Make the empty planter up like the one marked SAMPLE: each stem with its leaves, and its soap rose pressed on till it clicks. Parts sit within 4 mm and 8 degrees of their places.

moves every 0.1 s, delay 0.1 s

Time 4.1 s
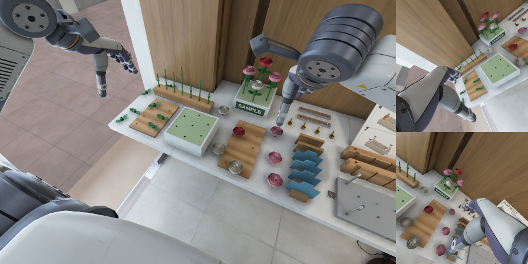C550 R554577335500600500545500589096t515488623i521606624m504606625r487607622l472604602e612551271 L448572355500600500455500411096t515512623i521394624m504394625r487393622l472396602e380575302

hold
R500497500 L500497500
R500490500e500491500 L500490500e500490500
R500481500e500481500 L500481500e500481500
R500475500e500474500 L500475500e500475500
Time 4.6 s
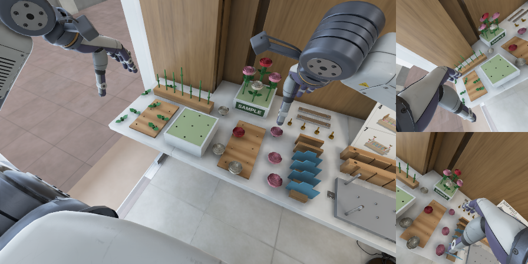C550 R554577335500600500545500589096t515488623i521606624m504606625r487607622l472604602e612552271 L448571355500600500455500411096t515512623i521394624m504394625r487393622l472396602e380576302

R500475499e500475500 L500475499e500475500
R500477500e500477500 L500478500e500478500
R500485500e500484500 L500485500e501485499
hold
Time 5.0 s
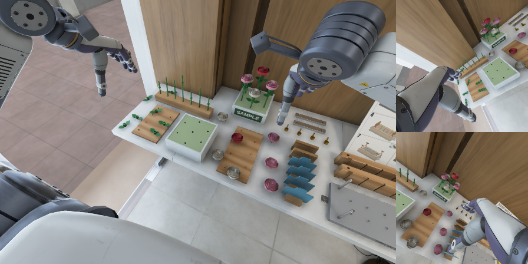C550 R554578335500600500545500589096t515488623i521606624m504606625r487607622l472604602e612551271 L448572355500600500455500411096t515512623i521394624m504394625r487393622l472396602e380576302

L500499500
hold
hold
hold
B500500499
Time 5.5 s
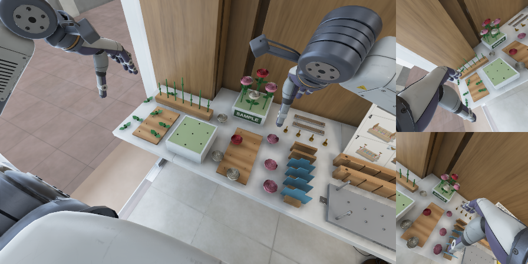C550 R554578335500600500545500589096t515488623i521606624m504606625r487607622l472604602e612551271 L448572355500600500455500411096t515512623i521394624m504394625r487393622l472396602e380576302

B500505490
B500513474
B500522457
B500525450
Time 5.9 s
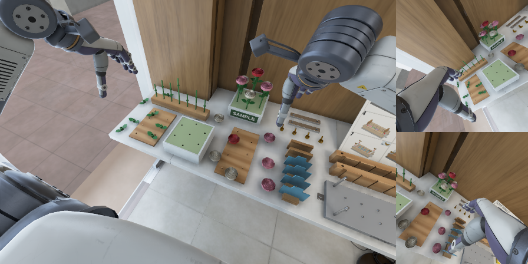C550 R554578335500600500545500589096t515488623i521606624m504606625r487607622l472604602e612551271 L448572355500600500455500411096t515512623i521394624m504394625r487393622l472396602e380575302

B499523454
B498515470
hold
hold
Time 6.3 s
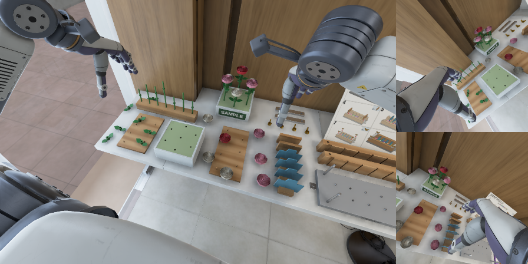C550 R554578335500600500545500589096t515488623i521606624m504606625r487607622l472604602e612551271 L448572355500600500455500411096t515512623i521394624m504394625r487393622l472396602e381575302

hold
hold
hold
hold
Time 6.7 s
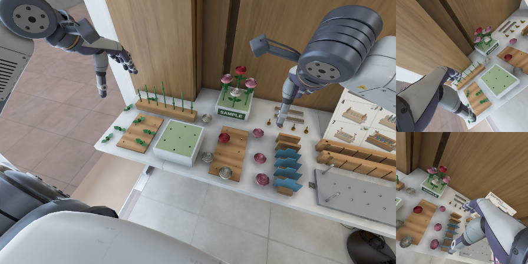C550 R554578335500600500545500589096t515488623i521606624m504606625r487607622l472604602e612551271 L448572355500600500455500411096t515512623i521394624m504394625r487393622l472396602e380575302

hold
hold
hold
hold
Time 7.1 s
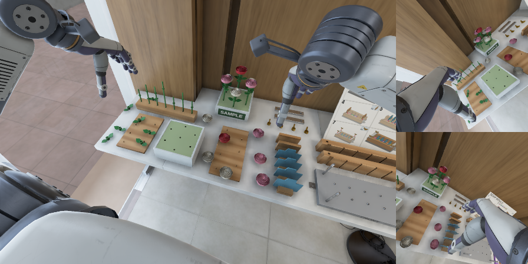C550 R554578335500600500545500589096t515488623i521606624m504606625r487607622l472604602e612551271 L448572355500600500455500411096t515512623i521394624m504394625r487393622l472396602e380576302

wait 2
Li501500500r500507501l500501500
Li502500500m501500500r500533498l502518507
Lm502500500r502561474l505549500
Li502500500r502554453l507562474
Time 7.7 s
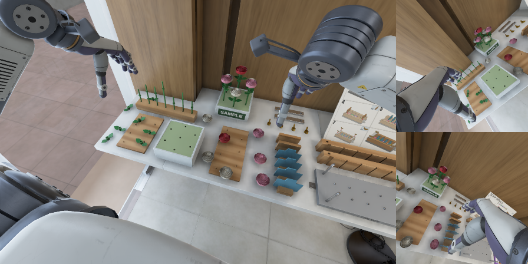C550 R554578335500600500545500589096t515488623i521606624m504606625r487607622l472604602e612551271 L448572355500600500455500411096t515512623i523395624m505394625r486432617l473419609e380576302

Lr504529453l505542454
Lr502506474l503513462
Lr500501491l501500483
Lr500500495l501500494
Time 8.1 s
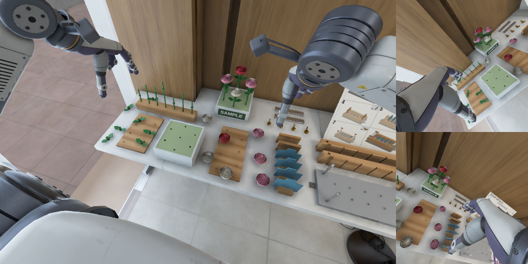C550 R554578335500600500545500589096t515488623i521606624m504606625r487607622l472604602e612551271 L448572355500600500455500411096t515512623i524395624m506394625r490460571l478461564e380576302

R504497497500499500500 L499503505t500490501i500514501m500511500r500499496l500500496
R511492491500498500500e512487487 L496510514t500488501i500515501m500512500
R523490483500496500500e523485474 L493520526t500486501i500512500m500512500
R535494474500493500500e533490459 L491528537t500488500i500511500m500512500
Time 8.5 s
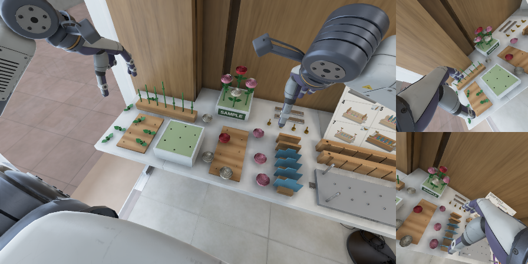C550 R558576332500600500542500591096t515488623i521606624m504606625r487607622l472604602e616548266 L447576360500600500455500411077t515500624i524410625m506406625r490459566l479461560e381577301

R543500467500490500500e539505447 L490532545499500501500t500487500i500512500m500512500
R547504464500488500500 L489534548t500488500i500512500m500512500
R547507463500486500500 L489534548499500502500t500489500i500512500m500512500
R547508463499486500500e530516429 L488535548499500501500t500490500i500512500m500512500
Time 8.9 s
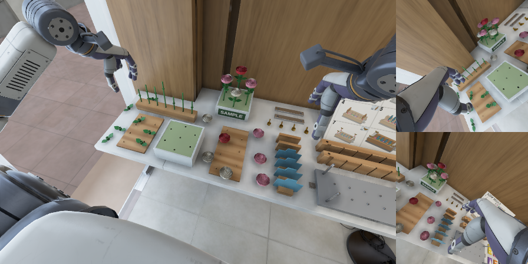C550 R575577319500600500528499596096t515488623i521606624m504606625r487607622l472604602e630551244 L443589377499600498455497411047t515485624i524424626m506421625r490459566l479461559e380575303

R546508464499486500500e522516428 L487533548499499501500t500491500i500512500m500512500e506490516
R546509465499487500500e516512426 L487534549499499501500t500490500i500506500m500511500e516507522
R545511466500488500500 L488534550499500501500t500491500i500504500m500505500
R541513469500490500500 L490534549499500502500t500496500m500503500
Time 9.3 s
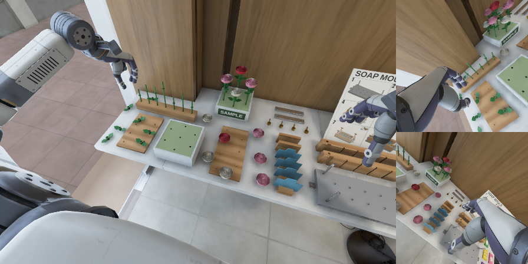C550 R590579307500600500513500599096t515488623i521606624m504606625r487607622l472604602e637555216 L438600393498600495456495411025t515475625i524435626m506434626r490459566l479461559e386575310

R534515474500492500500 L490534548499500502500
R523516483500495501500 L489534548499500502500t500494499i499504499m500505499r500500499l500500499
R512514491 L489535548t500498500i499500500m500501500r499500500l501500500
R505508497500499500500 L489538547500500501500i500499500
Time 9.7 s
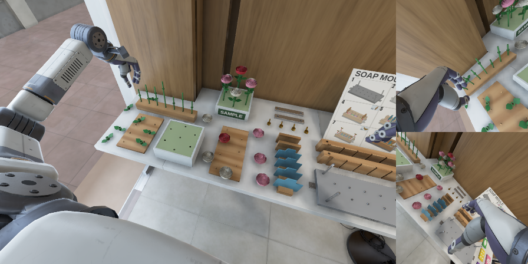C550 R602586298500600500503500600096t515488623i521606624m504606625r487607622l472604602e636556200 L433614414496600493455492411016t515469624i523438625m506438625r490460566l479461559e399583321

L490539542500500501500l500500501
R500500500 L492538532
L496535521
L498533510
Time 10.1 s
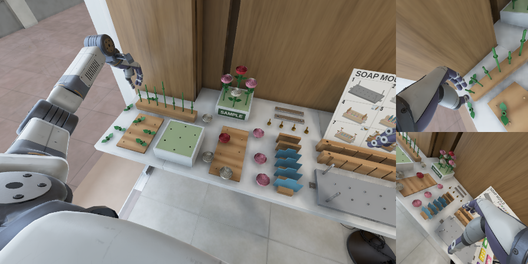C550 R602586297500600500503500600096t515488623i521606624m504606625r487607622l472604602e636556199 L430629426495600492455490411018t515470625i524436625m506436625r490460566l478461560e412585329

L500530504
L500525501
L500518501
L500509500
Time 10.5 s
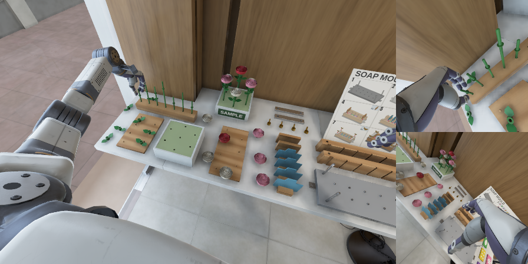C550 R602586297500600500503500600096t515488623i521606624m504606625r487607622l472604602e636556199 L430639428495600492455491411018t515470625i524436625m506436625r490460566l478461560e416588329

hold
hold
hold
L500501500t500494500i500505500m500505500
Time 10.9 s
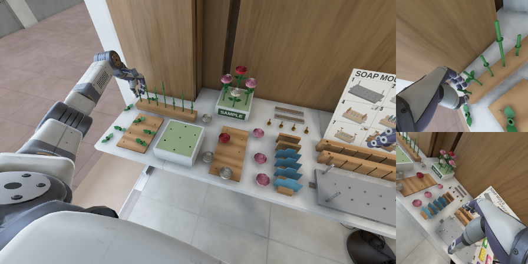C550 R602586297500600500503500600096t515488623i521606624m504606625r487607622l472604602e636556199 L430640428495600493455491411018t515470625i524436625m506437626r490460566l478461560e416588329

L500503501499500501500
Lt500494500i500506500m500506500
Lt500495500i500506500m500506500
Lt500495500i500506500m500505500
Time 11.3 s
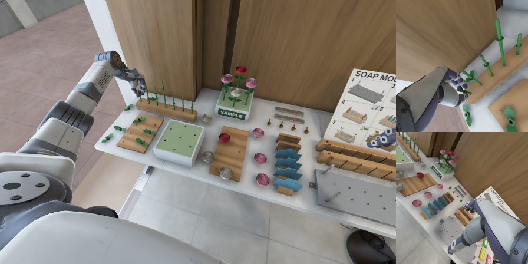C550 R602586297500600500503500600096t515488623i521606624m504606625r487607622l472604602e636556199 L430641428494599492455490411005t515463625i524443626m506443626r490460566l478461560e416588330

Li500506500m500506500
Lt500496499i499502499m500502499
Lt500494497r500500498l501500498
Lt500493498i499503499m500503498r500500497
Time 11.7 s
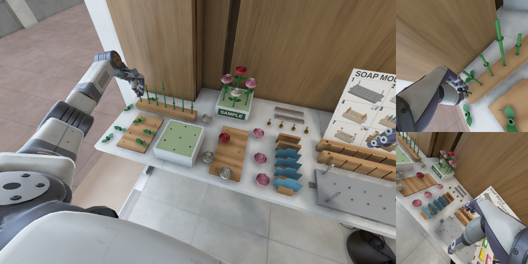C550 R602586297500600500503500600096t515488623i521606624m504606625r487607622l472604602e636556199 L430640428494599492456490411001t515461624i524445626m506445626r490460565l479461559e416588330

Lt500493498i500505499m500504498l501500497
Lr500500497
L500499500
L500492500i499503499m500503499r500499498l500499498
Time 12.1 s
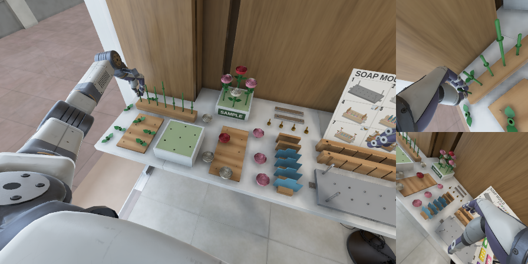C550 R602586297500600500503500600096t515488623i521606624m504606625r487607622l472604602e636556199 L430640428494599492456490411000t515461625i524448626m506447625r490460562l479461556e416588330

L500483501
L501475501
L501471500
L502466499
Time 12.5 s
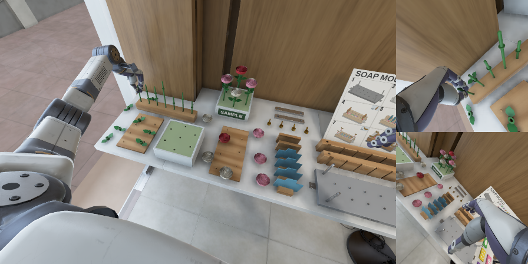C550 R602586297500600500503500600096t515488623i521606624m504606625r487607622l472604602e636556199 L431632428494600492455490411000t515460624i524448626m506447625r490459561l478460555e415585330

L503462496
L513464485500500499500
L523471471501500499500
L532482460502500499500
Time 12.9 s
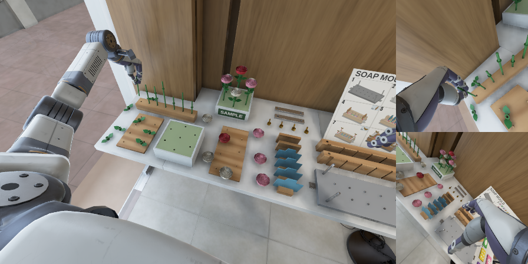C550 R602586297500600500503500600096t515488623i521606624m504606625r487607622l472604602e636556199 L435619423494600493456491411000t515460624i524448626m506447625r490459561l478460555e409584327

L535488455503500498500e468506472
L537494453503500497500
L538496452503500497500
L539497452503500497500
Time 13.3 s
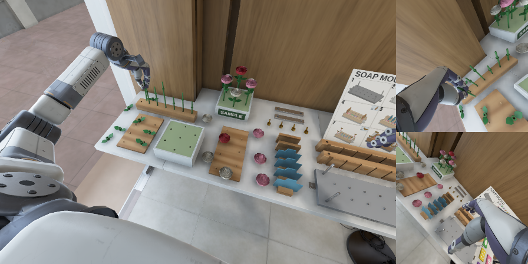C550 R602586297500600500503500600096t515488623i521606624m504606625r487607622l472604602e636556199 L450616403497600498456497410000t515460624i524448626m506447626r490459561l478460555e397586317

L538497452504500497500
L538498452503500497500
L537500454503500498500
L535504457
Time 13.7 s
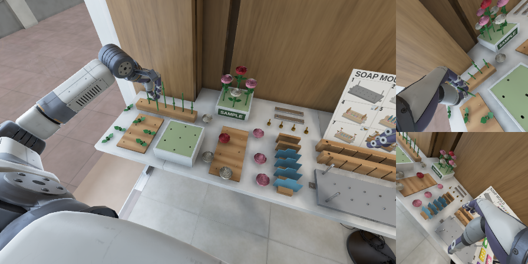C550 R602586297500600500503500600096t515488623i521606624m504606625r487607622l472604602e636556199 L465615385500600503456503410000t515460624i524448626m506447626r490459561l478460555e392588311

L531509462501501499500
L521514475
L511517487
L503513496
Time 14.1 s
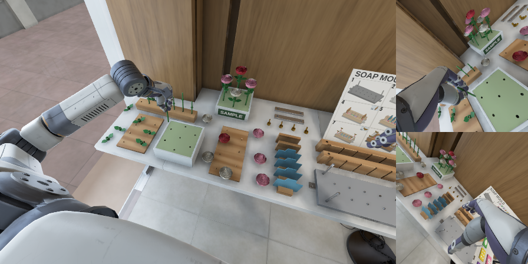C550 R602586297500600500503500600096t515488623i521606624m504606625r487607622l472604602e636556199 L471619377500600504455504411000t515460624i524448626m506447626r490459561l478460555e392591309

hold
hold
hold
L502507499
L504514497
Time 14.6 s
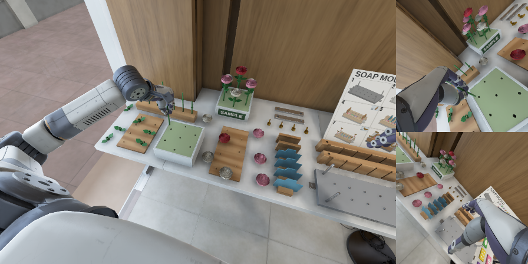C550 R602586297500600500503500600096t515488623i521606624m504606625r487607622l472604602e636556199 L472621376501600504455504411000t515460624i524448626m506447626r490459561l478460555e393592308

L503516497
L501511499
L500507501
L500506502
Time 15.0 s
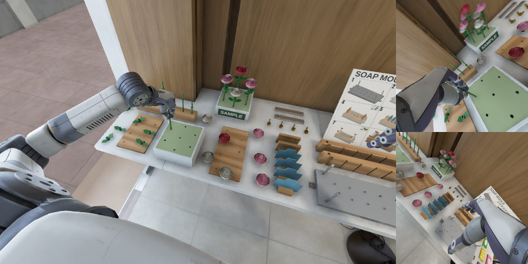C550 R602586297500600500503500600096t515488623i521606624m504606625r487607622l472604602e636556199 L473626375501600504455504411000t515460624i524448626m506447626r490459561l478460555e393594307

L499506502
L499506502
L498510501500500498500
L498514500501500497500
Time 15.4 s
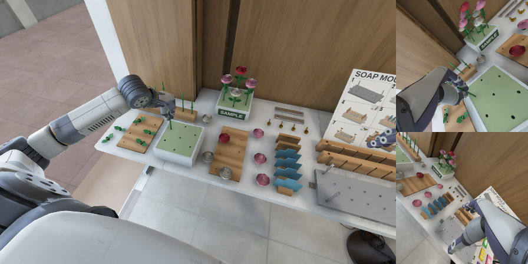C550 R602586297500600500503500600096t515488623i521606624m504606625r487607622l472604602e636556199 L472629376501600504455504411000t515460624i524448626m506447626r490459561l478460555e393595306

L498518499
L499517499
L500512499
hold
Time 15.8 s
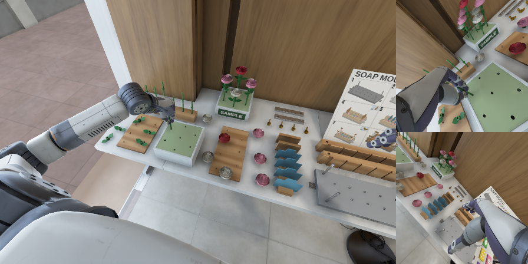C550 R602586297500600500503500600096t515488623i521606624m504606625r487607622l472604602e636556199 L472635376503600504455505411000t515460624i524448626m506447626r490459561l478460555e392597303

L500501500500500499500
hold
hold
hold
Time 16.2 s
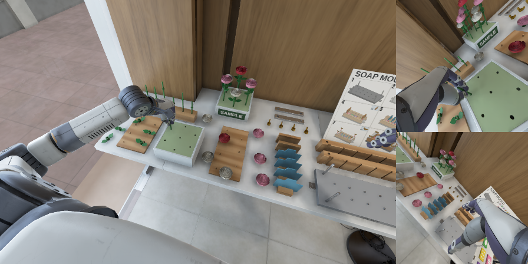C550 R602586297500600500503500600096t515488623i521606624m504606625r487607622l472604602e636556199 L472635376504600504455506411000t515460624i524448626m506447626r490459561l478460555e392597303

Lt500496499i499501499m500502499
L501501500t500502500i500496500m500497500r500500502l500500502
Lt500508500i501490501m500491500
Lt500511500i501489501m500490500r500500502
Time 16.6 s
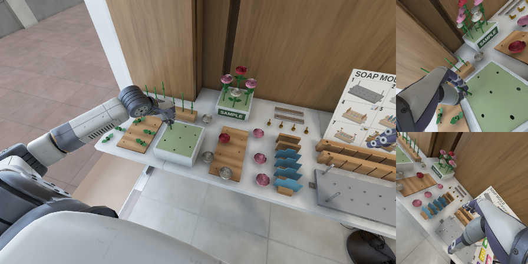C550 R602586297500600500503500600096t515488623i521606624m504606625r487607622l472604602e636556199 L472635376504600504455506411003t515462624i524444626m506443625r490459563l478460557e392597303

Li499492500m500492500r500500502l500500502
L500498500i499497499r500500502
L500490500m500499500
L500480500r500501501l501501501
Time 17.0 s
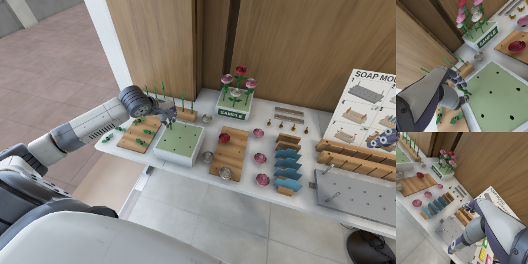C550 R602586297500600500503500600096t515488623i521606624m504606625r487607622l472604602e636556199 L472633376504600504455506411019t515470624i524436625m506436625r490459565l478460558e392597303

L500472500r500501501
L500469503
L505473515499500501500
L510478531498500502500
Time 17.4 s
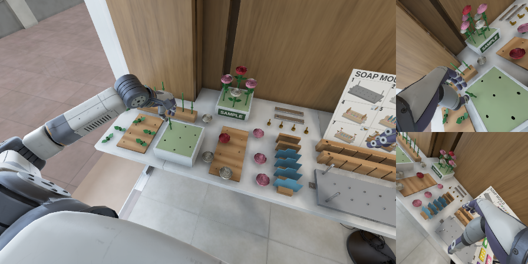C550 R602586297500600500503500600096t515488623i521606624m504606625r487607622l472604602e636556199 L472624378504600504455506411019t515471624i524436625m506436625r490460566l479461559e393593307

L516485546495500503500
L519488554494500505500
L521491557493500505500
L520494553494500505500
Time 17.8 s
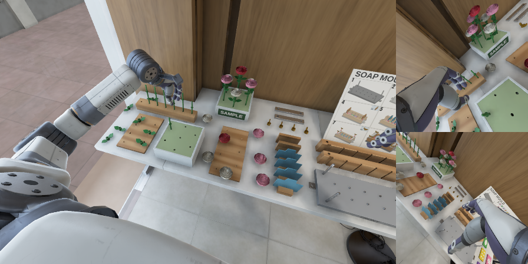C550 R602586297500600500503500600096t515488623i521606624m504606625r487607622l472604602e636556199 L479619396498600497455496411019t515471624i524436625m506436625r490460566l479461559e411595322

L516503544496500504500
L511514532
L506525518
L502530507
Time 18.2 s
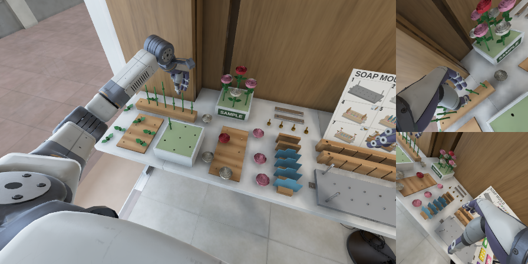C550 R602586297500600500503500600096t515488623i521606624m504606625r487607622l472604602e636556199 L484622409495600492455491411019t515471624i524436625m506436625r490460566l479461559e424593330

L499528501
L499522500
L500513500
hold
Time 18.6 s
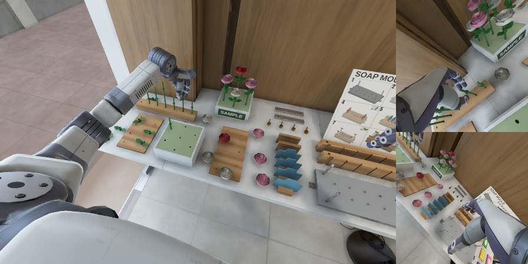C550 R602586297500600500503500600096t515488623i521606624m504606625r487607622l472604602e636556199 L484631410495600493455491411019t515471624i524436625m506436625r490460566l479461559e425596329

hold
hold
L499502499499500501500t500495500i500504500m500505500
L499503499499500502500
L500503499i500505500m500505500
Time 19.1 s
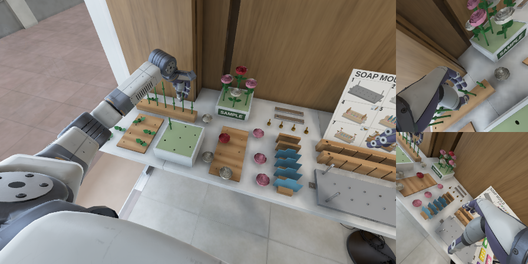C550 R602586297500600500503500600096t515488623i521606624m504606625r487607622l472604602e636556199 L484632410494600492455490411013t515467624i524439625m506440626r490460566l479461559e425597329

Lt500496500i500505500m500505500
Lt500496500i500505500m500505500
Lt500496500i500505500m500506500
Lt500496500i500505500m500506500
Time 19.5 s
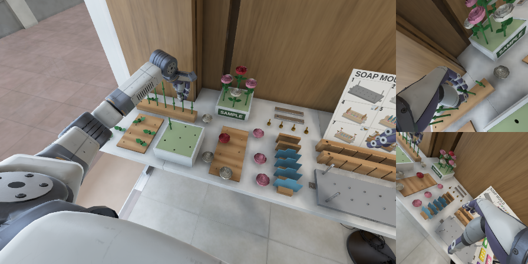C550 R602586297500600500503500600096t515488623i521606624m504606625r487607622l472604602e636556199 L484632409493599492456490411004t515463624i524444625m506445626r490460566l479461559e425597329

Lt500499500i500503500m500501500
Lt500495498i499501499m500501498r500500499l500500499
Lt500495498m500501498r500500497l500500498
Lt500493499i499503499m500504499l500500497
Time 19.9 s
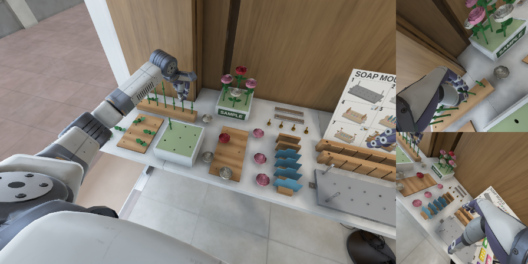C550 R602586297500600500503500600096t515488623i521606624m504606625r487607622l472604602e636556199 L484632409493599492456490411001t515462624i524446625m506447625r490460565l479461558e425597329

L500499500r500500497
L500491500
L501482500
L501473501t500495498r500499499l501499499
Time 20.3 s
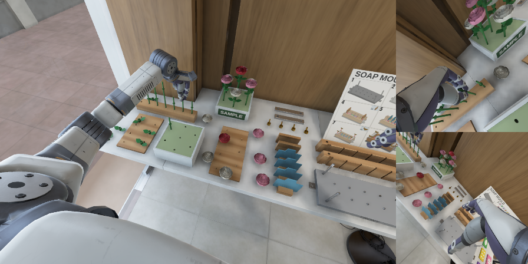C550 R602586297500600500503500600096t515488623i521606624m504606625r487607622l472604602e636556199 L484630409493599492456490411000t515461625i524447625m506448626r490460562l478461556e425596329

L501471499
L501471493
L502472484501500499500
L503473467503500498500
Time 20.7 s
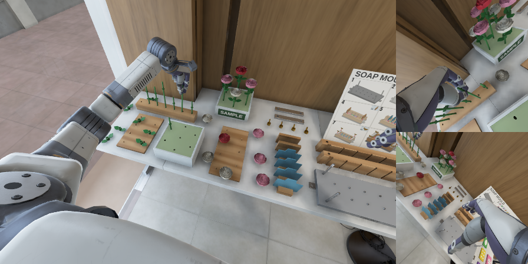C550 R602586297500600500503500600096t515488623i521606624m504606625r487607622l472604602e636556199 L484619408493599493456490411000t515461624i524447626m506448626r490459561l479460555e424593331

L504475453505500496500
L504476444507500495500
L504479445507500495500
L504486454505500497500
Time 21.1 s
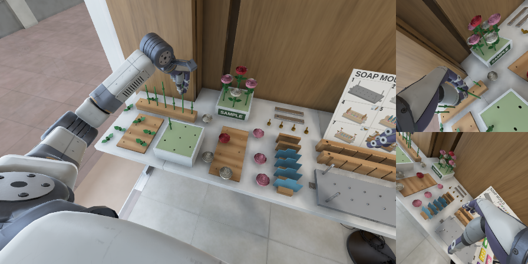C550 R602586297500600500503500600096t515488623i521606624m504606625r487607622l472604602e636556199 L486610391498600501456500410000t515461624i524447626m506448626r490459561l479460555e413595324

L504496467502500498500i499504499m500503498r500499499
L502509482
L501517493
L500515499
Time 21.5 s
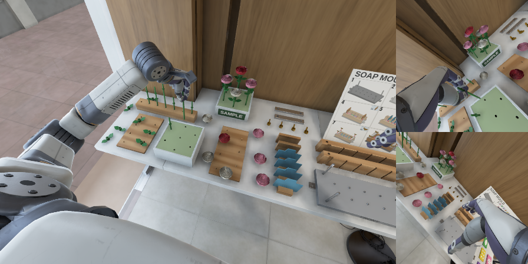C550 R602586297500600500503500600096t515488623i521606624m504606625r487607622l472604602e636556199 L487609379501600504456504410000t515461624i524448626m506448626r490459561l479460555e408596320

hold
hold
hold
L502507499
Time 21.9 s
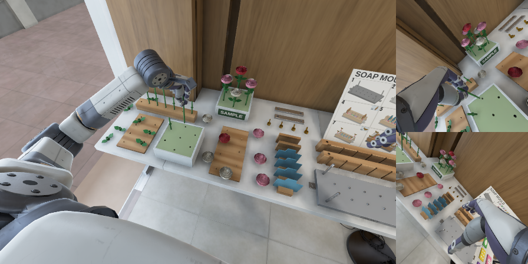C550 R602586297500600500503500600096t515488623i521606624m504606625r487607622l472604602e636556199 L487612379501600504456504410000t515461624i524448626m506448626r490458561l479460555e408597319

L503514499
L503516499
L501511500
L500507501
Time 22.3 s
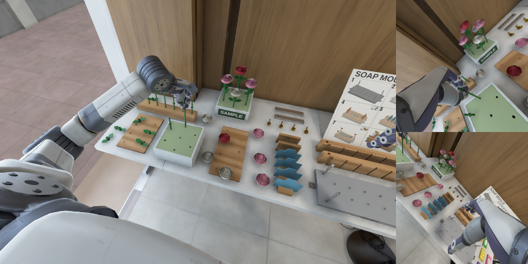C550 R602586297500600500503500600096t515488623i521606624m504606625r487607622l472604602e636556199 L488617379501600504456504410000t515461624i524448626m506448626r490458561l479460555e408599318

L499506502
L499505502
L499506501
L499510500501500499500
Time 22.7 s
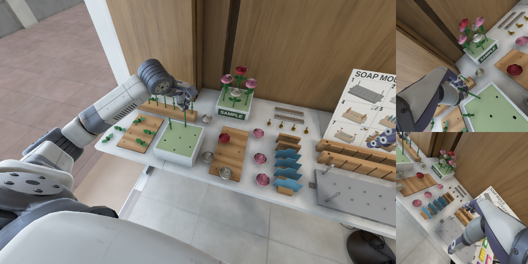C550 R602586297500600500503500600096t515488623i521606624m504606625r487607622l472604602e636556199 L487619380501600504456504411000t515461624i524448626m506448626r490458561l479460555e408599317

L498515499
L499518499
L499517499500500499500e495502495
L500512499
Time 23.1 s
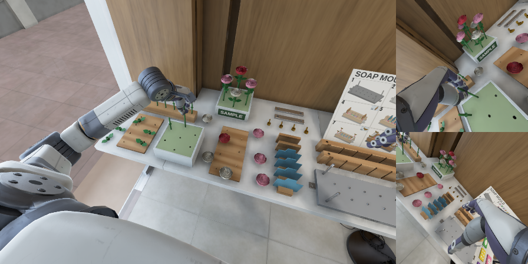C550 R602586297500600500503500600096t515488623i521606624m504606625r487607622l472604602e636556199 L487625379502600504455505411000t515461624i524448626m506448626r490458561l479460555e407601314

hold
hold
hold
hold
Lt500497499i500502499m500502499
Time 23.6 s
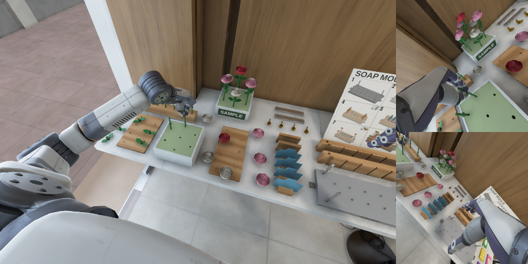C550 R602586297500600500503500600096t515488623i521606624m504606625r487607622l472604602e636556199 L487626379502600504456505411000t515461624i524448626m506448626r490458561l479460555e406600314

L500501500t500499500i500501500m500501500
Lt500501500i500499500m500499500
Lt500503500i500497500m500497500
Lt500505500i500494500m500494500
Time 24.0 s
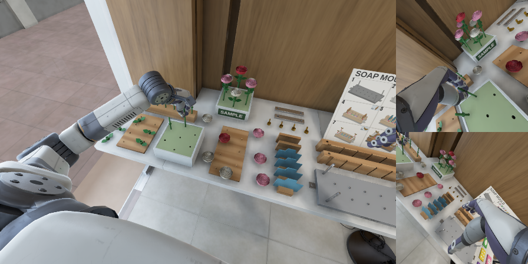C550 R602586297500600500503500600096t515488623i521606624m504606625r487607622l472604602e636556199 L487626379503600504456505411002t515463625i524446626m507446626r490458561l479460555e406601314

L500499500t500510500i500487500m500487499r500500502l500500502
L500490500t500507500i500487499m500487499r500502503l500501503
L500480501t500504500i499492499r500502503
L500471502i500499500m500499500r500501503l500501502
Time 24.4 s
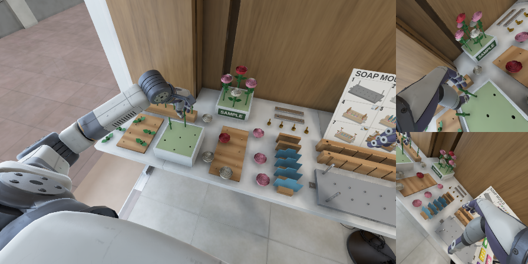C550 R602586297500600500503500600096t515488623i521606624m504606625r487607622l472604602e636556199 L487623379503600505456505411022t515471625i524433625m507433625r490460563l479461558e406600315

L501470504i500503501m500503501
L505475516498500501500l500500501
L508485530497500502500i500502500
L512501544494500504500t500499500r500500501
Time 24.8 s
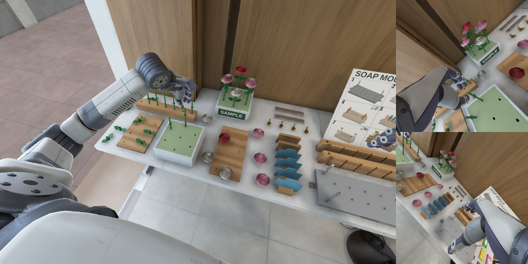C550 R602586297500600500503500600096t515488623i521606624m504606625r487607622l472604602e636556199 L489613385502600503456503410020t515471625i524436626m507436626r490460565l478461559e411597322

L513514550493500504500
L513525549493500504500
L511530542496500503500
L507534526498500502500
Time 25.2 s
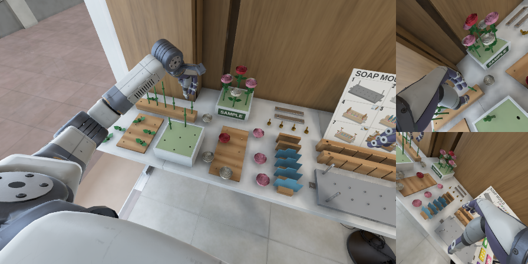C550 R602586297500600500503500600096t515488623i521606624m504606625r487607622l472604602e636556199 L494622404496600493455492411018t515470625i524436625m507436626r490460566l478461559e426596330

L503536512
L500536503
L499533501
L500527500
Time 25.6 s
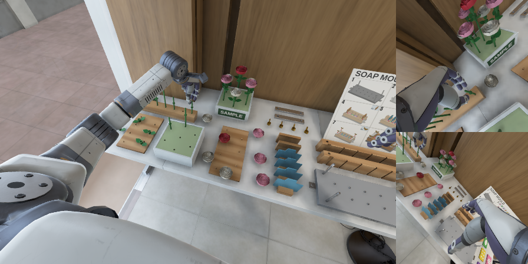C550 R602586297500600500503500600096t515488623i521606624m504606625r487607622l472604602e636556199 L494634406496600493456492411018t515470625i524436625m507436626r490460566l478461559e429599328

L500522500
L500512500
hold
hold
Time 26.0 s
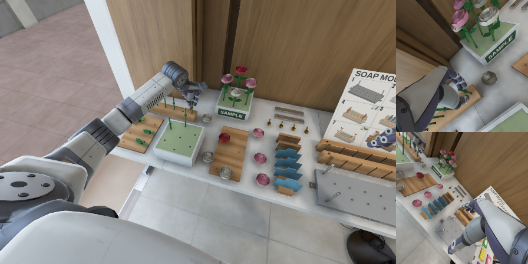C550 R602586297500600500503500600096t515488623i521606624m504606625r487607622l472604602e636556199 L494640405496600493456492411018t515470625i524436625m507436626r490460566l478461559e430601327

hold
L500501500500500501500t500495500i500505500m500506500
L501503501
L501502501499500501500t500494500i500506500m500506500
Lt500495500i500506500m500506500
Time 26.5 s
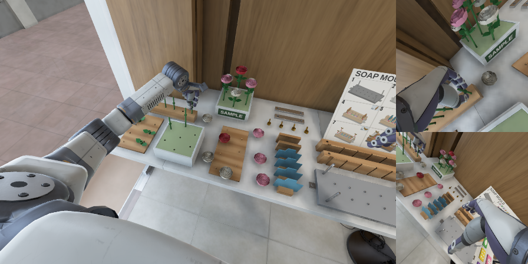C550 R602586297500600500503500600096t515488623i521606624m504606625r487607622l472604602e636556199 L494640406495600493456491411007t515464625i524442626m507443626r490460566l478461559e430601327

Lt500495500i500506500m500506500
Lt500495500i500506500m500506500
Lt500497499i499502499m500502499
Lt500495498i499502499m499502498r500499498l500500499
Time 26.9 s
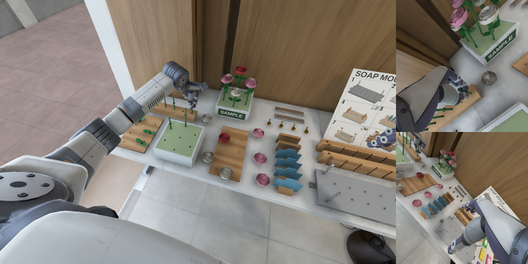C550 R602586297500600500503500600096t515488623i521606624m504606625r487607622l472604602e636556199 L494640406495600493456491411000t515462625i524447626m507447626r490460566l478461559e430601328

Lr500500497l501500498
L500501500t500493498i500504499m500504499r500500497l501500497
Lm500504499r500500497
L500499499
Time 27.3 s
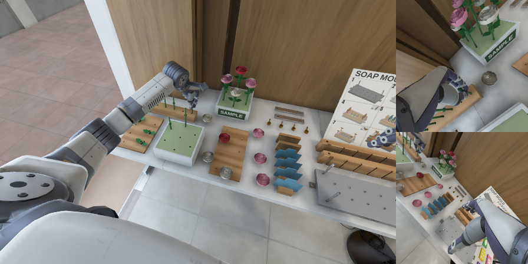C550 R602586297500600500503500600096t515488623i521606624m504606625r487607622l472604602e636556199 L494640406495600493456491411000t515461624i524447626m506449625r490460562l479461556e430601328

L500491499r500499498l500499499
L501481500
L501473501
L501468500
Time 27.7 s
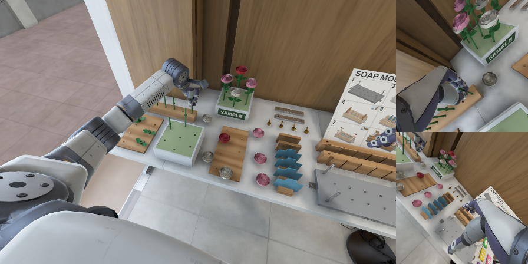C550 R602586297500600500503500600096t515488623i521606624m504606625r487607622l472604602e636556199 L495633406495600493456491411000t515460624i524447626m506450625r491459561l479460555e430599329

L499459498500501500500
L498448496501502500500
L497441490501503499500
L495441483501503499500
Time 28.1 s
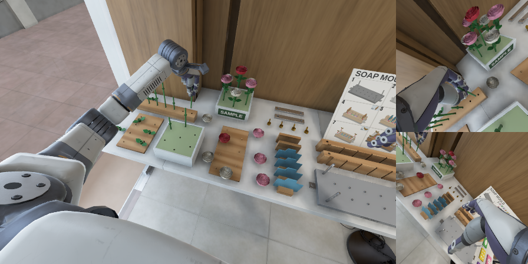C550 R602586297500600500503500600096t515488623i521606624m504606625r487607622l472604602e636556199 L494616404495600494454492412000t515459624i524447626m506450625r491459561l479460555e429594332

L491445473501503499500e481483502
L489451464502503499500
L485461454502504498500
L483472447502504498500
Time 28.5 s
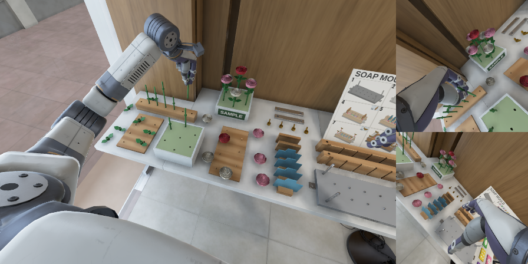C550 R602586297500600500503500600096t515488623i521606624m504606625r487607622l472604602e636556199 L490597391497600497450496413000t515459624i524447626m506450625r491459561l479460555e420589331

L482484441502504498500
L482494439502504498500
L482505439502504498500
L482515441501504498500
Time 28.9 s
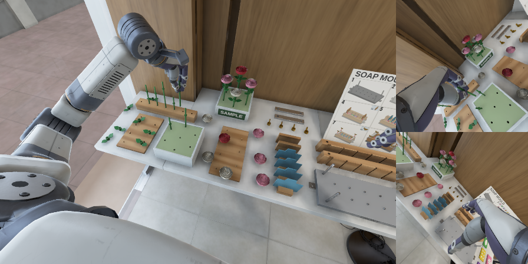C550 R602586297500600500503500600096t515488623i521606624m504606625r487607622l472604602e636556199 L482594367500600502445501416000t515459624i524447626m506450625r491459561l479460555e405589322

L484529447501504499500
L487541456501504499500
L491550470501503499500
L495552481500503499500
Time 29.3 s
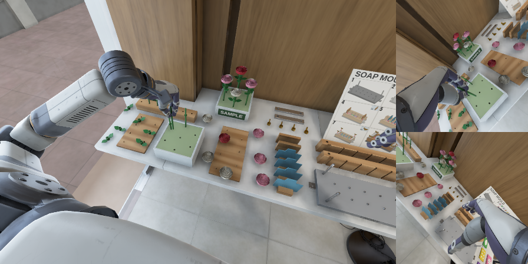C550 R602586297500600500503500600096t515488623i521606624m504606625r487607622l472604602e636556199 L478607352501600504442504419000t515459624i524448626m506450625r491459561l479460555e389589306

L497544491
L499533497
L500517500
hold
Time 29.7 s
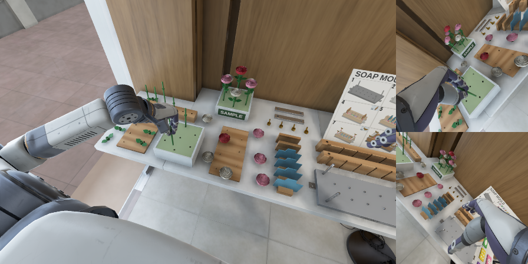C550 R602586297500600500503500600096t515488623i521606624m504606625r487607622l472604602e636556199 L477620350502600503441504420000t515459624i524448626m506450625r491459561l479460555e386592299

hold
hold
L500507499
L501514498
L501515498
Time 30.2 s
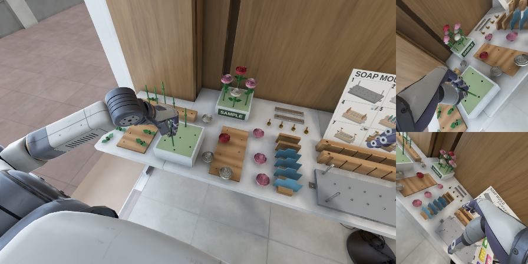C550 R602586297500600500503500600096t515488623i521606624m504606625r487607622l472604602e636556199 L477623350501600503441503420000t515459624i524448626m506450625r491459561l479460555e386593298

L501511500
L500507502
L500506502
L500505502
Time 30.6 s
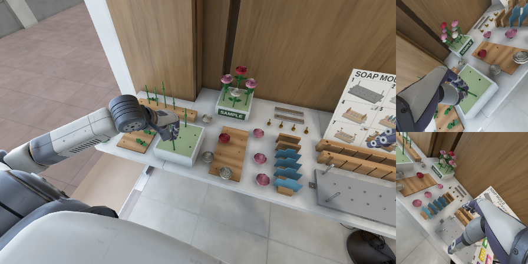C550 R602586297500600500503500600096t515488623i521606624m504606625r487607622l472604602e636556199 L477626350501600503441504420000t515459624i524448626m506450625r491459561l479460555e387595297

L500506501501500500500
L499510500502500499500
L499515498502500499500
L499518497
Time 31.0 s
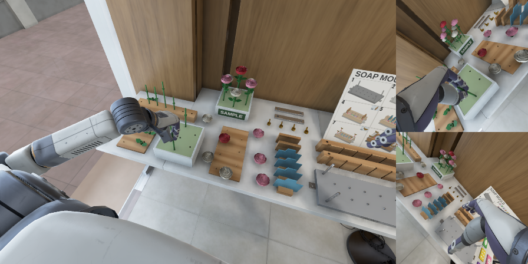C550 R602586297500600500503500600096t515488623i521606624m504606625r487607622l472604602e636556199 L477629350502600505441505420000t515459624i524448626m506450625r491459561l479460555e386596294

L500518498501500500500
L500512499
hold
L500500500
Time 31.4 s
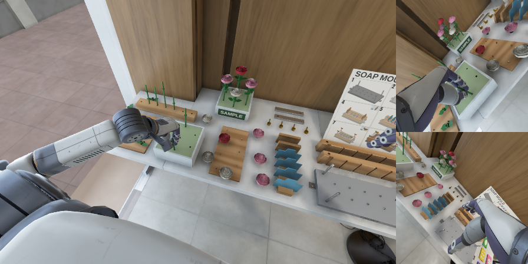C550 R602586297500600500503500600096t515488623i521606624m504606625r487607622l472604602e636556199 L477635350502600506441506420000t515459624i524448626m506450625r491459561l479460555e387598292

hold
hold
L500500500t500497499i499501499m500500499
L500501500t500505500i500494500m500492500r500500502l500500501
Lt500513500i500488500m500484501r499500503l500500502
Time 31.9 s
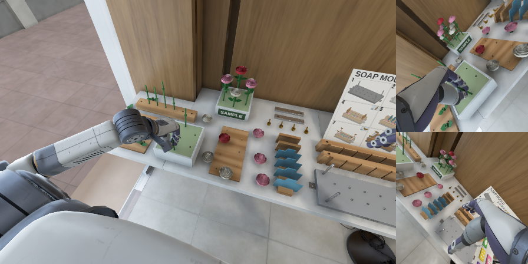C550 R602586297500600500503500600096t515488623i521606624m504606625r487607622l472604602e636556199 L477635350502600506441506420000t515460624i524446625m506448624r491459561l479460555e386598292

Lt500516500i501487500m500483501r499499503l500500503
Lt500512500i499488500m500487500r500500502
L500499500m500494500r500500502
L500490500i499497500m500498500l500501501
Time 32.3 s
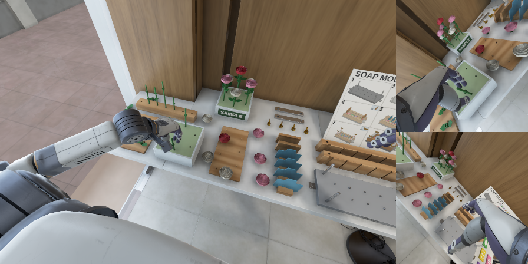C550 R602586297500600500503500600096t515488623i521606624m504606625r487607622l472604602e636556199 L477635350502600506441506420029t515475624i524431625m506430625r490459565l479460558e387598292

L500480500r500501501
L500472501
L498473501
L489483505499500498500e490486499
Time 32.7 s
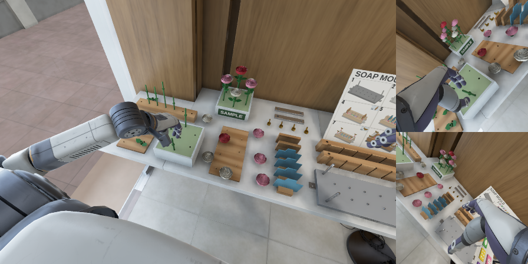C550 R602586297500600500503500600096t515488623i521606624m504606625r487607622l472604602e636556199 L477626350502600506441506420031t515476624i524430625m506430625r490460566l478461559e386594295

L477497511497500495500e484486484
L464513516494500489500e484500463
L455522520492500482500e487506453
L449529522489499476500e491509455
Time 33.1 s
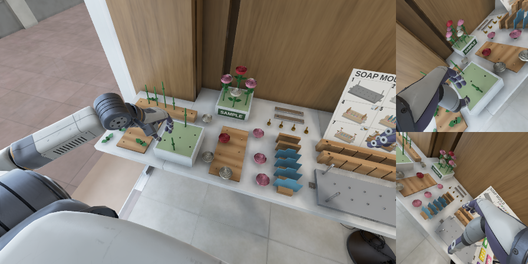C550 R602586297500600500503500600096t515488623i521606624m504606625r487607622l472604602e636556199 L466629355515599499441508420031t515476624i524430625m506430625r490460566l478461559e380593284

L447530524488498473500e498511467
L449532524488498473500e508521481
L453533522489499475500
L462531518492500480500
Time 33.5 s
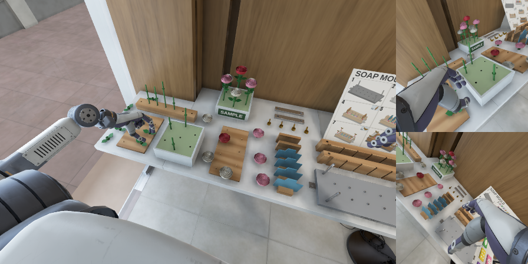C550 R602586297500600500503500600096t515488623i521606624m504606625r487607622l472604602e636556199 L448640363547587485447514416031t515476624i524430625m506430625r490460566l478461559e382599275

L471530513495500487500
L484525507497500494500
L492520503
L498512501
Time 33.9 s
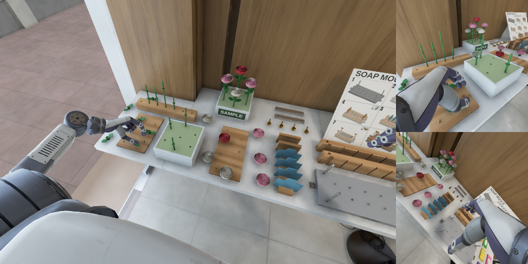C550 R602586297500600500503500600096t515488623i521606624m504606625r487607622l472604602e636556199 L440649367558579480449516416031t515476624i524430625m506430625r490460566l478461559e387606277

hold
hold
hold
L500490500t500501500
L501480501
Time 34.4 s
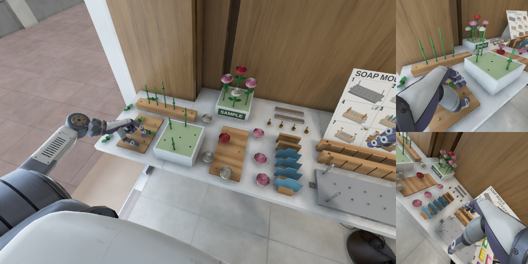C550 R602586297500600500503500600096t515488623i521606624m504606625r487607622l472604602e636556199 L440650367558579480449516416031t515476624i524430625m506430625r490460566l478461559e388606277

L506471505
L512470511
L522472524e499488526
L531478533
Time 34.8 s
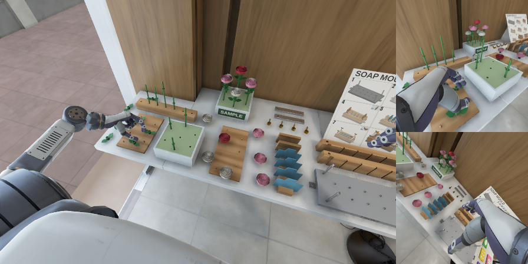C550 R602586297500600500503500600096t515488623i521606624m504606625r487607622l472604602e636556199 L443640370557580480449516416031t515477624i524430625m506430625r490460566l478461559e386602282

L534487536
L532494533
L523503524
L514509515
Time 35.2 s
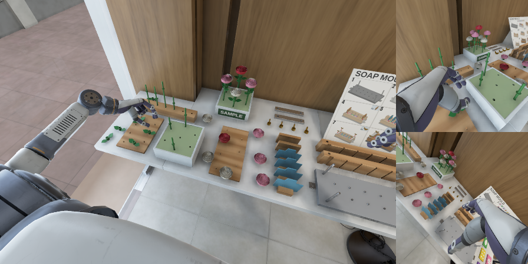C550 R602586297500600500503500600096t515488623i521606624m504606625r487607622l472604602e636556199 L455636382557579480449516416031t515477624i524430625m506430625r490460566l478461559e392602295

L506509506
hold
hold
hold
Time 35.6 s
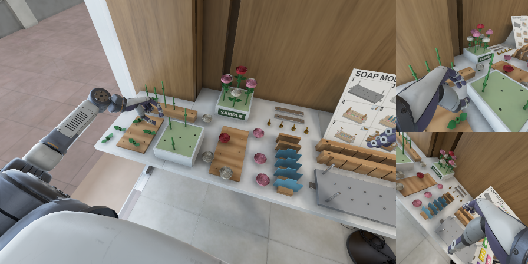C550 R602586297500600500503500600096t515488623i521606624m504606625r487607622l472604602e636556199 L458638385557579480449516416031t515477624i524430625m506430625r490460566l478461559e394603297

L490502492501500504500t500497500i500501500m500501500
L480504485502501509500t501496500i500502500m500502500r500499498l501500498
L470506477504501519500t500498500i500501500m500501500r500499500l501500500
L468506473506502528500t500501500r500500501
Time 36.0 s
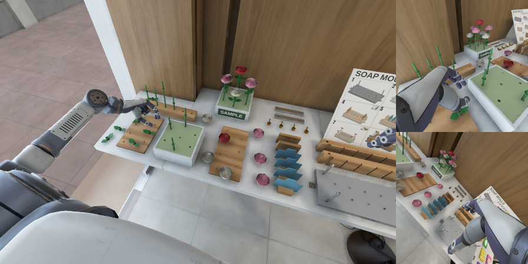C550 R602586297500600500503500600096t515488623i521606624m504606625r487607622l472604602e636556199 L451640380548586482447512416027t515474624i524432625m506432625r490459565l479461558e388599292

L469508472506502535500i500499500m500499500
L471509473506503535500l500500501
L474514476505503530500
L476518479504502523500
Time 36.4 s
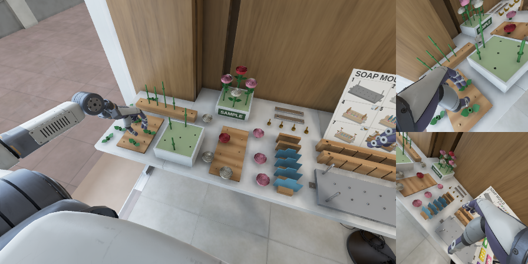C550 R602586297500600500503500600096t515488623i521606624m504606625r487607622l472604602e636556199 L438644370506599489442495418029t515475624i524431625m506431625r490460566l479461560e376583288

L484520486502501513500
L491518494501501506500
L497512499
L500506500
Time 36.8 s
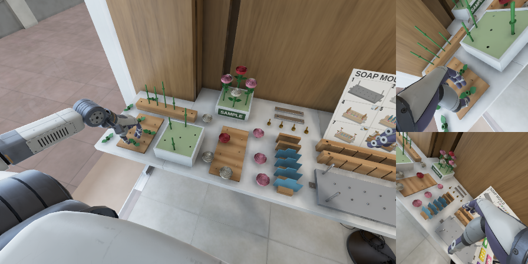C550 R602586297500600500503500600096t515488623i521606624m504606625r487607622l472604602e636556199 L433651367494599492442490419029t515475624i524431625m506431625r490460566l479461560e376582286

L501501500
hold
hold
L500507499t500496500i500505500m500505500
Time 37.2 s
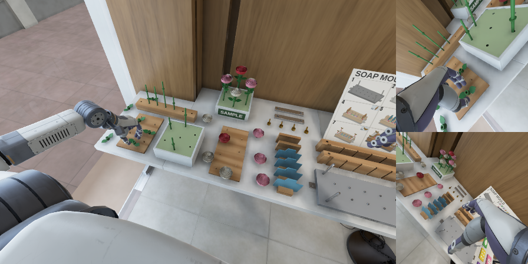C550 R602586297500600500503500600096t515488623i521606624m504606625r487607622l472604602e636556199 L433651367494599492442490419029t515475624i524431625m506431625r490460566l479461560e376583286

L500513499
L500512499t500496500i500505500m500505500
Lt500497500i500505500m500505500
Lt500497500i500505500m500505500
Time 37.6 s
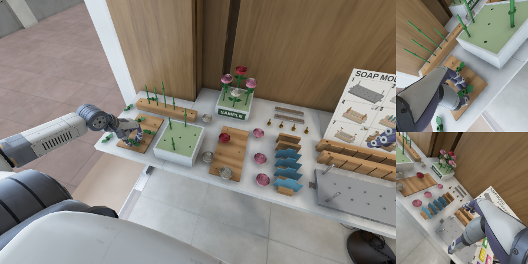C550 R602586297500600500503500600096t515488623i521606624m504606625r487607622l472604602e636556199 L433655367494599491442490419017t515470624i524438626m506438625r490460566l479461560e376584286

Lt500497500i500505500m500505500
Lt500497500i500505500m500505500
Lt500499500i500506500m500505500
Li500501500m500501500
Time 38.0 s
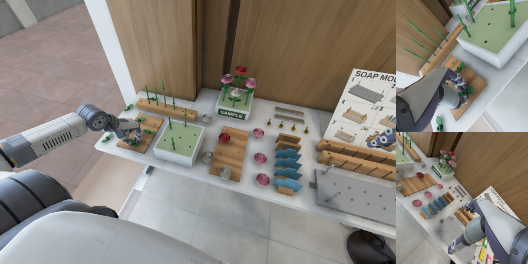C550 R602586297500600500503500600096t515488623i521606624m504606625r487607622l472604602e636556199 L433655367494599492442490419012t515469624i524442626m506442626r490460566l479461560e376584286

L499499500t500494498i499502498m500501498r500500498l500500498
L500492499m500501498r500500497
L502482499500499500500t500493499i500503499m500503499r500500497l501500497
L513470495501497499500t500498500r500500497
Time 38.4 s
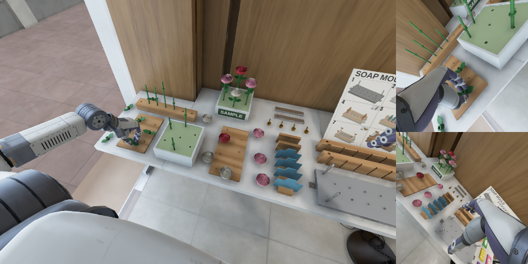C550 R602586297500600500503500600096t515488623i521606624m504606625r487607622l472604602e636556199 L433652366494599492443490419008t515466623i523443625m506442625r490460564l479461557e376583286

L525462491503495499500l500499498
L538458486505493497500r500499498
L544459483507491495500t500496499l500499499
L548461482509489494500
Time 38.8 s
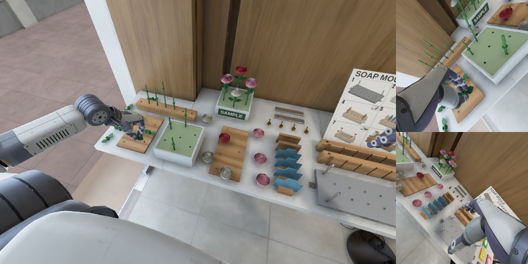C550 R602586297500600500503500600096t515488623i521606624m504606625r487607622l472604602e636556199 L445637362498600497450497414008t515467624i524444625m506443625r490459561l479460555e376584284

L549461481510489493500t501495499r500499499l500500499
L550462481509489493500m500503499
L549465482507490493500i499502500r500500498l500500499
L546471484505492494500
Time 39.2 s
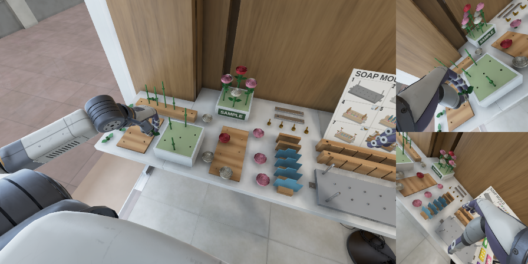C550 R602586297500600500503500600096t515488623i521606624m504606625r487607622l472604602e636556199 L467621354508599511465513407007t516466624i524444625m506443625r490459560l478460554e381592287

L541479486503494496500
L529494490502496498500
L516507494
L506511497
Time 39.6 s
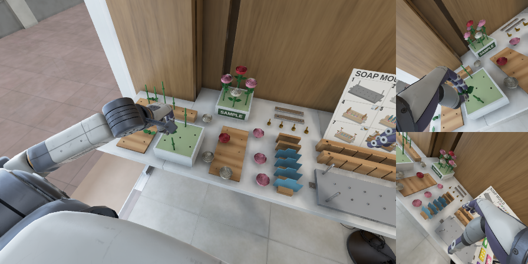C550 R602586297500600500503500600096t515488623i521606624m504606625r487607622l472604602e636556199 L477619351509599514470516406007t516466624i523444626m506444625r490459559l478460554e389599294

hold
hold
hold
L501506500496499499500
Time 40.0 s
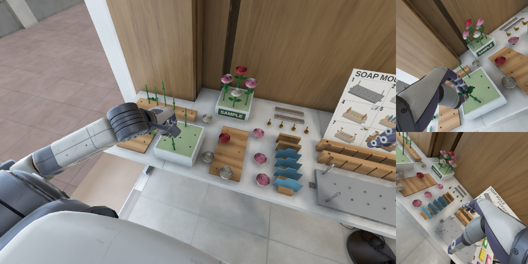C550 R602586297500600500503500600096t515488623i521606624m504606625r487607622l472604602e636556199 L477620351510599513469516406007t516466624i523444626m506444625r490459559l478460554e389600294

L501512500493497498500
L501513501493497499500
L500509503
L499506503
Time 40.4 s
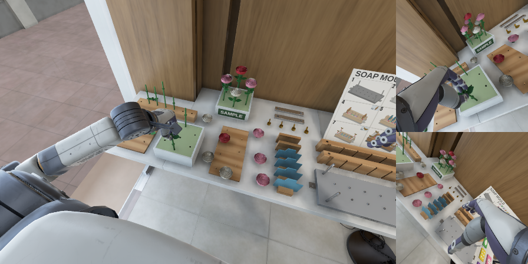C550 R602586297500600500503500600096t515488623i521606624m504606625r487607622l472604602e636556199 L477624351510599506472509404007t516466624i523444626m506444625r490459559l478460554e391602294

L499507503
L500511501
L501517499
L501520498t499496499i500502499
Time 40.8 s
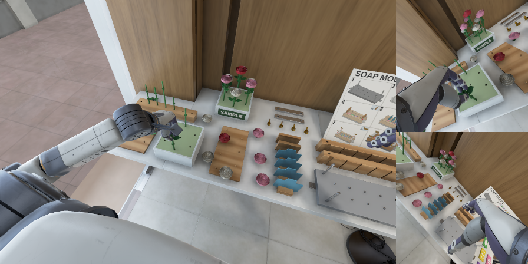C550 R602586297500600500503500600096t515488623i521606624m504606625r487607622l472604602e636556199 L477628351510599506472509404007t516467624i523444626m506444625r490459559l478460554e391603293

L500520498r500500501
L500513499
Lt500496499l501500501
hold
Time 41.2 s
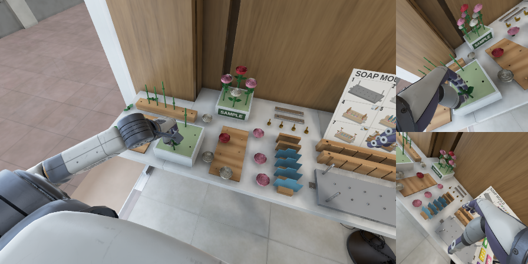C550 R602586297500600500503500600096t515488623i521606624m504606625r487607622l472604602e636556199 L477633351510599507472509404007t515467624i524445625m506444625r490459560l479460555e391605290

L500500500
hold
Lt500498500i500501500m500501500
L500501500t499500500i500501500m500501500
Lt500502500i500498500m500498500
Lt500504500i500495500m500496500
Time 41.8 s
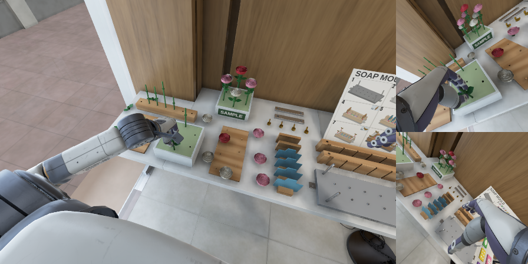C550 R602586297500600500503500600096t515488623i521606624m504606625r487607622l472604602e636556199 L477633351510599507472509404008t515468625i524445625m506443626r490459560l479460555e391605290

Lt500510500i500486500m500487500r500500501l500500501
Lt500508500i500488500r500500502l500500502
L500494500t500504500
L500484500m500498500r500500502l500500502
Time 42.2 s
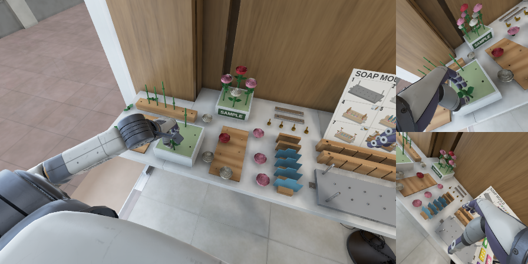C550 R602586297500600500503500600096t515488623i521606624m504606625r487607622l472604602e636556199 L477634351510599506472509404029t515476624i524432625m506431626r490459562l479460556e391605290

L496476501500499500500r500500502
L489475503500497500500l500500502
L475484507500492499500r499500502e486482497
L459497512499485499500l500501501
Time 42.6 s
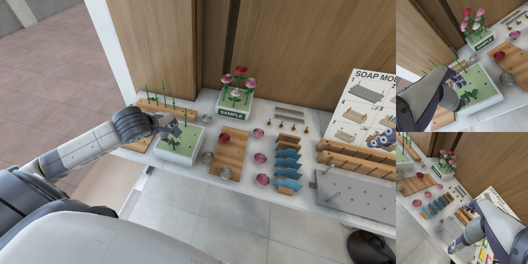C550 R602586297500600500503500600096t515488623i521606624m504606625r487607622l472604602e636556199 L475625352510599507475509404030t515476624i524431625m506430626r490459564l479460558e388601291

L447509516499479499500
L443515517498474500500r500501501
L443518517499471500500l501501501
L443519517499469500500
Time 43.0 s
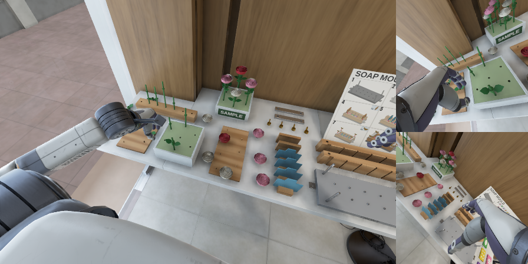C550 R602586297500600500503500600096t515488623i521606624m504606625r487607622l472604602e636556199 L456628358510599508503508400030t515476624i524431625m506430626r490459565l478461559e384599282

L443520517499467500500
L442520517499466500500e508514489
L443520517500467500500e509513494
L443520518501468500500e509512497
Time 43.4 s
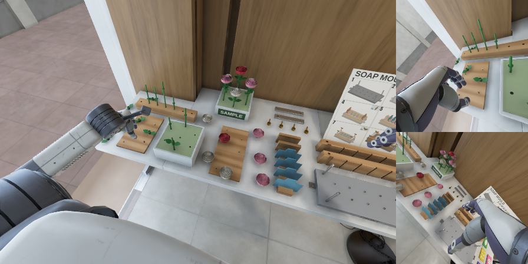C550 R602586297500600500503500600096t515488623i521606624m504606625r487607622l472604602e636556199 L431636365506599510549506413030t515476624i524431625m506430626r490460566l479461560e386605276

L444521517501469500500e511513500
L444522517500471500500e511511502
L449523515500475499500e510509504
L455525514500481499500
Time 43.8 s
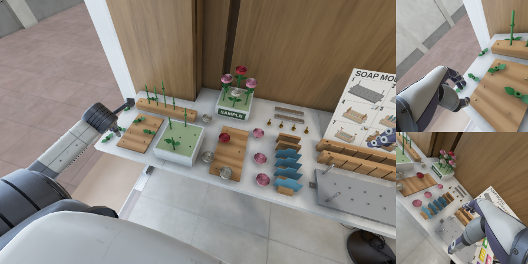C550 R602586297500600500503500600096t515488623i521606624m504606625r487607622l472604602e636556199 L410645372503599512577505437030t515476624i524431625m506430626r490460566l479461560e390609276

L469524510501487500500
L483522506500492500500
L494517502
hold
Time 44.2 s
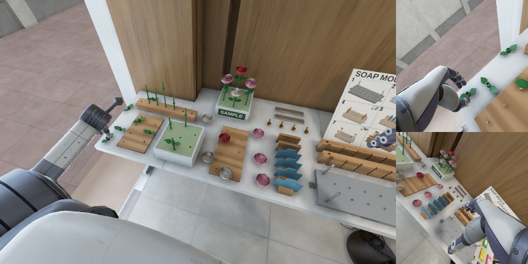C550 R602586297500600500503500600096t515488623i521606624m504606625r487607622l472604602e636556199 L401653375503599513585505448030t515476624i524431625m506430626r490460566l479461560e392611277

hold
R500500500
hold
L501502500t500494500i500505500m500506500
L501508500
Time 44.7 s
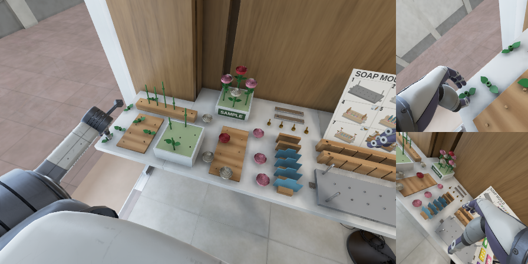C550 R602586297500600500503500600096t515488623i521606624m504606625r487607622l472604602e636556199 L401654375502599513585505447030t515476625i524431625m506431626r490460566l479461560e393612277

L501513500t500495500i500505500m500506500
L501511500t500495500i500505500m500506500
L500505500t500496500i500505500m500506500
Lt500495500i500505500m500506500
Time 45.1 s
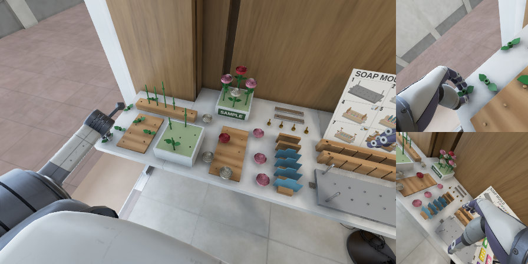C550 R602586297500600500503500600096t515488623i521606624m504606625r487607622l472604602e636556199 L401658375502599513585505447013t515468625i524439625m507440626r490460566l479461560e394613276

Lt500495500i500505500m500506500
Lt500498499i500501500m500502499
Lt501494498i499502499m499502498r500500498l500499498
Lm499502498r500500497l500500497
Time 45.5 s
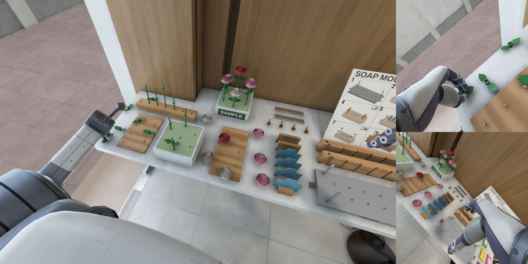C550 R602586297500600500503500600096t515488623i521606624m504606625r487607622l472604602e636556199 L401657375502599513585505447010t515467625i524441626m507442626r490460566l479461560e394613276

L500499500t500493498i500503499m500505498
L500492500t500494499r500500497l500500497
L503483500
L514472501501501500500t500495499i500501500r500499498e496494507
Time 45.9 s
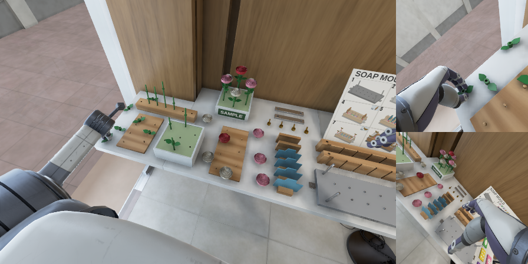C550 R602586297500600500503500600096t515488623i521606624m504606625r487607622l472604602e636556199 L402655375502599513585505447008t515465625i524442625m507442626r490460562l478461556e393612276

L528467501501503501500l500499499
L542465501501505501500
L551467501502506501500
L555469502502507501500t500494498i499502499e512503524
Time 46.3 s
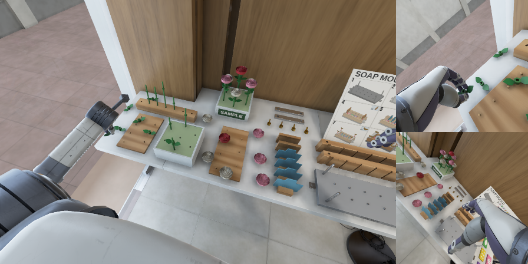C550 R602586297500600500503500600096t515488623i521606624m504606625r487607622l472604602e636556199 L415642375502599515582507443008t515465625i524442625m507442626r490459561l478460555e394612282

L557471502503507501500m499505498r500499499e514503527
L556471502503507501500l501500499
L556472501503507500500
L556472501503508500500r500500499
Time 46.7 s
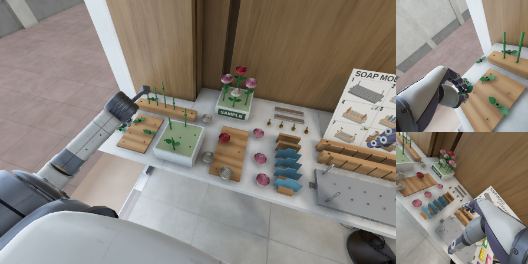C550 R602586297500600500503500600096t515488623i521606624m504606625r487607622l472604602e636556199 L434632375502598518577510437008t515465624i523442625m506443626r490458560l479460554e401613292

L556472501503508501500
L556472501502507501500t499495499i500501500
L556474501502506501500e536501534
L549480502502505501500m500504499r500500501l500500501e539505525
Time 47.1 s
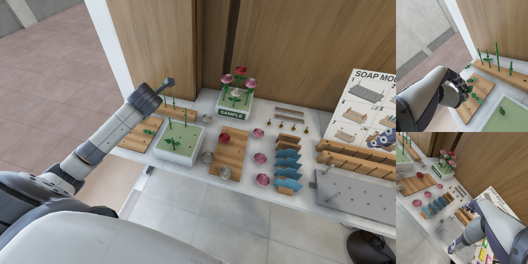C550 R602586297500600500503500600096t515488623i521606624m504606625r487607622l472604602e636556199 L458620376502598522570514430008t515466625i523442625m506443626r490459559l479460554e414615305

L541487502501504501500e555521507
L531495501500503500500e558528493
L520506499e542523487
L510512500e517512489
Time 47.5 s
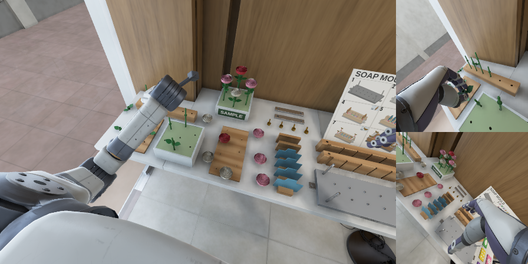C550 R602586297500600500503500600096t515488623i521606624m504606625r487607622l472604602e636556199 L471617376503597523567515427008t515465625i524442625m506442626r490459560l478460555e433622305

Le504506493
L500504500
hold
hold
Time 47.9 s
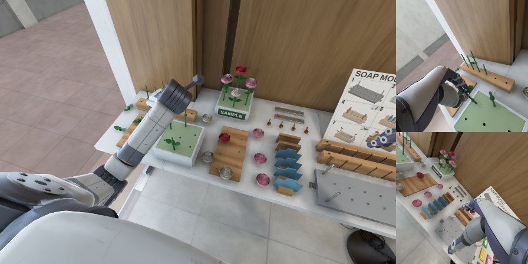C550 R602586297500600500503500600096t515488623i521606624m504606625r487607622l472604602e636556199 L472620376503597523567515427008t515465625i524442625m506442626r490459560l478460555e434624303

L503507500503505503500
L505514499505509505500
L503515499505508504500
L500510500
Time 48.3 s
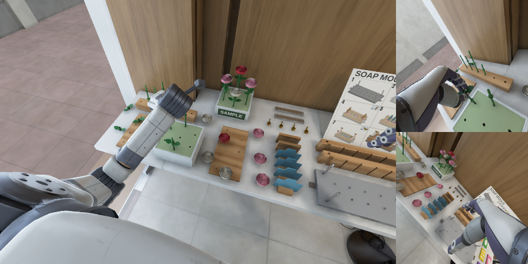C550 R602586297500600500503500600096t515488623i521606624m504606625r487607622l472604602e636556199 L473624376500596527560522423008t515465625i524442625m507442626r490459560l478460555e430625300

L498507501
L498507501
L499511500
L500516500t499496499m500505498
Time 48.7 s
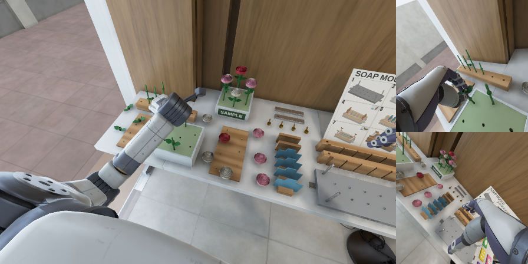C550 R602586297500600500503500600096t515488623i521606624m504606625r487607622l472604602e636556199 L472627376501596528560522423008t515465625i524442625m506442626r490459560l478460555e429625298

L500520500
L500520500
L501513499
L501506499
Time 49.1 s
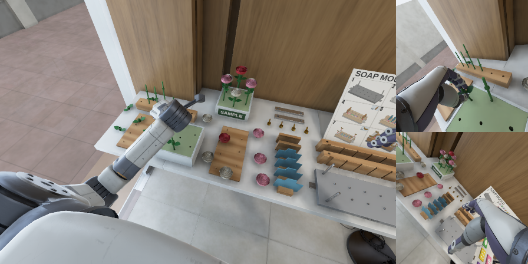C550 R602586297500600500503500600096t515488623i521606624m504606625r487607622l472604602e636556199 L473633376501596528560522423008t515466625i524442625m507443626r490459560l478460555e428627295

hold
hold
hold
Lt500497499m500502499
L500501500t500501500i500499500m500501500
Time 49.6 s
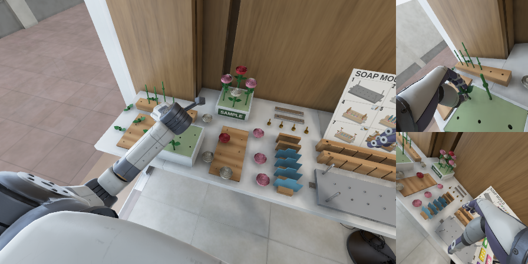C550 R602586297500600500503500600096t515488623i521606624m504606625r487607622l472604602e636556199 L473634376501596528560522423008t515466625i524442625m507443626r490459560l478460555e428627294

Lt500502500i500498500m500498500
Lt500504500i500495500m500496500
Lt500505500i500495500m500492499r500500501l500500501
L500499501t500503500r500500502l500500502
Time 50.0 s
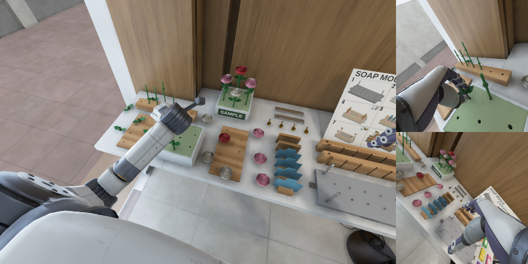C550 R602586297500600500503500600096t515488623i521606624m504606625r487607622l472604602e636556199 L473634376501596528560522423014t515469625i523439625m507440626r490459560l478460555e428627294

L500490500i500498500m499497499r500500503e500496508
L500479500t500499500l500500502
L499470501m500501500r500500502
L497469504499501501500m500501500r500500502l500500502
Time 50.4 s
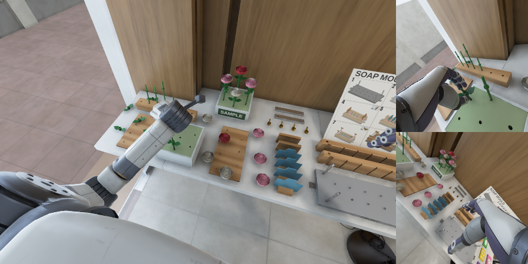C550 R602586297500600500503500600096t515488623i521606624m504606625r487607622l472604602e636556199 L473629376501596528560522423020t515471625i523436625m506435625r490459563l478460557e429625298

L489475516498505502500
L480484530496510503500r500501501
L471490544493516505500r500501501l501501501
L467493551489521506500e473471526
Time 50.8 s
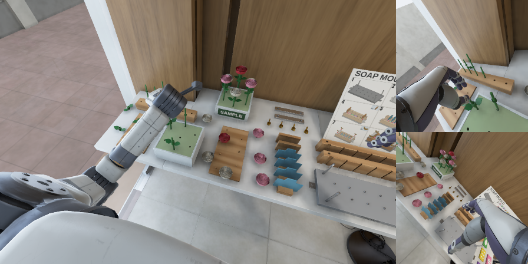C550 R602586297500600500503500600096t515488623i521606624m504606625r487607622l472604602e636556199 L468621383500597525552521417019t515470625i523436625m506436625r490459565l478460559e425620305

L466493555486526506500
L465493556484528505500
L465492555484528503500
L465492554485526502500
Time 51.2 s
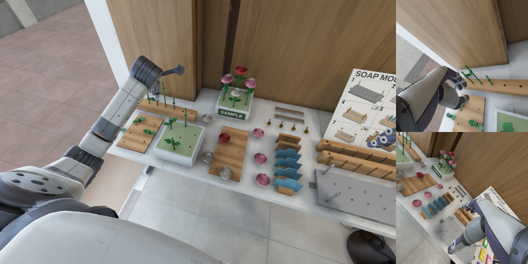C550 R602586297500600500503500600096t515488623i521606624m504606625r487607622l472604602e636556199 L455618403497600506521506402019t515470625i523436625m506436625r490460566l479461559e418606317

L467493550488523500500
L471497545492519500500
L480507532496512500500
L488517519499506500500
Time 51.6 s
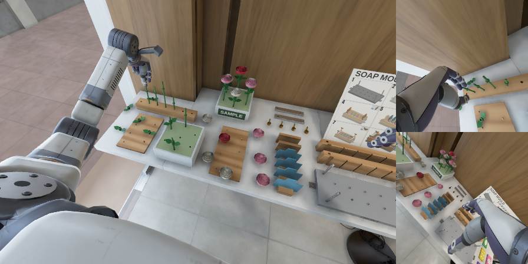C550 R602586297500600500503500600096t515488623i521606624m504606625r487607622l472604602e636556199 L444616421496600491492491401019t515470625i523436625m506436625r490460566l479461559e420594328

L495528508
L498532502
L500530500
L500523500
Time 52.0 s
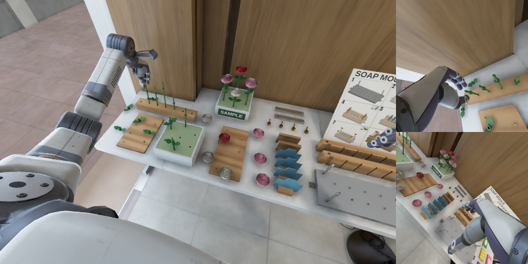C550 R602586297500600500503500600096t515488623i521606624m504606625r487607622l472604602e636556199 L441626424496599491489491401019t515470625i523436625m506436625r490460566l479461559e421596327

L500514500
hold
hold
hold
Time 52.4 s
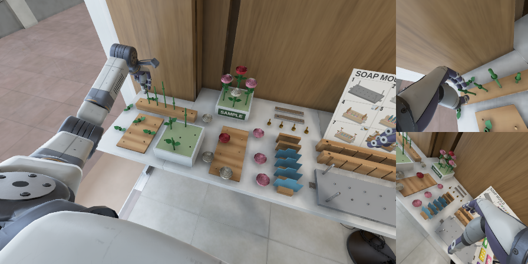C550 R602586297500600500503500600096t515488623i521606624m504606625r487607622l472604602e636556199 L441631424496600491489491401019t515470625i523436625m506436625r490460566l479461559e421597326

L501501500t500493500i500504500m500505500
L501502500
L501502500t500493499i500505500m500505500
Lt500494499i500505500m500505500
Lt500495500i500505500m500505500
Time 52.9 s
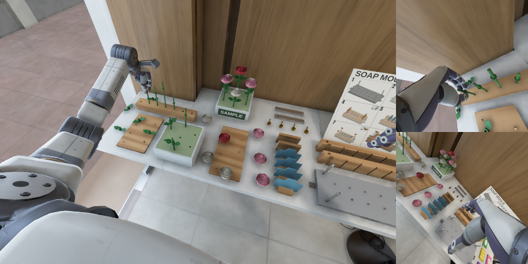C550 R602586297500600500503500600096t515488623i521606624m504606625r487607622l472604602e636556199 L442631424496600491489491401005t515462624i524442625m506442625r490460566l479461559e421598326

Li500505500m500505500
Lt500501500i500505500m500501500
Lt500497499i500502500m500501499
Lt501493498i499501499m500503499r500500499l500500499
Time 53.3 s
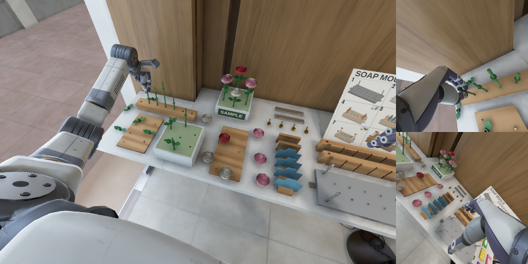C550 R602586297500600500503500600096t515488623i521606624m504606625r487607622l472604602e636556199 L442631424496600491489491401001t515462625i524446626m506445626r490460566l479461559e421598326

L500501500r500500497l500500498
Li499502499m500503499l500500497
L500500500i500502499r500500497
L500492500r500499498l500499498
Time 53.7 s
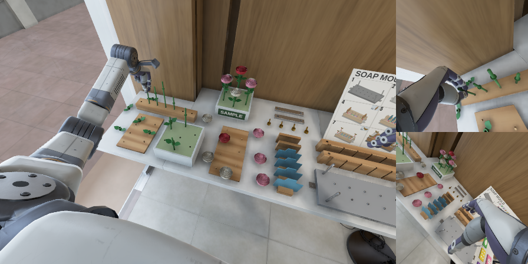C550 R602586297500600500503500600096t515488623i521606624m504606625r487607622l472604602e636556199 L442631424496600491489491401000t515460625i523446625m506445626r490460563l479461557e421598326

L501483500
L501474501
L502472499
L504471492
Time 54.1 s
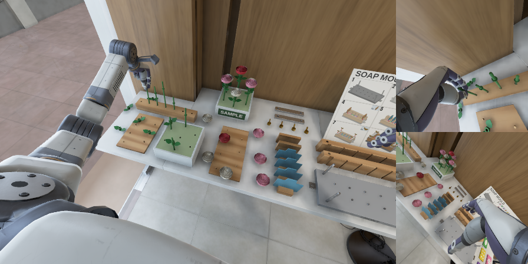C550 R602586297500600500503500600096t515488623i521606624m504606625r487607622l472604602e636556199 L442625424496600491489491401000t516459625i524446625m506446626r490459561l478460556e421595328

L507472483
L512475469501501500500
L517478456502501500500
L521480447502500499500
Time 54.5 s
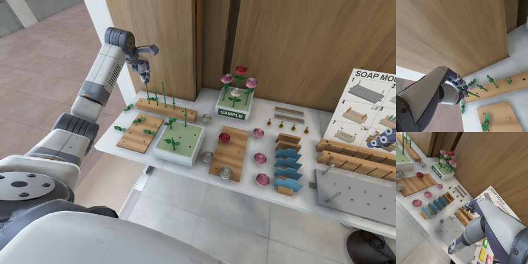C550 R602586297500600500503500600096t515488623i521606624m504606625r487607622l472604602e636556199 L445615416495600493489492401000t516459624i524445625m506446626r490459561l478460556e416597324

L522481445503500498500
L522482446503500498500
L521483446503500499500
L521484446503500499500
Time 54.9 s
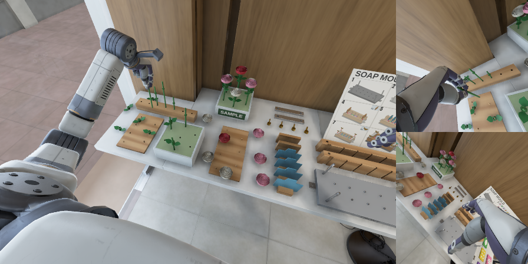C550 R602586297500600500503500600096t515488623i521606624m504606625r487607622l472604602e636556199 L453607396497600498489498401000t516459624i524445625m506446626r490459561l478460556e410603315

L522486445503500498500
L523490444502500498500
L522495445502500499500e491505486
L519508452501500499500e485501484
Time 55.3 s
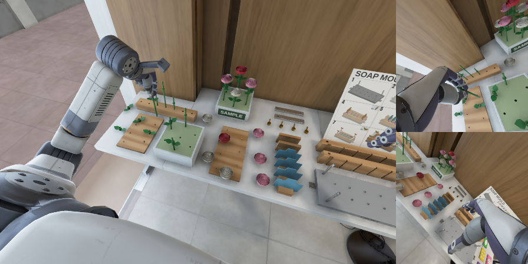C550 R602586297500600500503500600096t515488623i521606624m504606625r487607622l472604602e636556199 L463602372499600503489503401000t516459624i524445625m506446626r490459561l478460556e407606309

L516519461e485504481
L510525476500501499500
L505523489
L501515498
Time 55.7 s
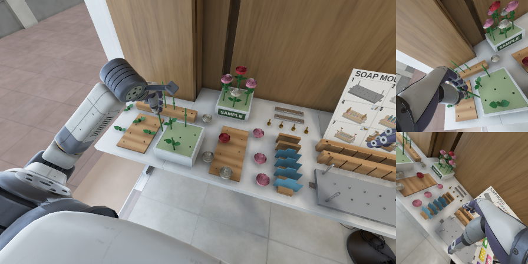C550 R602586297500600500503500600096t515488623i521606624m504606625r487607622l472604602e636556199 L467609362499600504489504401000t516459624i524445625m506446626r490459561l478460556e403609302

L500507500
hold
hold
hold
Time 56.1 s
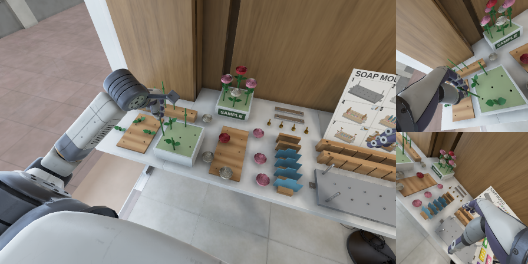C550 R602586297500600500503500600096t515488623i521606624m504606625r487607622l472604602e636556199 L467612361500600504488504401000t516459624i524445625m506446626r490459561l478460556e402609301

L501507498
L502514497
L502515497
L501511499
L500507500
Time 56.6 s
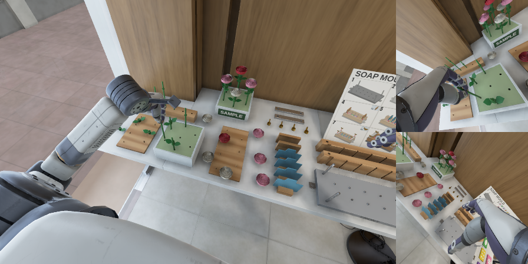C550 R602586297500600500503500600096t515488623i521606624m504606625r487607622l472604602e636556199 L467616361500600504488504401000t516459624i524445625m506446626r490459561l478460556e402611298

L499506501
L499506502
L499506502
L500510500
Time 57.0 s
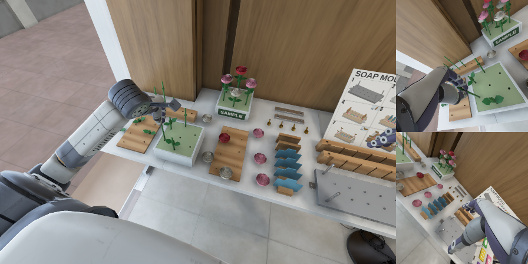C550 R602586297500600500503500600096t515488623i521606624m504606625r487607622l472604602e636556199 L467618361500600504488504401000t516459624i524445625m506446626r490459561l478460556e402611297

L501515499
L501518499
L500517500
L500511500
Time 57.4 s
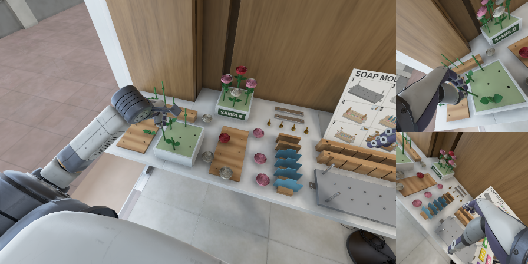C550 R602586297500600500503500600096t515488623i521606624m504606625r487607622l472604602e636556199 L467625361500600504488504401000t516459624i524445625m506446626r490459561l478460556e401613293

hold
L500501500
hold
hold
L500501500t499499499i500499500m500499499
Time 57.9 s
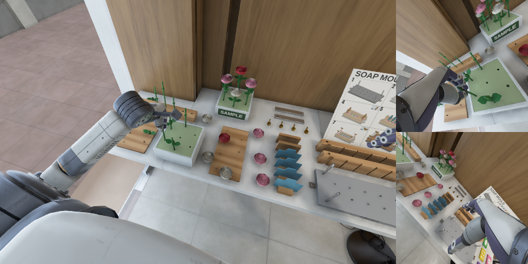C550 R602586297500600500503500600096t515488623i521606624m504606625r487607622l472604602e636556199 L467626361500600504488504401000t516459624i524445625m506446626r490459561l478460556e401613293

Lt499513501i501487502m500487501r500500502l501500501
Lt499527501i501480501m500474500r500501503l500500502
Lt500531500i500476500m500472500r500502503
Li499481499r500500502l500500502
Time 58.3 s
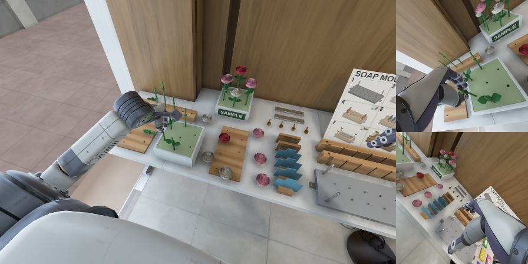C550 R602586297500600500503500600096t515488623i521606624m504606625r487607622l472604602e636556199 L467626361500600504488504401042t515482625i525426626m507422626r490460564l478460557e401613292

L500499500i499488499r500500502
L500490500
L500479500l500501501
L500470500t500501500
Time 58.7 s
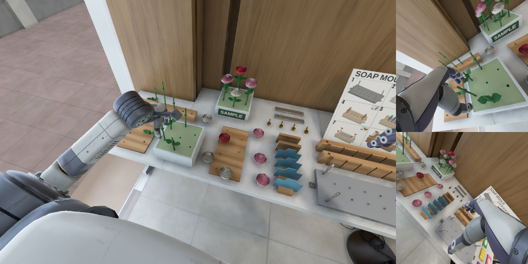C550 R602586297500600500503500600096t515488623i521606624m504606625r487607622l472604602e636556199 L467624361500600504488504401062t515492624i524414626m507414625r490460566l479460559e401612294

L502469502
L513477512
L525488523
L537497534
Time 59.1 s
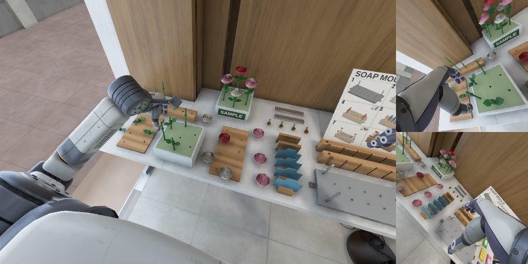C550 R602586297500600500503500600096t515488623i521606624m504606625r487607622l472604602e636556199 L470614364500600504488504401063t515492624i524414625m507414625r491460566l478461559e407611304

L543502539499500501500
L546504541499500500500
L546506541
L545509541499500499500
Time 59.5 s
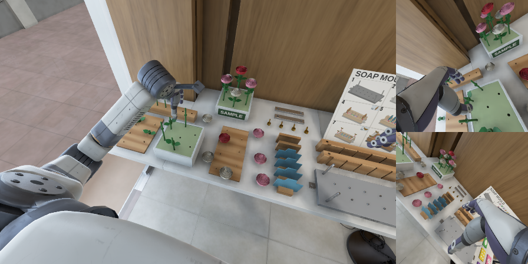C550 R602586297500600500503500600096t515488623i521606624m504606625r487607622l472604602e636556199 L486615378499600502488502401063t515492624i524414625m507414625r491460566l478461559e425611317

L544514540
L542523538
L538532535500499499500
L531542528
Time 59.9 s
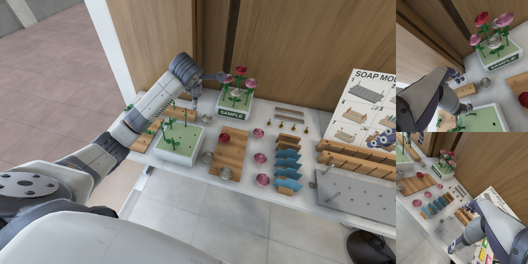C550 R602586297500600500503500600096t515488623i521606624m504606625r487607622l472604602e636556199 L503621392499600501488501401063t515492624i524414625m507414625r491460566l478461559e441609323

L524549522500500499500
L515551514
L508546508
L503537503
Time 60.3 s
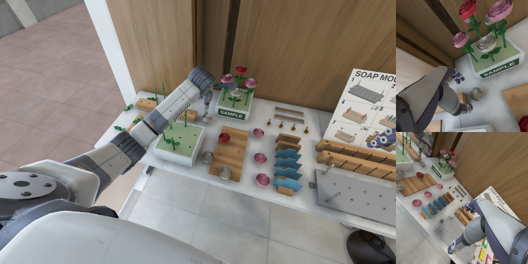C550 R602586297500600500503500600096t515488623i521606624m504606625r487607622l472604602e636556199 L512640400500600500488500401063t515492624i524414625m507414625r491460566l478461559e448612322

L501527500e498505495
L499515499
hold
hold
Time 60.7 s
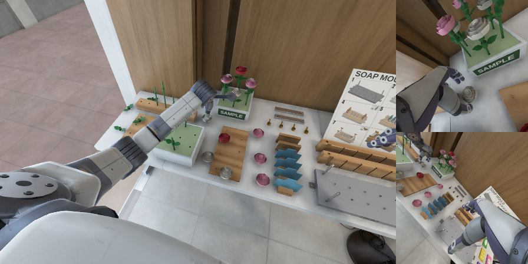C550 R602586297500600500503500600096t515488623i521606624m504606625r487607622l472604602e636556199 L512647401500600500488500401063t515492624i524414625m507414625r491460566l478461559e448613320

L500500500
hold
L501507500t500495500i500505500m500505500
L501519499
L501523499499500500500t500495500i500505500m500505500
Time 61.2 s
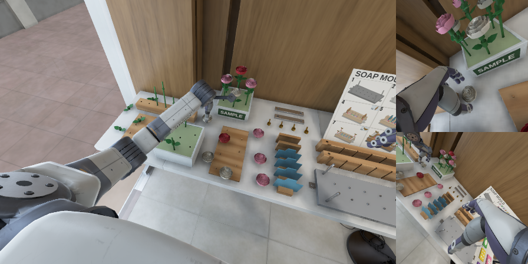C550 R602586297500600500503500600096t515488623i521606624m504606625r487607622l472604602e636556199 L512650401500600501489501401056t515489624i524418625m506418626r491460566l478461559e448613320

L501516499t500496500i500505500m500505500
Lt500496500i500505500m500505500
Lt500496500i500505500m500505500
Lt500496500i500505500m500505500
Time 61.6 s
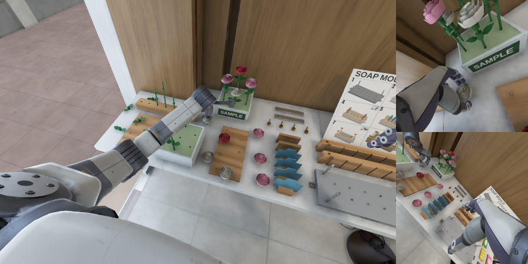C550 R602586297500600500503500600096t515488623i521606624m504606625r487607622l472604602e636556199 L512654400500600500488500401045t515484624i524424625m506424626r491460566l478461559e449614319

Lt500496500i500505500m500505500
Lt500496500i500505500m500506500
Lt500501500i500506500m500500499
Lt500496499i500502499m500502499r500500499
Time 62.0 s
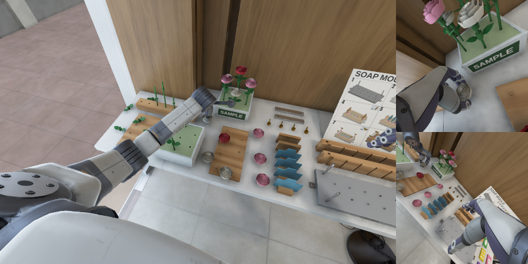C550 R602586297500600500503500600096t515488623i521606624m504606625r487607622l472604602e636556199 L512654400500600500489500401040t515484625i524429626m506428626r491460566l478461559e449614319

Lt500493499m500502499r500500497l501500498
L499496500i499500499
L499488500t501495500r500500497l501500497
L499477500t501495500i499503500m500503499
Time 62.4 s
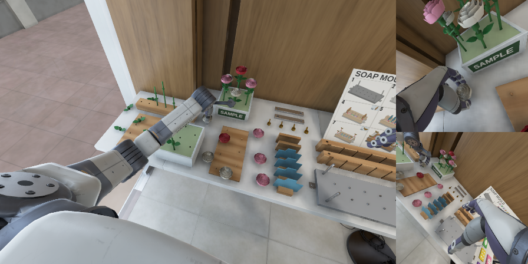C550 R602586297500600500503500600096t515488623i521606624m504606625r487607622l472604602e636556199 L512653400500600500489500401040t515482624i524428625m507427625r491460563l479461557e448614319

L500465500500499500500i500503500m500504499r499499498l500499498
L498455498500498500500t500494499r499499498
L495447497500497500500l500499498
L489445494500496500500r500499498
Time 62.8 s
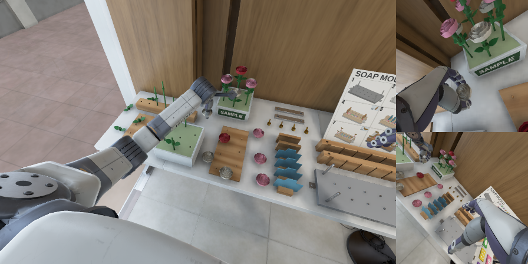C550 R602586297500600500503500600096t515488623i521606624m504606625r487607622l472604602e636556199 L511637400501600500491500400039t515482624i524428625m507428625r490459561l479460555e448611322

L484446491500496500500
L477450486500495500500
L470456482499495501500
L462465478499495501500e472495500
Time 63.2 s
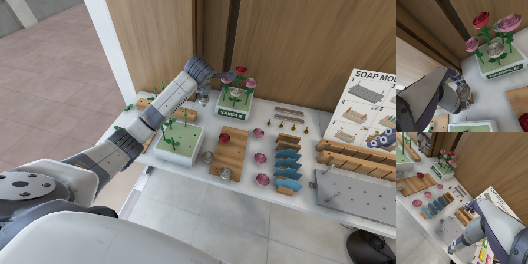C550 R602586297500600500503500600096t515488623i521606624m504606625r487607622l472604602e636556199 L503617395500600501497501400039t515482624i524428625m507428625r490459559l479460554e444608325

L457475474499496500500
L452485472499496500500
L451491471499496500500
L453497472499496501500
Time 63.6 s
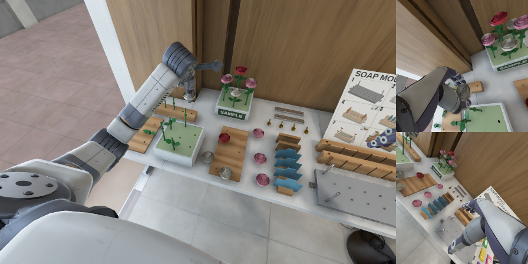C550 R602586297500600500503500600096t515488623i521606624m504606625r487607622l472604602e636556199 L486610385501600500503500400039t515482624i524428625m507428625r490459559l479460554e430608321

L457503474500497501500
L467509480499498500500
L480514488
L492514495499499500500
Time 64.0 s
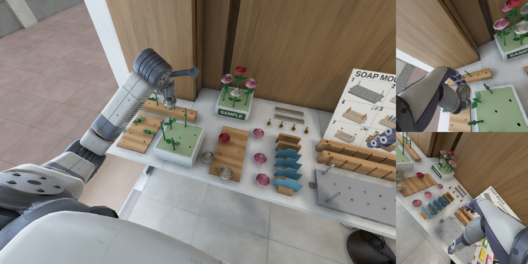C550 R602586297500600500503500600096t515488623i521606624m504606625r487607622l472604602e636556199 L473611378501600500506500400039t515482624i524428625m507428625r490459559l479460554e418611313

L498509499
hold
hold
L500500500
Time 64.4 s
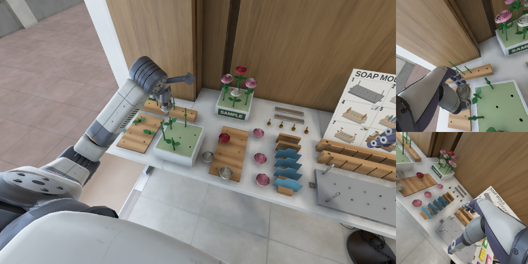C550 R602586297500600500503500600096t515488623i521606624m504606625r487607622l472604602e636556199 L472614377500600500506500400039t515482624i524428625m507428625r490459559l479460554e417611311

L500501500
L502506501500500502500
L504512501500500503500
L505516501499500503500
L505516500499500503500
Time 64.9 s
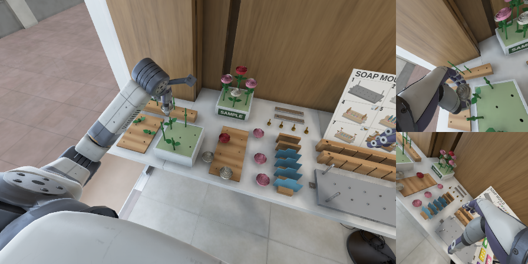C550 R602586297500600500503500600096t515488623i521606624m504606625r487607622l472604602e636556199 L473617377498600500506500400039t515482624i524428625m507428625r490459559l479460554e418612311

L503512500
L501508501
L499505501
L499505501
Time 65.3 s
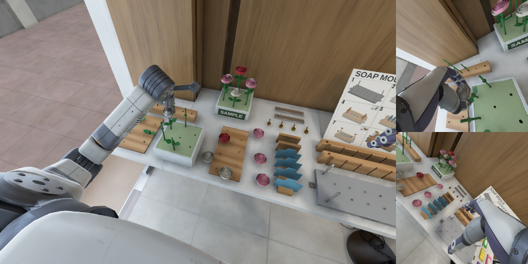C550 R602586297500600500503500600096t515488623i521606624m504606625r487607622l472604602e636556199 L474622377496600499506499400039t515482624i524428625m507428625r490459559l479460554e418613310

L499505500
L499505500
L500503500
hold
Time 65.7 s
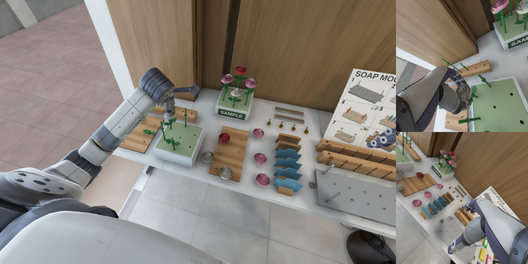C550 R602586297500600500503500600096t515488623i521606624m504606625r487607622l472604602e636556199 L473624377496600499506499400039t515482624i524428625m507428625r490459559l479460554e417613309

hold
L497501501t500495500i500502500
L495501502t500498500i500501500m500501500
L495501502t500501500i500499500m500499500
Lt500503500i500497500m500497500
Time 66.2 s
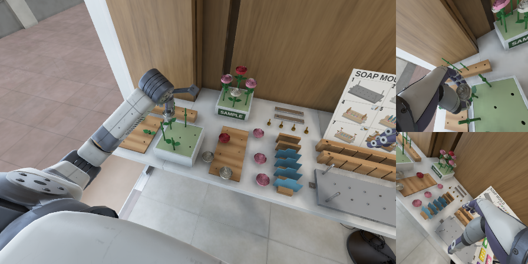C550 R602586297500600500503500600096t515488623i521606624m504606625r487607622l472604602e636556199 L472624378496600499506499400040t515483624i524428625m507427625r490459559l479460554e417613309

L499500500t500505500i500494500m500495500
L500499500t500507500i500491500m500491500r500500502l500500502
L499494500500500499500t500503500m500493500r500502503l500500503
L499488499501500498500r500502503
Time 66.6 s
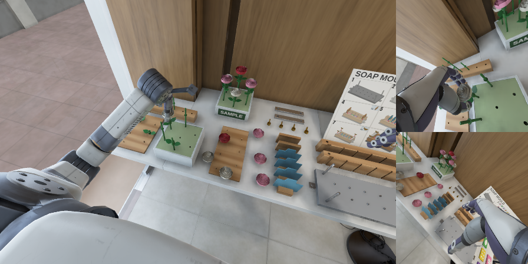C550 R602586297500600500503500600096t515488623i521606624m504606625r487607622l472604602e636556199 L472624378496600499506499400054t515489624i524420626m507420625r490459561l478460555e416613309

L499484499501500497500r500501503
L499484499501500497500l500500502
L499490500r500500502
L500496500500500499500
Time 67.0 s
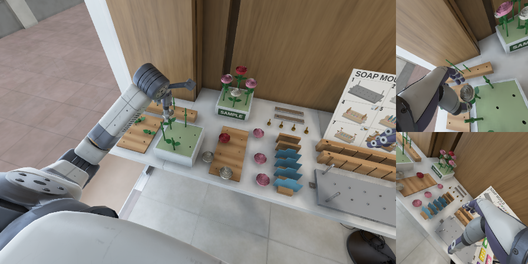C550 R602586297500600500503500600096t515488623i521606624m504606625r487607622l472604602e636556199 L472618378499600500506500400056t515489624i524418625m507417625r490461564l478460558e416612310

Lr500499501l500501501
Lr500499501
hold
Lt500488500i500512500m500512500r500500501l501501501
hold
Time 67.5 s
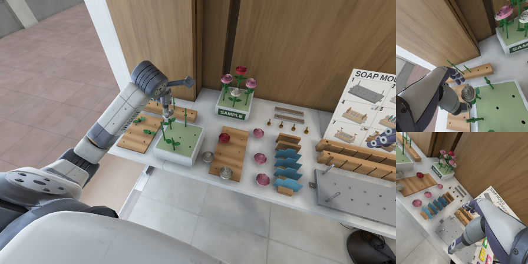C550 R602586297500600500503500600096t515488623i521606624m504606625r487607622l472604602e636556199 L472618378500600500506500400051t515486625i524421626m507420625r490460566l478461559e416612310

Lt500489500i500512500m500512500
Lt500490500i500513500m500513500
Lt500490500i500506500m500508500
Lt500494500i499507500m500506500
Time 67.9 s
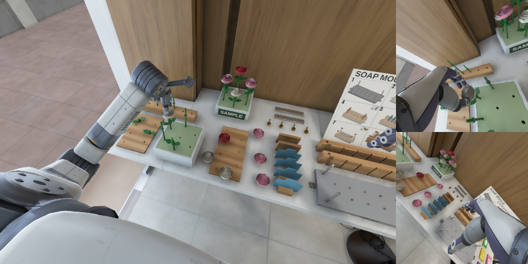C550 R602586297500600500503500600096t515488623i521606624m504606625r487607622l472604602e636556199 L472618378500600500506500400019t515472625i524437626m507437626r490460566l479461560e416612310

Lt500496500m500503500
Lt500498499i499504499m500503499
Lt500491497i499505498m499505498r500499498l500499498
Lt500499500i500499500m499500500r500499500l500499500
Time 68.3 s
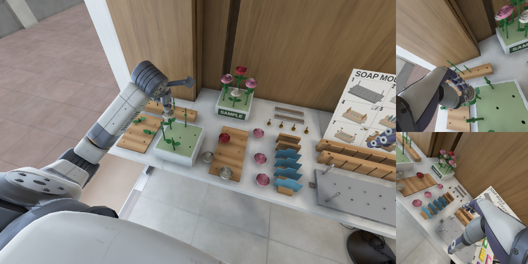C550 R602586297500600500503500600096t515488623i521606624m504606625r487607622l472604602e636556199 L472618378500600500506500400009t515466624i523442625m506441625r490460566l479461559e416612310

Li501498501m500499501r500500501
Lr500500501l500500501
hold
L499500500
hold
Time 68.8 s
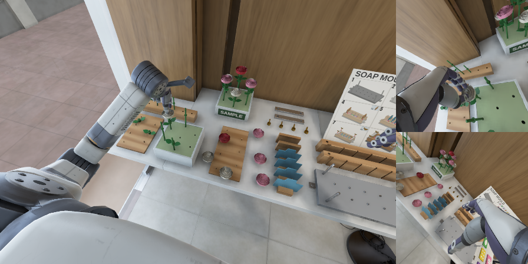C550 R602586297500600500503500600096t515488623i521606624m504606625r487607622l472604602e636556199 L472618378500600500506500400012t515467624i524440626m506440626r490459566l479460560e416612310

hold
L500503500
L500508500
L500513499e495502495
L501514499
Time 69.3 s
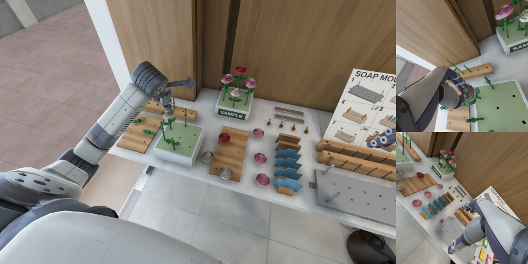C550 R602586297500600500503500600096t515488623i521606624m504606625r487607622l472604602e636556199 L471619378500600501506501400012t515467625i524440626m506441625r490459566l479460560e416613309

L501514498t500499500
L501515499m500499501
L501512500
L500507501m500498501
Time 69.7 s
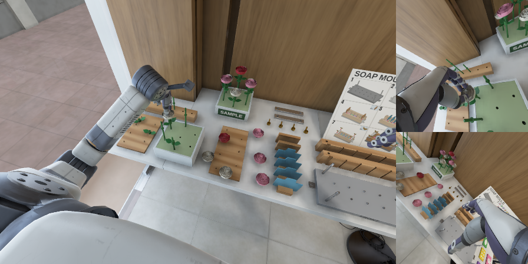C550 R602586298500600501503499600096t515488623i521606624m504606625r487607622l472604602e636556200 L472620379500600502507502400012t515467624i524440626m506440625r490459566l479460560e415613310

L500504502
L499501502t500499500
L499498502t500499500
L499494502m500500501
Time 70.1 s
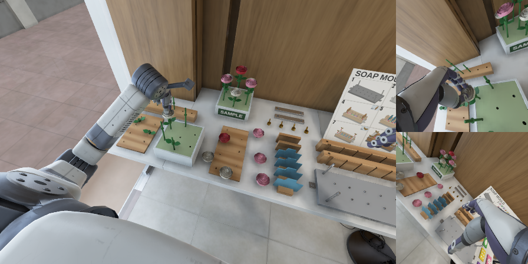C550 R602586297500600500503500600096t515488623i521606624m504606625r487607622l472604602e636556199 L471619378500600500506500400012t515466624i524440626m506439625r490459566l479460560e415612310

L499494502
L500496501m500501500
Lt500501500
hold
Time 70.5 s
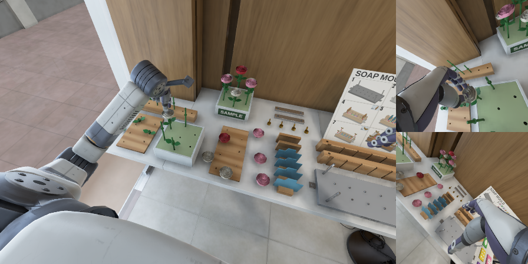C550 R602586297500600500503500600096t515488623i521606624m504606625r487607622l472604602e636556199 L471618379500600500506500400011t515466624i524440626m506439626r490459566l479460560e415611310

hold
L499491500t500509500i500491500m500491500
L495484501500501500500
L483490503500503500500
L469506505499504500500
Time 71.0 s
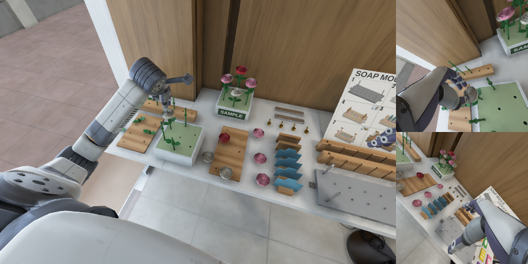C550 R602586297500600500503500600096t515488623i521606624m504606625r487607622l472604602e636556199 L469614379500600500505500400028t515475624i524431626m506431626r490459566l479460560e414610311

L458520506498506500500
L452525508498508500500
L450528508498510501500
L450529509498511501500
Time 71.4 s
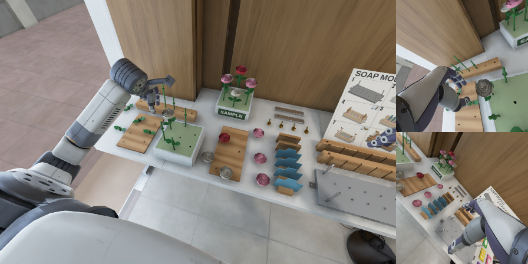C550 R602586297500600500503500600096t515488623i521606624m504606625r487607622l472604602e636556199 L455621381500600498497498400029t515475624i524431626m506430626r490459566l479460560e402608302

L451529508497511501500
L451529509497512500500
L451530509497512500500
L450530509497511500500
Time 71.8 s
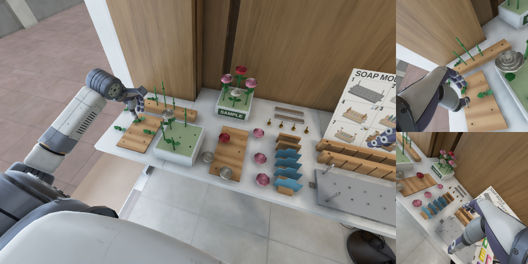C550 R602586297500600500503500600096t515488623i521606624m504606625r487607622l472604602e636556199 L433634385498600493479493402029t515475624i524431626m506430626r490459566l479460560e393604294

L451531508497510501500
L454531507498509501500
L462531506499507500500
L471529505499505500500
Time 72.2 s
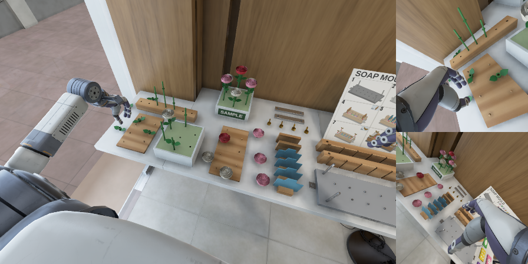C550 R602586297500600500503500600096t515488623i521606624m504606625r487607622l472604602e636556199 L417644388497599490468490406029t515475624i524431626m506430626r490459566l479460560e390602291

L483525503500503500500
L492520501500502500500
L498512500
L500505500
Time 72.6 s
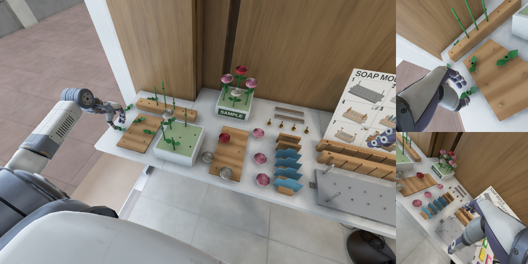C550 R602586297500600500503500600096t515488623i521606624m504606625r487607622l472604602e636556199 L411654389497599490464489407029t515475624i524431626m506430626r490459566l479460560e391603291

hold
hold
L501507500t500494500i500506500m500506500
L501513499
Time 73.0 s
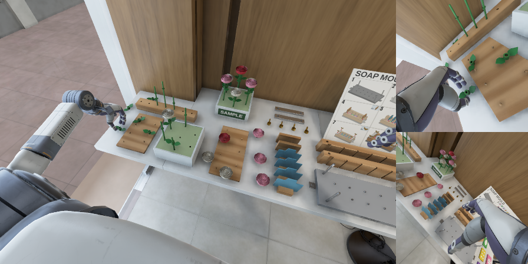C550 R602586297500600500503500600096t515488623i521606624m504606625r487607622l472604602e636556199 L411654389497599490465490407029t515475624i524431626m506431626r490459566l479460560e391604291

L501512499i500507500m500506500
Lt500496500i500507500m500506500
Lt500496500i500507500m500506500
Lt500496500i500507499m500506499
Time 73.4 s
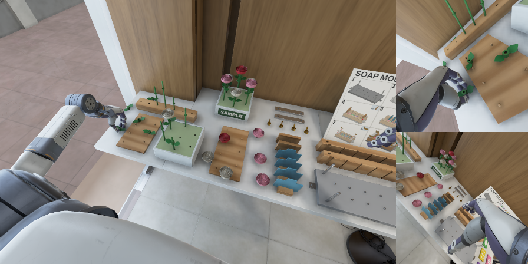C550 R602586297500600500503500600096t515488623i521606624m504606625r487607622l472604602e636556199 L412657389497599490465490407013t515469625i524441626m506440626r490459566l479460560e392605291

Lt500498499i499503499m500502499
Lt501493498i499502499m500502499r500500498l500500498
Lt501495498i499502499m500501499r500500497
L499499500t500495499i500503499m500503499l501500497
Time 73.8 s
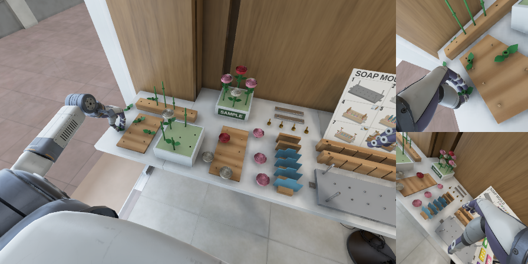C550 R602586297500600500503500600096t515488623i521606624m504606625r487607622l472604602e636556199 L412657389497599490465490407008t515466624i523444625m506442625r490459565l478460559e392605291

L500493500r500500497
L502483499500501500500r500500497l501500498
L510472496500505499500l500500498
L520464491500510498500i499501500r500499498
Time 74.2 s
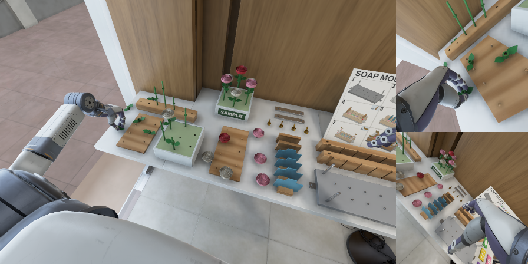C550 R602586297500600500503500600096t515488623i521606624m504606625r487607622l472604602e636556199 L412653388497599490464490407007t515466624i524445625m507442625r490460562l479460556e390603291

L531461485501516496500l500499499
L538461482501520495500i500502500
L542462480502523493500t501495499i500503499m500504499l500499499
L544463480502525492500r499500499
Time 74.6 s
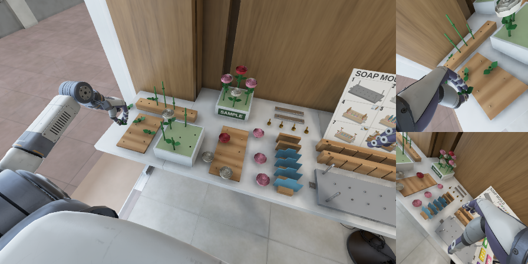C550 R602586297500600500503500600096t515488623i521606624m504606625r487607622l472604602e636556199 L426637382500600493441494419007t515466624i524445625m507442625r491459560l479459554e387600290

L544464479503527491500t501494498
L544463479504528491500t500494498
L544463479504527491500
L545463479504526492500
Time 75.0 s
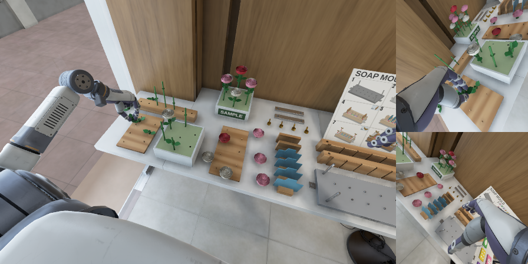C550 R602586297500600500503500600096t515488623i521606624m504606625r487607622l472604602e636556199 L441625375508600496419504441006t516466624i524445625m507443626r490459559l478459554e388599293

L545465479504525493500
L544467480505523494500
L541473481504518496500
L536480484503513497500
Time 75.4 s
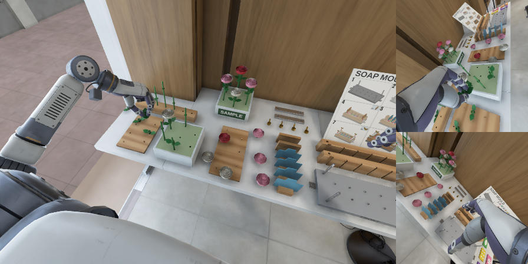C550 R602586297500600500503500600096t515488623i521606624m504606625r487607622l472604602e636556199 L460610366515599498405514472006t515466624i524445625m507443626r490459559l478459554e390597299

L525495488501508498500
L514507494
L505510498500502499500
hold
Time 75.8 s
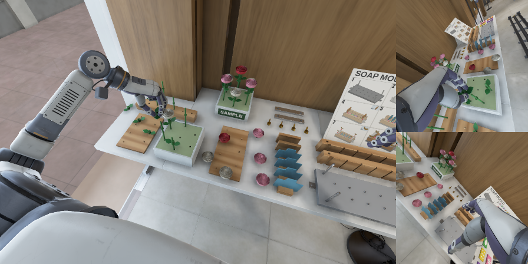C550 R602586297500600500503500600096t515488623i521606624m504606625r487607622l472604602e636556199 L466610363516599498403515479006t515466624i524445625m507443626r490459559l478459554e392598300

hold
hold
L500507498499493498500
L500513496499487496500
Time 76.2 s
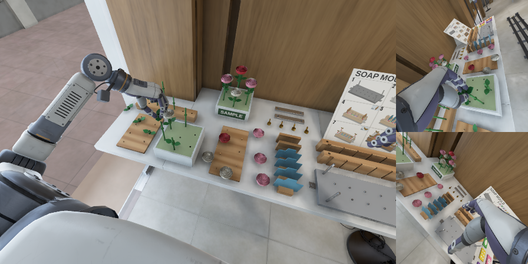C550 R602586297500600500503500600096t515488623i521606624m504606625r487607622l472604602e636556199 L467611363517598498404517478006t515466624i524445625m507443626r490459559l478459554e392599299

L500514496500489497500
L501509499
L502506502500499500500
L503508503
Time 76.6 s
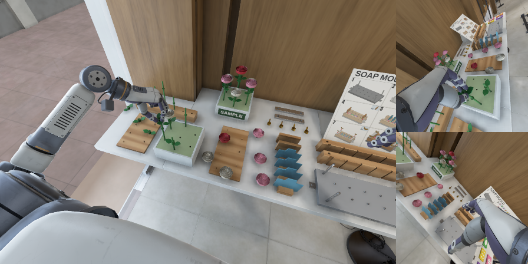C550 R602586297500600500503500600096t515488623i521606624m504606625r487607622l472604602e636556199 L467615362520598500407519468006t515466624i524445625m507443626r490459559l478459554e392603295

L501511501
L500516499
L499520498
L499520499
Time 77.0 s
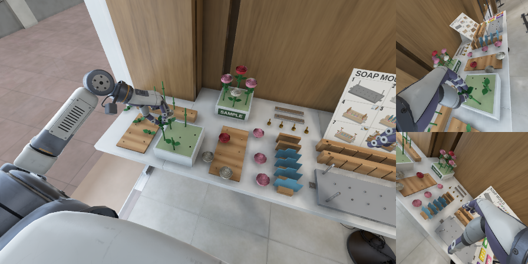C550 R602586297500600500503500600096t515488623i521606624m504606625r487607622l472604602e636556199 L467620362520598499407519468006t515466624i524445625m507443626r490459559l478459554e392605293

L499514500
L500506500
hold
hold
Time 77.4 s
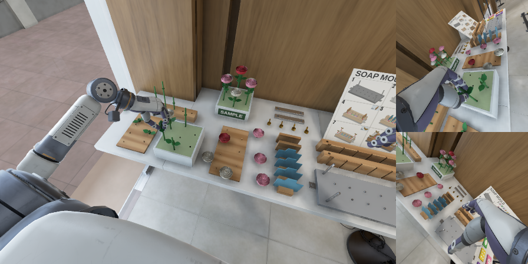C550 R602586297500600500503500600096t515488623i521606624m504606625r487607622l472604602e636556199 L467625362520598500407519468006t515466624i524445625m507443626r490459559l478459554e393606291

hold
hold
L500500500t500497499i500501500m500502499
L500501500t501500500i500501500m500501500
Lt500502500i500498500m500498500
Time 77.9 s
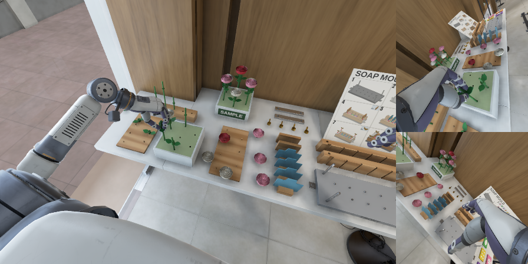C550 R602586297500600500503500600096t515488623i521606624m504606625r487607622l472604602e636556199 L467625362520598500407519468008t516467624i524445625m507442626r490459559l478459554e393606292

Lt500504500i500495500m500495500
Lt500504500i500495500m500495500
L500498500t500502500i500494500m500495500r500500501l500501501
L500489500i500495500r500501503l500502503
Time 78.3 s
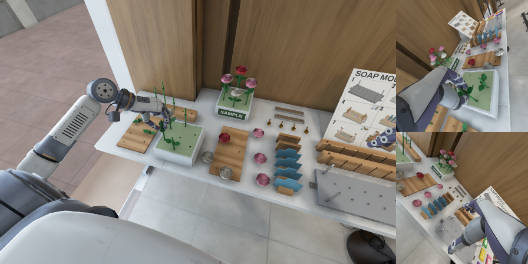C550 R602586297500600500503500600096t515488623i521606624m504606625r487607622l472604602e636556199 L467624362520598500407519468017t516470624i524439625m507437626r490459560l478460554e393606291

L500478500r500502503l500501504
L500469501r500501503l501501504
L500468504t499500500r500500502l501500502
L502476519501498502500r500500502l501500502
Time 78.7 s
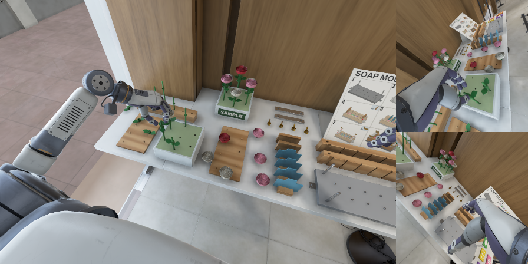C550 R602586297500600500503500600096t515488623i521606624m504606625r487607622l472604602e636556199 L467615363520598500407519468019t515470624i524436625m507436626r490460564l479461559e392602295

L504489535501496504500r500500502
L507503551502493508500e519490538
L508512558503491512500r500499501e527493540
L509517560505490515500
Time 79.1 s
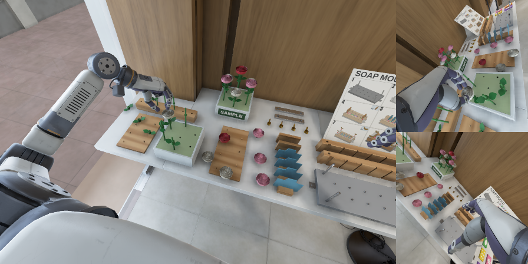C550 R602586297500600500503500600096t515488623i521606624m504606625r487607622l472604602e636556199 L469615382508600504409509460019t515470624i524436625m507436626r490460566l479461560e398598308

L509518560506489517500
L509520559506489516500
L509522557506490514500
L507527551506492510500
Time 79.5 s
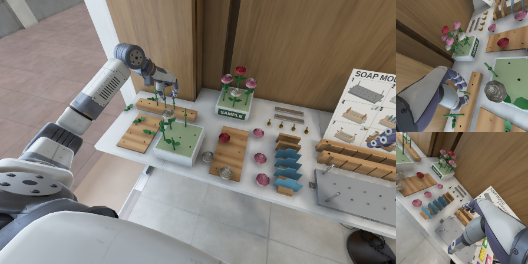C550 R602586297500600500503500600096t515488623i521606624m504606625r487607622l472604602e636556199 L472621402490599509414496449019t515470624i524436625m507436626r490460566l479461560e412596322

L506530541505494507500
L503534524
L502534509
L500532501
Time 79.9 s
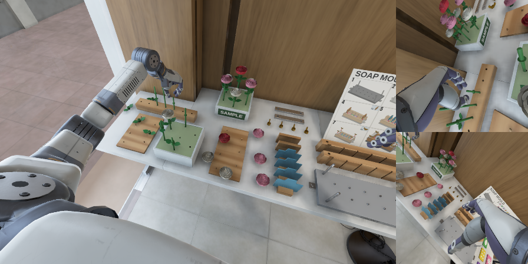C550 R602586297500600500503500600096t515488623i521606624m504606625r487607622l472604602e636556199 L473635413483598512417493445019t515470624i524436625m507436626r490460566l479461560e421598326

L500525499
L500514500
hold
hold
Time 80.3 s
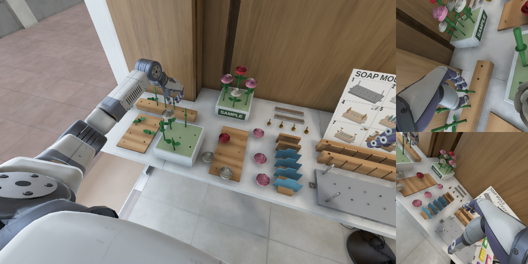C550 R602586297500600500503500600096t515488623i521606624m504606625r487607622l472604602e636556199 L473640413483598513417493444019t515470624i524436625m507436626r490460566l479461560e422600325

hold
L501502499499500501500t500496500i500505500m499506499
L501504498498500503500
Lt500496500i500505500m500506500
Lt500496500i500505500m500504500
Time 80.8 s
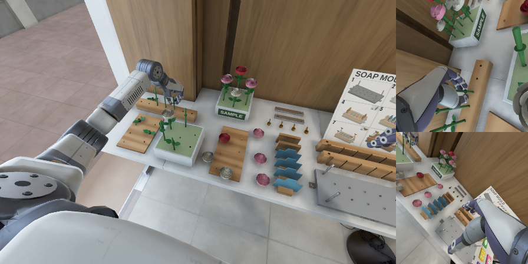C550 R602586297500600500503500600096t515488623i521606624m504606625r487607622l472604602e636556199 L473641413480597511417490445009t515466624i524442625m506442625r490460566l479461560e423600325

Lt500496500i500505500m500504500
Lt500496500i500505500m500505500
Lt500496500i500505500m500505500
Lt500499500i499501500m500500499
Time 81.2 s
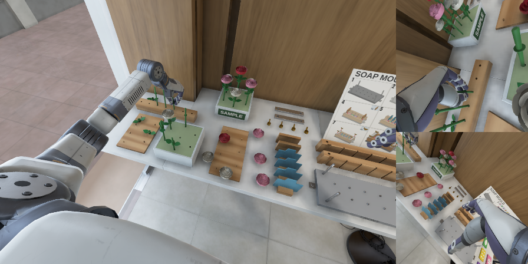C550 R602586297500600500503500600096t515488623i521606624m504606625r487607622l472604602e636556199 L473641413480597511417490445002t515464625i524446626m506446626r490460566l479461560e423600325

Lt501496499i499502499m500500499r500500499l500500498
Lm500500499r500500497
Lt501495499i499504499m500503500l500500497
L500499500t500495499m500503499r500500497
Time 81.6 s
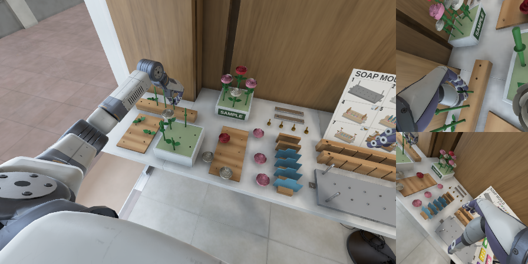C550 R602586297500600500503500600096t515488623i521606624m504606625r487607622l472604602e636556199 L473640413480597511417490445001t515463625i524447626m506446625r490460563l478461557e423600325

L500491500m500503499r500499498l501499498
L500482500r500499498
L500474501
L501471500
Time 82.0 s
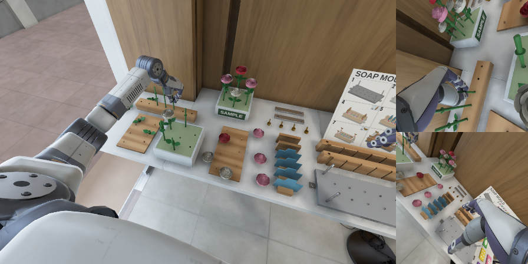C550 R602586297500600500503500600096t515488623i521606624m504606625r487607622l472604602e636556199 L473635413480597511417490445001t515463625i524447626m507446625r490459561l479460556e422598326

L501462499
L502453497500500499500
L504444494500500498500
L506443489500500498500
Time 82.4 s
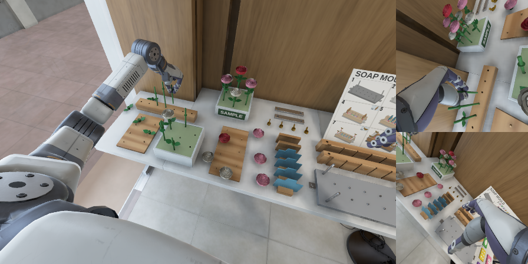C550 R602586297500600500503500600096t515488623i521606624m504606625r487607622l472604602e636556199 L474618412482598512417491445001t515463625i524447626m507446625r490459561l479460556e421593329

L509444481500500497500
L513448474500500497500
L519457465500500496500
L523467458500500496500
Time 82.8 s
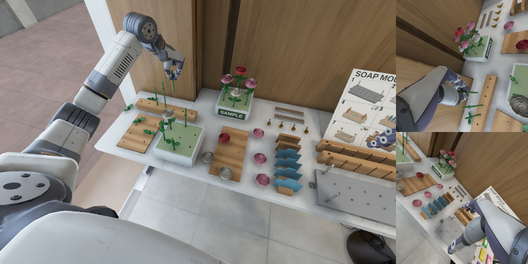C550 R602586297500600500503500600096t515488623i521606624m504606625r487607622l472604602e636556199 L479598402485598512417495445001t515463625i524447626m507446625r490459561l479460556e419589331

L526480451500500495500
L527491448500501495500
L528505448499501496500
L527516451499500496500
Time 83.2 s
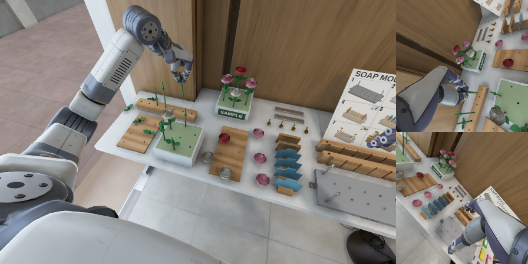C550 R602586297500600500503500600096t515488623i521606624m504606625r487607622l472604602e636556199 L489593383491599513416500445001t515463625i524447626m507446625r490459561l479460556e417593328

L523532458499500497500
L518543466500500497500i500502499m499504498l500500499
L512550478
L507549487500500498500
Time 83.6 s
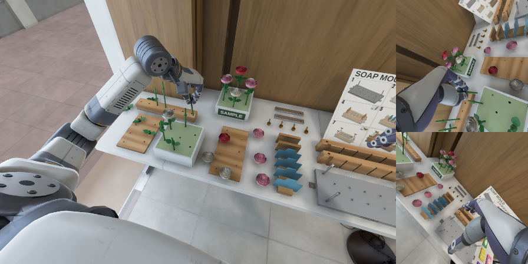C550 R602586297500600500503500600096t515488623i521606624m504606625r487607622l472604602e636556199 L496610369495599513417503445000t515462625i524448625m506446625r490459561l479460555e415602319

L503540494
L501530498
L500516500
hold
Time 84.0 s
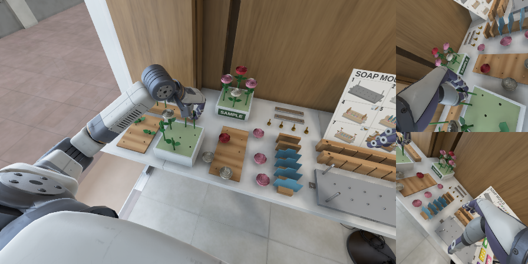C550 R602586297500600500503500600096t515488623i521606624m504606625r487607622l472604602e636556199 L497620368496599513417504445000t515462625i524449625m506446625r490459561l479460555e413607314

hold
hold
L501508495
L502515491
L503517491
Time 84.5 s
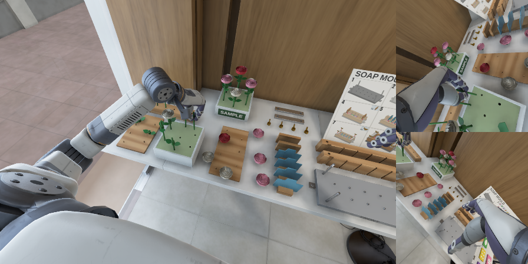C550 R602586297500600500503500600096t515488623i521606624m504606625r487607622l472604602e636556199 L497622367496599513417504445000t515462625i524449625m506446625r490459561l479460555e412608312

L502510497
L501507501
L500506503
L500506503
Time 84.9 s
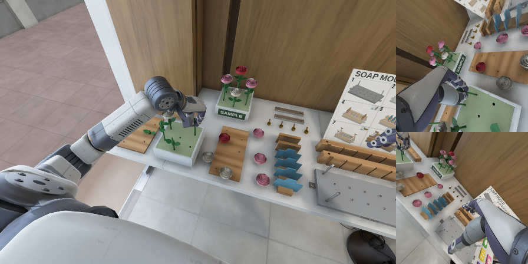C550 R602586297500600500503500600096t515488623i521606624m504606625r487607622l472604602e636556199 L498627366496599513417504445000t515462625i524449625m506446625r490459561l479460555e412609311

L500506503499500500500
L501510504496500501500
L502514505493500501500
L502518504494500501500
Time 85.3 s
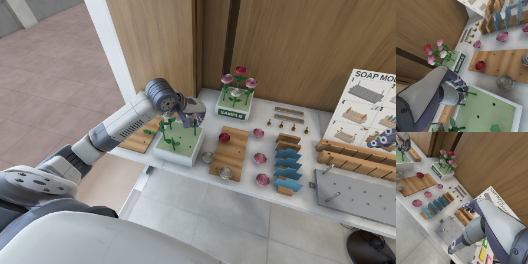C550 R602586297500600500503500600096t515488623i521606624m504606625r487607622l472604602e636556199 L498630367495600509417501445000t515462625i524449625m506446625r490459561l479460555e413609311

L500517502
L499512500
hold
hold
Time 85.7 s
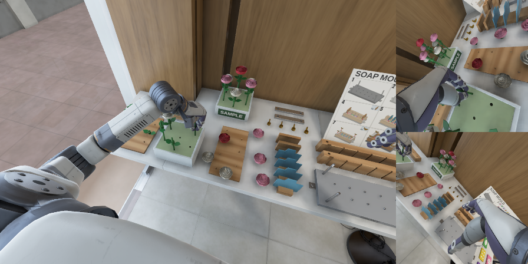C550 R602586297500600500503500600096t515488623i521606624m504606625r487607622l472604602e636556199 L498635368494600506417499445000t515462625i524449625m506446625r490459561l479460555e414610310

hold
L501501500t499497499i499500500m500503499
Lt500499500i499500500m500501500
L500501500t500501500i500499500m500499500
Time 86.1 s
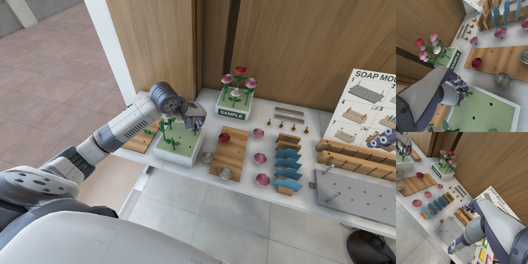C550 R602586297500600500503500600096t515488623i521606624m504606625r487607622l472604602e636556199 L498635368494600506417499445000t515462625i523448625m506446626r490459561l479460555e414610310

Lt500504500i501497500m500497500
Lt500506500i501495500m500495500
L500498500t500508500i500489500m500491500r500500502l500500502
L500489500r500501503l500501503e503500503
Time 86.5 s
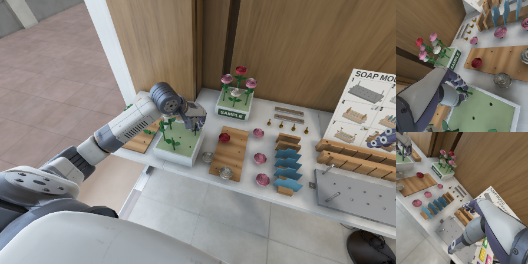C550 R602586297500600500503500600096t515488623i521606624m504606625r487607622l472604602e636556199 L498635368495600506417499445008t515466625i524445625m506442626r490459561l479460555e414610310

L500478500t500503500
L498467502r500500502l500501502
L495461506499499500500r500500502l500500502
L485460518499496500500r500500502
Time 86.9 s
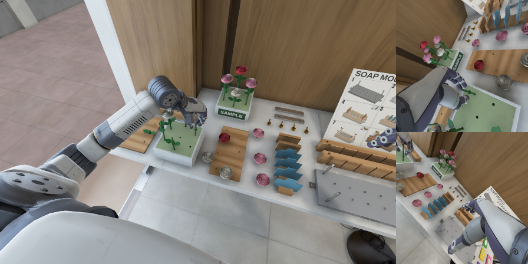C550 R602586297500600500503500600096t515488623i521606624m504606625r487607622l472604602e636556199 L498626368495600506417499445019t515471625i524437625m506436626r490460564l478461558e415608314

L474463530498494500500
L464470541497492500500r500500501
L460478545497491500500l501500500
L458486547497490500500
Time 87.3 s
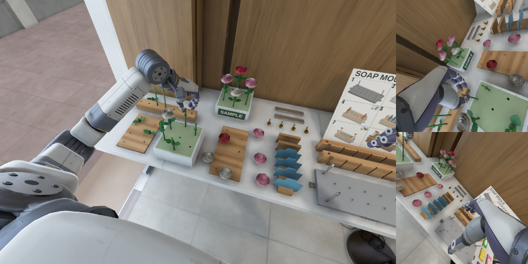C550 R602586297500600500503500600096t515488623i521606624m504606625r487607622l472604602e636556199 L488613380494600503421497438019t515471625i524436625m506436626r490460566l478461559e413600320

L458490548497490501500
L458493548497490501500
L457494549497490501500
L457496548497490501500
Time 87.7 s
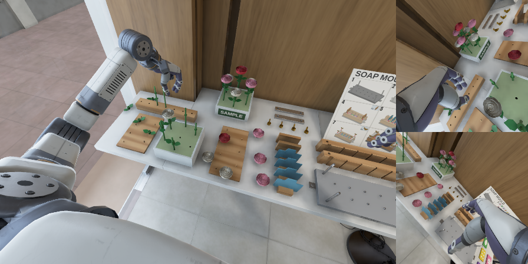C550 R602586297500600500503500600096t515488623i521606624m504606625r487607622l472604602e636556199 L472609398494600497430494429019t515471625i524436625m506436626r490460566l479461559e413593325

L457499548498491501500
L461506545499493501500
L466514539500494501500
L478527525
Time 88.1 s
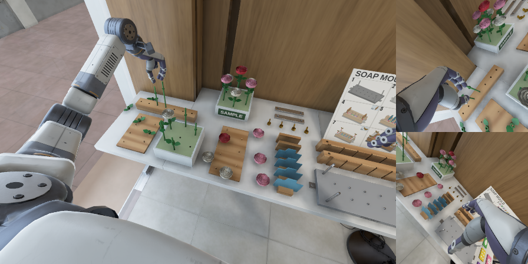C550 R602586297500600500503500600096t515488623i521606624m504606625r487607622l472604602e636556199 L456610416494600493439491422019t515471625i524436625m506436626r490460566l479461559e417587331

L490536512501498501500
L498542503
L500538500
L500531500
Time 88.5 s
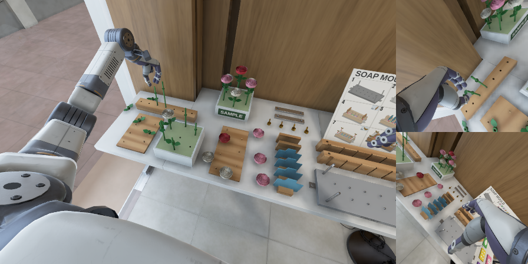C550 R602586297500600500503500600096t515488623i521606624m504606625r487607622l472604602e636556199 L452623421493600493441490420019t515471625i524436625m506436626r490460566l479461559e418591329

L501524500
L501513500
L500506499
hold
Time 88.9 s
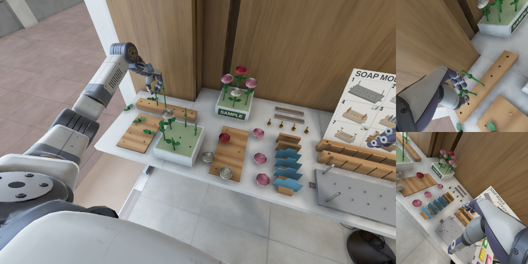C550 R602586297500600500503500600096t515488623i521606624m504606625r487607622l472604602e636556199 L452631421493600493441491420019t515471625i524436625m506436626r490460566l479461559e419593328

L500500500
hold
L501501500t500494500i500504501m501506500
L501502500499500501500
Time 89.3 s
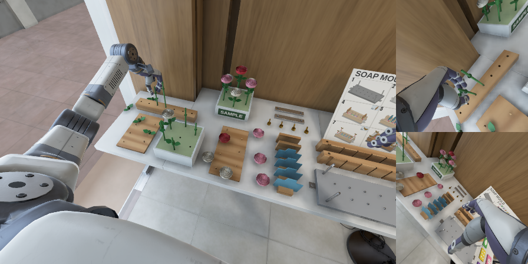C550 R602586297500600500503500600096t515488623i521606624m504606625r487607622l472604602e636556199 L452631421493600494441491420017t515469625i524437625m506437626r490460566l479461559e419593328

L501503500t500494500i500505500m500506500
Lt500494499i500507499m500506499
Lt500494500i500507500m500506500
Lt500495500i500506500m500506500
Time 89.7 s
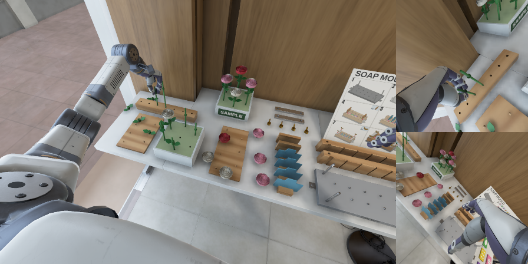C550 R602586297500600500503500600096t515488623i521606624m504606625r487607622l472604602e636556199 L452632421492599493441489420003t515463625i524444626m507445626r490460566l479461559e419593328

Lt500498499i500501499m500501499
Lt501495497i499501498m499501498r500500498l500500498
L500501500r500500497
Lt500493498i499505499m500504499r500500497l500500497
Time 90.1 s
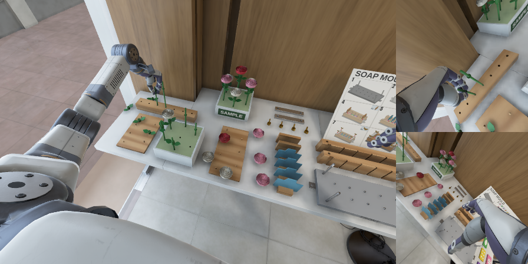C550 R602586297500600500503500600096t515488623i521606624m504606625r487607622l472604602e636556199 L452632421492599493441489420000t515461624i524445625m506447624r490460564l479461558e419593328

Lr500500497
Lm500503500r500499498l500499498
L500495500
L500486500
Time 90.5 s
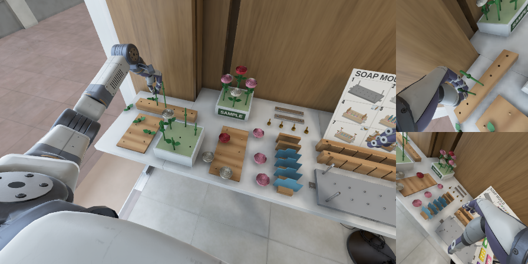C550 R602586297500600500503500600096t515488623i521606624m504606625r487607622l472604602e636556199 L452631421492599493441489420000t515461624i524447625m506449625r490459561l479460555e419593328

L501477501
L501472500
L502465498
L504455495
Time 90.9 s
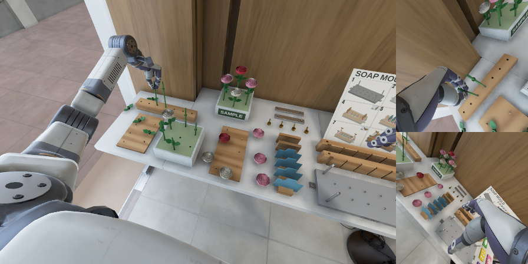C550 R602586297500600500503500600096t515488623i521606624m504606625r487607622l472604602e636556199 L453621420492599493441490420000t514460624i524447625m506449625r490459561l479460555e419590330

L507447488500500499500
L513446479501500499500
L518452468501500498500
L523459460501500498500
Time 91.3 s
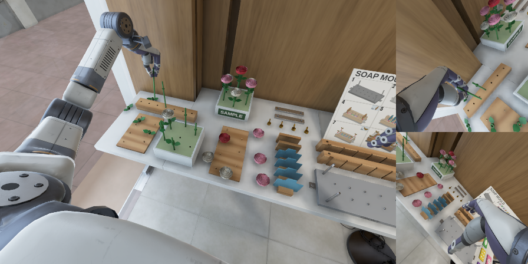C550 R602586297500600500503500600096t515488623i521606624m504606625r487607622l472604602e636556199 L457601413493600495441492420000t514460624i524447625m506449625r490459561l479460555e415586330

L526467455501500498500
L529473452502500498500
L531480449502500498500
L532485447502500497500
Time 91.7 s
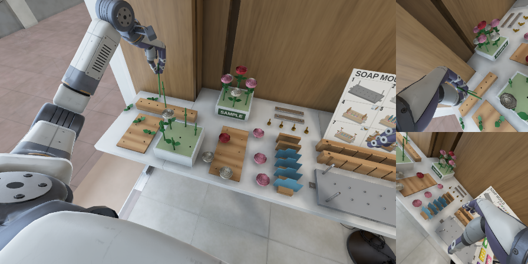C550 R602586297500600500503500600096t515488623i521606624m504606625r487607622l472604602e636556199 L467590395496600498441496419000t514460624i524447625m506449625r490459561l479460555e411588327

L532490446502500497500
L532494446
L532500446501501498500
L533506446501501498500
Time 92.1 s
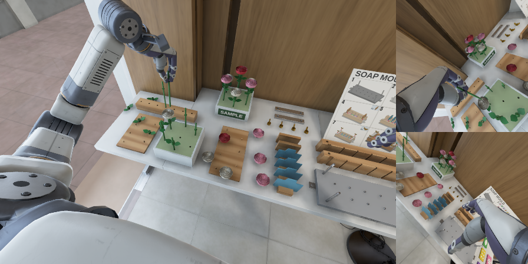C550 R602586297500600500503500600096t515488623i521606624m504606625r487607622l472604602e636556199 L481587372499600501441500420000t514460624i524447625m506449625r490459561l479460555e411592324

L531516448502500498500
L528528453501500498500
L523539463
L515546475500501499500
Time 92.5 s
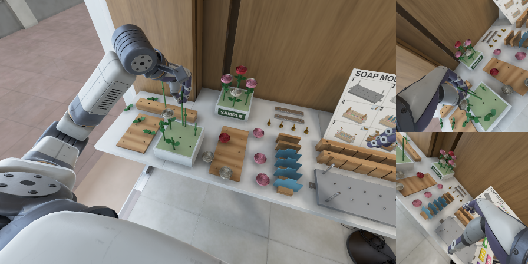C550 R602586297500600500503500600096t515488623i521606624m504606625r487607622l472604602e636556199 L490596357501600503441503420000t514460624i524447625m506449625r490459561l479460555e411600319

L509545486500500499500
L503537494
L501524498
L500511500
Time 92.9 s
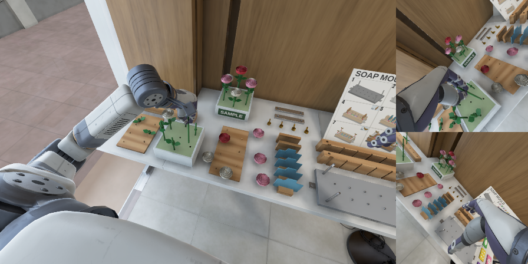C550 R602586297500600500503500600096t515488623i521606624m504606625r487607622l472604602e636556199 L492611353501600503441503420000t514460624i524447625m506449625r490459561l479460555e408606311

hold
hold
hold
L501503499505500499500
L501505498510500498500
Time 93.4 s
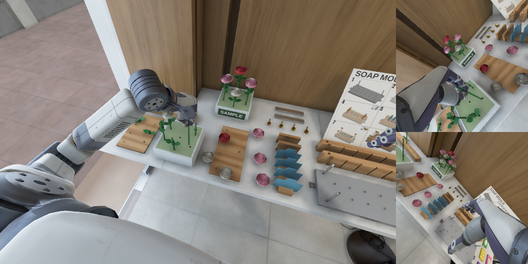C550 R602586297500600500503500600096t515488623i521606624m504606625r487607622l472604602e636556199 L492612353502600507441507420000t514460624i524447625m506449625r490459561l479460555e408606310

L501505497
L500502498504500499500
hold
hold
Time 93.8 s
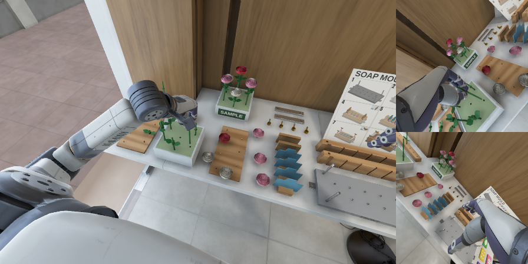C550 R602586297500600500503500600096t515488623i521606624m504606625r487607622l472604602e636556199 L492613353503599512441512420000t514460624i524447625m506449625r490459561l479460555e406607307

hold
L500504499
L501508498
L501511498
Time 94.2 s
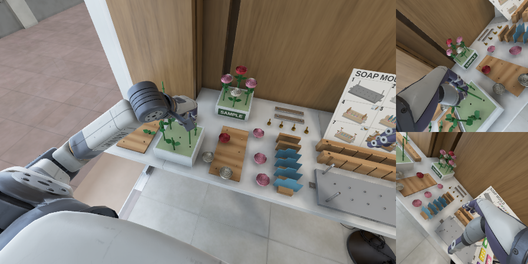C550 R602586297500600500503500600096t515488623i521606624m504606625r487607622l472604602e636556199 L492614353503599512441512420000t514460624i524447625m506449625r490459561l479460555e405608306

L500509499
L500508501
L500506502
L500506502
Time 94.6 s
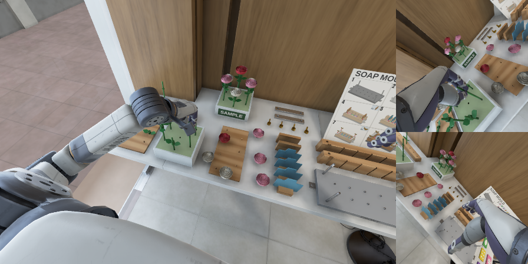C550 R602586297500600500503500600096t515488623i521606624m504606625r487607622l472604602e636556199 L493617353504599512441512420000t514460624i524447625m506449625r490459561l479460555e405608305

L500506501
L500510500
L500515499
L500518499
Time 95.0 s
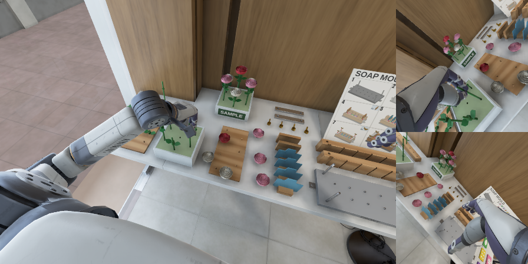C550 R602586297500600500503500600096t515488623i521606624m504606625r487607622l472604602e636556199 L492621353503599512441512420000t514460624i524447625m506449625r490459561l479460555e404609303

L500517500
L500511500
L499505500
hold
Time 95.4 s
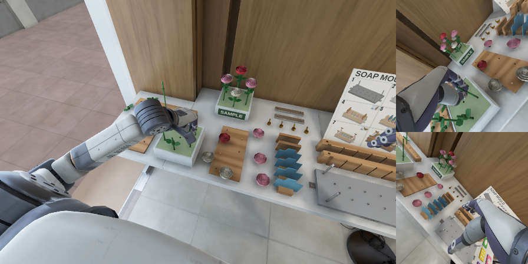C550 R602586297500600500503500600096t515488623i521606624m504606625r487607622l472604602e636556199 L492626353503599512441512420000t514460624i524447625m506449625r490459561l479460555e403610300

L500500500
hold
Lt501498500i500501500m500499500
L500501500t501505500i500494500m500492500r500500502l500500501
Lt501513500i501491499m500486500r500501503l500500502
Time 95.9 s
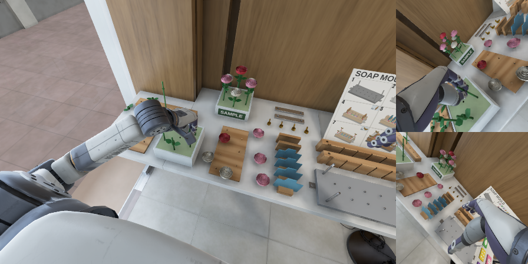C550 R602586297500600500503500600096t515488623i521606624m504606625r487607622l472604602e636556199 L492626353503599512441512420000t515460624i524445626m506447625r490459562l478460555e403610300

Lt500516500i500486500m500486500r500501504
Li500488500m500489500r500500502l500500502
Lr500500502
L500494500
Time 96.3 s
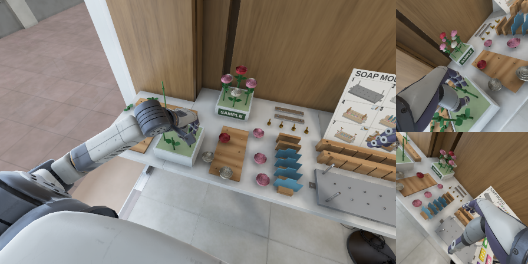C550 R602586297500600500503500600096t515488623i521606624m504606625r487607622l472604602e636556199 L492626353503599512441512420028t515475624i524431625m506432625r490460565l478460558e403610300

L500485500l501501502
L499474501
L496468502l500501501
L487468508500499500500
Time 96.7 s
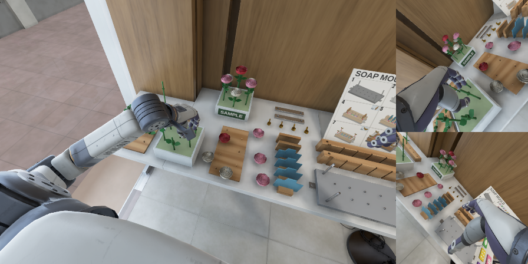C550 R602586297500600500503500600096t515488623i521606624m504606625r487607622l472604602e636556199 L492618353504599513441512420030t515476624i524430625m506431625r490460566l479461560e404608304

L471474517500498501500e484482504
L457483526500497502500
L450492530500497502500
L449500531500497503500
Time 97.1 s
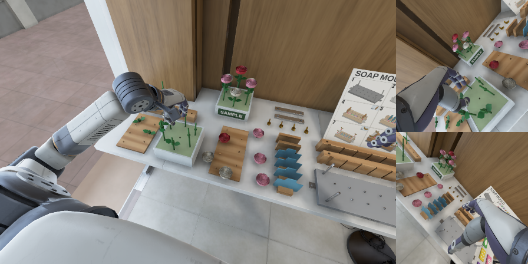C550 R602586297500600500503500600096t515488623i521606624m504606625r487607622l472604602e636556199 L476611363501599513444511418030t515476624i524430625m506431625r490460566l478461560e396600303

L449505531500496504500
L451513530500495504500
L454521528500495504500
L460533524500495504500
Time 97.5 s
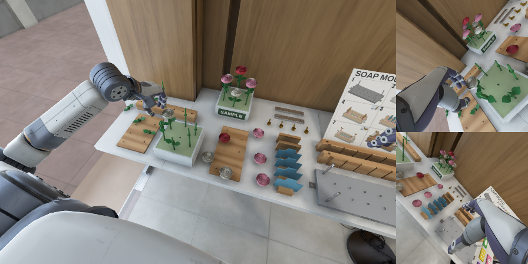C550 R602586297500600500503500600096t515488623i521606624m504606625r487607622l472604602e636556199 L459615373496599512447508415030t515476624i524430625m506431625r490460566l478461560e387595297

L466542521500495504500
L474551516500496504500
L482556511500496504500
L489555507501497503500
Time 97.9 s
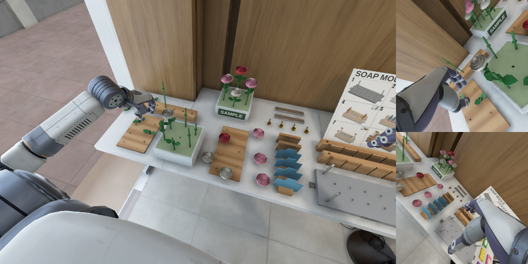C550 R602586297500600500503500600096t515488623i521606624m504606625r487607622l472604602e636556199 L448636380490599511453505412030t515476624i524430625m506431625r490460566l478461560e387599292

L494550503501498502500
L497540501501498501500
L499530500
L500518500
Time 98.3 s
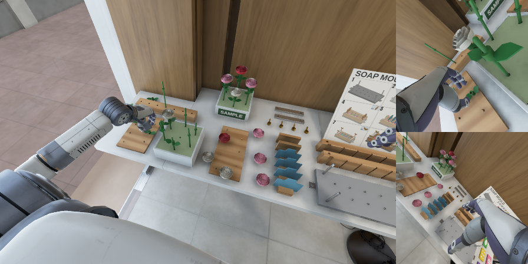C550 R602586297500600500503500600096t515488623i521606624m504606625r487607622l472604602e636556199 L447650381489599512454505411030t515476624i524430625m506431625r490460566l478461560e391605288

L500509500
hold
hold
hold
L501506500t500496500i500504500m500504500
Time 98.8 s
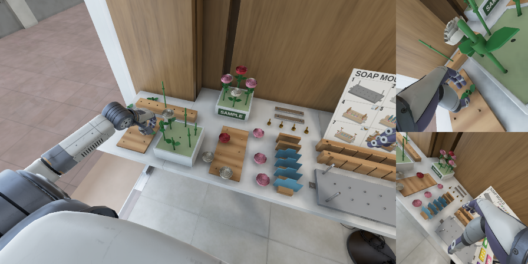C550 R602586297500600500503500600096t515488623i521606624m504606625r487607622l472604602e636556199 L447651381488599512454505411030t515476624i524430625m506431625r490460566l478461560e391606288

L502512500
L502511500i500504500m500504500
Lt500497500i500504500m500504500
L500500500t500497500i500504500m500504500
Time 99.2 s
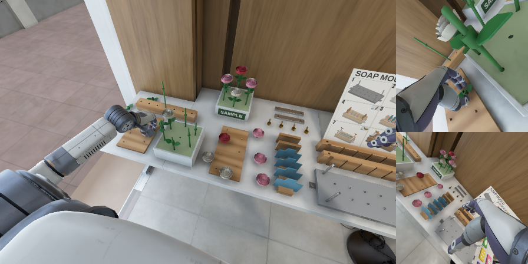C550 R602586297500600500503500600096t515488623i521606624m504606625r487607622l472604602e636556199 L447655381488599512454505411021t515472624i524435625m506436625r490460566l478461560e392607287

Lt500497500i500505500m500504500
Lt500497500i500505500m500504500
Lt500497500i500505500m500504500
Lt500497500i500505500m500504500
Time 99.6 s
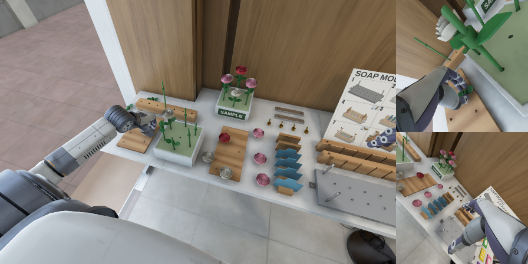C550 R602586297500600500503500600096t515488623i521606624m504606625r487607622l472604602e636556199 L447655381489599512454505411012t515468624i524441625m506441625r490460566l478461560e392607287

L500499500t500496500m500499500
L500492500t500498499i499501499m500501499
L500483500500501500500t500495499i499502499m500503499r500500497l501500498
L500470500499504500500t500497499i499500499m500504498
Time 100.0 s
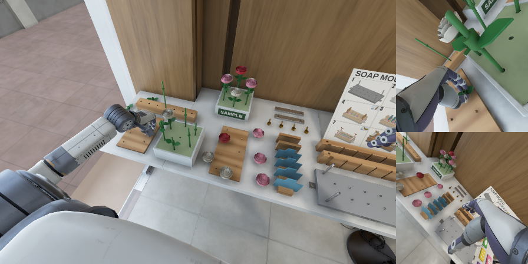C550 R602586297500600500503500600096t515488623i521606624m504606625r487607622l472604602e636556199 L447652381489599512454506411008t515466624i524444625m506442625r490460566l479461559e391606288

L502461499499507500500i500501500m500502500r500500497l501500497
L505451499499511499500i500501500m500501500r500500497
L509448498499514498500t500499501i500503501m500503501r499500503l500500502e487472514
L507463499499511498500i500503501m500504501
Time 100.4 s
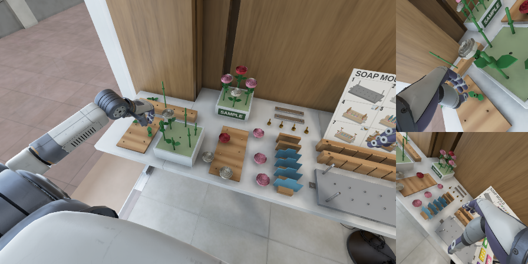C550 R602586297500600500503500600096t515488623i521606624m504606625r487607622l472604602e636556199 L449635380491599512443505418004t515464624i523445625m506444625r490460563l479461557e386597293

L504483499t500498501i500504500m500504500
L501499499499501500500t500496500m500504500
Lt500495500i500502500
L500500500t500495500
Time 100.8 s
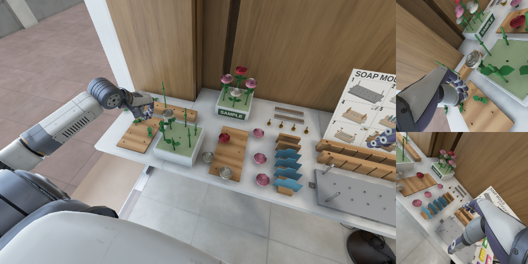C550 R602586297500600500503500600096t515488623i521606624m504606625r487607622l472604602e636556199 L450631380492599512439505421000t515460625i524448626m506449625r490460566l479461560e385595294

L500500500t500498499i500502499m500501499
L498507501498505501500t500501499i500499499m500498499
L495517502496511502500t500509500i501489501m500490500
L493527504492519502500t500514500i501486500m500483500
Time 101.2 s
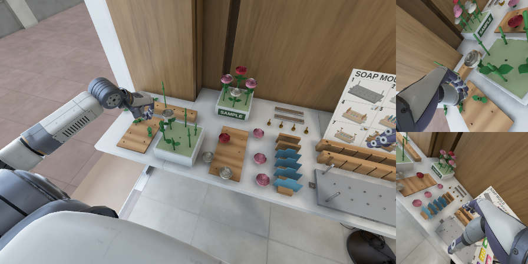C550 R602586297500600500503500600096t515488623i521606624m504606625r487607622l472604602e636556199 L449635380491599509432501426006t515464624i524443626m506443625r490460566l479461560e385594295

L493532504489525502500t500514500i500485500m500484500
L494532504488527501500t500509500m500491500
L496530503489525501500
L499525502493518500500
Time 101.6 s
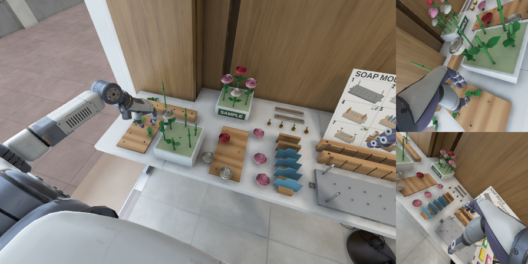C550 R602586297500600500503500600096t515488623i521606624m504606625r487607622l472604602e636556199 L447647381491600497412490453029t515476624i524431625m506431625r490460566l479461560e389593302

L501521500496511500500
L500514499
L500507499
hold
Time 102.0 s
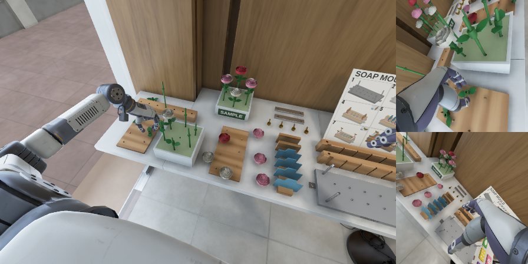C550 R602586297500600500503500600096t515488623i521606624m504606625r487607622l472604602e636556199 L447651381491599496409490459030t515476624i524431625m506431625r490460566l479461560e392596304

hold
L500507501t500497500i500503500m500502500
L500513501t500495500i500505500m500504500
L500512500t500495500i500505500m500504500
L500505500t500495500i500505500m500504500
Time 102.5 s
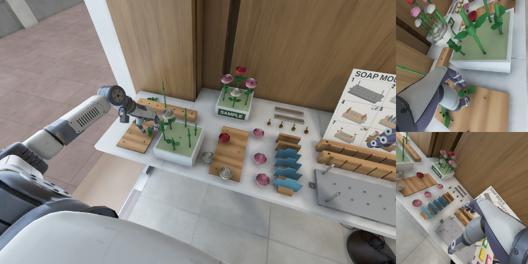C550 R602586297500600500503500600096t515488623i521606624m504606625r487607622l472604602e636556199 L447654381491599496409490459023t515473624i524435625m506434625r490460566l479461560e393597303

L500501500t500496500i500505500m500504500
Lt500496500i500505500m500504500
Lt500496500i500506500m500504500
Lt500501500i500506500m500505500
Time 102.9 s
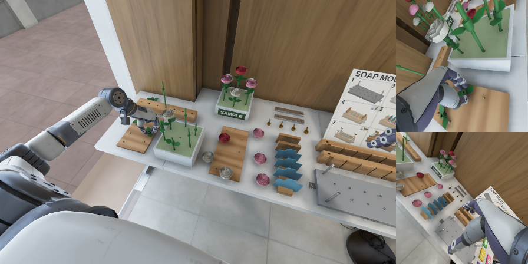C550 R602586297500600500503500600096t515488623i521606624m504606625r487607622l472604602e636556199 L447655381491599496409490459014t515468625i524440626m506438625r490460566l479461560e393597303

Lt500496499i499502499m500501499r500500499
L500499500t500493498m500501499r500500497l500500498
L500492500
L500481500500499500500t500493498i500502499m500503499r500500497l501500497
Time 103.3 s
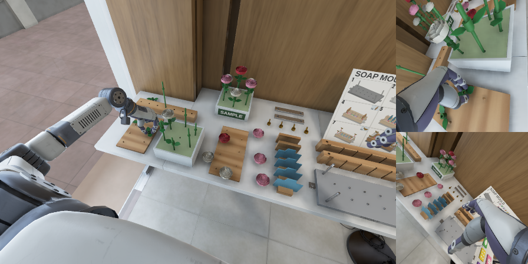C550 R602586297500600500503500600096t515488623i521606624m504606625r487607622l472604602e636556199 L447655381490599496409490459010t515466624i523443625m506440625r490460564l479461558e393597303

L501465500501495499500t500497499i500504499r500500497
L502452500502490499500t500498500l500499498
L506443499504484497500r500499498
L511440499505480496500i499502500m500501500l500499499e484480494
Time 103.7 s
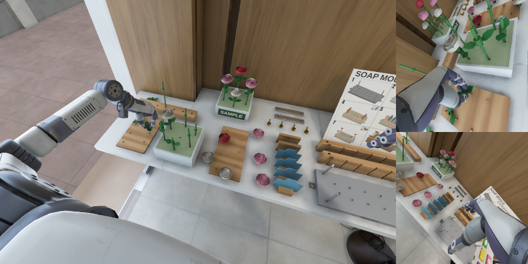C550 R602586297500600500503500600096t515488623i521606624m504606625r487607622l472604602e636556199 L448638381492600498415492448008t515466624i524444625m506441625r490460561l478460555e388590303

L519440498506477494500t501496499r500499499e489486495
L526443498507476493500t501495499
L537451498506475492500t501495499i500504499m500502500
L545460498506475491500t501495499r500499499l500500499
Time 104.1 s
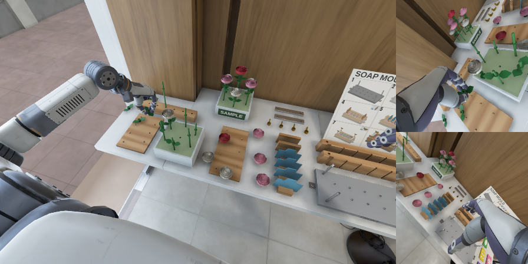C550 R602586297500600500503500600096t515488623i521606624m504606625r487607622l472604602e636556199 L456618381499600504431503427008t515465624i523443626m506441625r490459560l478459555e386586303

L554472498505476491500m500503499
L558481498504477492500t501494499i499504499
L558489498502481494500
L552496498501485495500
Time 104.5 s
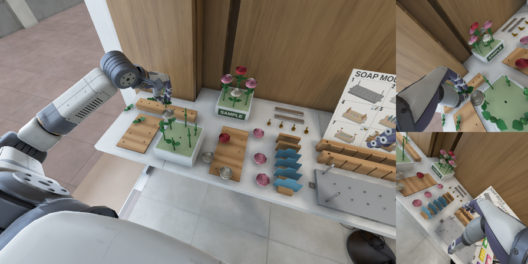C550 R602586297500600500503500600096t515488623i521606624m504606625r487607622l472604602e636556199 L479608380508599512461514409007t515464625i524444626m507441625r490458559l478459554e400596312

L535506498501491497500
L518514499500495499500
L505513500t501496499
hold
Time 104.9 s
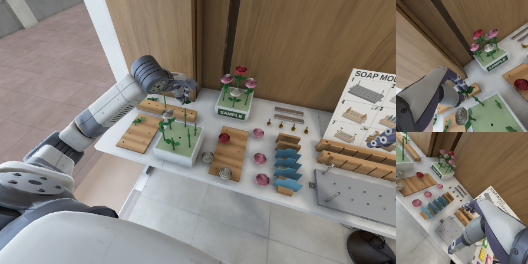C550 R602586297500600500503500600096t515488623i521606624m504606625r487607622l472604602e636556199 L488610380510599513469515406007t515464625i524444626m507441625r490458559l478459554e409602315

hold
Lt502495498r500500501l501500501
hold
L501504499499497501500
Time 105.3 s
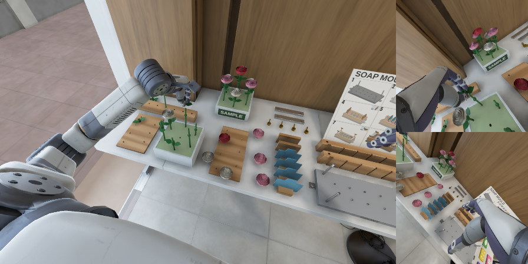C550 R602586297500600500503500600096t515488623i521606624m504606625r487607622l472604602e636556199 L489611380510599513469515406007t515465624i524444626m507441625r490458560l479459554e409603315

L502511499497490503500
L504514499497488503500
L503511501498492502500
L501508503
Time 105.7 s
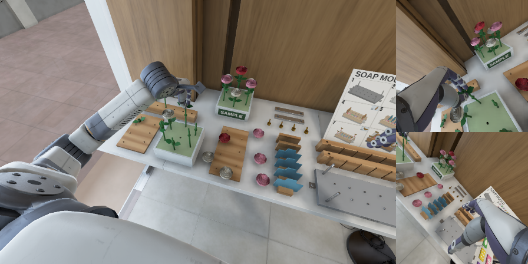C550 R602586297500600500503500600096t515488623i521606624m504606625r487607622l472604602e636556199 L489615379506599511480512403006t516465624i524444626m507441625r490458560l479459555e414605316

L498506503
L498509502
L499514500
L500519499
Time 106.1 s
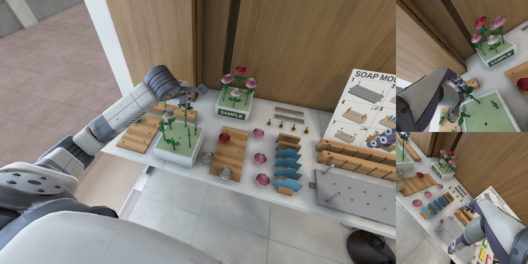C550 R602586297500600500503500600096t515488623i521606624m504606625r487607622l472604602e636556199 L489618380505599510480511403006t516465624i524444626m507441625r490458560l479459555e414606315

L500520498
L499516499
hold
hold
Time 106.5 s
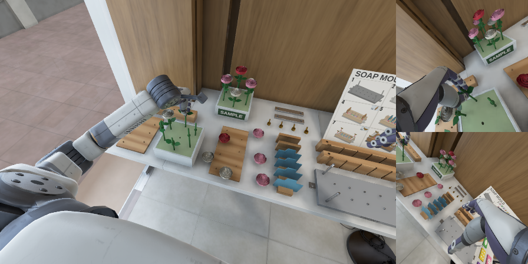C550 R602586297500600500503500600096t515488623i521606624m504606625r487607622l472604602e636556199 L489625380505599510480511403006t516465624i524444626m507442625r490458560l479459555e412608312

L500500500
hold
Lt501497499i499503499m500501500
L500500500t500499500i500501500
L500501500t500501500i500499500m500499500
Lt500503500i500497500m500497500
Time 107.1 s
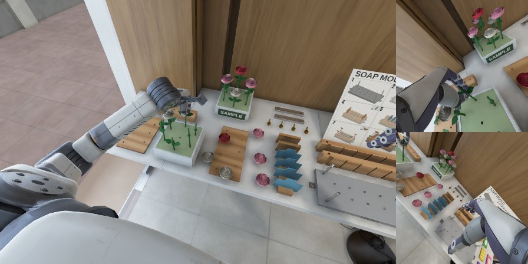C550 R602586297500600500503500600096t515488623i521606624m504606625r487607622l472604602e636556199 L489625380505599511480511403008t515466624i524444626m507441625r490458560l479459555e412608312

Lt500505500i500495500m500494500
Lt500511500i501486500m500489500r500500502l500500502
L500499500t500508500i500488500m500492500
L500490500i500493499r500500502
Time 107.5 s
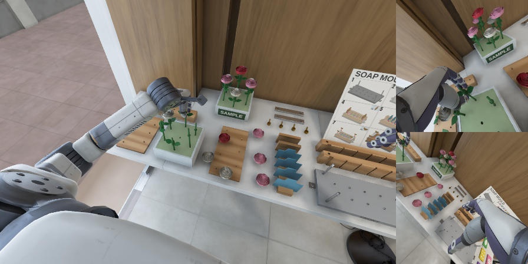C550 R602586297500600500503500600096t515488623i521606624m504606625r487607622l472604602e636556199 L489625380505599510480511403028t515475624i524432626m507431625r490458562l479460556e412608312

L499479500r500500502l500500502
L495471502500498500500r500500502
L488470504499495500500
L472478510498489499500r500501501l500501501
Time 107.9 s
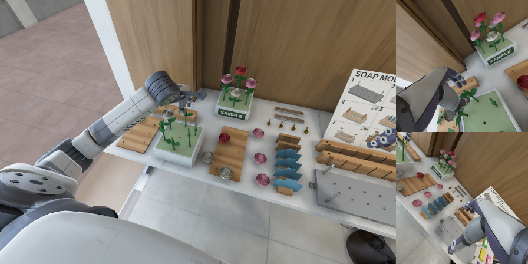C550 R602586297500600500503500600096t515488623i521606624m504606625r487607622l472604602e636556199 L488618380505599511482511402030t515476624i524431625m507430625r490458564l478460558e413605315

L456488515497484498500r500501501
L445499519496480498500
L443505519495477497500r500501501l501501501
L444510520494474498500
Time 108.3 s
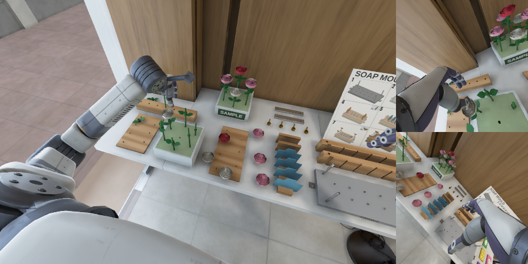C550 R602586297500600500503500600096t515488623i521606624m504606625r487607622l472604602e636556199 L469614387506600507507506400030t515476624i524431625m507430625r490460565l478461559e407602313

L445514519494472498500
L446518519493472499500
L449523518493472499500
L453530517493472500500
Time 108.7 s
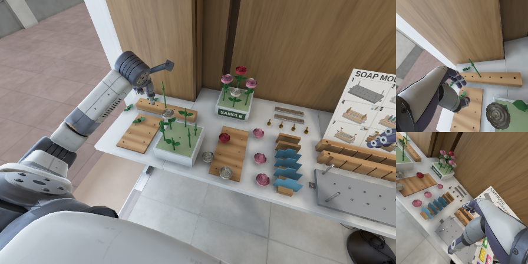C550 R602586297500600500503500600096t515488623i521606624m504606625r487607622l472604602e636556199 L448620394508600500542497410030t515476624i524431625m507430625r490460566l479461560e405602312

L458537515494473500500e505504501
L466545512495476501500
L474550509495478501500
L484549506496482501500
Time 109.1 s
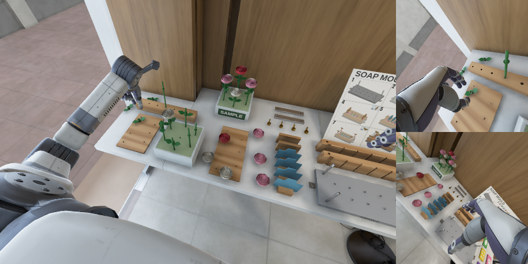C550 R602586297500600500503500600096t515488623i521606624m504606625r487607622l472604602e636556199 L434636399508599495570490429030t515476624i524431625m507430625r490460566l479461560e408605312

L492543504498487501500
L497533502499493501500
L499524500500496501500
L500513499
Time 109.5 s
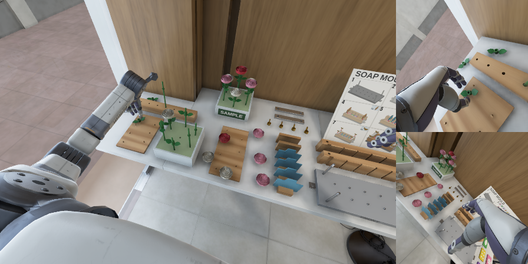C550 R602586297500600500503500600096t515488623i521606624m504606625r487607622l472604602e636556199 L432650400509599493578489439030t515476624i524431625m507430625r490460566l479461560e412608312

hold
hold
hold
L500507501t500495500i500504500m500505500
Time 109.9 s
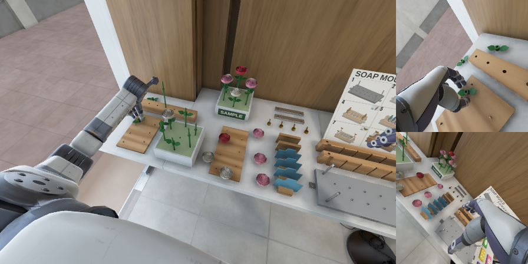C550 R602586297500600500503500600096t515488623i521606624m504606625r487607622l472604602e636556199 L432651399508599494579490439030t515476624i524431625m507430625r490460566l479461560e413609311

L499512501
L499512501m500505500
Lt500496500i500504500m500505500
Lt500496500m500505500
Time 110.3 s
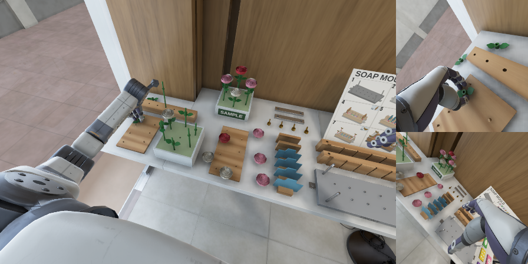C550 R602586297500600500503500600096t515488623i521606624m504606625r487607622l472604602e636556199 L431655400508599494579490439018t515470624i524436625m507438625r490460566l479461560e413610311

Li500504500m500505500
Lt500496500i500504500m500505500
Lt499496500i500504500m500505500
Lt499496500i499504500m500506500
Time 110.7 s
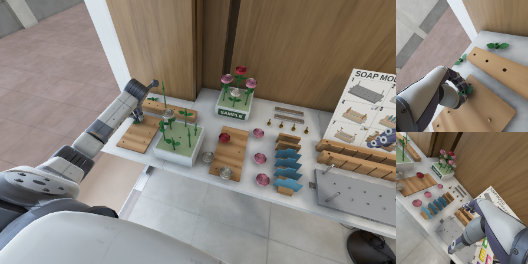C550 R602586297500600500503500600096t515488623i521606624m504606625r487607622l472604602e636556199 L431655400508599494579490439011t515467625i524440625m507442626r490460566l479461560e413610311

L500499500t500499499i499500500m500501499
L501492500t501494498i499501499m499503498r500500499l500499499
L501481499t501493498i500501499r500500497l500500497
L503465498501501500500
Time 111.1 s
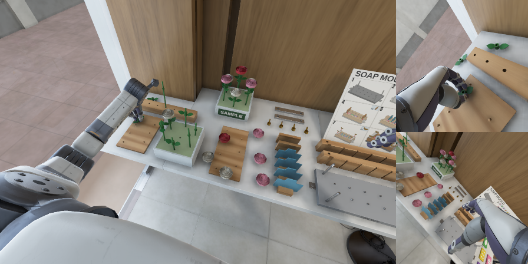C550 R602586297500600500503500600096t515488623i521606624m504606625r487607622l472604602e636556199 L432652400508599494579490439008t516465624i523441625m506443626r490460565l479461559e413609311

L507454495t499496499i500501500m500504498r500500497l501500497e491488506
L515447489502502501500t499498499r500500497
L523446483503503502500r500499498l500499498
L532450476504504503500t499496499
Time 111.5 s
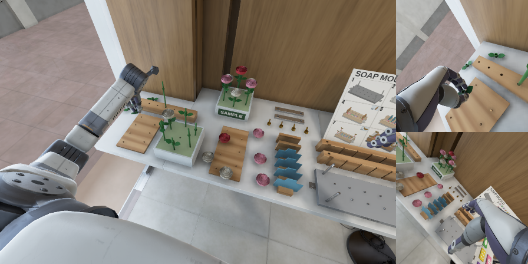C550 R602586297500600500503500600096t515488623i521606624m504606625r487607622l472604602e636556199 L438631395506600497577494436008t516466624i523442624m506443625r490460561l479460555e410605313

L537457472504504503500t499495499r500499499l500499499
L537469473504503503500r500499498l500499499
L535477477504503503500e497486511
L532482479503503503500l500500499e480460519
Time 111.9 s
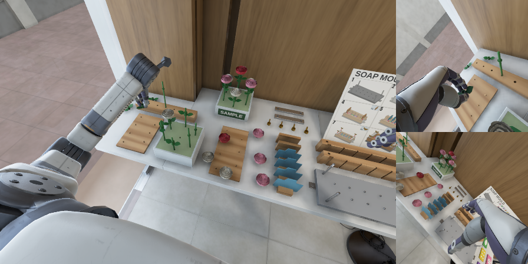C550 R602586297500600500503500600096t515488623i521606624m504606625r487607622l472604602e636556199 L450620386503600503574500433007t516465624i523442624m506443625r490459559l478459554e412604315

L530485478503503503500e472441525
L530488476503503502500e481438527
L532489475503503502500e491441527
L533489475502502502500e502443528
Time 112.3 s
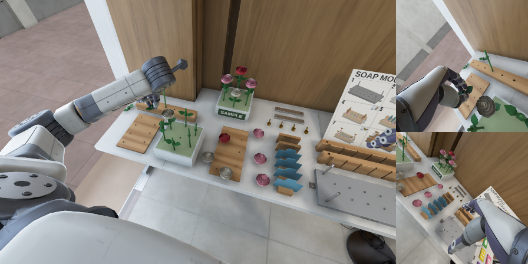C550 R602586297500600500503500600096t515488623i521606624m504606625r487607622l472604602e636556199 L463614376498600509571507430007t516465624i523442625m506443625r490459559l478460554e405583325

L533490475502502502500e513445528
L533490475502502502500e520447527
L538489472503503502500e531444528
Re500498500 L543487468503503502500e543443528
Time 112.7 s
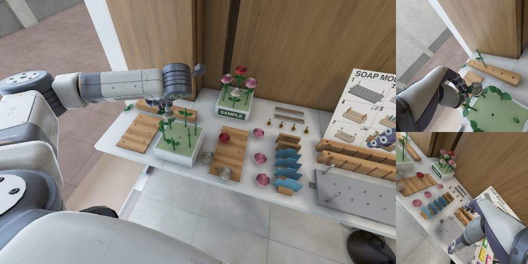C550 R602586297500600500503500600096t515488623i521606624m504606625r487607622l472604602e636556199 L477610366496599513568512428007t516465624i523442625m506443625r490459559l478460554e412563336

Re500498500 L545488466502503502500e552448525
L543493467501502502500e554459520
Re501502499 L535502474e547473514
L522511485500501501500t498496499e533484508
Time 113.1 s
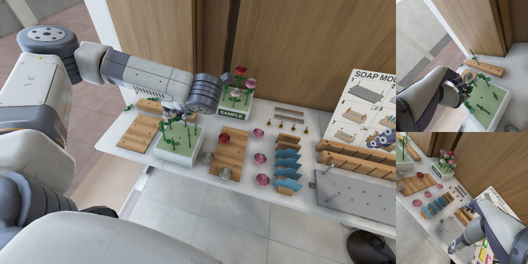C550 R602587297500600500503500600096t515488623i521606624m504606625r487607622l472604602e636555199 L491609355494599515566516427007t516465624i523442625m506443625r490459559l478460554e431546344

L509514494t498497499m500503499e519493503
L503508498i500499500r499500501
L500503499l501500501
hold
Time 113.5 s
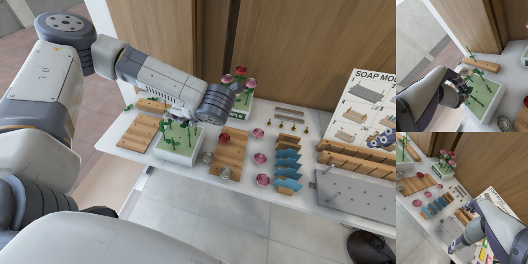C550 R602586297500600500503500600096t515488623i521606624m504606625r487607622l472604602e636556199 L492611354493599515566516427008t515466624i523442624m507443626r490459560l479460554e436544344

hold
L501507503496498495500e496497498
L502513505493495491500e489496498
L500513505493496492500e490497498
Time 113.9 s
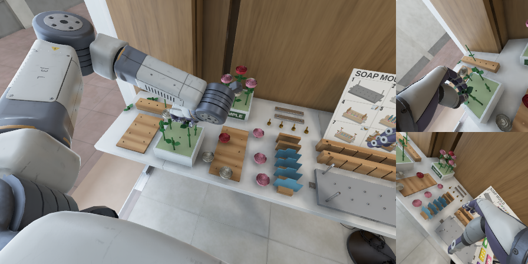C550 R602586297500600500503500600096t515488623i521606624m504606625r487607622l472604602e636556199 L493613355498599511568509428008t515466624i523442624m507443626r490459560l479460554e434543344

L498509502497498496500
L497507501
L498507501
L499511500
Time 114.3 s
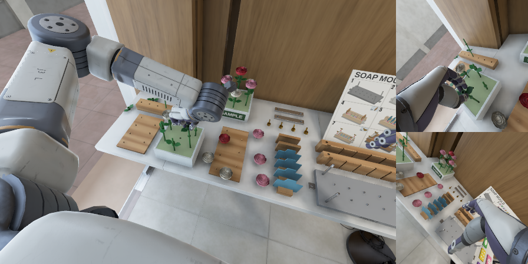C550 R602587297500600500503500600096t515488623i521606624m504606625r487607622l472604602e636556199 L492617355501600508570505429008t515466624i523442624m507443626r490459560l479460554e433545344

L501517499
L501520499
L501519499
L501513499
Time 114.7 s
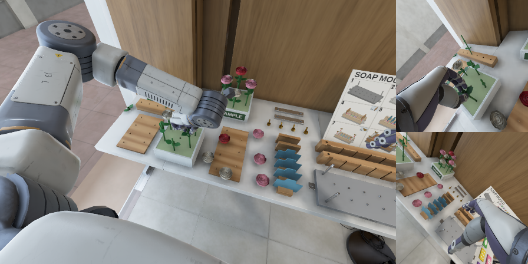C550 R602587297500600500503500600096t515488623i521606624m504606625r487607622l472604602e636556199 L493624355501600508570505429008t515466624i523442624m507443626r490459560l479460554e434549344

hold
hold
hold
L500500500t500498499m500503499
L500501500t500499500m500501500
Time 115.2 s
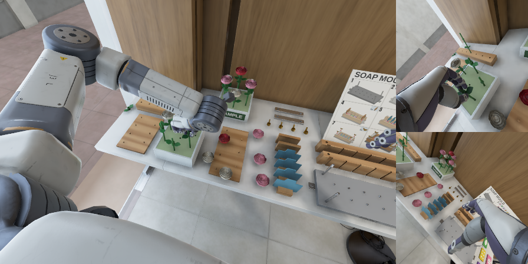C550 R602587297500600500503500600096t515488623i521606624m504606625r487607622l472604602e636556199 L493626355501600508570505429008t515466624i523441624m507443626r490459560l479460554e435550344

Lt500501500i500499500m500499500
Lt500503500i500496500m500497500
Lt500505500i500494500m500495500
L500498500t500507500i500494500m500490499r500500502l500500502
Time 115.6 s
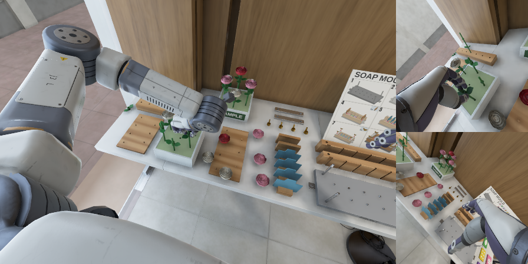C550 R602587297500600500503500600096t515488623i521606624m504606625r487607622l472604602e636556199 L493626355501600508570505429015t515469624i523438624m507439626r490459560l479460554e435550344

L500489500t500505500i500496501m500493499r500500503
L500478500i500497501e497487498
L500471500r500500502l500500502e494482498
L500471500r500500502e496483497
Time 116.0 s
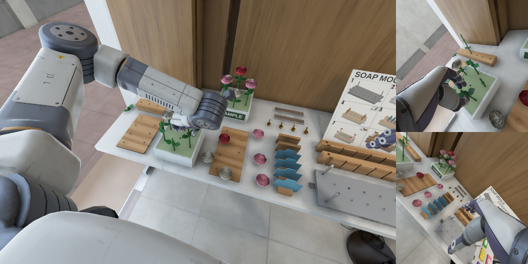C550 R602586297500600500503500600096t515488623i521606624m504606625r487607622l472604602e636556199 L493620355502600508570505429025t515474624i523433625m507433625r490459563l478460556e433545344

L500480500
Lr500500502l500500501
Lr500501501
Lr500501501l500501501
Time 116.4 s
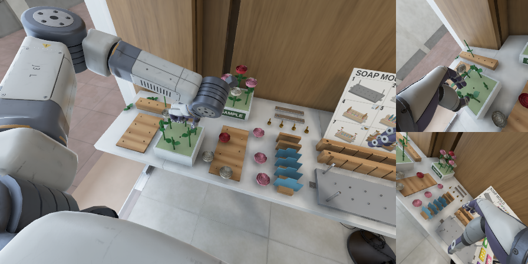C550 R602585297500600500503500600096t515488623i521606624m504606625r487607622l472604602e636556199 L493613355501600508570505429026t515474624i523433625m507433625r490459565l478460558e432542343

L500500500
L501500501l501501501
L503499503500501499500
L508498508500502498500e499505501
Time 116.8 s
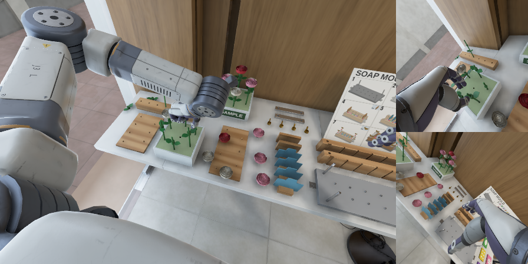C550 R602585297500600500503500600096t515488623i521606624m504606625r487607622l472604602e636556199 L493613355502600508569505428026t515474624i523433625m507433625r490460566l479461560e433542343

L513496514500503496500e498510501
L518494521501503495500e500513501
Re500501499 L521492528502504494500e499515501
L522489535503505493500e500519501
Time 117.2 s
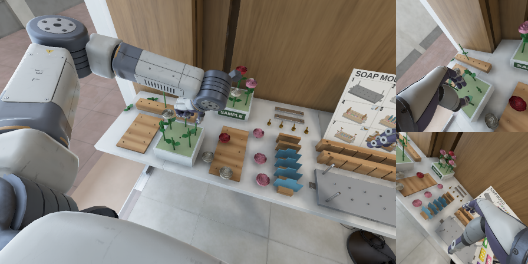C550 R602586297500600500503500600096t515488623i521606624m504606625r487607622l472604602e636556199 L501610364509599509566501425026t515474624i523433625m507433625r490460566l479461560e433547344

L520486541503505492500e497520501
Re500501501 L516485547504504493500e497524499
L509483554504504493500e496526498
Re500501499 L500482560505503495500e497528498
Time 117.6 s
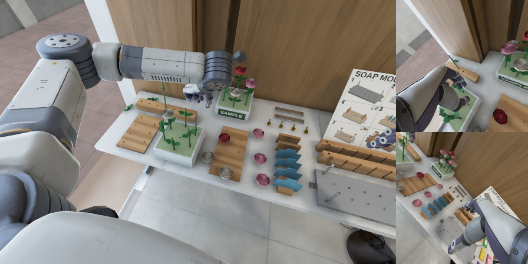C550 R602586297500600500503500600096t515488623i521606624m504606625r487607622l472604602e636556199 L507606380517598512562498422026t515474624i523433625m507433625r490460566l479461560e432555344

L487485563505501496500e494529496
L474489564505499499500e493530495
L459492565504497501500e492530493
L445500563503496504500e492531492
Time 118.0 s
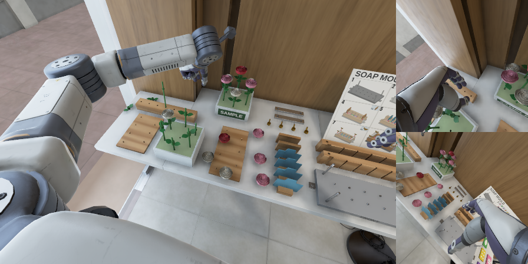C550 R602586297500600500503500600096t515488623i521606624m504606625r487607622l472604602e636556199 L499600404519597517562501422026t515474624i523433625m507433625r490460566l479461560e430566342

L432508557501494506500e490531490
L421516549499493508500e489529489
L413523540497493509500e488527488
L408529529495493510500e487526487
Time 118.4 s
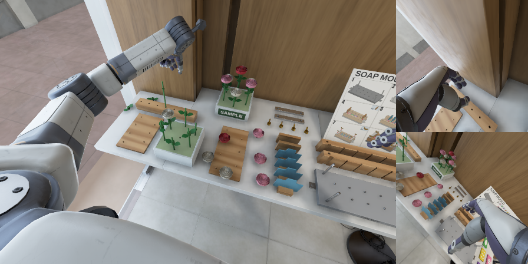C550 R602586297500600500503500600096t515488623i521606624m504606625r487607622l472604602e636556199 L471605424510598516568505427026t515474624i523433625m507432625r490460566l479461560e426577338

L409532518493493511500e488523487
L413534509491494511500e490521488
L418534501490494510500e490518488
L427533495490495509500e491516489
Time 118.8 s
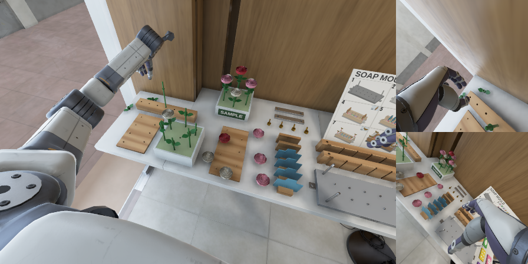C550 R602586297500600500503500600096t515488623i521606624m504606625r487607622l472604602e636556199 L437618428496600504573506432026t515474624i523433625m507432625r490460566l479461560e422585334

L437529491491496508500e492513490
L450524490492497507500e494510492
L463517491494498505500e495507494
L478511494496499503500e497504496
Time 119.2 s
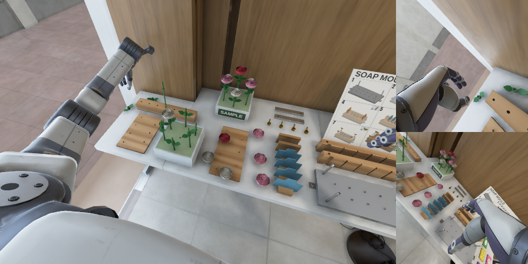C550 R602586297500600500503500600096t515488623i521606624m504606625r487607622l472604602e636556199 L416628425487599493575505434026t515474624i523433625m507432625r490460566l479461560e420589331

L489505497
hold
hold
hold
L501511499t500502500i500498500m500498500
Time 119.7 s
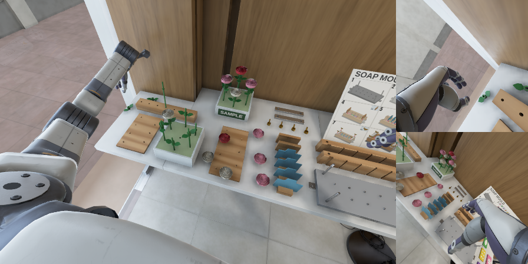C550 R602586297500600500503500600096t515488623i521606624m504606625r487607622l472604602e636556199 L413629424486599491575505434026t515474624i523433625m507432625r490460566l479461560e419589330

L501524499500499500500
L500539499
L500545501
L500544500
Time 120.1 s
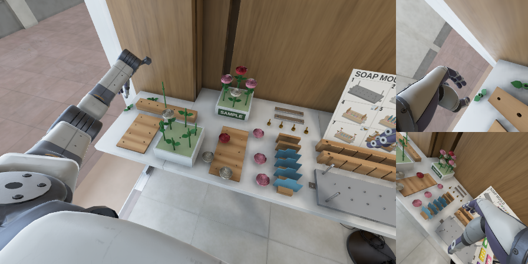C550 R602586297500600500503500600096t515488623i521606624m504606625r487607622l472604602e636556199 L413641424486599491576505435030t515476624i523431625m507431625r490460566l479461560e422593330

L501537500
L500528500
L500520500
L500511500
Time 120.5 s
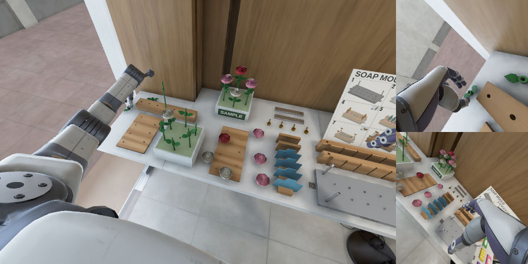C550 R602586297500600500503500600096t515488623i521606624m504606625r487607622l472604602e636556199 L413653424486599491576505435030t515476624i523431625m507431625r490460566l479461560e426595330

hold
hold
hold
L500506501t500495500i500505500m499504500
L499512501
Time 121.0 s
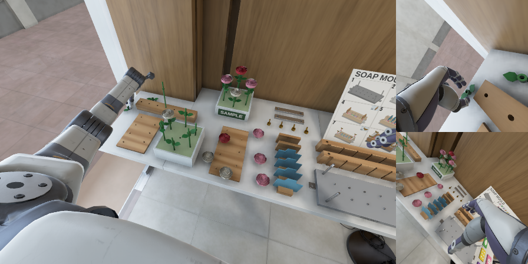C550 R602586297500600500503500600096t515488623i521606624m504606625r487607622l472604602e636556199 L413654424486599491576505435029t515476624i523431625m507431625r490460566l479461560e426596330

L500512501t500495500i500505500m500504500
Lt500496500i500505500m500504500
Lt500496500i500505500m500504500
Lt500496500i500505500m500504500
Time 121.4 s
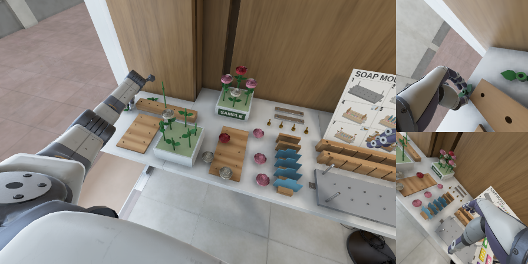C550 R602586297500600500503500600096t515488623i521606624m504606625r487607622l472604602e636556199 L413658424486599491576505435015t515469624i523439626m506437625r490460566l479461560e428596330

L499500500t500496500i500506500m500504500
Lt500496500i500506500m500504500
Lt500501500i500501500m500505500
L500499500t500498499i500502499m500501500
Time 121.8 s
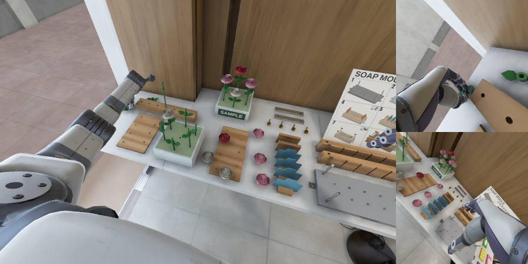C550 R602586297500600500503500600096t515488623i521606624m504606625r487607622l472604602e636556199 L413657424486599491576505435010t515467625i524443626m506440625r490460566l479461560e428596330

L500492500t501492498i499504499m500501499r500500498l500500498
L501482500500502500500r500500497
L504467498500507499500i499504499m500502499l501500497
L508456494499514498500t501495499i499505498r500500497
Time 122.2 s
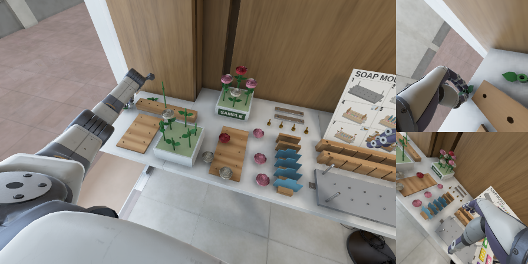C550 R602586297500600500503500600096t515488623i521606624m504606625r487607622l472604602e636556199 L414652424486599492574505433008t515465624i524443626m506440625r490460563l479461557e424596329

L516450489499520497500r500500497l501499498
L525451483498525496500l500499498e460493482
L534457478498529495500e461492481
L539463474499531494500t501494498r500499498l500499498e464491480
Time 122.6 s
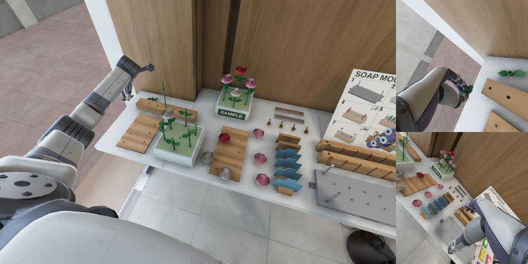C550 R602586297500600500503500600096t515488623i521606624m504606625r487607622l472604602e636556199 L420635419487599494555502416009t515466625i524444626m506441625r490460561l479460555e409594322

L543470472500534493500
L545475471500536493500
L546479470501537494500
L546483470502537494500
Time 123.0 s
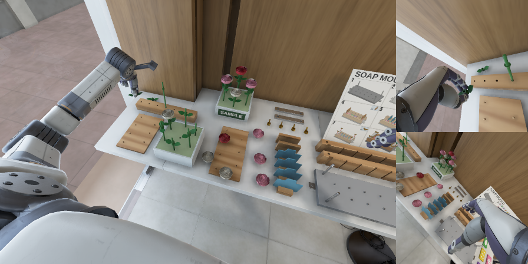C550 R602587297500600500503500600096t515488623i521606624m504606625r487607622l472604602e636556199 L439623407494600499507500400008t515466624i524443626m506441625r490459559l479459553e398591315

L546486470503537494500
L546488470503537494500
L546489470504537495500
L547490470504537496500
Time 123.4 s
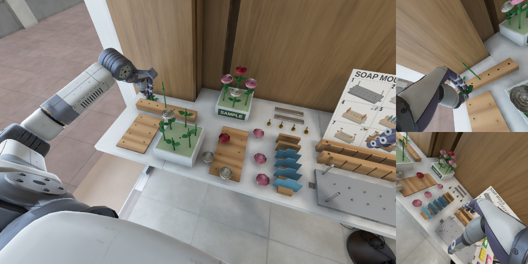C550 R602587297500600500503500600096t515488623i521606624m504606625r487607622l472604602e636556199 L456618396501600505460505408008t515466624i524443626m506441625r490459559l479459553e393589311

L548490470505537496500
L549491469506536497500
L550491468506535497500
L550492468506533498500
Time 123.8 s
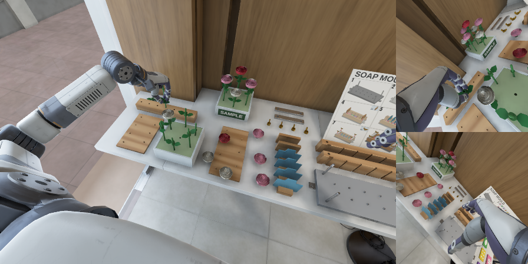C550 R602587297500600500503500600096t515488623i521606624m504606625r487607622l472604602e636556199 L472615386507599510427512433008t515466624i524443626m506441625r490459559l479459553e393589311

L551494468505531499500
L550498469505528500500
L544506472504522500500
L536513478503517500500
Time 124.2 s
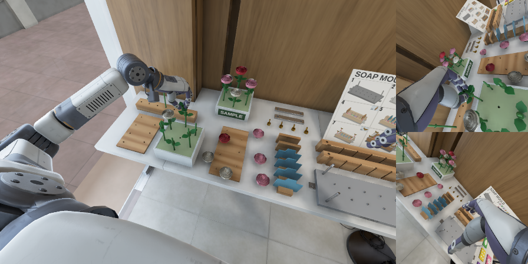C550 R602587297500600500503500600096t515488623i521606624m504606625r487607622l472604602e636556199 L493614372512598514406516470008t515466624i524443626m506441625r490459559l479459553e400594315

L522519486501511500500
L510518494500506500500
L502513498500502500500
hold
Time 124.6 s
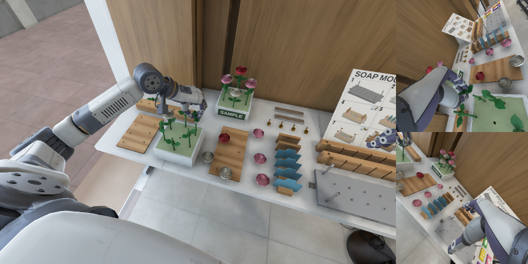C550 R602587297500600500503500600096t515488623i521606624m504606625r487607622l472604602e636556199 L499620368513598514403515480008t515466624i524443626m506441625r490459559l479459553e404597315

L500501500
hold
hold
L499506499499499502500
L498511498499498503500
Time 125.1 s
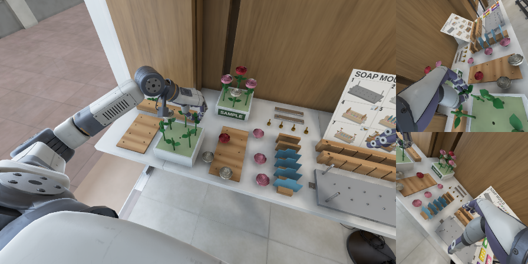C550 R602587297500600500503500600096t515488623i521606624m504606625r487607622l472604602e636556199 L499621368513598514403515480008t515466624i524443626m506441625r490459559l479459553e404598315

L499513499499498503500
L500509501
L502507503
L502507503
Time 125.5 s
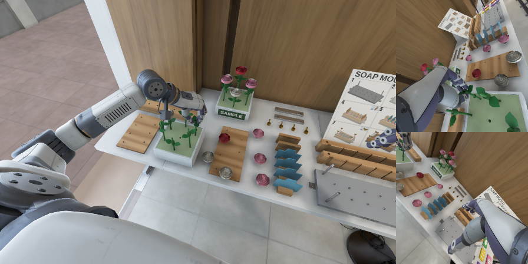C550 R602587297500600500503500600096t515488623i521606624m504606625r487607622l472604602e636556199 L498625368510599513403512478008t515466624i524443626m506441625r490459559l479459553e404599315

L501511501
L499516499
L498520499
L498520499
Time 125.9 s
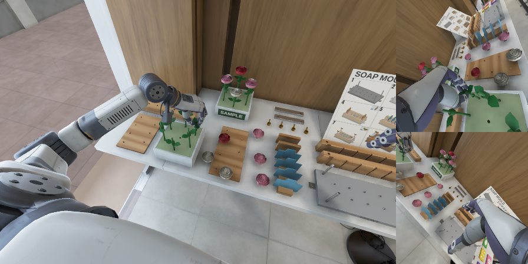C550 R602587297500600500503500600096t515488623i521606624m504606625r487607622l472604602e636556199 L499629369510599513403512478008t515466624i524444626m506441625r490459559l479459553e405600313

L499513499
hold
Lm500503499r500499500
L500500500
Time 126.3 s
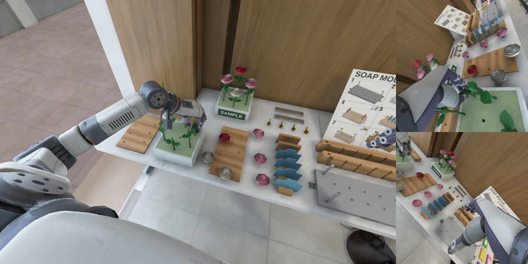C550 R602587297500600500503500600096t515488623i521606624m504606625r487607622l472604602e636556199 L498634368510599513403512478008t515466624i524444626m506441625r490459559l479459553e404601312

hold
Lt501498500i500502500m500499500
L500501500t501500500i500499500m500498501r500501500
Lt500503500i500498500m500496501
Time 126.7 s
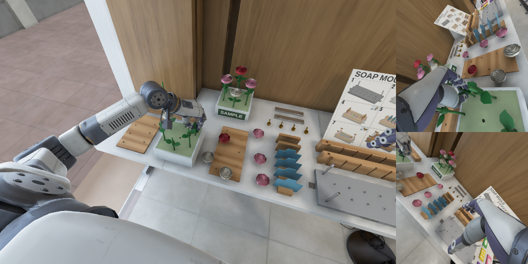C550 R602587297500600500503500600096t515488623i521606624m504606625r487607622l472604602e636556199 L498634368510599513403512478008t515466624i524443626m506442625r490458559l479459553e404601312

L500501500t500505500i500496500m500494501
Lt500511500i500487500m500489500r500500502l500500501
Lt500521500i499481499m500480499r500500504l500501504
L500494500t500521500i499478499m500479499r500501504
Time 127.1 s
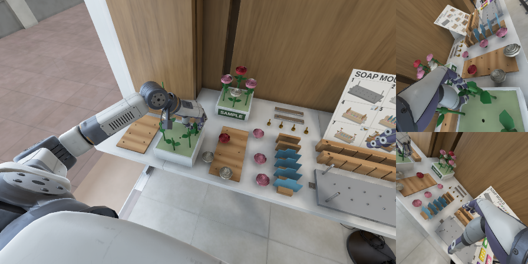C550 R602587297500600500503500600096t515488623i521606624m504606625r487607622l472604602e636556199 L498634368510599513403512478033t515478624i524430626m506429625r490459561l478460555e404601312

L500483500i500484499m500485500r500501504l500501504
L500470500500499500500r500500502
L501460499500498500500r500500502
L505453493499495501500l501500501
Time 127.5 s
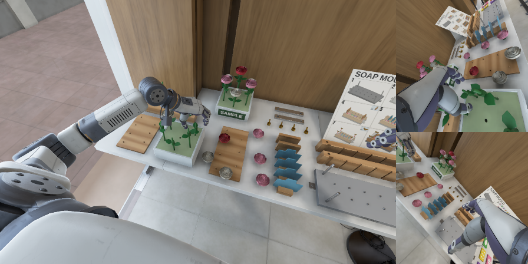C550 R602587297500600500503500600096t515488623i521606624m504606625r487607622l472604602e636556199 L498625368509599513403512477063t514492624i524414625m507414625r490460565l478461559e404598315

L511448484499493502500
L518460472499491503500
L525483461499489504500
L527513459499488505500
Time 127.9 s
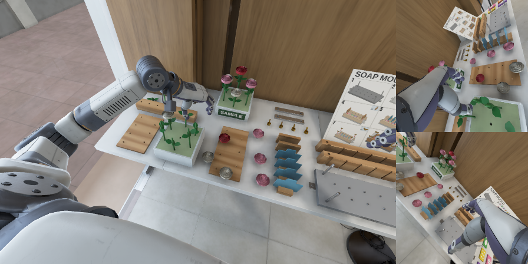C550 R602587297500600500503500600096t515488623i521606624m504606625r487607622l472604602e636556199 L503610361506599513406509468063t514493624i524414625m507414625r490460566l479461559e408596320

L522538466499488506500
L515555477499488505500
L509562486500489505500
L505561492500490504500
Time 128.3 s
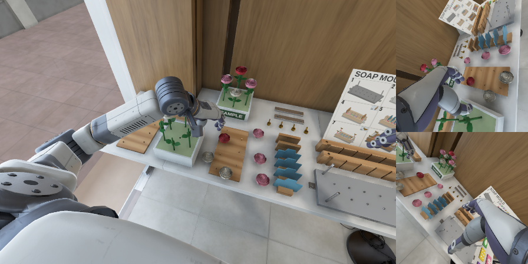C550 R602587297500600500503500600096t515488623i521606624m504606625r487607622l472604602e636556199 L510628349496599512413502452063t515493624i524414625m507414625r490460566l479461559e414606315

L503555496500492503500
L501546498500495501500
L500534499501497500500
L500521500
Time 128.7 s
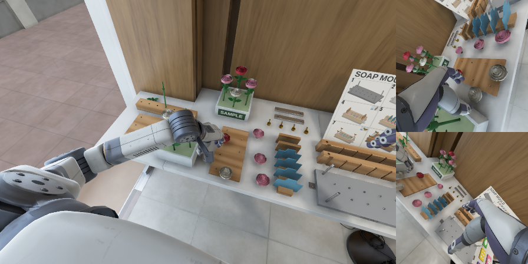C550 R602587297500600500503500600096t515488623i521606624m504606625r487607622l472604602e636556199 L511644348492599511416500445063t515493624i524414625m507414625r490460566l479461559e415612309

hold
L500502500
hold
hold
L498511498t500495500i500506500m500505500
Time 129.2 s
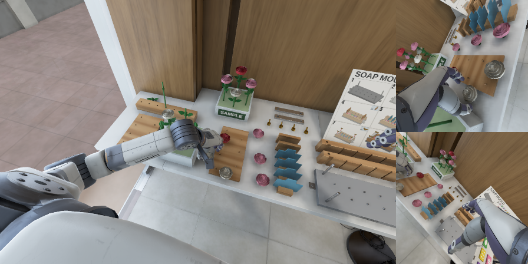C550 R602587297500600500503500600096t515488623i521606624m504606625r487607622l472604602e636556199 L511648347492599512417500444063t515493624i524414625m507414625r490460566l479461559e415613308

L496521496
L496520496499501501500t500495500i500505500m500505500
Lt500496500i500505500m500505500
Lt500496500i500505500m500505500
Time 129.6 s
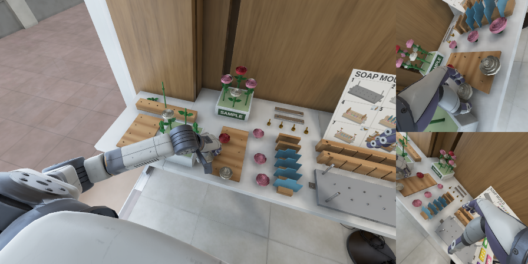C550 R602586297500600500503500600096t515488623i521606624m504606625r487607622l472604602e636556199 L510654346492599511417499445052t515488624i524420625m506420625r490460566l479461559e414614306

Lt500496500i500505500m500505500
Lt500496500i500505500m500505500
L500500500t500496500i500504500m500505500
Lt500501500i500505500m500505500
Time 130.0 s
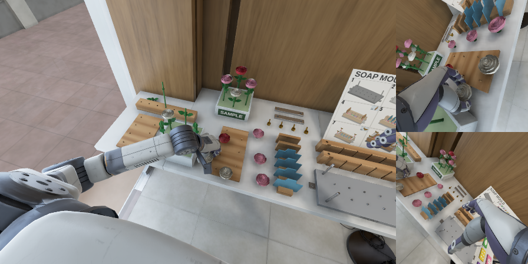C550 R602587297500600500503500600096t515488623i521606624m504606625r487607622l472604602e636556199 L510654346492599511416499445042t515484624i524426625m506426626r490460566l479461559e414614306

Lt500498500i500501500m500501500
Lt501493499i500501500m500502499r500499498l500500498
L500499500m500501499r500500497
L500492500t501492499i500502500m500503499l500500497
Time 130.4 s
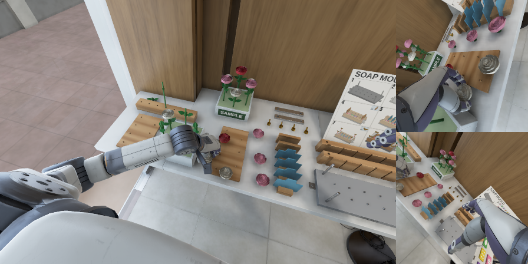C550 R602587297500600500503500600096t515488623i521606624m504606625r487607622l472604602e636556199 L510654346492599511416499445041t515483624i524427625m506427626r490460565l479461558e414614306

L500482501i499503499m500504499r500500497
L500467501i499504499r500500497l500500498
L500455501l500499498
L499445503r500499498
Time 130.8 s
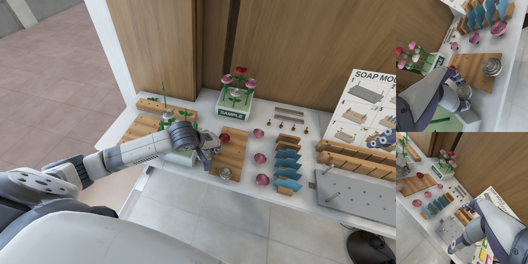C550 R602587297500600500503500600096t515488623i521606624m504606625r487607622l472604602e636556199 L510646347492599511416499445040t515482624i524427625m506427625r490460561l479460555e414612309

L497441506500500500500
L494441510
L491443516
L486451526
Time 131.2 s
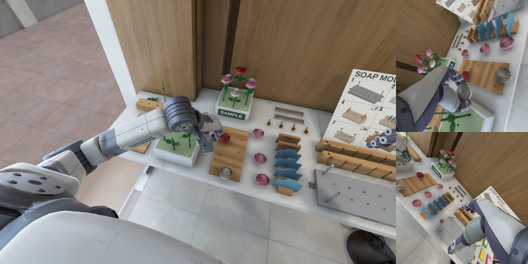C550 R602587297500600500503500600096t515488623i521606624m504606625r487607622l472604602e636556199 L508624349492599512416500445040t515482624i524427625m506427625r491459560l479459554e416605318

L481461535
L477478541
L477492540t499494499r499499499l500500499
L483507528
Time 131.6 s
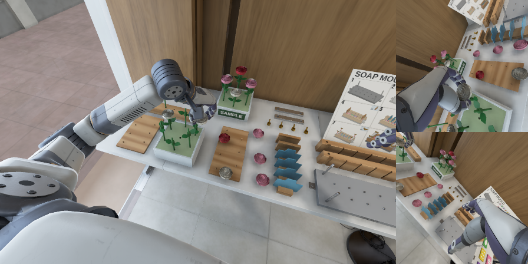C550 R602587297500600500503500600096t515488623i521606624m504606625r487607622l472604602e636556199 L501611362492599511416499445040t515482624i524427625m506427625r490459560l479459554e413597322

L491514514
L498513504
hold
hold
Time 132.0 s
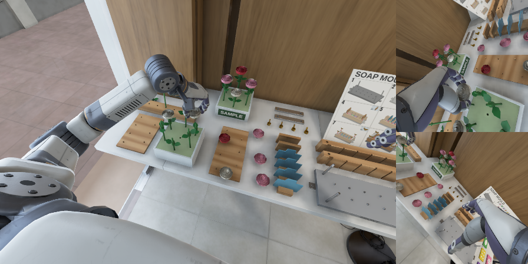C550 R602587297500600500503500600096t515488623i521606624m504606625r487607622l472604602e636556199 L498615368492599511416499445040t514483624i524428625m506427625r490458559l478459553e411598321

hold
L502506499499500504500
L504512499497500508500
L506516500496500511500
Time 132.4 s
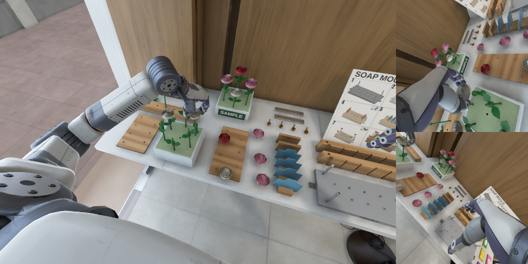C550 R602586297500600500503500600096t515488623i521606624m504606625r487607622l472604602e636556199 L499617368486599509417493445040t514483624i524428625m506427625r490458559l478459553e414598322

L506516500496500511500
L504512501497500508500
L502508501
L500505502
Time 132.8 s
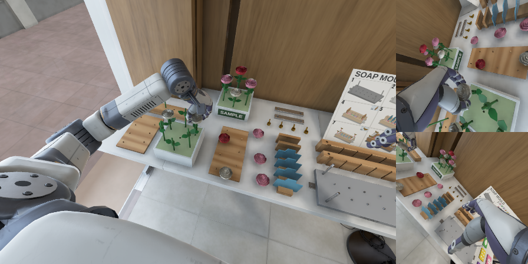C550 R602587297500600500503500600096t515488623i521606624m504606625r487607622l472604602e636556199 L500622368477597506418484446040t514483624i524428625m506427625r490458559l478459553e419599324

L500505501
L499505501
L500505500t501494500i500503500
L500504500
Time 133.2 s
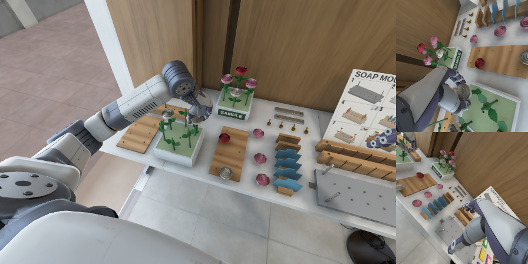C550 R602587297500600500503500600096t515488623i521606624m504606625r487607622l472604602e636556199 L500624368477597506418484446040t514483624i524428625m506427625r490458559l478459553e419599324

hold
hold
hold
L500500501t500496500i500501500m500502500
L500501502t500500499i500501500m500501500
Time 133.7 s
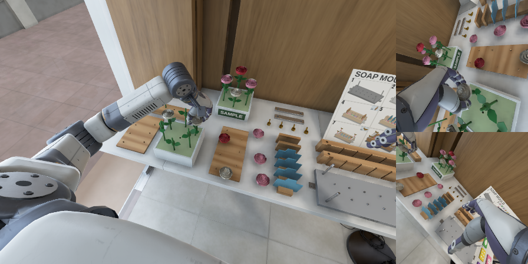C550 R602587297500600500503500600096t515488623i521606624m504606625r487607622l472604602e636556199 L500624368477597506418484446040t515483625i524428626m506427625r490458559l478459553e419599324

Lt500502500i500498500m500498500
Lt500504500i500496500m500496500
Lt500507500i500489499m500490499r500500502l500500501
L500499500500500499500t500505500i500492500m500492500l500500502
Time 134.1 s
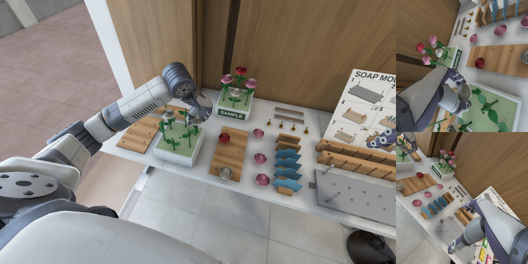C550 R602587297500600500503500600096t515488623i521606624m504606625r487607622l472604602e636556199 L500624369477597506418484446050t515487625i524423626m507422626r490458559l478459554e419599324

L498494500498500494500t500502500
L496488500497500488500m500499500r500500502l500500502
L495484500496500484500t501499500
L496484500496500483500r500500502l500500502
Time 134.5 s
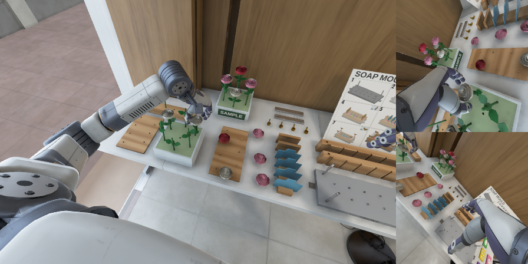C550 R602587297500600500503500600096t515488623i521606624m504606625r487607622l472604602e636556199 L499621369489599503416493446057t515489624i524418626m507417625r490458562l478460556e414599322

L497489500497499488500r500500502
Lr500500502l501500502
hold
Lr500501501
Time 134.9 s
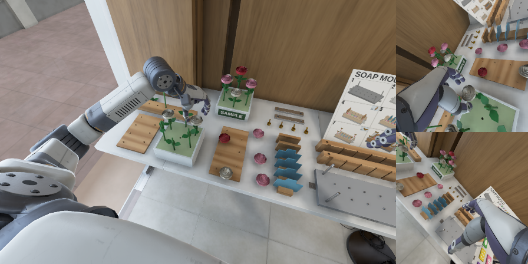C550 R602587297500600500503500600096t515488623i521606624m504606625r487607622l472604602e636556199 L499618369500600500416500445056t515489624i524418626m507417625r490458564l478460558e411599319

Lr500501501l500501501
L500500500500501500500t500488500i500512500m500512500r500501502
L500500500500503500500
L500500501500504500500t500489500i500513500m500512500
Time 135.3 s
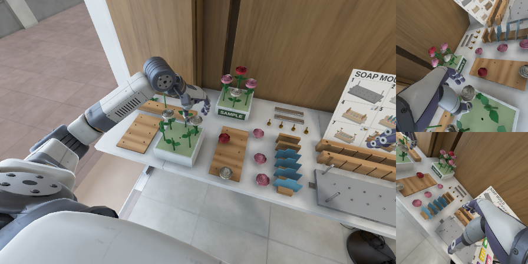C550 R602587297500600500503500600096t515488623i521606624m504606625r487607622l472604602e636556199 L499618369500600500415500447039t515481625i524427626m507426625r490460566l478461559e411599320

L500500501500504500500t500490500i499513500m500512500l501500500
L500501500500503500500t500490500i500507500m500510500
L500501500500503500500t500491500i500506500m500506500
L500500500500504500500t500496500m500503500
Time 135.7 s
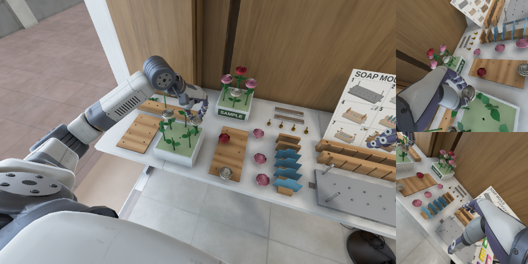C550 R602587297500600500503500600096t515488623i521606624m504606625r487607622l472604602e636556199 L499618369500600500413500450018t515471625i524437626m507438626r490460566l479461559e411599320

L500500500500504500500t500499499i500503499m500502499
L500503500500503500500t500499500i500501500m500501500
L500508500
L500512500
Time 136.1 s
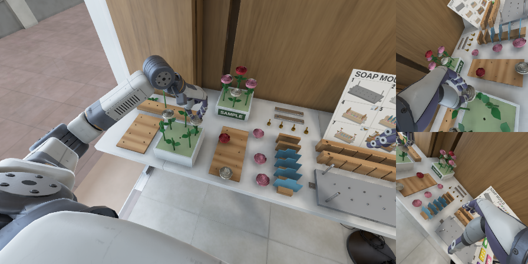C550 R602587297500600500503500600096t515488623i521606624m504606625r487607622l472604602e636556199 L499619369500600500411500454012t515468625i524440626m507440625r490460566l479461559e411599320

L499514500
L498514499500499501500i500500499
L498514499499497501500
L499511500498495501500t500498500m500499501
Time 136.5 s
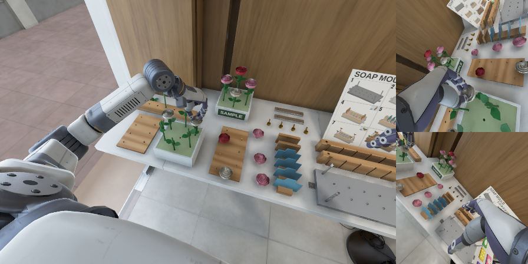C550 R602587297500600501503499600096t515488623i521606624m504606625r487607622l472604602e636556200 L499620370500600502411501454013t515468625i524440625m506440624r490460566l479461559e411600320

L500506501498493501500t500498499
L501503501499493501500
L501500500
L501497500
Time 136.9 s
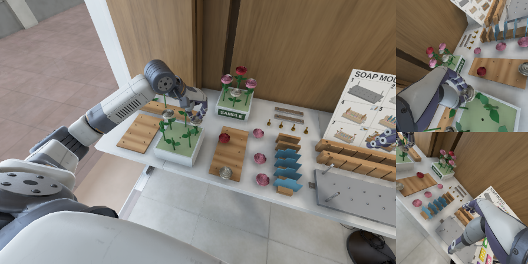C550 R602587297500600500503500600096t515488623i521606624m504606625r487607622l472604602e636556199 L499620369500600501416500446012t514467624i524440625m507439625r490460566l479461559e411600319

L501494501t501497499i499501500m500501500r500500499
L502493501t501493498i499503499m500503498r500500498l500500498
Lt501493498m500503498r500500497
Lt500504501i500498500m500499500r500500501l500500501
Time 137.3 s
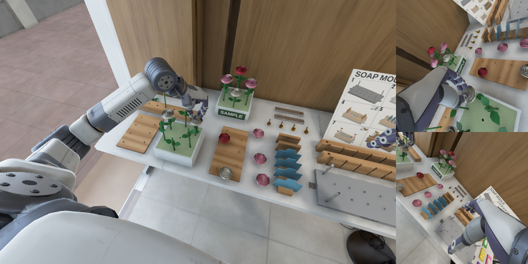C550 R602586297500600500503500600096t515488623i521606624m504606625r487607622l472604602e636556199 L500618369500600500416500446006t515462623i523442624m506441624r490460565l479461558e412599320

Lt500503501i500499501m500500501r500500501l500500501
Lt500498500i500502500m500502500r500500498l500500499
L500499499t501493498m499504499r500500498l501500498
L503494496500498500500t500502500i500496500m500496500
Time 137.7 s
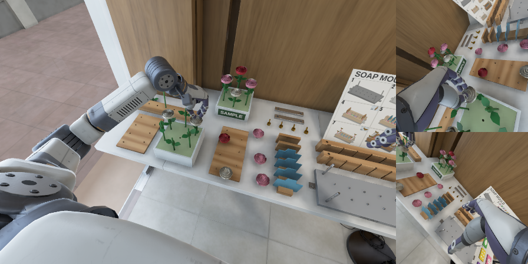C550 R602586297500600500503500600096t515488623i521606624m504606625r487607622l472604602e636556199 L500618369500600500416500446005t516462623i523442625m506442624r490460564l478461558e412599320

L507491490500497500500t499520503i501481502m500481502r500500501l500500501
L515498477500493500500t499531502i500478501m500473501r500500502l500500502
L523510464500490500500t500525501i500478500m500478500r500500502
L528521457500486500500t500514499
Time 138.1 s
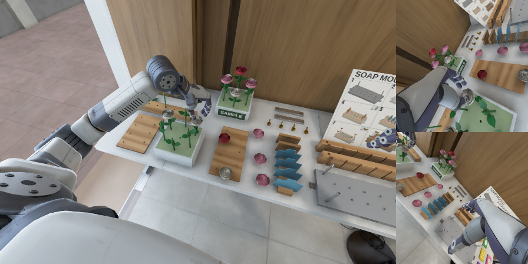C550 R602587297500600500503500600096t515488623i521606624m504606625r487607622l472604602e636556199 L505618361500600500421500439052t515487625i523420626m506418625r490460565l479461559e415602319

L529526456500483500500r500500501l500500501
L529529456499481500500
L529529455500481500500t500501500
L528530456500482500500
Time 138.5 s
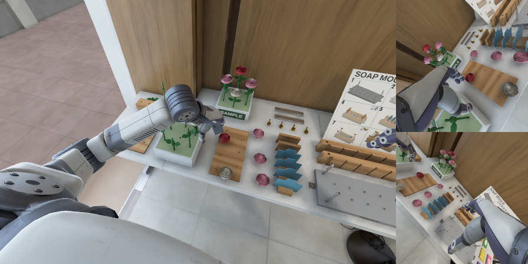C550 R602587297500600500503500600096t515488623i521606624m504606625r487607622l472604602e636556199 L514627347500600500435500424062t515492624i523414625m506414625r490460566l478461560e425613314

L527532458500483500500
L523531465500486500500
L518530472500490501500
L510526484500494501500
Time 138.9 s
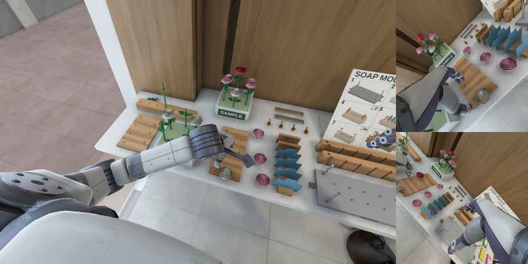C550 R602587297500600500503500600096t515488623i521606624m504606625r487607622l472604602e636556199 L524638332500600500452500412063t515492624i523414625m506414625r490460566l478461560e436623305

L505522492
L501512498
L500505500
hold
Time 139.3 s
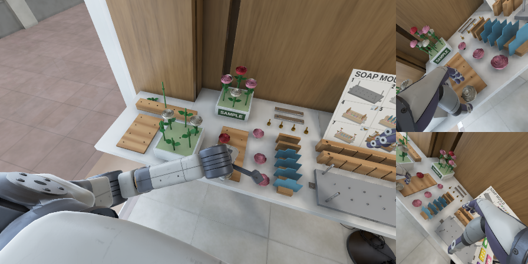C550 R602586297500600500503500600096t515488623i521606624m504606625r487607622l472604602e636556199 L526645328499600500455499411063t515492624i523414625m506414625r490460566l478461560e436625302

hold
L500500500
L500502500t500494500i500505500m500505500
L500513500
L500523500t500495500i500505500m500505500
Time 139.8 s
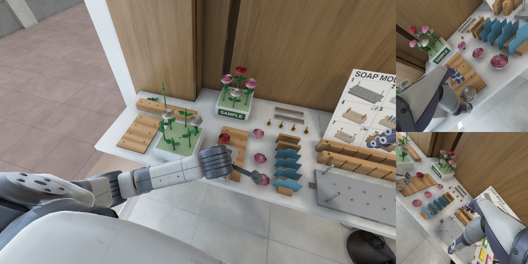C550 R602587297500600500503500600096t515488623i521606624m504606625r487607622l472604602e636556199 L526648328499600500455499411054t515487624i523418625m506418625r490460566l478461560e436625301

L500520500t500496500i500505500m500505500
L500509500t500496500i500505500m500505500
Lt500496500i500505500m500505500
Lt500496500i500505500m500505500
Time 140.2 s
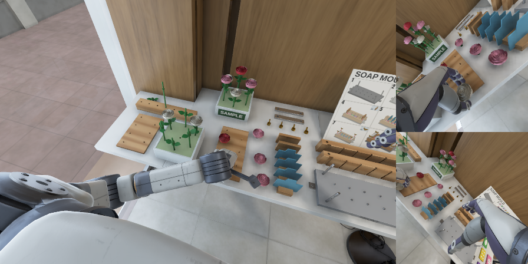C550 R602587297500600500503500600096t515488623i521606624m504606625r487607622l472604602e636556199 L526652328499600500455499411045t515484624i523424626m506424625r490460566l478461560e435626300

Lt500496500i500505500m500505500
Lt500496500i500505500m500505500
Lt500499500i500501500m501500500
Lt500495499i500502499m500501499r500500499l501500499
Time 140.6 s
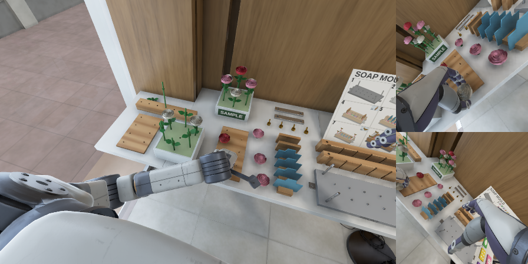C550 R602587297500600500503500600096t515488623i521606624m504606625r487607622l472604602e636556199 L526652328499600500455499411040t515483625i524427626m506427625r490460566l478461560e435626299

Lt500494499r500500497l501500497
L500499500t501493499i500504499m499503499
L500493500m500503500r500500497l500500497
L500483500r500500497l500500498
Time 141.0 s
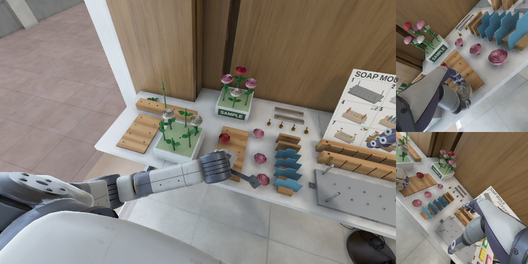C550 R602587297500600500503500600096t515488623i521606624m504606625r487607622l472604602e636556199 L526651328499600500455499411039t515481624i524427625m506427625r490460563l479461557e435626300

L499470501r500500497l500500498
L497459502
L491452505r500499498l500499498e508491519
L484448507e504488522
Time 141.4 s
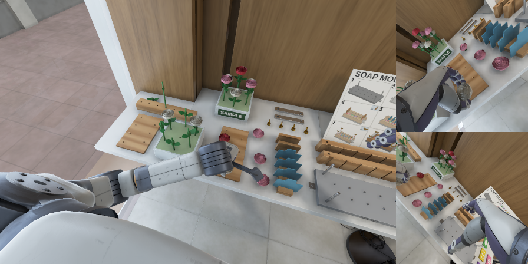C550 R602587297500600500503500600096t515488623i521606624m504606625r487607622l472604602e636556199 L524637329500600500455500411039t515482624i524427625m506427625r490460560l479460554e438624304

L475450512e496486522
L468455515e487485519
L460464518
L455470521
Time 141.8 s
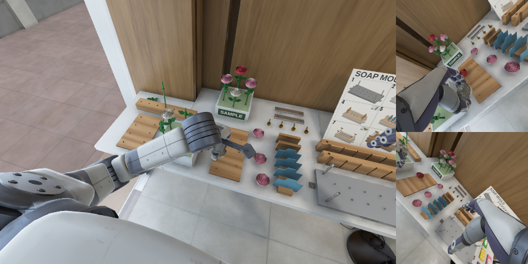C550 R602586297500600500503500600096t515488623i521606624m504606625r487607622l472604602e636556199 L513619334500600500455500411039t515482624i524427625m506427625r490459559l478460553e433618311

L451478523
L450482524
L448486523
L449489523
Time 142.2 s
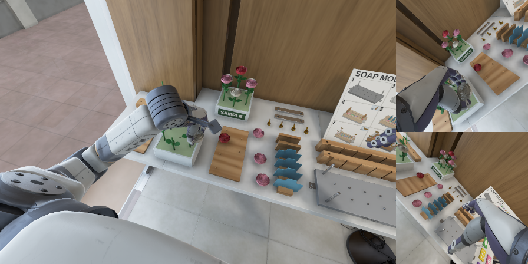C550 R602586297500600500503500600096t515488623i521606624m504606625r487607622l472604602e636556199 L492611344500600500455500411039t515482624i524427625m506427625r490459559l478460553e416611311

L452494522
L459500519
L473508513
L486513507
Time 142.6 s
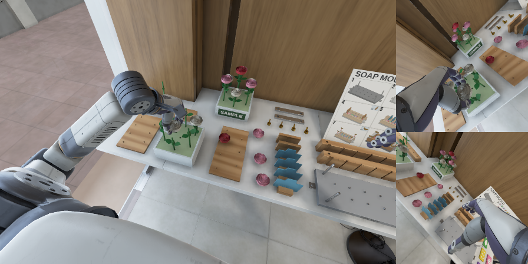C550 R602586297500600500503500600096t515488623i521606624m504606625r487607622l472604602e636556199 L479611351500600500455499411039t515482624i524427625m506427625r490459559l478460553e401605304

L496512502
L499506501501499500500
L500501500
hold
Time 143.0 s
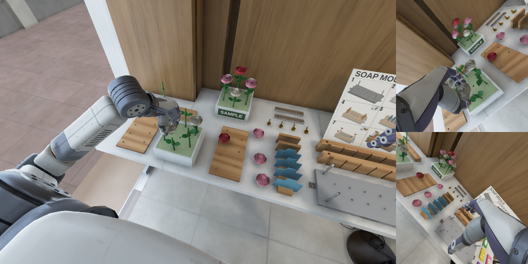C550 R602586297500600500503500600096t515488623i521606624m504606625r487607622l472604602e636556199 L477614351500600500455500411039t515482624i524427625m506427625r490459559l478460553e399606301

hold
L500506500500500501500
L500512499
L500516499500500502500
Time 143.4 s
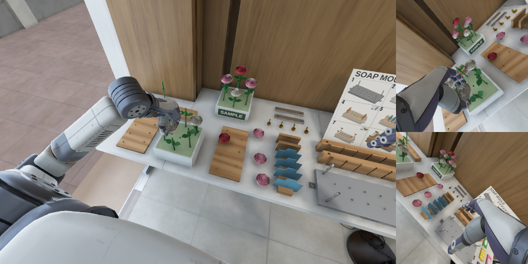C550 R602586297500600500503500600096t515488623i521606624m504606625r487607622l472604602e636556199 L477616351499600500455500410039t515482624i524427625m506427625r490459559l478460553e399606301

L499515499
L499512501
L499509501
L500506502
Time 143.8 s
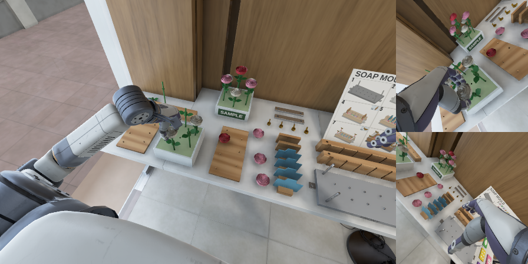C550 R602586297500600500503500600096t515488623i521606624m504606625r487607622l472604602e636556199 L477621351498600500455499411039t515482624i524427625m506427625r490459559l478460553e398607298

L500505501
L500505500
L500505499
hold
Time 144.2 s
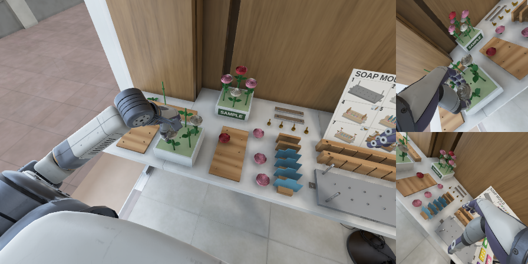C550 R602586297500600500503500600096t515488623i521606624m504606625r487607622l472604602e636556199 L477623352498600500455499410039t515482624i524427625m506427625r490459559l478460553e398608297

hold
hold
L502501496t500496500i499503500r500499500
L504501493t500499500i500501500m500501500r500499500
L504501493t500501500i500499500m500499500r500501500
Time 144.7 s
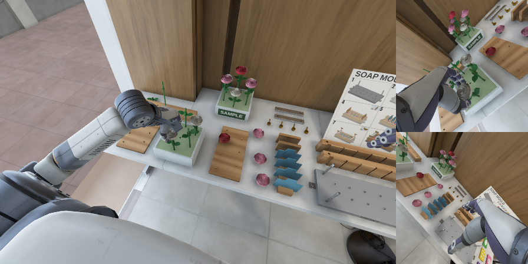C550 R602586297500600500503500600096t515488623i521606624m504606625r487607622l472604602e636556199 L478624350498600500455499411040t515482624i524427625m506427625r490458559l478460553e398608297

Lt500503500i500496500m500496500r500501500
Lt500505500i500495500m500494500
L500499500t500507500i500492500m500492500r500500502l500501502
L500494500t500504500i500494500r500501503l501502503
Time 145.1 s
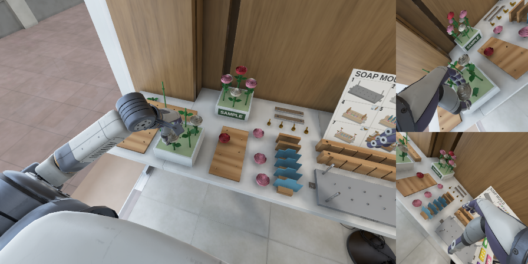C550 R602586297500600500503500600096t515488623i521606624m504606625r487607622l472604602e636556199 L478624349498600500455499410048t515486624i524422625m506422625r490459559l478460553e398608297

L501488499500500499500r500502503l501502503
L501484499r500501503l501501502
L500485499499500498500l500500502
L500490500
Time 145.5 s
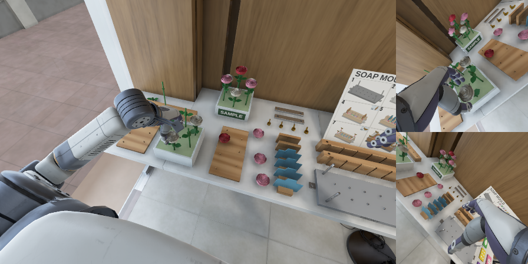C550 R602586297500600500503500600096t515488623i521606624m504606625r487607622l472604602e636556199 L478619349499600500455500410056t515489624i524418625m507418625r490461563l479462557e399607299

Lr500499502
L500499500l500500501
hold
Ll500499501
Lt500488500i500512500m500512500
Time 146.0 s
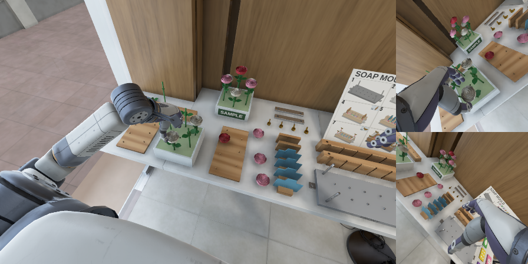C550 R602586297500600500503500600096t515488623i521606624m504606625r487607622l472604602e636556199 L478618349500600500455500411056t515489624i524418625m507418625r490460565l479462559e399607299

hold
Lt500489500i500512500m500513500
Lt500490500i500513500m500513500
Lt500490500i500508500m500506500
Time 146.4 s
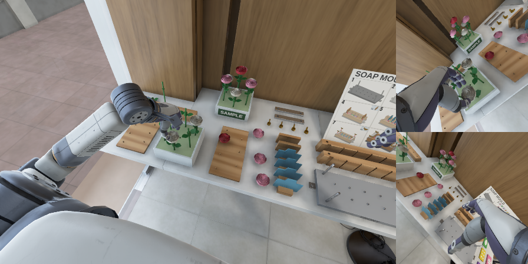C550 R602586297500600500503500600096t515488623i521606624m504606625r487607622l472604602e636556199 L478618349500600500455500411027t515476625i524433626m507434626r490460566l479461559e399607299

Lt500491500i500506500m500506500
Lt500496500i500503500
Lt500499499i499503499m500503499
Lt500499500i500501500
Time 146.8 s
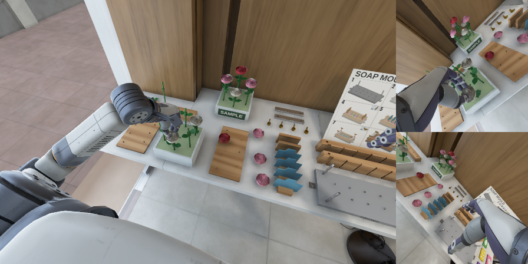C550 R602586297500600500503500600096t515488623i521606624m504606625r487607622l472604602e636556199 L478618349500600500455500411013t515468625i524439626m507439626r490460566l479461559e399607299

L500500499
Lm500499500
L499501499
hold
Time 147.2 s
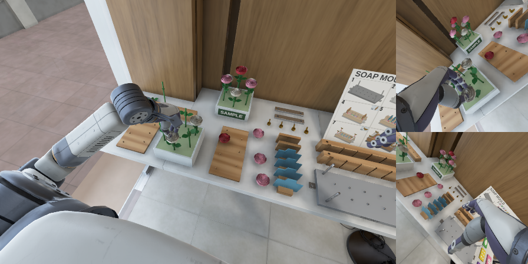C550 R602586297500600500503500600096t515488623i521606624m504606625r487607622l472604602e636556199 L478618349500600500455500411012t515467625i524440626m507440625r490460566l479461559e399607299

hold
L500503500
L500508500
L500512500
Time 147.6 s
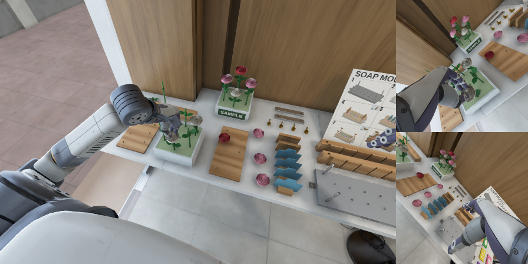C550 R602586297500600500503500600096t515488623i521606624m504606625r487607622l472604602e636556199 L478619349500600500455500411012t515467625i524440626m506440624r490460566l479461559e398607298

L500513501
L499514500
L499513500m500499503
L499510500t500498499m500498503
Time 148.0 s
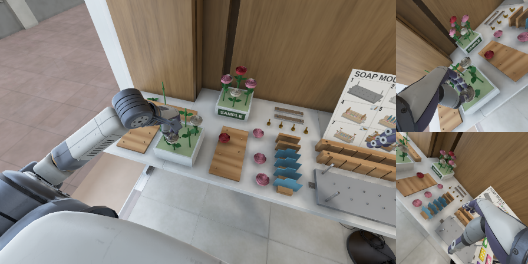C550 R602586297500600501503499600096t515488623i521606624m504606625r487607622l472604602e636556200 L478620350500600501455501411013t515468625i524440626m506441623r490460566l479461559e398608298

L500506500m500498504
L500502499t500497499m500497504
L500500498
L500497497t500496500m500496504
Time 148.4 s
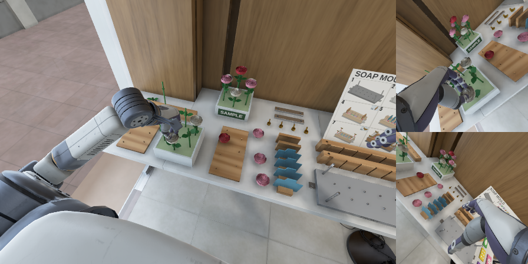C550 R602586297500600500503500600096t515488623i521606624m504606625r487607622l472604602e636556199 L478619349500600500455500411011t515467624i524440626m506441625r490460566l479461559e398608298

L501495497t500499500
L501495498m500497501
Lt500501500m500499499
Lm500501498
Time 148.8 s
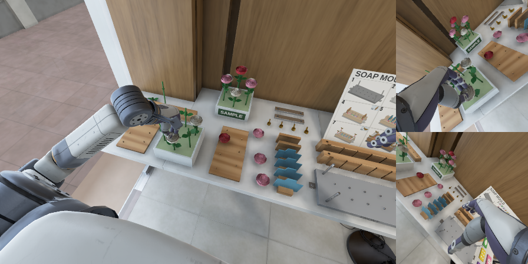C550 R602586297500600500503500600096t515488623i521606624m504606625r487607622l472604602e636556199 L478618348500600500455500411012t515466624i524440626m506437627r490460566l479461559e399607299

L500499500m500502498
hold
L501498500t500506500i500494499m500495499
L504491501t500518500i500482500m500483500
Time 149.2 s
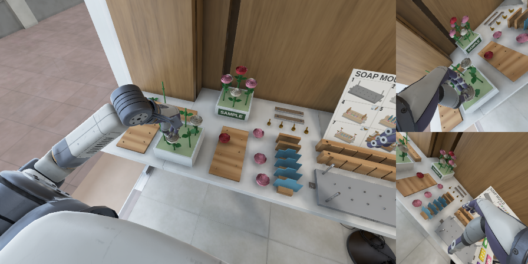C550 R602586297500600500503500600096t515488623i521606624m504606625r487607622l472604602e636556199 L479618348500600500455500411014t515467624i524439625m506438625r490460566l479461559e399607299

L511483504t500525500i500476500m500476500
L527484510
L543493515
L553503518
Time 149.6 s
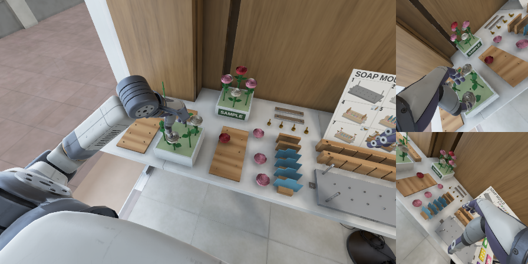C550 R602586297500600500503500600096t515488623i521606624m504606625r487607622l472604602e636556199 L488613351500600500455500410061t515491624i524415625m506415625r490460566l479461559e409609309

L555510518
L554515518
L554517517501500500500
L554518518
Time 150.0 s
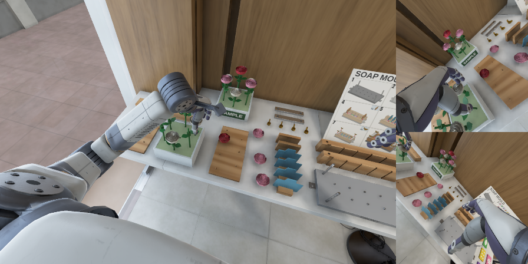C550 R602586297500600500503500600096t515488623i521606624m504606625r487607622l472604602e636556199 L511618359499600499455499411063t515492624i524415625m506414625r490460566l479461559e429612317

L554518518
L553518518
L554518518
L554519518
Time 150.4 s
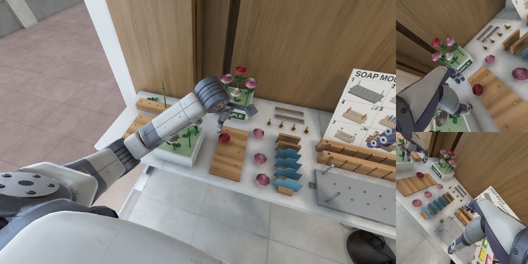C550 R602586297500600500503500600096t515488623i521606624m504606625r487607622l472604602e636556199 L529624364499600500455499411063t515492624i524415625m506414625r490460566l479461559e448613320

L553519518
L552520518
L552521518
L551525517
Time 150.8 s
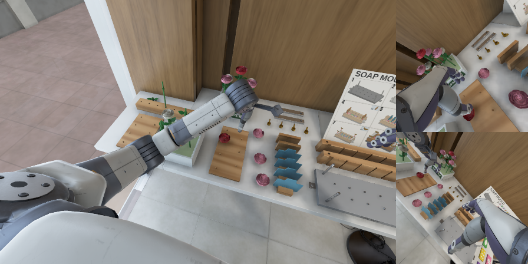C550 R602586297500600500503500600096t515488623i521606624m504606625r487607622l472604602e636556199 L549631371499600500455499411063t515492624i524415625m506414625r490460566l479461559e465611321

L548528517
L539531514
L529530510
L516527506
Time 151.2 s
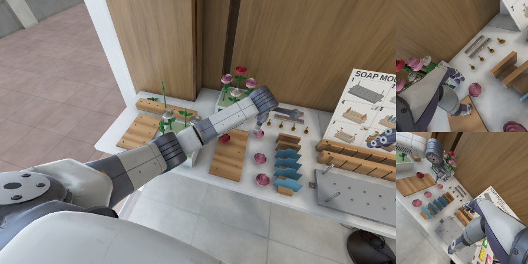C550 R602586297500600500503500600096t515488623i521606624m504606625r487607622l472604602e636556199 L565642376499600500455499411063t515492624i524415625m506414625r490460566l479461559e480607320

L506522502
L500515501
L499507500
hold
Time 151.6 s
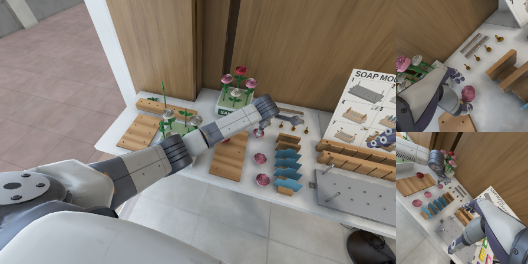C550 R602586297500600500503500600096t515488623i521606624m504606625r487607622l472604602e636556199 L567648377499600500455500411063t515492624i524415625m506414625r490460566l479461559e482607318

hold
hold
L500512500t500494500i500505500m500505500
L500523500
L499522499t500494500i500505500m500505500
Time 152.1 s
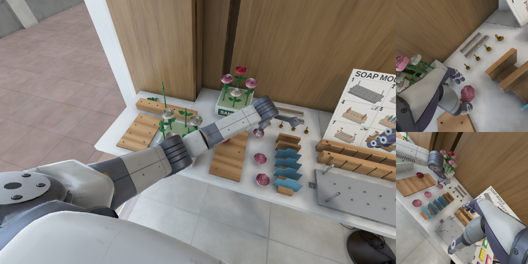C550 R602586297500600500503500600096t515488623i521606624m504606625r487607622l472604602e636556199 L567652377499600500455500411055t515488624i524418625m506418625r490460566l479461559e482608317

L500509500t500495500i500505500m500505500
Lt500496500i500505500m500505500
Lt500496500i500505500m500505500
L500500500t500496500i500505500m500505500
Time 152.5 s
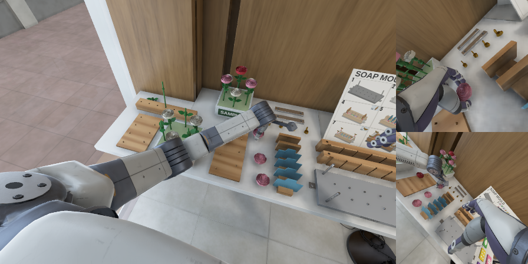C550 R602586297500600500503500600096t515488623i521606624m504606625r487607622l472604602e636556199 L567654377499600500455500411043t515483624i524425625m506425625r490460566l479461559e482609317

Li500505500m500505500
Lt500501500i500506500m500505500
Lt500497500i499501500m500501500
Lt500493499i499501499r500500498l500500498
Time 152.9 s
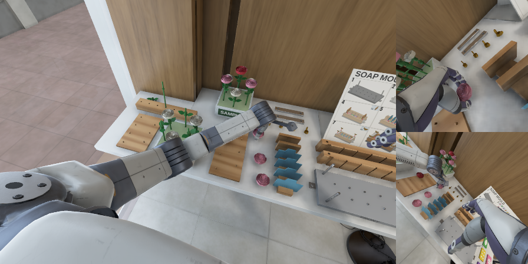C550 R602586297500600500503500600096t515488623i521606624m504606625r487607622l472604602e636556199 L567654377500600500455500411041t515483624i524428626m506427626r490460566l479461559e482609317

L500499500m500500499r500500497
L500492500t501492499i500503499m500503499l501500497
L498482500t501494500i500504500m500504499r500500497
L487471501r500500497l501499498e485498509
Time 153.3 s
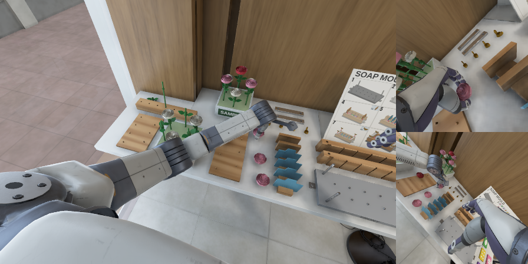C550 R602586297500600500503500600096t515488623i521606624m504606625r487607622l472604602e636556199 L566650377500600500455500411039t515481624i524427625m506427625r491460562l479461556e481608317

L473465501t500494499l500499498e473500512
L459463502
L452464502r499499499l500500499
L447466502
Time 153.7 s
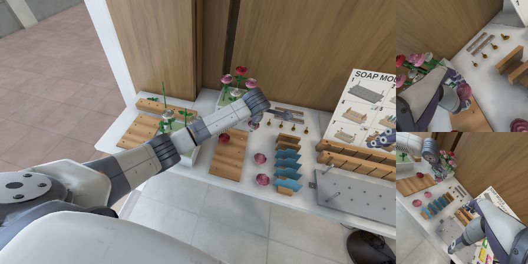C550 R602586297500600500503500600096t515488623i521606624m504606625r487607622l472604602e636556199 L554638377500600501455500410039t515482624i524427626m506427625r490460560l479460554e469609321

L447467502
L446468502
L446468502
L445468502
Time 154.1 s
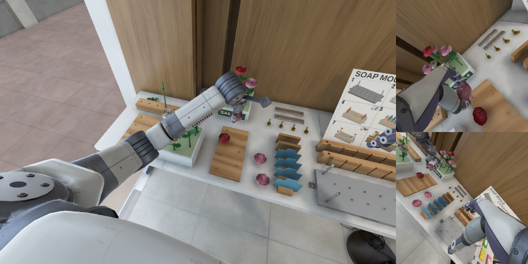C550 R602586297500600500503500600096t515488623i521606624m504606625r487607622l472604602e636556199 L534625378500600501455501410039t515482624i524427626m506427625r490459560l479460554e453609324

L445468502
L445468502
L446467502e459487504
L445468502
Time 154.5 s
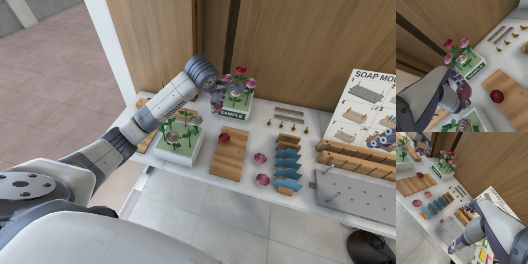C550 R602586297500600500503500600096t515488623i521606624m504606625r487607622l472604602e636556199 L513613379500600501455501411039t515482624i524427626m506427625r490459560l479460554e438606325

L445469502
L450476502
L455483502
L470497502
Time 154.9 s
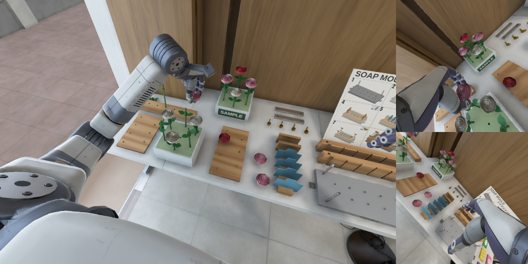C550 R602586297500600500503500600096t515488623i521606624m504606625r487607622l472604602e636556199 L492603380500600500455500411039t515482624i524427626m506427625r490459560l479460554e423601324

L483508501
L494510500
L498505500
hold
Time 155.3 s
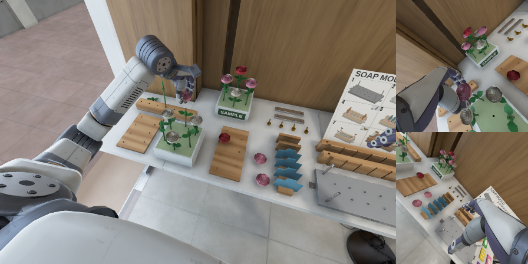C550 R602586297500600500503500600096t515488623i521606624m504606625r487607622l472604602e636556199 L489606380500600500455500411039t515482624i524427626m506427625r490459560l479460554e419602322

hold
L501506500500500501500
L502512500500500502500
L502517500499500503500
L502516500500500503500
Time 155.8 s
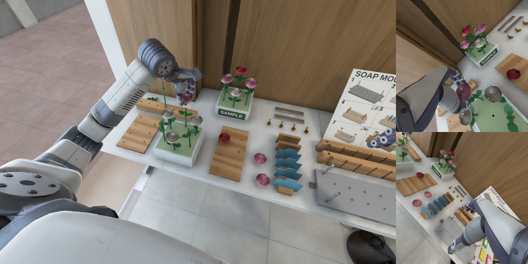C550 R602586297500600500503500600096t515488623i521606624m504606625r487607622l472604602e636556199 L489610380497600500455498411039t515482624i524427626m506427625r490459560l479460554e419603321

L501512500
L500508501500500501500
L499505502
L500505501
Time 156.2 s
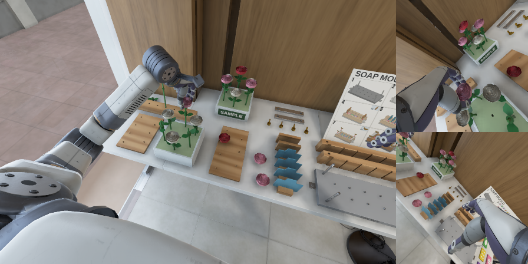C550 R602586297500600500503500600096t515488623i521606624m504606625r487607622l472604602e636556199 L489613381495600500455498411039t515482624i524427626m506427625r490459560l479460554e419604321

L500505500
L500505499
L500504500
hold
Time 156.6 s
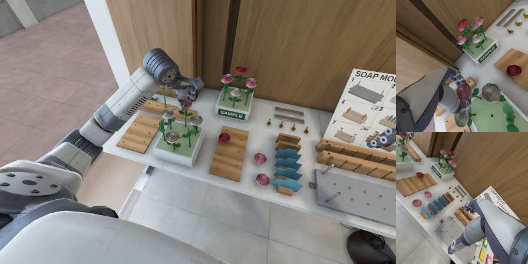C550 R602586297500600500503500600096t515488623i521606624m504606625r487607622l472604602e636556199 L489615381495600500455498411039t515482624i524427626m506427625r490459560l479460554e419604320

L500500500
hold
hold
L499500500t500497500i500502500m500501500
L499501500t500501500i500501500m500501500
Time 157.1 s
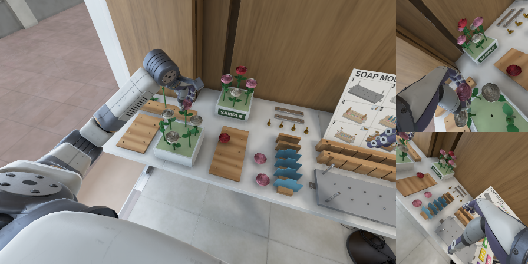C550 R602586297500600500503500600096t515488623i521606624m504606625r487607622l472604602e636556199 L489615381495600500455498411039t515482624i524427626m506427625r490459560l479460554e419604320

Lt500502500i500498500m500498500
Lt500504500i500495500m500496500
Lt500507500i500489500m500491500r500500502l500500501
L500499500t500506500i500492500r500500504l500500502
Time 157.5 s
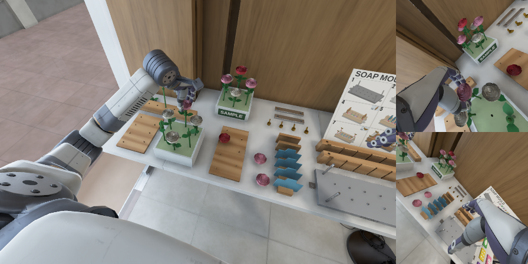C550 R602586297500600500503500600096t515488623i521606624m504606625r487607622l472604602e636556199 L489615381495600500455498411049t515486624i524422626m506422626r490459560l479460554e418604319

L499494500500500499500t500503500r500500504
L499488500500500498500r500501503l500500502
L499484500500500497500t500499500r500500502
L500484500500500497500r500500502l500500502
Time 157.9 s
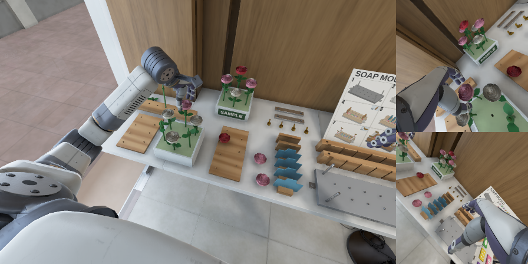C550 R602586297500600500503500600096t515488623i521606624m504606625r487607622l472604602e636556199 L489612380498600500455499411057t515489624i524417626m506417625r490460564l478460557e418603320

L500489500
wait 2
Ll501501501
hold
Lt500488500i499511500m500512500l501501501
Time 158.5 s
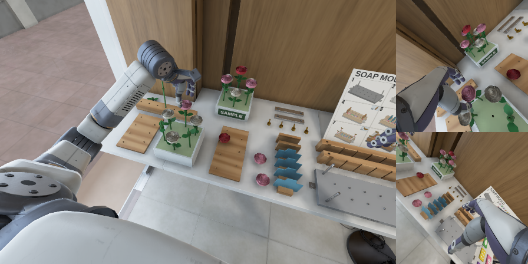C550 R602586297500600500503500600096t515488623i521606624m504606625r487607622l472604602e636556199 L489609380499600500455499411055t515488624i524418626m506418626r490460566l479461559e418603321

hold
Lt500489500i500513500m500513500
Lt500490500i500514500m500513500
Lt500490500i500507500m500506500
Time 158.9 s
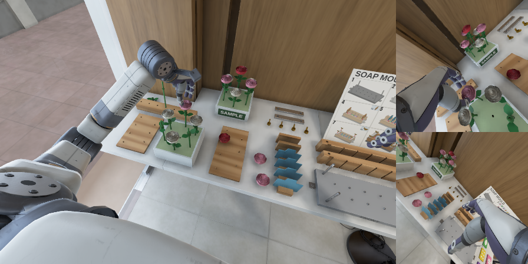C550 R602586297500600500503500600096t515488623i521606624m504606625r487607622l472604602e636556199 L489609380499600500455499411027t515475625i524433626m506433626r490460566l479461559e418603321

Lt500492500i500507499m500506499
Lt501493498i499507498m500505498r500500499
Lt500498500i500503500m500503500r500500501
Lt501492498i499504499m500504499r500500499l500500499
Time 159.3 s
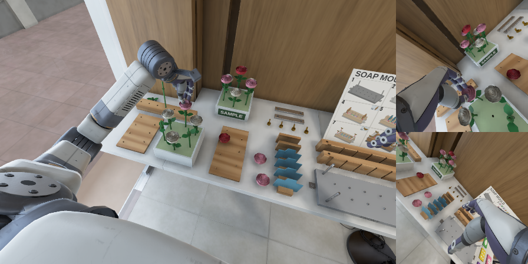C550 R602586297500600500503500600096t515488623i521606624m504606625r487607622l472604602e636556199 L489609380499600500455499411009t515466624i523442625m506440625r490460566l479461559e418603321

Lt500501501i501498501m500499501r500500501l500500501
Ll500500501
Lt499504501
Li500499500
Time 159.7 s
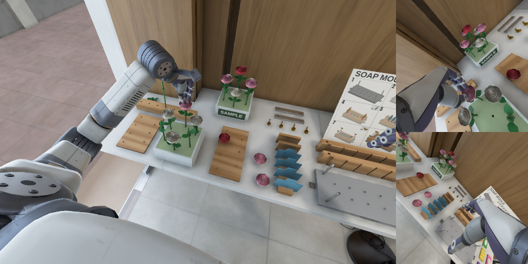C550 R602586297500600500503500600096t515488623i521606624m504606625r487607622l472604602e636556199 L489609380499600500455499411012t515467624i524440626m506440625r490460567l479461560e418603321

Lr500500499
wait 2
L500503500
L500508500
L500513499
L499514499
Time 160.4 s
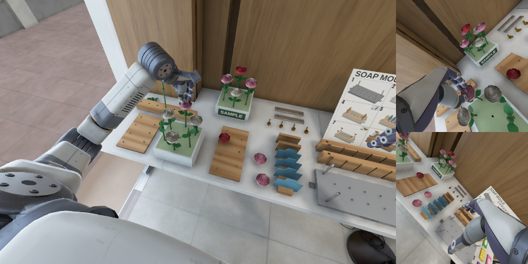C550 R602586297500600500503500600096t515488623i521606624m504606625r487607622l472604602e636556199 L489611381500600500455500411012t515467624i524439626m506440625r490460566l479461560e418604320

L499513499500500500500
L499514500t500499500
L499511501
L500506501
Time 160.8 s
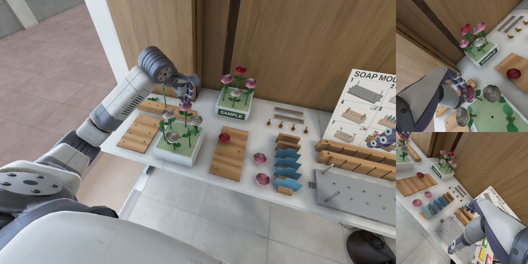C550 R602586297500600501503499600096t515488623i521606624m504606625r487607622l472604602e636556200 L489611381500600501455501411012t515467624i524439626m506440624r490460566l479461560e417604320

L500503501
L502500501
L502497501m500499502
L502494501
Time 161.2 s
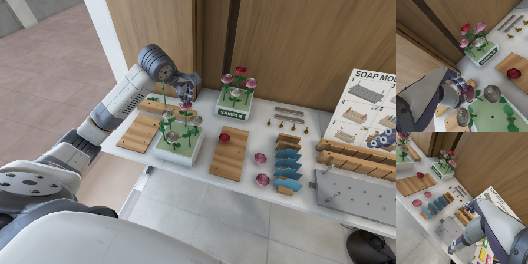C550 R602586297500600500503500600096t515488623i521606624m504606625r487607622l472604602e636556199 L489611381500600500455500411012t515467624i524439626m506439626r490460566l479461560e418604320

L501493501
Lm500501499
hold
hold
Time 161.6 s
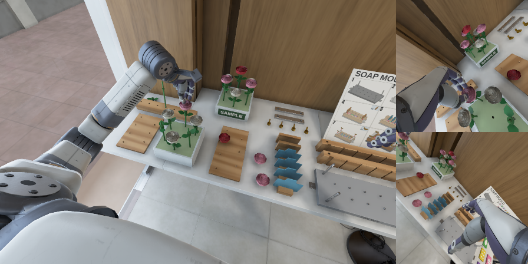C550 R602586297500600500503500600096t515488623i521606624m504606625r487607622l472604602e636556199 L490609381499600500455500411012t515466624i524439626m506440626r490460566l479461560e419603321

L497491505t500504500i500497500m500496500
L491484513
L480484528499500501500m500497500
L470492540497500502500
L464499548496500502500
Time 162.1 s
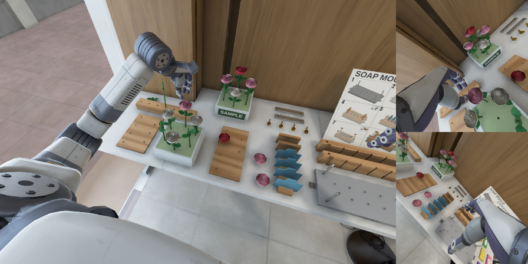C550 R602586297500600500503500600096t515488623i521606624m504606625r487607622l472604602e636556199 L485604388499600499455499411019t515470624i524437626m506436626r490460566l479461560e418598325

L463503550495500502500
L462507550496500503500
L464510548497500503500
L469516541498500502500
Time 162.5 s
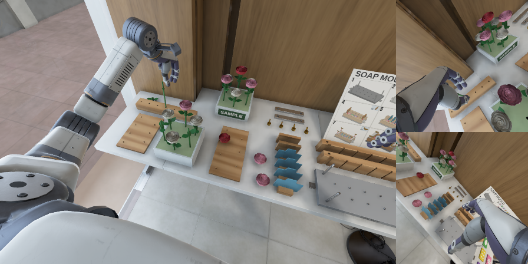C550 R602586297500600500503500600096t515488623i521606624m504606625r487607622l472604602e636556199 L471606406495600493455491411019t515470624i524437626m506436626r490460566l479461560e420591329

L476521532
L486528519500500501500
L494531508
L500529500
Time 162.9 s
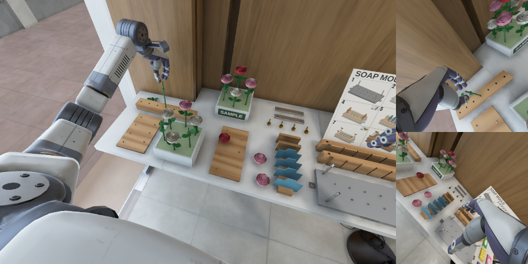C550 R602586297500600500503500600096t515488623i521606624m504606625r487607622l472604602e636556199 L463614417494599490455489411019t515470624i524437626m506436626r490460566l479461560e422591331

L501524499
L501513499
L500506500
hold
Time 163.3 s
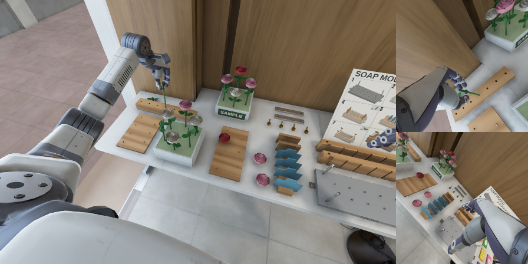C550 R602586297500600500503500600096t515488623i521606624m504606625r487607622l472604602e636556199 L463622417494599491455489411019t515470624i524437626m506436626r490460566l479461560e421594329

hold
hold
L501502500t500494500i500506500m500506500
L501504500
Li500506500m500506500
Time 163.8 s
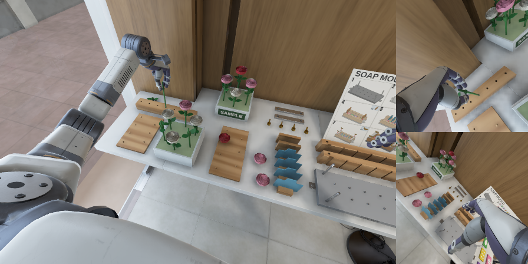C550 R602586297500600500503500600096t515488623i521606624m504606625r487607622l472604602e636556199 L463623417494599491455489411010t515466624i524441626m506440626r490460566l479461560e422594329

Lt500495500i500506500m500506500
Lt500496500i500506500m500506500
Lt500495500i500506499m500506499
Lt500497499i499503499m500502499l500500499
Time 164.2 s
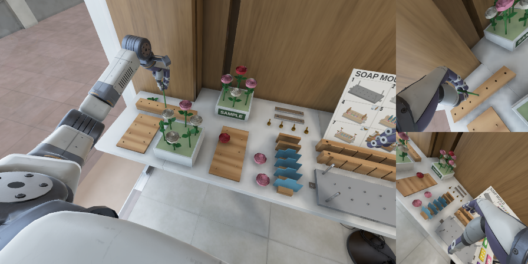C550 R602586297500600500503500600096t515488623i521606624m504606625r487607622l472604602e636556199 L463623417494599491455489411001t515463625i524447626m506446626r490460566l479461560e422594329

Lt500496498m500501498r500500498l500500498
Lt500494498i499502499m500503499r500500497l501500497
Li499504499r500500497
Lr500500497l501499498
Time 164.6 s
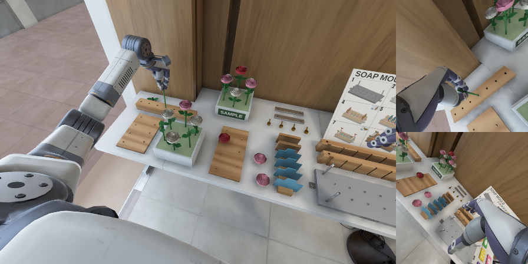C550 R602586297500600500503500600096t515488623i521606624m504606625r487607622l472604602e636556199 L463623417494599491455489411000t515462624i524448625m506447626r490460563l479461557e422594329

L500499500
L500492500
L500483500i500502499r500499499l500500499
L500475500
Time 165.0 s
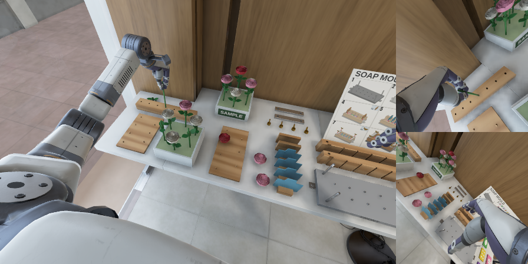C550 R602586297500600500503500600096t515488623i521606624m504606625r487607622l472604602e636556199 L463619417494599491455489411000t515462625i524449625m507447626r490459561l479460556e422593329

L501471500
L502464498500503499500
L503455496500507499500
L504448489500511498500
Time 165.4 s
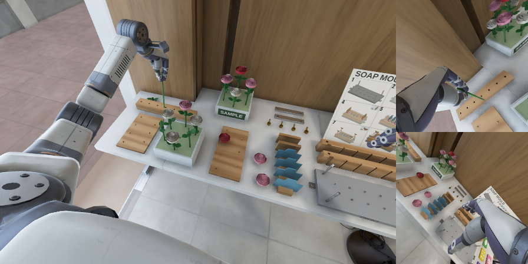C550 R602586297500600500503500600096t515488623i521606624m504606625r487607622l472604602e636556199 L464607417494599492452490413000t515461624i524449625m507447626r490459561l479460555e422588332

L507446481501514498500
L510450471501517497500
L514456463501518497500
L516464456501520496500
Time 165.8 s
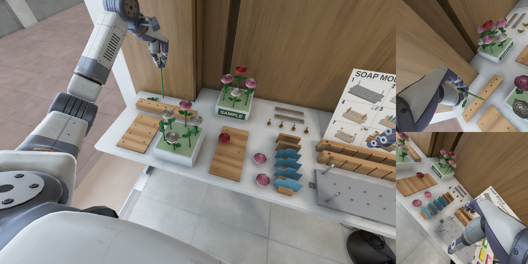C550 R602586297500600500503500600096t515488623i521606624m504606625r487607622l472604602e636556199 L468586405496600495433494426000t515461624i524449625m507447626r490459561l479460555e420583334

L518473451502520497500
L519481447502521497500
L520488445502520497500e488508490
L520497445502520497500e479505486
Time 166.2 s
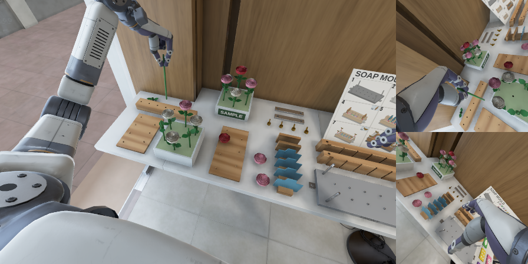C550 R602586297500600500503500600096t515488623i521606624m504606625r487607622l472604602e636556199 L475579385499600499415499447000t515461624i524449625m507447626r490459561l479460555e416585331

L520508446501519497500e478508483
L518524452501519497500
L515538461501517498500
L510547474501514498500
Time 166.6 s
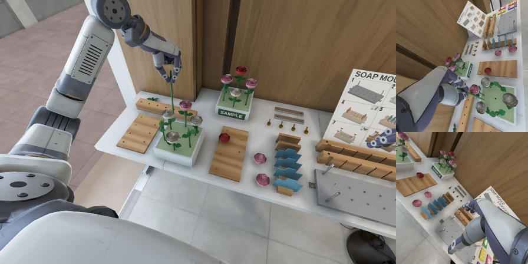C550 R602586297500600500503500600096t515488623i521606624m504606625r487607622l472604602e636556199 L481586370502600502406502466000t515461624i524449625m507447626r490459561l479460555e408591324

L506548484500511499500
L502539493500507499500
L501529498500504500500
L500515500
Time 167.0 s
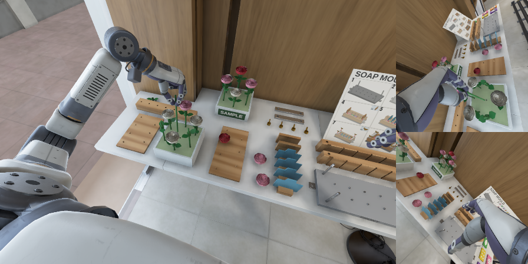C550 R602586297500600500503500600096t515488623i521606624m504606625r487607622l472604602e636556199 L482601365503600502403503476000t515461624i524449625m507447626r490459561l479460555e405597316

hold
L500501500
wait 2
L501503499502500498500
L501506499504500496500
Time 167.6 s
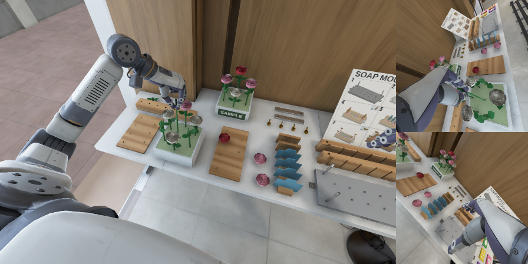C550 R602586297500600500503500600096t515488623i521606624m504606625r487607622l472604602e636556199 L482603365503600502403503476000t515461624i524449625m507447626r490459561l479460555e405598315

L501506499
L500503499502500498500
L500500500
hold
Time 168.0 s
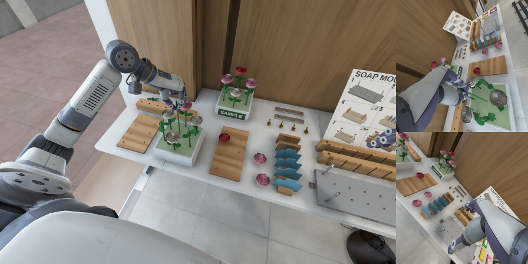C550 R602586297500600500503500600096t515488623i521606624m504606625r487607622l472604602e636556199 L483605365507600506403508477000t515461624i524449625m507447626r490459561l479460555e404600313

hold
L499505499
L498509497
L498511497
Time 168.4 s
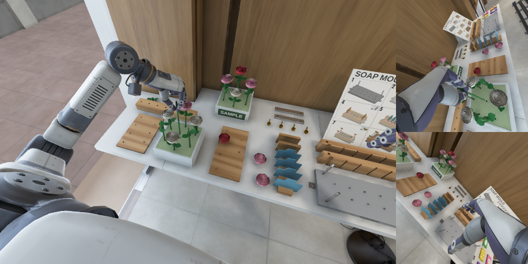C550 R602586297500600500503500600096t515488623i521606624m504606625r487607622l472604602e636556199 L482606365507600506403508477000t515461624i524449625m507447626r490459561l479460555e403601312

L499509499
L500507501
L501506502
L501506502
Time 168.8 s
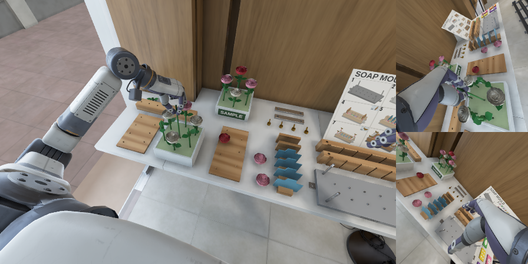C550 R602586297500600500503500600096t515488623i521606624m504606625r487607622l472604602e636556199 L482609365507600506403508477000t515461624i524449625m507447626r490459561l479460555e403602310

L501507501
L501510500
L500515500499500500500
L500518500
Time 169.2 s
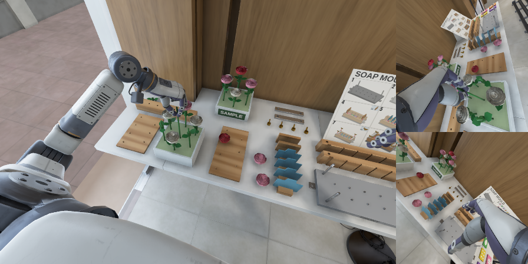C550 R602586297500600500503500600096t515488623i521606624m504606625r487607622l472604602e636556199 L482614365507600505403508477000t515461624i524449625m507447626r490459561l479460555e403603309

L500517501
L500511500
hold
hold
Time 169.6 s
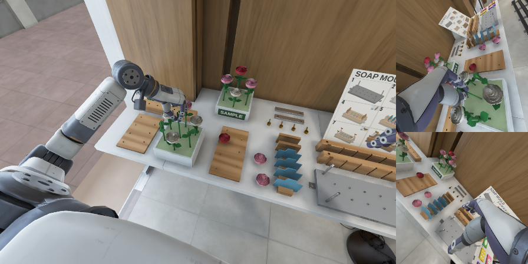C550 R602586297500600500503500600096t515488623i521606624m504606625r487607622l472604602e636556199 L482618365507600505403508477000t515461624i524449625m507447626r490459561l479460555e403604307

L500500500
hold
Lt501497499i499500500m500501499
L500501500t500504500i500493501m500494499r500500502l500500502
Lt500512500i500485501m500486500l500500503
Lt500514500i501483501m500486499r500500502
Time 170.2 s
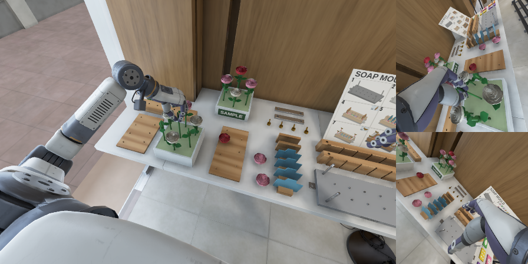C550 R602586297500600500503500600096t515488623i521606624m504606625r487607622l472604602e636556199 L482618365507600505403508477008t515465624i524443626m507441625r490459563l479460557e403604307

Li500488500m500490500r500500502l500500502
Lt500505500i500495499r500500502
L500495500r500500502
L500485500l501501501
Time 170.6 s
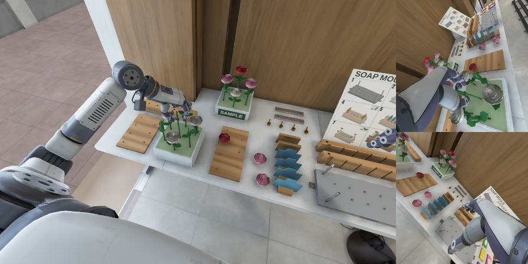C550 R602586297500600500503500600096t515488623i521606624m504606625r487607622l472604602e636556199 L482618365507600505403508477029t515475624i524431625m507431625r490459565l478460559e403604307

L499475501r500501501e503494510
L499470503500498500500
L494476511500494500500
L486487525499489500500
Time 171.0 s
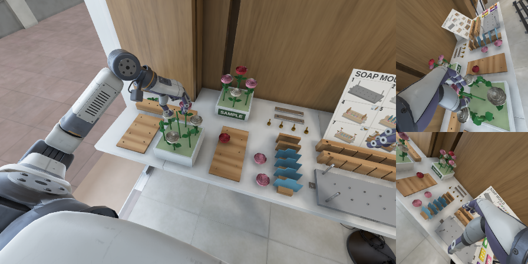C550 R602586297500600500503500600096t515488623i521606624m504606625r487607622l472604602e636556199 L481607368507600506404508472029t515476624i524431625m507431625r490460566l479461560e403601311

L478502538499483499500
L474514546499477498500
L473523547499473498500
L474526547499470498500
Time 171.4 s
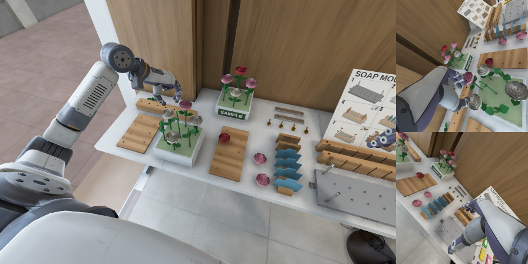C550 R602586297500600500503500600096t515488623i521606624m504606625r487607622l472604602e636556199 L472612384507600505417509445029t515476624i524431625m507431625r490460566l479461560e403601311

L474528546499468498500
L474529546499466498500
L474529546499465498500
L474530546499464497500
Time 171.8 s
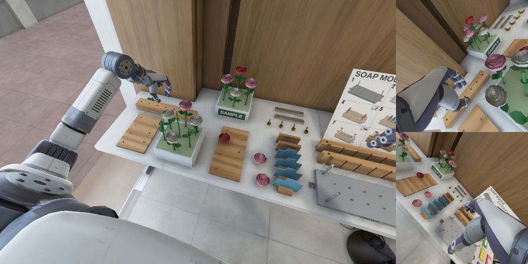C550 R602586297500600500503500600096t515488623i521606624m504606625r487607622l472604602e636556199 L462623402508599506449509414029t515476624i524431625m507431625r490460566l479461560e407604311

L474529546499464497500
L474529546499464497500
L475529546499466498500
L475530545499467498500
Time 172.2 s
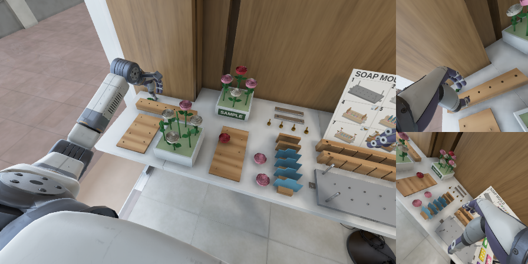C550 R602586297500600500503500600096t515488623i521606624m504606625r487607622l472604602e636556199 L452634420509599507492508401029t515476624i524431625m507431625r490460566l479461560e417607316

L475530545499469498500
L475531545499472498500
L478531540499476498500
L482531533500481499500
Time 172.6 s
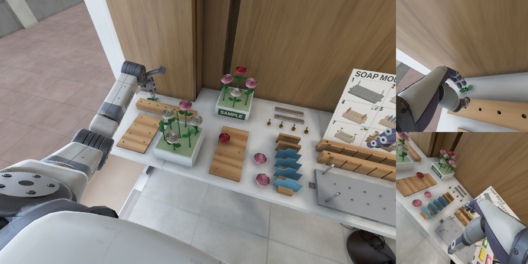C550 R602586297500600500503500600096t515488623i521606624m504606625r487607622l472604602e636556199 L444644434510599508524505403029t515476624i524431625m507431625r490460566l479461560e430604325

L489527522500487500500
L494523512500493501500
L498516504
L499509501
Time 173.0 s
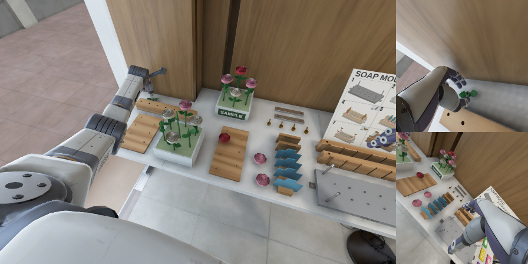C550 R602586297500600500503500600096t515488623i521606624m504606625r487607622l472604602e636556199 L441653440509599508535505407029t515476624i524431625m507431625r490460566l479461560e437598331

L500503500
hold
hold
L500507501t500495500i500504500m500505500
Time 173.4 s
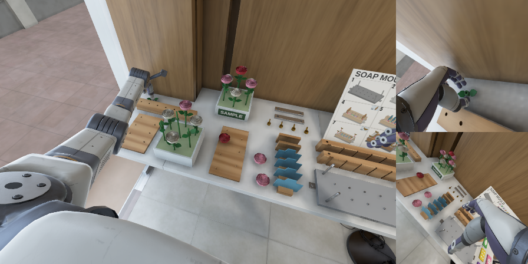C550 R602586297500600500503500600096t515488623i521606624m504606625r487607622l472604602e636556199 L441654440509599509535505407029t515476624i524431625m507431625r490460566l479461560e437599331

L500514501
L501513501t500495500i500505500m500505500
Lt500496500i500505500m500505500
Lt500496500i500505500m500505500
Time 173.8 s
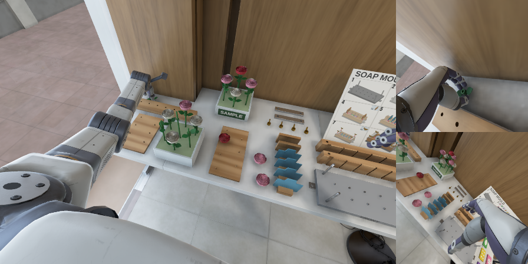C550 R602586297500600500503500600096t515488623i521606624m504606625r487607622l472604602e636556199 L441658441509599509535505407018t515470624i524437625m507437625r490460566l479461560e439598332

Lt500496500i500505500m500505500
Lt500496500i500505500m500506500
Lt500496500i500505500m500506500
Lt500501500m500503500
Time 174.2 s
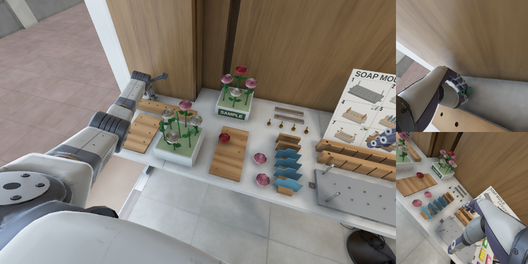C550 R602586297500600500503500600096t515488623i521606624m504606625r487607622l472604602e636556199 L441657441509599509535505407009t515467625i524442626m507443626r490460566l479461560e439598332

L500499500t500495498i499501499m499502498l500500499
L500492499t501492498i499501499m499502498r500500497l500500498
L501483498500502500500t501491497i499501499m500503498l500500497
L506471489501509500500t500494499i500502500r500500497
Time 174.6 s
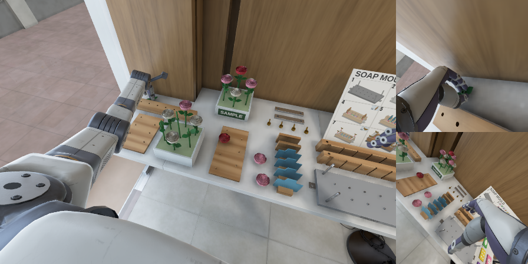C550 R602586297500600500503500600096t515488623i521606624m504606625r487607622l472604602e636556199 L441653440509599509534505406006t516465624i523444625m506442626r490460563l479461557e438599331

L513464477500518501500m500505498r500500497l501500497
L519462466500526502500
L523463460499533502500r500499498l500499498
L524467459498536502500
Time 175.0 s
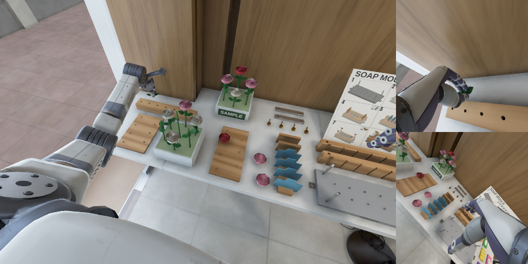C550 R602586297500600500503500600096t515488623i521606624m504606625r487607622l472604602e636556199 L449639427509599506500506400006t516465625i524445625m507443625r491460560l479461555e426606322

L523468460497538501500
L522471462497538500500t499494498r499499499l500499499
L521473464497538499500
L520474465497538499500
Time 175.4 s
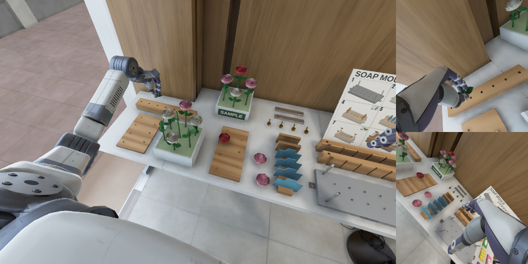C550 R602586297500600500503500600096t515488623i521606624m504606625r487607622l472604602e636556199 L456630414508600500458503409006t516465624i524445625m507443625r490459559l478459554e416604318

L520474466497538498500
L520473467497538497500
L520473466496538496500
L520473466496538496500
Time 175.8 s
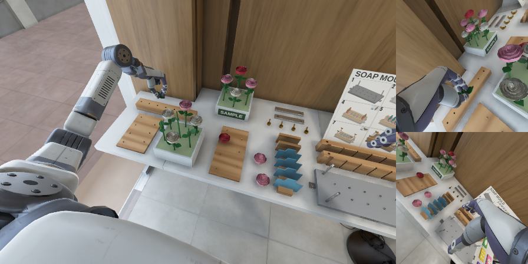C550 R602586297500600500503500600096t515488623i521606624m504606625r487607622l472604602e636556199 L464619399509599491417502445006t516465624i524445625m507443626r490459559l478459554e414600320

L521473465497538495500
L521472464497538494500
L523471462497538494500
L524469459497537494500e506486513
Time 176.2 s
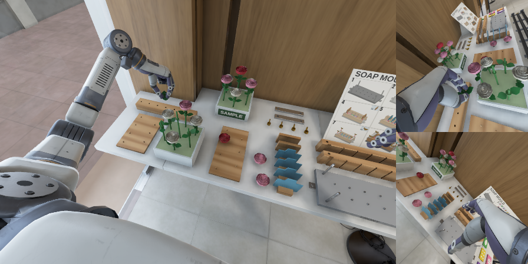C550 R602586297500600500503500600096t515488623i521606624m504606625r487607622l472604602e636556199 L472608384509598484401507491006t516465624i524445625m507443626r490459559l478459554e417597325

L525470458498534493500e497481511
L523474459499529494500e490480507
L521483464499522495500e490484504
L515497475499514496500e491490501
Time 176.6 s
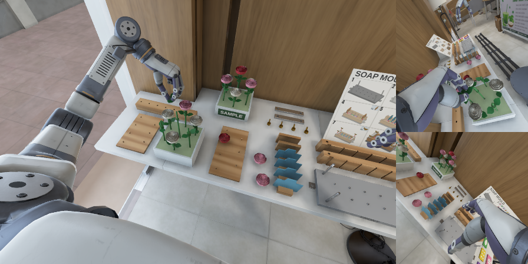C550 R602586297500600500503500600096t515488623i521606624m504606625r487607622l472604602e636556199 L481599369508598480404513526006t516465624i524445625m507443626r490459559l478459554e415590328

L508508487499507498500e493496498
L503509496
hold
L500501500499500499500
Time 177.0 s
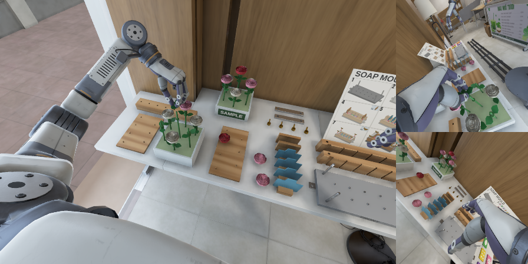C550 R602586297500600500503500600096t515488623i521606624m504606625r487607622l472604602e636556199 L482602367508597479406514530006t516465624i524445625m507443626r490459559l478459554e413589327

hold
Lt498495498m500504499
L499502500500499498500
L497506499500497494500
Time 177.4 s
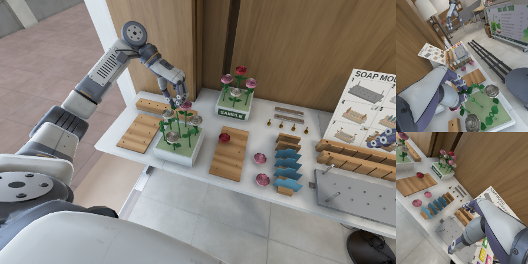C550 R602586297500600500503500600096t515488623i521606624m504606625r487607622l472604602e636556199 L482603367511597478406517529006t515465624i523445625m507442626r490459559l478459554e413590327

L495509498500496490500
L495511498500496489500
L496510498500497491500
L500509499500498495500
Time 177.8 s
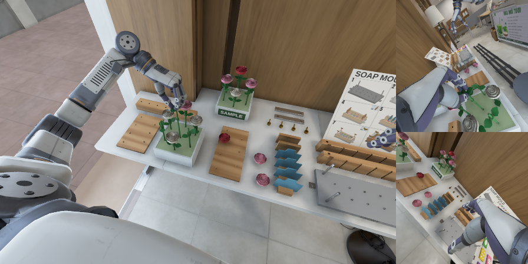C550 R602586297500600500503500600096t515488623i521606624m504606625r487607622l472604602e636556199 L481606366523595479407528525006t515465624i523445625m507442626r490459559l478459554e408593322

L502506500
L504506501
L502509500
L501514499
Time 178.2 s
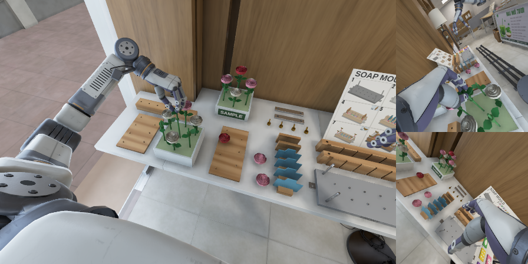C550 R602586297500600500503500600096t515488623i521606624m504606625r487607622l472604602e636556199 L482609366525595479408529524006t515465624i523445625m507442626r490459559l478459554e408595321

L499518499
L499520499
L500517499t500495499m499505498
hold
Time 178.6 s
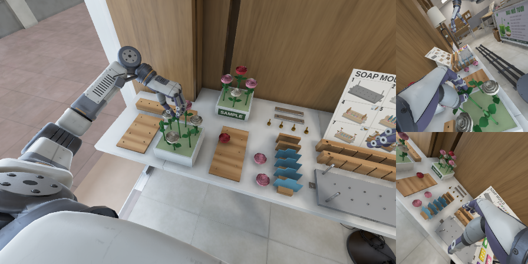C550 R602586297500600500503500600096t515488623i521606624m504606625r487607622l472604602e636556199 L482616366524595479408529524006t515465624i523445625m507442626r490459559l478459554e408597319

hold
hold
L500500500t500496499m500504498
L500501500t500499500m500501500
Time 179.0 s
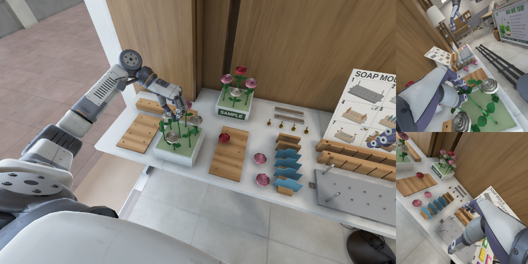C550 R602586297500600500503500600096t515488623i521606624m504606625r487607622l472604602e636556199 L482616366524595479408529524006t515466624i523445625m506443626r490459559l478459554e408597318

Lt500501500i500499500m500499500
L500501500t500503500i500496500m500496500
Lt500505500i500494500m500495500
L500499500t500516499i500483500m500483499r500500502l500501502
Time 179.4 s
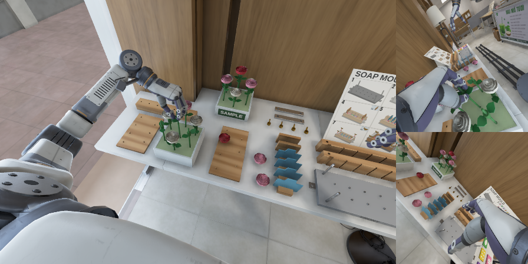C550 R602586297500600500503500600096t515488623i521606624m504606625r487607622l472604602e636556199 L482617366524595479407529524016t515470624i523440625m506438626r490459559l478459554e408598318

L500489500t500525500i500474501m500476500r500502503l500501504
L500478500t500520500i500477500m500479499r500502503
L500467500t500511500r500501503l501501503
L502464500l501500502
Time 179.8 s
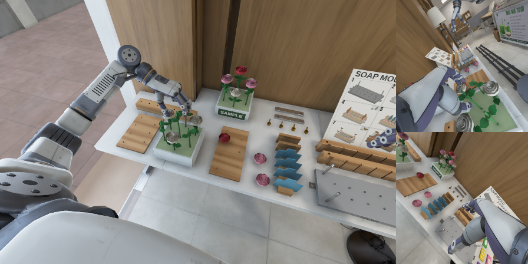C550 R602586297500600500503500600096t515488623i521606624m504606625r487607622l472604602e636556199 L482610366524595479407529524061t515492624i524415625m506415625r490461563l478461558e408595320

L510467498500498501500r500500502
L521477495499494502500l500500501
L537493490498489504500r500499501
L549508487498485505500r500499501
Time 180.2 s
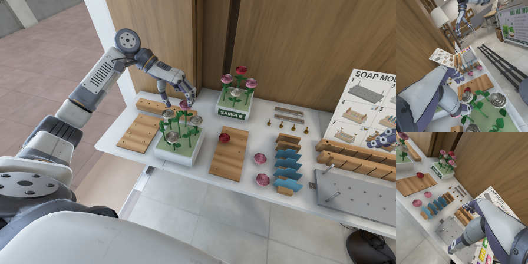C550 R602586297500600500503500600096t515488623i521606624m504606625r487607622l472604602e636556199 L491601363523595480405526515063t515493624i524414625m506414625r490460565l478461559e410593323

L556518485499482506500
L557522485500480508500
L556524485500477509500
L556525485501475509500
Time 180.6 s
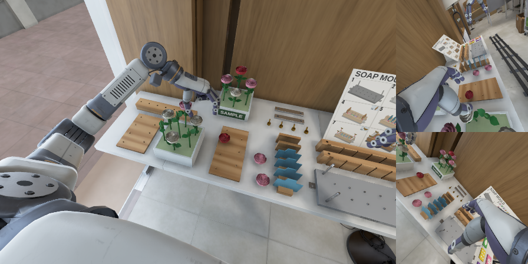C550 R602586297500600500503500600096t515488623i521606624m504606625r487607622l472604602e636556199 L512609358517597484402515488063t515493624i524414625m506414625r490460566l478461559e417598324

L557526485502474509500
L557525485502473509500
L556526485503473509500
L555527485504473509500
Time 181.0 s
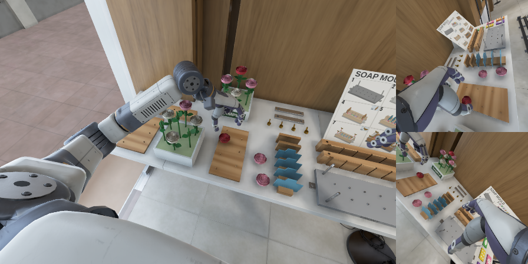C550 R602586297500600500503500600096t515488623i521606624m504606625r487607622l472604602e636556199 L533619352509599491410504456063t515493624i524414625m506414625r490460566l478461559e432604325

L555529485504474508500
L553531486504475507500
L551536487504477506500
L546539488504480505500
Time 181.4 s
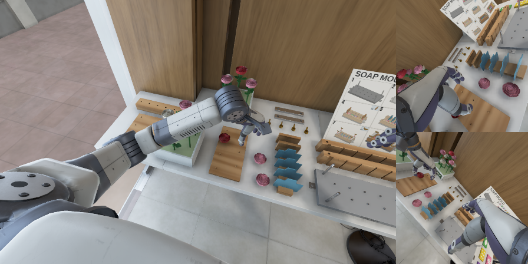C550 R602586297500600500503500600096t515488623i521606624m504606625r487607622l472604602e636556199 L553631347502600497429500430063t515493624i524414625m506414625r490460566l478461559e454611322

L536541490503484503500
L525540493502487502500
L512534496501492501500
L504525498501496501500
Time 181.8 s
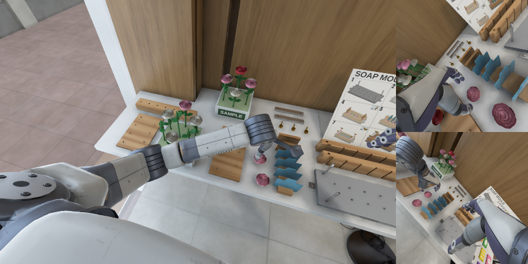C550 R602586297500600500503500600096t515488623i521606624m504606625r487607622l472604602e636556199 L561645344500600499440499420063t515493624i524414625m506414625r490460566l478461559e466616316

L500514500
hold
hold
hold
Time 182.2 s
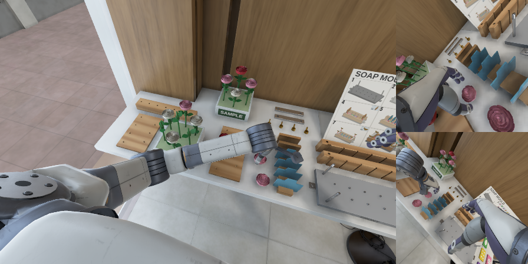C550 R602586297500600500503500600096t515488623i521606624m504606625r487607622l472604602e636556199 L561647345499600500440500420063t515493624i524414625m506414625r490460566l478461559e466617314

L500513499t500495500i500506500m500505500
L500524499
L500523499t500495500i500505500m500505500
Lt500496500i500505500m500505500
Lt500496500i500505500m500505500
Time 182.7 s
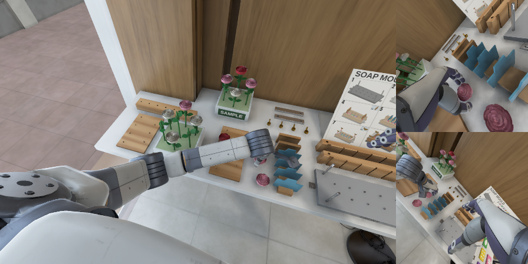C550 R602586297500600500503500600096t515488623i521606624m504606625r487607622l472604602e636556199 L562654344499600500440500420051t515487624i524421625m506420625r490460566l478461559e465618312

Lt500496500i500505500m500505500
Lt500496500i500504500m500505500
Lt500496500i500504500m500505500
Lt500496500i500504500m500505500
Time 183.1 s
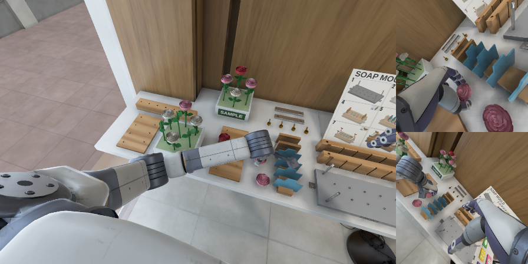C550 R602586297500600500503500600096t515488623i521606624m504606625r487607622l472604602e636556199 L562654344499600500440500420041t515483624i524427625m506426625r490460566l478461559e465618312

Lt499500500i500499500m500501500
Lt500495499i500501500m500501499r500500499l501500499
L500499500t500494499m500502499r500500497l501500497
L500492500t501493499i500503499m500503499
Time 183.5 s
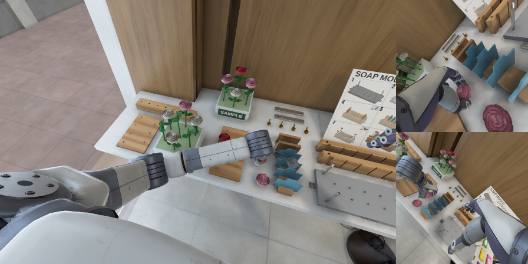C550 R602586297500600500503500600096t515488623i521606624m504606625r487607622l472604602e636556199 L561654344499600500440500420040t515482624i524427625m506426625r490460564l479461558e465618312

L498484500m500504499r500500497l500500497
L489473502r500500497
L478467503l500499498e483493512
L466463506r500499498e473492514
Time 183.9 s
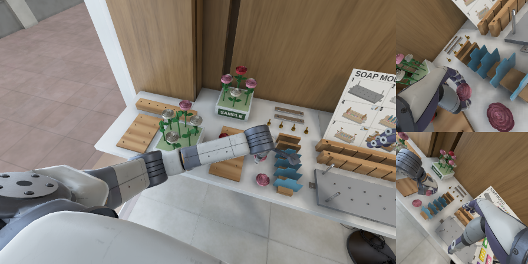C550 R602586297500600500503500600096t515488623i521606624m504606625r487607622l472604602e636556199 L558645345499600500440500420039t516482624i524427625m506427625r490460561l479460555e462617315

L459464506e467492513
L454464507e464492511
L452465507e462491510
L452467507e462489509
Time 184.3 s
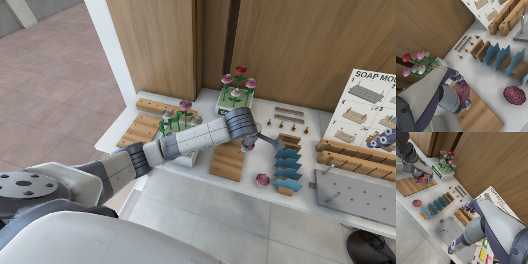C550 R602586297500600500503500600096t515488623i521606624m504606625r487607622l472604602e636556199 L541632347500600501440500420039t516482624i524427625m506427625r490459560l479460554e449614319

L452468507e461487508
L452467507e461486507
L451467507e461484506
L451467507
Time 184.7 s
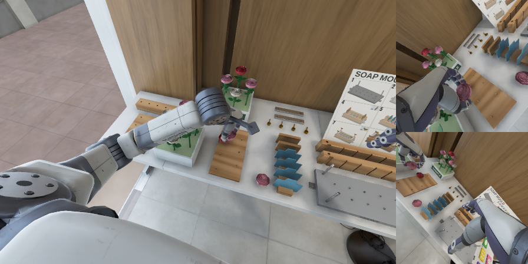C550 R602586297500600500503500600096t515488623i521606624m504606625r487607622l472604602e636556199 L523619350500600501440500420039t516482624i524427625m506427625r490459560l479460554e434609322

L451467507
L451468507
L451469507
L455475506
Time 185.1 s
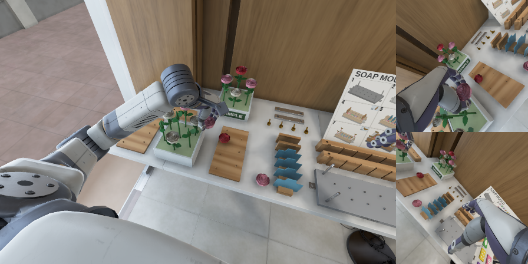C550 R602586297500600500503500600096t515488623i521606624m504606625r487607622l472604602e636556199 L502606353499600501440500420039t516482624i524427625m506427625r490459560l479460554e419601322

L461483506
L474498504
L486508502
L495510500
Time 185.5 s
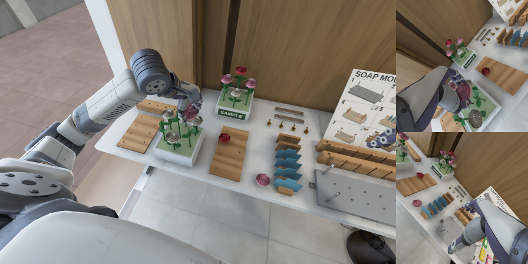C550 R602586297500600500503500600096t515488623i521606624m504606625r487607622l472604602e636556199 L493604355499600500440500420039t516482624i524427625m506427625r490459560l479460554e408597319

L499505501
hold
hold
hold
L500506499499499499500
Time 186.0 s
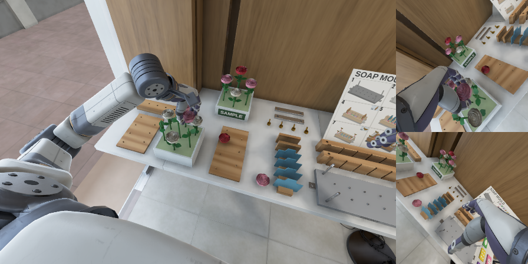C550 R602586297500600500503500600096t515488623i521606624m504606625r487607622l472604602e636556199 L493606355499600500440500420039t516482624i524427625m506427625r490459560l479460554e407597318

L500512499
L499517499498500499500
L499516499
L499512500
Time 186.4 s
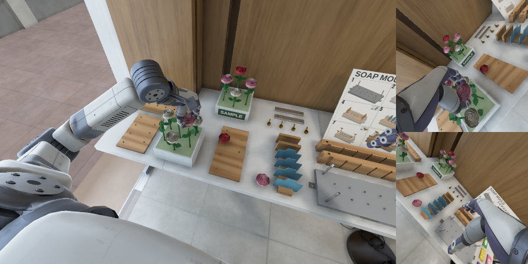C550 R602586297500600500503500600096t515488623i521606624m504606625r487607622l472604602e636556199 L492611354500600498440499420039t516482624i524427625m506427625r490459560l479460554e406599316

L499508501
L500506502
L500505501
L500505500
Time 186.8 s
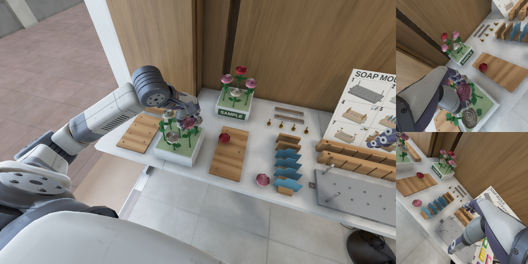C550 R602586297500600500503500600096t515488623i521606624m504606625r487607622l472604602e636556199 L492614355500600498440499420039t516482624i524427625m506427625r490459560l479460554e405600314

L500505499
hold
hold
hold
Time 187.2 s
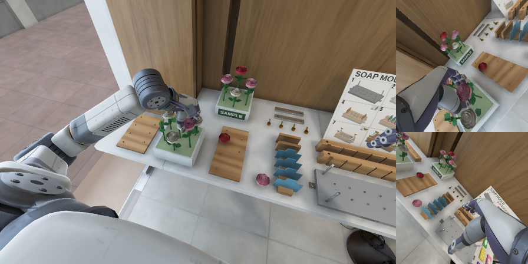C550 R602586297500600500503500600096t515488623i521606624m504606625r487607622l472604602e636556199 L492615355500600498440499420039t516482624i524427625m506427625r490459560l479460554e405600314

L505501500t500496499i500502500m500503499r500499499l500500499
L509501499t500499500i500501500m500501500l500500499
L509501499t500501500i500499500m500499500r500501500l500500501
Lt500503500i500496500m500496500r500501501l500500501
Lt500505500i500494500m500494500
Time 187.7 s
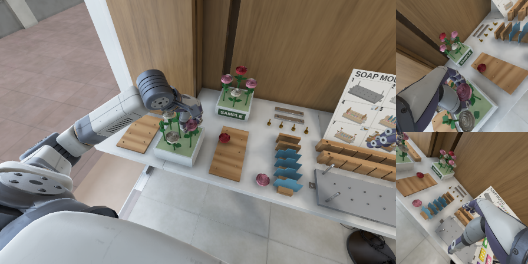C550 R602586297500600500503500600096t515488623i521606624m504606625r487607622l472604602e636556199 L495615354500600498440499420042t515483624i524427625m506426625r490459559l478460554e407601315

L499499500t500506500i500493500m500492500r500500502l500500502
L499494500t500504500i500495500r500499503l501501503
L500488500501500500500m500497500r500500504
L501484499i500498500r500500503l501501503
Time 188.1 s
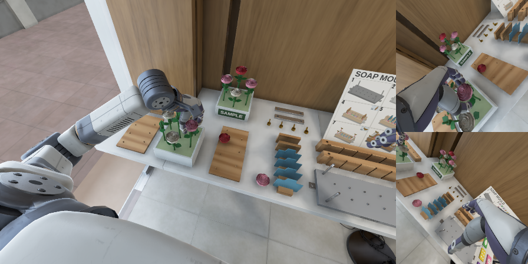C550 R602586297500600500503500600096t515488623i521606624m504606625r487607622l472604602e636556199 L495614354500600498440499420055t515489624i524419625m506418625r490459562l479460557e408601316

L501483499502500501500l500500502
L500489500r500500502
L500495500
hold
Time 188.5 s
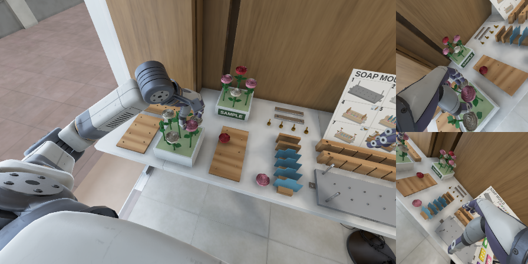C550 R602586297500600500503500600096t515488623i521606624m504606625r487607622l472604602e636556199 L495609354500600500440500420056t515489624i524418625m506418625r490459565l479461559e409599318

hold
Lt500487500i500512500m500512500
hold
Lt500488500i500512500m500512500
Lt500490500i500511500m500512500
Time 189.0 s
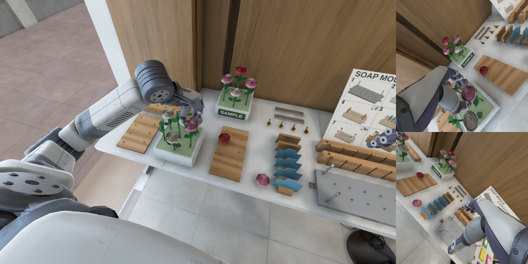C550 R602586297500600500503500600096t515488623i521606624m504606625r487607622l472604602e636556199 L495609354500600500440500420035t515478624i524428625m506428625r490459566l479461559e409599318

Lt500491500i500510500m500510500
Lt500492500i499504500m500505500
Lt500497500i499503500m500502500
Lt500501500i500501500m500501500
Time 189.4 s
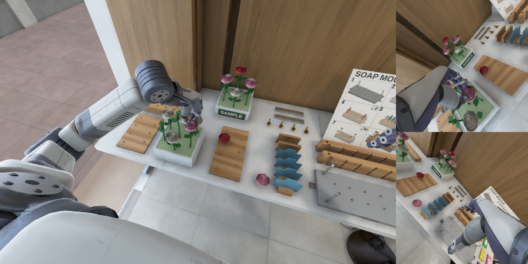C550 R602586297500600500503500600096t515488623i521606624m504606625r487607622l472604602e636556199 L495609354500600500440500420015t515468624i524438625m506439625r490459566l479461559e409599318

Lt500495498i500504499m500504498r500500499
Lt499500500i500499500m500501500r500501500
Lt500494498i500502499m500502499r500500499
L499500500t501490497i499504499m500504499r500500497l500500497
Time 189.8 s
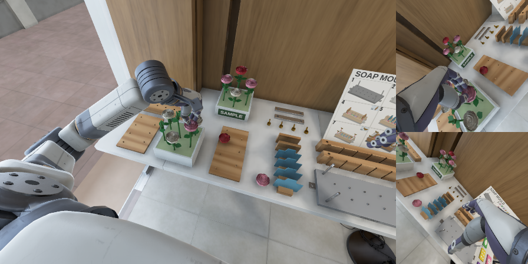C550 R602586297500600500503500600096t515488623i521606624m504606625r487607622l472604602e636556199 L495609354500600500440500420011t515466624i524440625m506441625r490460565l479461559e409599318

Lt502486495i499506498m499506497l501500497
Lt501491497r500500497
Lt499509504i501496502m500495502r500500502l500500502
Lr500500502l500500502
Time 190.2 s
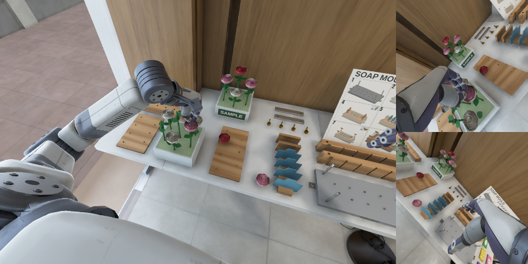C550 R602586297500600500503500600096t515488623i521606624m504606625r487607622l472604602e636556199 L495609354500600500440500420000t516457621i523443624m506445623r490460563l479461557e409599318

L500503500
L500509500r500500502l500500501
L499513499l500500501
L499514499
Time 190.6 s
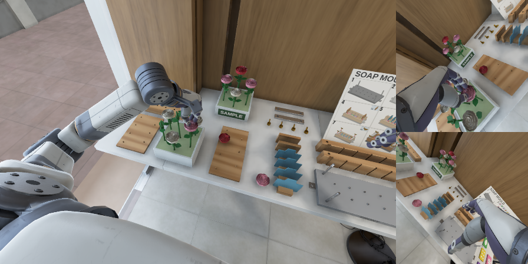C550 R602586297500600500503500600096t515488623i521606624m504606625r487607622l472604602e636556199 L495611354500600501440501420011t515466625i524440626m506440624r490460566l479461559e408600317

L498513499
L499513500
L499510501m500499502
L500506501t500500499
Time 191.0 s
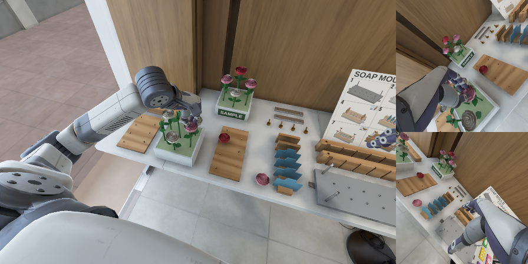C550 R602586297500600501503499600096t515488623i521606624m504606625r487607622l472604602e636556200 L495611355500600502440501420011t515467625i524440626m506440624r490460566l479461559e407600317

L501502501
L501500501
L502497501m501498502
L502494500
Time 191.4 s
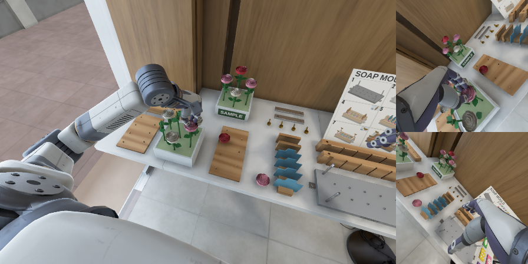C550 R602586297500600500503500600096t515488623i521606624m504606625r487607622l472604602e636556199 L495611354499600500440500420012t515467624i524440626m506440626r490460566l479461559e408600317

L502493500t500500501
L501495500m500500499
hold
hold
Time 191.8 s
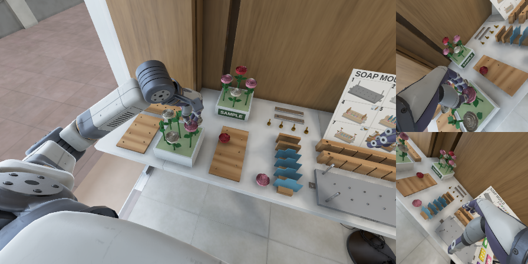C550 R602586297500600500503500600096t515488623i521606624m504606625r487607622l472604602e636556199 L495609354500600500440500420012t515467625i524440626m507439625r490460566l479461559e409600318

hold
L502491501t500511500i500488500m500489500
L507484503500499500500t500523500i500480500m499479500
L522489510500495500500t500523500i500478500m499478500
L538503516499491500500i500485500
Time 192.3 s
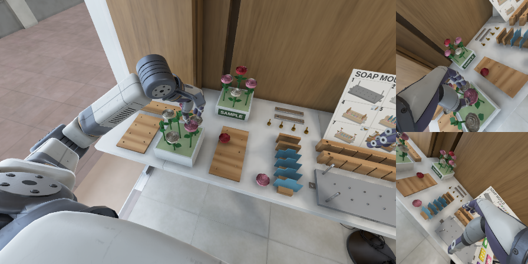C550 R602586297500600500503500600096t515488623i521606624m504606625r487607622l472604602e636556199 L500605357500600500443500418055t515489625i524419626m506418625r490460566l479461559e415599322

L550515521500487500500m500494500
L553522523500484500500
L550532521501482500500
L543541518501480500500
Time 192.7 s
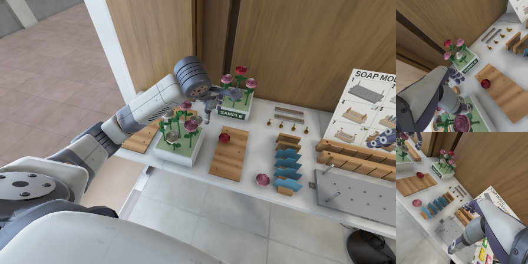C550 R602586297500600500503500600096t515488623i521606624m504606625r487607622l472604602e636556199 L517613364500600499459499409062t515492625i524414626m506415625r490460566l479461559e436604326

L533551514501481500500
L524557510501482500500
L514558506501485500500
L507552503501488500500
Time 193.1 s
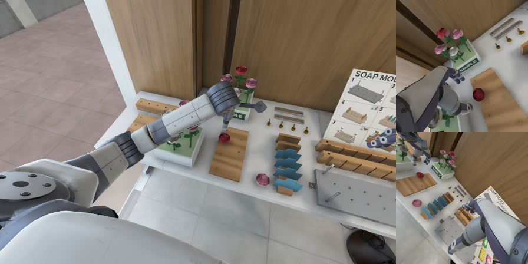C550 R602586297500600500503500600096t515488623i521606624m504606625r487607622l472604602e636556199 L528633368499600500482499402062t515492625i524414626m506415625r490460566l479461559e448612321

L502540502501493500500e502511489
L500528501500496500500e499506493
L500515500e498503497
hold
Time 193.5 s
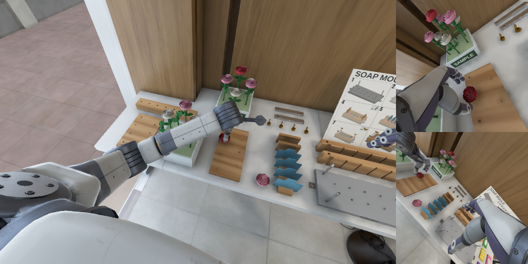C550 R602586297500600500503500600096t515488623i521606624m504606625r487607622l472604602e636556199 L529645369499600500489499401062t515492625i524414626m506415625r490460566l479461559e449615318

hold
hold
hold
L499512501t500497500i500504500m500505500
L499523501
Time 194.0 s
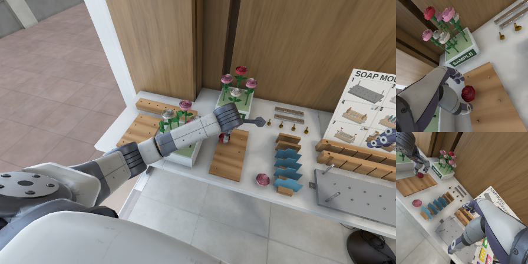C550 R602586297500600500503500600096t515488623i521606624m504606625r487607622l472604602e636556199 L528647369499600500489500401059t515491625i524416626m506417625r490460566l479461559e448615318

L499522500t500497500i500504500m500505500
L500509500t500497500i500504500m500505500
Lt500497500i500505500m500505500
Lt500496500i500505500m500505500
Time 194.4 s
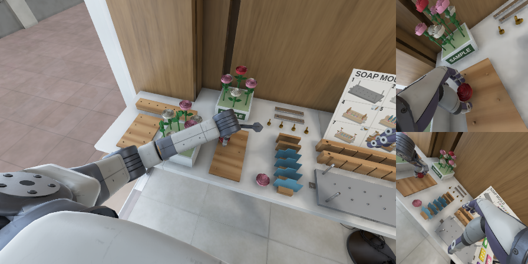C550 R602586297500600500503500600096t515488623i521606624m504606625r487607622l472604602e636556199 L528651369499600500488500401049t515487625i524422626m506423625r490460566l479461559e448616316

Li500505500m500505500
Lt500496500i500506500m500505500
Lt500495500i500506500m500505500
Li500506500m500505500
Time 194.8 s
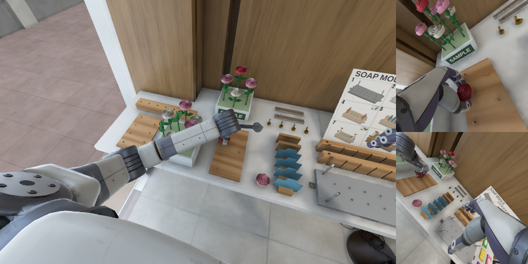C550 R602586297500600500503500600096t515488623i521606624m504606625r487607622l472604602e636556199 L528651369499600500488500401041t515484625i524427626m506428626r490460566l479461559e448617316

Lt500498499i500502499m500501499
L500499500t500493499i499503499m500503499r500500498l500500499
L501493500m500502499r500500497l500500497
L500483500m500503499
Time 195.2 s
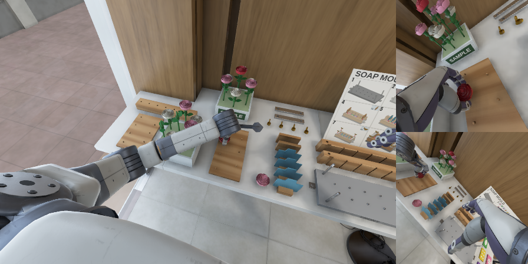C550 R602586297500600500503500600096t515488623i521606624m504606625r487607622l472604602e636556199 L529650369499600500488500401040t515484625i524428625m506429625r491460564l478461557e448616317

L498469500i500504499r500500497l501499497
L494459500500502500500
L487451499500503500500t501493499r500500497l500499498e490486514
L480448499500504500500e484483515
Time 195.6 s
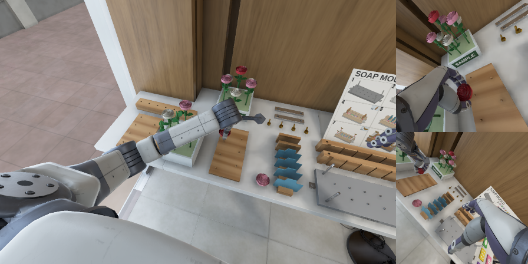C550 R602586297500600500503500600096t515488623i521606624m504606625r487607622l472604602e636556199 L525634368500600500486500401039t515484624i524429625m506429625r491460561l479460555e447613320

L472448499500504500500
L467450499500504500500r499499499l500500499
L462454498500504500500
L459457498499505500500
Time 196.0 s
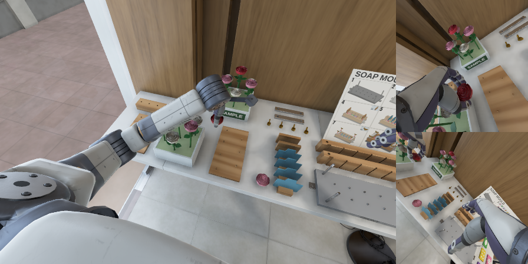C550 R602586297500600500503500600096t515488623i521606624m504606625r487607622l472604602e636556199 L515617368500600501481501402039t515483624i524429625m506429625r490459559l478459554e438607324

L457460498499505501500
L455461498499505501500
L454463498500504500500e461478502
L454465498500504500500e453470501
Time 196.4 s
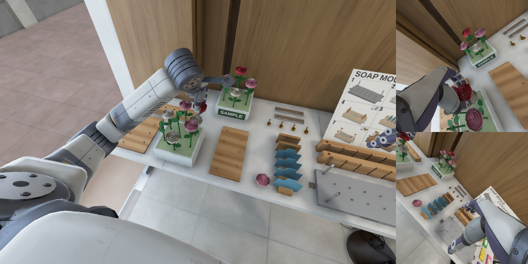C550 R602586297500600500503500600096t515488623i521606624m504606625r487607622l472604602e636556199 L495601367500600500475500403039t515483624i524429625m506429625r490459559l478459554e425600326

L457471498500503500500e452466498
L463479498e454466495
L475495499499501500500e466479491
L487507500e479491491
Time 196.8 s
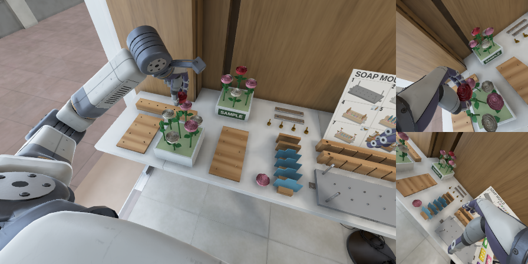C550 R602586297500600500503500600096t515488623i521606624m504606625r487607622l472604602e636556199 L483595367500600500472500404039t515483624i524429625m506429625r490459559l478459554e408588324

L496510500499501500500
hold
hold
hold
L499506501499500500500
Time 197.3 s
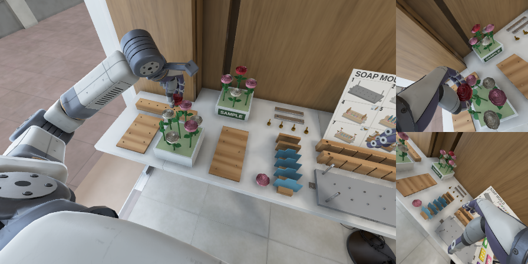C550 R602586297500600500503500600096t515488623i521606624m504606625r487607622l472604602e636556199 L482597367500600500472500404039t515483624i524429625m506429625r490459559l478459554e405588323

L499512502497500501500
L499517502496500501500
L500516501497500501500
L500512501498500500500
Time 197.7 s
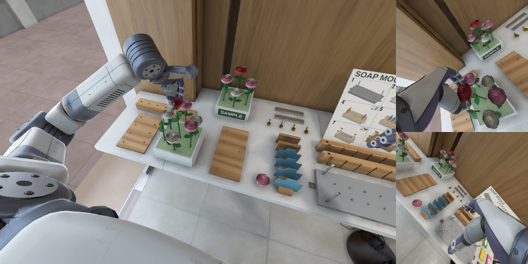C550 R602586297500600500503500600096t515488623i521606624m504606625r487607622l472604602e636556199 L482602367499600496471495404039t515483624i524429625m506429625r490459559l478459554e405590321

L499508501
L499505502
L499504502
L500505501
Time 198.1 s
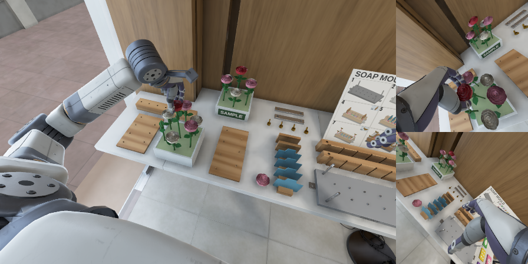C550 R602586297500600500503500600096t515488623i521606624m504606625r487607622l472604602e636556199 L482604368499600495471495404039t515483624i524429625m506429625r490459559l478459554e404590321

L500505499
L500504499
hold
hold
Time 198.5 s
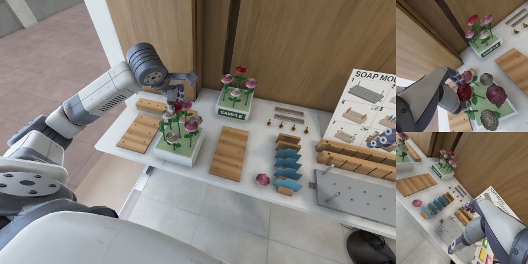C550 R602586297500600500503500600096t515488623i521606624m504606625r487607622l472604602e636556199 L482606368499600495471495404039t515483624i524429625m506429625r490459559l478459554e404591320

hold
L506500498t500497500i500502500m500502500
L510501497t500501500i500501500m500501500
L510501497t500502500i500498500m500498500
Lt500504500i500496500m500495500
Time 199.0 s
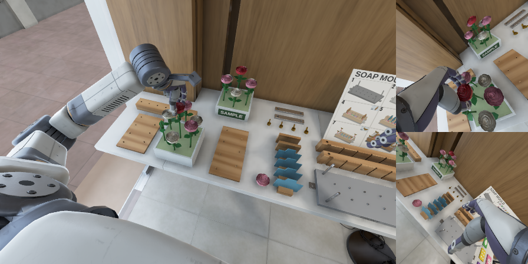C550 R602586297500600500503500600096t515488623i521606624m504606625r487607622l472604602e636556199 L484606367499600495472495404042t515485624i524428625m506428625r490459559l478459554e406592321

Lt500507500i500489500m500489500r500500502l500500501
L500498500t500506500r500501503l500500502
L500494499501500500500t500501500i499494500r500502503l500500503
L500488498503500500500t500498500r500501503l500500502
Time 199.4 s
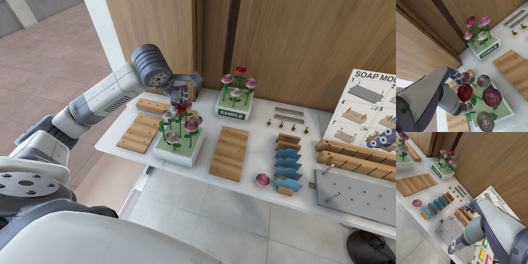C550 R602586297500600500503500600096t515488623i521606624m504606625r487607622l472604602e636556199 L485606367499600495472495404058t515491624i524418625m506418625r490460562l478460556e407592322

L500484498504500499500l500500502
L500484498504500499500r500500502
L500490498r500500502
Ll501500501
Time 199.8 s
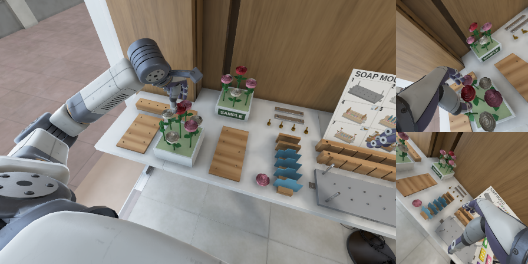C550 R602586297500600500503500600096t515488623i521606624m504606625r487607622l472604602e636556199 L485600366500600500471500404056t515489624i523417625m506417625r490461565l478460558e407591322

Lr500499501
Lr500499501
Ll500501501
Lt500488500i500512500m500512500
hold
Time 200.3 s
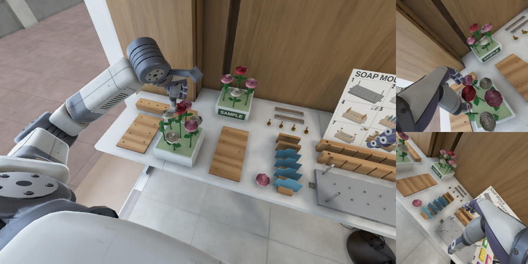C550 R602586297500600500503500600096t515488623i521606624m504606625r487607622l472604602e636556199 L485600366500600500471500404051t515486625i523420626m506420626r490460566l478460559e407591322

Lt500489500i500512500m500512500
Lt500489500i500513500m500513500
Lt500490500i500508500m500506500
Lt500496500i500506500m500506500
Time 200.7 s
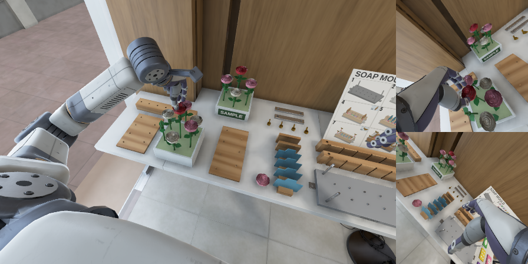C550 R602586297500600500503500600096t515488623i521606624m504606625r487607622l472604602e636556199 L485600366500600500471500404018t515470625i523437626m506437626r490460566l478461559e407591322

Lt500496500i500503500m500503500
Lt500497499i500503499m500503499
Lt501489497i499506498m500506498r500500498l501500499
Lt500498500i501500500m500501500r501500500l501500501
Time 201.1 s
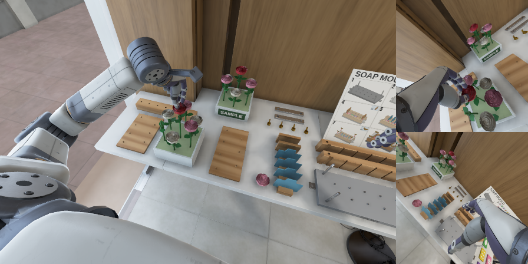C550 R602586297500600500503500600096t515488623i521606624m504606625r487607622l472604602e636556199 L485600366500600500471500404006t516463623i523442624m506442624r490460565l479461559e407591322

Li500498501r500500501
L501500500t499504501r500500501
Li500499500m500499500
hold
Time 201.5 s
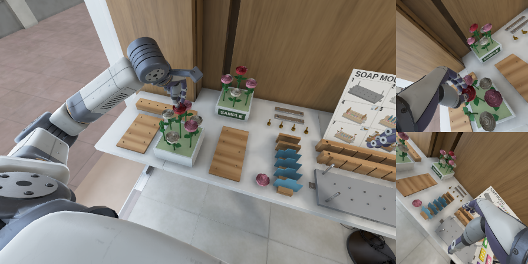C550 R602586297500600500503500600096t515488623i521606624m504606625r487607622l472604602e636556199 L485600366500600500471500404012t515467624i524440625m506440625r490460566l479461560e407591323

L500500501
hold
L500503501
L500508500
L500513499
L499514499
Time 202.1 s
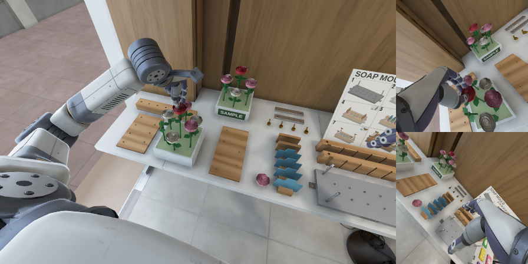C550 R602586297500600500503500600096t515488623i521606624m504606625r487607622l472604602e636556199 L485602366500600500472500404012t515467624i524440625m506440625r490460566l479461560e406591322

L499513499
Lm500499501
L499510501t500499500
L500505501t500497500i500501500l500500499
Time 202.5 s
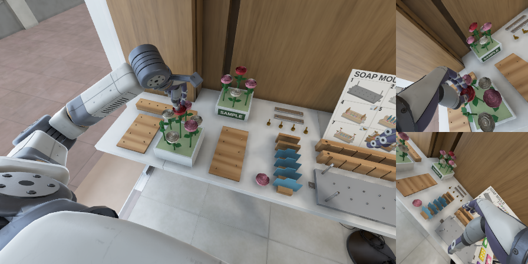C550 R602586297500600501503499600096t515488623i521606624m504606625r487607622l472604602e636556200 L485603367500600501472501404012t515467624i524440625m506440624r490460566l479461560e406592322

L501502501t501493498i499503499m500502500r500500498l500500498
L502499501r500500497l500500497
L502496501r500500497
L502493501r500500497l500500498
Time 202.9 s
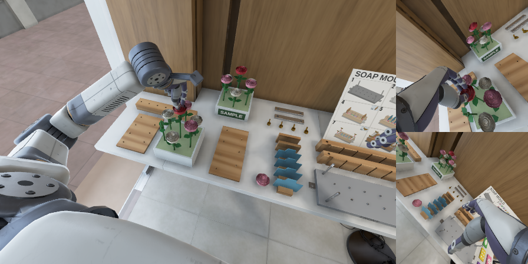C550 R602586297500600500503500600096t515488623i521606624m504606625r487607622l472604602e636556199 L485602366500600500471500404006t516462623i523442624m506441625r490460564l479460557e407591322

L502493500t500497500i500501500r500500497l500500498
Lt499506502i501497501m500498501r500500502l500500502
Lt499506502i501497501r500500502l500500502
hold
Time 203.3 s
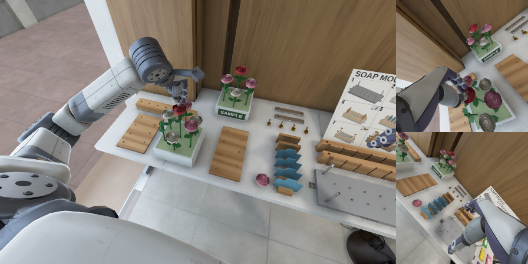C550 R602586297500600500503500600096t515488623i521606624m504606625r487607622l472604602e636556199 L486600366500600500472500404007t515463624i523441625m506441625r490460563l479461557e408591323

Lr500500502l500500502
Lt500503500i500498500m500498500
L504496498t500515500i500486500m500486500
L510491494t500525500i500475500m500476500
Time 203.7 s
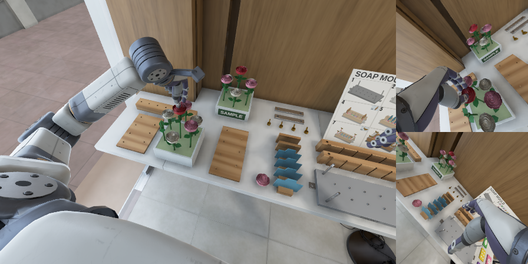C550 R602586297500600500503500600096t515488623i521606624m504606625r487607622l472604602e636556199 L487599366500600500471500404028t515475624i524431625m506431625r490460566l478461560e408591323

L523496487m500479500
L536508479
L546521473
L549527471t500502500
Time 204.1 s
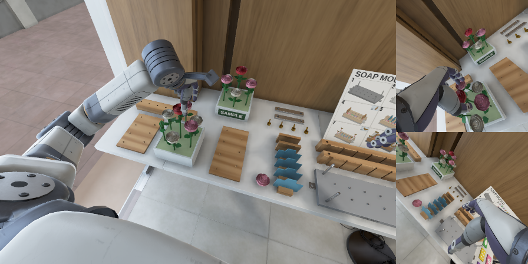C550 R602586297500600500503500600096t515488623i521606624m504606625r487607622l472604602e636556199 L500603358500600500471500404062t515492624i524415625m506415625r490460566l478461560e419595327

L549530471
L549531471
L548531471
L548531471
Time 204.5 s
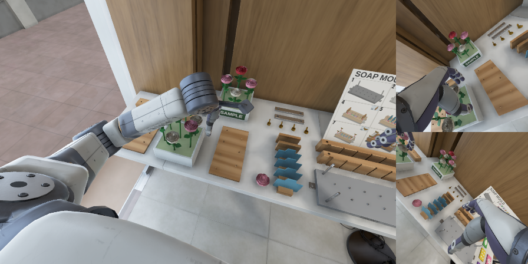C550 R602586297500600500503500600096t515488623i521606624m504606625r487607622l472604602e636556199 L519615346500600500472500404063t515493624i524415625m506415625r490460566l478461560e436604326

L548531471e541517492
L548531471e541515491
L548531472
L549532471
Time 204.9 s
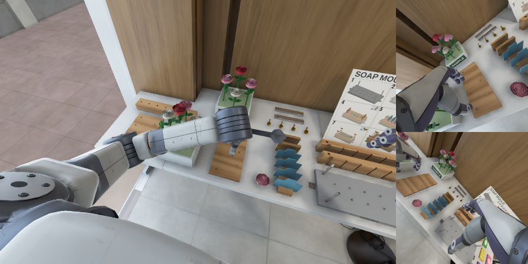C550 R602586297500600500503500600096t515488623i521606624m504606625r487607622l472604602e636556199 L535625337499600500472500404063t515493624i524415625m506415625r490460566l478461560e452611323

L548532471
L547532472
L542533475e533509482
L535532479e526507484
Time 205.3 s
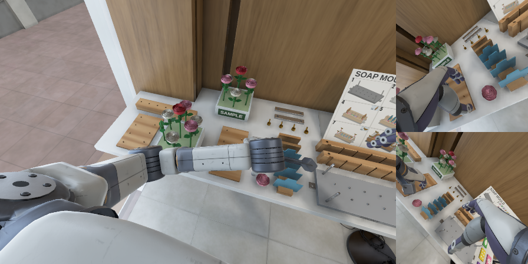C550 R602586297500600500503500600096t515488623i521606624m504606625r487607622l472604602e636556199 L552638326499600500472500404063t515493624i524415625m506415625r490460566l478461560e467616315

L523530486e515506488
L512525492
L504516498
hold
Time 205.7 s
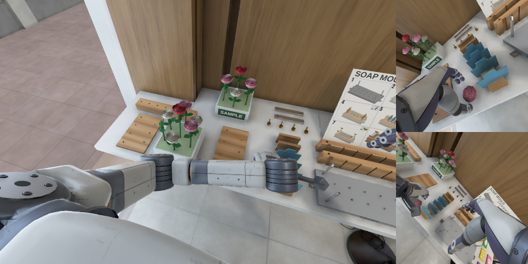C550 R602586297500600500503500600096t515488623i521606624m504606625r487607622l472604602e636556199 L559647322500600500472500404063t515493624i524415625m506415625r490460566l478461560e471618311

hold
hold
L499512500t500494500i500505500m500505500
L499523500
L499522500t500495500i500505500m500505500
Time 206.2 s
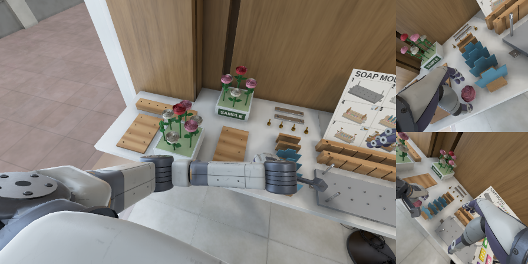C550 R602586297500600500503500600096t515488623i521606624m504606625r487607622l472604602e636556199 L559652322500600500471500404055t515488624i524418625m506418625r490460566l478461560e470619310

Lt500496500i500505500m500505500
Lt500496500i500505500m500505500
L500500500t500496500i500505500m500505500
Lt500496500i500505500m500505500
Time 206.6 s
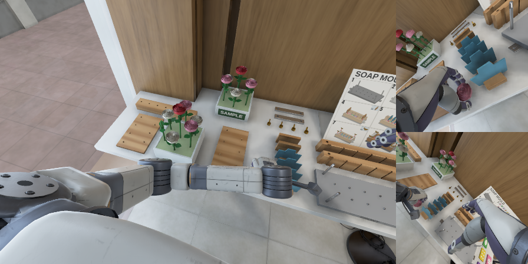C550 R602586297500600500503500600096t515488623i521606624m504606625r487607622l472604602e636556199 L559654322500600500471500404044t515484624i524424625m506424625r490460566l478461560e470619310

Lt500496500i500505500m500505500
Lt500501500i500505500m500505500
Lt500498500i500501500m500501500
Lt500493499i500501499m500501499r500499498l501500498
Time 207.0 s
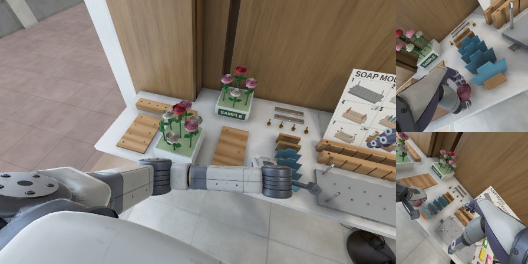C550 R602586297500600500503500600096t515488623i521606624m504606625r487607622l472604602e636556199 L559654322500600500471500404041t515484625i524428626m506428626r490460566l478461560e470619310

L500499500r500500497
L500492500t501492499i499503500m500503499l501500497
L499482501t501494499r500500497
L493468503r500500497l500500498
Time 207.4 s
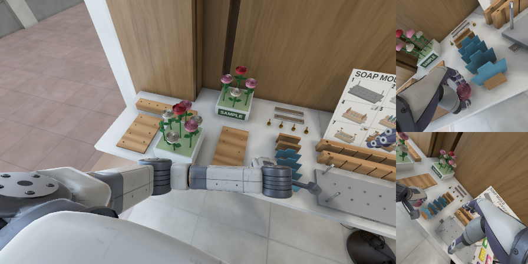C550 R602586297500600500503500600096t515488623i521606624m504606625r487607622l472604602e636556199 L559652322500600500472500404039t515482624i524427625m506427625r490460563l479460557e470619310

L485459506i500504499l500500498e494490515
L474455512e486488519
L466457515r499499499l500499498e478488520
L459461518e472489518
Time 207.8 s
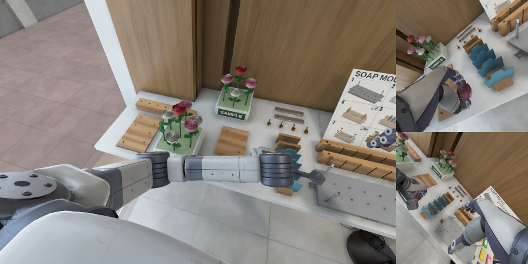C550 R602586297500600500503500600096t515488623i521606624m504606625r487607622l472604602e636556199 L550635326500600500471500404039t515482624i524427625m506428625r490460560l479460554e465615316

L456464519e468489517
L455467520t500494500r500499499e465489515
L454469520e463488514
L453470520
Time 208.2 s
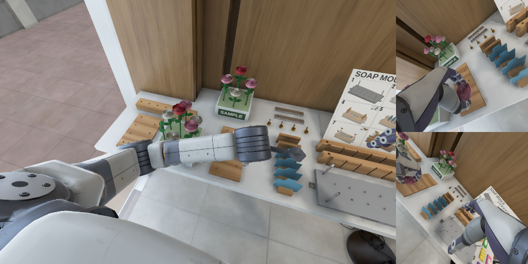C550 R602586297500600500503500600096t515488623i521606624m504606625r487607622l472604602e636556199 L535624333500600500471500404039t515482624i524427625m506428625r490459559l478459554e452611322

L452471521
L452472521
L451473521e453476510
L451473521e444461514
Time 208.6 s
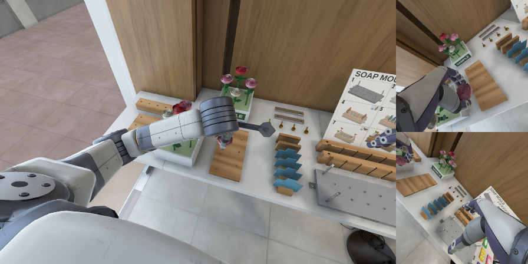C550 R602586297500600500503500600096t515488623i521606624m504606625r487607622l472604602e636556199 L515612342500600500471500404039t515482625i524427625m506428625r490459559l478459553e436605326

L451472522e437447514
L451473522e437448505
L450475521e441457493
L449477521
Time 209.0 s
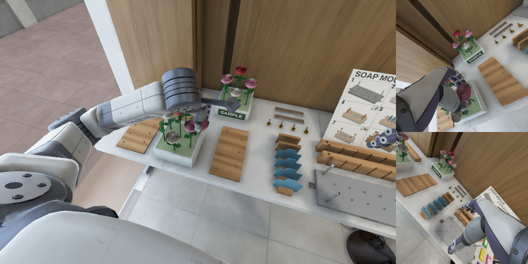C550 R602587297500600500503500600096t515488623i521606624m504606625r487607622l472604602e636556199 L498603349500600500472500404039t515482625i524427625m506428625r490459559l478459553e413587328

L449480522
L447486523
L448494523
L455509519e455467464
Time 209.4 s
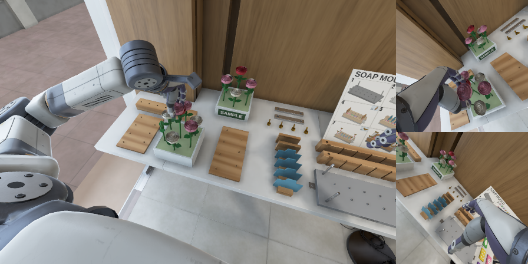C550 R602587297500600500503500600096t515488623i521606624m504606625r487607622l472604602e636556199 L479596358500600500471500404039t515482625i524427625m506428625r490459559l478459553e392574318

L466522515
L481528508
L492524504
L499515501
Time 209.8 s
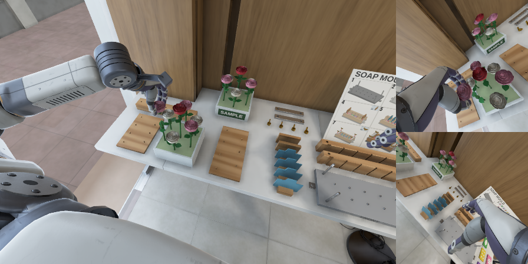C550 R602586297500600500503500600096t515488623i521606624m504606625r487607622l472604602e636556199 L467604363500600500471500404039t515482625i524427625m506428625r490459559l478459553e383566309

hold
hold
L500500499
hold
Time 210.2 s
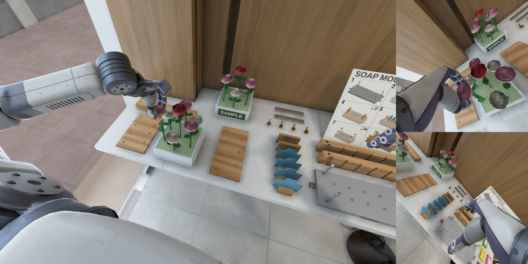C550 R602586297500600500503500600096t515488623i521606624m504606625r487607622l472604602e636556199 L467606363500600500471500404039t515482625i524427625m506428625r490459559l478459553e382566309

L500503500
L500509500499500500500
L500514500
L501515500498500500500
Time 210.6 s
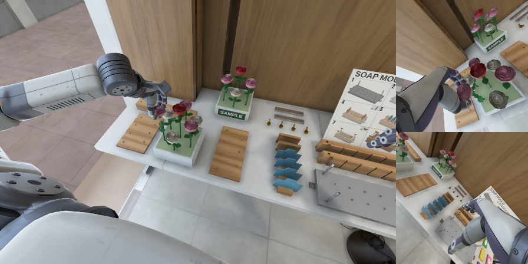C550 R602586297500600500503500600096t515488623i521606624m504606625r487607622l472604602e636556199 L467608363500600499471499404039t515482625i524427625m506428625r490459559l478459553e382566309

L501513501
L500509501
L499507501
L499505501
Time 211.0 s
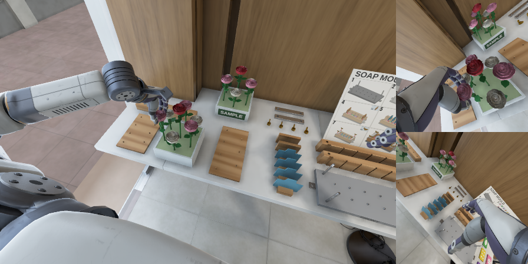C550 R602586297500600500503500600096t515488623i521606624m504606625r487607622l472604602e636556199 L467612363500600498471498404039t515482625i524427625m506428625r490459559l478459553e383568309

L499505501
L500505501
L500504500
Lt499493499
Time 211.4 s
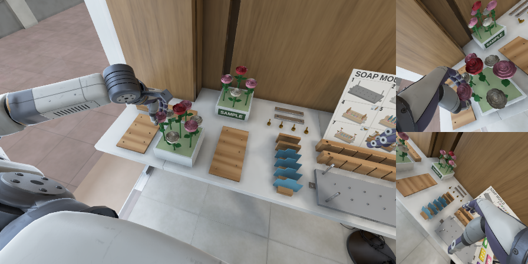C550 R602586297500600500503500600096t515488623i521606624m504606625r487607622l472604602e636556199 L467614363500600498471498404039t515482625i524427625m506428625r490459559l478459553e383568309

hold
hold
L499501501t500497500i500501500m500501500
L497502502t501500500i500501500m500501500
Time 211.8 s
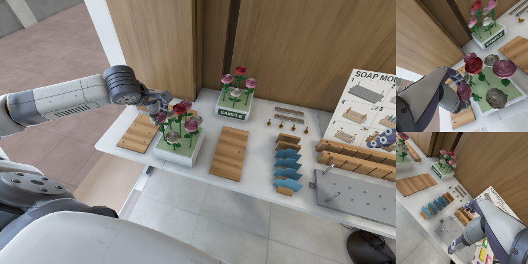C550 R602586297500600500503500600096t515488623i521606624m504606625r487607622l472604602e636556199 L467615363500600498471498404039t514482625i524427625m506428625r490459559l478459553e383568309

Lt501502500i500498500m500498500
L498500501t501504500i500496500m500496500
Lt500508500i500491500m500490500r500500502l500500501
L500498500t500506500m500492500r500502503
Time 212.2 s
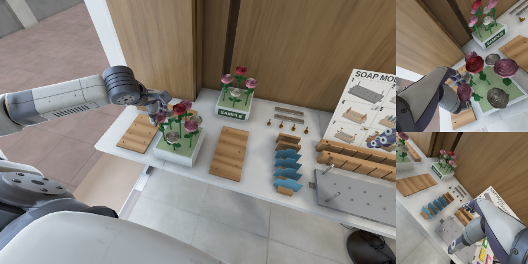C550 R602586297500600500503500600096t515488623i521606624m504606625r487607622l472604602e636556199 L466615364500600498471498404046t515485625i524424625m506424626r490459559l478459553e382568308

L501494500t500502500r500502503l500500502
L501489499501500500500r500501503
L501485499502500500500l500500502
L500485498r500500502
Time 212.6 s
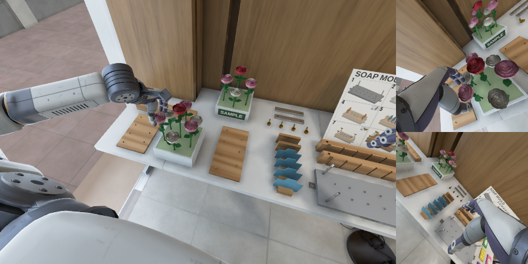C550 R602586297500600500503500600096t515488623i521606624m504606625r487607622l472604602e636556199 L466612363500600499471499404056t515489625i524418625m506418626r490460563l478459556e382567308

L500489499r500500502l500500502
hold
Lr500499502
Ll501501502
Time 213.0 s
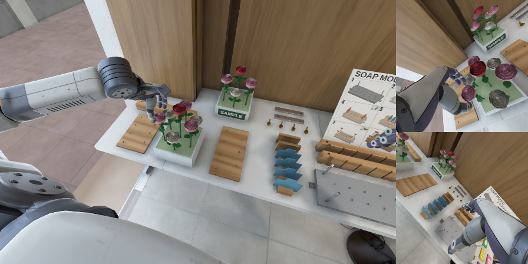C550 R602586297500600500503500600096t515488623i521606624m504606625r487607622l472604602e636556199 L466609363500600500471500404056t515489625i524418625m506418626r490460565l478459558e382566308

Ll500501501
Lt500489500i500512500m500512500l501501501
hold
Lt500489500i500512500m500513500
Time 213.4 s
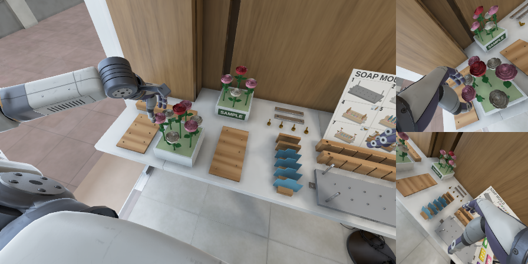C550 R602586297500600500503500600096t515488623i521606624m504606625r487607622l472604602e636556199 L466609363500600500471500404044t515484625i524424626m506424626r490460566l479461559e382566308

Lt500489500i500513500m500513500
Lt500489500i500505500m500506500
Lt500495500i499506500m500506500
Lt500495500
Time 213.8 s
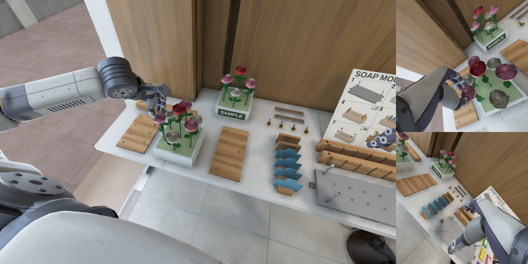C550 R602586297500600500503500600096t515488623i521606624m504606625r487607622l472604602e636556199 L466609363500600500471500404018t515470625i524436626m506437626r490460566l479461559e382566308

Lt500495498i499505499m500505498r500500499
Lt500498499i500502499m500501499
Lt500499500
hold
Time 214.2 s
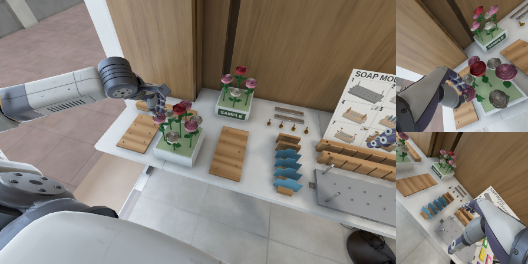C550 R602586297500600500503500600096t515488623i521606624m504606625r487607622l472604602e636556199 L466609363500600500471500404011t515467624i523440625m506440625r490460566l479461559e382566308

Li500499501
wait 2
L500501501
hold
L500503500
L500508500
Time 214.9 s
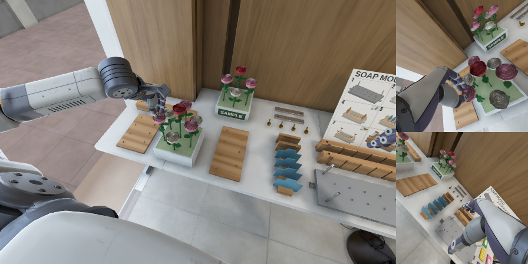C550 R602586297500600500503500600096t515488623i521606624m504606625r487607622l472604602e636556199 L466610363500600500471500404011t515466625i523439626m506440625r490460566l479461559e382566308

L500512499
L501514499
L501514498
L500514499m501499502
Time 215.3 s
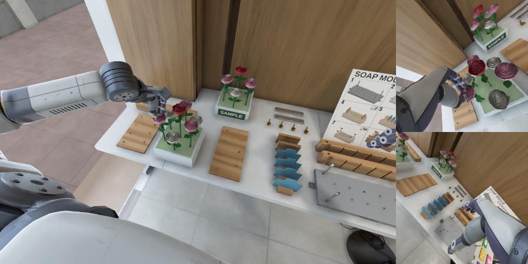C550 R602586297500600501503499600096t515488623i521606624m504606625r487607622l472604602e636556200 L467612364500600501471501404012t515467625i523439626m506440624r490460566l479461559e382567309

L499511500
L499507501
L499503501
L499501501499500500500
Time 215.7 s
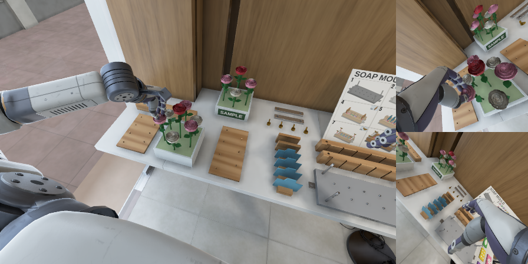C550 R602586297500600500503500600096t515488623i521606624m504606625r487607622l472604602e636556199 L467611364500600500472500404012t515467625i523439626m507440625r490460566l479461559e382567309

L499498502
L499495502m500498502
L499494502t499500499
L499495501m500500499
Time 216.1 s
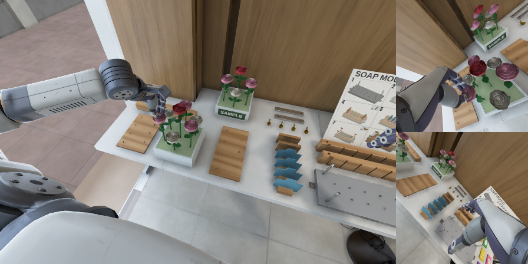C550 R602586297500600500503500600096t515488623i521606624m504606625r487607622l472604602e636556199 L466610364500600500472500404012t515466624i523439626m507438627r490460566l479461559e382566308

Lm500501499
Lt500500501
hold
L500499500500499500500t500507501i500494500m500494500
L500496500498495499500t500514500i500486500m500486500
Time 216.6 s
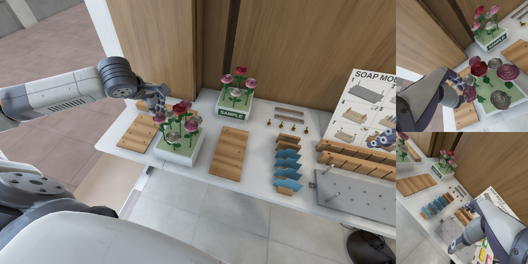C550 R602586297500600500503500600096t515488623i521606624m504606625r487607622l472604602e636556199 L466609364500600500472500404015t515468625i523438626m507438626r490460566l479461559e382566308

L500492501496489498500
L499492503492481497500
L498494504488476497500
L498499505485473497500
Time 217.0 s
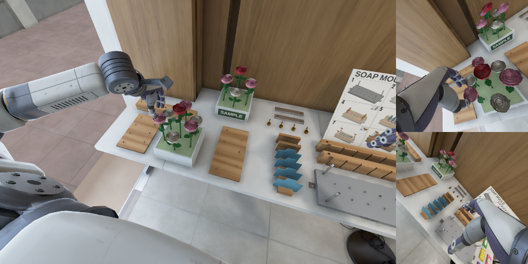C550 R602586297500600500503500600096t515488623i521606624m504606625r487607622l472604602e636556199 L466607365503600493489494401039t514480625i523426626m507426626r490460566l479461559e386572312

L497502506483472497500
L498505505483473498500
L498506504483475500500e521510518
L499507502487479502500e517501516
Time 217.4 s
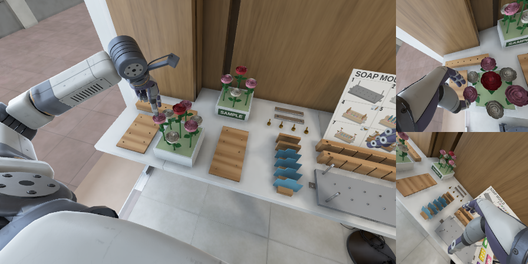C550 R602586297500600500503500600096t515488623i521606624m504606625r487607622l472604602e636556199 L465607366513596475523472407040t514481625i523426626m507425626r490460566l479461559e395579319

L499508502490483502500e511495512
L500512500495490502500e503494505
L500514500e499496501
L500511498
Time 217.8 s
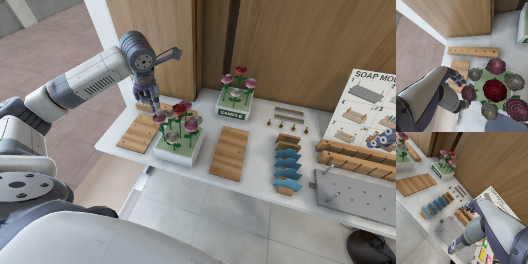C550 R602587297500600500503500600096t515488623i521606624m504606625r487607622l472604602e636556199 L465612366516593466542463417040t514481625i523426626m507425626r490460566l479461559e397577322

L501505497
L502501496
L502500496
L502500496
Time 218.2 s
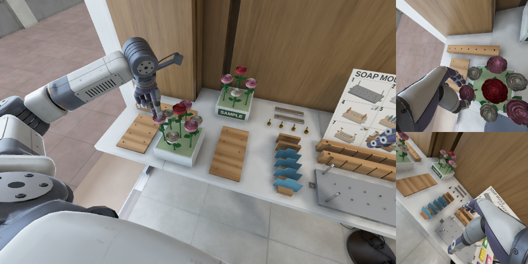C550 R602586297500600500503500600096t515488623i521606624m504606625r487607622l472604602e636556199 L466613365516593467541463417040t514481625i523426626m507425626r490460566l479461559e397577321

L502500496
hold
hold
hold
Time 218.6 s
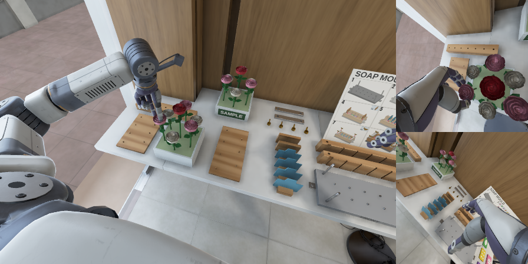C550 R602586297500600500503500600096t515488623i521606624m504606625r487607622l472604602e636556199 L466613364516593467541463417040t514481625i523426626m507425626r490460566l479461559e397577321

L501500499
L501500498
hold
L500500498
L500500498
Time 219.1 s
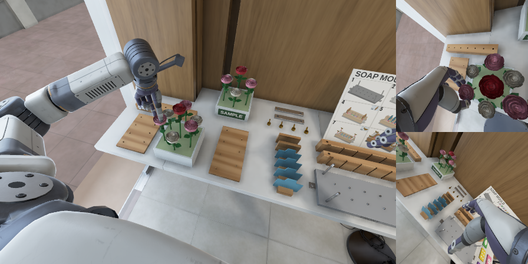C550 R602586297500600500503500600096t515488623i521606624m504606625r487607622l472604602e636556199 L467613363516593467541463417040t514481625i523426626m507425626r490460566l479461559e397577321

L501500498
hold
hold
hold
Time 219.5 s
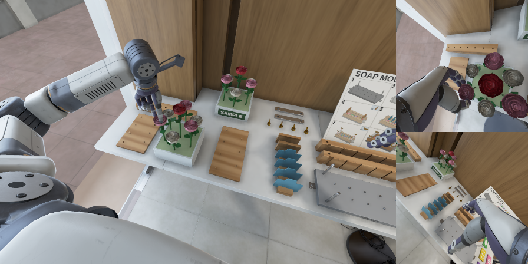C550 R602586297500600500503500600096t515488623i521606624m504606625r487607622l472604602e636556199 L467613363516593467541463417040t514481625i523426626m507425626r490460566l479461559e397577321

L499500501
L498499502
L498498503
L499498503
hold
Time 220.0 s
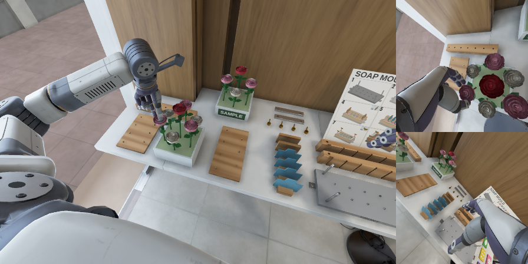C550 R602586297500600500503500600096t515488623i521606624m504606625r487607622l472604602e636556199 L466612363516593467541463417040t514481625i523426626m507425626r490460566l479461559e397577321

hold
hold
L500491500
L500482502e502491505
L502482512498500499500e507489510
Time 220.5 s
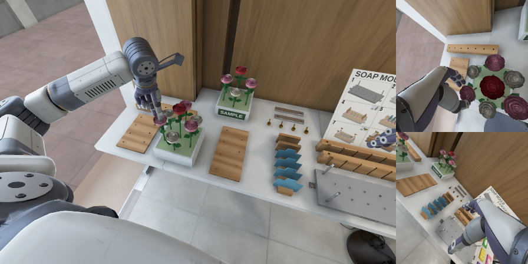C550 R602586297500600500503500600096t515488623i521606624m504606625r487607622l472604602e636556199 L466609364516593467541463417040t514481625i523426626m507425626r490460566l479461559e397576322

L505491524496500498500e513495513
L507507536494500496500
L508520542493500496500
L506529534493500497500
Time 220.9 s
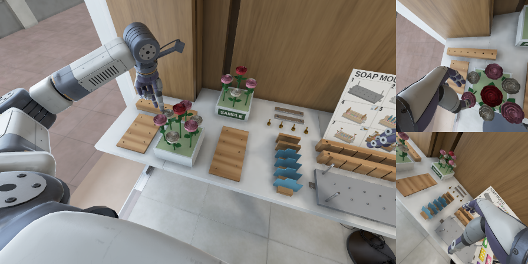C550 R602586297500600500503500600096t515488623i521606624m504606625r487607622l472604602e636556199 L469610375520589460540455420040t514481625i523426626m507425626r490460566l479461559e403576327

L504530522496500498500
L502526509
L501521502
L501511498
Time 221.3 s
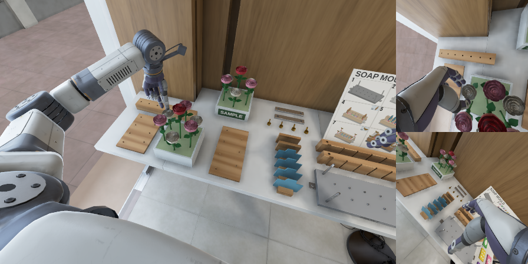C550 R602586297500600500503500600096t515488623i521606624m504606625r487607622l472604602e636556199 L470619381521587456539451422040t514481625i523426626m507425626r490460566l479461559e407580328

L501505496
L502501495
L502500495
hold
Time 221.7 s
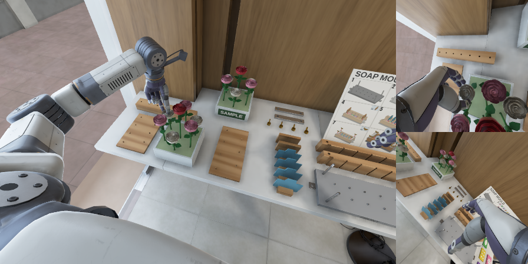C550 R602586297500600500503500600096t515488623i521606624m504606625r487607622l472604602e636556199 L471621379521588457539452422040t514481625i523426626m507425626r490460566l479461559e407581327

hold
L501500500
hold
hold
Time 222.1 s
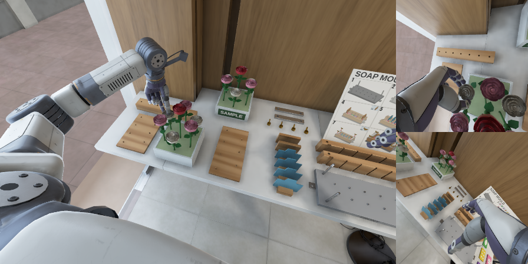C550 R602586297500600500503500600096t515488623i521606624m504606625r487607622l472604602e636556199 L471621379521588457539452422040t514481625i523426626m507425626r490460566l479461559e407581328

hold
L500500499
L501500498
L501500497
L501500497
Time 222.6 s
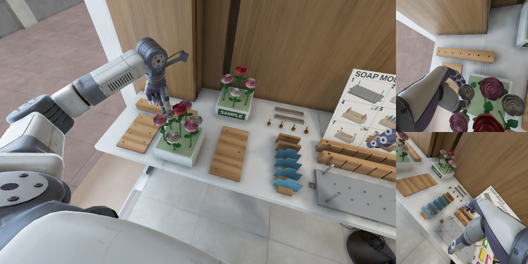C550 R602586297500600500503500600096t515488623i521606624m504606625r487607622l472604602e636556199 L471621378521588457539452422040t514481625i523426626m507425626r490460566l479461559e407581327

hold
hold
L500500501
L499500502
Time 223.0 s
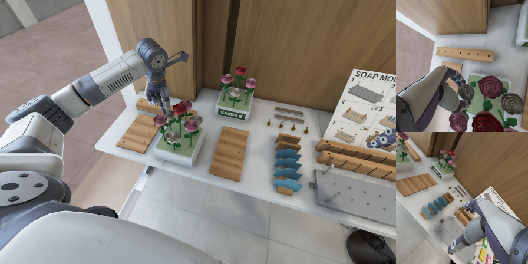C550 R602586297500600500503500600096t515488623i521606624m504606625r487607622l472604602e636556199 L471621378521588457539452422040t514481625i523426626m507425626r490460566l479461559e407581327

L499499503
L498498503
hold
hold
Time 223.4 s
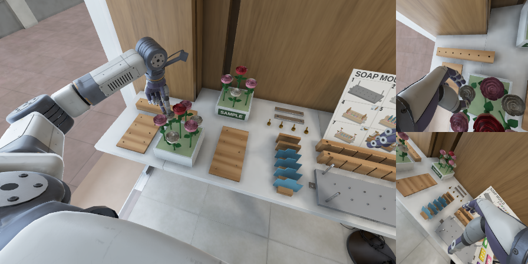C550 R602586297500600500503500600096t515488623i521606624m504606625r487607622l472604602e636556199 L471620379521588457539452422040t514481625i523426626m507425626r490460566l479461559e407581328

hold
L500490500500501499500
L501480500501505498500
L503471501505514497500
L505471500508524497500
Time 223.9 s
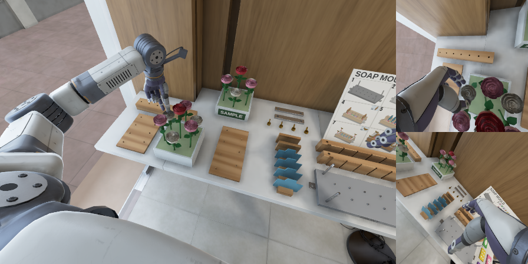C550 R602586297500600500503500600096t515488623i521606624m504606625r487607622l472604602e636556199 L471614379520588457532453418040t514481625i523426626m507425626r490460566l479461559e406579328

L508473500510532497500
L511477500511535499500
L515483501510535500500
L518487501508535502500
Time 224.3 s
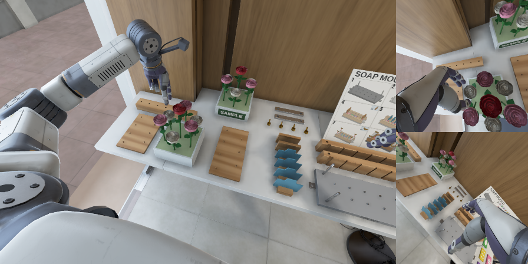C550 R602586297500600500503500600096t515488623i521606624m504606625r487607622l472604602e636556199 L474606379507593463498463407040t514481625i523426626m507425626r490460566l479461559e405576328

L520492502506536503500
L521496502505536504500e514497510
L522499502503536504500
L523501502502536505500
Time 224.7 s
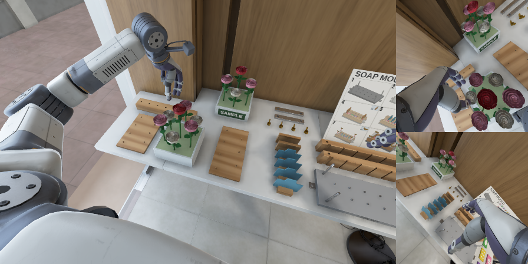C550 R602586297500600500503500600096t515488623i521606624m504606625r487607622l472604602e636556199 L481603380487595472456469416040t514481625i523426626m507425626r490460566l479461559e410575332

L524505502499535505500
L523508503498534505500
L520513502496530503500
L514517502496524501500
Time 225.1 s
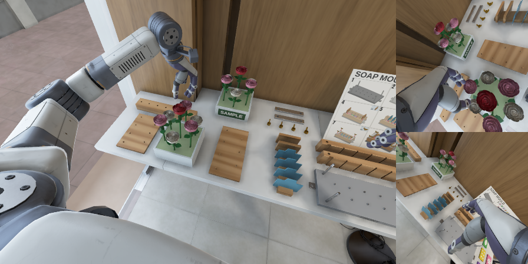C550 R602586297500600500503500600096t515488623i521606624m504606625r487607622l472604602e636556199 L490606381469593482423464447040t514481625i523426626m507425626r490460566l479461559e420576336

L507520501497514500500
L502519500
L498512499500501500500
L497505498
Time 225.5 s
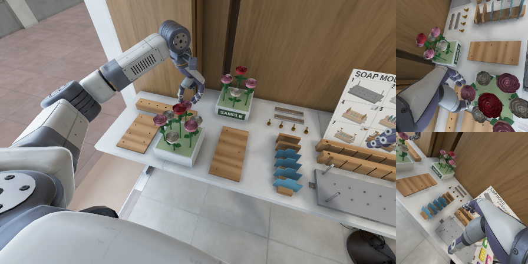C550 R602586297500600500503500600096t515488623i521606624m504606625r487607622l472604602e636556199 L491612381466593483417462459040t514481625i523426626m507425626r490460566l479461559e422579336

L496500498
L496500498
L495500498
L496500498
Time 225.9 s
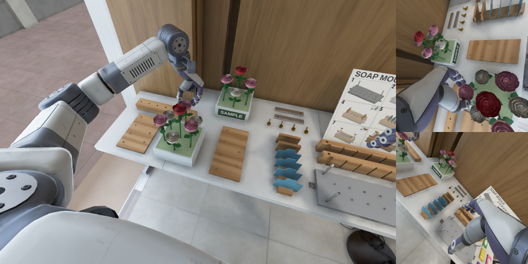C550 R602586297500600500503500600096t515488623i521606624m504606625r487607622l472604602e636556199 L490613381466593483417462459040t514481625i523426626m507425626r490460566l479461559e420579336

hold
hold
L500500500
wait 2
L499500499
L498500499
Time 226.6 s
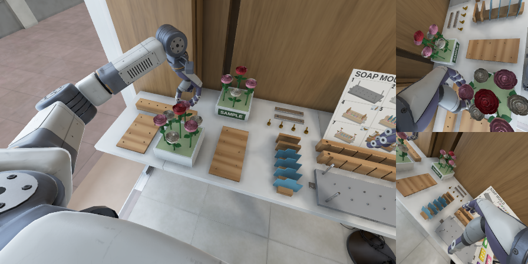C550 R602586297500600500503500600096t515488623i521606624m504606625r487607622l472604602e636556199 L489613380466593483417462459040t514481625i523426626m507425626r490460566l479461559e420579335

L498500499
L498500499
hold
hold
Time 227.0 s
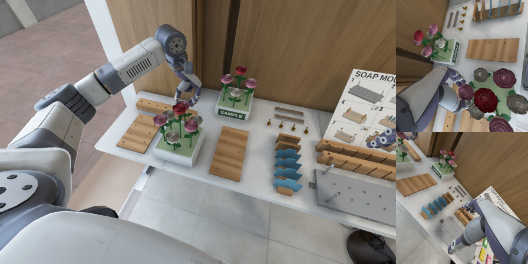C550 R602586297500600500503500600096t515488623i521606624m504606625r487607622l472604602e636556199 L488613380466593483417462459040t514481625i523426626m507425626r490460566l479461559e419579335

hold
L501500501
L502499501
L504498502
hold
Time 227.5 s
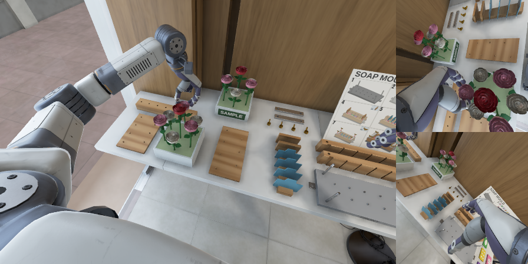C550 R602586297500600500503500600096t515488623i521606624m504606625r487607622l472604602e636556199 L489612380466593483417462458040t514481625i523426626m507425626r490460566l479461559e420579335

hold
hold
L500491500
L500482499
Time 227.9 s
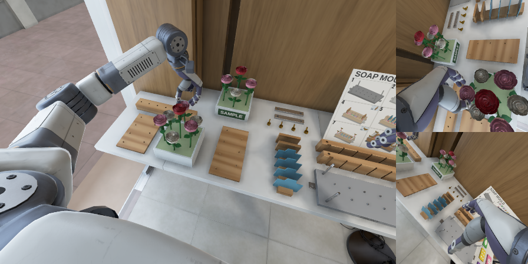C550 R602586297500600500503500600096t515488623i521606624m504606625r487607622l472604602e636556199 L489612380466593483417462459040t514481625i523426626m507425626r490460566l479461559e420578336

L499474494
L498473486
L496476475
L494482468
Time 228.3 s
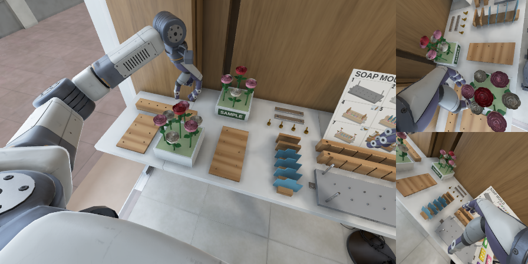C550 R602586297500600500503500600096t515488623i521606624m504606625r487607622l472604602e636556199 L489602376466593484417463458040t514481625i523426626m507425626r490460566l479461559e418575336

L494493471
L496502480
L499511490
L499514497
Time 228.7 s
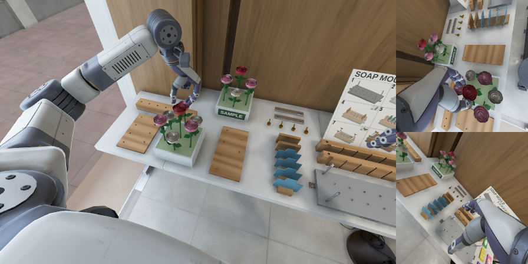C550 R602586297500600500503500600096t515488623i521606624m504606625r487607622l472604602e636556199 L487602367466593484417463458040t514481625i523426626m507425626r490460566l479461559e414576334

L498511499
L496505498
L495500497
L495499497
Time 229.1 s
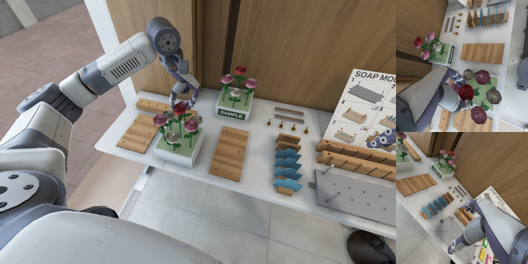C550 R602586297500600500503500600096t515488623i521606624m504606625r487607622l472604602e636556199 L486604366466593483417462458040t514481625i523426626m507425626r490460566l479461559e412576332

L495500498
L496500498
L497500499
hold
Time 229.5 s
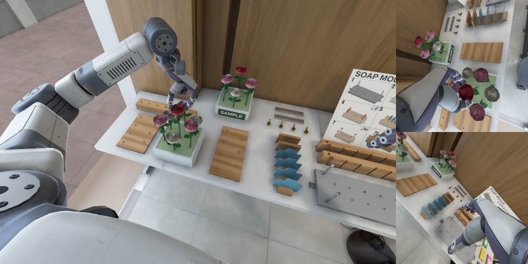C550 R602586297500600500503500600096t515488623i521606624m504606625r487607622l472604602e636556199 L484604366466593483417462458040t514481625i523426626m507425626r490460566l479461559e410576332

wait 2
L500500499
L499500499
L498500499
L498500499
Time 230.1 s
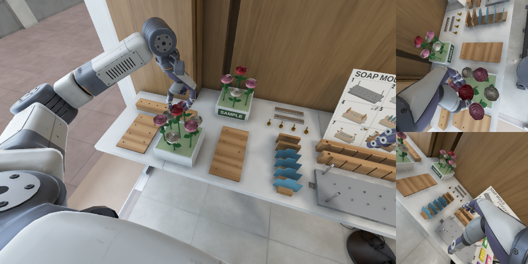C550 R602586297500600500503500600096t515488623i521606624m504606625r487607622l472604602e636556199 L484604365466593483417462458040t514481625i523426626m507425626r490460566l479461559e410576331

hold
hold
L501500500
L502500501
L503499501e501497502
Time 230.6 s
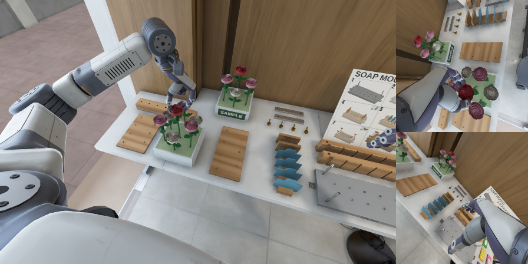C550 R602586297500600500503500600096t515488623i521606624m504606625r487607622l472604602e636556199 L484604365466593483417462458040t514481625i523426626m507425626r490460566l479461559e410576331

L503498502
hold
hold
hold
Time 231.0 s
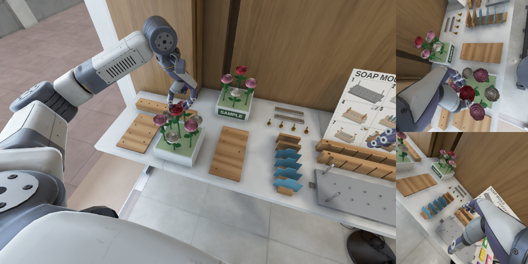C550 R602586297500600500503500600096t515488623i521606624m504606625r487607622l472604602e636556199 L484603366466593483417462459040t514481625i523426626m507425626r490460566l479461559e410575332

L501489500
L505480501
L519483505499500502500
L533499508498500504500
L541522511497500506500
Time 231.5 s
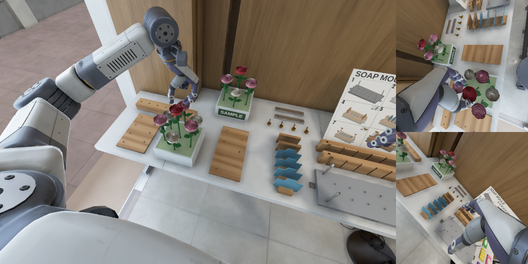C550 R602586297500600500503500600096t515488623i521606624m504606625r487607622l472604602e636556200 L491598367464592482418460459040t514481625i523426626m507425626r490460566l479461559e419574336

L539538511496500507500
L527547507497500506500
L514545503498500504500
L503537501500500502500
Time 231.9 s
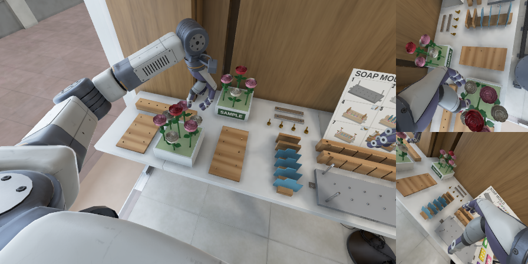C550 R602586297500600500503500600096t515488623i521606624m504606625r487607622l472604602e636556199 L501612370458588478421452461040t514481625i523426626m507425626r490460566l479461559e431580339

L500526500500500501500
L498514499
L497506498
L495501498
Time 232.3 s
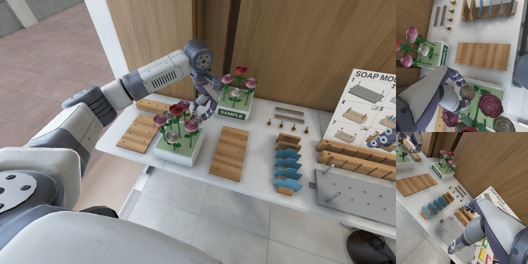C550 R602586297500600500503500600096t515488623i521606624m504606625r487607622l472604602e636556199 L501621370456587478422451461040t514481625i523426626m507425626r490460566l479461559e431582338

L495500497
L496499498
hold
hold
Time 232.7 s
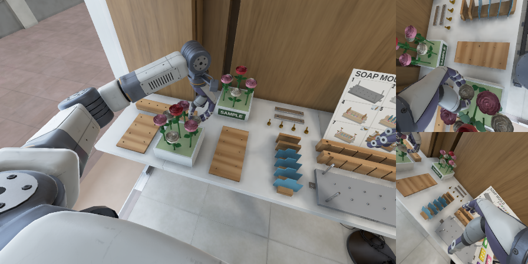C550 R602586297500600500503500600096t515488623i521606624m504606625r487607622l472604602e636556199 L500621369456587478422451461040t514481625i523426626m507425626r490460566l479461559e429583337

hold
L499500500
L498500499
hold
hold
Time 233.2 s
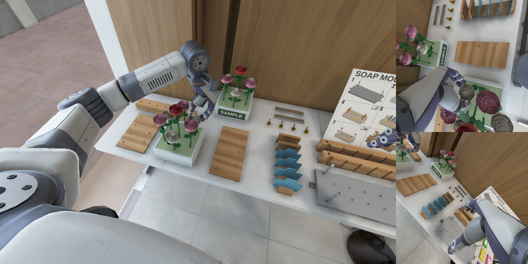C550 R602586297500600500503500600096t515488623i521606624m504606625r487607622l472604602e636556199 L499621369456587478422451461040t514481625i523426626m507425626r490460566l479461559e429583337

L501500500
L502500501
L503499501
L503499502
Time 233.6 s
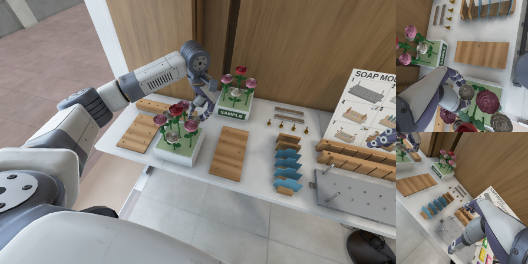C550 R602586297500600500503500600096t515488623i521606624m504606625r487607622l472604602e636556199 L500621369456587478422451461040t514481625i523426626m507425626r490460566l479461559e429582337

hold
L501499501
hold
hold
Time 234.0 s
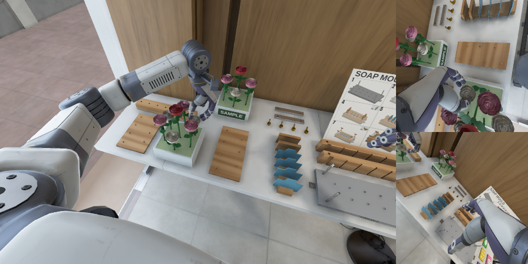C550 R602586297500600500503500600096t515488623i521606624m504606625r487607622l472604602e636556199 L500620369456587478422451461040t514481625i523426626m507425626r490460566l479461559e430582338

hold
L500489499
L499478496501500499500
L496469484503500495500
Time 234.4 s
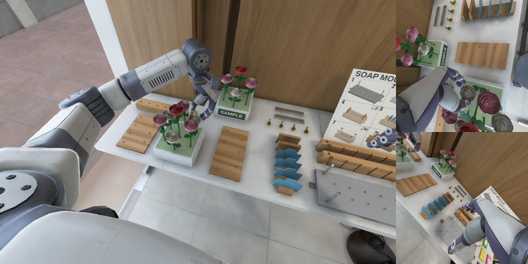C550 R602586297500600500503500600096t515488623i521606624m504606625r487607622l472604602e636556199 L500616369457588478422452461040t514481625i523426626m507425626r490460566l479461559e430581338

L492470469504500492500
L489480463504500492500e467496489
L490493467502500494500
L495508480501500497500
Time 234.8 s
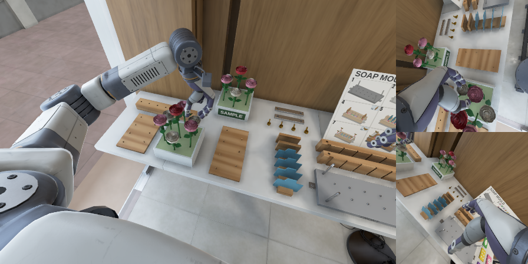C550 R602586297500600500503500600096t515488623i521606624m504606625r487607622l472604602e636556199 L497609358465592483418462458040t514481625i523426626m507425626r490460566l479461559e419580335

L499515492
L499513499
L497505499
L496501498
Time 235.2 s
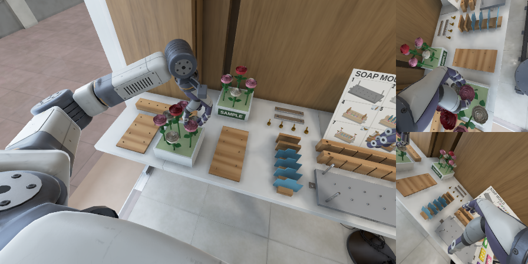C550 R602586297500600500503500600096t515488623i521606624m504606625r487607622l472604602e636556199 L496613355466593483417462458040t514481625i523426626m507425626r490460566l479461559e416581333

L495500497
L495500498
L496500499
L498500499
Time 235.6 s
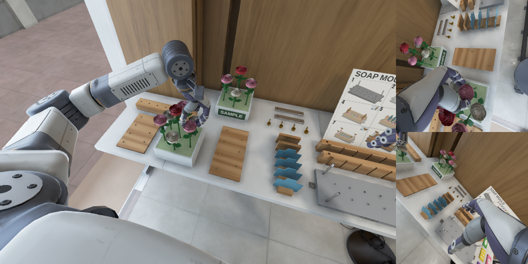C550 R602586297500600500503500600096t515488623i521606624m504606625r487607622l472604602e636556199 L495613354466593483417462458040t514481625i523426626m507425626r490460566l479461559e414581332

hold
hold
hold
L499500500
hold
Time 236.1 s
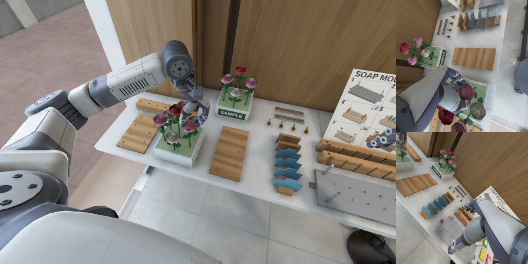C550 R602586297500600500503500600096t515488623i521606624m504606625r487607622l472604602e636556199 L494613354466593483417462458040t514481625i523426626m507425626r490460566l479461559e414581332

L499500499
L499500499
L499500499
hold
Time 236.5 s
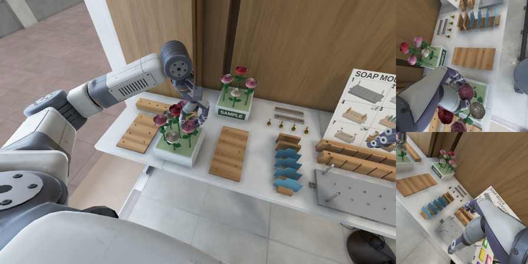C550 R602586297500600500503500600096t515488623i521606624m504606625r487607622l472604602e636556199 L494613354466593483417462458040t514481625i523426626m507425626r490460566l479461559e414581332

hold
L501500501
L503499501
L504498502
hold
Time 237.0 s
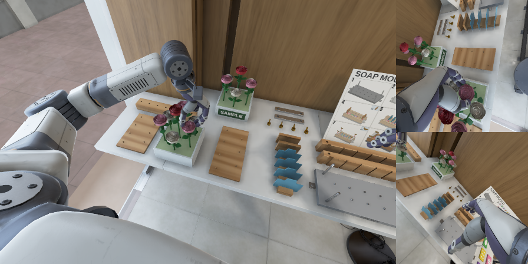C550 R602586297500600500503500600096t515488623i521606624m504606625r487607622l472604602e636556199 L495612354466593483417462458040t514481625i523426626m507425626r490460566l479461559e415581332

hold
hold
L499489500499502499500
L498480499499506498500
L493475496500516496500
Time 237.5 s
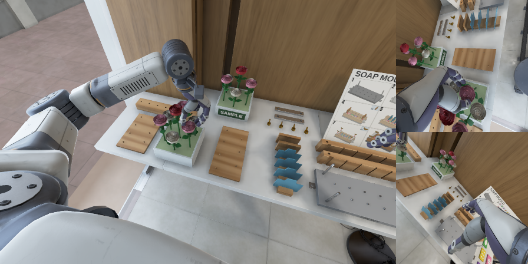C550 R602586297500600500503500600096t515488623i521606624m504606625r487607622l472604602e636556199 L495609354467593484416463461040t514481625i523426626m507425626r490460566l479461559e415580333

L487480490502527495500
L483486488505534494500
L481493487507536495500
L482498487509536496500
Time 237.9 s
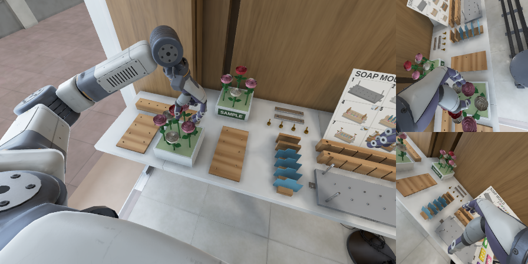C550 R602586297500600500503500600096t515488623i521606624m504606625r487607622l472604602e636556199 L490603351469595499405469490040t514481625i523426626m507425626r490460566l479461559e407576330

L483501488510535498500
L484504488511535501500
L485507489512535504500
L487512490512535506500
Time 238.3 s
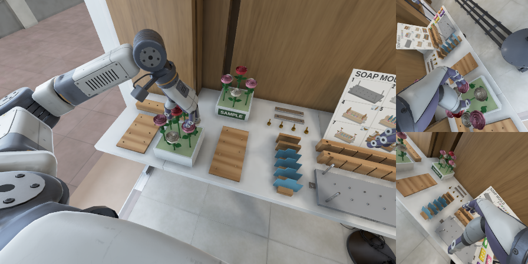C550 R602586297500600500503500600096t515488623i521606624m504606625r487607622l472604602e636556199 L484604348476594525410469530040t514481625i523426626m507425626r490460566l479461559e400574325

L489515491512534508500
L491519493512534510500
L494522494511533512500
L496524496508528513500
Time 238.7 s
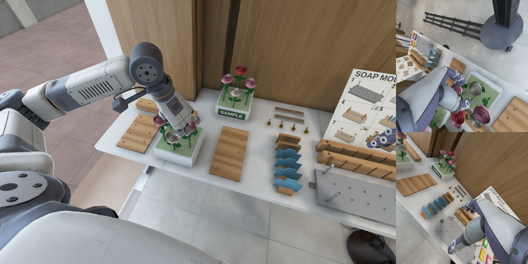C550 R602586297500600500503500600096t515488623i521606624m504606625r487607622l472604602e636556199 L480610345484584552440451562040t514481625i523426626m507425626r490460566l479461559e398575324

L498524497505522512500
L499522499503513508500
L500519500
L499512502
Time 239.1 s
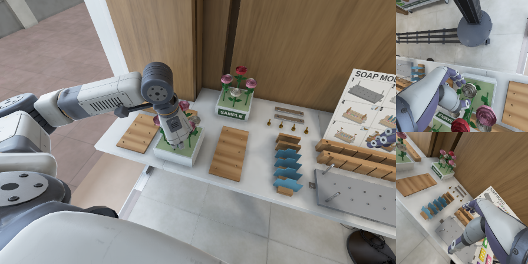C550 R602586297500600500503500600096t515488623i521606624m504606625r487607622l472604602e636556199 L479619345487580559460441570040t514481625i523426626m507425626r490460566l479461559e400578324

L498505503
L497501505
L497500505
L498500504
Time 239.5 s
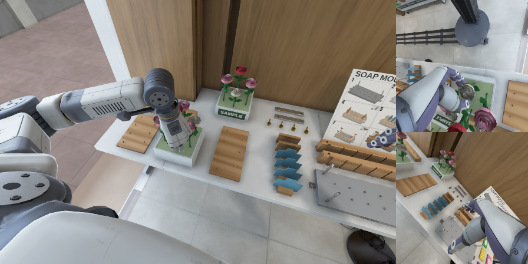C550 R602586297500600500503500600096t515488623i521606624m504606625r487607622l472604602e636556199 L478620347487580559459441570040t514481625i523426626m507425626r490460566l479461559e400578324

hold
hold
hold
L500500501
L500500502
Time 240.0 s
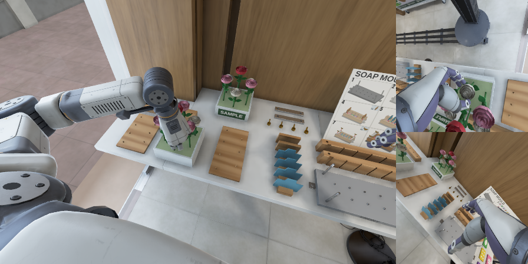C550 R602586297500600500503500600096t515488623i521606624m504606625r487607622l472604602e636556199 L478620347487580559459441570040t514481625i523426626m507425626r490460566l479461559e400578324

hold
hold
L501500499
hold
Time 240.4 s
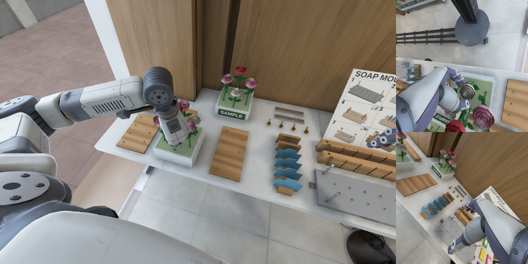C550 R602586297500600500503500600096t515488623i521606624m504606625r487607622l472604602e636556199 L478620348487580559459441570040t514481625i523426626m507425626r490460566l479461559e400578324

L501499497
L501498497
hold
L501499499
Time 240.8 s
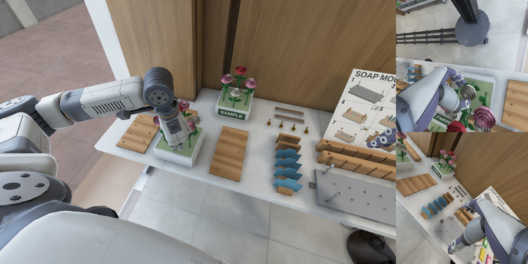C550 R602586297500600500503500600096t515488623i521606624m504606625r487607622l472604602e636556199 L479620347487580559459441570040t514481625i523426626m507425626r490460566l479461559e400578324

hold
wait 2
L500489501t501511500i500490500m500490500
L497477503499498498500t501520500i500480500m500480500
L489463511494493493500
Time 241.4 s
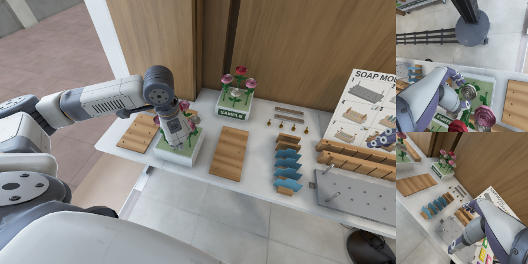C550 R602586297500600500503500600096t515488623i521606624m504606625r487607622l472604602e636556199 L478614347487580558457443570068t515495625i524411626m507411626r490460566l479461559e400577324

L480457520488486489500
L473456528482481485500
L471459531478478484500
L471463532475476485500
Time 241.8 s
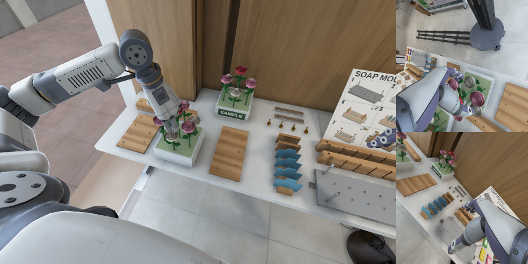C550 R602586297500600500503500600096t515488623i521606624m504606625r487607622l472604602e636556199 L469598356492594534432470567080t515501625i523406626m507405626r490460566l479461559e393568321

L471464532474476487500
L470468532477477490500e500491502
L470471531481479493500
L475482525488485496500
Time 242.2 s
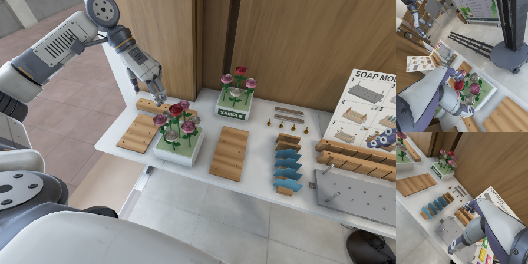C550 R602586297500600500503500600096t515488623i521606624m504606625r487607622l472604602e636556199 L458587367499600503412498548080t515501625i523406626m507405626r490460566l479461559e392565321

L482494517493491498500
L491501509498496500500
L497501503500498501500
hold
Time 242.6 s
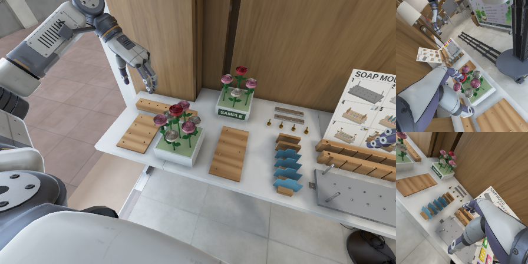C550 R602587297500600500503500600096t515488623i521606624m504606625r487607622l472604602e636556199 L455586370500600500410500543080t515501625i523406626m507405626r490460566l479461559e393565321

L500500500
hold
hold
hold
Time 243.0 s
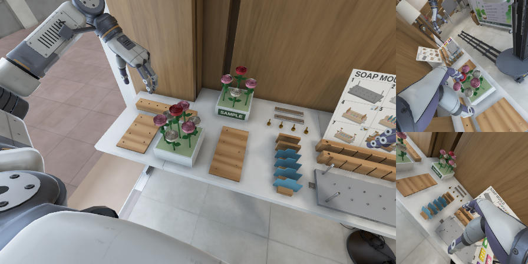C550 R602586297500600500503500600096t515488623i521606624m504606625r487607622l472604602e636556199 L455586371500600500410500543080t515501625i523406626m507405626r490460566l479461559e393565321

hold
hold
hold
hold
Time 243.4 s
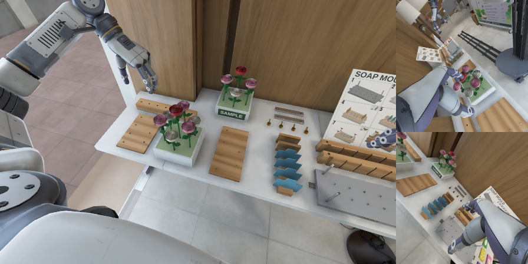C550 R602586297500600500503500600096t515488623i521606624m504606625r487607622l472604602e636556199 L455586371500600500410500543080t515501625i523406626m507405626r490460566l479461559e392565321

done
